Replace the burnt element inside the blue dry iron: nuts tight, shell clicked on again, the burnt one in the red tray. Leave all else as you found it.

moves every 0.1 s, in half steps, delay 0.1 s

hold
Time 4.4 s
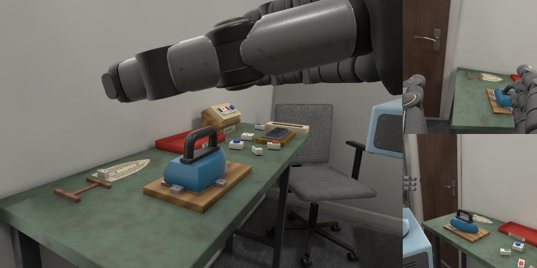C513 R505497307421519559556482581152t500408676i530590678m500590678r470590678e579386324

hold
Re485502510
Re479504515
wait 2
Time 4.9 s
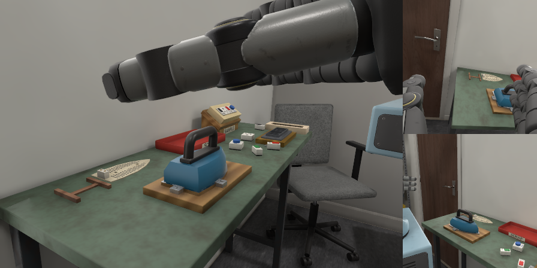C513 R505497307421519559556482581152t500408676i530590678m500590678r470590678e577386326

hold
B496500500
B485500500
B470500500
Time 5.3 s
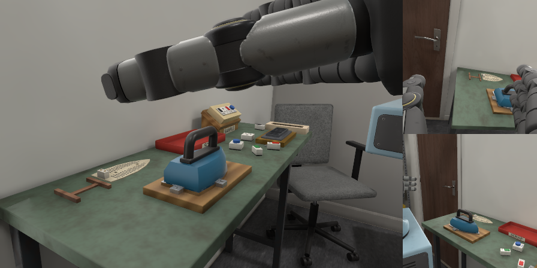C513 R505497307421519559556482581152t500408676i530590678m500590678r470590678e577386326

R505498497 B457500500
B452500500
B457500500
B469500500
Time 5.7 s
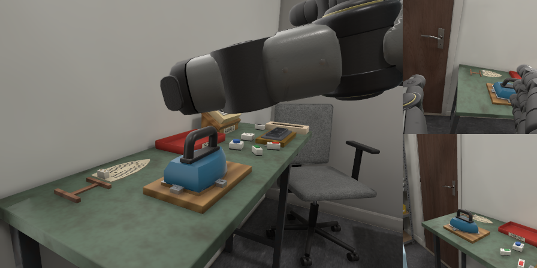C513 R517497295421519559556482581152t500408676i530590678m500590678r470590678e588386314

B485500500
hold
hold
hold
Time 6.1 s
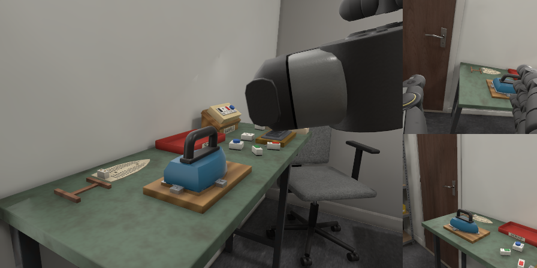C513 R523497290421519559556482581152t500408676i530590678m500590678r470590678e594386308

hold
R498500508491502504500t500503500i500497500m500497500r500497500
R498502518481504511500t500506500i500494500m500494500r500494500
R497504531465508517500t500509500i500491500m500491500r500491500
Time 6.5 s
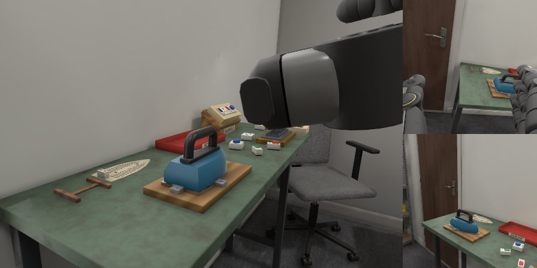C513 R523497290421519559557485581152t500408676i530589678m500589678r470589678e594386309

R495506542451512524500t500510500i500490500m500490500r500490500
R493508556438516530500t500510499i500490499m500490499r500490499
R493510561431520533500t500508499i500489499m500489499r500489499
R494512565427524536500t500507500i500489500m500489500r500489500
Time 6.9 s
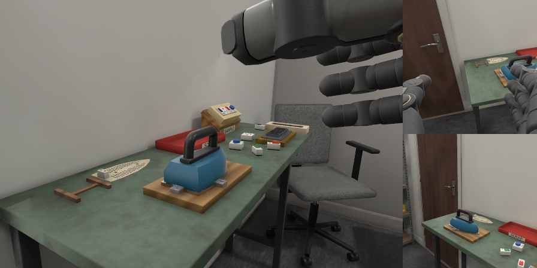C513 R521499299422526557563523575134t500420676i530577679m500577679r470577679e596382315

R492510566427528536500t500506500i500489500m500489500r500489500
R492510566426530534500t500507500i500489500m500489500r500489500
R492510566426530534500t500508500i500490500m500490500r500490500
R492510566429532534500t500508499i500495500m500495500r500495500
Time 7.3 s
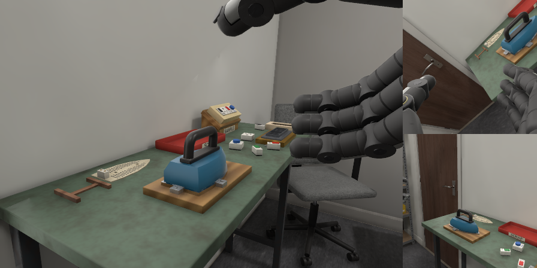C513 R520501311425535556562567542115t500426676i530565678m500565678r470565678e599376326

R491510565428536533500t500509499i500496500m500496500r500496500
R489510566427540531500t500509500
R491510567428542533500t500502500i500496500m500496500r500496500
R487510565430544532500t500515500i500490500m500490500r500490500
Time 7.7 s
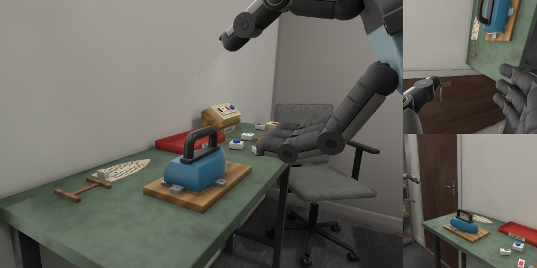C513 R518504325428546552544588484099t500436676i530558678m500558678r470558678e604372336

R486512563428546530500t500501500i500500501m500500501r500500501
R482512566428550530500t500502500i500502500m500502500r500502500
R482512569428552530500
R481512571428556530500
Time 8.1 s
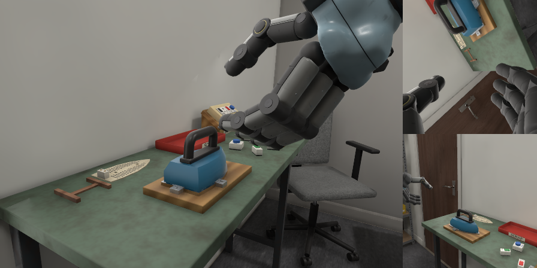C513 R514507341434558547504566425089t500442676i530554679m500554679r470554679e608368345

R484512575428560530500
R487512580429564527500
R491512582429566527500
R498512584431570526500
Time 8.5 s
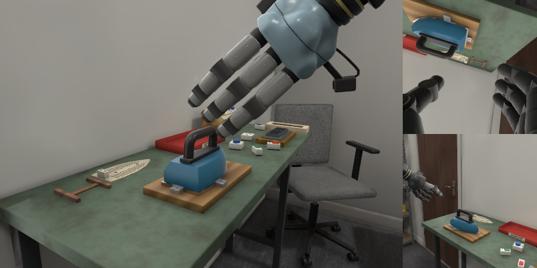C513 R511510355439567542462522410091t500441676i530556678m500556678r470556678e611367354

R502514584431574523500
R502514584433576522500
R501514582434578521500
R499514579439578518500
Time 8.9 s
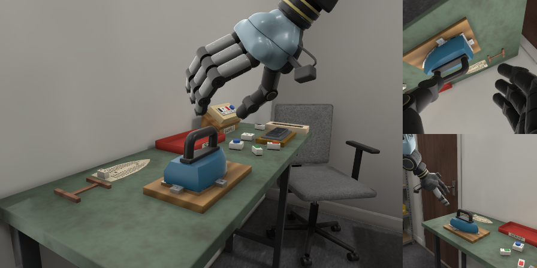C513 R510514375448578534418466454091t500441676i530556678m500556678r470556678e613366361

R495512574445574516500
R494512562453566513500
R495508549462554509500
R498506536475538505500
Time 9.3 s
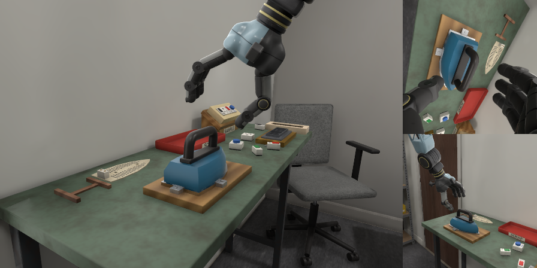C513 R510517390455585527416449520091t500441676i530556678m500556678r470556678e611366367

R497502524485524503500
R500502510
R501500502498502501500
R502500499500500500500
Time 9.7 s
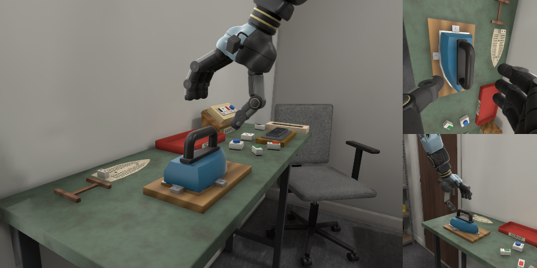C513 R509518396458587524424452543091t500441676i530556678m500556678r470556678e610367370

hold
hold
R493512505t500501500i500498500m500498500r500498500
R488528511t500505500i500495500m500495500r500495500
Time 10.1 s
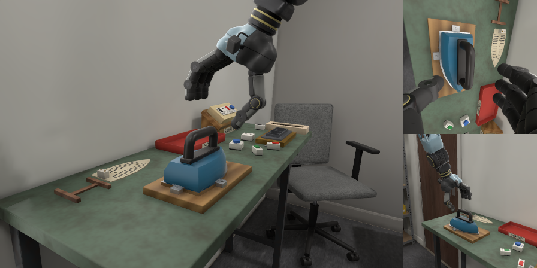C513 R509518396458587524424452544091t500441676i530556678m500556678r470556678e610367370

R479544515t500508500i500491500m500491500r500491500
R475552517t500511500i500489500m500489500r500489500
R479548515t500511500i500488500m500488500r500488500
R482538510t500511500i500488500m500488500r500488500
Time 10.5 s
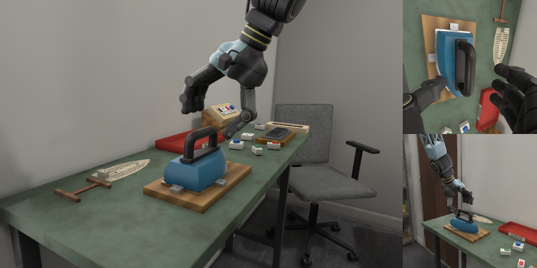C513 R505526399458588524424452544077t500448676i530548678m500548678r470548678e599371369

R486526507t500512500i500489500m500489500r500489500
R489518505t500510500i500495500m500495500r500495500
R493510505t500505500i500495500m500495500r500495500
Ri500499500m500499500r500499500
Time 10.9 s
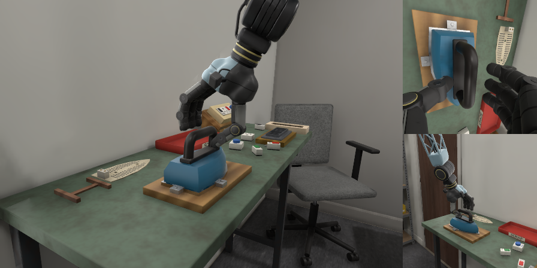C513 R502533400458588524424452544052t500460676i530536678m500536678r470536678e590375366

Rt500508498i500495499m500495499r500495499
Rt500502500i500499500m500499500r500499500
Rt500507498i500497499m500497499r500497499
Rt500499500i500501500m500501500r500501500
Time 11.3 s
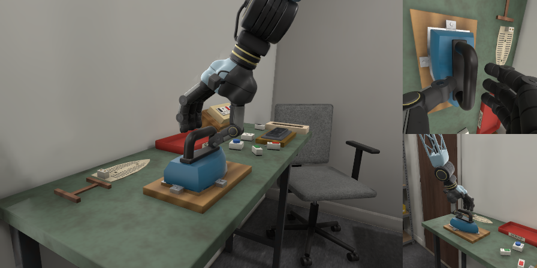C513 R502534401458588524424452543044t500466675i530533678m500533678r470533678e590375367

hold
R501498502
Rt500498501
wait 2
Rt500503500i500498500m500498500r500498500
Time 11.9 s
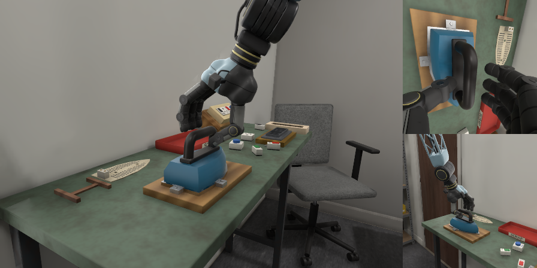C513 R502533401458588524424452543046t500464676i530534678m500534678r470534678e590375367

Rt500505500i500496501m500496501r500496501
Rt500505500
Rt500505500i500496500m500496500r500496500
Rt500505500i500494500m500494500r500494500
Rt500505500i500494500m500494500r500494500
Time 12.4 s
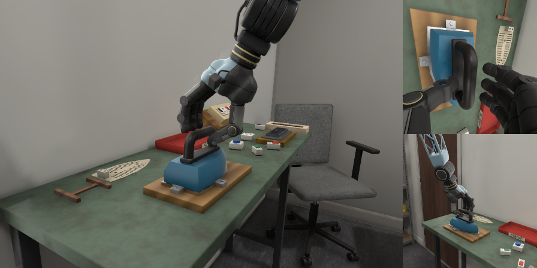C513 R502533401458588524424452543037t500469676i530530678m500530678r470530678e590375367

Rt500505500i500495500m500495500r500495500
Rt500505500i500495500m500494500r500495500
Rt500505500i500494500m500494500r500494500
Rt500505500m500495500
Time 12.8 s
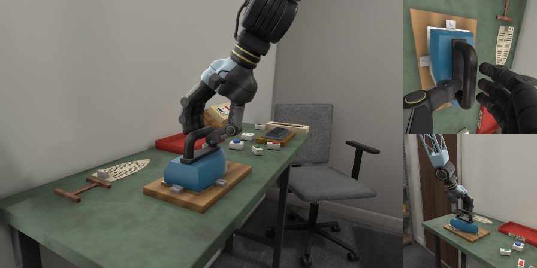C513 R502533401458588524424452543026t500474676i530524678m500523678r470524678e590375367

Rt500501500i500494500m500494500r500494500
Ri500499500m500499500r500494500
Rt500513495i500493497m500493497r500493497
Rt500527488i500487494m500487494r500487494
Rt500537481i500481492m500481492r500482492
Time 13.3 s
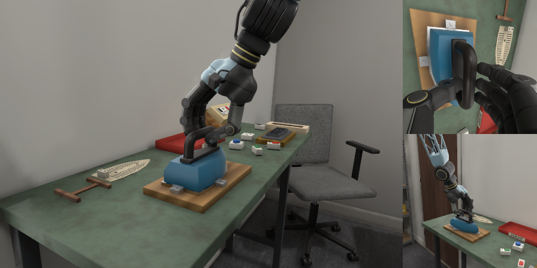C513 R502533401458587524424452543020t500476676i530520679m500519679r470519679e590375367

Rr500482492
R500496500t500534482
R500494500
R500490500
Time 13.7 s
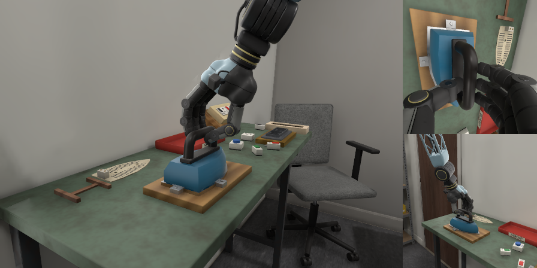C513 R502534401458588524424452544016t500479675i530518678m500518678r470518678e590375367

R500486500
R502482499
R503486501
R503480501
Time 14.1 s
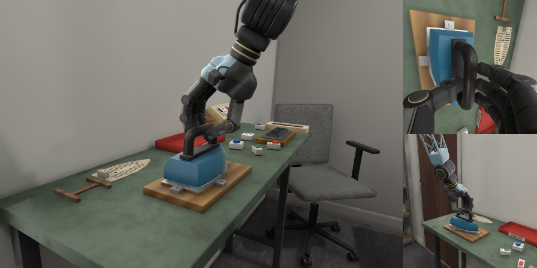C513 R501531401458587524424451543016t500479675i530518678m500518678r470518678e592374366

R503472501
R502462499
R502458499
R495452493499506498500
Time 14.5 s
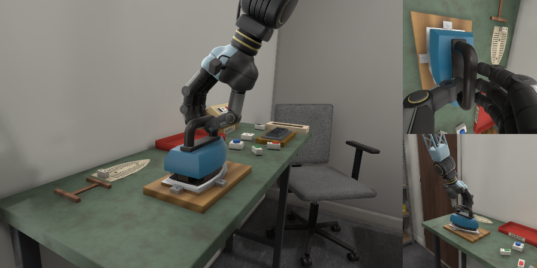C513 R502526401458587524424451543016t500479675i530518678m500518678r470518678e598372371

R487448482496514498500
R473458461495530496500
R461482437493546493500
R449500419492558491500
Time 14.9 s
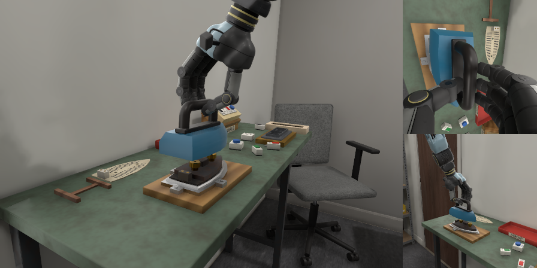C513 R499516397462589527429454553016t500479675i530518678m500518678r470518678e603369374

R444506415494564495500
R444506412498566497500
R446506411502566496500
R445506414506566498500
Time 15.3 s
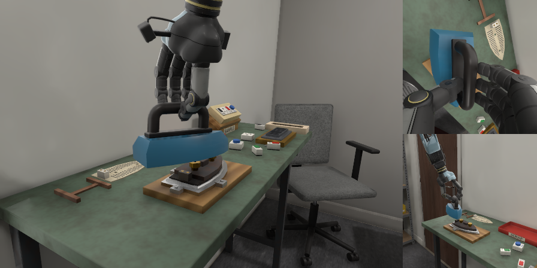C513 R488516379481592536459460582016t500479675i530518678m500518678r470518678e587377366

R444508415510566500500
R451520422511558502500
R460544435511546502500
R473558458508532502500
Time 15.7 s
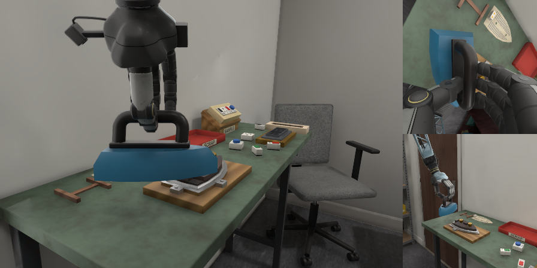C513 R477519361502589545501455589016t500479675i530518678m500518678r470518678e568390352

R486562480504516502500
R497552495
R501534502e485516503
R501518502
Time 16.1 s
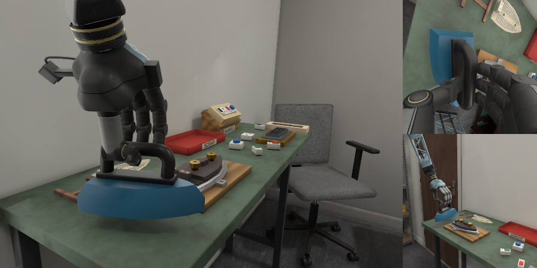C513 R474532355508587548515451586016t500479675i530518678m500518678r470518678e557402346

hold
hold
hold
hold
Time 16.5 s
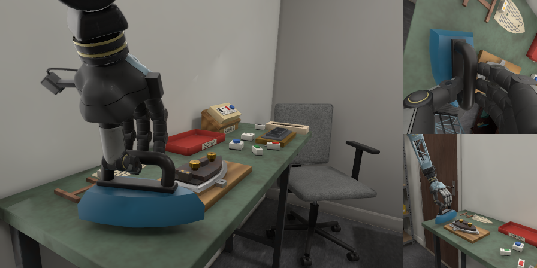C513 R474534355508588548515452586016t500479675i530518678m500518678r470518678e556403346

R502506499501500502500
R502514499504500502500
R502520499
R503520501
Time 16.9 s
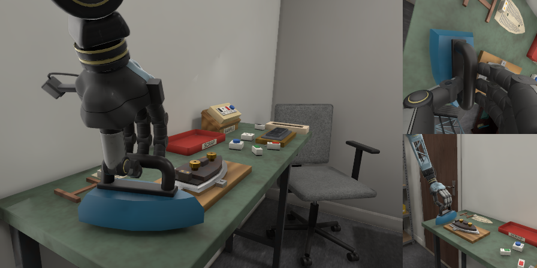C513 R474537355507587549515451586016t500479675i530518678m500518678r470518678e556403345

R501518502
R500512500
R500504500
hold
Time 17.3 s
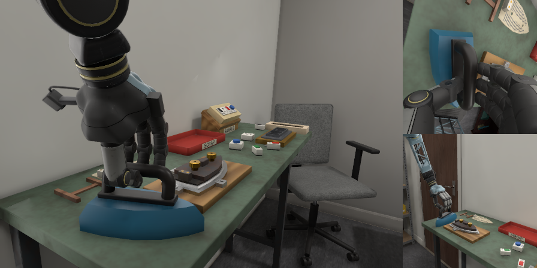C513 R474540355507587549515450586016t500479675i530518678m500518678r470518678e554405344

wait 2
R501500502t500528487i500488496r500487495
Rt500515495i500498501m500493499r500498501
Rt500490507i500531508m500520506r500531508
Rt500454508i500576498m500554505r500576498
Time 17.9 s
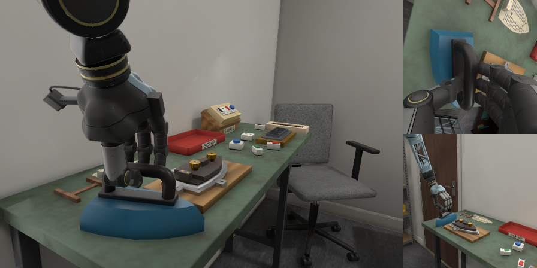C513 R474540355507587549515450586016t500479675i530519678m500519678r470519678e554405344

R501502502t500432501i500591483m500558502r500591484
Rt500442497i500567479m500545497
Rt500463493m500529493
Ri500516489r500516489
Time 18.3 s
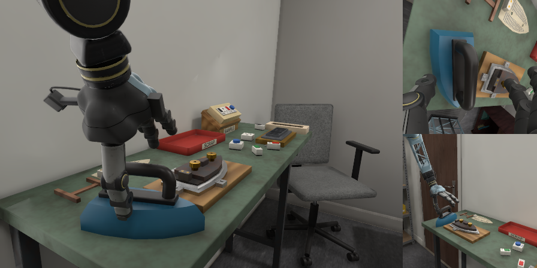C513 R474540355507587549515450586134t500420681i530610668m500578682r470609669e554405344

Rt500490496i500512490r500513490
R501496497t500496498m500501499
R500486493t500502498m500496499
R498474487t500507499m500492500
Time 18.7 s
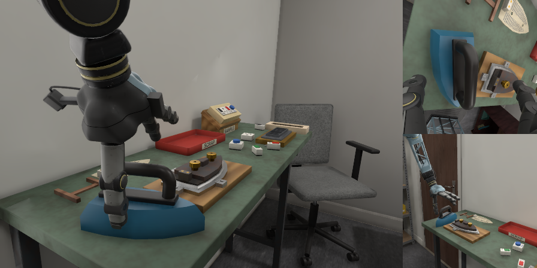C513 R474540355507587549515450586152t500409677i530623658m500589678r470624658e554405344

R499458484t500509499m500490499
R499446484t500510499m500490500
R500430490t500509500m500490500
R500420500499504503500t500508500m500490500
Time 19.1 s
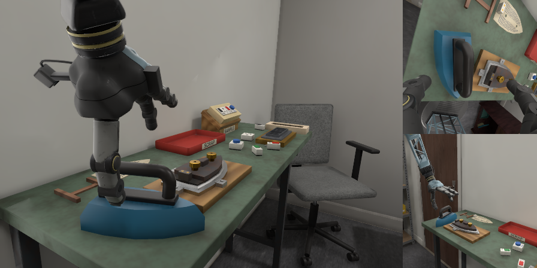C513 R474532352507587549515451586135t500419676i530624657m500578678r470624657e558402344

R510428518496520512500t500506500m500489500
R521448537492542523500t500506500m500489500e543454531
R533488558486564532500t500507500m500488500
R539526570480580538500t500508500m500488500
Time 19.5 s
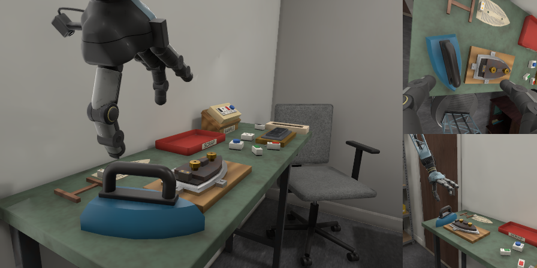C513 R477517357506590544539458582112t500428676i530624657m500564678r470624657e566393347

R542546575480590538500t500508499m500488500
R542546575479590534500t500508499m500489500
R536538563483578524500t500509500m500489500
R530530550485562517500t500509500m500488500e507494503
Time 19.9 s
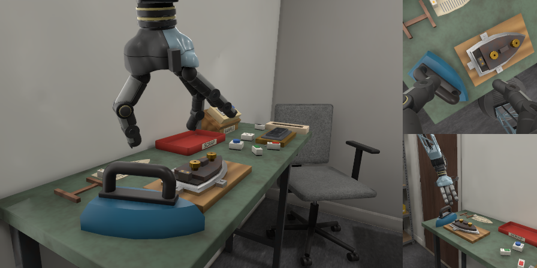C513 R485526372504596526590485542090t500437676i530624657m500550678r470624657e572387355

R524526542487554514500t500510500m500488500e503498473
R525526543487556514500t500510500m500488500e499504460
R529530553485564513500t500509500m500488500e490512461
R531534556484570511500t500510500m500488500e483518468
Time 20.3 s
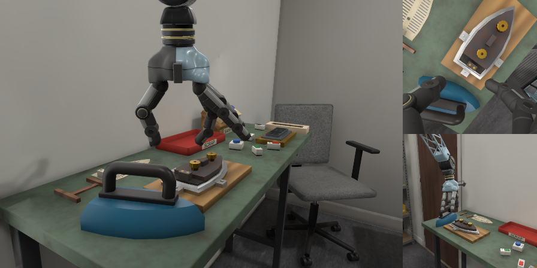C513 R491533382502599515600498499065t500447676i530624657m500536678r470624657e573387351

R529532553484566509500t500511500m500488500e478522479
R526526545485556506500t500512500m500489500e477522484
R520520532488542504500t500512500m500495500e479520488
R511512519494526502500t500512500m500495500e484514491
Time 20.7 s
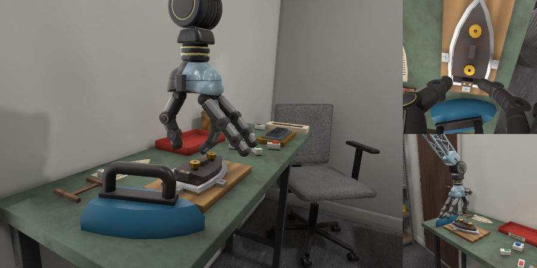C513 R497539392500600502589501454040t500459676i530624657m500522678r470624657e569391346

R505506511497512499500t500512500e492508496
R502502503t500513500m500498500
R500500500500500500500t500509500
Rt500508497i500498502m500487495r500498501
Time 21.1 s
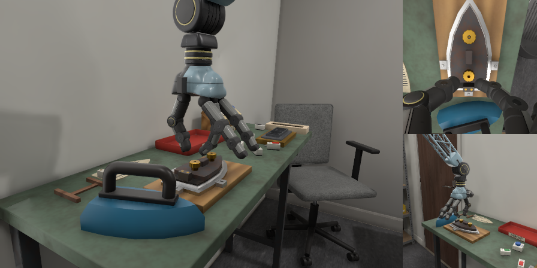C513 R498541394500600500585500447023t500472676i530624657m500519678r470624657e567393345

Rt500501500i500501500m500500499r500500499
Rt500503500m500502500r500501499
R503506501t500507498i500498502m500492497r500499501
R502516499t500518493i500494506m500474488r500496504e490510492
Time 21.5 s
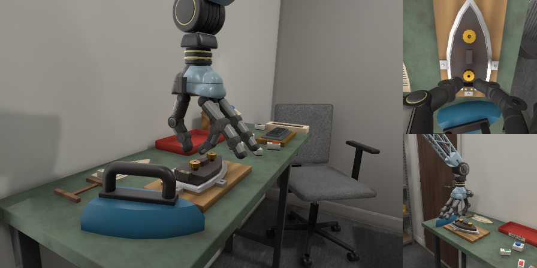C513 R498541394500600500585500447017t500477675i530625656m500517677r470624657e567393345

R502522499t500500501i500499500m500503502r500501500e484518487
R500524500t500496503i500502498e483518485
R500516500i500504496e488514489
R501506502t500497501i500503497m500507502e494506495
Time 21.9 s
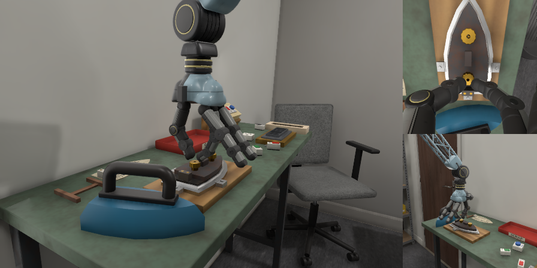C513 R498545394500600500585500447007t500482675i530620661m500512676r470624658e564396343

Ri500503497
hold
Ri500503497
R500500500500498500500t500504500i500505495m500496500
R500500500500496500500t500505500m500494500e498504494
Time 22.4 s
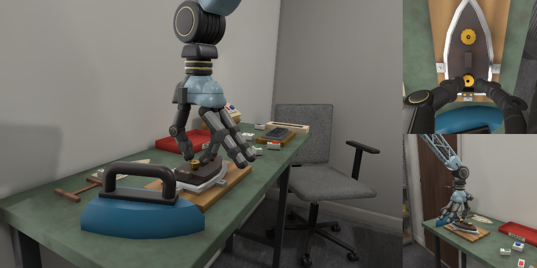C513 R498546394500600500585500447016t500479676i530619662m500519678r470625657e563396342

R500500500500494500500e496508488
R500500500500494500500t500505500m500494500e497508485
R500498500500492500500t500505500m500494500e498504490
R500500500500492500500t500505500m500494499
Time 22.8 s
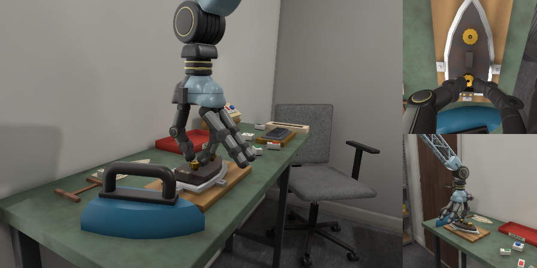C513 R498546394500600500587500450007t500483676i530619662m500513679r470625657e563397340

R500502500500474500500t500505500m500494499
R501502502500444500500t500503499i500505495m500493497
R501504504500418500500t500510495i500502498m500483492r500495505
R501504504500406500500t500516491i500499501m500473485r500493506
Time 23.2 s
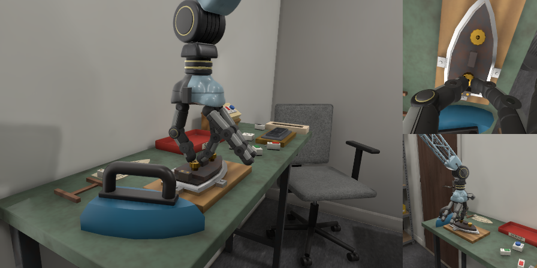C513 R498545394500600500596500471002t500486677i530619662m500511679r470625657e563396342

R501504504500402500500t500519490i500495504m500469483r500493506
R499504506500400500500i500494504r500492506
R498504504500400500500t500519491i500494505r500492506
R498504504500400500500i500494504r500492506
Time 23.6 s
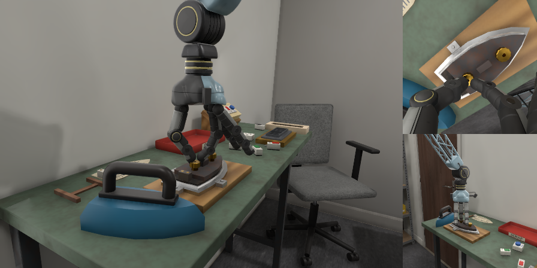C513 R498545395500600500591500541002t500485676i530614666m500511679r470617663e565392353

R498504504498398501500i500492505r500492505
R498504504498396501500r500492505
R497504502500396500500i500495503r500493504
R496504501500396500500i500496502m500470484r500493504
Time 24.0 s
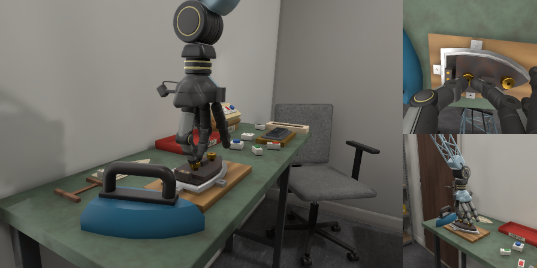C513 R497545395500600500537500593002t500485676i530605671m500510679r470607670e568390364

R497504499500396500500
R497504499498396501500i500496502r500495503
R497504499498396501500i500496502r500496502
R499504498500396500500
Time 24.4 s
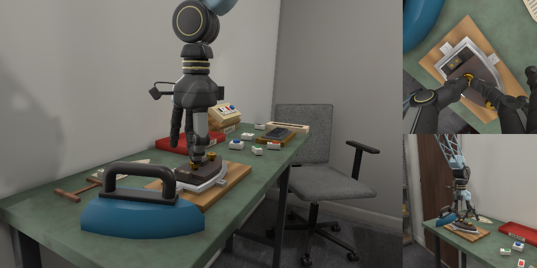C513 R497545395500600500462500592002t500485676i530601674m500511679r470600674e570389374

R499504498500396500500
R499504498498396501500i500498501r500499500
R501504497497396499500
R501504497499396498500i500498501r500498500
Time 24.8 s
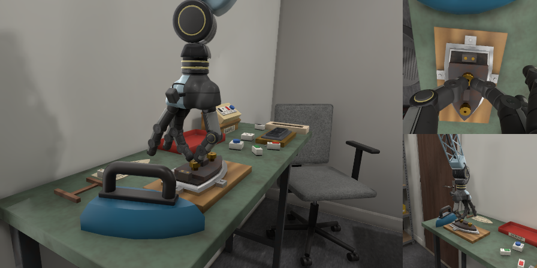C513 R496545395500600500408500539002t500485676i530598675m500510679r470597676e572389383

R502504496500396500500
R503504498498396501500
R503504498499396498500
R503504498499396498500
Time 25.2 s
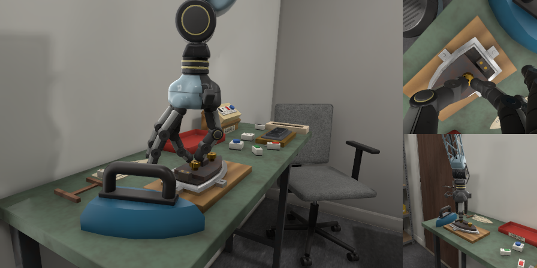C513 R496545394500600501404500472002t500485676i530597676m500511679r470595676e574390393

R504504499499396498500
R504504499499398498500
R506504501500398500500
R506504501500400500500
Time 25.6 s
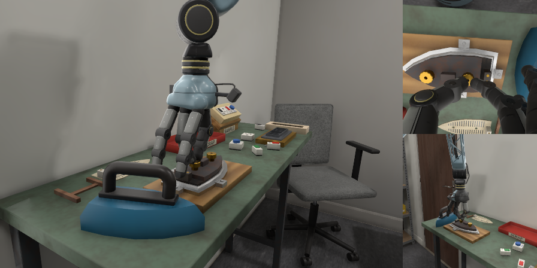C513 R496545393500600500459500409002t500485676i530597676m500510679r470595676e576392403

R506504501499400498500
R504504502499400498500
R505504504500402500500
R505504504500404500500
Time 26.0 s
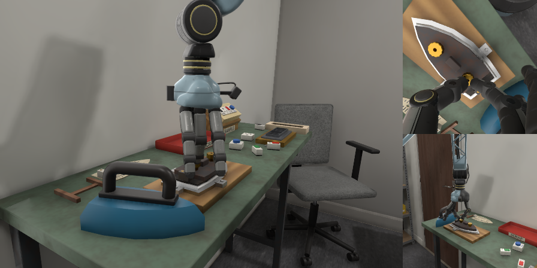C513 R497545393500600500533500405002t500485676i530597676m500511679r470595676e578396414

R503504505500404500500
R503504505500404500500
R502504503500404500500
R502504503500406500500e509542559
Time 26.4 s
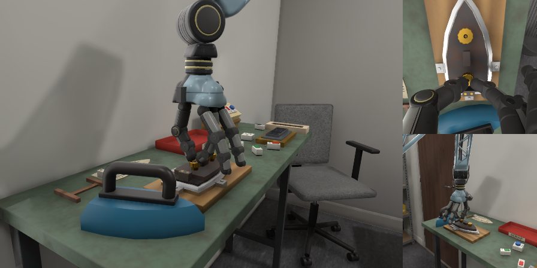C513 R498545394500600500587500450002t500485676i530597676m500510679r470595676e581401424

R501504504500410500500
R501504504500434500500
R499504503500468500500
hold
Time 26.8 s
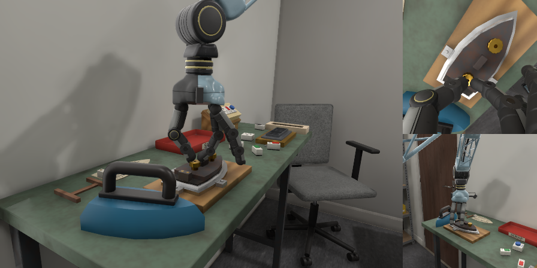C513 R498545394500600500600500506002t500485676i530597676m500510679r470595676e583408435

hold
Rm500471484
R500502500t500514494i500507496m500479489r500507497
R498500501t500504498i500519488m500494496r500520489
R498498501500506500500t500496499i500520487m500505499r500523486
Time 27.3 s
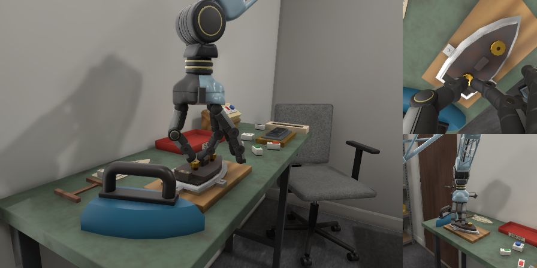C513 R498545394500600500599500514002t500485676i530598675m500510679r470596675e583408435

R500498500500538500500t500495500i500518488m500507500r500519487
R501498497500574500500t500494500i500513490m500507500r500513490
R499498496500590500500t500497501i500508493m500504501
R498500497500594500500t500499500m500501500e489474456
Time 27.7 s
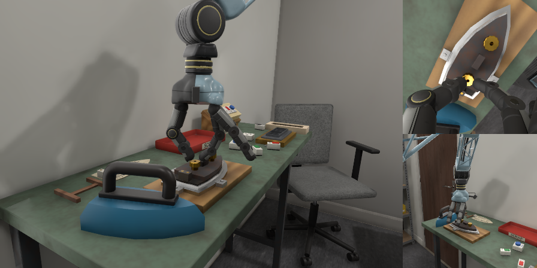C513 R498545394500600500599500486011t500482676i530621660m500516678r470620660e582405431

R499500498502596499500i500505496
R499500498502594499500i500505496r500501499
R498498497500594500500
R499498498500596500500
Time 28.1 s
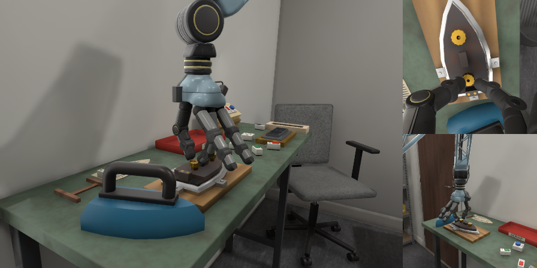C513 R498545394500600500572500431013t500481676i530621660m500517678r470624657e580399421

R497500499500598500500
R497500499500598500500
R497500499500598500500
R498498501500598500500
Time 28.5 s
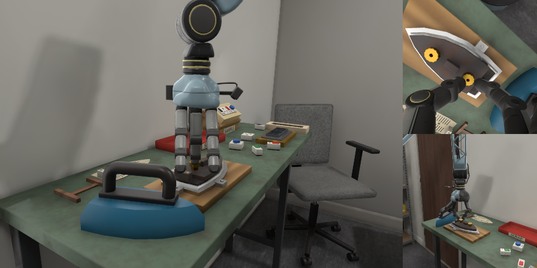C513 R497545393500600500498500400013t500481676i530625657m500517678r470625657e578395411

R498500501500600500500
R497500502502600499500
R497500502502602499500
R498500501500602500500
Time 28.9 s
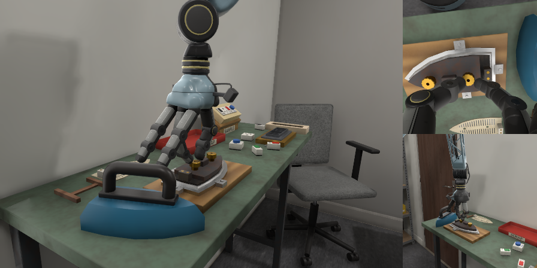C513 R496545394500600500430500429013t500481676i530625657m500517678r470625657e575392400

R499500503500602500500
R501498504500602500500
R501498504500602500500
R502500503500602500500
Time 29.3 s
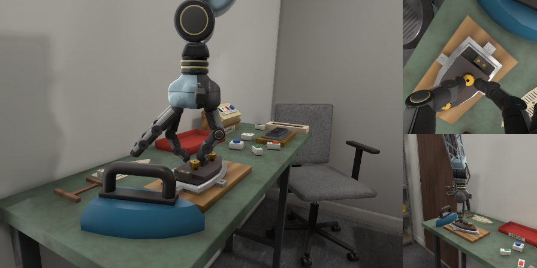C513 R496545394500600500400500498013t500481676i530625657m500517678r470625657e573390390

R502500503502602499500
R501500502502602499500
R501500502501602502500
R504500502501602502500
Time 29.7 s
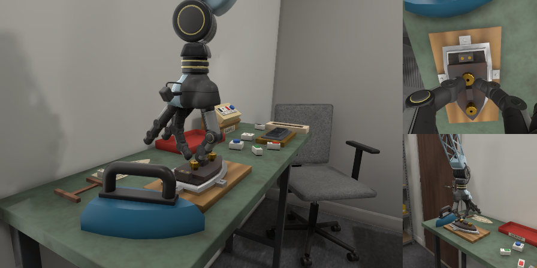C513 R496545395500600500428501569013t500481676i530625657m500517678r470625657e571389381

R506500501500602500500
R504500499500602500500
R503500501502602499500
R504500499502602499500
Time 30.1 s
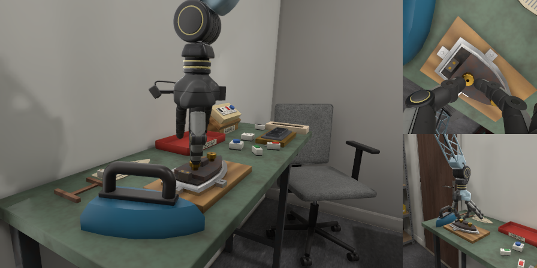C513 R497545395499600500497500600013t500481676i530625657m500517678r470625657e570389371

R503500498500602500500
R503500498500602500500
R503500498500600500500
R503500498500600500500
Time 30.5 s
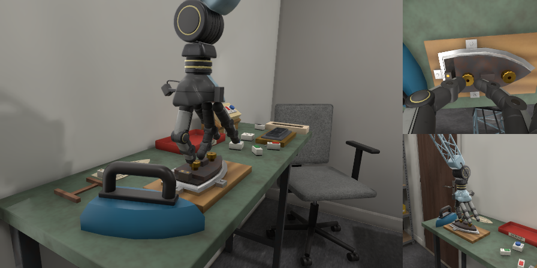C513 R498545395500600500568500574013t500481676i530625657m500517678r470625657e567390360

R502500499502598499500
R501500497502598499500
R499502496500598500500
R501500497500596500500
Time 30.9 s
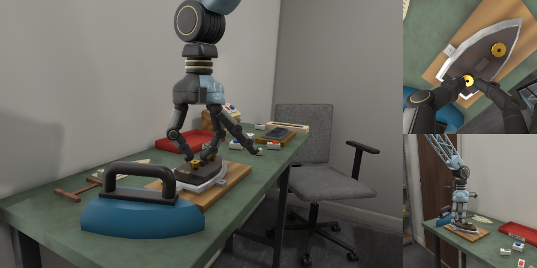C513 R498545395500600500599500517013t500481676i530625657m500517678r470625657e565393349

R499500498500590500500
R498500497500560500500
hold
hold
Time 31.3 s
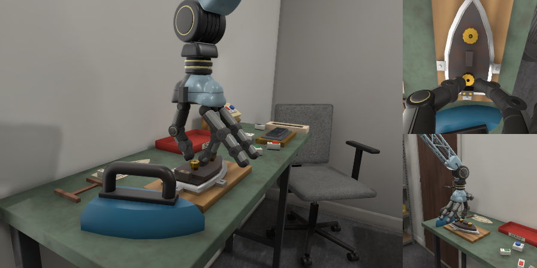C513 R498545394500600500585500448013t500481676i530625657m500517678r470625657e563397341

hold
hold
hold
R501500502500498500500t500503500m500497500
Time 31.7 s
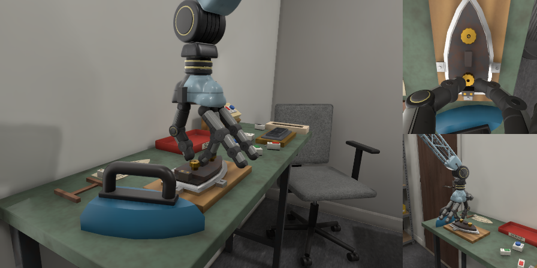C513 R498545394500600500585500447013t500481676i530625657m500517678r470625657e563397340

R501500502500494500500t500505500m500495500e498502494
R500500500500492500500m500495500e496506488
R501500497500492500500t500505500m500495500e496506488
R500500500500492500500t500505500m500495500
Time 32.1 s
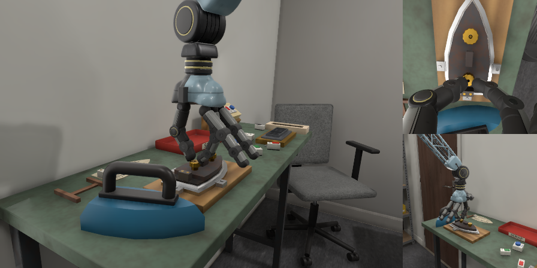C513 R498545394500600500587500450006t500484676i530625657m500514678r470625657e563398339

R501500502500486500500m500495500
R502500503500460500500t500503499i500499501m500494498r500499501
R502502503500430500500t500510495i500496503m500484492r500494505
R501504504500412500500t500517492i500493506m500474486r500493506
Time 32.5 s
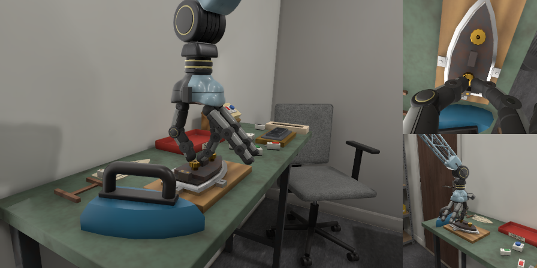C513 R498545394500600500594500465002t500486677i530625657m500511679r470625657e563397340

R501504504500404500500t500519491i500493506m500471484r500493506
R501504504500402500500i500492506r500492506
R499504506500402500500i500492506r500492506
R499504506500400500500i500492506r500492506
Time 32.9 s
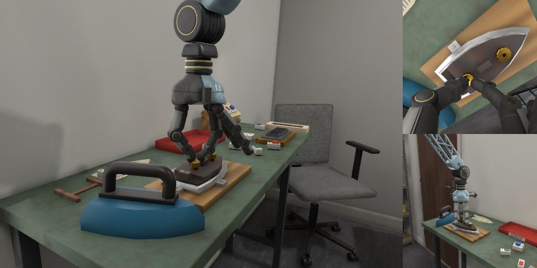C513 R498545395500600500591500541002t500486676i530615665m500511679r470615665e565393351

R498504504500398500500i500492505r500492505
R498504504500398500500i500492505r500492505
R497504502500398500500i500493504r500493504
R497504502500396500500i500493504r500492504
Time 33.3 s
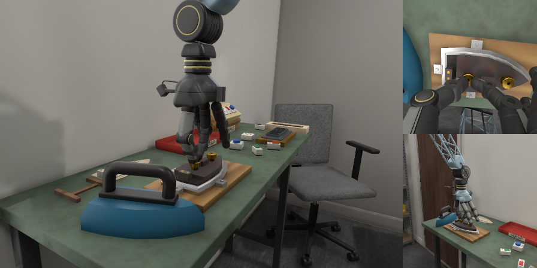C513 R497545395500600500537500593002t500486676i530606671m500511679r470606671e567390361

R497504502500396500500
R496504501498398501500i500495503r500494503
R496504501498398501500i500496502r500495502
R497504499499396503500
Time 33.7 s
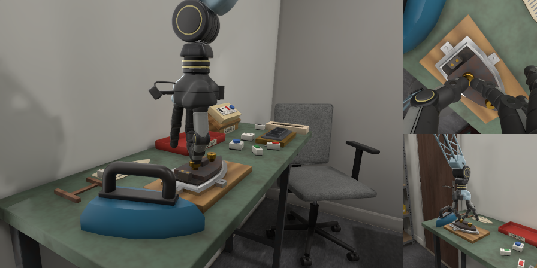C513 R497545395501600500462501592002t500486676i530600675m500511679r470598675e569389372

R496504498501396502500
R498504497500396500500
R498504497500396500500
R499504498498398501500i500499500r500499500
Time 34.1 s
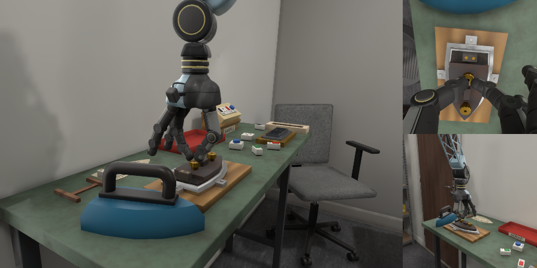C513 R496545395500600500412500547002t500486676i530597676m500511679r470595676e571389381

R501504497498398501500
R501504497497396499500
R501504497499396498500i500498501
R502504496500396500500
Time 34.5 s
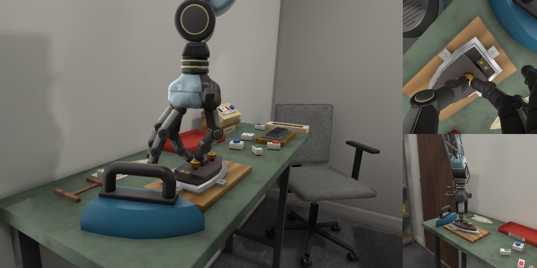C513 R496545394500600500407500463002t500486676i530596676m500511679r470594676e573390391

R503504498498396501500
R503504498497398499500
R503504498499398498500
R504504499500400500500
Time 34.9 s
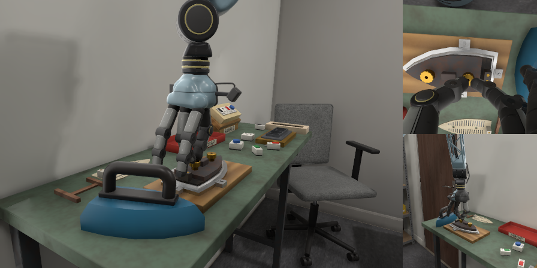C513 R496545394500600500460500409002t500486676i530595677m500511679r470594676e576392401

R504504499500402500500
R506504501499402498500
R504504502499400498500
R504504502499400498500
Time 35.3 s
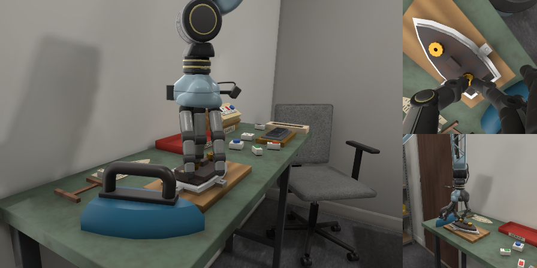C513 R497545393500600501532500405002t500486676i530594677m500511679r470594676e578395411

R504504502498402501500
R504504502500402500500
R502504503500404500500
R502504503499406498500
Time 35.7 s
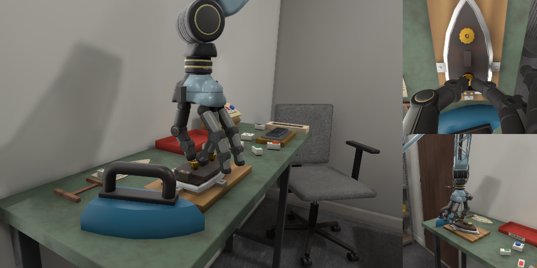C513 R498545394500600501588501452002t500486676i530594677m500511679r470594676e580400422

R501504504499410498500e510542561
R501504504500420500500
R501504504500454500500
R501504502500486500500
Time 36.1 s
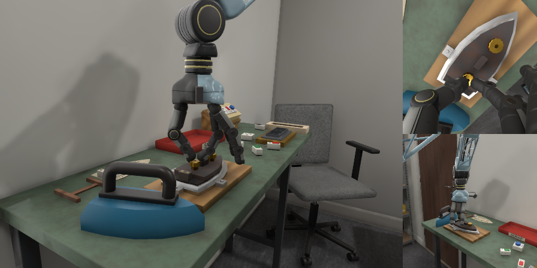C513 R498545394500600500599500512002t500486676i530594677m500511679r470594676e583407433

hold
hold
R501502502t500518491i500501499m500472485r500501500
Rt500512494i500509495m500480490r500509496
R501500502t500502497i500519490m500495496r500522488
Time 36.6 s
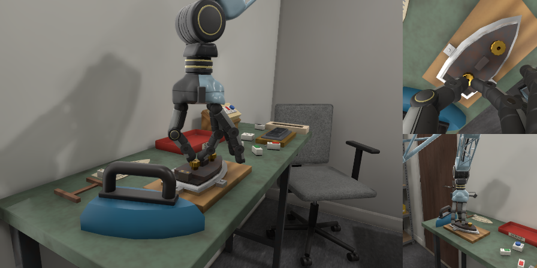C513 R498545394500600500599500514002t500486676i530595676m500511679r470595676e583407434

R501500502500506500500t500496499i500522487m500505499r500522487
R500498500500538500500t500495500i500518488m500507500r500516489
R499498498500574500500t500494501m500507501r500513490
R499500496500590500500t500497501m500504501
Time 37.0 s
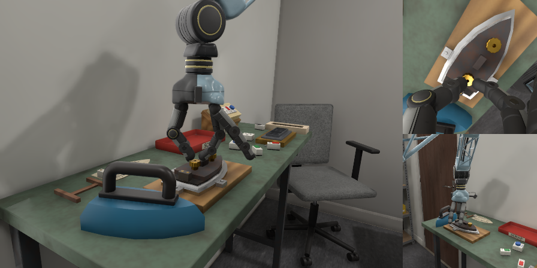C513 R498545395500600500600500495009t500483675i530617664m500515678r470617663e583406433

R499500496500594500500i500505496m500501500
R499498498500596500500i500505496r500501499
R499498498502594499500
R497500499502594499500
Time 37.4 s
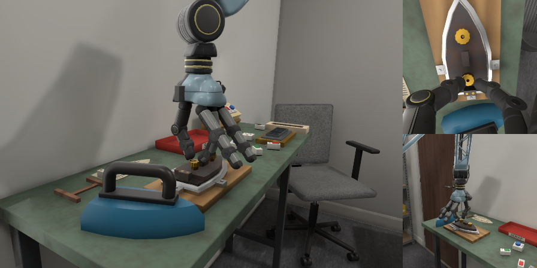C513 R498545394500600500572500431014t500480676i530623659m500517678r470625657e581400422

R497500499500596500500
R497500499500598500500
R499500498500598500500
R497500499500598500500
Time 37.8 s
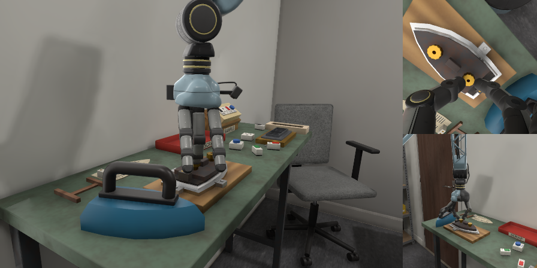C513 R497545394500600500507500400013t500480676i530625657m500517678r470625657e578395412

R498498501500598500500
R497500502500600500500
R497500502500602500500
R498500501500602500500
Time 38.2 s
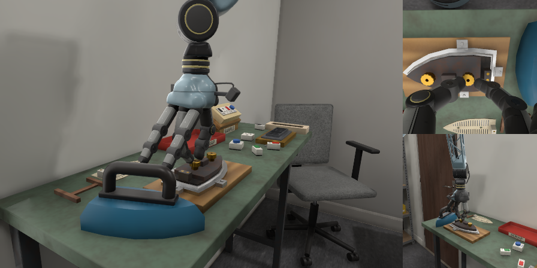C513 R496545394500600500437500422013t500480676i530625657m500517678r470625657e576392402

R499498503500602500500
R499498503502602499500
R499500503502602499500
R499500503500602500500
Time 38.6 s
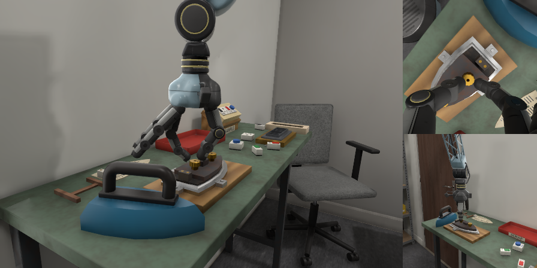C513 R496545394500600500401500489013t500480676i530625657m500517678r470625657e574390391

R501500504500602500500
R502500503500602500500
R502500503500602500500
R504500502500602500500
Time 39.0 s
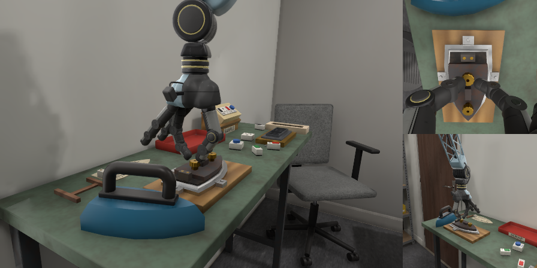C513 R496545395500600499421501562013t500480676i530625657m500517678r470625657e572389382

R504500502502602499500
R503500501502602499500
R503500501503602501500
R506500501501602502500
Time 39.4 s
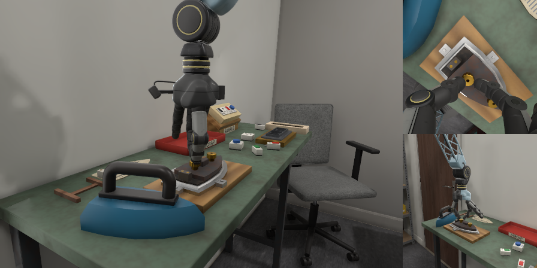C513 R497545395500600500487500599013t500480676i530625657m500517678r470625657e570389372

R504500499500602500500
R503500498500602500500
R502500496502602499500
R503500498502600499500
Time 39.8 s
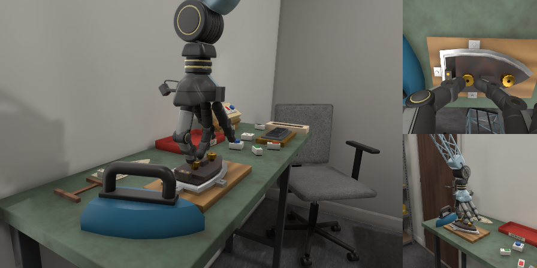C513 R498545395500600500560500580013t500480676i530625657m500517678r470625657e568390362

R502500499500598500500
R502500499500598500500
R502500496500598500500
R499500496500598500500
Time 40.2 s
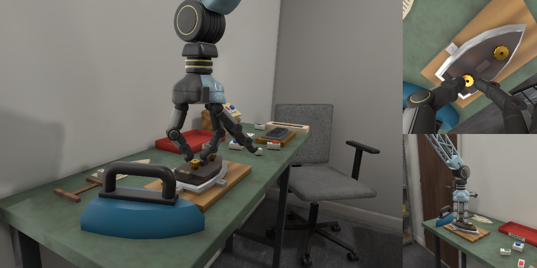C513 R498545395500600500599500517013t500480676i530625657m500517678r470625657e566393351

R499500498500596500500
R499500498502592499500
R501500497502560499500
R501502497500522500500
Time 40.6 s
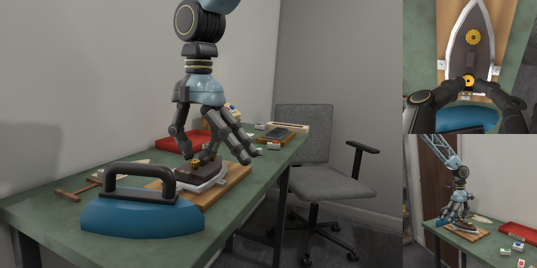C513 R498545394500600500587500450013t500480676i530625657m500517678r470625657e563397341

R501500502
hold
Rt500502500m500499500
R501500502500496500500t500505500m500495500
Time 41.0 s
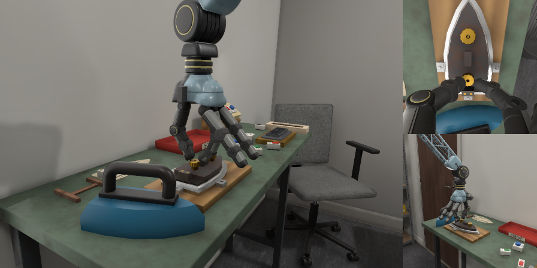C513 R498545394500600500585500447013t500480676i530625657m500517678r470625657e563397339

R501500502500494500500t500505500e498502497
R500500500500492500500t500505500m500495500e496506488
R500500500500492500500t500506500m500495500e495508486
R500500500500492500500t500505500m500495500
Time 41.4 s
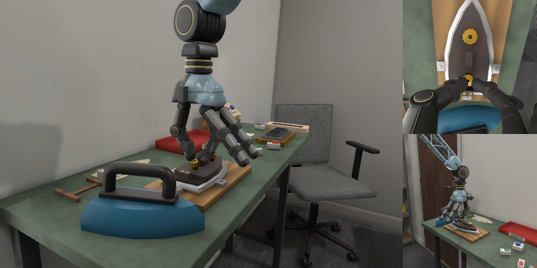C513 R498545394500600500587500451004t500485676i530625657m500512678r470625657e563398338

R501500502500488500500t500503500m500498500
R501500502500462500500t500507497i500498502m500490496r500498502
R501502502500432500500t500513493i500494505m500480489r500494505
R502502503500412500500t500519490i500493506m500471484r500493506
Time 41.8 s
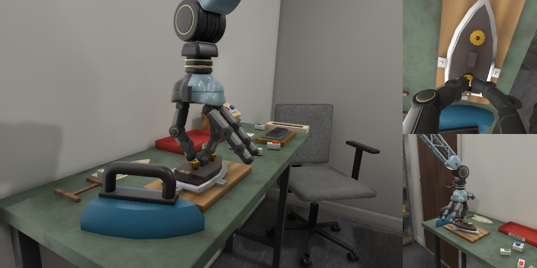C513 R498545394500600500593500464002t500486677i530625657m500512679r470625657e563397339

R502502503500404500500i500493506r500493506
R501502504500402500500i500492506r500492506
R499502503500402500500i500492506r500492506
R499502503500402500500i500492506r500492506
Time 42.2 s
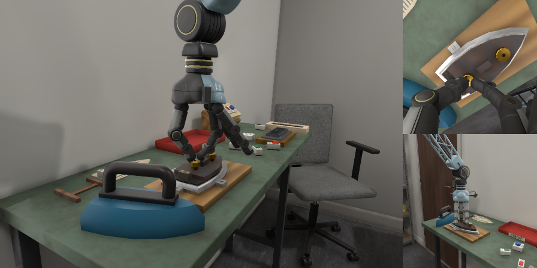C513 R498545395499600500591500540002t500486676i530615665m500511679r470615665e565393350

R499502503500400500500i500492505r500492505
R499502503500398500500
R499502503500398500500
R499502503500398500500i500496502r500496502
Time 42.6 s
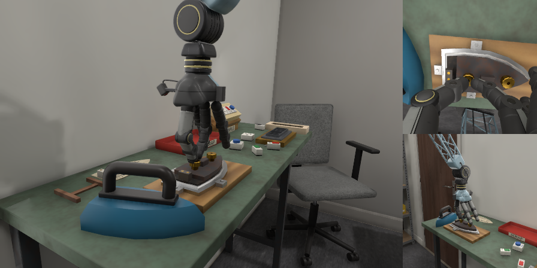C513 R497545395499600500538500592002t500486676i530605671m500511679r470605671e567390360

R498502501500396500500i500494503r500494503
R498502501500396500500
R498502501500398500500i500495502r500495502
R498502501500398500500i500496502r500495502
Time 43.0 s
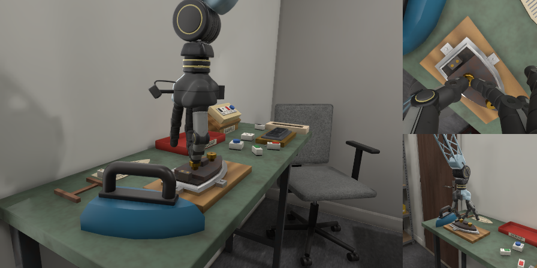C513 R496545395500600500462500593002t500486676i530600674m500511679r470600674e569389371

R500502500500398500500i500496502r500496502
R500502500500398500500
R500502500500396500500
R500502500500396500500
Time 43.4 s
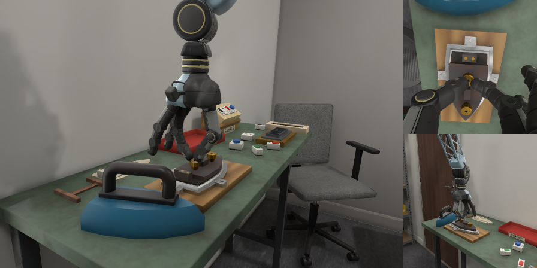C513 R496545394500600500408500540002t500486676i530596676m500511679r470596676e571389380

R500502500500398500500
R500502500500398500500
R500502500500398500500
R501502502498396501500
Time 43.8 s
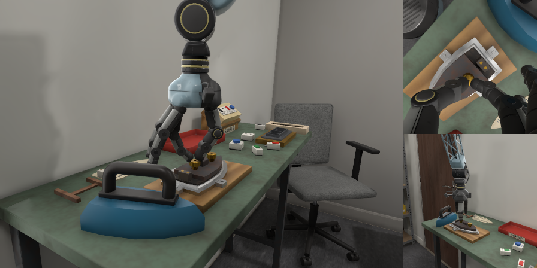C513 R496545394500600500404500474002t500486676i530596676m500511679r470596676e573389390

R503502501497396499500
R503502501500398500500
R503502501500400500500
R503502501500400500500
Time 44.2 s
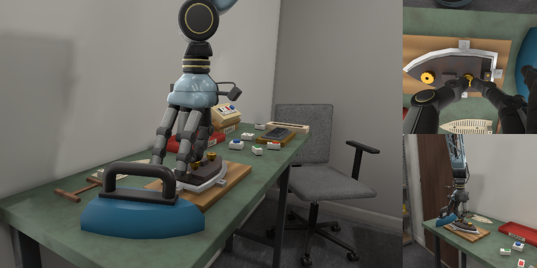C513 R497545393500600500458500409002t500486676i530596676m500511679r470596676e576391400

R503502501499400498500
R501502502500402500500
R503502501498402501500
R504502502500402500500
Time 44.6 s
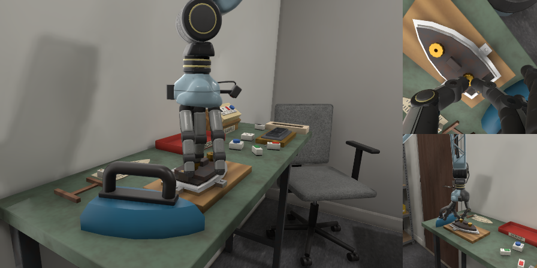C513 R497544394500600500531500405002t500486676i530596676m500511679r470596676e578394410

R502500503500402500500
R503500501500402500500
R502498503500404500500
R502496503499406498500
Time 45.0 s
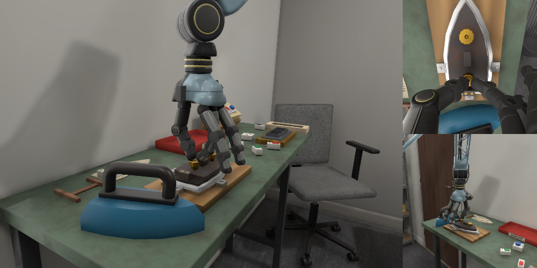C513 R498544394500600501587500451002t500486676i530596676m500511679r470596676e580399421

R501492502499412498500e514532556
R501492502498420501500
R501494502498450501500
R501496502500482500500
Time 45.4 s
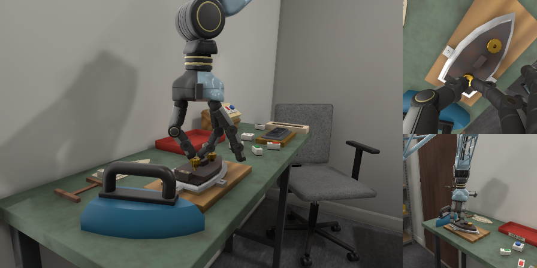C513 R498543395500600500599500511002t500486676i530596676m500511679r470596676e583405432

hold
R500500500
hold
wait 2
R502500499
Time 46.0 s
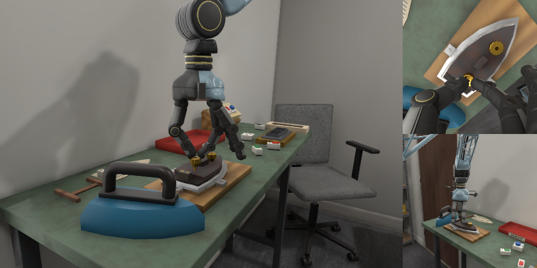C513 R498543395500600500599500514002t500486676i530596676m500511679r470596676e584406433

hold
hold
R500500500
hold
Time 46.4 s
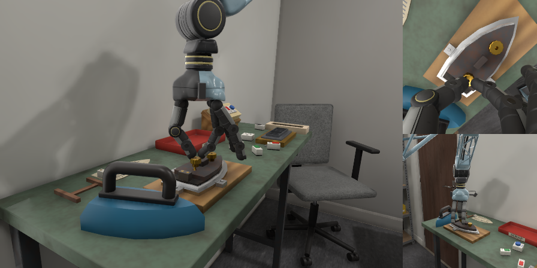C513 R498543395500600500599500514002t500486676i530596676m500511679r470596676e584406433

R500492500
R500476500
R506462505500512500500
R519458516500534500500
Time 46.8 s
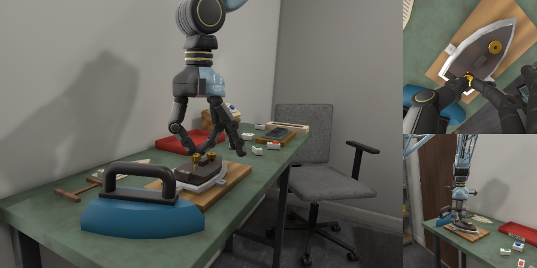C513 R498540395500600500599500513002t500486676i530596676m500511679r470596676e585405433

R534466528500558500500
R546482539500582500500
R553496546500598500500
R556502549500604500500
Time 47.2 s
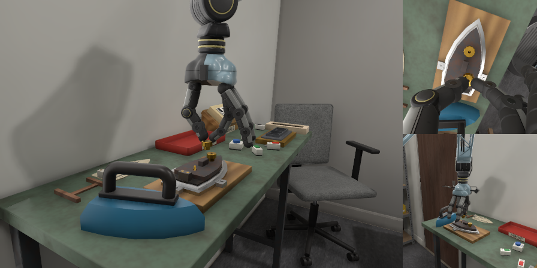C513 R505534400500600500596500473002t500486676i530596676m500511679r470596676e593395428

R557502548499606498500
R557502548499606498500
R556504549502602499500
R553510546502596499500
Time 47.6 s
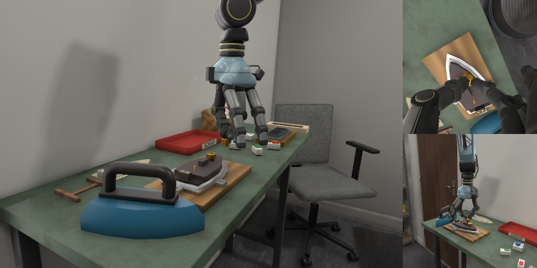C513 R518535412500600500539500408002t500486676i530596676m500511679r470596676e600386420

R544526535500580500500
R527552525500550500500
R514566513501524497500
R505560504501508497500
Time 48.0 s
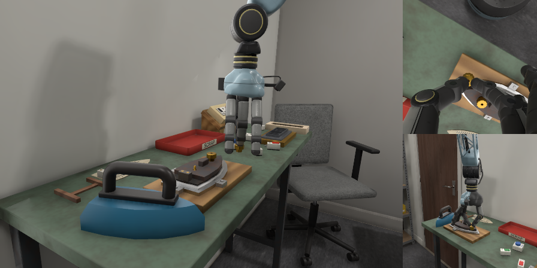C513 R526543419500600500490500400002t500486676i530596676m500511679r470596676e601383416

R503544501500502500500
R500530500
R500520500
hold
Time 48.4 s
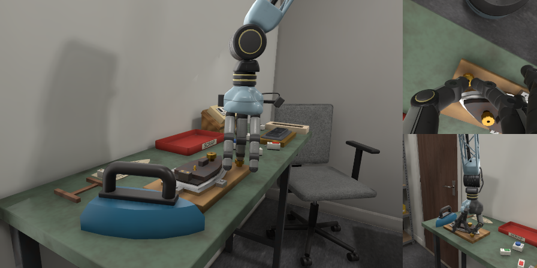C513 R526552419500600500488500401002t500486676i530596676m500511679r470596676e594388419

hold
hold
Rt500518491i500501499m500473485r500501499
Rt500510495i500512493m500485492r500512493
Rt500499499i500517491m500499498r500520489
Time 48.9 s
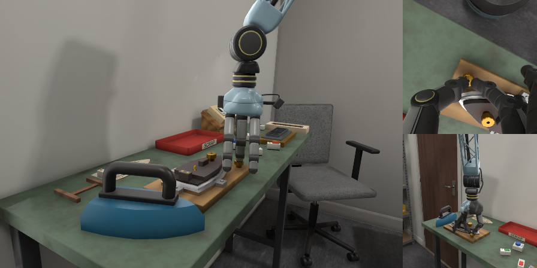C513 R526552419500600500488500401002t500486676i530596676m500511679r470596676e593389419

R500498500t500495500i500522487m500505500r500522486
R500482500t500494500i500517488m500506500r500517488
R500464500500504500500i500508493r500506495
R499446498500520500500i500505496m500503500r500505495
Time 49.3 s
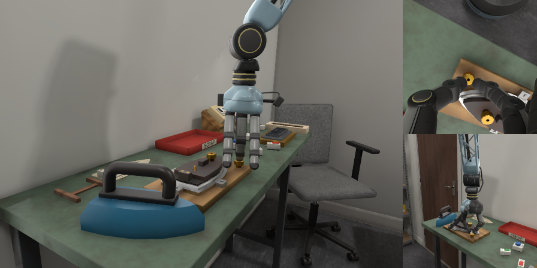C513 R526550419500600500488500401010t500482676i530618663m500516678r470618663e594388418

R496440498500542500500t500499500i500505496r500505495
R491460497500568500500i500507494
R489484495500588500500
R487498495499598498500
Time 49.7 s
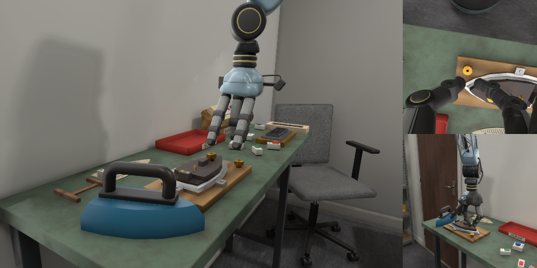C513 R525540418500600500451500413013t500480676i530623659m500517678r470623658e599382411

R487500495499598498500
R488500494502598499500
R488500494502598499500
R488500494500600500500
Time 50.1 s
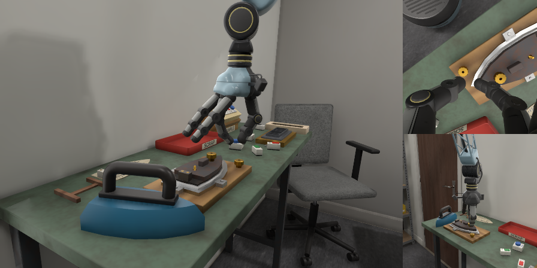C513 R522540417500600500405500469014t500480676i530624657m500517678r470624657e593381403

R488500496500600500500
R488500496500598500500
R488500494500598500500
R489500495500598500500
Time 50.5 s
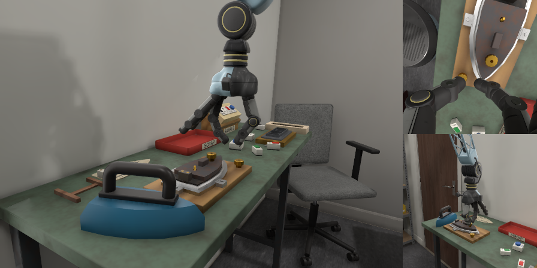C513 R520540416500600499410500543014t500480676i530624657m500517678r470624657e588381394

R488500496502598499500
R487500495502598499500
R488500494500598500500
R489500495501600502500
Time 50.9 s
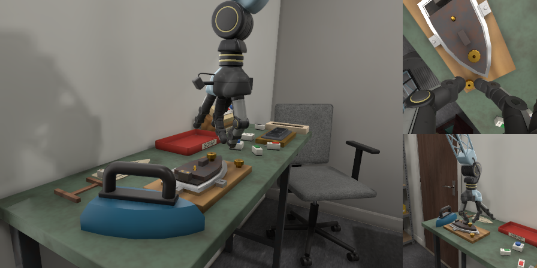C513 R517540415500600499463501593014t500480676i530624657m500517678r470624657e583381385

R489500495502600499500
R488500494502598499500
R487500495500598500500
R487500495500598500500
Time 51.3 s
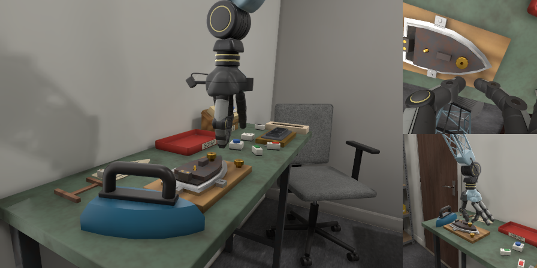C513 R515540414500600500536500593014t500480676i530624657m500517678r470624657e579383376

R488500496500598500500
R488500494502598499500
R489500495502598499500
R487500495500598500500
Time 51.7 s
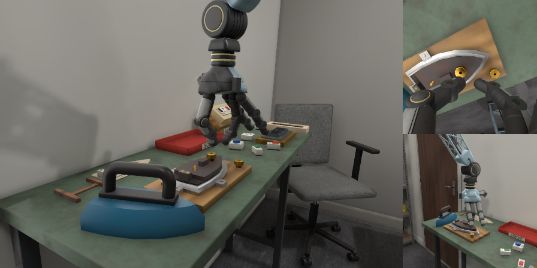C513 R512540413500600500590500544014t500480676i530624657m500517678r470624657e574385367

R488500496501598502500
R488500496502598499500
R488500494502590499500
R489502495500576500500
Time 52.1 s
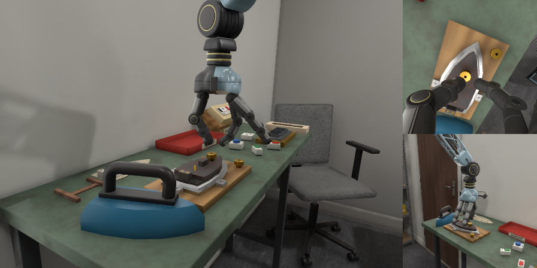C513 R509540412500600500596500472014t500480676i530625657m500517678r470624657e569389356

R496500498500556500500e484518467
R497500499500538500500e484520463
R496500498500520500500
hold
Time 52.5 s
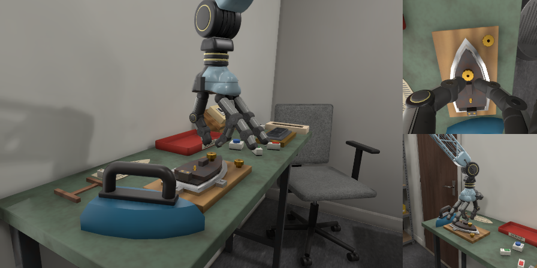C513 R508540411500600500578500437014t500480676i530624657m500517678r470624657e565394348

hold
hold
R502510499e492508491
R503520501e484518487
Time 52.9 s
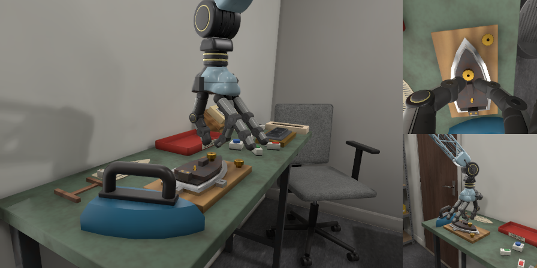C513 R508541411500600500577500437014t500480676i530625657m500517678r470624657e565394347

R503524501e481520486
R501522502e485518489
R500512500e490510492
hold
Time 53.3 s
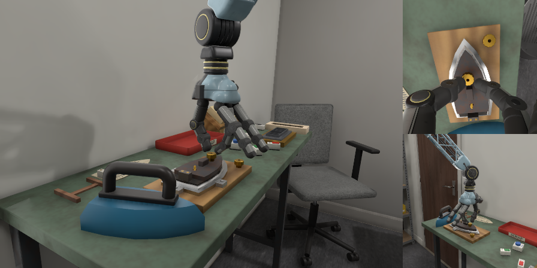C513 R508545411500600500578500437014t500480676i530624657m500517678r470624657e561398344

hold
hold
R501500502500496500500t500502500m500498500
R501500502500494500500t500505500m500495500
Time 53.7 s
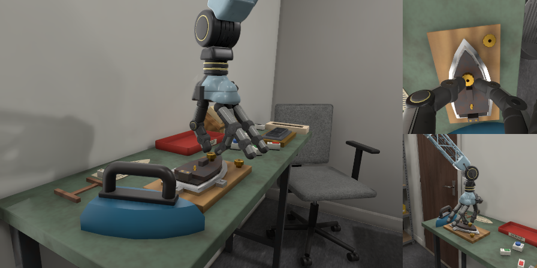C513 R508546411500600500578500437014t500480676i530624657m500517678r470624657e560399344

R500500500500494500500t500505500
R500500500500492500500t500505500m500495500
R500500500500492500500t500505500m500495500
R503500501500486500500t500505500m500495500
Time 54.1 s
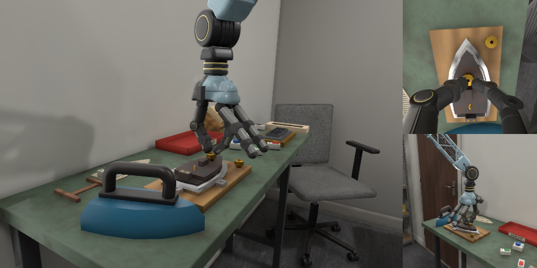C513 R508545411500600500581500442003t500485676i530624657m500512678r470624657e561398345

R503500501500460500500t500501500m500499500
R501502502500430500500t500507497i500499501m500489495r500498502
R502504503500412500500t500514493i500495504m500479489r500495505
R502504503500404500500t500520490i500491508m500471484r500493506
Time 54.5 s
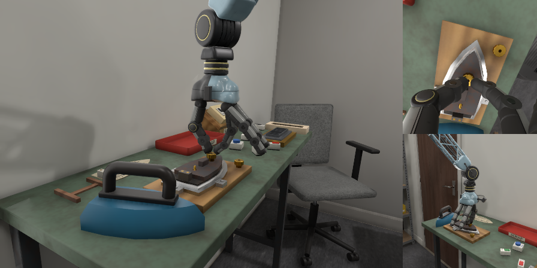C513 R508545411500600500594500467002t500486677i530624657m500511679r470624657e562396349

R501504502500402500500r500492506
R499504503499400498500i500492506r500492506
R499504503499400498500i500492506r500492506
R499504503500398500500i500492506r500492505
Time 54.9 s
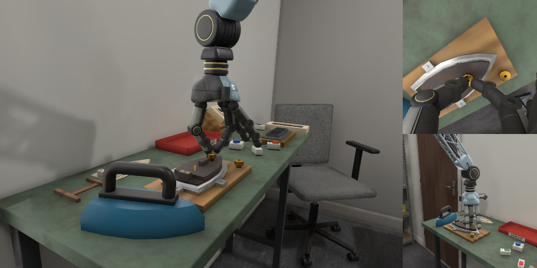C513 R508545412500600500588500547002t500486676i530614666m500511678r470615665e566391359

R499504503500398500500i500492505r500492505
R498504501500398500500i500496502r500492505
R498504501499396498500r500492505
R498504501499396498500i500496502r500492505
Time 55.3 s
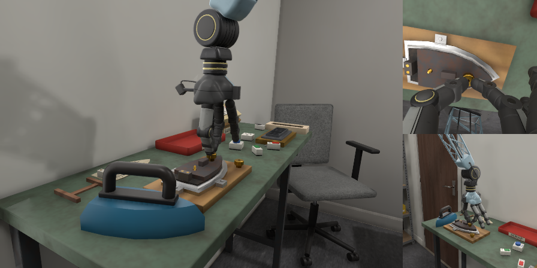C513 R507545412500600500540500592002t500486676i530606671m500511679r470606671e570389370

R500504500498396501500i500494503r500494503
R500504500498396501500i500493504
R499504498500396500500
R499504498500398500500i500495502r500498501
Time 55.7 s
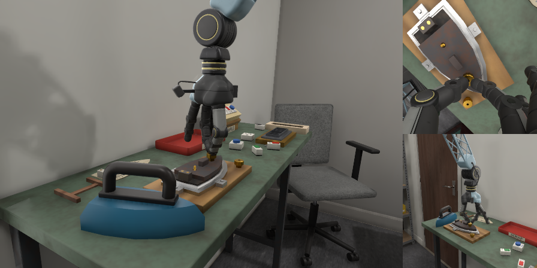C513 R506545412500600500455500589002t500486676i530600674m500511678r470598675e573387380

R499504498500398500500
R499504498499396498500
R501504497499396498500i500498501r500498500
R501504497497396499500
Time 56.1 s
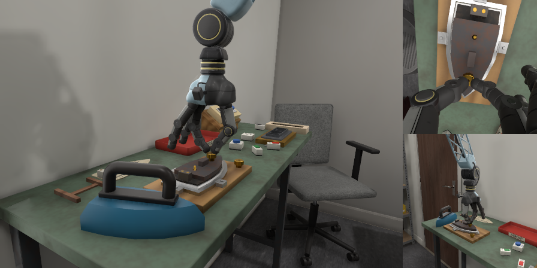C513 R506545412500600501409500541002t500486676i530596676m500511678r470596676e576387389

R501504497498396501500
R501504497498398501500
R501504497500398500500
R503504498499396498500
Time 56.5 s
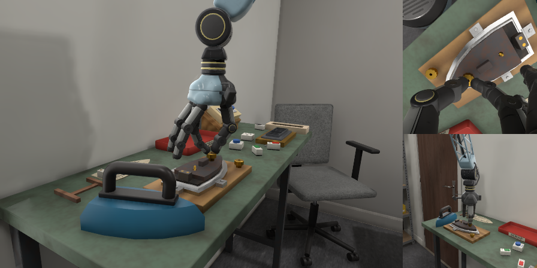C513 R506545411500600500410500457002t500486676i530595676m500511678r470594676e580388398

R503504498499396498500e512510543
R503504498497396499500
R503504498500396500500
R503504498500398500500
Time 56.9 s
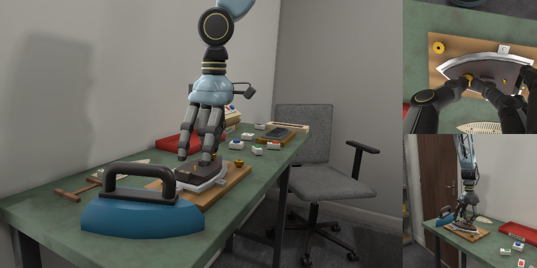C513 R507545411500600500467500406002t500486676i530595676m500511678r470595676e583389408

R502504499499400498500
R503504501499400498500
R503504501497400499500
R503504501498402501500
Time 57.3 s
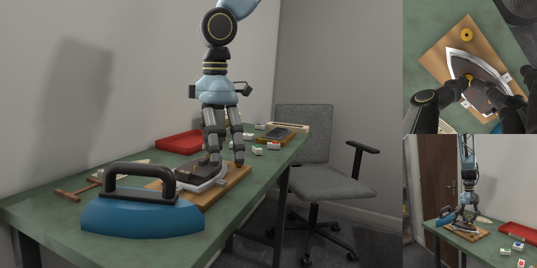C513 R507545411500600501540501409002t500486676i530595676m500511678r470595676e587392417

R503504501498402501500
R503504501500404500500
R501504502499406498500
R501504502499410498500
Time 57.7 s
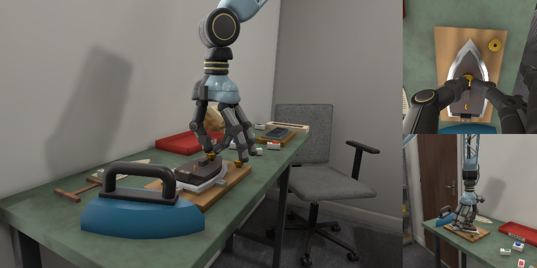C513 R508545411500600501591501459002t500486676i530595676m500511678r470595676e591396428

R500504500500424500500
R502504499500456500500
hold
hold
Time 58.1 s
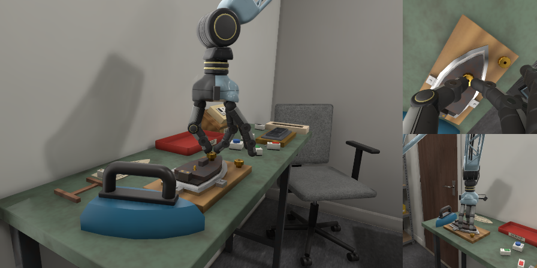C513 R508545412500600501600500502002t500486676i530595676m500511678r470595676e593401436

R501502497
Rt500516492i500505498m500476487r500505498
R501500497t500506496i500517491m500489494r500517491
R501498497497508499500t500497499i500523486m500502499r500524486
R501498497498542501500t500495500i500519487m500506500r500521486
R499498496500578500500t500494500i500513490m500507500r500516488
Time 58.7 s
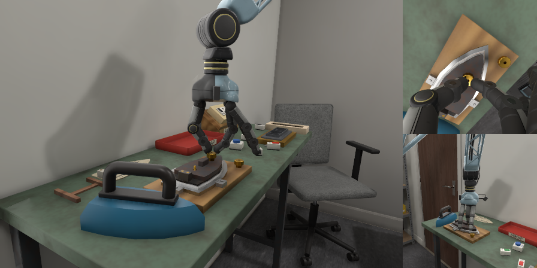C513 R508545412500600500600500500002t500485676i530609669m500511678r470609669e593401436

R499500496500592500500t500496501i500510492
R499500498500594500500m500502500
R500500500500596500500
R498500497500598500500
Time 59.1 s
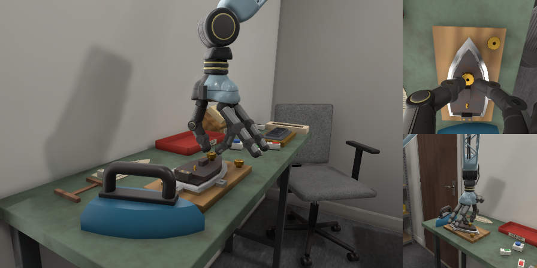C513 R508545411500600500581500441014t500480676i530624657m500518678r470624657e590396427

R498500497499598498500
R497500499500598500500
R498500501502598499500
R497498499502600499500
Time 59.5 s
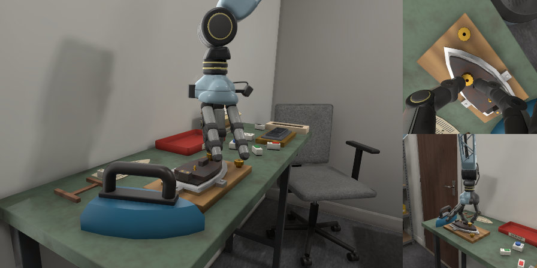C513 R507545411500600500519500402014t500480676i530625657m500517678r470625657e586391416

R497500502500600500500
R497500502500602500500
R497500502500602500500
R498500501500602500500
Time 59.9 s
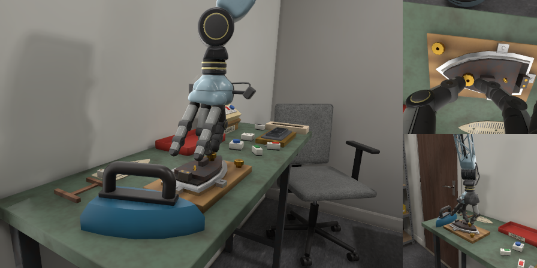C513 R507545411500600500446500416014t500480676i530625657m500517678r470625657e583389406

R499498503500602500500
R499498503500602500500
R499500503500602500500
R501500504500602500500
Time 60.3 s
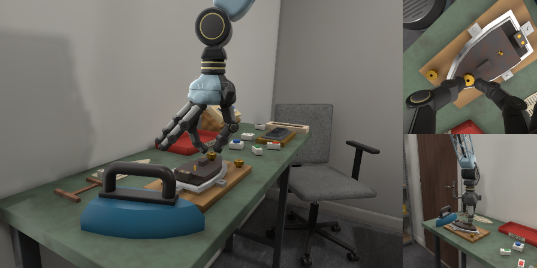C513 R506545411500600500403500478014t500480676i530625657m500517678r470625657e579387397

R501500504502602499500
R501500502502602499500
R503500501500602500500
R504500502500602500500
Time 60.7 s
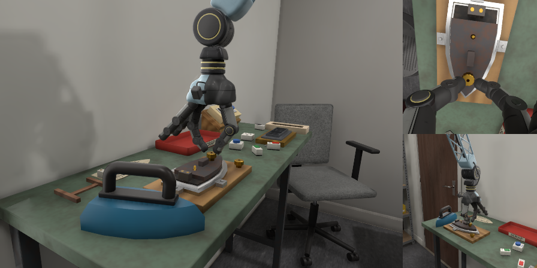C513 R506545412500600500415500552014t500480676i530625657m500517678r470625657e576387388

R504500502500602500500
R503500501500602500500
R504500502502602499500
R503500501502602499500
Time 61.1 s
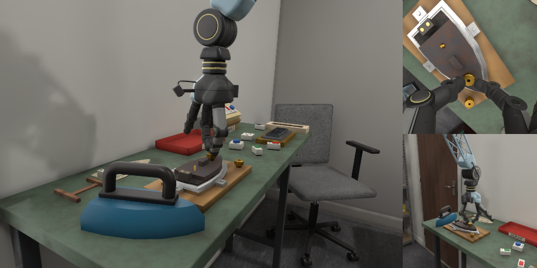C513 R507545412500600499467501594014t500480676i530625657m500517678r470625657e573387379

R502500499500602500500
R503500498500602500500
R504500499500602500500
R503500498502602499500
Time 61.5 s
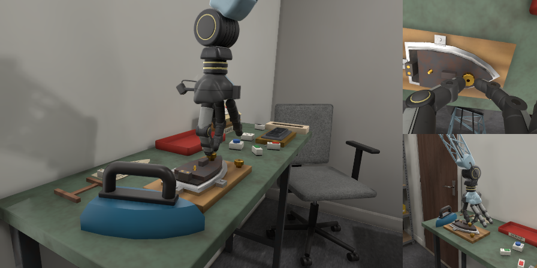C513 R508545412500600499551501586014t500480676i530625657m500517678r470625657e570389369

R503500498502600499500
R502500496500598500500
R501500497500598500500e481520445
R501502497502598499500
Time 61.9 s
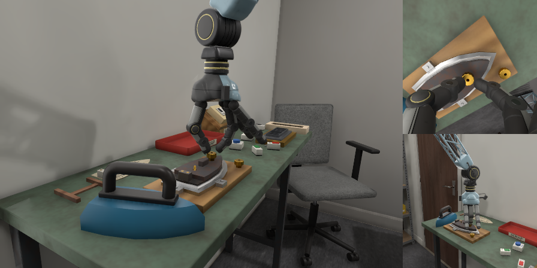C513 R508545412500600500596500527014t500480676i530625657m500517678r470625657e566391359

R499502496502598499500
R501500497500596500500
R499500498500584500500
R499500498500548500500
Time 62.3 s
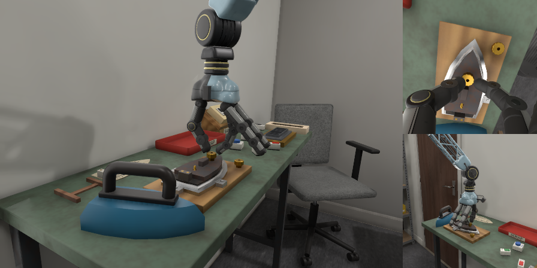C513 R508545411500600500593500463014t500480676i530625657m500517678r470625657e562396347

hold
R501500502
hold
Rt500503499m500498500
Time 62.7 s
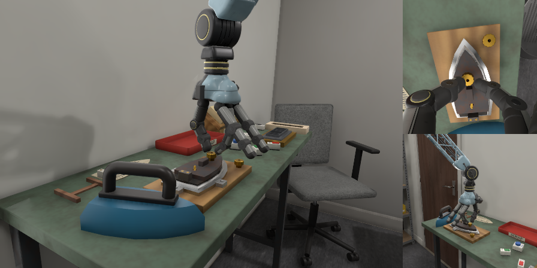C513 R508545411500600500577500437014t500480676i530625657m500517678r470625657e561398344

R501500502500496500500t500506499m500495500
R501500502500494500500t500506500
R501500502500492500500t500505500m500495500
R500500500500492500500t500504500m500495500
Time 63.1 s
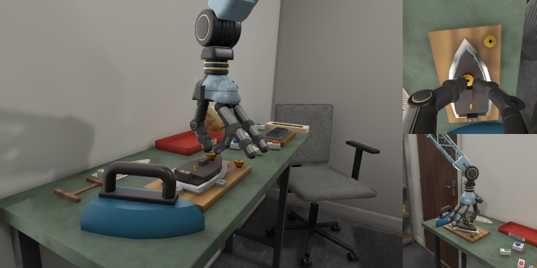C513 R508545411500600500579500439006t500484676i530625657m500514678r470625657e561398345

R500500500500492500500t500505500m500495500
R500500500500482500500t500501500m500498500
R503502501500452500500t500506497i500499501m500492496r500498502
R502504503500426500500t500512494i500495504m500481491r500495505
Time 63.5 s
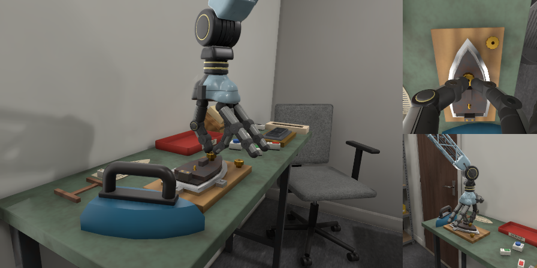C513 R508545411500600500584500446002t500486677i530625657m500511679r470625657e562397346

R502504503500410500500t500519490i500491507m500472484r500493506
R502504503500402500500i500492507r500492507
R501504504500400500500i500492506r500492506
R499504503499400498500i500492506r500492506
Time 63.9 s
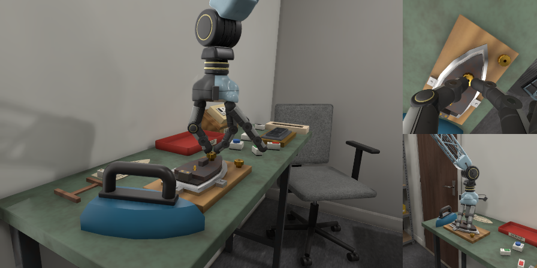C513 R508545412499600500600501506002t500486676i530618663m500511678r470619662e565393355

R499504503500400500500i500492506r500492506
R499504503500398500500r500492505
R499504503500398500500
R498504501500396500500
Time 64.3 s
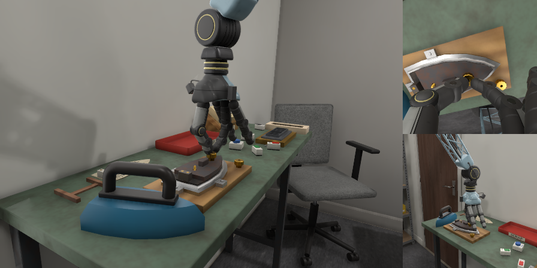C513 R508545412500600500568500573002t500486676i530608671m500511678r470609669e569390366

R498504501500396500500i500499500r500495502
R498504501500396500500r500494503
R498504501500396500500r500494503
R497504499500396500500i500496502r500494503
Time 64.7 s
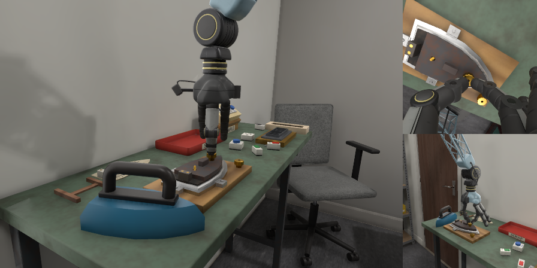C513 R507545412500600500498500600002t500486676i530607671m500511678r470602673e572388376

R497504499500396500500i500494504r500495502
R499504498499398498500
R499504498497398499500
R499504498498396501500i500499500r500499501
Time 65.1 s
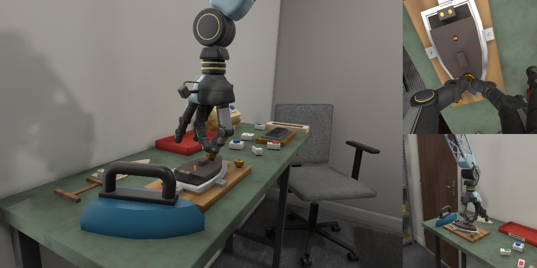C513 R506545412500600500428500570002t500486676i530603673m500511678r470596676e575387385

R501504497498396501500i500501499
R501504497500396500500
R501504497500396500500i500498501r500499500
R501504497499396498500
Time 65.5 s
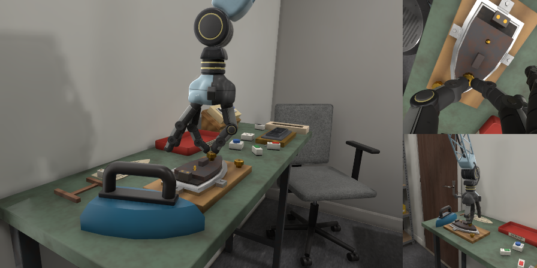C513 R506545412500600500400500500002t500486676i530602673m500511678r470595676e579387394

R502504496499396498500
R502504496497396499500
R503504498497396499500
R503504498498396501500
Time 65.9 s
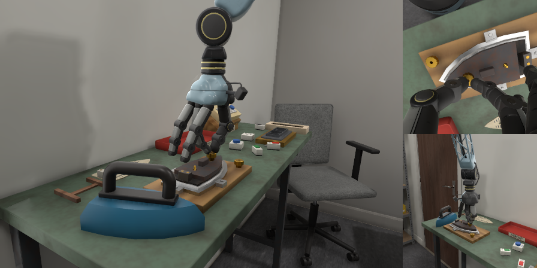C513 R506545411500600500429501429002t500486676i530600675m500511678r470594676e582389404

R503504498500396500500
R504504499500398500500e512514543
R504504499499400498500
R503504501499400498500
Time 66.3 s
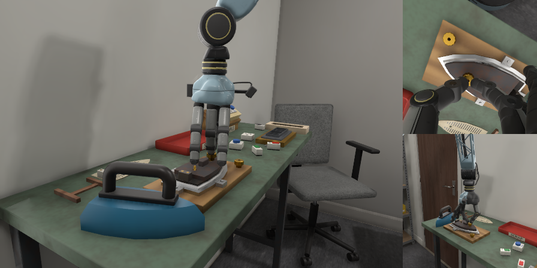C513 R507545411500600501489501401002t500486676i530599675m500511678r470594676e585391413

R503504501497400499500
R503504501497402499500
R503504501500402500500
R503504501500404500500
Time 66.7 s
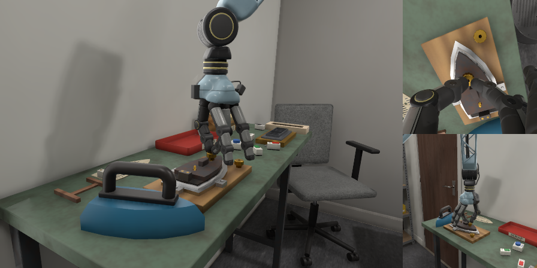C513 R508545411500600500567500425002t500486676i530599675m500511678r470594676e589395424

R501504502499406498500
R501504502497410499500
R501504502498430501500
R502504499500464500500
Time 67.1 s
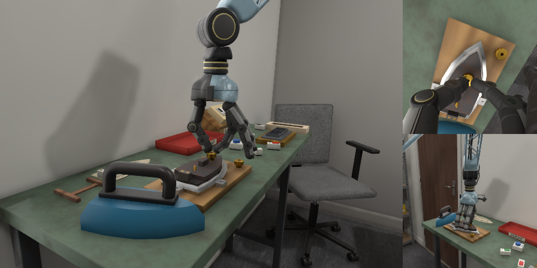C513 R508545412500600500599500486002t500486676i530599675m500511678r470594676e593400434

hold
hold
R502502499i500499500
Rt500514493i500505497m500478488r500507497
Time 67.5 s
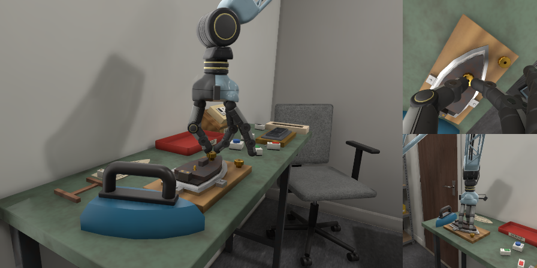C513 R508545412500600501600500502002t500486676i530599675m500511678r470594676e593401436

R502500499t500504497i500514491m500493495r500517491
R501498497500508500500t500496500i500521486m500504500r500526484
R501498497500540500500t500495500i500520486m500506500
R501498497500576500500t500494501i500514489m500507501r500515489
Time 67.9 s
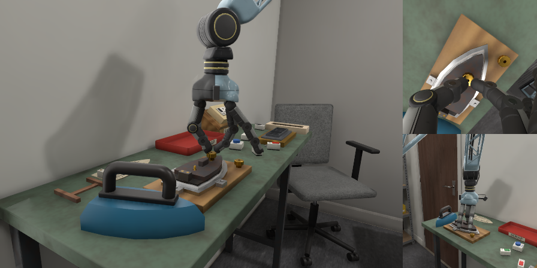C513 R508545411500600501600500496004t500485675i530614665m500512677r470614665e593401436

R499500498500592500500t500497501m500504501r500507494
R499500498500596500500t500499500
R496498498500596500500i500504496r500502498
R496498498500596500500i500503497
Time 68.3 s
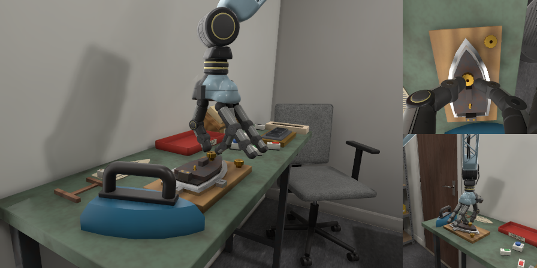C513 R508545411500600500575500433013t500481676i530621660m500517678r470622659e590396427

R497500499500598500500
R499500498500598500500
R497500499500598500500
R497500499500600500500i500503497
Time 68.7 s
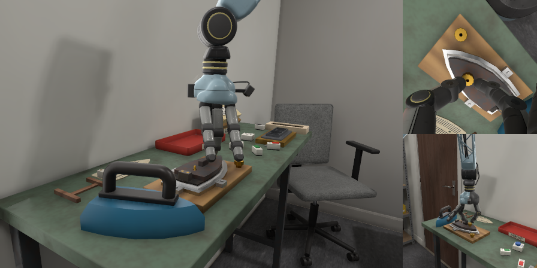C513 R507545410500600500510500401013t500481676i530620661m500517678r470623659e587392416

R497500502500602500500
R497498502500602500500
R498500501500602500500i500503497
R498500501500602500500
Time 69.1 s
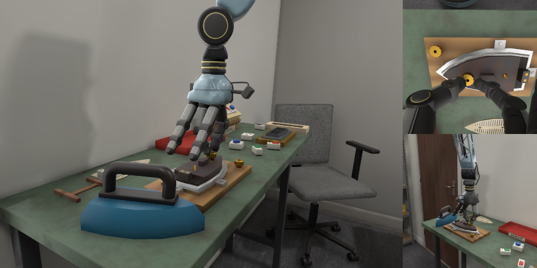C513 R506545411500600500438500421013t500481676i530619662m500517678r470623659e583389407

R499500503500602500500i500503497
R498500504500602500500i500507494
R498500504499602498500
R499500503499602498500
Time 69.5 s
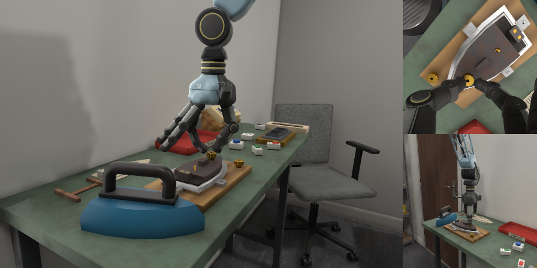C513 R506545411500600500401500487013t500481676i530620662m500517678r470623659e580387397

R502500503502602499500
R504500502502602499500
R504500502500602500500
R502500503500602500500
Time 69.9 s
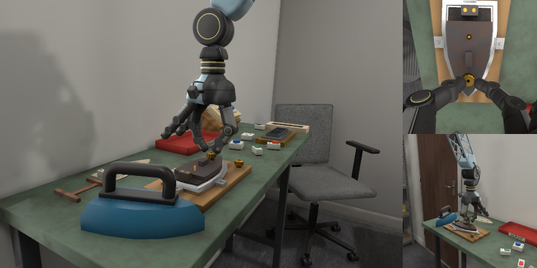C513 R506545412500600499420501561013t500481676i530625657m500517678r470623659e576387388

R502500503502602499500
R503500501502602499500
R504500499500602500500
R504500499501602502500
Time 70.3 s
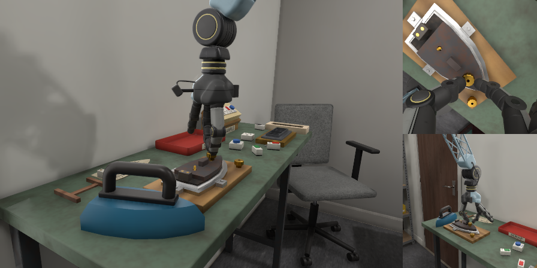C513 R507545412500600499486501599013t500481676i530625657m500517678r470623659e573387379

R503500501502602499500
R503500498502602499500
R503500498500602500500
R503500498500602500500
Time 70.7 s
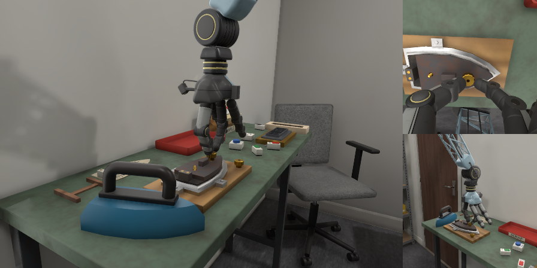C513 R508545412500600500559500581013t500481676i530625657m500517678r470623659e570389369

R502500499500600500500
R502500496502598499500
R502500496502598499500
R501500497500598500500
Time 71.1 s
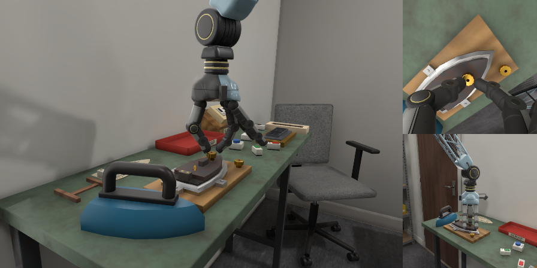C513 R508545412500600500598500518013t500481676i530625657m500517678r470623659e567391359

R499500498500598500500e480524446
R501500497500596500500
R499502496500584500500
R500502500500548500500
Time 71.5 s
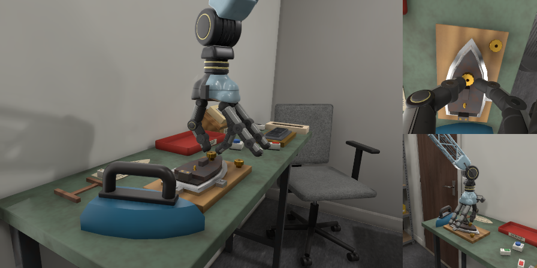C513 R508545411500600500589500455013t500481676i530625657m500517678r470623659e563396348

R500500500
hold
R500500500
Rt500502500m500497500r500502498
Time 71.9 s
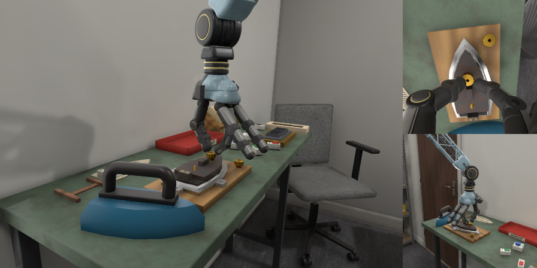C513 R508545411500600500578500437013t500481676i530625657m500517678r470623659e561398345

R500500500502496499500t500505500m500494500
R500500500502494499500
R500500500500492500500t500505500m500494499
R501500502500492500500t500505500m500494499
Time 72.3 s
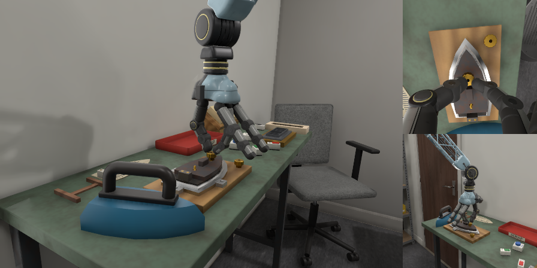C513 R508545411500600501579500439005t500484676i530625657m500513679r470622660e561398344

R501500502500492500500t500505500
R500500500500482500500t500504498i500499500m500493497
R501500502500454500500t500510495i500496503m500483492r500499501
R502502503499428498500t500517491i500493506m500473485r500495504
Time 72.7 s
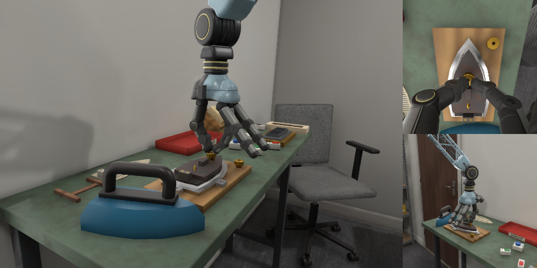C513 R508545411500600501587500450001t500486676i530623659m500511679r470622660e562397346

R502502503500410500500t500518491i500492506m500471484r500492506
R501502504500404500500i500494505r500491507
R501502504500402500500i500495503r500492506
R499502503500402500500i500498501r500492505
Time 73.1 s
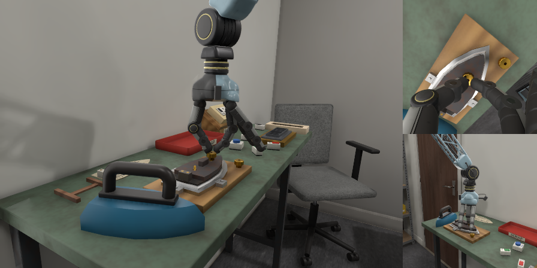C513 R508545412500600501599500515001t500486676i530611669m500511678r470614666e565393355

R498502504498400501500i500498501
R498502504500398500500i500494504r500496503
R497502502500398500500i500493504r500494504
R497502502500398500500
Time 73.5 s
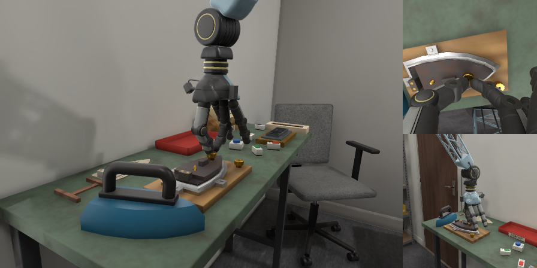C513 R508545412500600501561500579001t500486676i530606671m500511678r470607671e569389366

R497502502500398500500r500501499
R496502501498398501500i500497501
R496502501498396501500
R494502499500396500500i500496502
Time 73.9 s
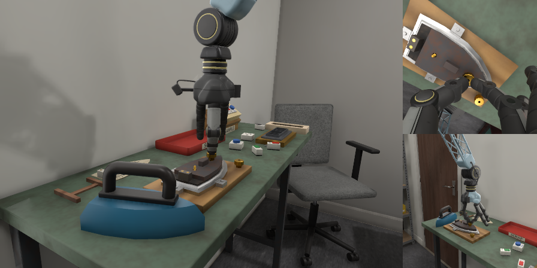C513 R507545413500600500489500599001t500486676i530600674m500511678r470602674e572387376

R496502498500398500500i500496502
R496502498498398501500
R496502498498398501500
R497502495498398501500
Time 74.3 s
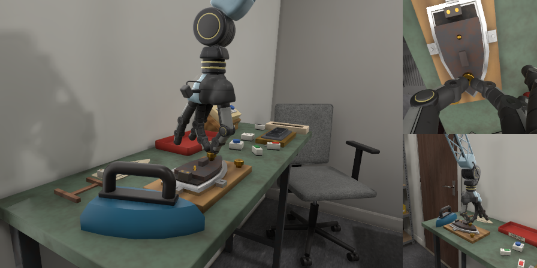C513 R506545412500600500422500563001t500486676i530597676m500511678r470603674e576387385

R497502495500396500500i500498500
R498502494500396500500
R499502496497398499500
R499502496497398499500
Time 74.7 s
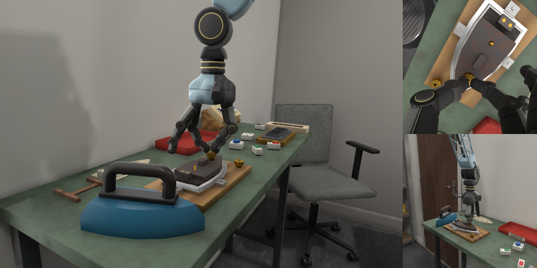C513 R506545412500600501401500490001t500486676i530594676m500511678r470603674e579387394

R501502494498398501500
R502502496500396500500
R502502496499396498500
R503502498497398499500
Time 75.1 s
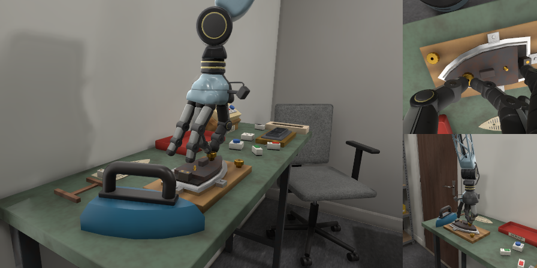C513 R506545411500600501436501423001t500486676i530594676m500510678r470603674e582388404

R503502498498398501500e515510543
R503502498500398500500
R503502498499400498500
R503502501497402499500
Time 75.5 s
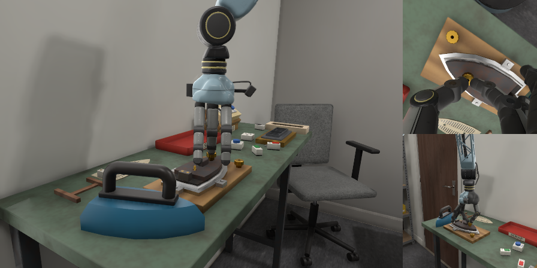C513 R507545410500600501508501400001t500485676i530594676m500510678r470603674e585391413

R504502502498402501500
R503500501500402500500
R503500501500404500500
R502498503498404501500
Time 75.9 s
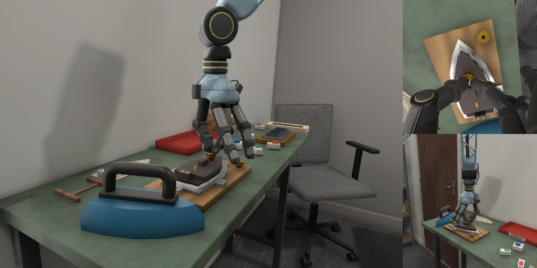C513 R507545411500600501573500432001t500486676i530594676m500510678r470603674e589394424

R501494502498408501500
R499492503500414500500
R501492502500432500500
R500494500500466500500
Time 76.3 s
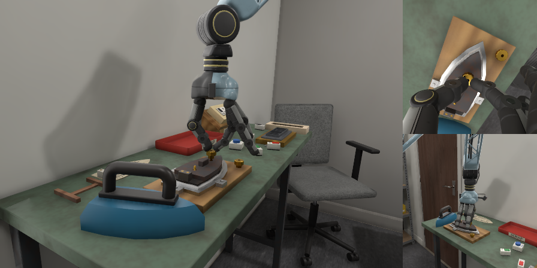C513 R508543411500600501600500492001t500486676i530594676m500510678r470603674e593399434

hold
R499500498500500500500
hold
R501500502
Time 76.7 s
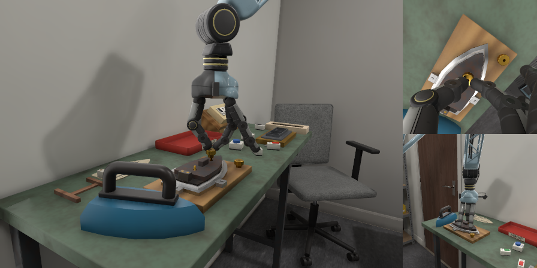C513 R508543411500600501600500501001t500486676i530594676m500510678r470603674e594400435

hold
R500498500
R500484500
R501470502500504500500
R500462507500524500500
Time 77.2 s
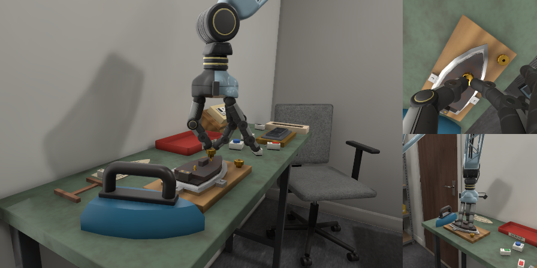C513 R508542411500600501600500500001t500486676i530594676m500510678r470603674e595400435

R497464514500548500500
R495480521500572500500
R494500526500590500500
R493510529500600500500
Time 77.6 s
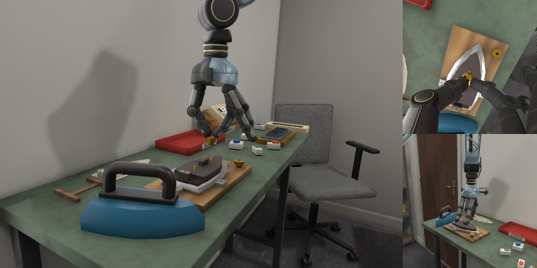C513 R507535414500600501595500468001t500486676i530594676m500510678r470603674e597394430

R493512532500602500500
R493510532500604500500
R494512531500604500500
R494510531502602499500
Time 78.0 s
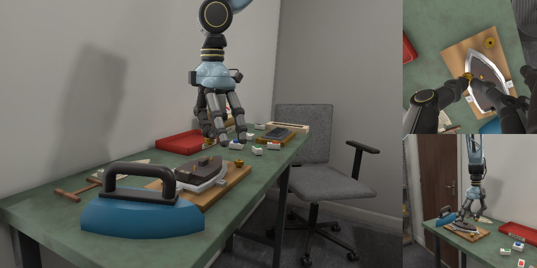C513 R506538421500600500546500411001t500486676i530594676m500510678r470603674e593392424

R494510531502602499500
R494510531500604500500
R494512531500602500500
R494522526502588499500
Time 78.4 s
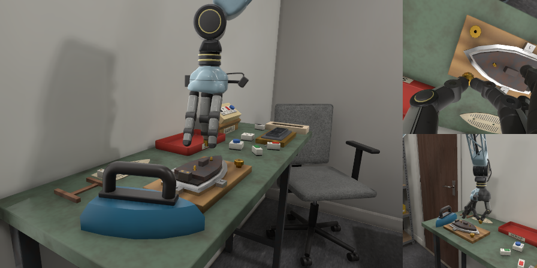C513 R504540426501600500479500402001t500486676i530594676m500510678r470603674e588391418

R496534519502570499500
R499542513501544502500
R500540507501520502500
R501534502
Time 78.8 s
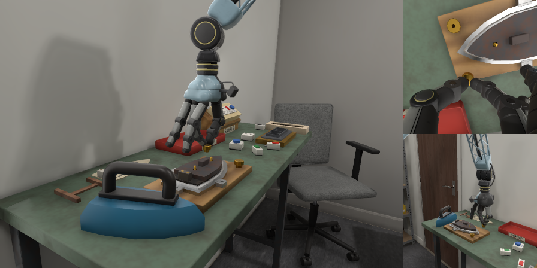C513 R503547432500600500425500433001t500486676i530594676m500510678r470603674e581394415

R499526498
R500514500
hold
hold
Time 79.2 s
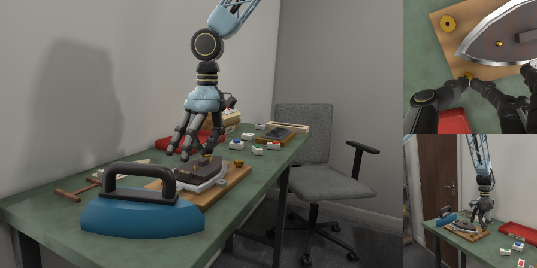C513 R503552432500600500424500435001t500486676i530594676m500510678r470603674e578397416

Rr500504498
R500500500500500500500t500513494i500507497m500480489
Rt500500498i500519490m500498496r500512492
R500496500t500489499i500524486m500512499r500516488
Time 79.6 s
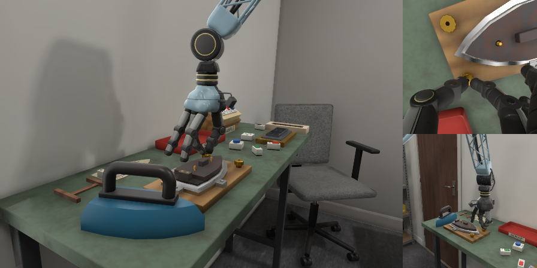C513 R503552432500600500424500435001t500486676i530595675m500510678r470605672e578397416

R500484500t500487500i500520487m500515500r500513490
R502466499500498500500t500488501i500514489m500515502
R502448492500484500500t500494500m500507501r500505495
R499440481500466500500t500498500
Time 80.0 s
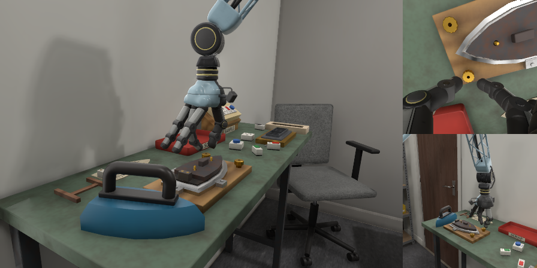C513 R503547432500600500425500434026t500474676i530622660m500524678r470616664e580395415

R499460467500440500500r500505495
R496486456500416500500r500506495
R497502451499404498500
R496504449499402498500
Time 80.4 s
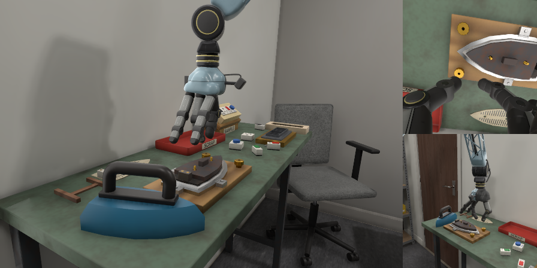C513 R503541424500600500467500406028t500473676i530624657m500525678r470617663e586391415

R498504448500402500500r500505496
R498504448498402501500r500505496
R496504449498404501500r500505496
R497504451500408500500
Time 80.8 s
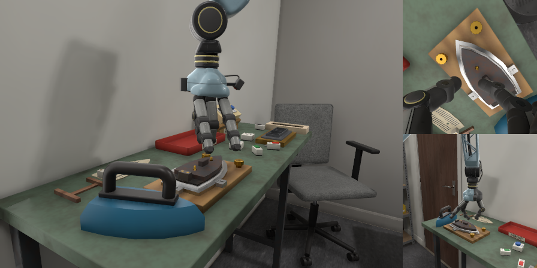C513 R502541413500600500539500408028t500473676i530624657m500525678r470623659e587393420

R499504457500420500500
R498502465500436500500
R500502478499456498500
R500502486499472498500
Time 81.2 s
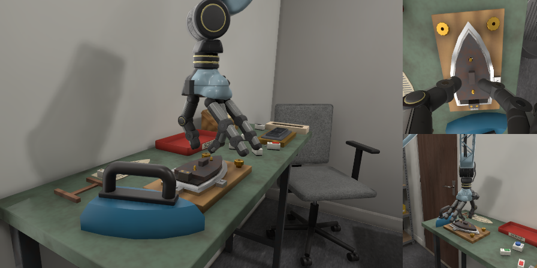C513 R502542405500600501580501440028t500473676i530624657m500525678r470625657e587396424

R500500493498486501500
R501498497
hold
hold
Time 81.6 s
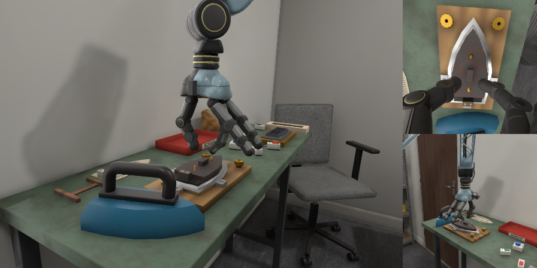C513 R502542403500600500587500451028t500473676i530624657m500525678r470625657e587397425

R500510500
R498522501
R498530501
R500530500
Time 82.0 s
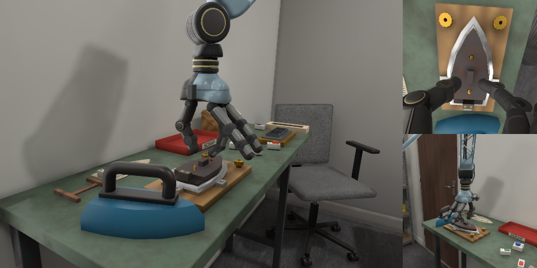C513 R502544403500600500587500451028t500473676i530624657m500525678r470625657e585398426

R502526499
R500518500
R500510500
hold
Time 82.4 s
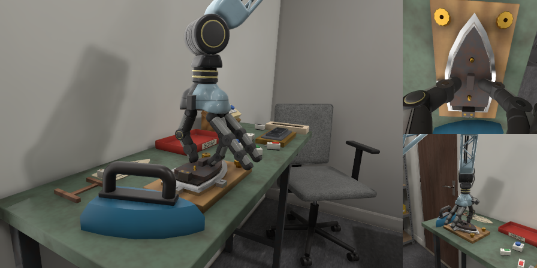C513 R501550403500600500587500451028t500473676i530624657m500525678r470625657e582401426

hold
Rt500502500m500497500
Rt500504500m500496500
hold
Rt500504500m500496500
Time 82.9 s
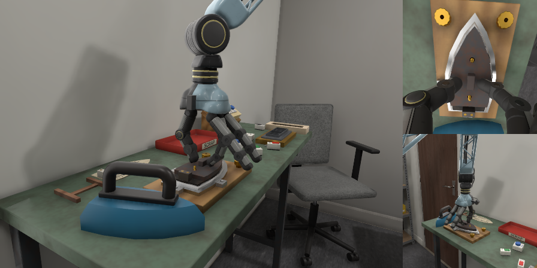C513 R501550403500600500587501451024t500475675i530624657m500522678r470625657e582401426

Rt500504500m500496500
Rt500504500m500496500
Rt500504500m500496500
Rt500504500m500501500
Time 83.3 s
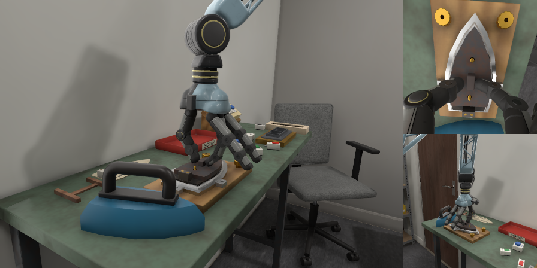C513 R501550403500600500587501451017t500478675i530624657m500519678r470625657e582401426

Rt500504500m500501500
Rt500504500
Rt500504500
Rt500504500
Rt500504500
Rt500505498i500499501m500490497r500499501
Rt500518491i500494505m500470486r500495505
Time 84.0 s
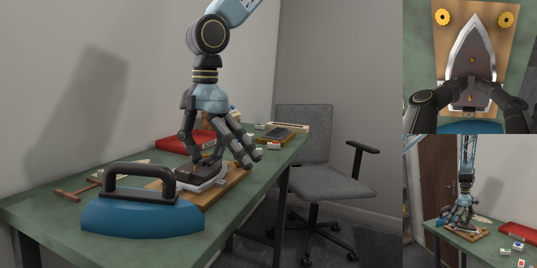C513 R501550403499600500587501451012t500484676i530624657m500519678r470625657e582401426

Rt500529483i500493506m500454472r500493506
R503496501t500532481i500492506m500452468r500492507
R503482501t500532481i500492506r500491507
R500468500i500492506r500493505
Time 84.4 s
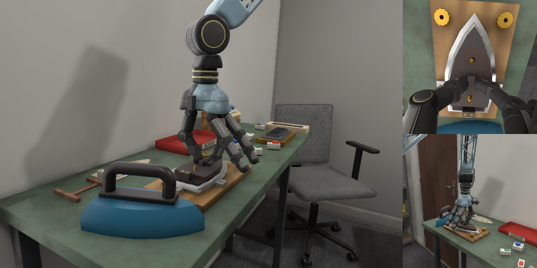C513 R502550403500600500587500451007t500486675i530618662m500516677r470617664e582401426

R500460500i500492505r500494504
R502452503i500492505r500495503
R505446511i500492505r500495503
R518456534i500492505r500494503
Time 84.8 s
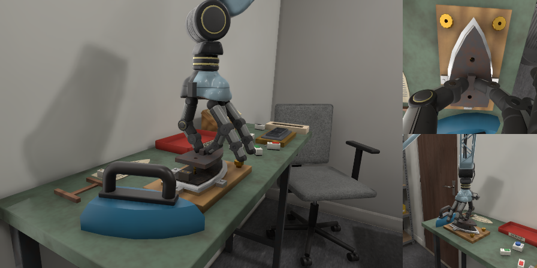C513 R502543403500600500587500451006t500486674i530608669m500516677r470609669e586397425

R536476565i500492505r500494503
R549496588i500492504r500494503
R554506596r500494503
R553512595t500531482r500494503
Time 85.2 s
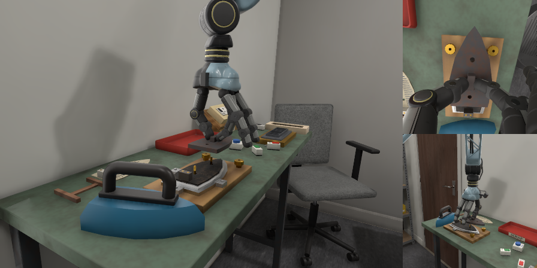C513 R510538418500600500587500451006t500486674i530598675m500516677r470601673e596394429

R553514595i500498501r500495502
R553514595
R555516593502498499500
R548528584
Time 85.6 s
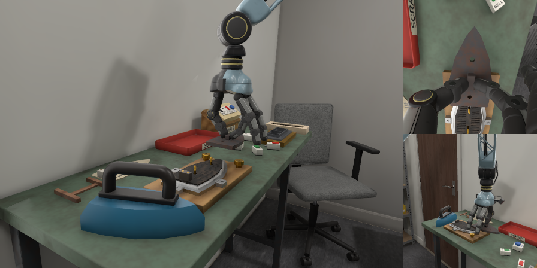C513 R521542439500600500587500451006t500486674i530595676m500516677r470595676e606395438

R537548564
R524554542
R511544519
R502522503
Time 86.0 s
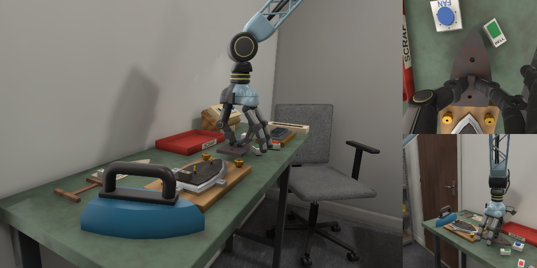C513 R528551451500600500588500452006t500486674i530595676m500516677r470595676e610401445

R499506498
hold
hold
hold
R499506498499500498500
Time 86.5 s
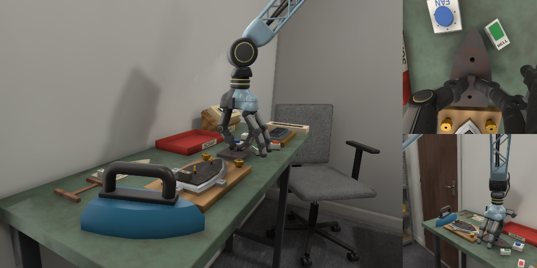C513 R528555452500600501588500452006t500486674i530595676m500516677r470595676e608402447

R499516498
R500520500
R500512500
hold
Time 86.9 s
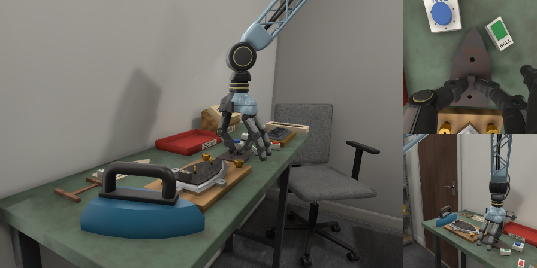C513 R528558452501600500587499452006t500486674i530595676m500516677r470595676e607405448

R500498500
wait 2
R500502500t500517492m500473487
R500500500t500501500m500499500
Rt500499500m500500501
Rt500499500m500500499
Rm500500499
R500498500t500499499
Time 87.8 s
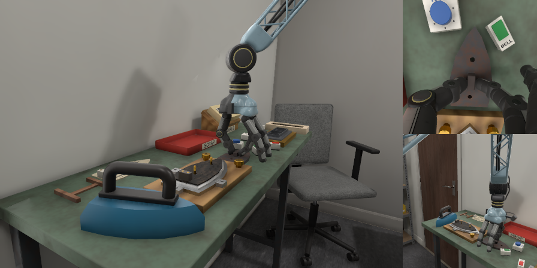C513 R528559452501600500588499452011t500484675i530595676m500519678r470595676e606405448

R502486499t500495500i500502499m500504500r500502499
R501470497t500487500i500515492m500509500r500515492
R496454491t500485501i500520488m500512501r500517491
R489448481i500520487r500516490
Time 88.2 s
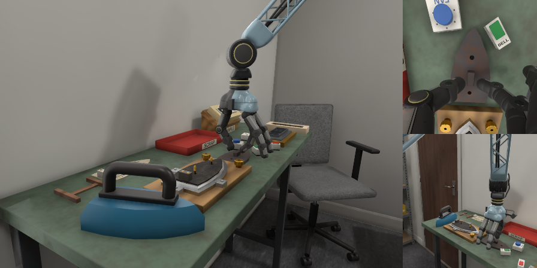C513 R528555451501600500587499452023t500477675i530603673m500524677r470603672e608403447

R473456453t500493501i500515489m500504501r500515489
R459470426i500511492m500501500r500513490
R449484409i500507494
R447494405500502500500i500504497r500505496
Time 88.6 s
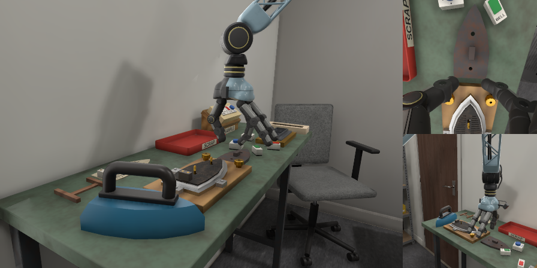C513 R521546439501600500587499452039t500468676i530622659m500530678r470622660e606398441

R447496405t500499500
R447496405
R448496404
R447496405
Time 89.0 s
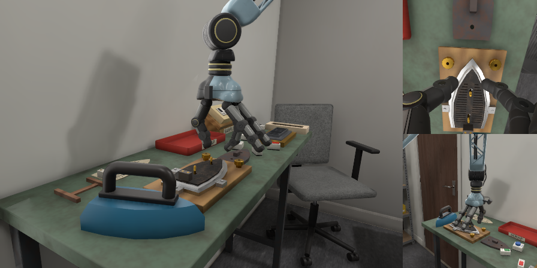C513 R510545419501600501587499451039t500468676i530625657m500530678r470624657e595397433

R447496405
R448496407
R450496410
R455496417499500503500
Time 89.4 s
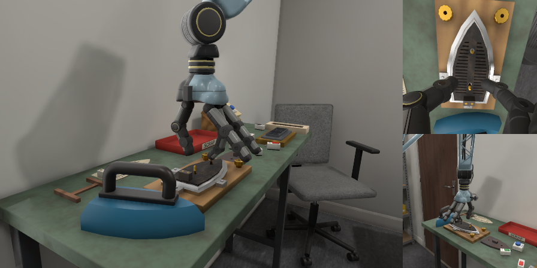C513 R499545398501600500587499451039t500467676i530625657m500530678r470624657e583399424

R464496435
R476496458
R489500481
hold
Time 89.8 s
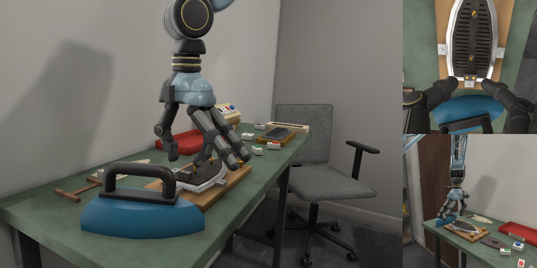C513 R492544386500600501587500451039t500467676i530625657m500530678r470624657e575401418

hold
hold
R500510500
R500520500500502500500
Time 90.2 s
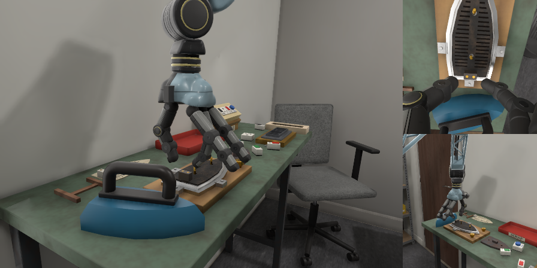C513 R492544386500600500587500451039t500467676i530625657m500530678r470624657e575401417

R500528500
R500530500
R503526501
R501518502
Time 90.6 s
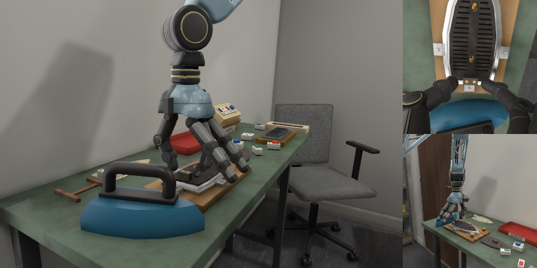C513 R492550386500600500587500450039t500467676i530625657m500530678r470624657e572404418

R500510500
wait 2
Rt500502500m500498500
Rt500505500m500495500
Rt500509500m500491500
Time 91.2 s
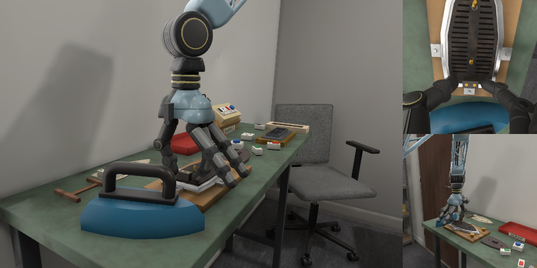C513 R492552386500600500587500450039t500468676i530625657m500530678r470624657e571405418

Rt500511500m500489500
Rt500505499m500493498
Rt500513495i500497503m500479491r500496504
Rt500522490i500493506m500465482r500493506
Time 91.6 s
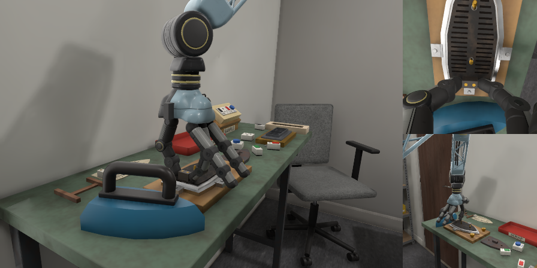C513 R492552386500600500587500450025t500475676i530625657m500523679r470624657e571405418

Rt500525488i500491507m500462480r500493506
R501498502t500527488i500490508m500461480r500492506
R501486502i500493505r500492506
R500474500i500496503r500492506
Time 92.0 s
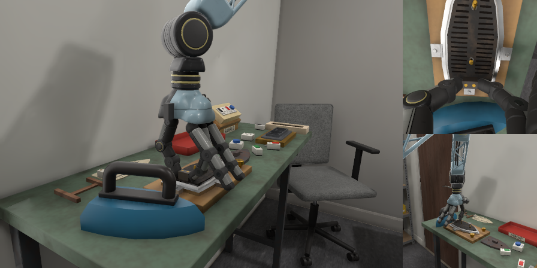C513 R492552386500600500587500450021t500477675i530613667m500521677r470617663e571405418

R502468499r500492505
R500466500r500492505
R499460506
R497456517r500493504
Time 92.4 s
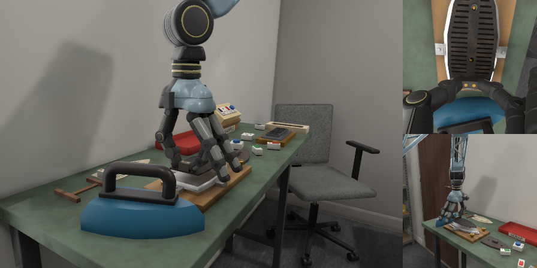C513 R492546386500600500587500450021t500477675i530608670m500521677r470607670e574402417

R494466548
R489482583
R487498601499502498500i500499500r500497501
R487506604
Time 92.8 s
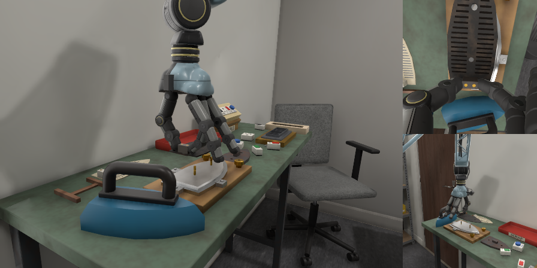C513 R491539393500600500587500450021t500477675i530609670m500521677r470601674e579400421

R486512602500502500500r500497501
R485512605501504502500i500496502r500496501
R486512607i500493504
R487510604
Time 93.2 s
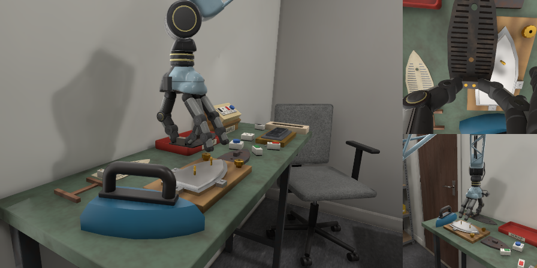C513 R488541415501600500586499449021t500477675i530607670m500521677r470598675e581406431

R487512604500502500500i500495503r500499501
R485512605
R485512605503502501500
R486512602503502501500
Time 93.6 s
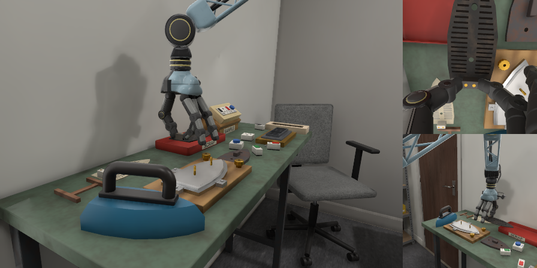C513 R484544441501600499585499447021t500477675i530600675m500521677r470595676e583414441

R488514598
R489518590501502502500
R493520563501502502500
R495522535
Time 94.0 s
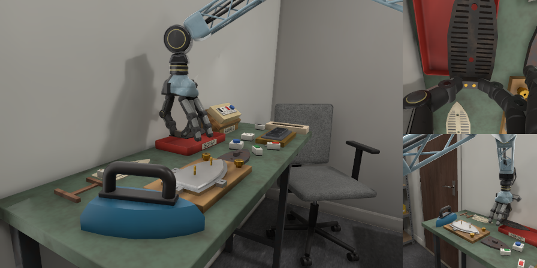C513 R481547462501600499584499446021t500477675i530599675m500521677r470594677e582423448

R497514514
hold
hold
hold
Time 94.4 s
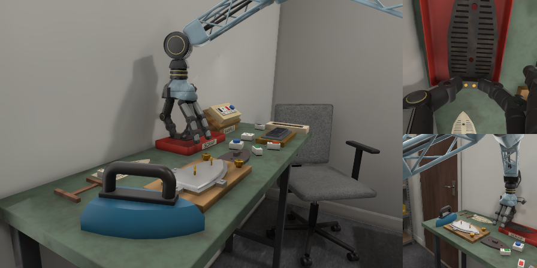C513 R480550467500600500584500446021t500477675i530599675m500521677r470594677e581427450

R499510498503500501500
R499520496
R499530496
R500534500
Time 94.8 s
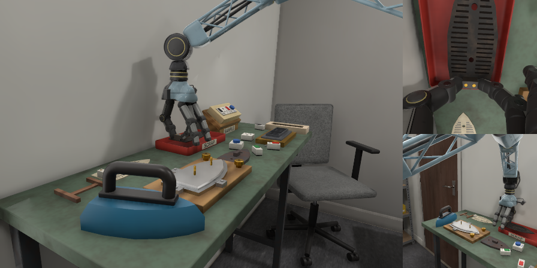C513 R480552467500600501584501446021t500477675i530599675m500521677r470594677e581427449

R500530500
R499524498e496518508
R500518500
R501514502
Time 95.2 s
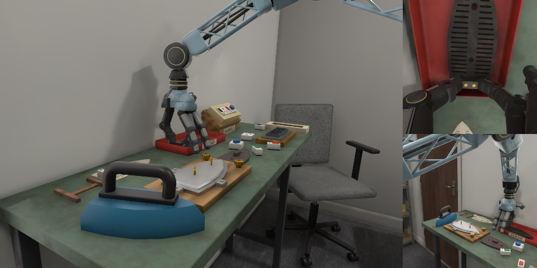C513 R480558466500600501584501446021t500477675i530599675m500521677r470594677e579431450

R502506499
hold
hold
Rt500520492m500469486
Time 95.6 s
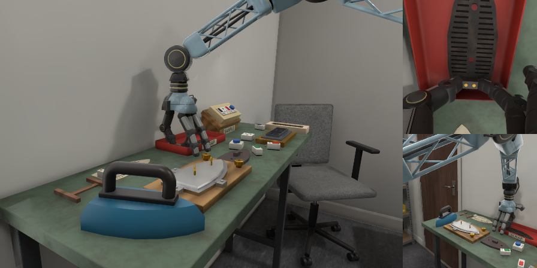C513 R480560467499600501584501446021t500477675i530599675m500521677r470594677e579432451

R500502500t500507498m500489497
Rt500499500m500500501
Rm500501500
Rt500499500
R500500500m500501500
R500486500t500497500m500502500
R499470498t500493500i500508495m500506500r500510495
R496454491500498500500t500492500i500514491m500507500r500519490
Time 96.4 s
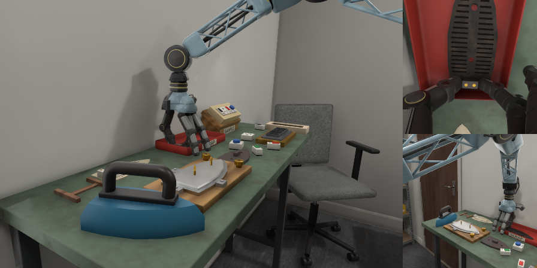C513 R480559467500600501584501446027t500474675i530599675m500524678r470594677e579431451

R489450481t500495500i500515490m500505500r500520489
R469462456i500516489r500516489
R452480426i500513490r500512490
R441496412500498500500t500500501i500509493m500500501r500509492
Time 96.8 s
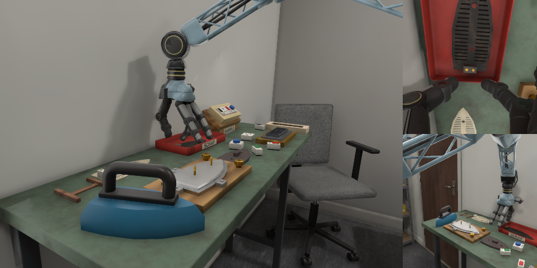C513 R477549462499600501584501446039t500468675i530615665m500530677r470615665e579426447

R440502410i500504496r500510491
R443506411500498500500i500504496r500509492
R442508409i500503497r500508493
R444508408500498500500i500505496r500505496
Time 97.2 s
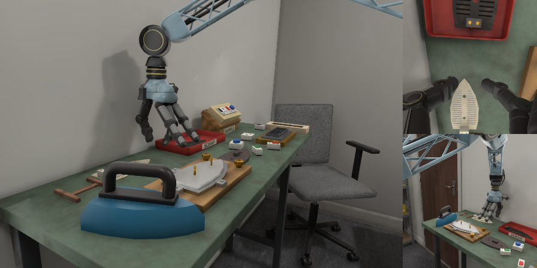C513 R464549443500600501585501447040t500467676i530622660m500531678r470620661e568428438

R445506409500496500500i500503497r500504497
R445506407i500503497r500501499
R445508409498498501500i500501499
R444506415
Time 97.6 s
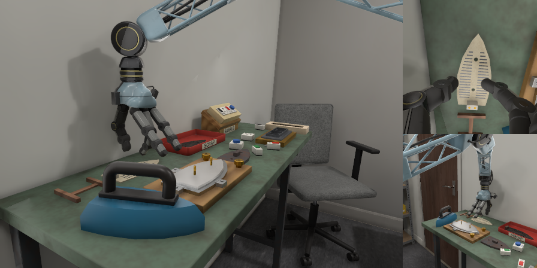C513 R452551422500600501586500449039t500468676i530624657m500530678r470625657e557432428

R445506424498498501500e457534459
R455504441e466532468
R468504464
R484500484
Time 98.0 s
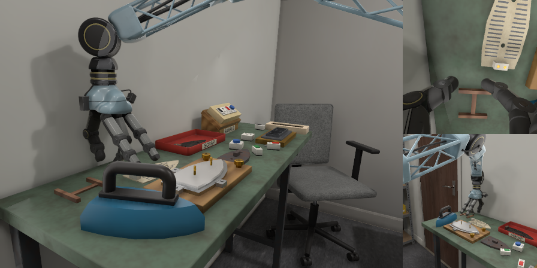C513 R442552407500600500587500450039t500468676i530625657m500530678r470624658e547439419

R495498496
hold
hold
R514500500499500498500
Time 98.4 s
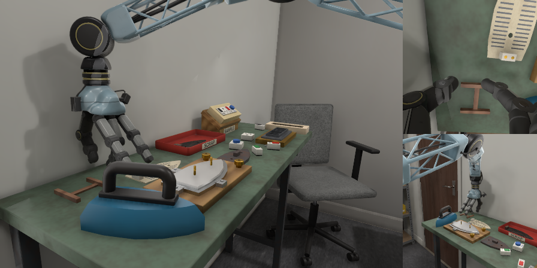C513 R439552404500600500587500450039t500468676i530625657m500530678r470624658e546441417

R533498502499502498500
R556494503498504497500
R576494504495506493500
R581506505494506492500
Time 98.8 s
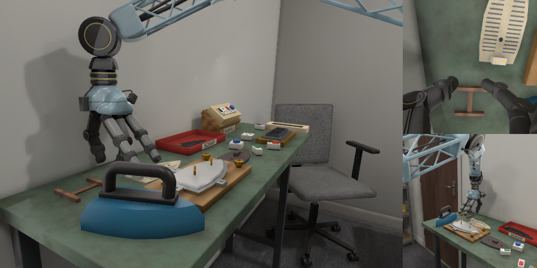C513 R445552404501600499586499449039t500468676i530625657m500530678r470624658e549436420

R573518503495506493500
R544526501
R517532500
R503530501
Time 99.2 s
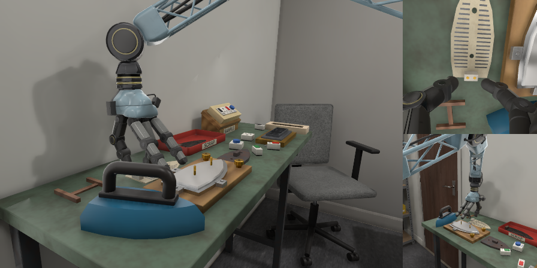C513 R460555405505600497584494446039t500468676i530625657m500530678r470624658e556430425

R500522500
R500510500
hold
hold
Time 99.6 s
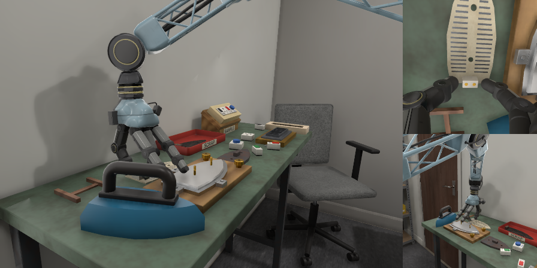C513 R460560405505600496584494446039t500468676i530625657m500530678r470624658e555432425

Rt500504500m500496500r500501499
Rt500507500m500492500
Rt500511500m500489500
Rt500505500m500496500
Rt500508497i500497503m500487495r500500499
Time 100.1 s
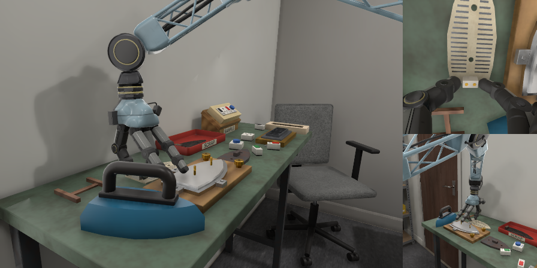C513 R460560405505600497584494446028t500473676i530625657m500524679r470623659e555432425

Rt500516493i500493506m500472487r500497502
Rt500526488i500493506m500460478r500494505
Ri500492506r500493505
R500494500t500527488i500492506m500460480r500495504
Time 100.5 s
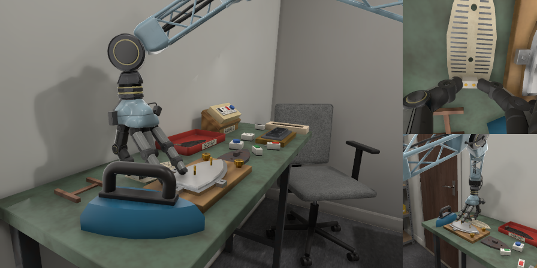C513 R460560405505600496584494446021t500476675i530620661m500521677r470616664e555432425

R500482500i500492506r500496503
R502460499500500500500i500492506r500499501
R508436497i500492505
R526430485500498500500i500492505r500499501
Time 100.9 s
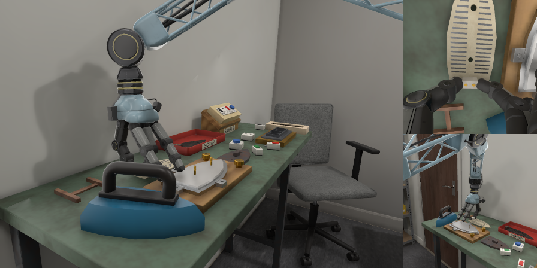C513 R460556405506600496584493446021t500477675i530612667m500521677r470609669e556430425

R553444468i500492505
R577464454500496500500i500492505
R587476447
R588484444499496498500
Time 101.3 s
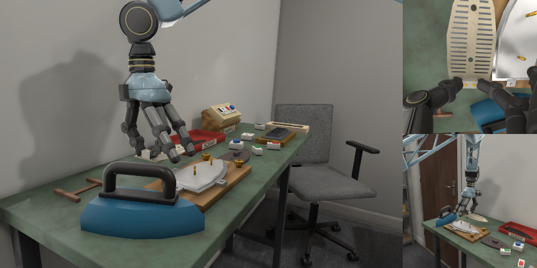C513 R471544398505600497585494447021t500477675i530603673m500521677r470607671e565416423

R585490446499496498500e540450492
R570498457499496498500e530464494
R547506473e515482497
R524510486
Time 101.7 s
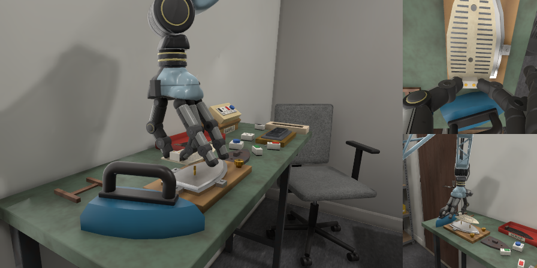C513 R488542388505600497586494450021t500477675i530600675m500521677r470607671e573405421

R510508493
R503502498
hold
hold
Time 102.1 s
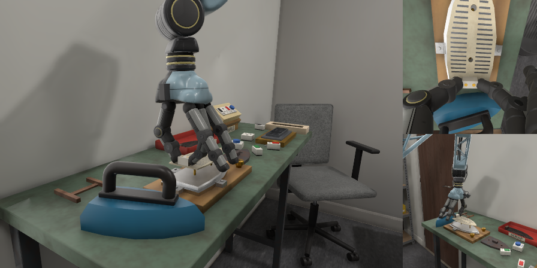C513 R491543386505600497586494450021t500477675i530600675m500521677r470607671e574404421

R500506500503498501500
R502512499506498501500
R501516497
R500516500
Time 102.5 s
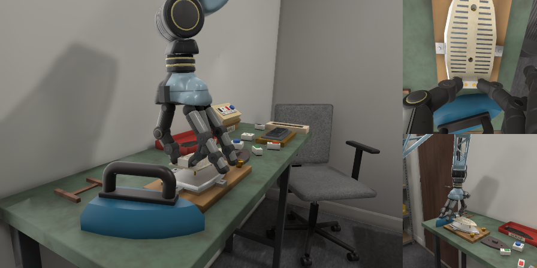C513 R491545385505600498587495451021t500477675i530600675m500521677r470607671e573404420

R501518502
R500518500
R499518498
R500516500
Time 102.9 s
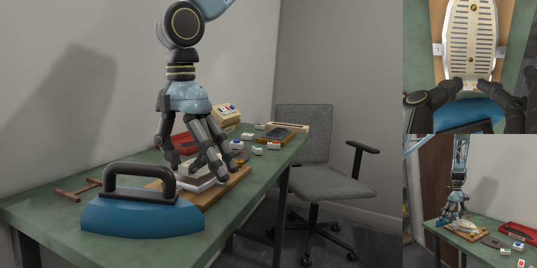C513 R492549385505600499587495450021t500477675i530600675m500521677r470607671e571406420

R501516502
R501514502
R500508500
hold
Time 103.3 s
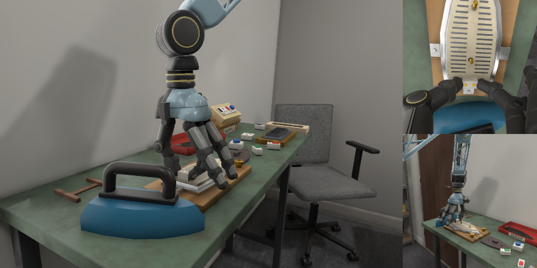C513 R491552385505600499587495451021t500477675i530600675m500521677r470606671e569408420

hold
Rt500514495m500479492r500501500
R500500500t500499500m500499500
Rm500501500
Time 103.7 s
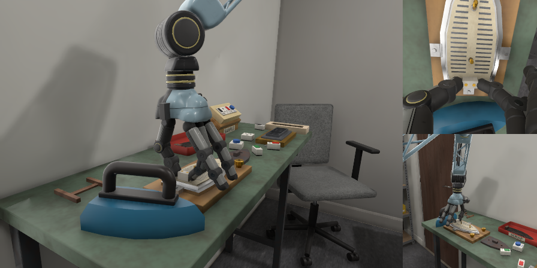C513 R491552385505600499587495450021t500477675i530600675m500522677r470606671e569408420

Rr500500501
Rt500499500r500498502
R501498502m500500499r500499501
R501486502t500495500i500502499m500504500r500501499
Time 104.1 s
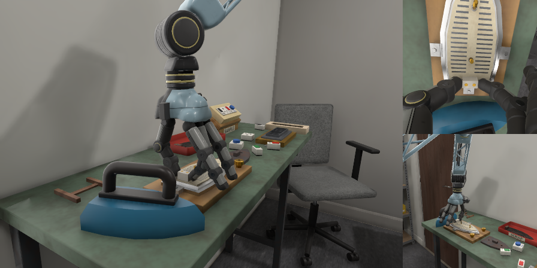C513 R491552385505600499587495450025t500475675i530600675m500524678r470606672e569408420

R501470502t500492500i500513492m500507500r500510493
R506454508t500492500i500518488m500507500r500508495
R512448521t500496500i500518487m500504500r500515489
R530462550501500502500i500513490r500508493
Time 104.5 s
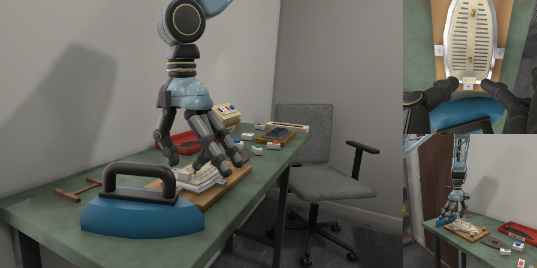C513 R492545387505600499587495451039t500468675i530613667m500530677r470612667e573404420

R546486580i500509493r500509493
R553502595r500507494
R553508597499500503500
R554510596i500501499
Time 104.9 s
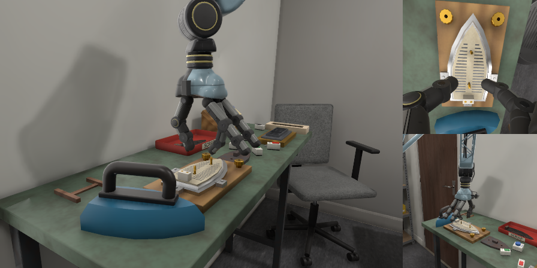C513 R501542404504600499587496450040t500467675i530624658m500531677r470623658e584399425

R556510595501498502500
R554512596
R554512596501500502500
R554512596
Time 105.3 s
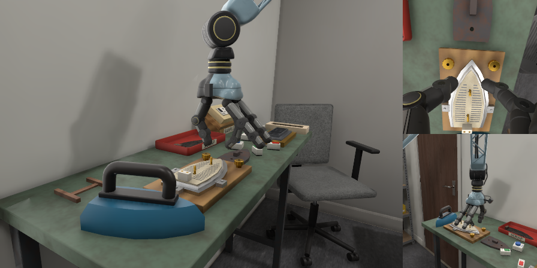C513 R513545425502600500587498451040t500467675i530625657m500531677r470624657e596398434

R554512596501500502500
R551514591
R548518584501500502500
R535522558
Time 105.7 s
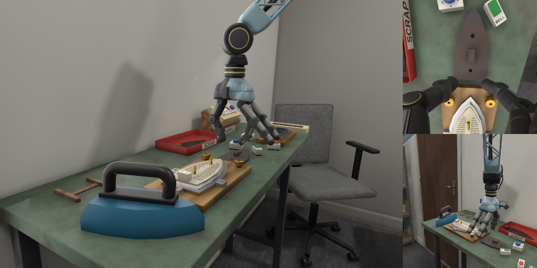C513 R524547445501600500587499451040t500467675i530625657m500531677r470624657e607398441

R520524532
R506514513
R501504504
hold
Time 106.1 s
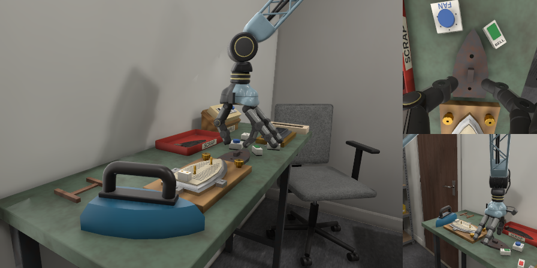C513 R528551452500600500587500451040t500467675i530625657m500531677r470624657e610401446

hold
R502510499t500501501m500500501
R502520499498500501500t500504501m500496501
R500528500
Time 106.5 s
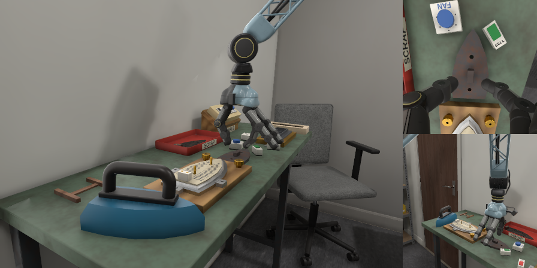C513 R528553452500600500587500451040t500467676i530625657m500531678r470624657e610401446

R500530500t500505500m500495500
R500526500t500505499i500499501m500493498
R500518500t500515495i500496504m500478492r500497503
R500510500t500503499i500499500m500496499r500500499
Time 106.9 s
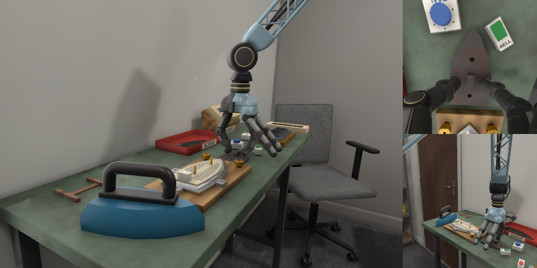C513 R528559452500600500587500451027t500473676i530625657m500524677r470624657e607404448

Rt500498501i500501499m500505502
Rm500510504r500502498
Rt500493503i500503497m500506502
Rt500498502i500503497m500500501
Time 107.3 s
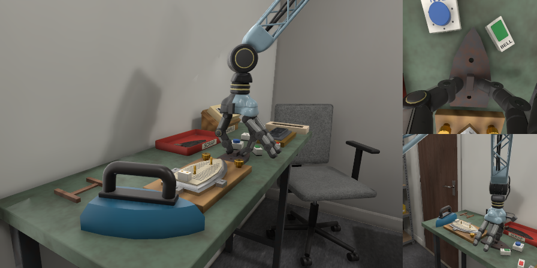C513 R528559452500600500587500451023t500476675i530622659m500523678r470625657e607405448

Rt500503501m500496501
hold
Rt500505500m500495500
R502504499t500505500m500494500
Rt500505500m500494500
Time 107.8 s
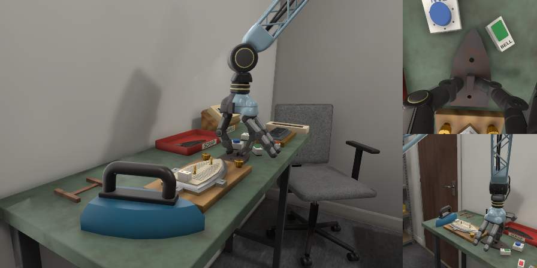C513 R528559452500600500587500451018t500478676i530621660m500520678r470625657e607405448

Rt500505500m500499500
Rt500505500
Rt500506498i500503497m500490496r500499501
Rt500518492i500500499m500469485r500494505
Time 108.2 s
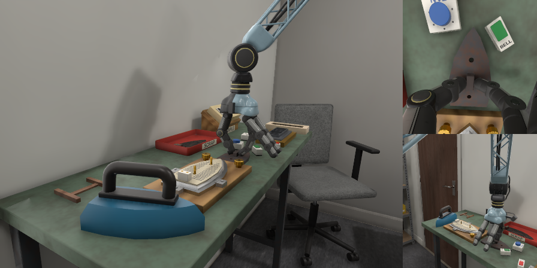C513 R528559452500600500587500451012t500482676i530621660m500517679r470625657e607405448

Rt500529484i500497503m500452470r500493506
Rt500532481i500494505m500449465r500492506
R500500500t500532481i500494505r500492506
R500490500i500493505r500492506
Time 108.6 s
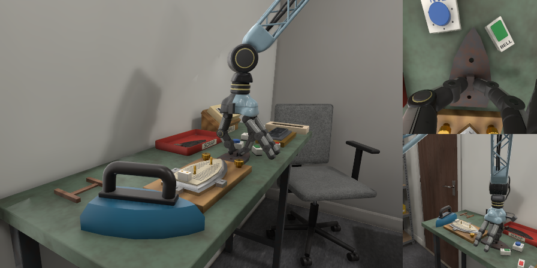C513 R528559452500600500587500451007t500485675i530617664m500515678r470618662e607405448

R499474498i500494504r500492505
R498448497i500496503r500492505
R495430489i500495503r500492505
R482424466r500492505
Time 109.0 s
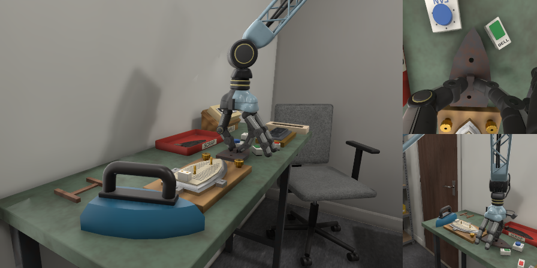C513 R528554451500600500587500451006t500485675i530609669m500515678r470608669e609402447

R468436440i500498501r500492505
R455460421i500497501r500492504
R454482415
R450492410500502500500i500496502
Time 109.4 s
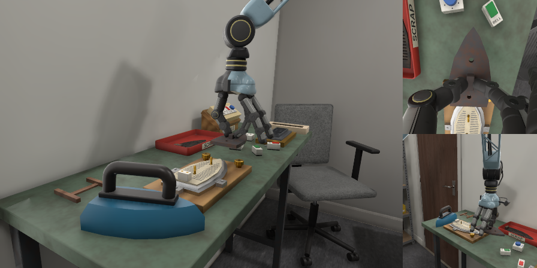C513 R522542440500600500587500451006t500485675i530605672m500515678r470599674e608395439

R450494410i500494503r500497501
R450492410
R451492412
R454494415i500496501
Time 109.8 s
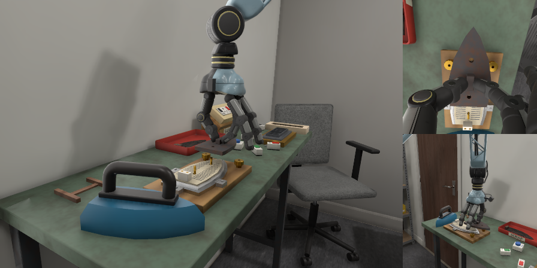C513 R511541421500600500587500450006t500485675i530599675m500515678r470595676e597395431

R458496422
R469504444
R482508466
R494506487
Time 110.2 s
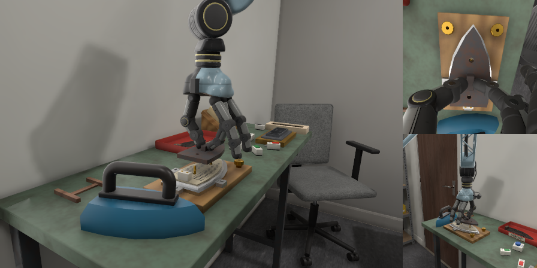C513 R502542405500600500587500450006t500485675i530595676m500515678r470594676e588396425

R501498497498500501500
hold
hold
R498502501501500497500
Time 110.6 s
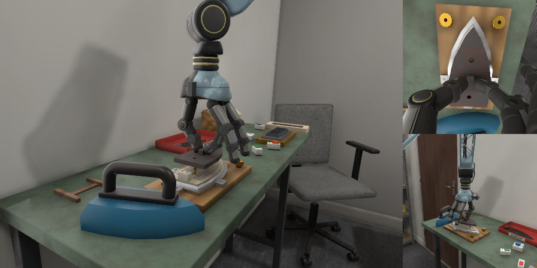C513 R502543403500600500587500450006t500485675i530595676m500515678r470594676e586397425

R498508501
R500514500501500497500
R500514500
R500512500
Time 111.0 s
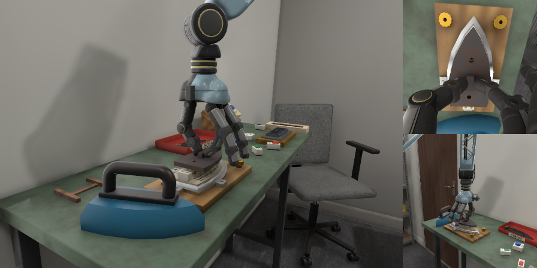C513 R501545403502600500587499450006t500485675i530595676m500515678r470594676e584399425

R500512500
R503512501
R501510502
R500504500
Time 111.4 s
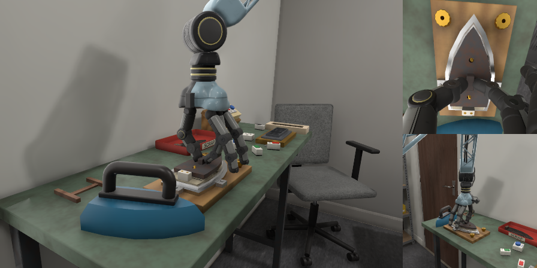C513 R501549403502600500587498450006t500485675i530595676m500515678r470594676e582401426

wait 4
R500500500t500517492m500471486
R500498500t500501500m500499500
Rt500499500m500500501
Rm500500499
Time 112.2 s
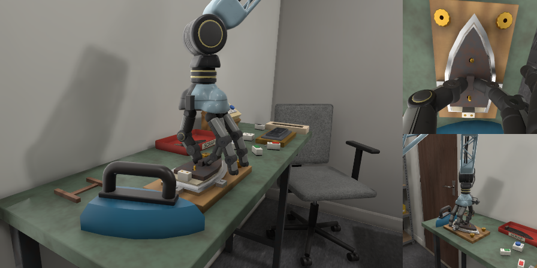C513 R501550403502600500587499450008t500484675i530595676m500515678r470594676e582401426

Rt500500499m500500499
R502498499t500499499i500502499m500500499r500502499
R503484501t500495499i500504498m500504499r500504498
R505470504500498500500t500490500i500516492m500508499r500515492
R526466516500490500500t500491501i500520489m500507500r500517491
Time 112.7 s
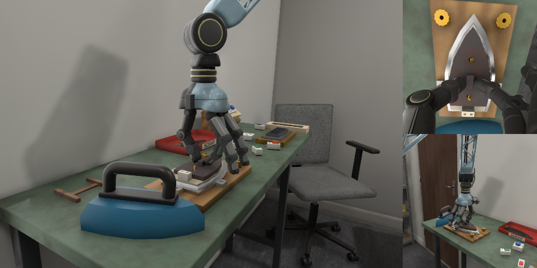C513 R501549403502600500587499450013t500481675i530596675m500518678r470596676e582401426

R549470532500482500500t500495501i500516490r500516490
R571486546498474501500i500514489r500515490
R580504552499470503500i500510492r500513490
R579514550499470503500i500508494
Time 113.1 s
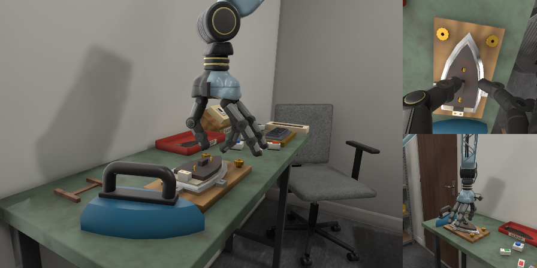C513 R511543409501600500592499462027t500474675i530616664m500524678r470615665e593395429

R570514544500474500500i500504497
R550516534500482500500r500504496
R530518523500488500500
R514512510i500501499
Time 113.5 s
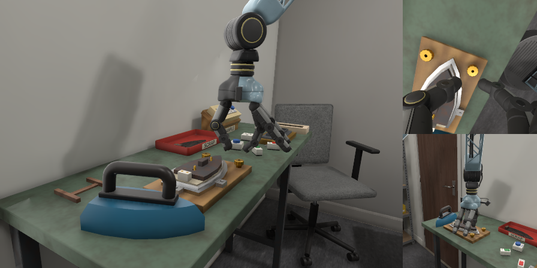C513 R524546418500600500598500479027t500474676i530624657m500524678r470621660e604393434

hold
hold
hold
R500510500t500501500m500499500r500503497
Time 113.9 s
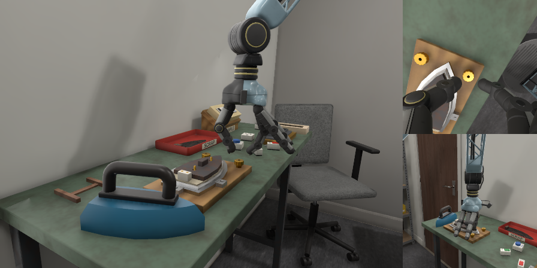C513 R527548420500600500598500482027t500474676i530625657m500524678r470621660e605394435

R501520497m500500501
R499522498t500508498i500497503m500487496r500502498
R499518498t500501500i500500501m500499500r500504496
R500512500t500501500m500497499r500504496
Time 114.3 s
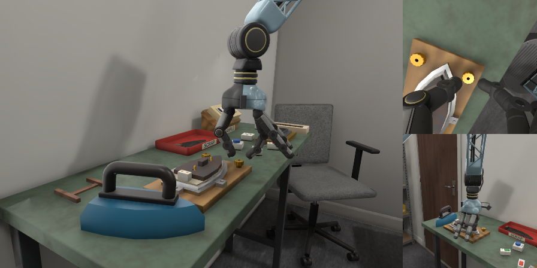C513 R527551420500600500598500482024t500475675i530625657m500522678r470621661e603396436

Rt500512496i500498502m500482493r500502498
Rt500499501i500501499m500501501r500504496
Rt500505499i500500499m500494499r500504497
Rt500496502i500502498m500508504r500506495
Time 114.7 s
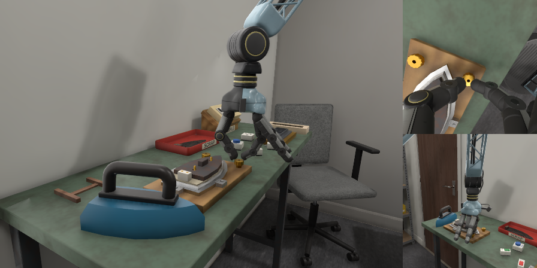C513 R527552420500600500598500482004t500482674i530623659m500510674r470619662e602396436

Rt500501501m500500502
Rt500502501m500500502
Rt500503501m500497501r500501499
Rt500504501m500496501
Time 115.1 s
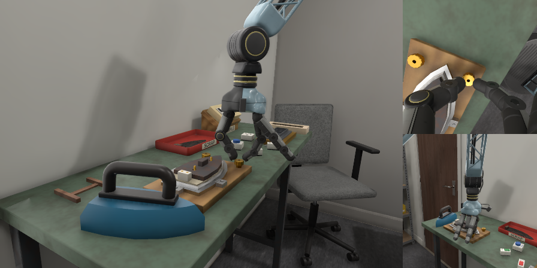C513 R527552420500600500598500482011t500481675i530622660m500515678r470624658e602396436

Rt500504500m500495500
Rt500505500m500495500
Rt500505500m500494500
Rt500501500m500499500
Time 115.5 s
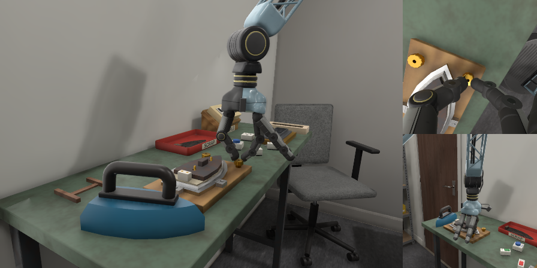C513 R527552420500600500598500482002t500485676i530622660m500511678r470623658e602396436

Rt500506497i500501499m500490495r500500499
Rt500512494i500498502m500481490r500496503
Rt500517491i500494505m500474485r500493506
R500498500t500517492i500492506r500493506
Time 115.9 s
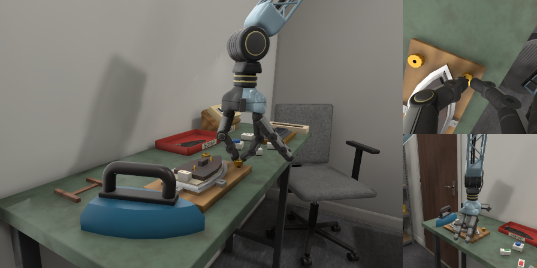C513 R527552420500600500598500482002t500485676i530621661m500510679r470620662e602396436

R500486500i500491506r500494504
R499466498i500494504m500474486r500495504
R489444491500496500500i500498501r500495503
R475432478500492500500r500494504
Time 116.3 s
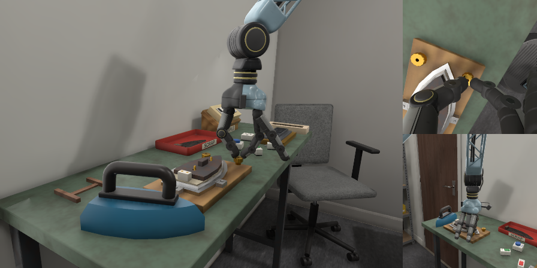C513 R527549419500600500598500482001t500485676i530607671m500510679r470611668e604395435

R449446458500484500500
R429470440499478498500i500504497r500495503
R418488430499476498500
R419494429500474500500
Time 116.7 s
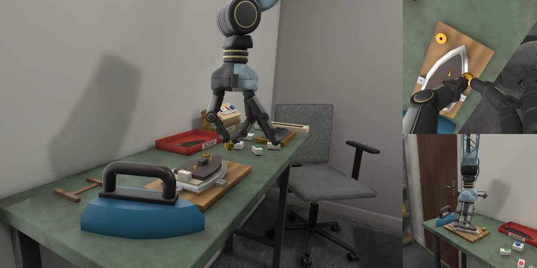C513 R517538411500600500600500493001t500485676i530603673m500510679r470605672e602393432

R426498435500476500500
R434506443500480500500r500499501
R455520463499486503500
R479526480499492503500
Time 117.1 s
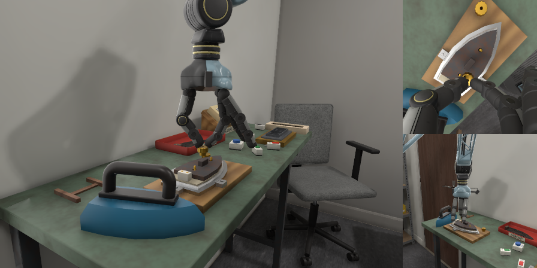C513 R501538397501600500599499511001t500485676i530602674m500510679r470603673e588400430

R494516495r500503498
R499504498
R502500499
Rr500500499
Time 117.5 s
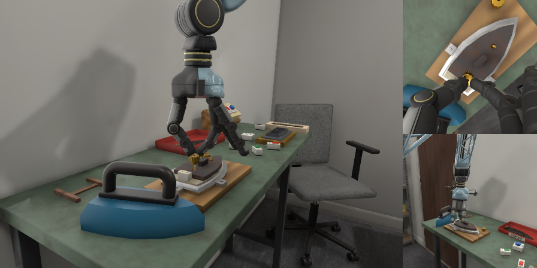C513 R498541394500600500599500514001t500485676i530602674m500510679r470604673e584403430

hold
R501504502r500497501
R503508501r500494503
R503512501r500493504
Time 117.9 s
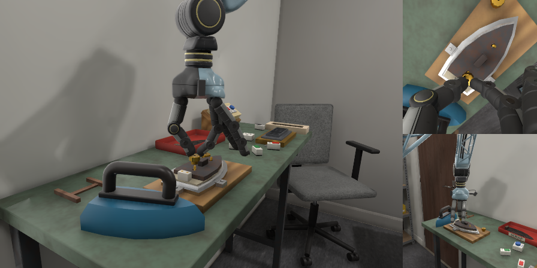C513 R498541394500600500599500514001t500485676i530602674m500510679r470604672e584403430

R500510500
R500510500
R500510500
hold
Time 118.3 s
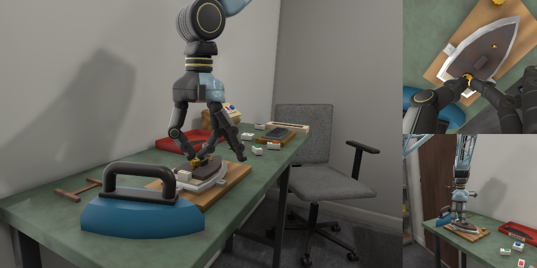C513 R498544394500600500599500514001t500485676i530602674m500510678r470597676e583404431

hold
R502504499500538500500
R501504497500578500500
R499504496500594500500e488478457
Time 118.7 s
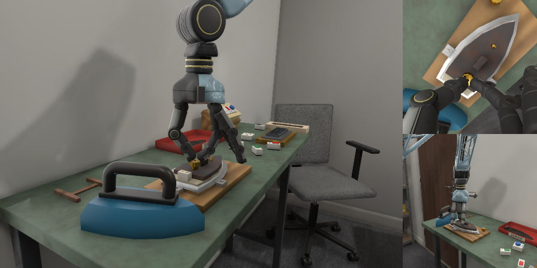C513 R498545394500600500599500511001t500485676i530602674m500510678r470597676e582403429

R499504496500596500500
R498504497500596500500
R497504495501598497500
R496504498499600498500
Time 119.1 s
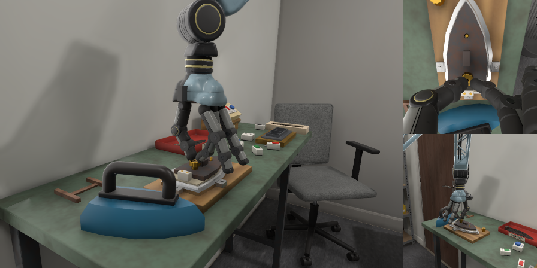C513 R498545393499600500579501438001t500485676i530602674m500510678r470597676e580398419

R496504498500600500500
R496504498500600500500
R494504499500602500500
R494504499500604500500
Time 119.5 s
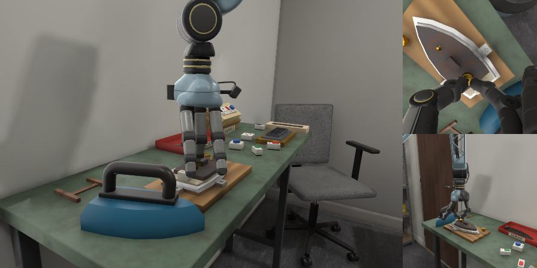C513 R497545393500600500516500401001t500485676i530602674m500510678r470597676e578394409

R496504501500604500500
R496504501500604500500
R497504502500604500500
R497504502500604500500
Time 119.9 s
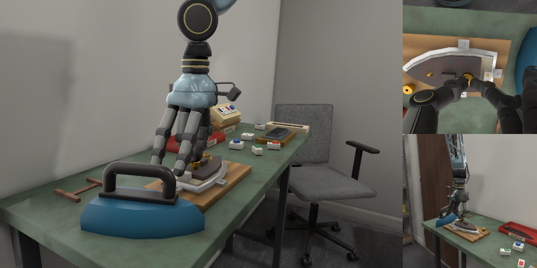C513 R496545393500600500451500413001t500485676i530602674m500510678r470597676e575391398

R498504504500604500500
R498504504500604500500
R498504504500604500500
R501504504501606502500
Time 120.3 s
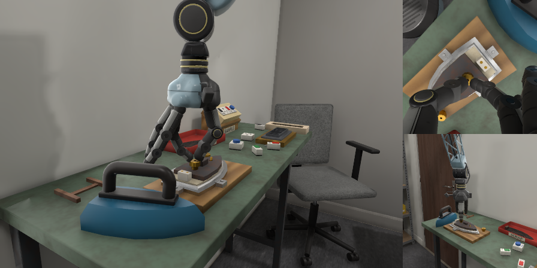C513 R496545394500600500402500482001t500485676i530602674m500510678r470597676e573390389

R501504504501606502500
R501504504500604500500
R502504503500604500500
R502504503502604499500
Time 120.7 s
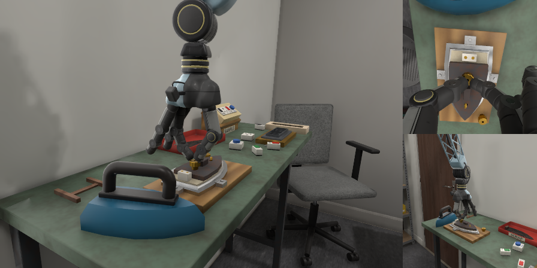C513 R496545395500600499417500556001t500485676i530602674m500510678r470597676e571389379

R504504502502604499500
R504504502502604499500
R504504499501606502500
R504504499501606502500
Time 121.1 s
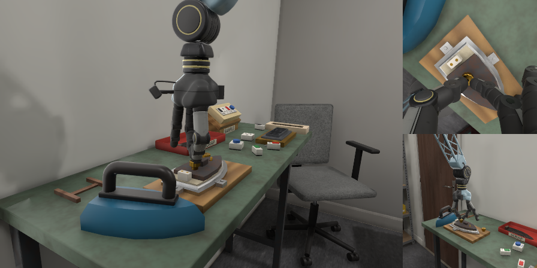C513 R497545396500600499480501598001t500485676i530602674m500510678r470597676e569389370

R503504498502604499500
R503504498501604497500
R503504498500604500500
R502504496500602500500
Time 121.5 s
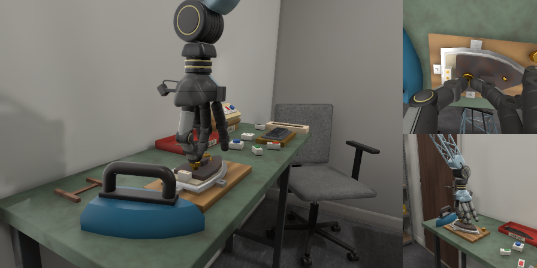C513 R498545395500600500555500584001t500485676i530602674m500510678r470597676e567391359

R502504496502602499500
R501504494502602499500
R499504496500600500500
R499504496500598500500
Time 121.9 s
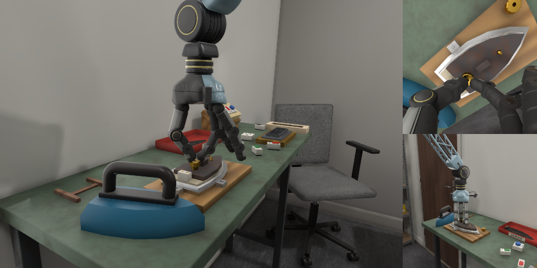C513 R498545394500600500597500523001t500485676i530602674m500510678r470597676e565393348

R499504496500598500500
R498504497500590500500
R498504497500554500500
R499504498
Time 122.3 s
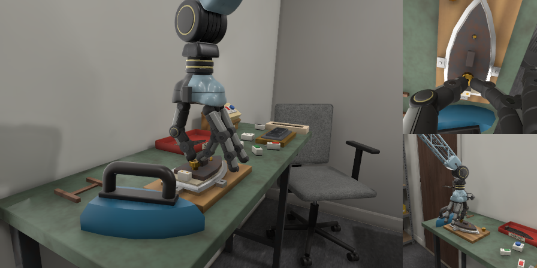C513 R498545394499600500592501461001t500485676i530602674m500510678r470597676e563398338

hold
hold
R498502501m500475486r500500499e495510489
Rt500511495i500509494m500483491r500508495e493514483
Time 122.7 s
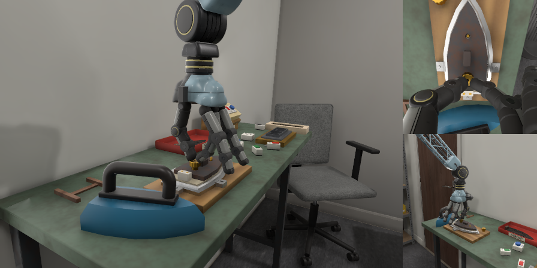C513 R498545394499600500585501447001t500485676i530602674m500510678r470597676e562398336

R498500501t500502498i500517488m500497497r500517490
R498498504500494500500t500496500i500524482m500506500r500522487
R498498504500460500500t500495500m500507500r500519487
R501498504500424500500i500512490m500507500r500513490
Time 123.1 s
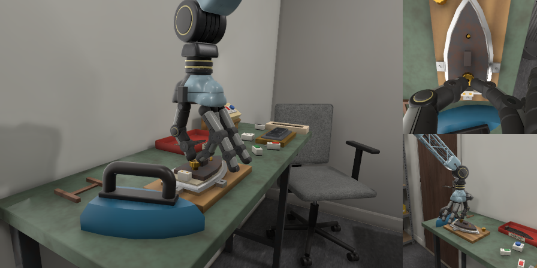C513 R498545394500600500586500449003t500485675i530613667m500511678r470611667e562400334

R502500503500406500500m500504500r500505495
R502500503500402500500t500499500m500501500r500505496
R499498503500402500500
R499498503500402500500
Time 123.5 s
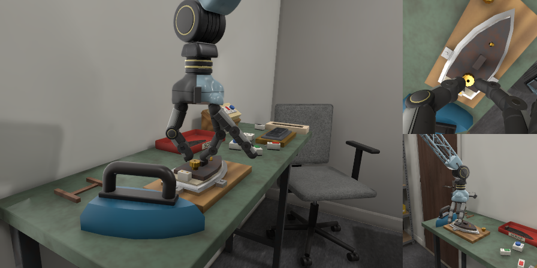C513 R498545395500600500599500511014t500481676i530624657m500518678r470623659e564395344

R499500503500402500500
R498500501500402500500
R497500502500402500500
R497500502500400500500
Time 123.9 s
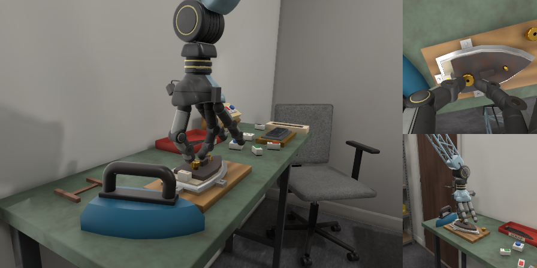C513 R497545395500600500566500575013t500481676i530624657m500517678r470625657e566392355

R498500501499398498500
R498498501499398498500
R497500499498398501500
R497500499498398501500
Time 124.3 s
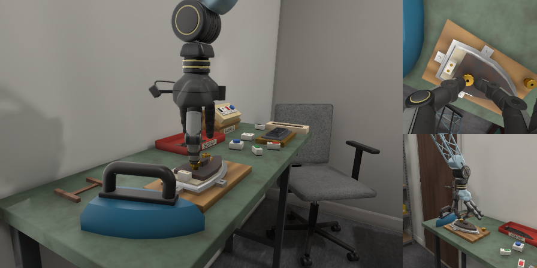C513 R497545395500600500495500600013t500481676i530624657m500517678r470625657e568390365

R497500499500398500500
R497500499500398500500
R498500497499398498500
R499500498499398498500
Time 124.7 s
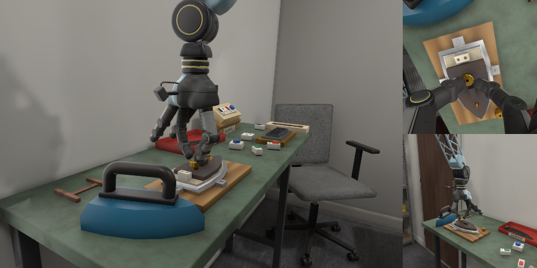C513 R496545395500600501426500568013t500481676i530624657m500517678r470625657e570389375

R501500497498398501500
R501500497498398501500
R501498497500398500500
R501500497500398500500
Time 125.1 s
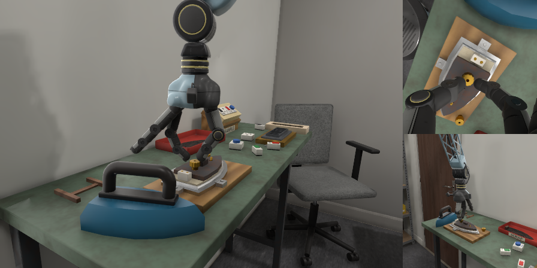C513 R496545394500600500400500497013t500481676i530624657m500517678r470625657e572389385

R502500496499398498500
R503500498499398498500
R503500498498398501500e508506540
R503500498498398501500
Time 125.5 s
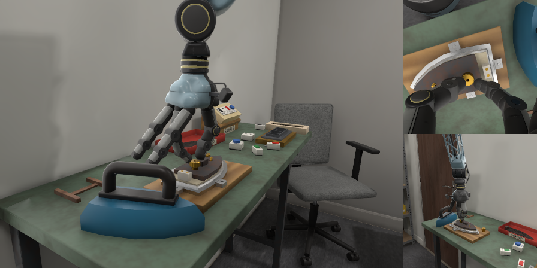C513 R496545394500600500431501428013t500481676i530624657m500517678r470625657e574391395

R504500499500398500500
R503502501500400500500
R503500501500400500500
R503500501500402500500
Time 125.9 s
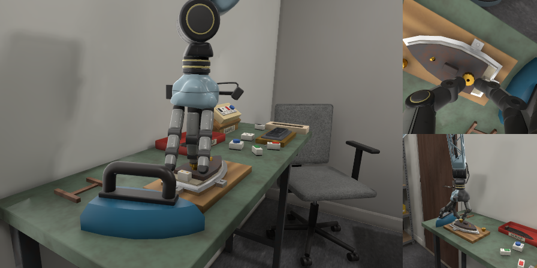C513 R497545393500600500501500400013t500481676i530625657m500517678r470625657e576392404

R504500502500402500500
R504500502499402498500
R504500502499404498500
R502500503498406501500
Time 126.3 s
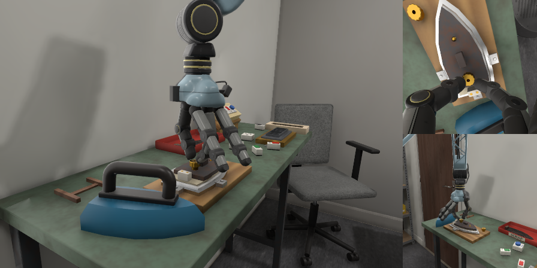C513 R497545394500600501562501421013t500481676i530625657m500517678r470625657e579396415

R501500502498406501500
R501500502500404500500
R499502503500414500500
R499502503500448500500
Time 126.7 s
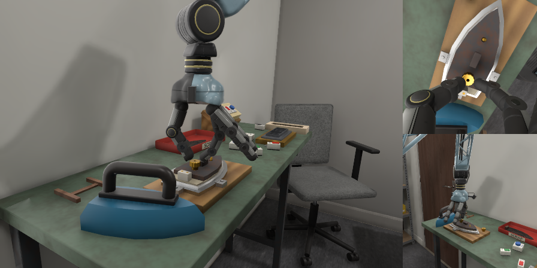C513 R498545394500600500600500491013t500481676i530625657m500517678r470625657e581402426

hold
hold
hold
R502500499500504500500t500502500m500498500
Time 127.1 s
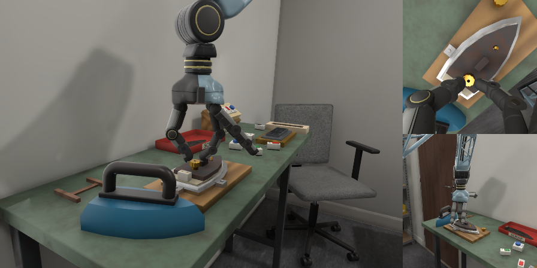C513 R497545394500600500599500514013t500481676i530625657m500517678r470625657e582404429

R502500499500506500500t500505500m500495500
R502500499500508500500
R500500500500508500500t500505500m500495500
R500500500500508500500t500505500m500495500
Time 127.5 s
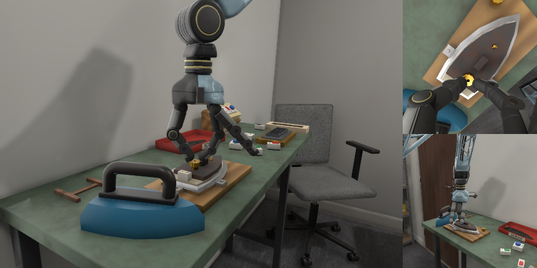C513 R498545394500600500599500510007t500484676i530625657m500514678r470625657e582403429

R500500500500514500500t500505500m500495500
R500500500500540500500t500502500m500500499
R501502497500570500500t500506497i500499501m500490495r500498502
R501504497500588500500t500512494i500495504m500481490r500494505
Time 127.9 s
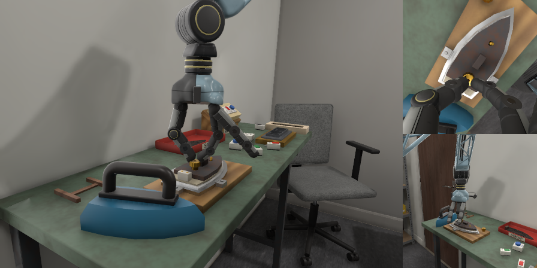C513 R498545394500600500600500495002t500486676i530625657m500512679r470625657e581402426

R501504497500594500500t500516492i500491507m500473487r500493506
R499504498500596500500i500492507m500474487r500493506
R499504498500596500500i500492506r500492506
R499504498500598500500i500492506r500492506
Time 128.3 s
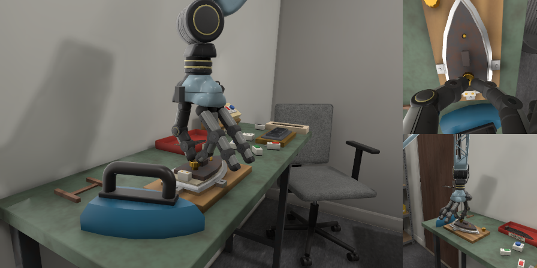C513 R497545394499600500574500432001t500486676i530617663m500511678r470618662e579397416

R497504499499598498500i500492505r500492506
R497504499499598498500i500492505r500492505
R497504499500600500500i500492505
R497504499502602499500i500492505r500497502
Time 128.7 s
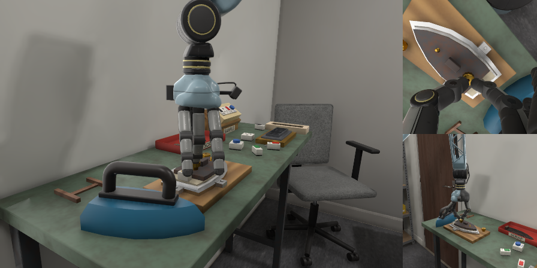C513 R497545393500600500509500400001t500486676i530608670m500511678r470609669e577393406

R497504499500604500500r500496502
R498504501500604500500
R498504501500602500500
R498504501500602500500r500497501
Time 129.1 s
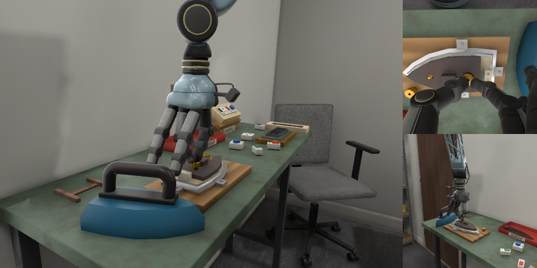C513 R496545394500600500437500423001t500486676i530600674m500511678r470603673e574391396

R498504501500604500500r500496502
R498504501500604500500
R498504501500602500500r500496502
R498504501500602500500
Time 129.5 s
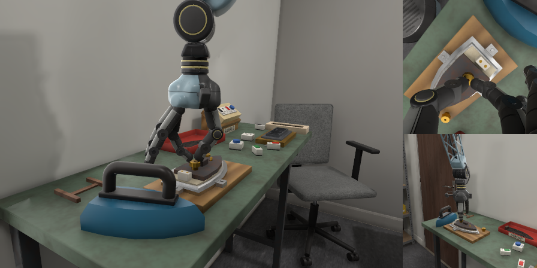C513 R496545394500600500401500489001t500486676i530600675m500511678r470599675e572389386

R500504500502604499500
R500504500502604499500
R501504502501602502500r500498500
R501504502501602502500
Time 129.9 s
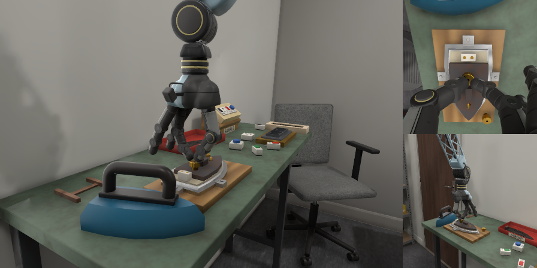C513 R496545395501600500422501562001t500486676i530600675m500511678r470597676e570389377

R500504500500604500500
R500504500502604499500
R502504499502604499500
R502504499500602500500
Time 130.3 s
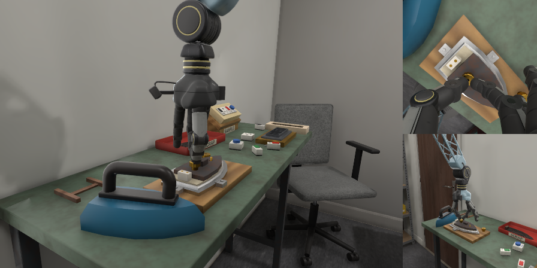C513 R497545395500600499487501599001t500486676i530600675m500511678r470594676e568390367

R502504499500602500500
R501504497502600499500
R499504498502600499500
R499504498503600501500
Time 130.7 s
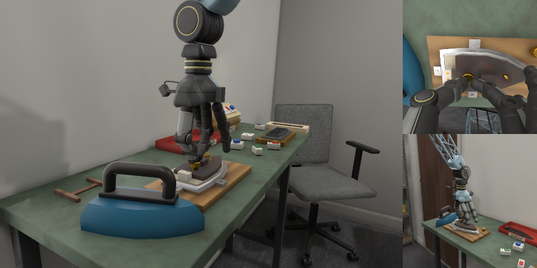C513 R498545395500600499560500580001t500486676i530600675m500511678r470595676e566392357

R499504498501598502500
R499504498500598500500e486522444
R499504498500600500500
R499504498502598499500
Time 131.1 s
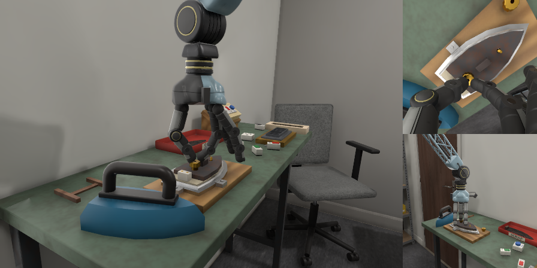C513 R498545394500600499598500519001t500486676i530600675m500511678r470595676e564395346

R497504499500592500500
R497504499500580500500
R498502501500546500500
hold
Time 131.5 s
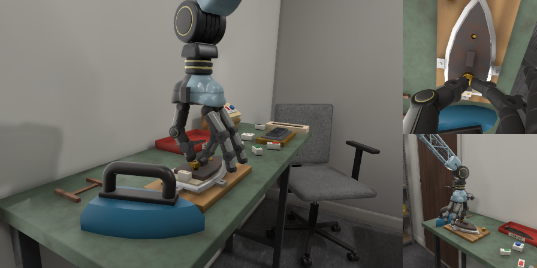C513 R498545394500600499591500458001t500486676i530600675m500511678r470595676e562400335

R498502501500502500500
hold
hold
Ri500501499m500475487r500501500
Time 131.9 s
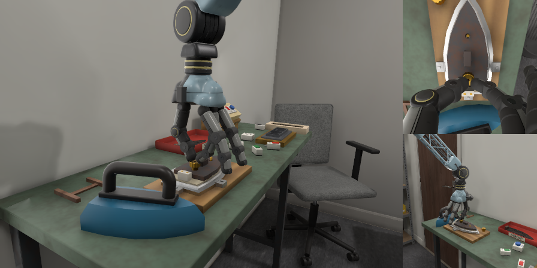C513 R498545394500600499584500446001t500486676i530600675m500511678r470595676e561400334

R501500502t500511495i500507495m500483492r500509496
Rt500501498i500518488m500496497r500520489
R499498503500492500500t500495500i500520486m500505500r500522486
R499498503500464500500t500494500i500517487m500507500r500519487
R499498503501432502500i500510492m500507501r500513490
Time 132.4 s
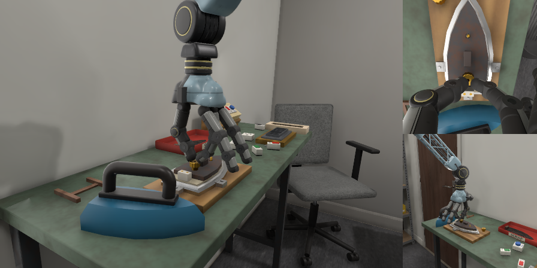C513 R498545394500600499585500448003t500486675i530614665m500512677r470611667e561400335

R502500503501412502500t500497500m500504500r500508494
R502500503500404500500i500503498m500501500
R499498503500402500500m500499500
R499498503500402500500
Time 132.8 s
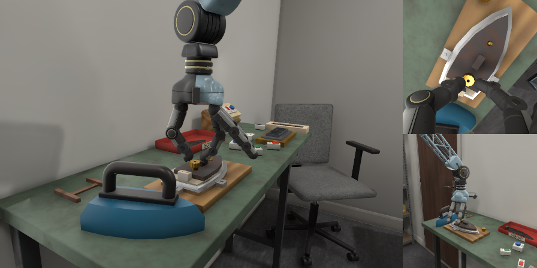C513 R498545394500600500600500506014t500481676i530625657m500518678r470625657e563396344

R499500503500402500500
R499500503500402500500
R498500501500402500500
R498498501500400500500
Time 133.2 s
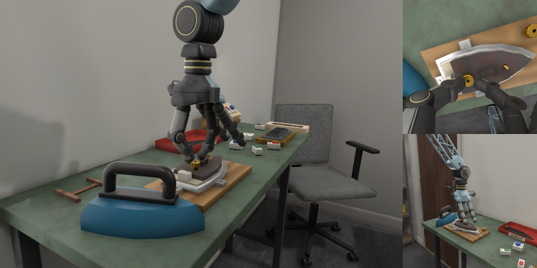C513 R497545395500600500569500572013t500480676i530625657m500517678r470625657e566392354

R497500502500400500500
R498500501499398498500
R497500499499398498500
R497500499498398501500
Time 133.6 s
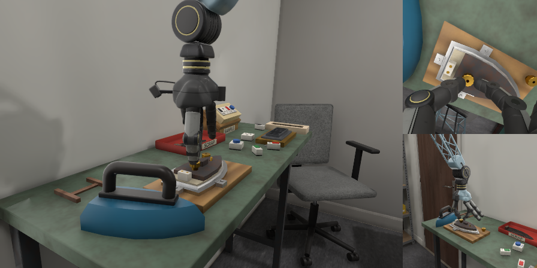C513 R497545395501600500500500600013t500480676i530625657m500517678r470625657e568390364

R497500499498398501500
R497498499498398501500
R498500497500398500500
R499500498500398500500
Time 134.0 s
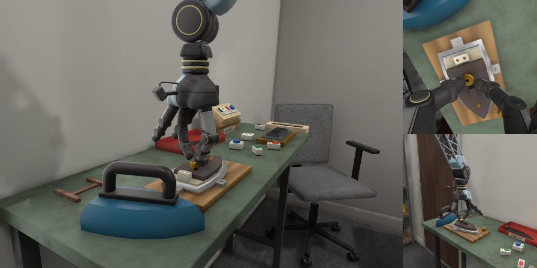C513 R496545395500600500430500571013t500480676i530625657m500517678r470625657e570389375

R501500497500398500500e507502539
R501500497499398498500
R499500496499398498500
R501500497498398501500
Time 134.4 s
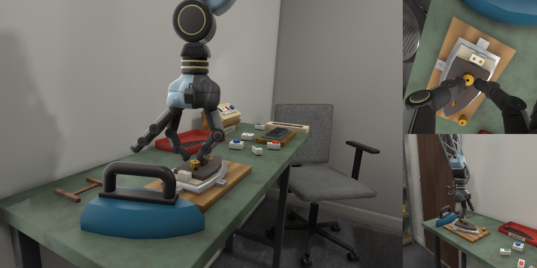C513 R496545394500600501400500502013t500480676i530625657m500517678r470625657e572389384

R503500498498398501500
R503500498500398500500
R502500499500398500500
R503500498500398500500
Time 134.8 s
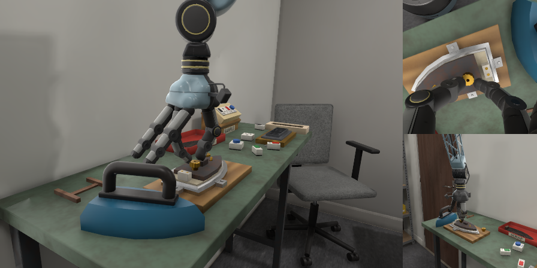C513 R496545394500600500427500431013t500480676i530625657m500517678r470625657e574390394

R504500499500398500500
R504500499499398498500
R503500501499400498500
R503500501498402501500
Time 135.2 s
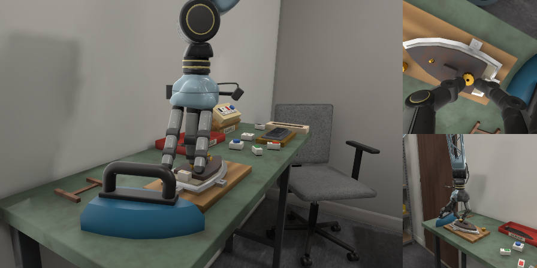C513 R497545393500600501496501400013t500480676i530625657m500517678r470625657e576392404

R503500501498402501500
R504500502500402500500
R502500503500404500500
R503500501500406500500
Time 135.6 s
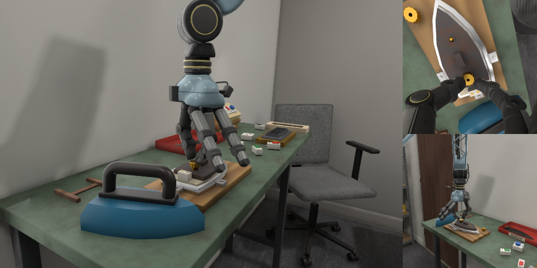C513 R497545394500600500565500424013t500480676i530625657m500517678r470625657e579396415

R502500503500406500500
R501502502500406500500
R501502504500406500500
R499500503500424500500
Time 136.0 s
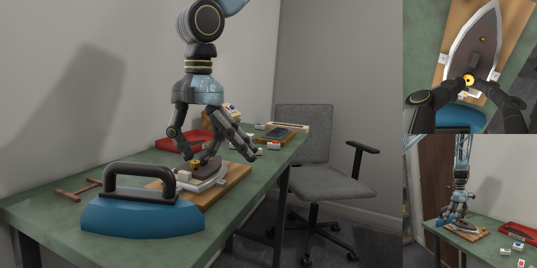C513 R498545394500600500599500486013t500480676i530625657m500517678r470625657e581401425

R498498501498452501500
R500500500499472498500
R501500502500478500500
R500502500500476500500e505516521
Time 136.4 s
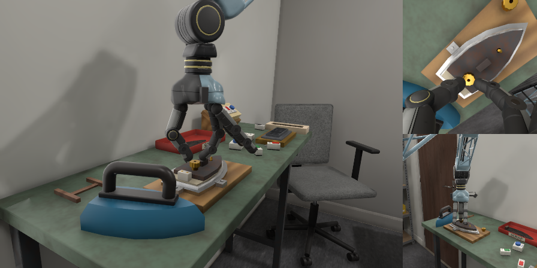C513 R497545394500600500597500526013t500480676i530625657m500517678r470625657e582406432

R502502499500476500500e507540549
R501502502500476500500e512568577
R499500503500484500500e512558562
hold
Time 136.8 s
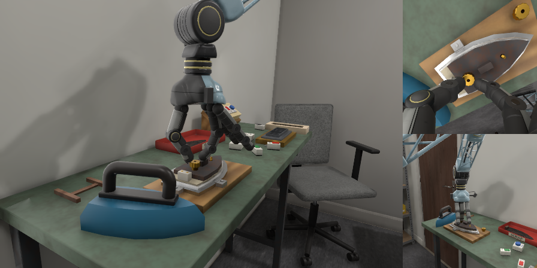C513 R498545395500600500589500545013t500480676i530625657m500517678r470625657e584414442

hold
hold
hold
hold
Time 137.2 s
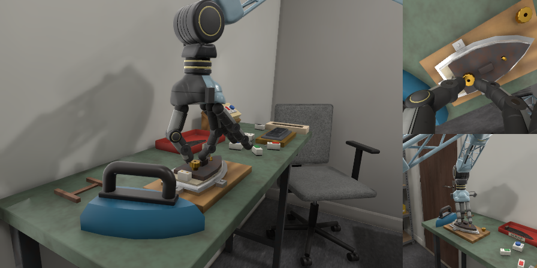C513 R497545395500600500588500547013t500480676i530625657m500517678r470625657e584417445

R502500499500504500500t500502500m500497500
R503500501498506501500t500504500m500495500
R500500500498506501500t500504500m500495500
R500498500500508500500t500504500m500495500
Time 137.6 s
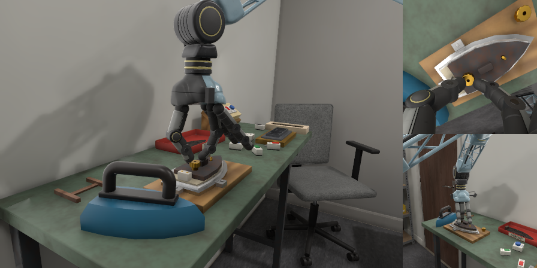C513 R498545395500600500589500545010t500482676i530625657m500515678r470625657e585417445

R500500500500508500500t500504500m500495500
R500500500500512500500t500504500m500495500
R502500499500536500500t500504500m500499499
R501502497500560500500t500502499m500495498
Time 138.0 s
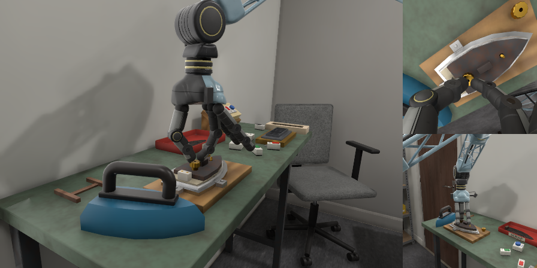C513 R498545395500600500592501540002t500486676i530625657m500511679r470625657e584416444

R499504496500578500500t500506497i500497503m500488495r500497502
R501502497500588500500t500510495i500493506m500481491r500493506e491472465
R498502497500592500500t500512494i500491508m500479490r500492506
R498502497500592500500i500492507r500492506
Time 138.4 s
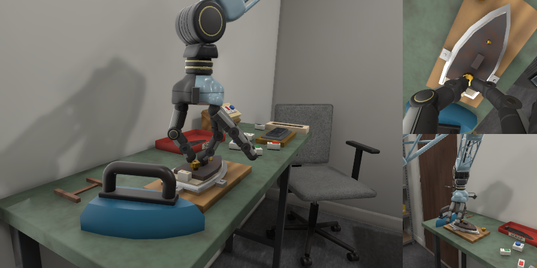C513 R498545394499600500599501485002t500486676i530622659m500511678r470622660e583410437

R498502497500590500500i500492506r500492506
R496502498500592500500i500492506r500492505
R496502498500594500500r500492505
R497502499500594500500i500498501r500492505
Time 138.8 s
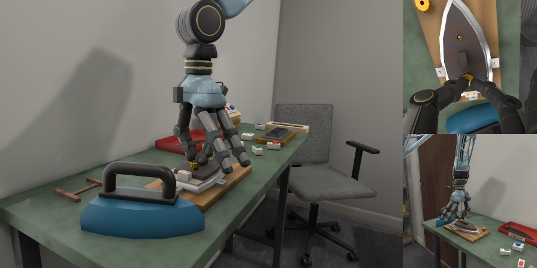C513 R498545394500600500573500432002t500485676i530612668m500511678r470613666e581403427

R497502499500594500500r500492505
R497502499500594500500r500492505
R496502501500596500500i500497502r500491504
R496502501500598500500i500495503r500494503
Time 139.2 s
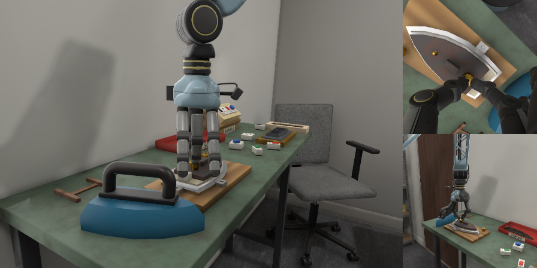C513 R497545393500600500501500400002t500485676i530608670m500511678r470602673e579397417

R497502502500598500500e489486456
R497502502502598499500i500498501r500497501
R498502504502598499500i500498501
R498502504501600502500
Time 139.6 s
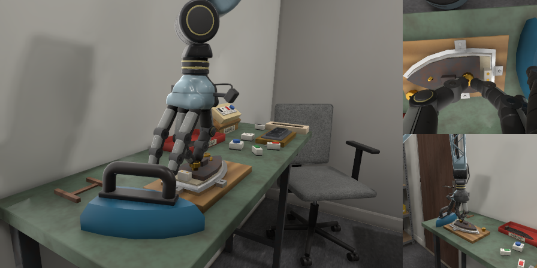C513 R496545394500600500434500425002t500485676i530603673m500511678r470596676e576394407

R499502503501602502500
R501502504500602500500i500498501
R501502504500602500500
R501502504502604499500
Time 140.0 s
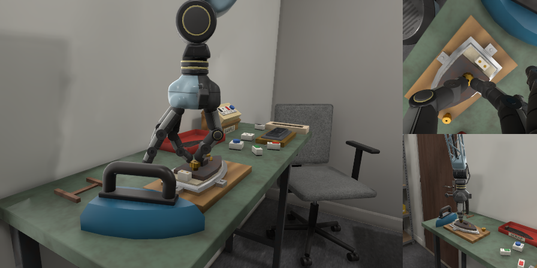C513 R496545394500600500400500492002t500485676i530602673m500511678r470594676e574391397

R502502503502604499500
R502502503502602499500i500498501
R504502502500602500500
R504502502500602500500
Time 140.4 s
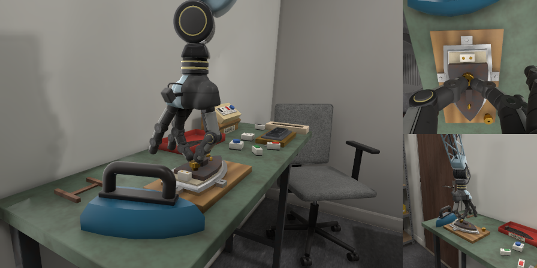C513 R496545395500600500424501564002t500485676i530601674m500510678r470594676e572390387

R503502501502602499500e490498458
R503502501502602499500
R503502501502602499500
R503502498500602500500
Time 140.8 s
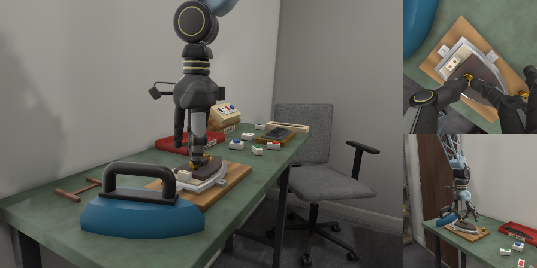C513 R497545395500600499490501600002t500485676i530599675m500510678r470594676e571389378

R503502498500604500500
R502502499502604499500
R501502497502602499500
R501502497500602500500
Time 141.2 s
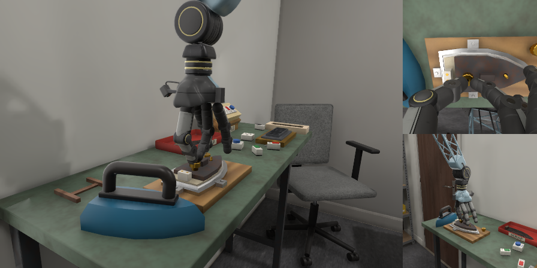C513 R498545395500600499563500577002t500485676i530599675m500510678r470594676e569390367

R501502497500602500500
R499502498500602500500
R498502497502600499500
R498502497500596500500
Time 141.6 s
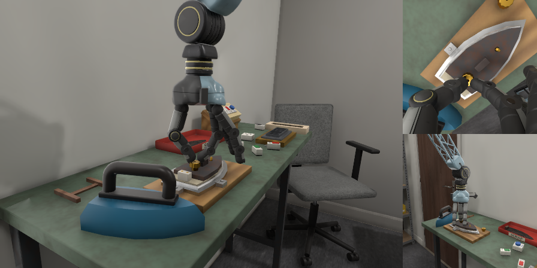C513 R498546395500600499598500521002t500485676i530599675m500510678r470594676e566391357

R498502494500586500500
R497502495500568500500
R498502497500536500500
Re495506486
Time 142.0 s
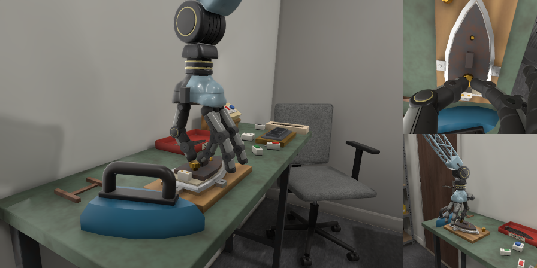C513 R498546394500600500587500451002t500486675i530599675m500511679r470594676e564394347

hold
hold
R499504498500514500500e492514471
R499504498500530500500e482536428
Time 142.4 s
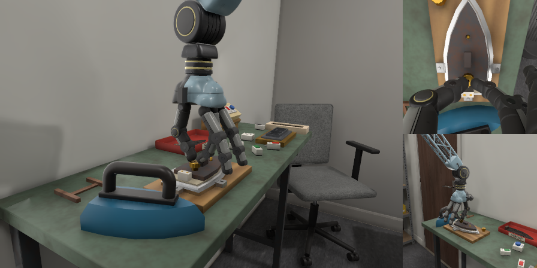C513 R498546394500600500585500447002t500486675i530599675m500511679r470594676e564395345

R498504497500534500500e474554403
R498504497500528500500e473562402
R499504498502524499500e476570405
R499504498502524499500e474582403
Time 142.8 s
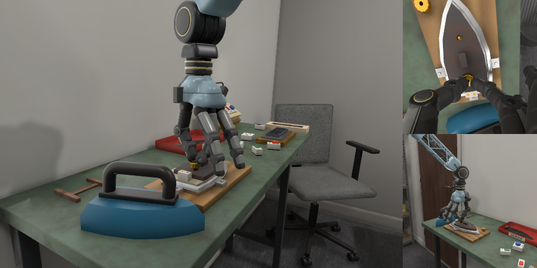C513 R498546394500600499571500429002t500486675i530599675m500511679r470594676e559405328

R497502499501518502500e479570424
hold
hold
R498502501500500500500t500512495i500499500
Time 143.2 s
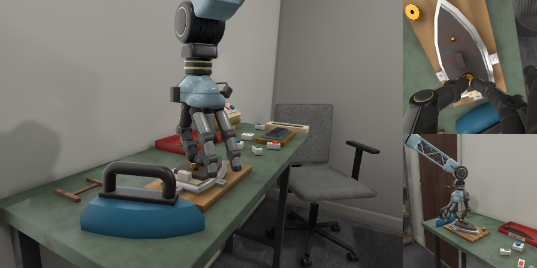C513 R498546394500600500561500421002t500486675i530599675m500511679r470594676e556417313

Rt500510496i500502499m500482492r500504498
R500500500t500503498i500513492m500492496r500514493
Rt500497500i500521487m500503499r500523487
R500496500t500495500i500520486m500506499r500521487
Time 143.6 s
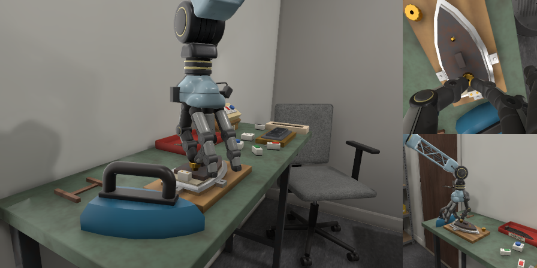C513 R498546394500600500561500421002t500486675i530602673m500511679r470598674e556417313

R500482500500496500500t500494501i500514489m500507500r500516489e507496495
R501468502500492500500t500496501i500508493r500511491e511488495
R502462506500470500500m500502500e516474509
R504466512500444500500r500502498
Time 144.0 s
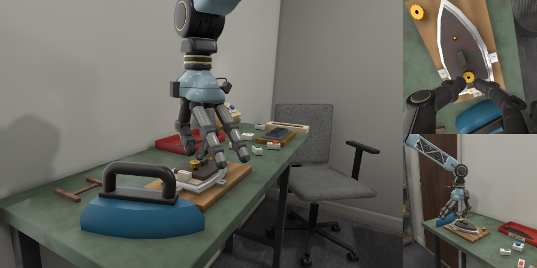C513 R497543394500600500562500422011t500482676i530622660m500516678r470621661e557416313

R505482518500426500500r500503497
R505496518500416500500r500504496
R505502518500414500500e506470547
R504502517500412500500
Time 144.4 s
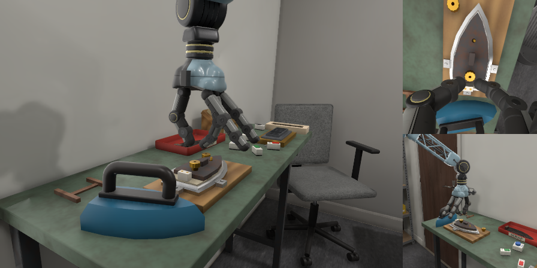C513 R498537397499600500593501464013t500481676i530624657m500517678r470622660e560407321

R504502517500412500500
R504502519500412500500
R504504519500412500500
R504504519500410500500e507476549
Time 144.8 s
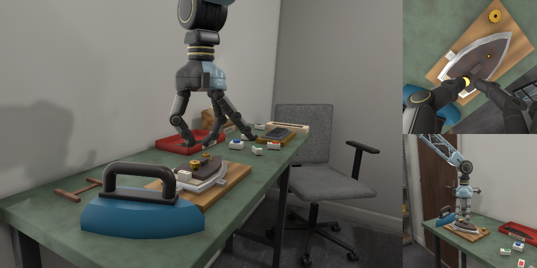C513 R499538400500600500598500521013t500481676i530625657m500517678r470622660e562401332

R505502518500408500500e509478548
R505502518500408500500
R504502519500408500500
R504502519500408500500
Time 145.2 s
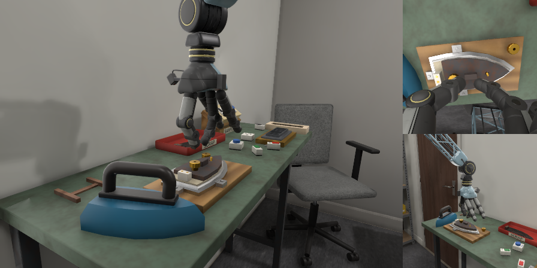C513 R500539405500600500555500583013t500481676i530625657m500517678r470622660e563396343

R505504518500408500500
R505504518500408500500e511484551
R504504519498408501500e510486549
R504502519498408501500
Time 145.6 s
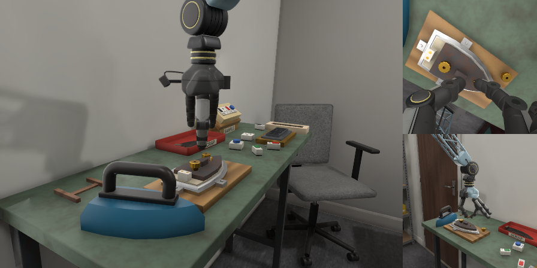C513 R501540409501600500489500599013t500481676i530625657m500517678r470622660e566392355

R505502521500408500500
R505502518500406500500
R505504518500404500500
R505504521500404500500
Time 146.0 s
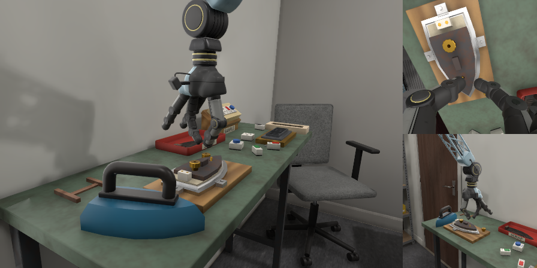C513 R501541413501600500427500568013t500481676i530625657m500517678r470622660e568390366

R505504521500404500500e512496550
R504502519500404500500e514496549
R505502518500404500500e515496550
R505502521498404501500e515498550
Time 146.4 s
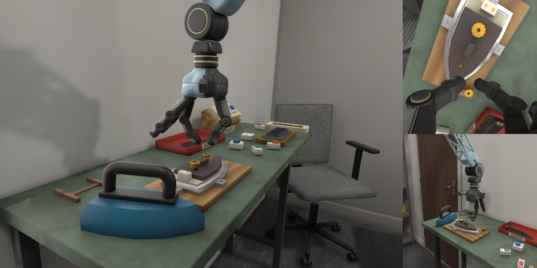C513 R502541417500600501400500502013t500481676i530625657m500517678r470622660e571388377

R505504521498404501500
R504504519500404500500
R505504518500404500500
R506504520500402500500
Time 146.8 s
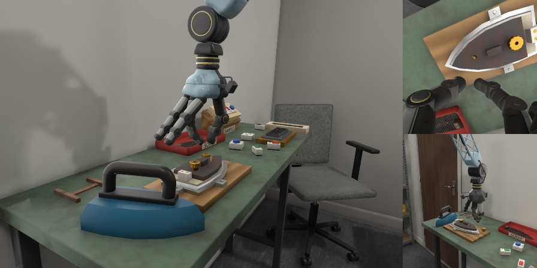C513 R503542421500600500424500435013t500481676i530625657m500517678r470622660e575388388

R505504521500402500500
R504504519500404500500
R504504519500404500500e516506547
R506504520500404500500e517508546
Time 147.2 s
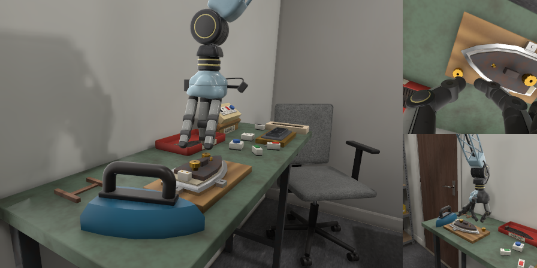C513 R504543425500600501488501401013t500481676i530625657m500517678r470622660e579389400

R506504520500406500500e520510550
R504504519500406500500e519512552
R503506518500414500500e517512549
R503510515500426500500e512514543
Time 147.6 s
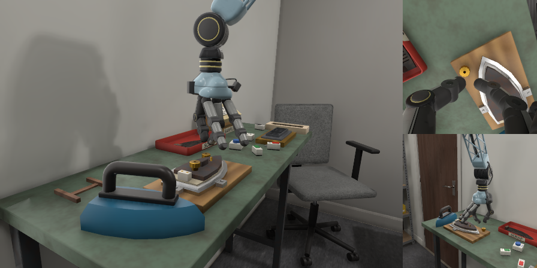C513 R505544430500600501557501418013t500481676i530625657m500517678r470622660e583391411

R502516510498448501500e504516531
R502520506498470501500e498514521
R501514502500488500500e497510509
R500506500
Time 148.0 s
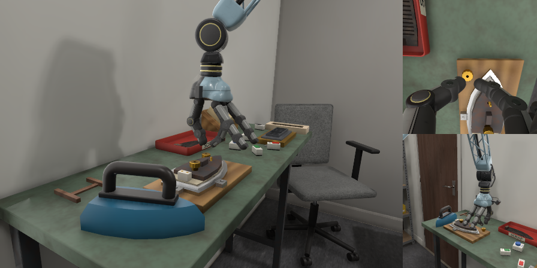C513 R505547432500600500585500447013t500481676i530625657m500517678r470622660e584394418

hold
hold
R497508499
R496518498
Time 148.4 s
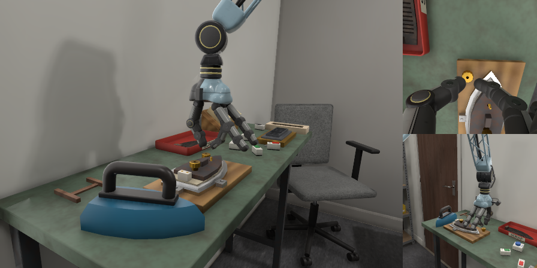C513 R505548432500600500586500448013t500481676i530625657m500517678r470622660e584395418

R496524498
R499520498
hold
hold
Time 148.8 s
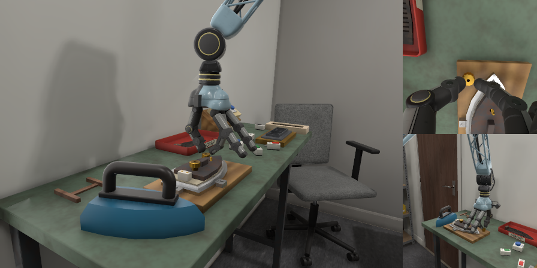C513 R505552432500600500586500448013t500481676i530625657m500517678r470622660e581397419

R500500500
hold
Rt500502500m500499501r500503497
R500500500t500505500m500496501
R500502500
Rt500505500m500494500
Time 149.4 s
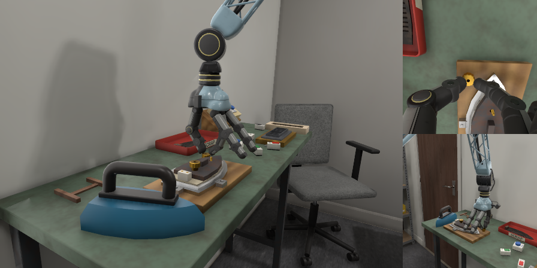C513 R504552432500600500586500448009t500483676i530625657m500516679r470621660e581397419

Rt500505500m500493500
Rt500506500m500493499
Rt500506500m500493499
Rt500507497i500498502m500488495r500503498
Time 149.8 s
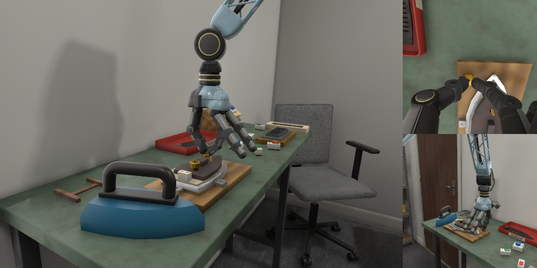C513 R504552432500600500586500448003t500486677i530625657m500512680r470621660e581397419

Rt500512494i500493506m500479490r500499501
Rt500518490m500472484r500495504
R500502500i500492506m500472485r500492506
R500488500t500518491i500492506r500492506
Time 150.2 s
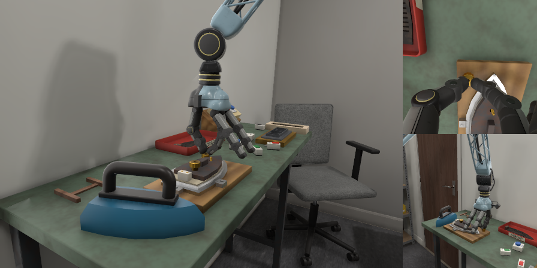C513 R504552432500600500586500448002t500486677i530620661m500511679r470620661e581397419

R502470499i500492506r500492506
R503444493500494500500i500492505r500492505
R503432483500486500500i500492505r500492505
R508454455500464500500i500492505r500493504e530474494
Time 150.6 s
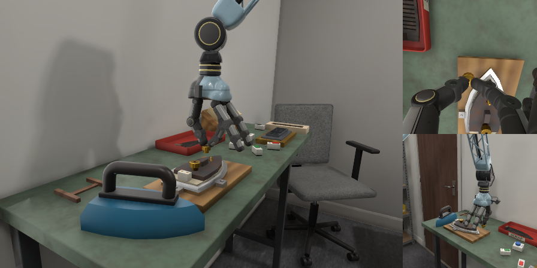C513 R505544431500600500587500451001t500486677i530609669m500511679r470608670e585394418

R512486429500444500500i500492505r500493504e525494519
R512504426499442498500i500492505r500493504e521510537
R510506437499450498500e517516542
R507504454498464501500e511514534
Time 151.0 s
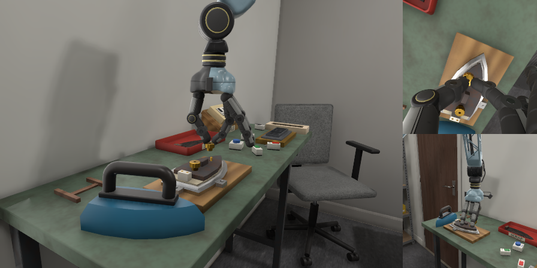C513 R507541417500600500599500486001t500486677i530600674m500511679r470601674e590391420

R504504471498478501500e508510522
R503502486500490500500e504506512
Re502504506
R501500502497500499500
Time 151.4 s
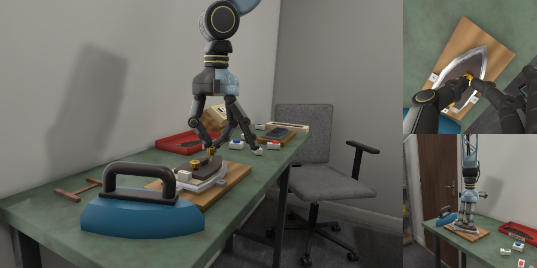C513 R508541412500600501600500501001t500486677i530598676m500511679r470599675e592393425

hold
hold
R501504497
R501508497e496506508
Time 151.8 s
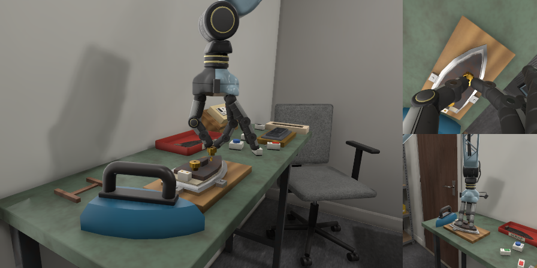C513 R508541412500600499600500501001t500486677i530598676m500511679r470599675e592394426

R500510500e497512514
R500510500e499514516
R500510500503500501500e498510511
R500510500e495506506
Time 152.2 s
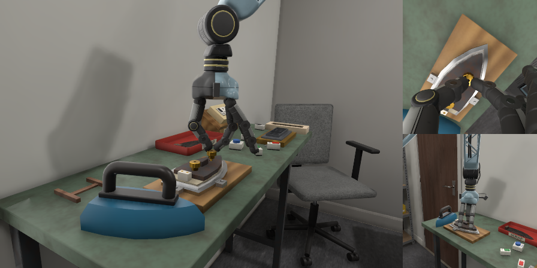C513 R508544412500600500600500501001t500486677i530598676m500511679r470599675e592396428

R500506500500500500500e497504502
hold
hold
hold
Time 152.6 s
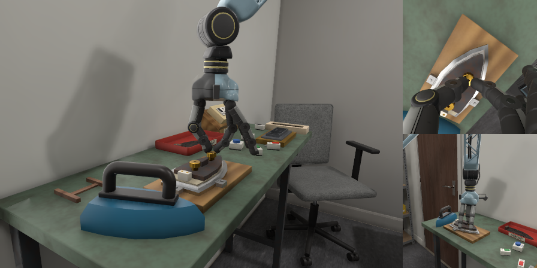C513 R508544412500600500600500501002t500486677i530598676m500511679r470599675e591397429

R502504499500540500500
R501504497500580500500
R499504496500598500500
R498504497500600500500
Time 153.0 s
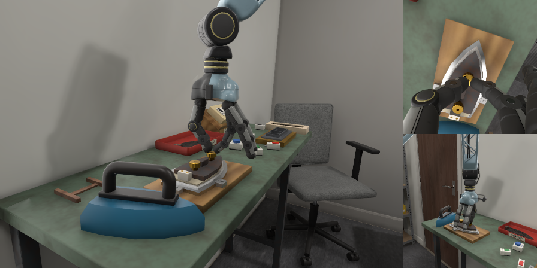C513 R508544411500600500593500464002t500486677i530598676m500511679r470599675e590395425

R498504497500600500500
R498504497500600500500
R496504498500602500500
R497504499500602500500
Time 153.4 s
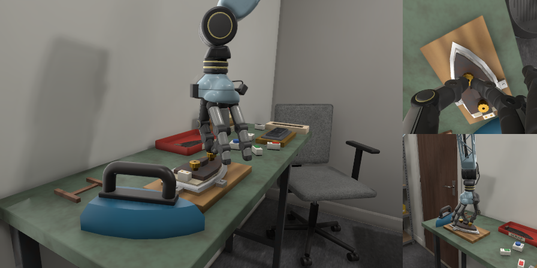C513 R507545411500600500544500410002t500486677i530598676m500511679r470599675e587391415

R496504501500604500500
R496504501500604500500
R496504501500604500500
R497504502500604500500
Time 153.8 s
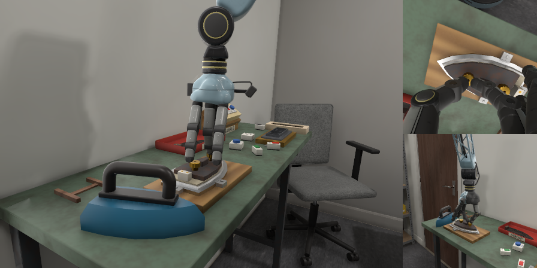C513 R507545411500600500469500405002t500486677i530598676m500511679r470599675e583388405

R497504502500606500500
R497504502502606499500
R498504504502604499500e476498448
R498504504500604500500
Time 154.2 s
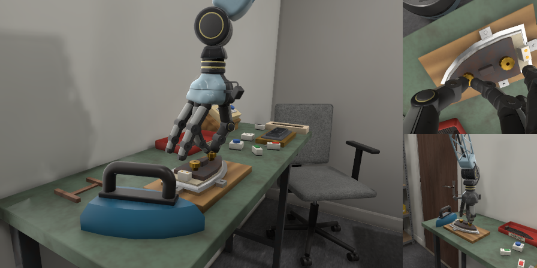C513 R506545411500600500411500454002t500486677i530598676m500511679r470599675e579387396

R499504506500604500500
R499504506500604500500
R501504504502604499500
R501504504502606499500
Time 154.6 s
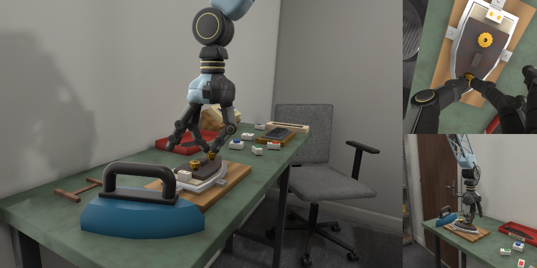C513 R506545412500600499404501529002t500486677i530598676m500511679r470599675e576387387

R502504503503606501500
R502504503503604501500i500501499r500499500
R502504503500604500500
R504504502500604500500
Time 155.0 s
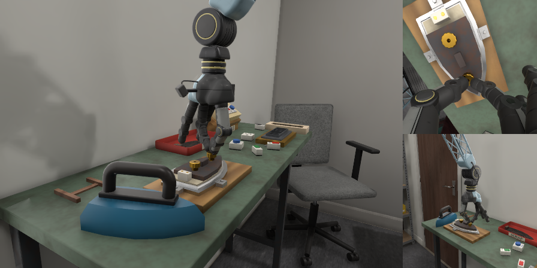C513 R507545412500600500452500588002t500486677i530598675m500511679r470598675e572387377

R504504502502604499500i500498500r500497501e479512444
R503504501502604499500
R504504499502604499500i500497501r500497501
R504504499500604500500
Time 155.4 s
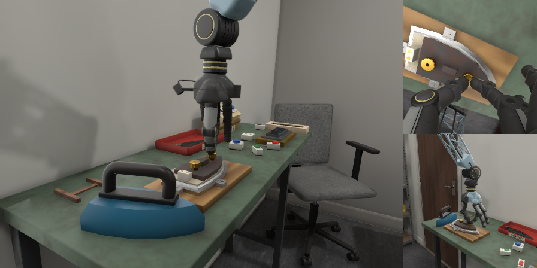C513 R507545413500600499527501596002t500486677i530596675m500511679r470596676e569389367

R503504498500602500500
R502504499502602499500
R502504499502600499500
R501504497500600500500
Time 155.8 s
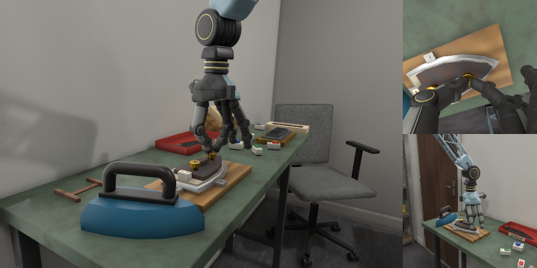C513 R508545412499600500586500551002t500486677i530595676m500511679r470594676e566392357

R501504497500600500500
R501504497499598498500e476532444
R499504498499596498500
R498504497502596499500
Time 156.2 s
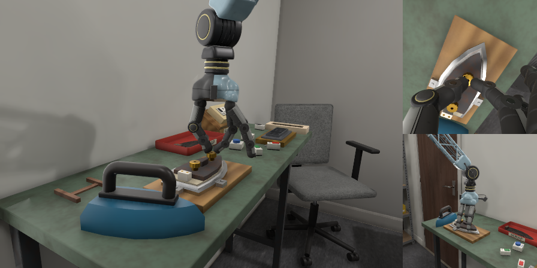C513 R508545411500600499598500480002t500486677i530595676m500511679r470594676e562397346

R499504498502586499500
R499504498500550500500
hold
hold
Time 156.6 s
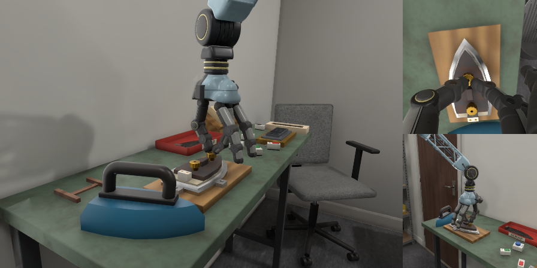C513 R508545411500600500577500437002t500486676i530595676m500511679r470594676e559402338

R500502500
Rt500515493i500504498m500477488r500505498
R500500500t500506496i500515492m500490494r500517491
R500498500500494500500t500497499i500522487m500503499r500520488
R500498500500462500500t500495499i500520487m500506499r500516490
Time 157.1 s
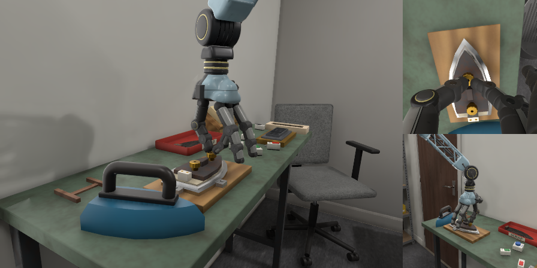C513 R508545411500600500577500437002t500486676i530597675m500511679r470597675e559402338

R499498503500428500500t500494500i500515489m500507500r500515489
R501498504500410500500t500496500i500510492r500511492
R501500504500406500500m500502500r500509493
R501500502500404500500
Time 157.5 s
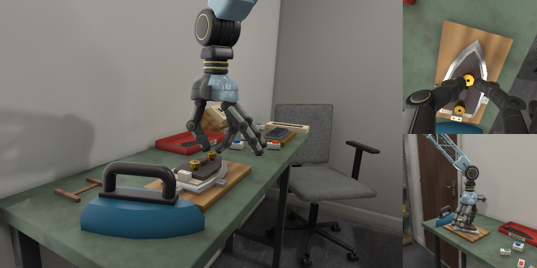C513 R508545411500600500597500477013t500481676i530621660m500517678r470621660e561398344

R499500503500402500500
R501498504500402500500
R499498503498402501500e516482545
R498500504498402501500
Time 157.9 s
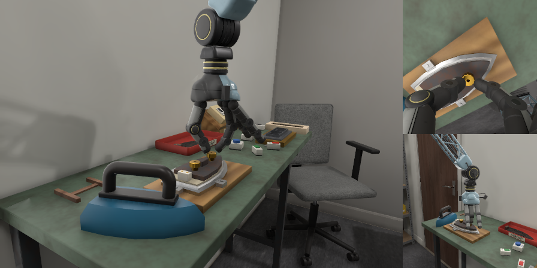C513 R508545412500600500592500540013t500480675i530624657m500517678r470625657e565393355

R497500502500402500500
R497500502500400500500
R498500501500398500500
R498498501500398500500
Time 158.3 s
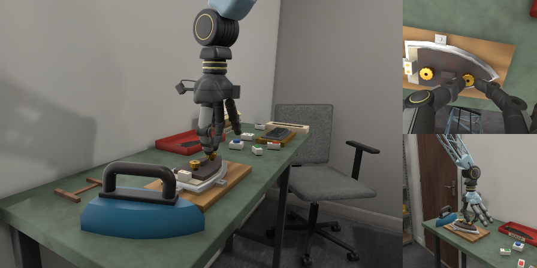C513 R507545413500600500540500592013t500480675i530624657m500517678r470625657e568390365

R497498499498398501500
R497500499498398501500
R497500499500398500500
R498500497500398500500
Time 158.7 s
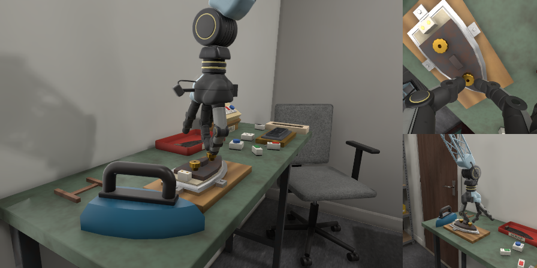C513 R507545413500600500455500589013t500480675i530624657m500517678r470625657e572388375

R498500497500398500500
R499500498499398498500
R501500497499398498500
R501500497498398501500
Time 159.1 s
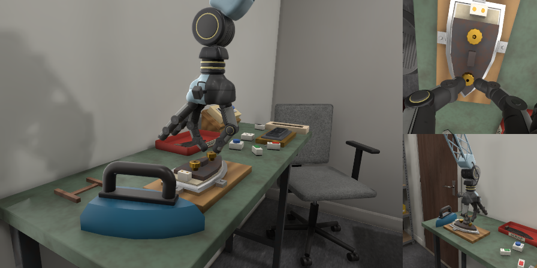C513 R506545412500600500405500532013t500480675i530624657m500517678r470625657e575387384

R501500497498398501500
R502500499500398500500e513502537
R502500496500398500500
R502500496500398500500
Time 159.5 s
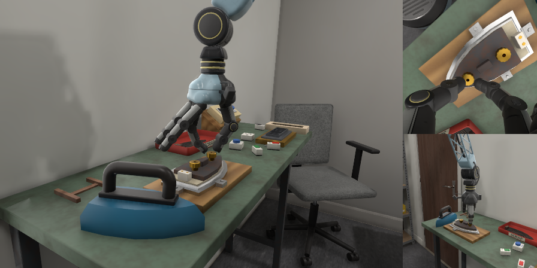C513 R506545411500600500410500457013t500480675i530624657m500517678r470625657e578387393

R503500501500398500500
R503500501499398498500
R503500498499398498500
R504500499498398501500
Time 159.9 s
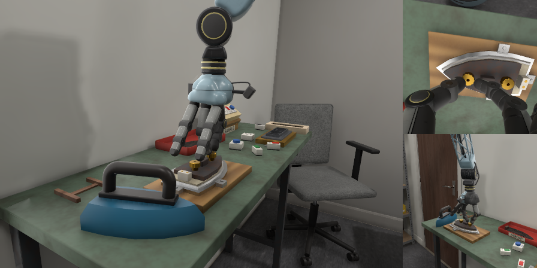C513 R507545411500600501466501406013t500480675i530624657m500517678r470625657e582388403

R504500499498398501500
R504500502500400500500
R504500502500402500500e514512541
R504500502500402500500
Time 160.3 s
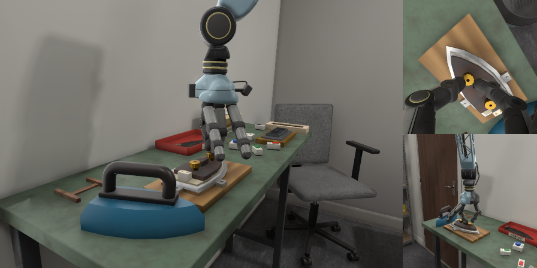C513 R507545411500600500533500405013t500480675i530624657m500517678r470625657e586390413

R502500503500402500500
R502502503499402498500
R502500503497404499500
R501500502498414501500
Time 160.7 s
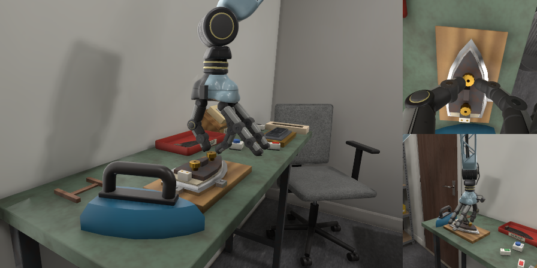C513 R508545411500600501592500461013t500480675i530624657m500517678r470625657e589394423

R499500503501448502500
R500500500500482500500
hold
hold
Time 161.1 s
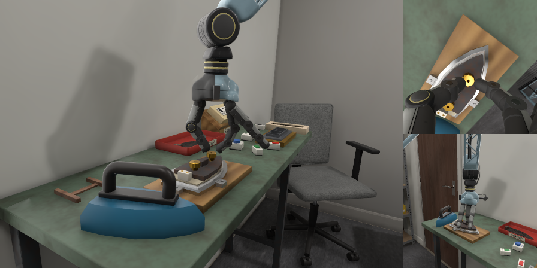C513 R508545412500600500600500502013t500480675i530624657m500517678r470625657e591397429

hold
R499500498500502500500
R502500499500504500500t500503500m500497500
R502502499500506500500t500504500m500496500
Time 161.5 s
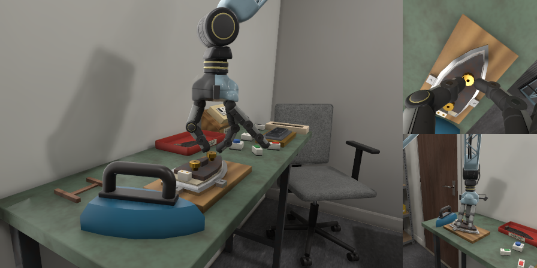C513 R508545412500600500600500502013t500480675i530624657m500517678r470625657e591397430

R499500498500506500500m500496500
R499500498500508500500t500504500m500496500
R500500500500508500500t500504500m500496500
R500500500500514500500t500504500m500496500
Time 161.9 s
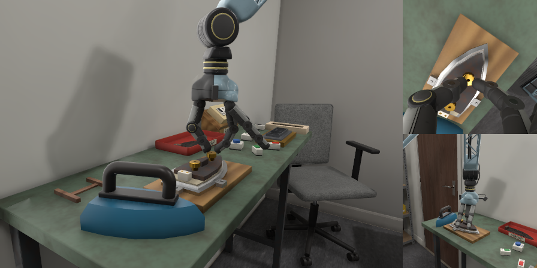C513 R508545411500600500600500496006t500484675i530624657m500513678r470625657e591397429

R499500498500540500500t500504500m500495500
R501502497500570500500t500502499m500495498r500499501
R499502496500588500500t500508496i500495504m500486493r500496503
R498504497500596500500t500514493i500493506m500477488r500492506
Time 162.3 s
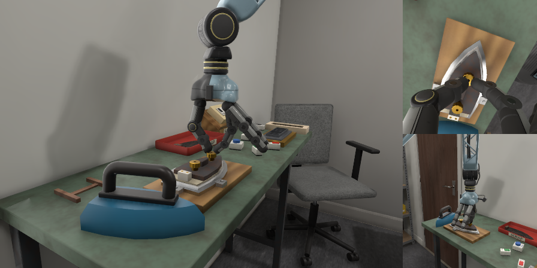C513 R508545411500600500597500475002t500486676i530624657m500512679r470625657e590395425

R498504497500600500500t500516492i500492506m500475486r500492506
R498502497500600500500i500492506r500492506
R496502498500598500500i500492506r500492506
R496502498500600500500i500492505r500492505
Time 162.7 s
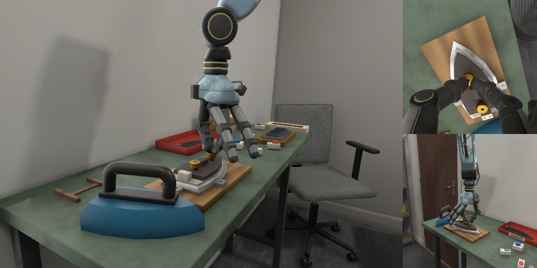C513 R507545411500600500548500412002t500486676i530616664m500511678r470616664e586391414

R496502498500602500500i500492505r500492505e477490445
R497502499500602500500i500492505r500492505
R496502501500602500500i500492505r500492505
R496502501500604500500i500492505m500475487r500492505
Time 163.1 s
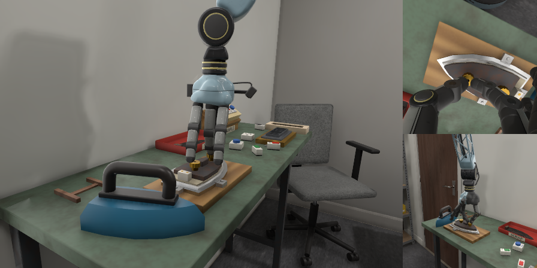C513 R507545411500600500474500404002t500485676i530607670m500511678r470607670e582388403

R497502502500604500500i500492504r500491504
R497502502500602500500
R498502501500602500500
R499502503500602500500i500497501r500498501
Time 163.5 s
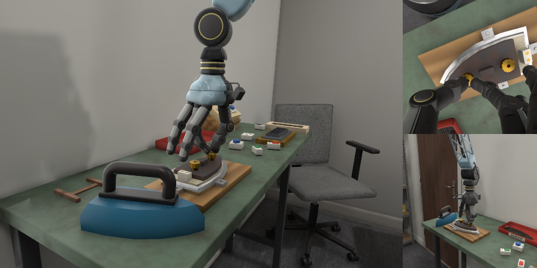C513 R506545411500600500413500450002t500485676i530597675m500511678r470596675e578387394

R499502503500602500500
R499502503500602500500
R501502502501604502500
R501502502503604501500
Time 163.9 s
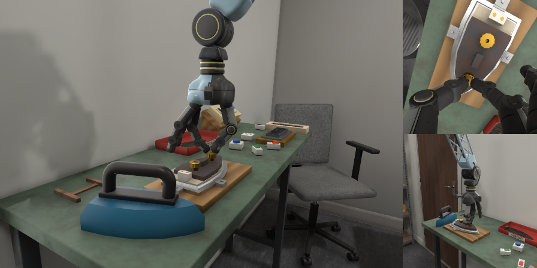C513 R506545412501600499403501525002t500485676i530595676m500511678r470594676e575387386

R501502502502602499500
R501502502500602500500e480508450
R503502501500602500500
R502502499500602500500
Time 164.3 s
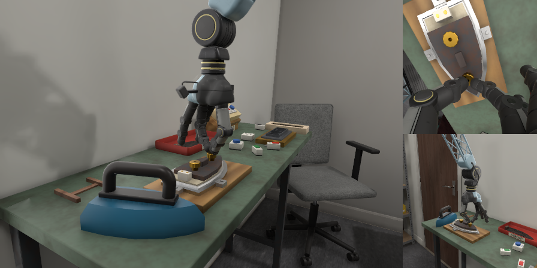C513 R506545412500600500440501580002t500485676i530595676m500511678r470594676e572388376

R502502499500602500500
R502502499502604499500
R501502497502604499500
R501502497500602500500
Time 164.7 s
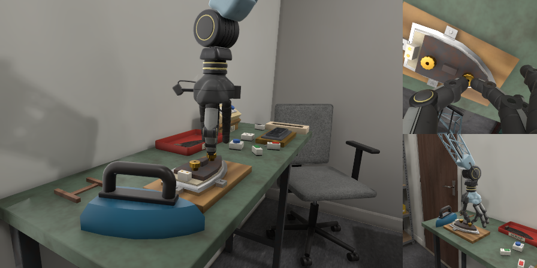C513 R507545413500600499523501597002t500485676i530595676m500511678r470594676e568390366

R501502497500598500500
R501502497500598500500
R499502496500598500500
R499502496500598500500e479526444
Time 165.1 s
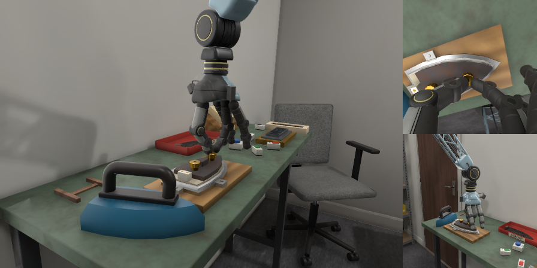C513 R508545412500600500584500554002t500486676i530595676m500511678r470594676e565393356

R499502496500598500500
R499502496500596500500
R498502497500592500500
R498502497500590500500
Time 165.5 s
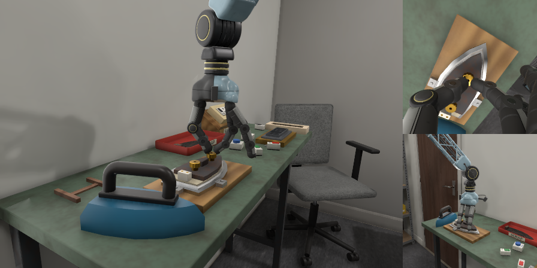C513 R508545411500600500599500484002t500486676i530595676m500511678r470594676e561398345

R498502497500576500500
R498502497500542500500
hold
hold
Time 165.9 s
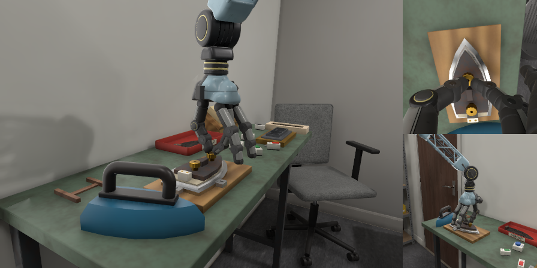C513 R508545411500600500577500436002t500486676i530594676m500511678r470594676e558403337

R499500498
R500500500t500514494i500505498m500479489r500505498
R500498500t500505497i500517491m500491495r500517491
R500496500500494500500t500497500i500521487m500503499r500519489
R501496502500464500500t500495500i500524484m500506500r500520487
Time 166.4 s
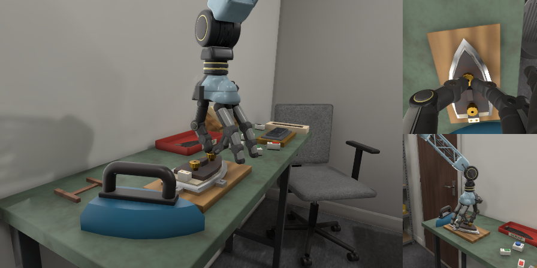C513 R508545411500600500577500436002t500486675i530604672m500511678r470604672e558403337

R501498502500434500500t500494501i500517488m500507501r500517487
R502500503500416500500t500496501m500505501r500511491
R502500503500408500500m500502500r500507495e516476545
R502500503500404500500i500501499
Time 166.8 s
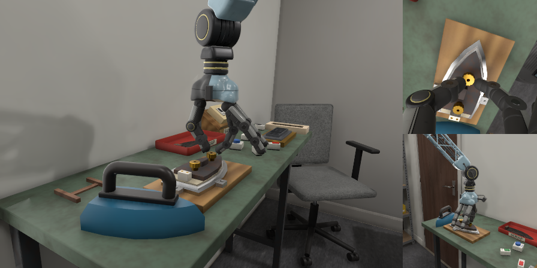C513 R508545411500600501596500473013t500481676i530624658m500517678r470622659e561399343

R501500504500402500500
R499500503500402500500i500502498
R499498503499402498500
R499500503499402498500
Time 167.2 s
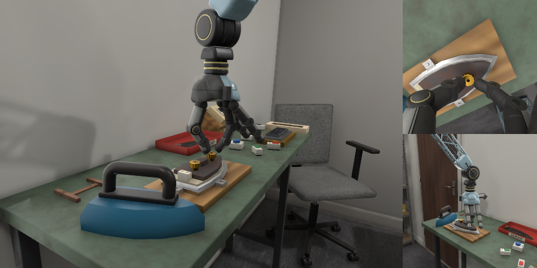C513 R508545412500600500585500552013t500480676i530623659m500517678r470625657e564394354

R497500502498400501500
R497500502498398501500
R498498501500398500500
R497498499500398500500e513490540
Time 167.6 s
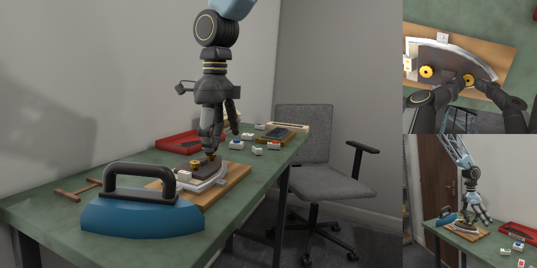C513 R507545412500600500535500594014t500480676i530623659m500517678r470625657e568390365

R497500499498398501500
R497500499498398501500
R497500499500398500500
R496498498500398500500
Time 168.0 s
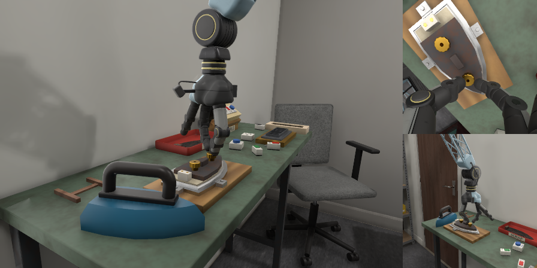C513 R507545412500600500459500591014t500480676i530623659m500517678r470625657e571388374

R498500497500398500500
R499500498500398500500
R501500497500398500500
R501500497497398499500
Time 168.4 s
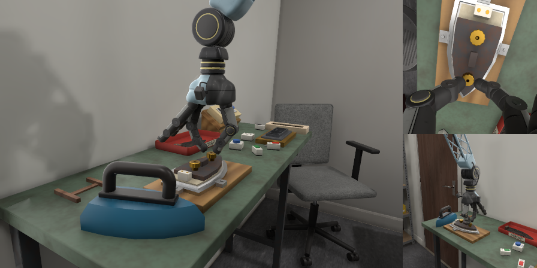C513 R506545412500600501404500527014t500480676i530623659m500517678r470625657e574387383

R501500497497398499500
R502500499500398500500e513502537
R502500496500398500500
R502500496500398500500
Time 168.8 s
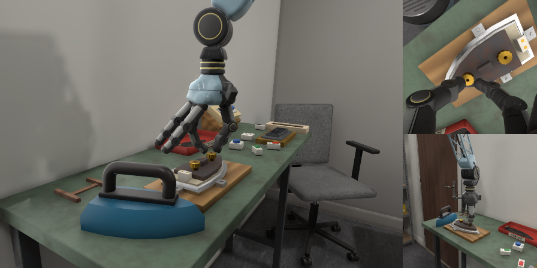C513 R506545411500600500408500460014t500480676i530623659m500517678r470625657e578387393

R503500501500398500500
R504500499500398500500
R503500498498398501500
R503500501497398499500
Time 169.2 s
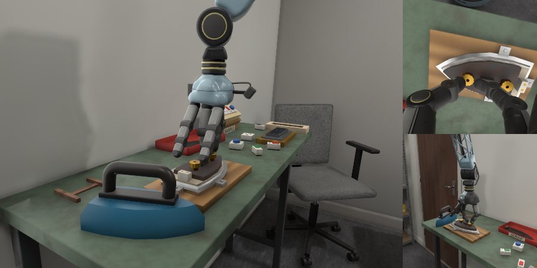C513 R507545410500600501472501404014t500480676i530623659m500517678r470625657e581388402

R504500502499398498500
R503500501500400500500
R504500499500402500500e515510539
R504500502500402500500
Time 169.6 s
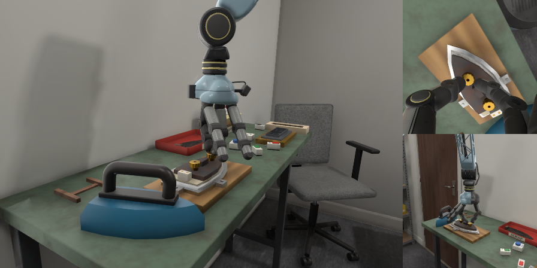C513 R507545411500600500546500411014t500480676i530623659m500517678r470625657e585390412

R501500502498402501500
R502500503498402501500
R502500503500402500500
R501502502500404500500
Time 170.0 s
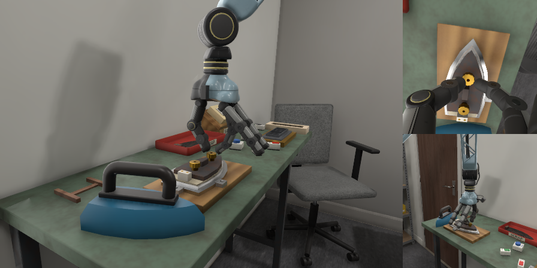C513 R508545411500600500594500466014t500480676i530623659m500517678r470625657e589394422

R499500503500426500500
R501500502498454501500
R502500499500468500500e508514526
R500502500500470500500e515534550
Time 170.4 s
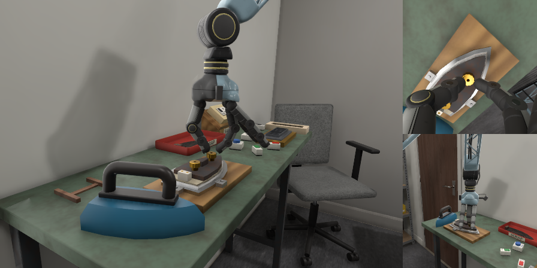C513 R508545412500600500599500515014t500480676i530623659m500517678r470625657e592398431

R500502500499472498500e525562585
R499500503500478500500e526566584
hold
hold
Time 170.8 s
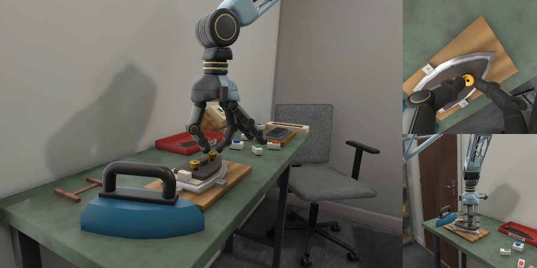C513 R508545412500600500594500533014t500480676i530623659m500517678r470625657e596408445

R501500497500500500500
R501500502
hold
Rt500504500i500502498m500498500
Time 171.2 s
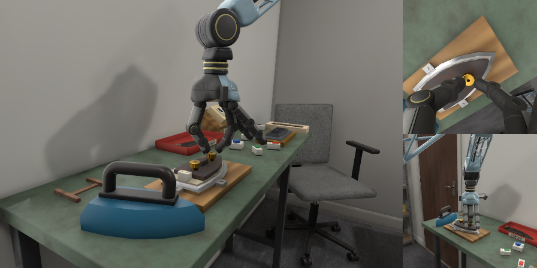C513 R508545412500600500594500533014t500480676i530623659m500517678r470625657e596409446

R501500502500504500500t500506500m500496500
R501500502498506501500
R502500499498508501500t500506500m500496500
R502500499500508500500t500506500m500496500
R500500500500508500500t500501499m500496500
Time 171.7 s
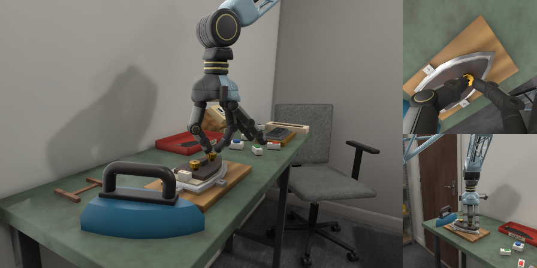C513 R508545412499600500596501529005t500486676i530622660m500514678r470625657e597409446

R500502500499520498500t500500499m500496500
R502502499499542498500t500504498m500497498
R501502497502564499500t500510497i500500499m500490496r500495504
R501502497502580499500t500514495i500496503m500484492r500493506
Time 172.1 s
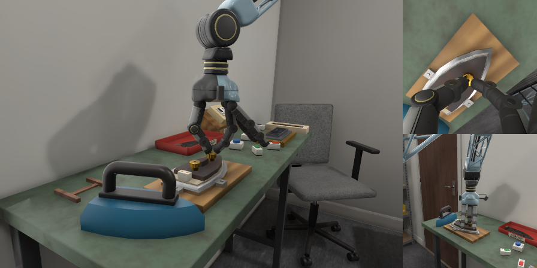C513 R508545412500600499599500512002t500486676i530622660m500512678r470625657e596407444

R501502497500588500500t500515494i500493506m500481491r500493506
R501504497500592500500i500493505r500492506e484474460
R501504497502594499500i500495504r500492506
R501504497499596498500i500496503r500492506
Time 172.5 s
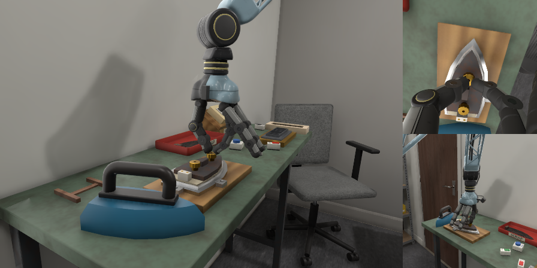C513 R507545411499600500587501450002t500487676i530613667m500512678r470617663e593400435

R499504498499598498500i500494504r500492505
R499504498500598500500i500497502r500492505
R499504498502598499500r500492505
R499504498499598498500i500499501r500492505
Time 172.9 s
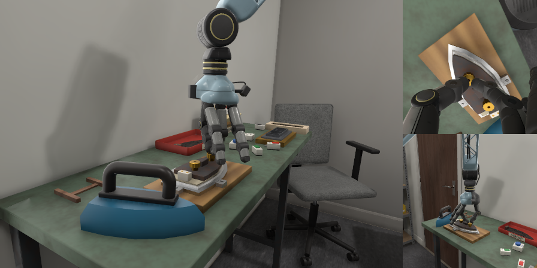C513 R507545411499600500531500405002t500487676i530607671m500512678r470607670e589395424

R497504499499600498500
R497504499500602500500
R497504499500602500500i500501499
R497504499500602500500
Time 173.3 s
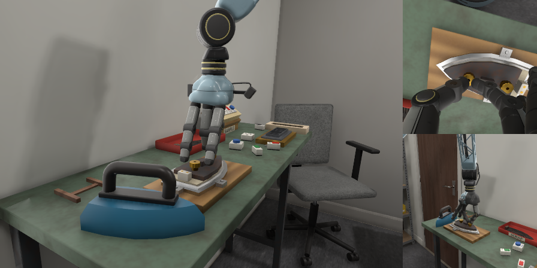C513 R507545411500600500458500409002t500487676i530607671m500512678r470600675e585391414

R498504501500604500500
R498504501500604500500i500497502r500499500
R497504502500602500500
R498504501500602500500
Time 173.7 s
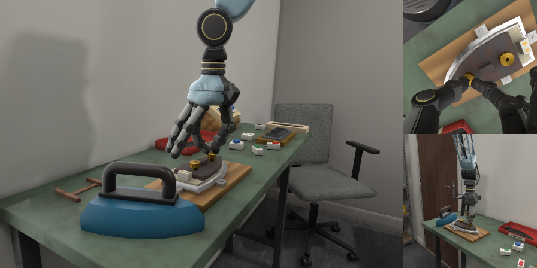C513 R506545411500600500410500456002t500487676i530608670m500512678r470599675e582389404

R499504503500604500500i500499500r500498501
R499504503500604500500
R499504503502602499500
R499504503503602501500i500497502r500498500
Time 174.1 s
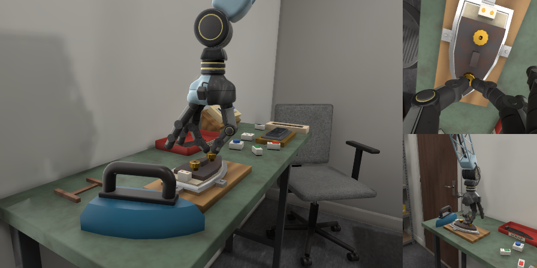C513 R506545412500600499409501541002t500487676i530604673m500512678r470597676e578388395

R501504502503604501500i500495503
R502504503500604500500
R502504503500602500500i500499500
R502504503502602499500
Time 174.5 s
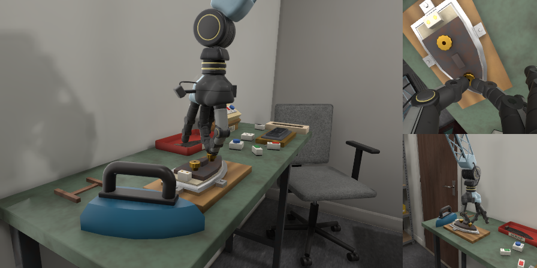C513 R507545412500600499463501593002t500487676i530600674m500512678r470595676e575387385

R503504501502604499500i500499500r500500501
R503504501502604499500i500497501
R503504501502602499500
R503504501502602499500i500496502r500499500
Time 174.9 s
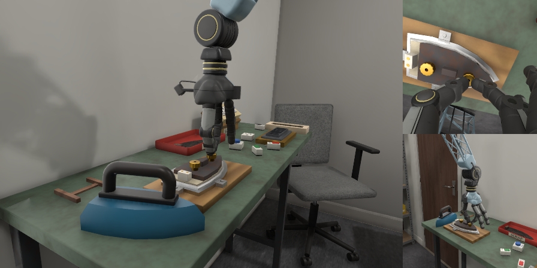C513 R507545412500600499530501595002t500487677i530600674m500512678r470596676e572388376

R503504501502604499500
R503504501502604499500
R502504499502604499500e483512454
R502504499502602499500
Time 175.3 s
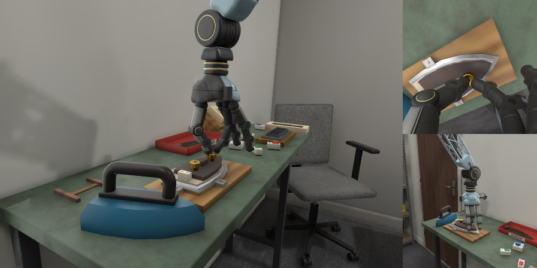C513 R508545412499600499592501538002t500487676i530595676m500512678r470594676e569390366

R502504499502600499500
R502504499501596497500
R501504497499584498500
R502504499500566500500e481522455
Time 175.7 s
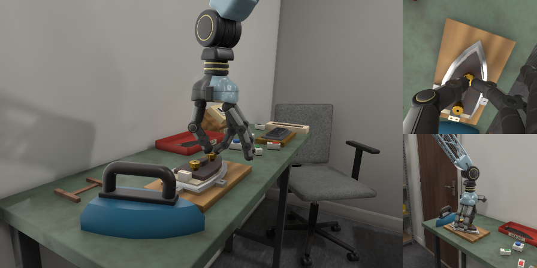C513 R508545411499600500596501474001t500487676i530595676m500512678r470595676e565393356

R502502499502538499500
hold
hold
R503504501500502500500
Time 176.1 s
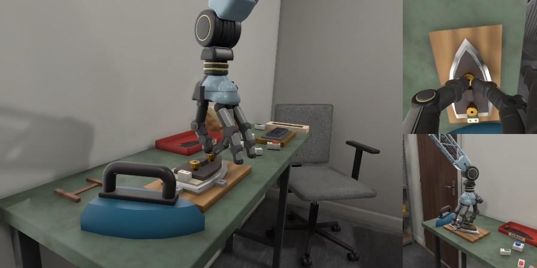C513 R508545411500600500579501438002t500487676i530595676m500512678r470595676e563395349

R502504499500520500500e485518471
R502504499499536498500e475536442
R501504497499538498500e474542438
R502504499500534500500e473546436
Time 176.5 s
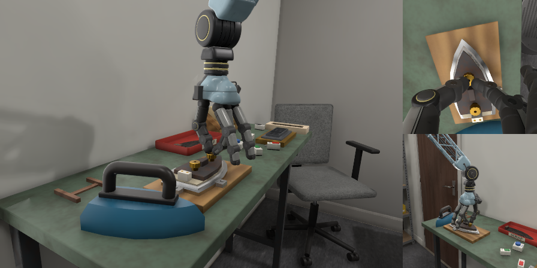C513 R508545411499600500570501428002t500487676i530595676m500512678r470595676e561399344

R503504501500530500500e465562422
R502502499499520498500e473554436
hold
R502502499500502500500
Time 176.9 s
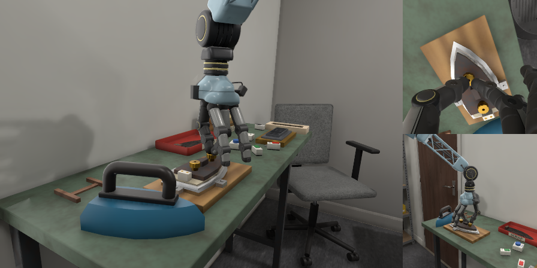C513 R507545411499600500553500415001t500487676i530595676m500512678r470595676e555409330

hold
Rm500487494
Rt500505499i500499500m500490496
Rt500481507i500498501m500511504r500498501
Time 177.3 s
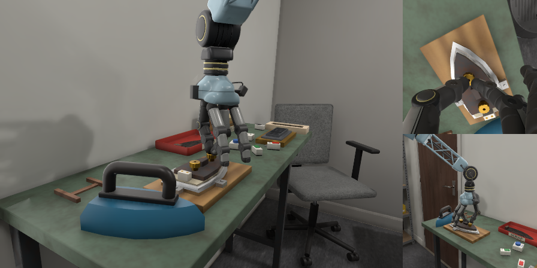C513 R507546411499600500553501415001t500487676i530595676m500512678r470595676e555410329

Rt500445507i500497501m500541507r500497501
R500504500t500428502i500497501m500573502r500496502
Rt500431496i500497501m500565497
Rt500461492
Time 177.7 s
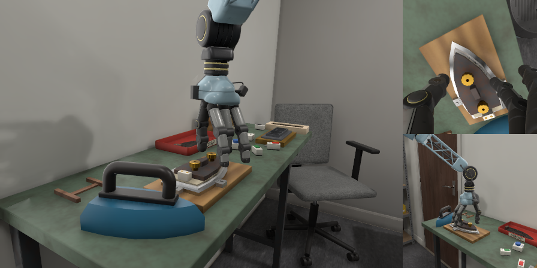C513 R507546411499600500553500415101t500437685i530592678m500562685r470592677e555410329

Rt500480493m500518494
Rt500490496
R500498500t500495497i500499500m500503498r500499500
R500486500t500501498i500495500m500497499r500495500e502500492
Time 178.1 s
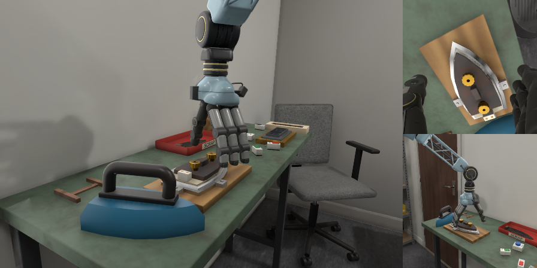C513 R507546411499600500553500415152t500410677i530591678m500590678r470591678e555410329

R500472500t500506499i500492500m500493500r500492500e506500484
R501456497500498500500t500509500i500490500m500490500r500490500e513494476
R498442494502494499500t500510500i500490500m500490500r500490500e521488474
R489438476506476498500t500510500i500490500m500489500r500490500e532482466
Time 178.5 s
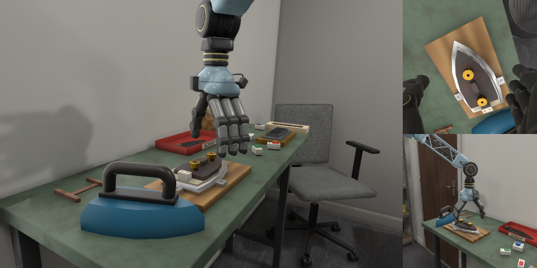C513 R507539410499600500554500416141t500416676i530581678m500581678r470580679e556409326

R475446454509452496500t500508500i500490500m500490500r500490500e541478457
R462460431514428493500t500506500i500489500m500489500r500490500e542482449
R454476415518410487500t500506500i500489500m500489500r500489500
R450486406519402485500t500507500i500489500m500488500r500489500
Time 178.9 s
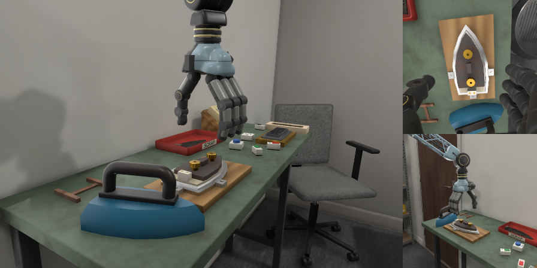C513 R503529402501600507578504437121t500425677i530570678m500570678r470570679e565405317

R446488404518400480500t500508500i500490500m500495500r500490500
R447486403517402476500t500508500i500496500m500495500r500496500
R447486403516402474500t500509500i500497500m500496500r500497500
R447488403516402470500i500500499m500500499r500501500
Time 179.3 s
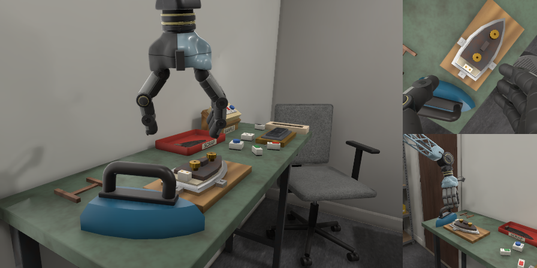C513 R490525379505597525598491517102t500434677i530558678m500559678r470558679e571405306

R450488406515404465500t500501500i500497500m500498500r500497500
R448488407513410462500t500499499i500499500m500499500r500500499e498524470
R451488412513416462500t500502499r500499499e493526476
R459492424509428464500t500502499i500499500e490524482
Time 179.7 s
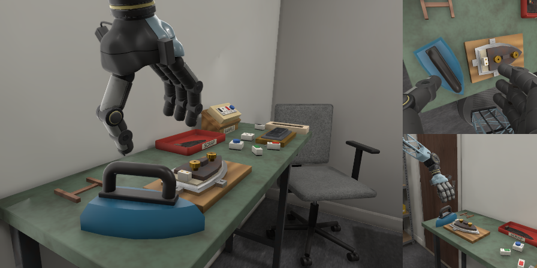C513 R479522359508592539558464573097t500437676i530556678m500557678r470557678e573408299

R468498440507442471500t500508500i500497500m500496500r500497500e489522488
R477508460505460479500t500503500i500501500m500499500r500500501
R487518477503476486500i500501500
R496516491r500501500
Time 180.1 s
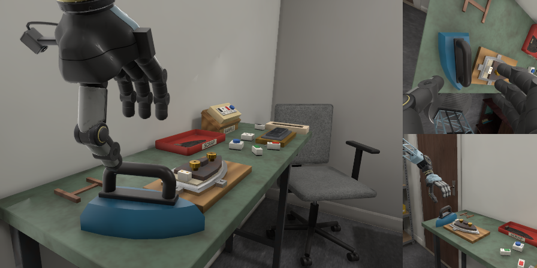C513 R473523347508587548518451586090t500442676i530556678m500555678r470556678e571413296

Rm500501500
hold
R500498500
hold
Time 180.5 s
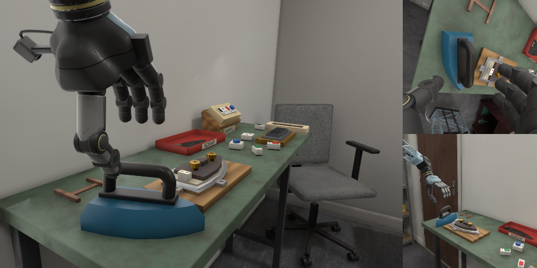C513 R472524346509587548515451586091t500441676i530556678m500556678r470557678e570415296

hold
hold
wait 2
R502512510500498500500t500502500i500497500m500497500r500497500
R504526519t500506500i500494500m500494500r500494500
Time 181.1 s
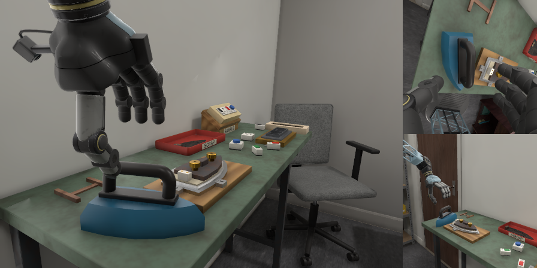C513 R472524346509587548516452586091t500441676i530556678m500556678r470557678e570415296

R507542527t500509500i500490500m500490500r500490500
R506550530t500511500i500489500m500489500r500489500
R507548527t500511500i500488500m500488500r500488500
R504540524t500512500i500488500m500488500r500488500
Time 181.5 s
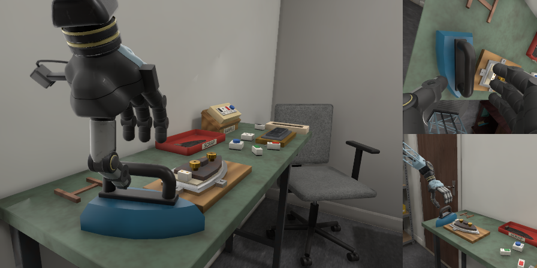C513 R473532351509587548515451586075t500449676i530548678m500547678r470548678e567417296

R504528517t500512500i500489500m500490500r500489500
R504520512t500505500i500495500m500495500r500495500
R502510506t500505500i500496500m500496500r500496500
Rt500502500i500499500m500499500r500499500
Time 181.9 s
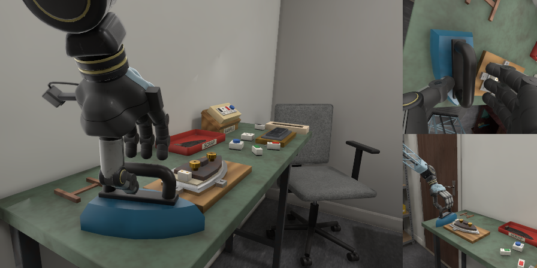C513 R474539356508587548515451586051t500460676i530535678m500535678r470536678e564420297

Rt500506499i500497500m500497500r500497500
Rt500503500i500499500m500499500r500499500
Rt500506499i500497500m500497500r500497500
Rt500502500
Rt500505500i500495500m500495500r500495500
Ri500495500m500495500r500495500
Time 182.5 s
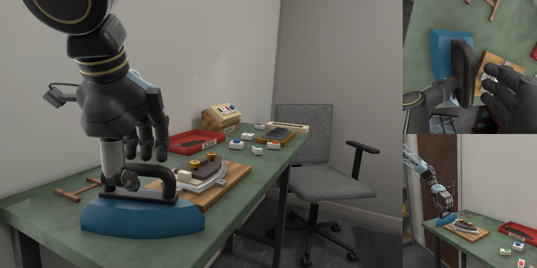C513 R474539356508587548515452586042t500466676i530532678m500532678r470532678e564420297

Rt500504500i500495500m500495500r500495500
Rt500504500i500495500m500495500r500495500
Rt500504500i500495500m500495500r500495500
Rt500504500i500495500m500495500r500495500
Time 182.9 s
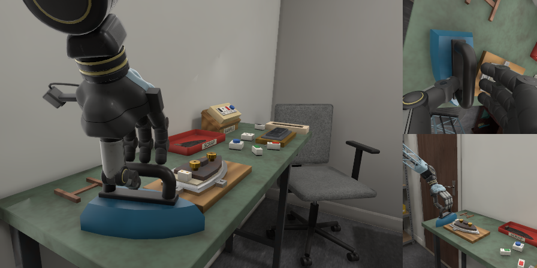C513 R474539356508587548515452586031t500471676i530526678m500526678r470526678e564420297

Rt500504500i500495500m500495500r500495500
Rt500504500i500495500m500495500r500495500
Rt500504500i500495500m500495500r500495500
Rt500504500i500495500m500495500r500495500
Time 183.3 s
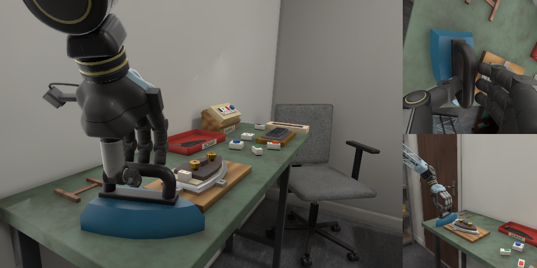C513 R474539356508587548515452586021t500475676i530520678m500520678r470520678e564420297

Rt500499500i500499500m500499500r500499500
Rt500513495i500493497m500493497r500494497
Rt500526488i500487494m500487494r500487494
Rt500536482i500482492m500482492r500482492
R500496500t500534483r500483493
R500484500m500482493r500483493
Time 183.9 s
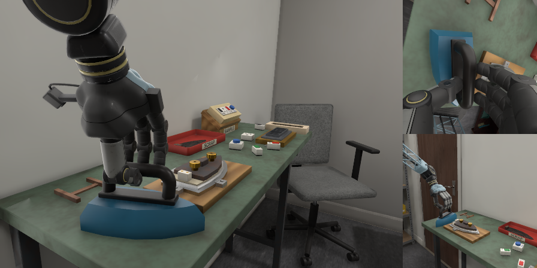C513 R474540356508587548515452586017t500477675i530517677m500517677r470517677e564420297

R501466502i500482493
R501444502
R502424503500498500500
R509412513497490499500
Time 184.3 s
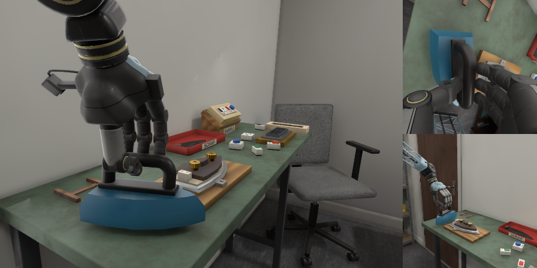C513 R474533356508587548515452586016t500478675i530517677m500517677r470518677e566417298

R518416526494478499500e545430527
R532444550492464498500e553424534
R543472565492452498500
R550490575492444498500
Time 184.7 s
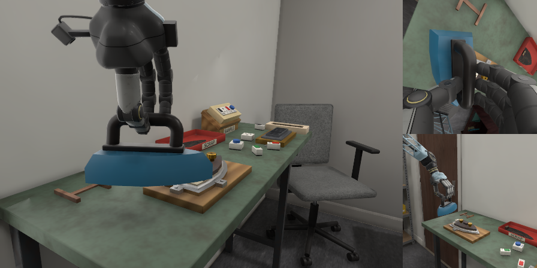C513 R478517362501589545500455589016t500478675i530517677m500517677r470518677e576402304

R551492577493442500500
R552494578496440501500
R552494578499438503500
R550494575501442504500
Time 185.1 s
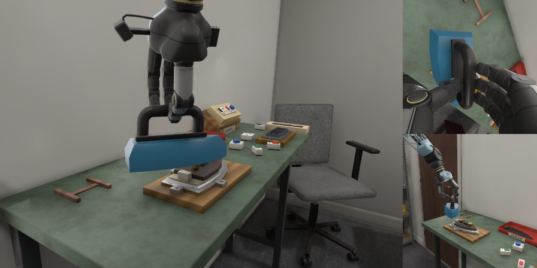C513 R487516378483591537462459583016t500478675i530517677m500517677r470518677e587384322

R546494570503448505500
R540498562503454505500e541462581
R535502551505460504500e530474564
R531504544505466504500e524482556
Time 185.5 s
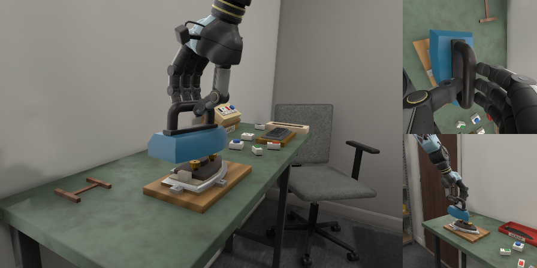C513 R497516393466590529434456561016t500478675i530517677m500517677r470518677e597373342

R522508536505474504500
R516516523504484502500
R508516512501492502500
R504510502
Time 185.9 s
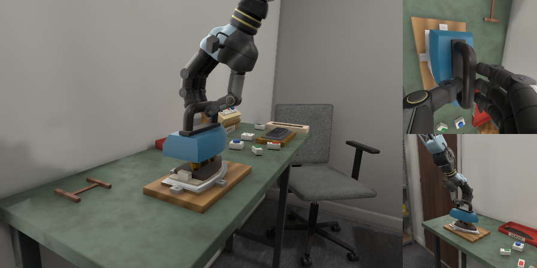C513 R501518400459588525425452545016t500478675i530517677m500517677r470518677e600371352

hold
hold
R500498500
R501506502
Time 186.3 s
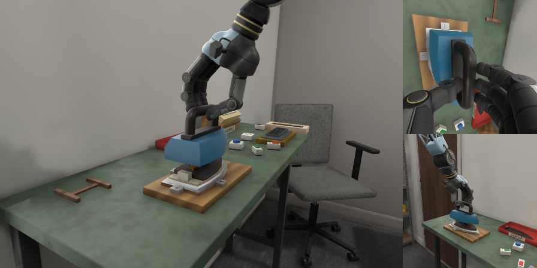C513 R502519401458588524424452544016t500478675i530517677m500517677r470518677e599371354

R501518502499500503500
R501532502
R501540502
R503540501498502501500
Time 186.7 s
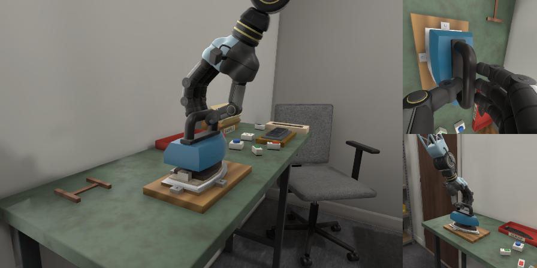C513 R502523401457587524425451544016t500478675i530517677m500517677r470518677e596372355

R502532499
R503522501
R500516500
R500510500
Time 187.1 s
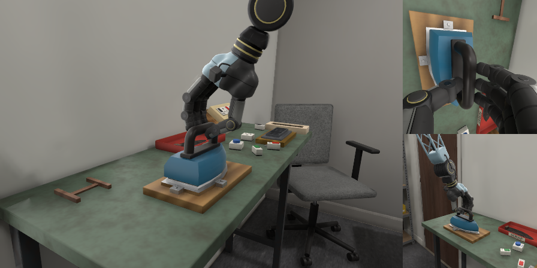C513 R502531401457587524425451545016t500478675i530517677m500517677r470518677e590375356

R500504500
hold
hold
Rt500526488i500486495m500486495r500487495
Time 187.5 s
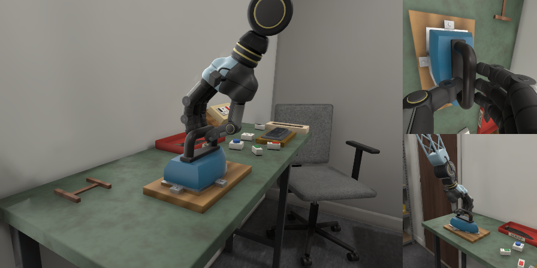C513 R502532401457587524425451545016t500478675i530517677m500517677r470518677e589376356

Rt500509497i500495499m500495499r500495499
R501498502t500499500i500501500m500501500r500501500
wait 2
R503498501t500500499i500501500m500501500r500501500
R507490495502498499500t500499500i500502500m500502500r500502500
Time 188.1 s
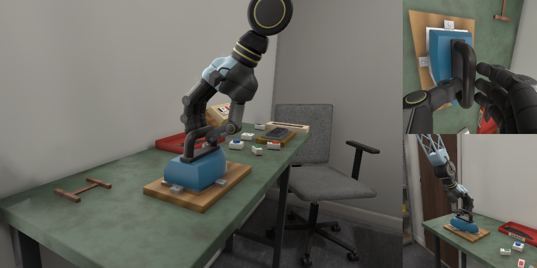C513 R502532401457587524425451545020t500475675i530519678m500519678r470519678e589376357

R509482492t500499500
R507486493501500497500
Rt500499500i500503500m500503500r500503500
Ri500503500m500503500
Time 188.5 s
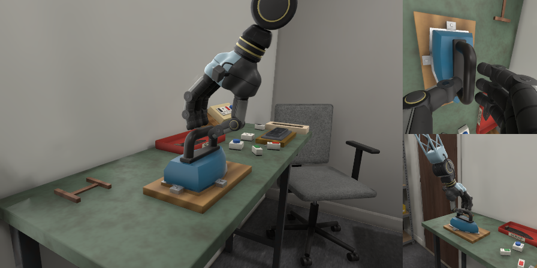C513 R503530400458587524425451544023t500475675i530521678m500521678r470521678e592374355

Ri500503500m500503500
R500496500t500500501i500498500m500498500r500499500
R502488499t500503500i500495500m500495500r500496500
R503480498
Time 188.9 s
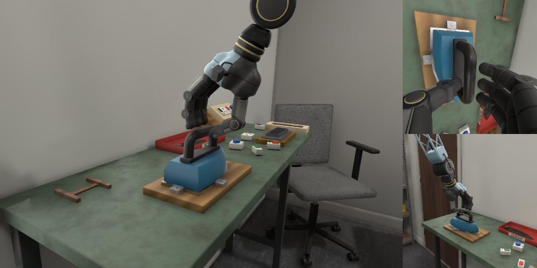C513 R503530400458588524424452544026t500474675i530523678m500523678r470523678e592374354

R506482498t500504500i500495500m500495500r500496500
R504488499t500504500i500495500m500495500r500496500
Rt500504500i500495500m500495500r500496500
R500500500t500504500i500495500m500495500r500496500
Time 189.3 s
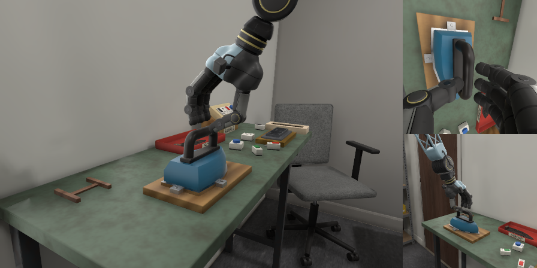C513 R504526400458588524424452544016t500478675i530517678m500517678r470519678e595373354

R498504501t500504500i500495500m500495500r500496500
R497506502t500504500i500495500m500495500r500496500
R497508502t500504500i500495500m500495500r500496500
R498510501t500504500i500495500m500495500r500496500
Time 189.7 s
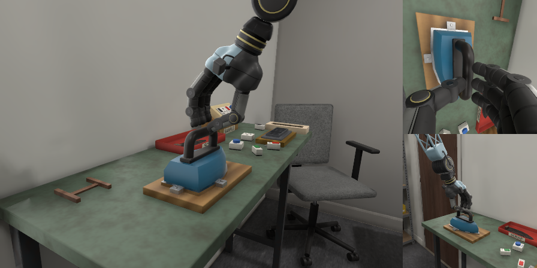C513 R504527400458588524424452544006t500482675i530511678m500512678r470514678e594373354

R498512501t500504500r500496500
R500514500t500504500r500496500
R502518499t500504501i500499500m500499500r500496501
R502524499t500505500r500497500
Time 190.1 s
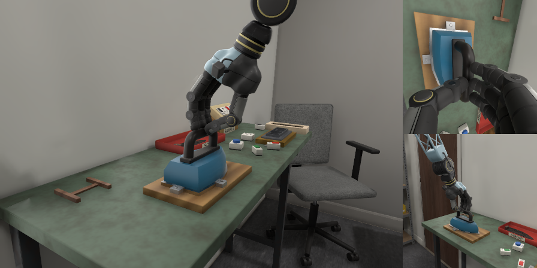C513 R503528400457587524425451544000t500485676i530509678m500509678r470510678e593374354

R500528500t500505500r500500499
R501530502t500504498i500495498m500495498r500496498
R499530503
hold
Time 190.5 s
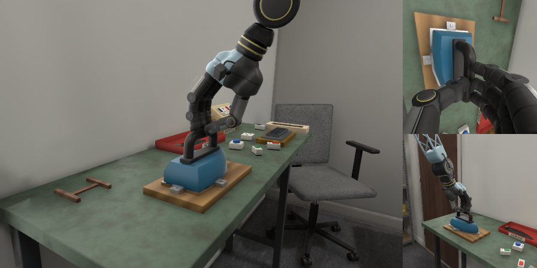C513 R504529400456587524425450544000t500488676i530511679m500511679r470511678e592374354

hold
R498528501499500496500
hold
hold
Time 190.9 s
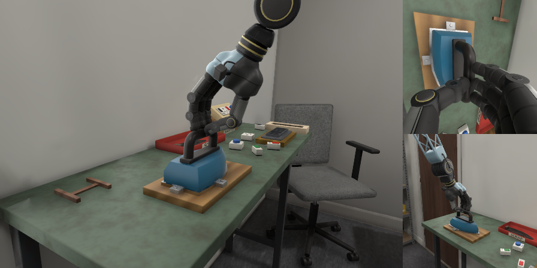C513 R504529400456586525426449544000t500488675i530511679m500511679r470511678e592374354

R499512503m500495499
R501496502t500497500i500501500m500501500r500502500
R506472498t500486501i500513500m500513500r500513500
R516446491t500478500i500522499m500518499r500521500
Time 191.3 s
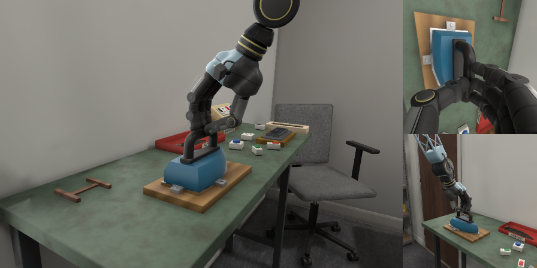C513 R504529400457587524425451544000t500487675i530510679m500510679r470510678e593374353

R529430482t500480500i500521499m500520499r500520500
R536428478i500513500e588466493
R531442481
R523460491
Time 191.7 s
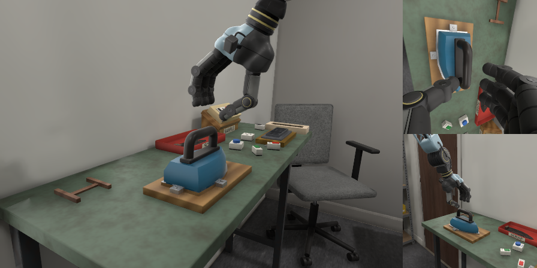C513 R509516396457587524425451544039t500467676i530531678m500530678r470531678e608368351

R510482493
hold
hold
hold
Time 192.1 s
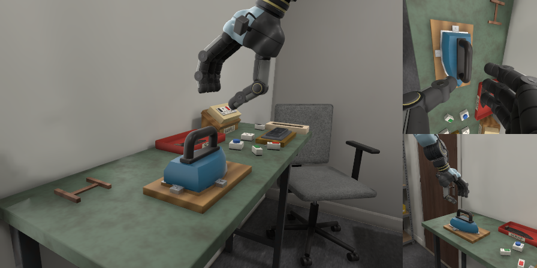C513 R512510395458587524425451544044t500465676i530533678m500532678r470533678e615365351

hold
hold
hold
hold
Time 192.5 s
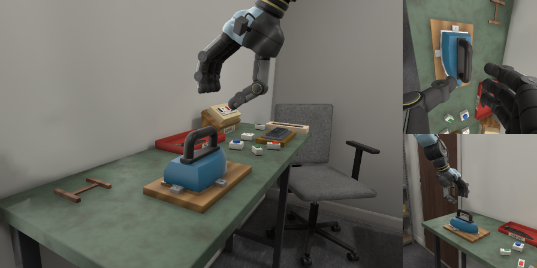C513 R512510395458587524424451544044t500465676i530533678m500532678r470533678e615365351

hold
hold
hold
hold
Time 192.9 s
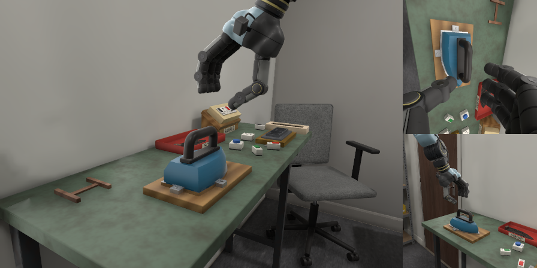C513 R512510395458587524424451544044t500465676i530533678m500532678r470533678e615365351

done
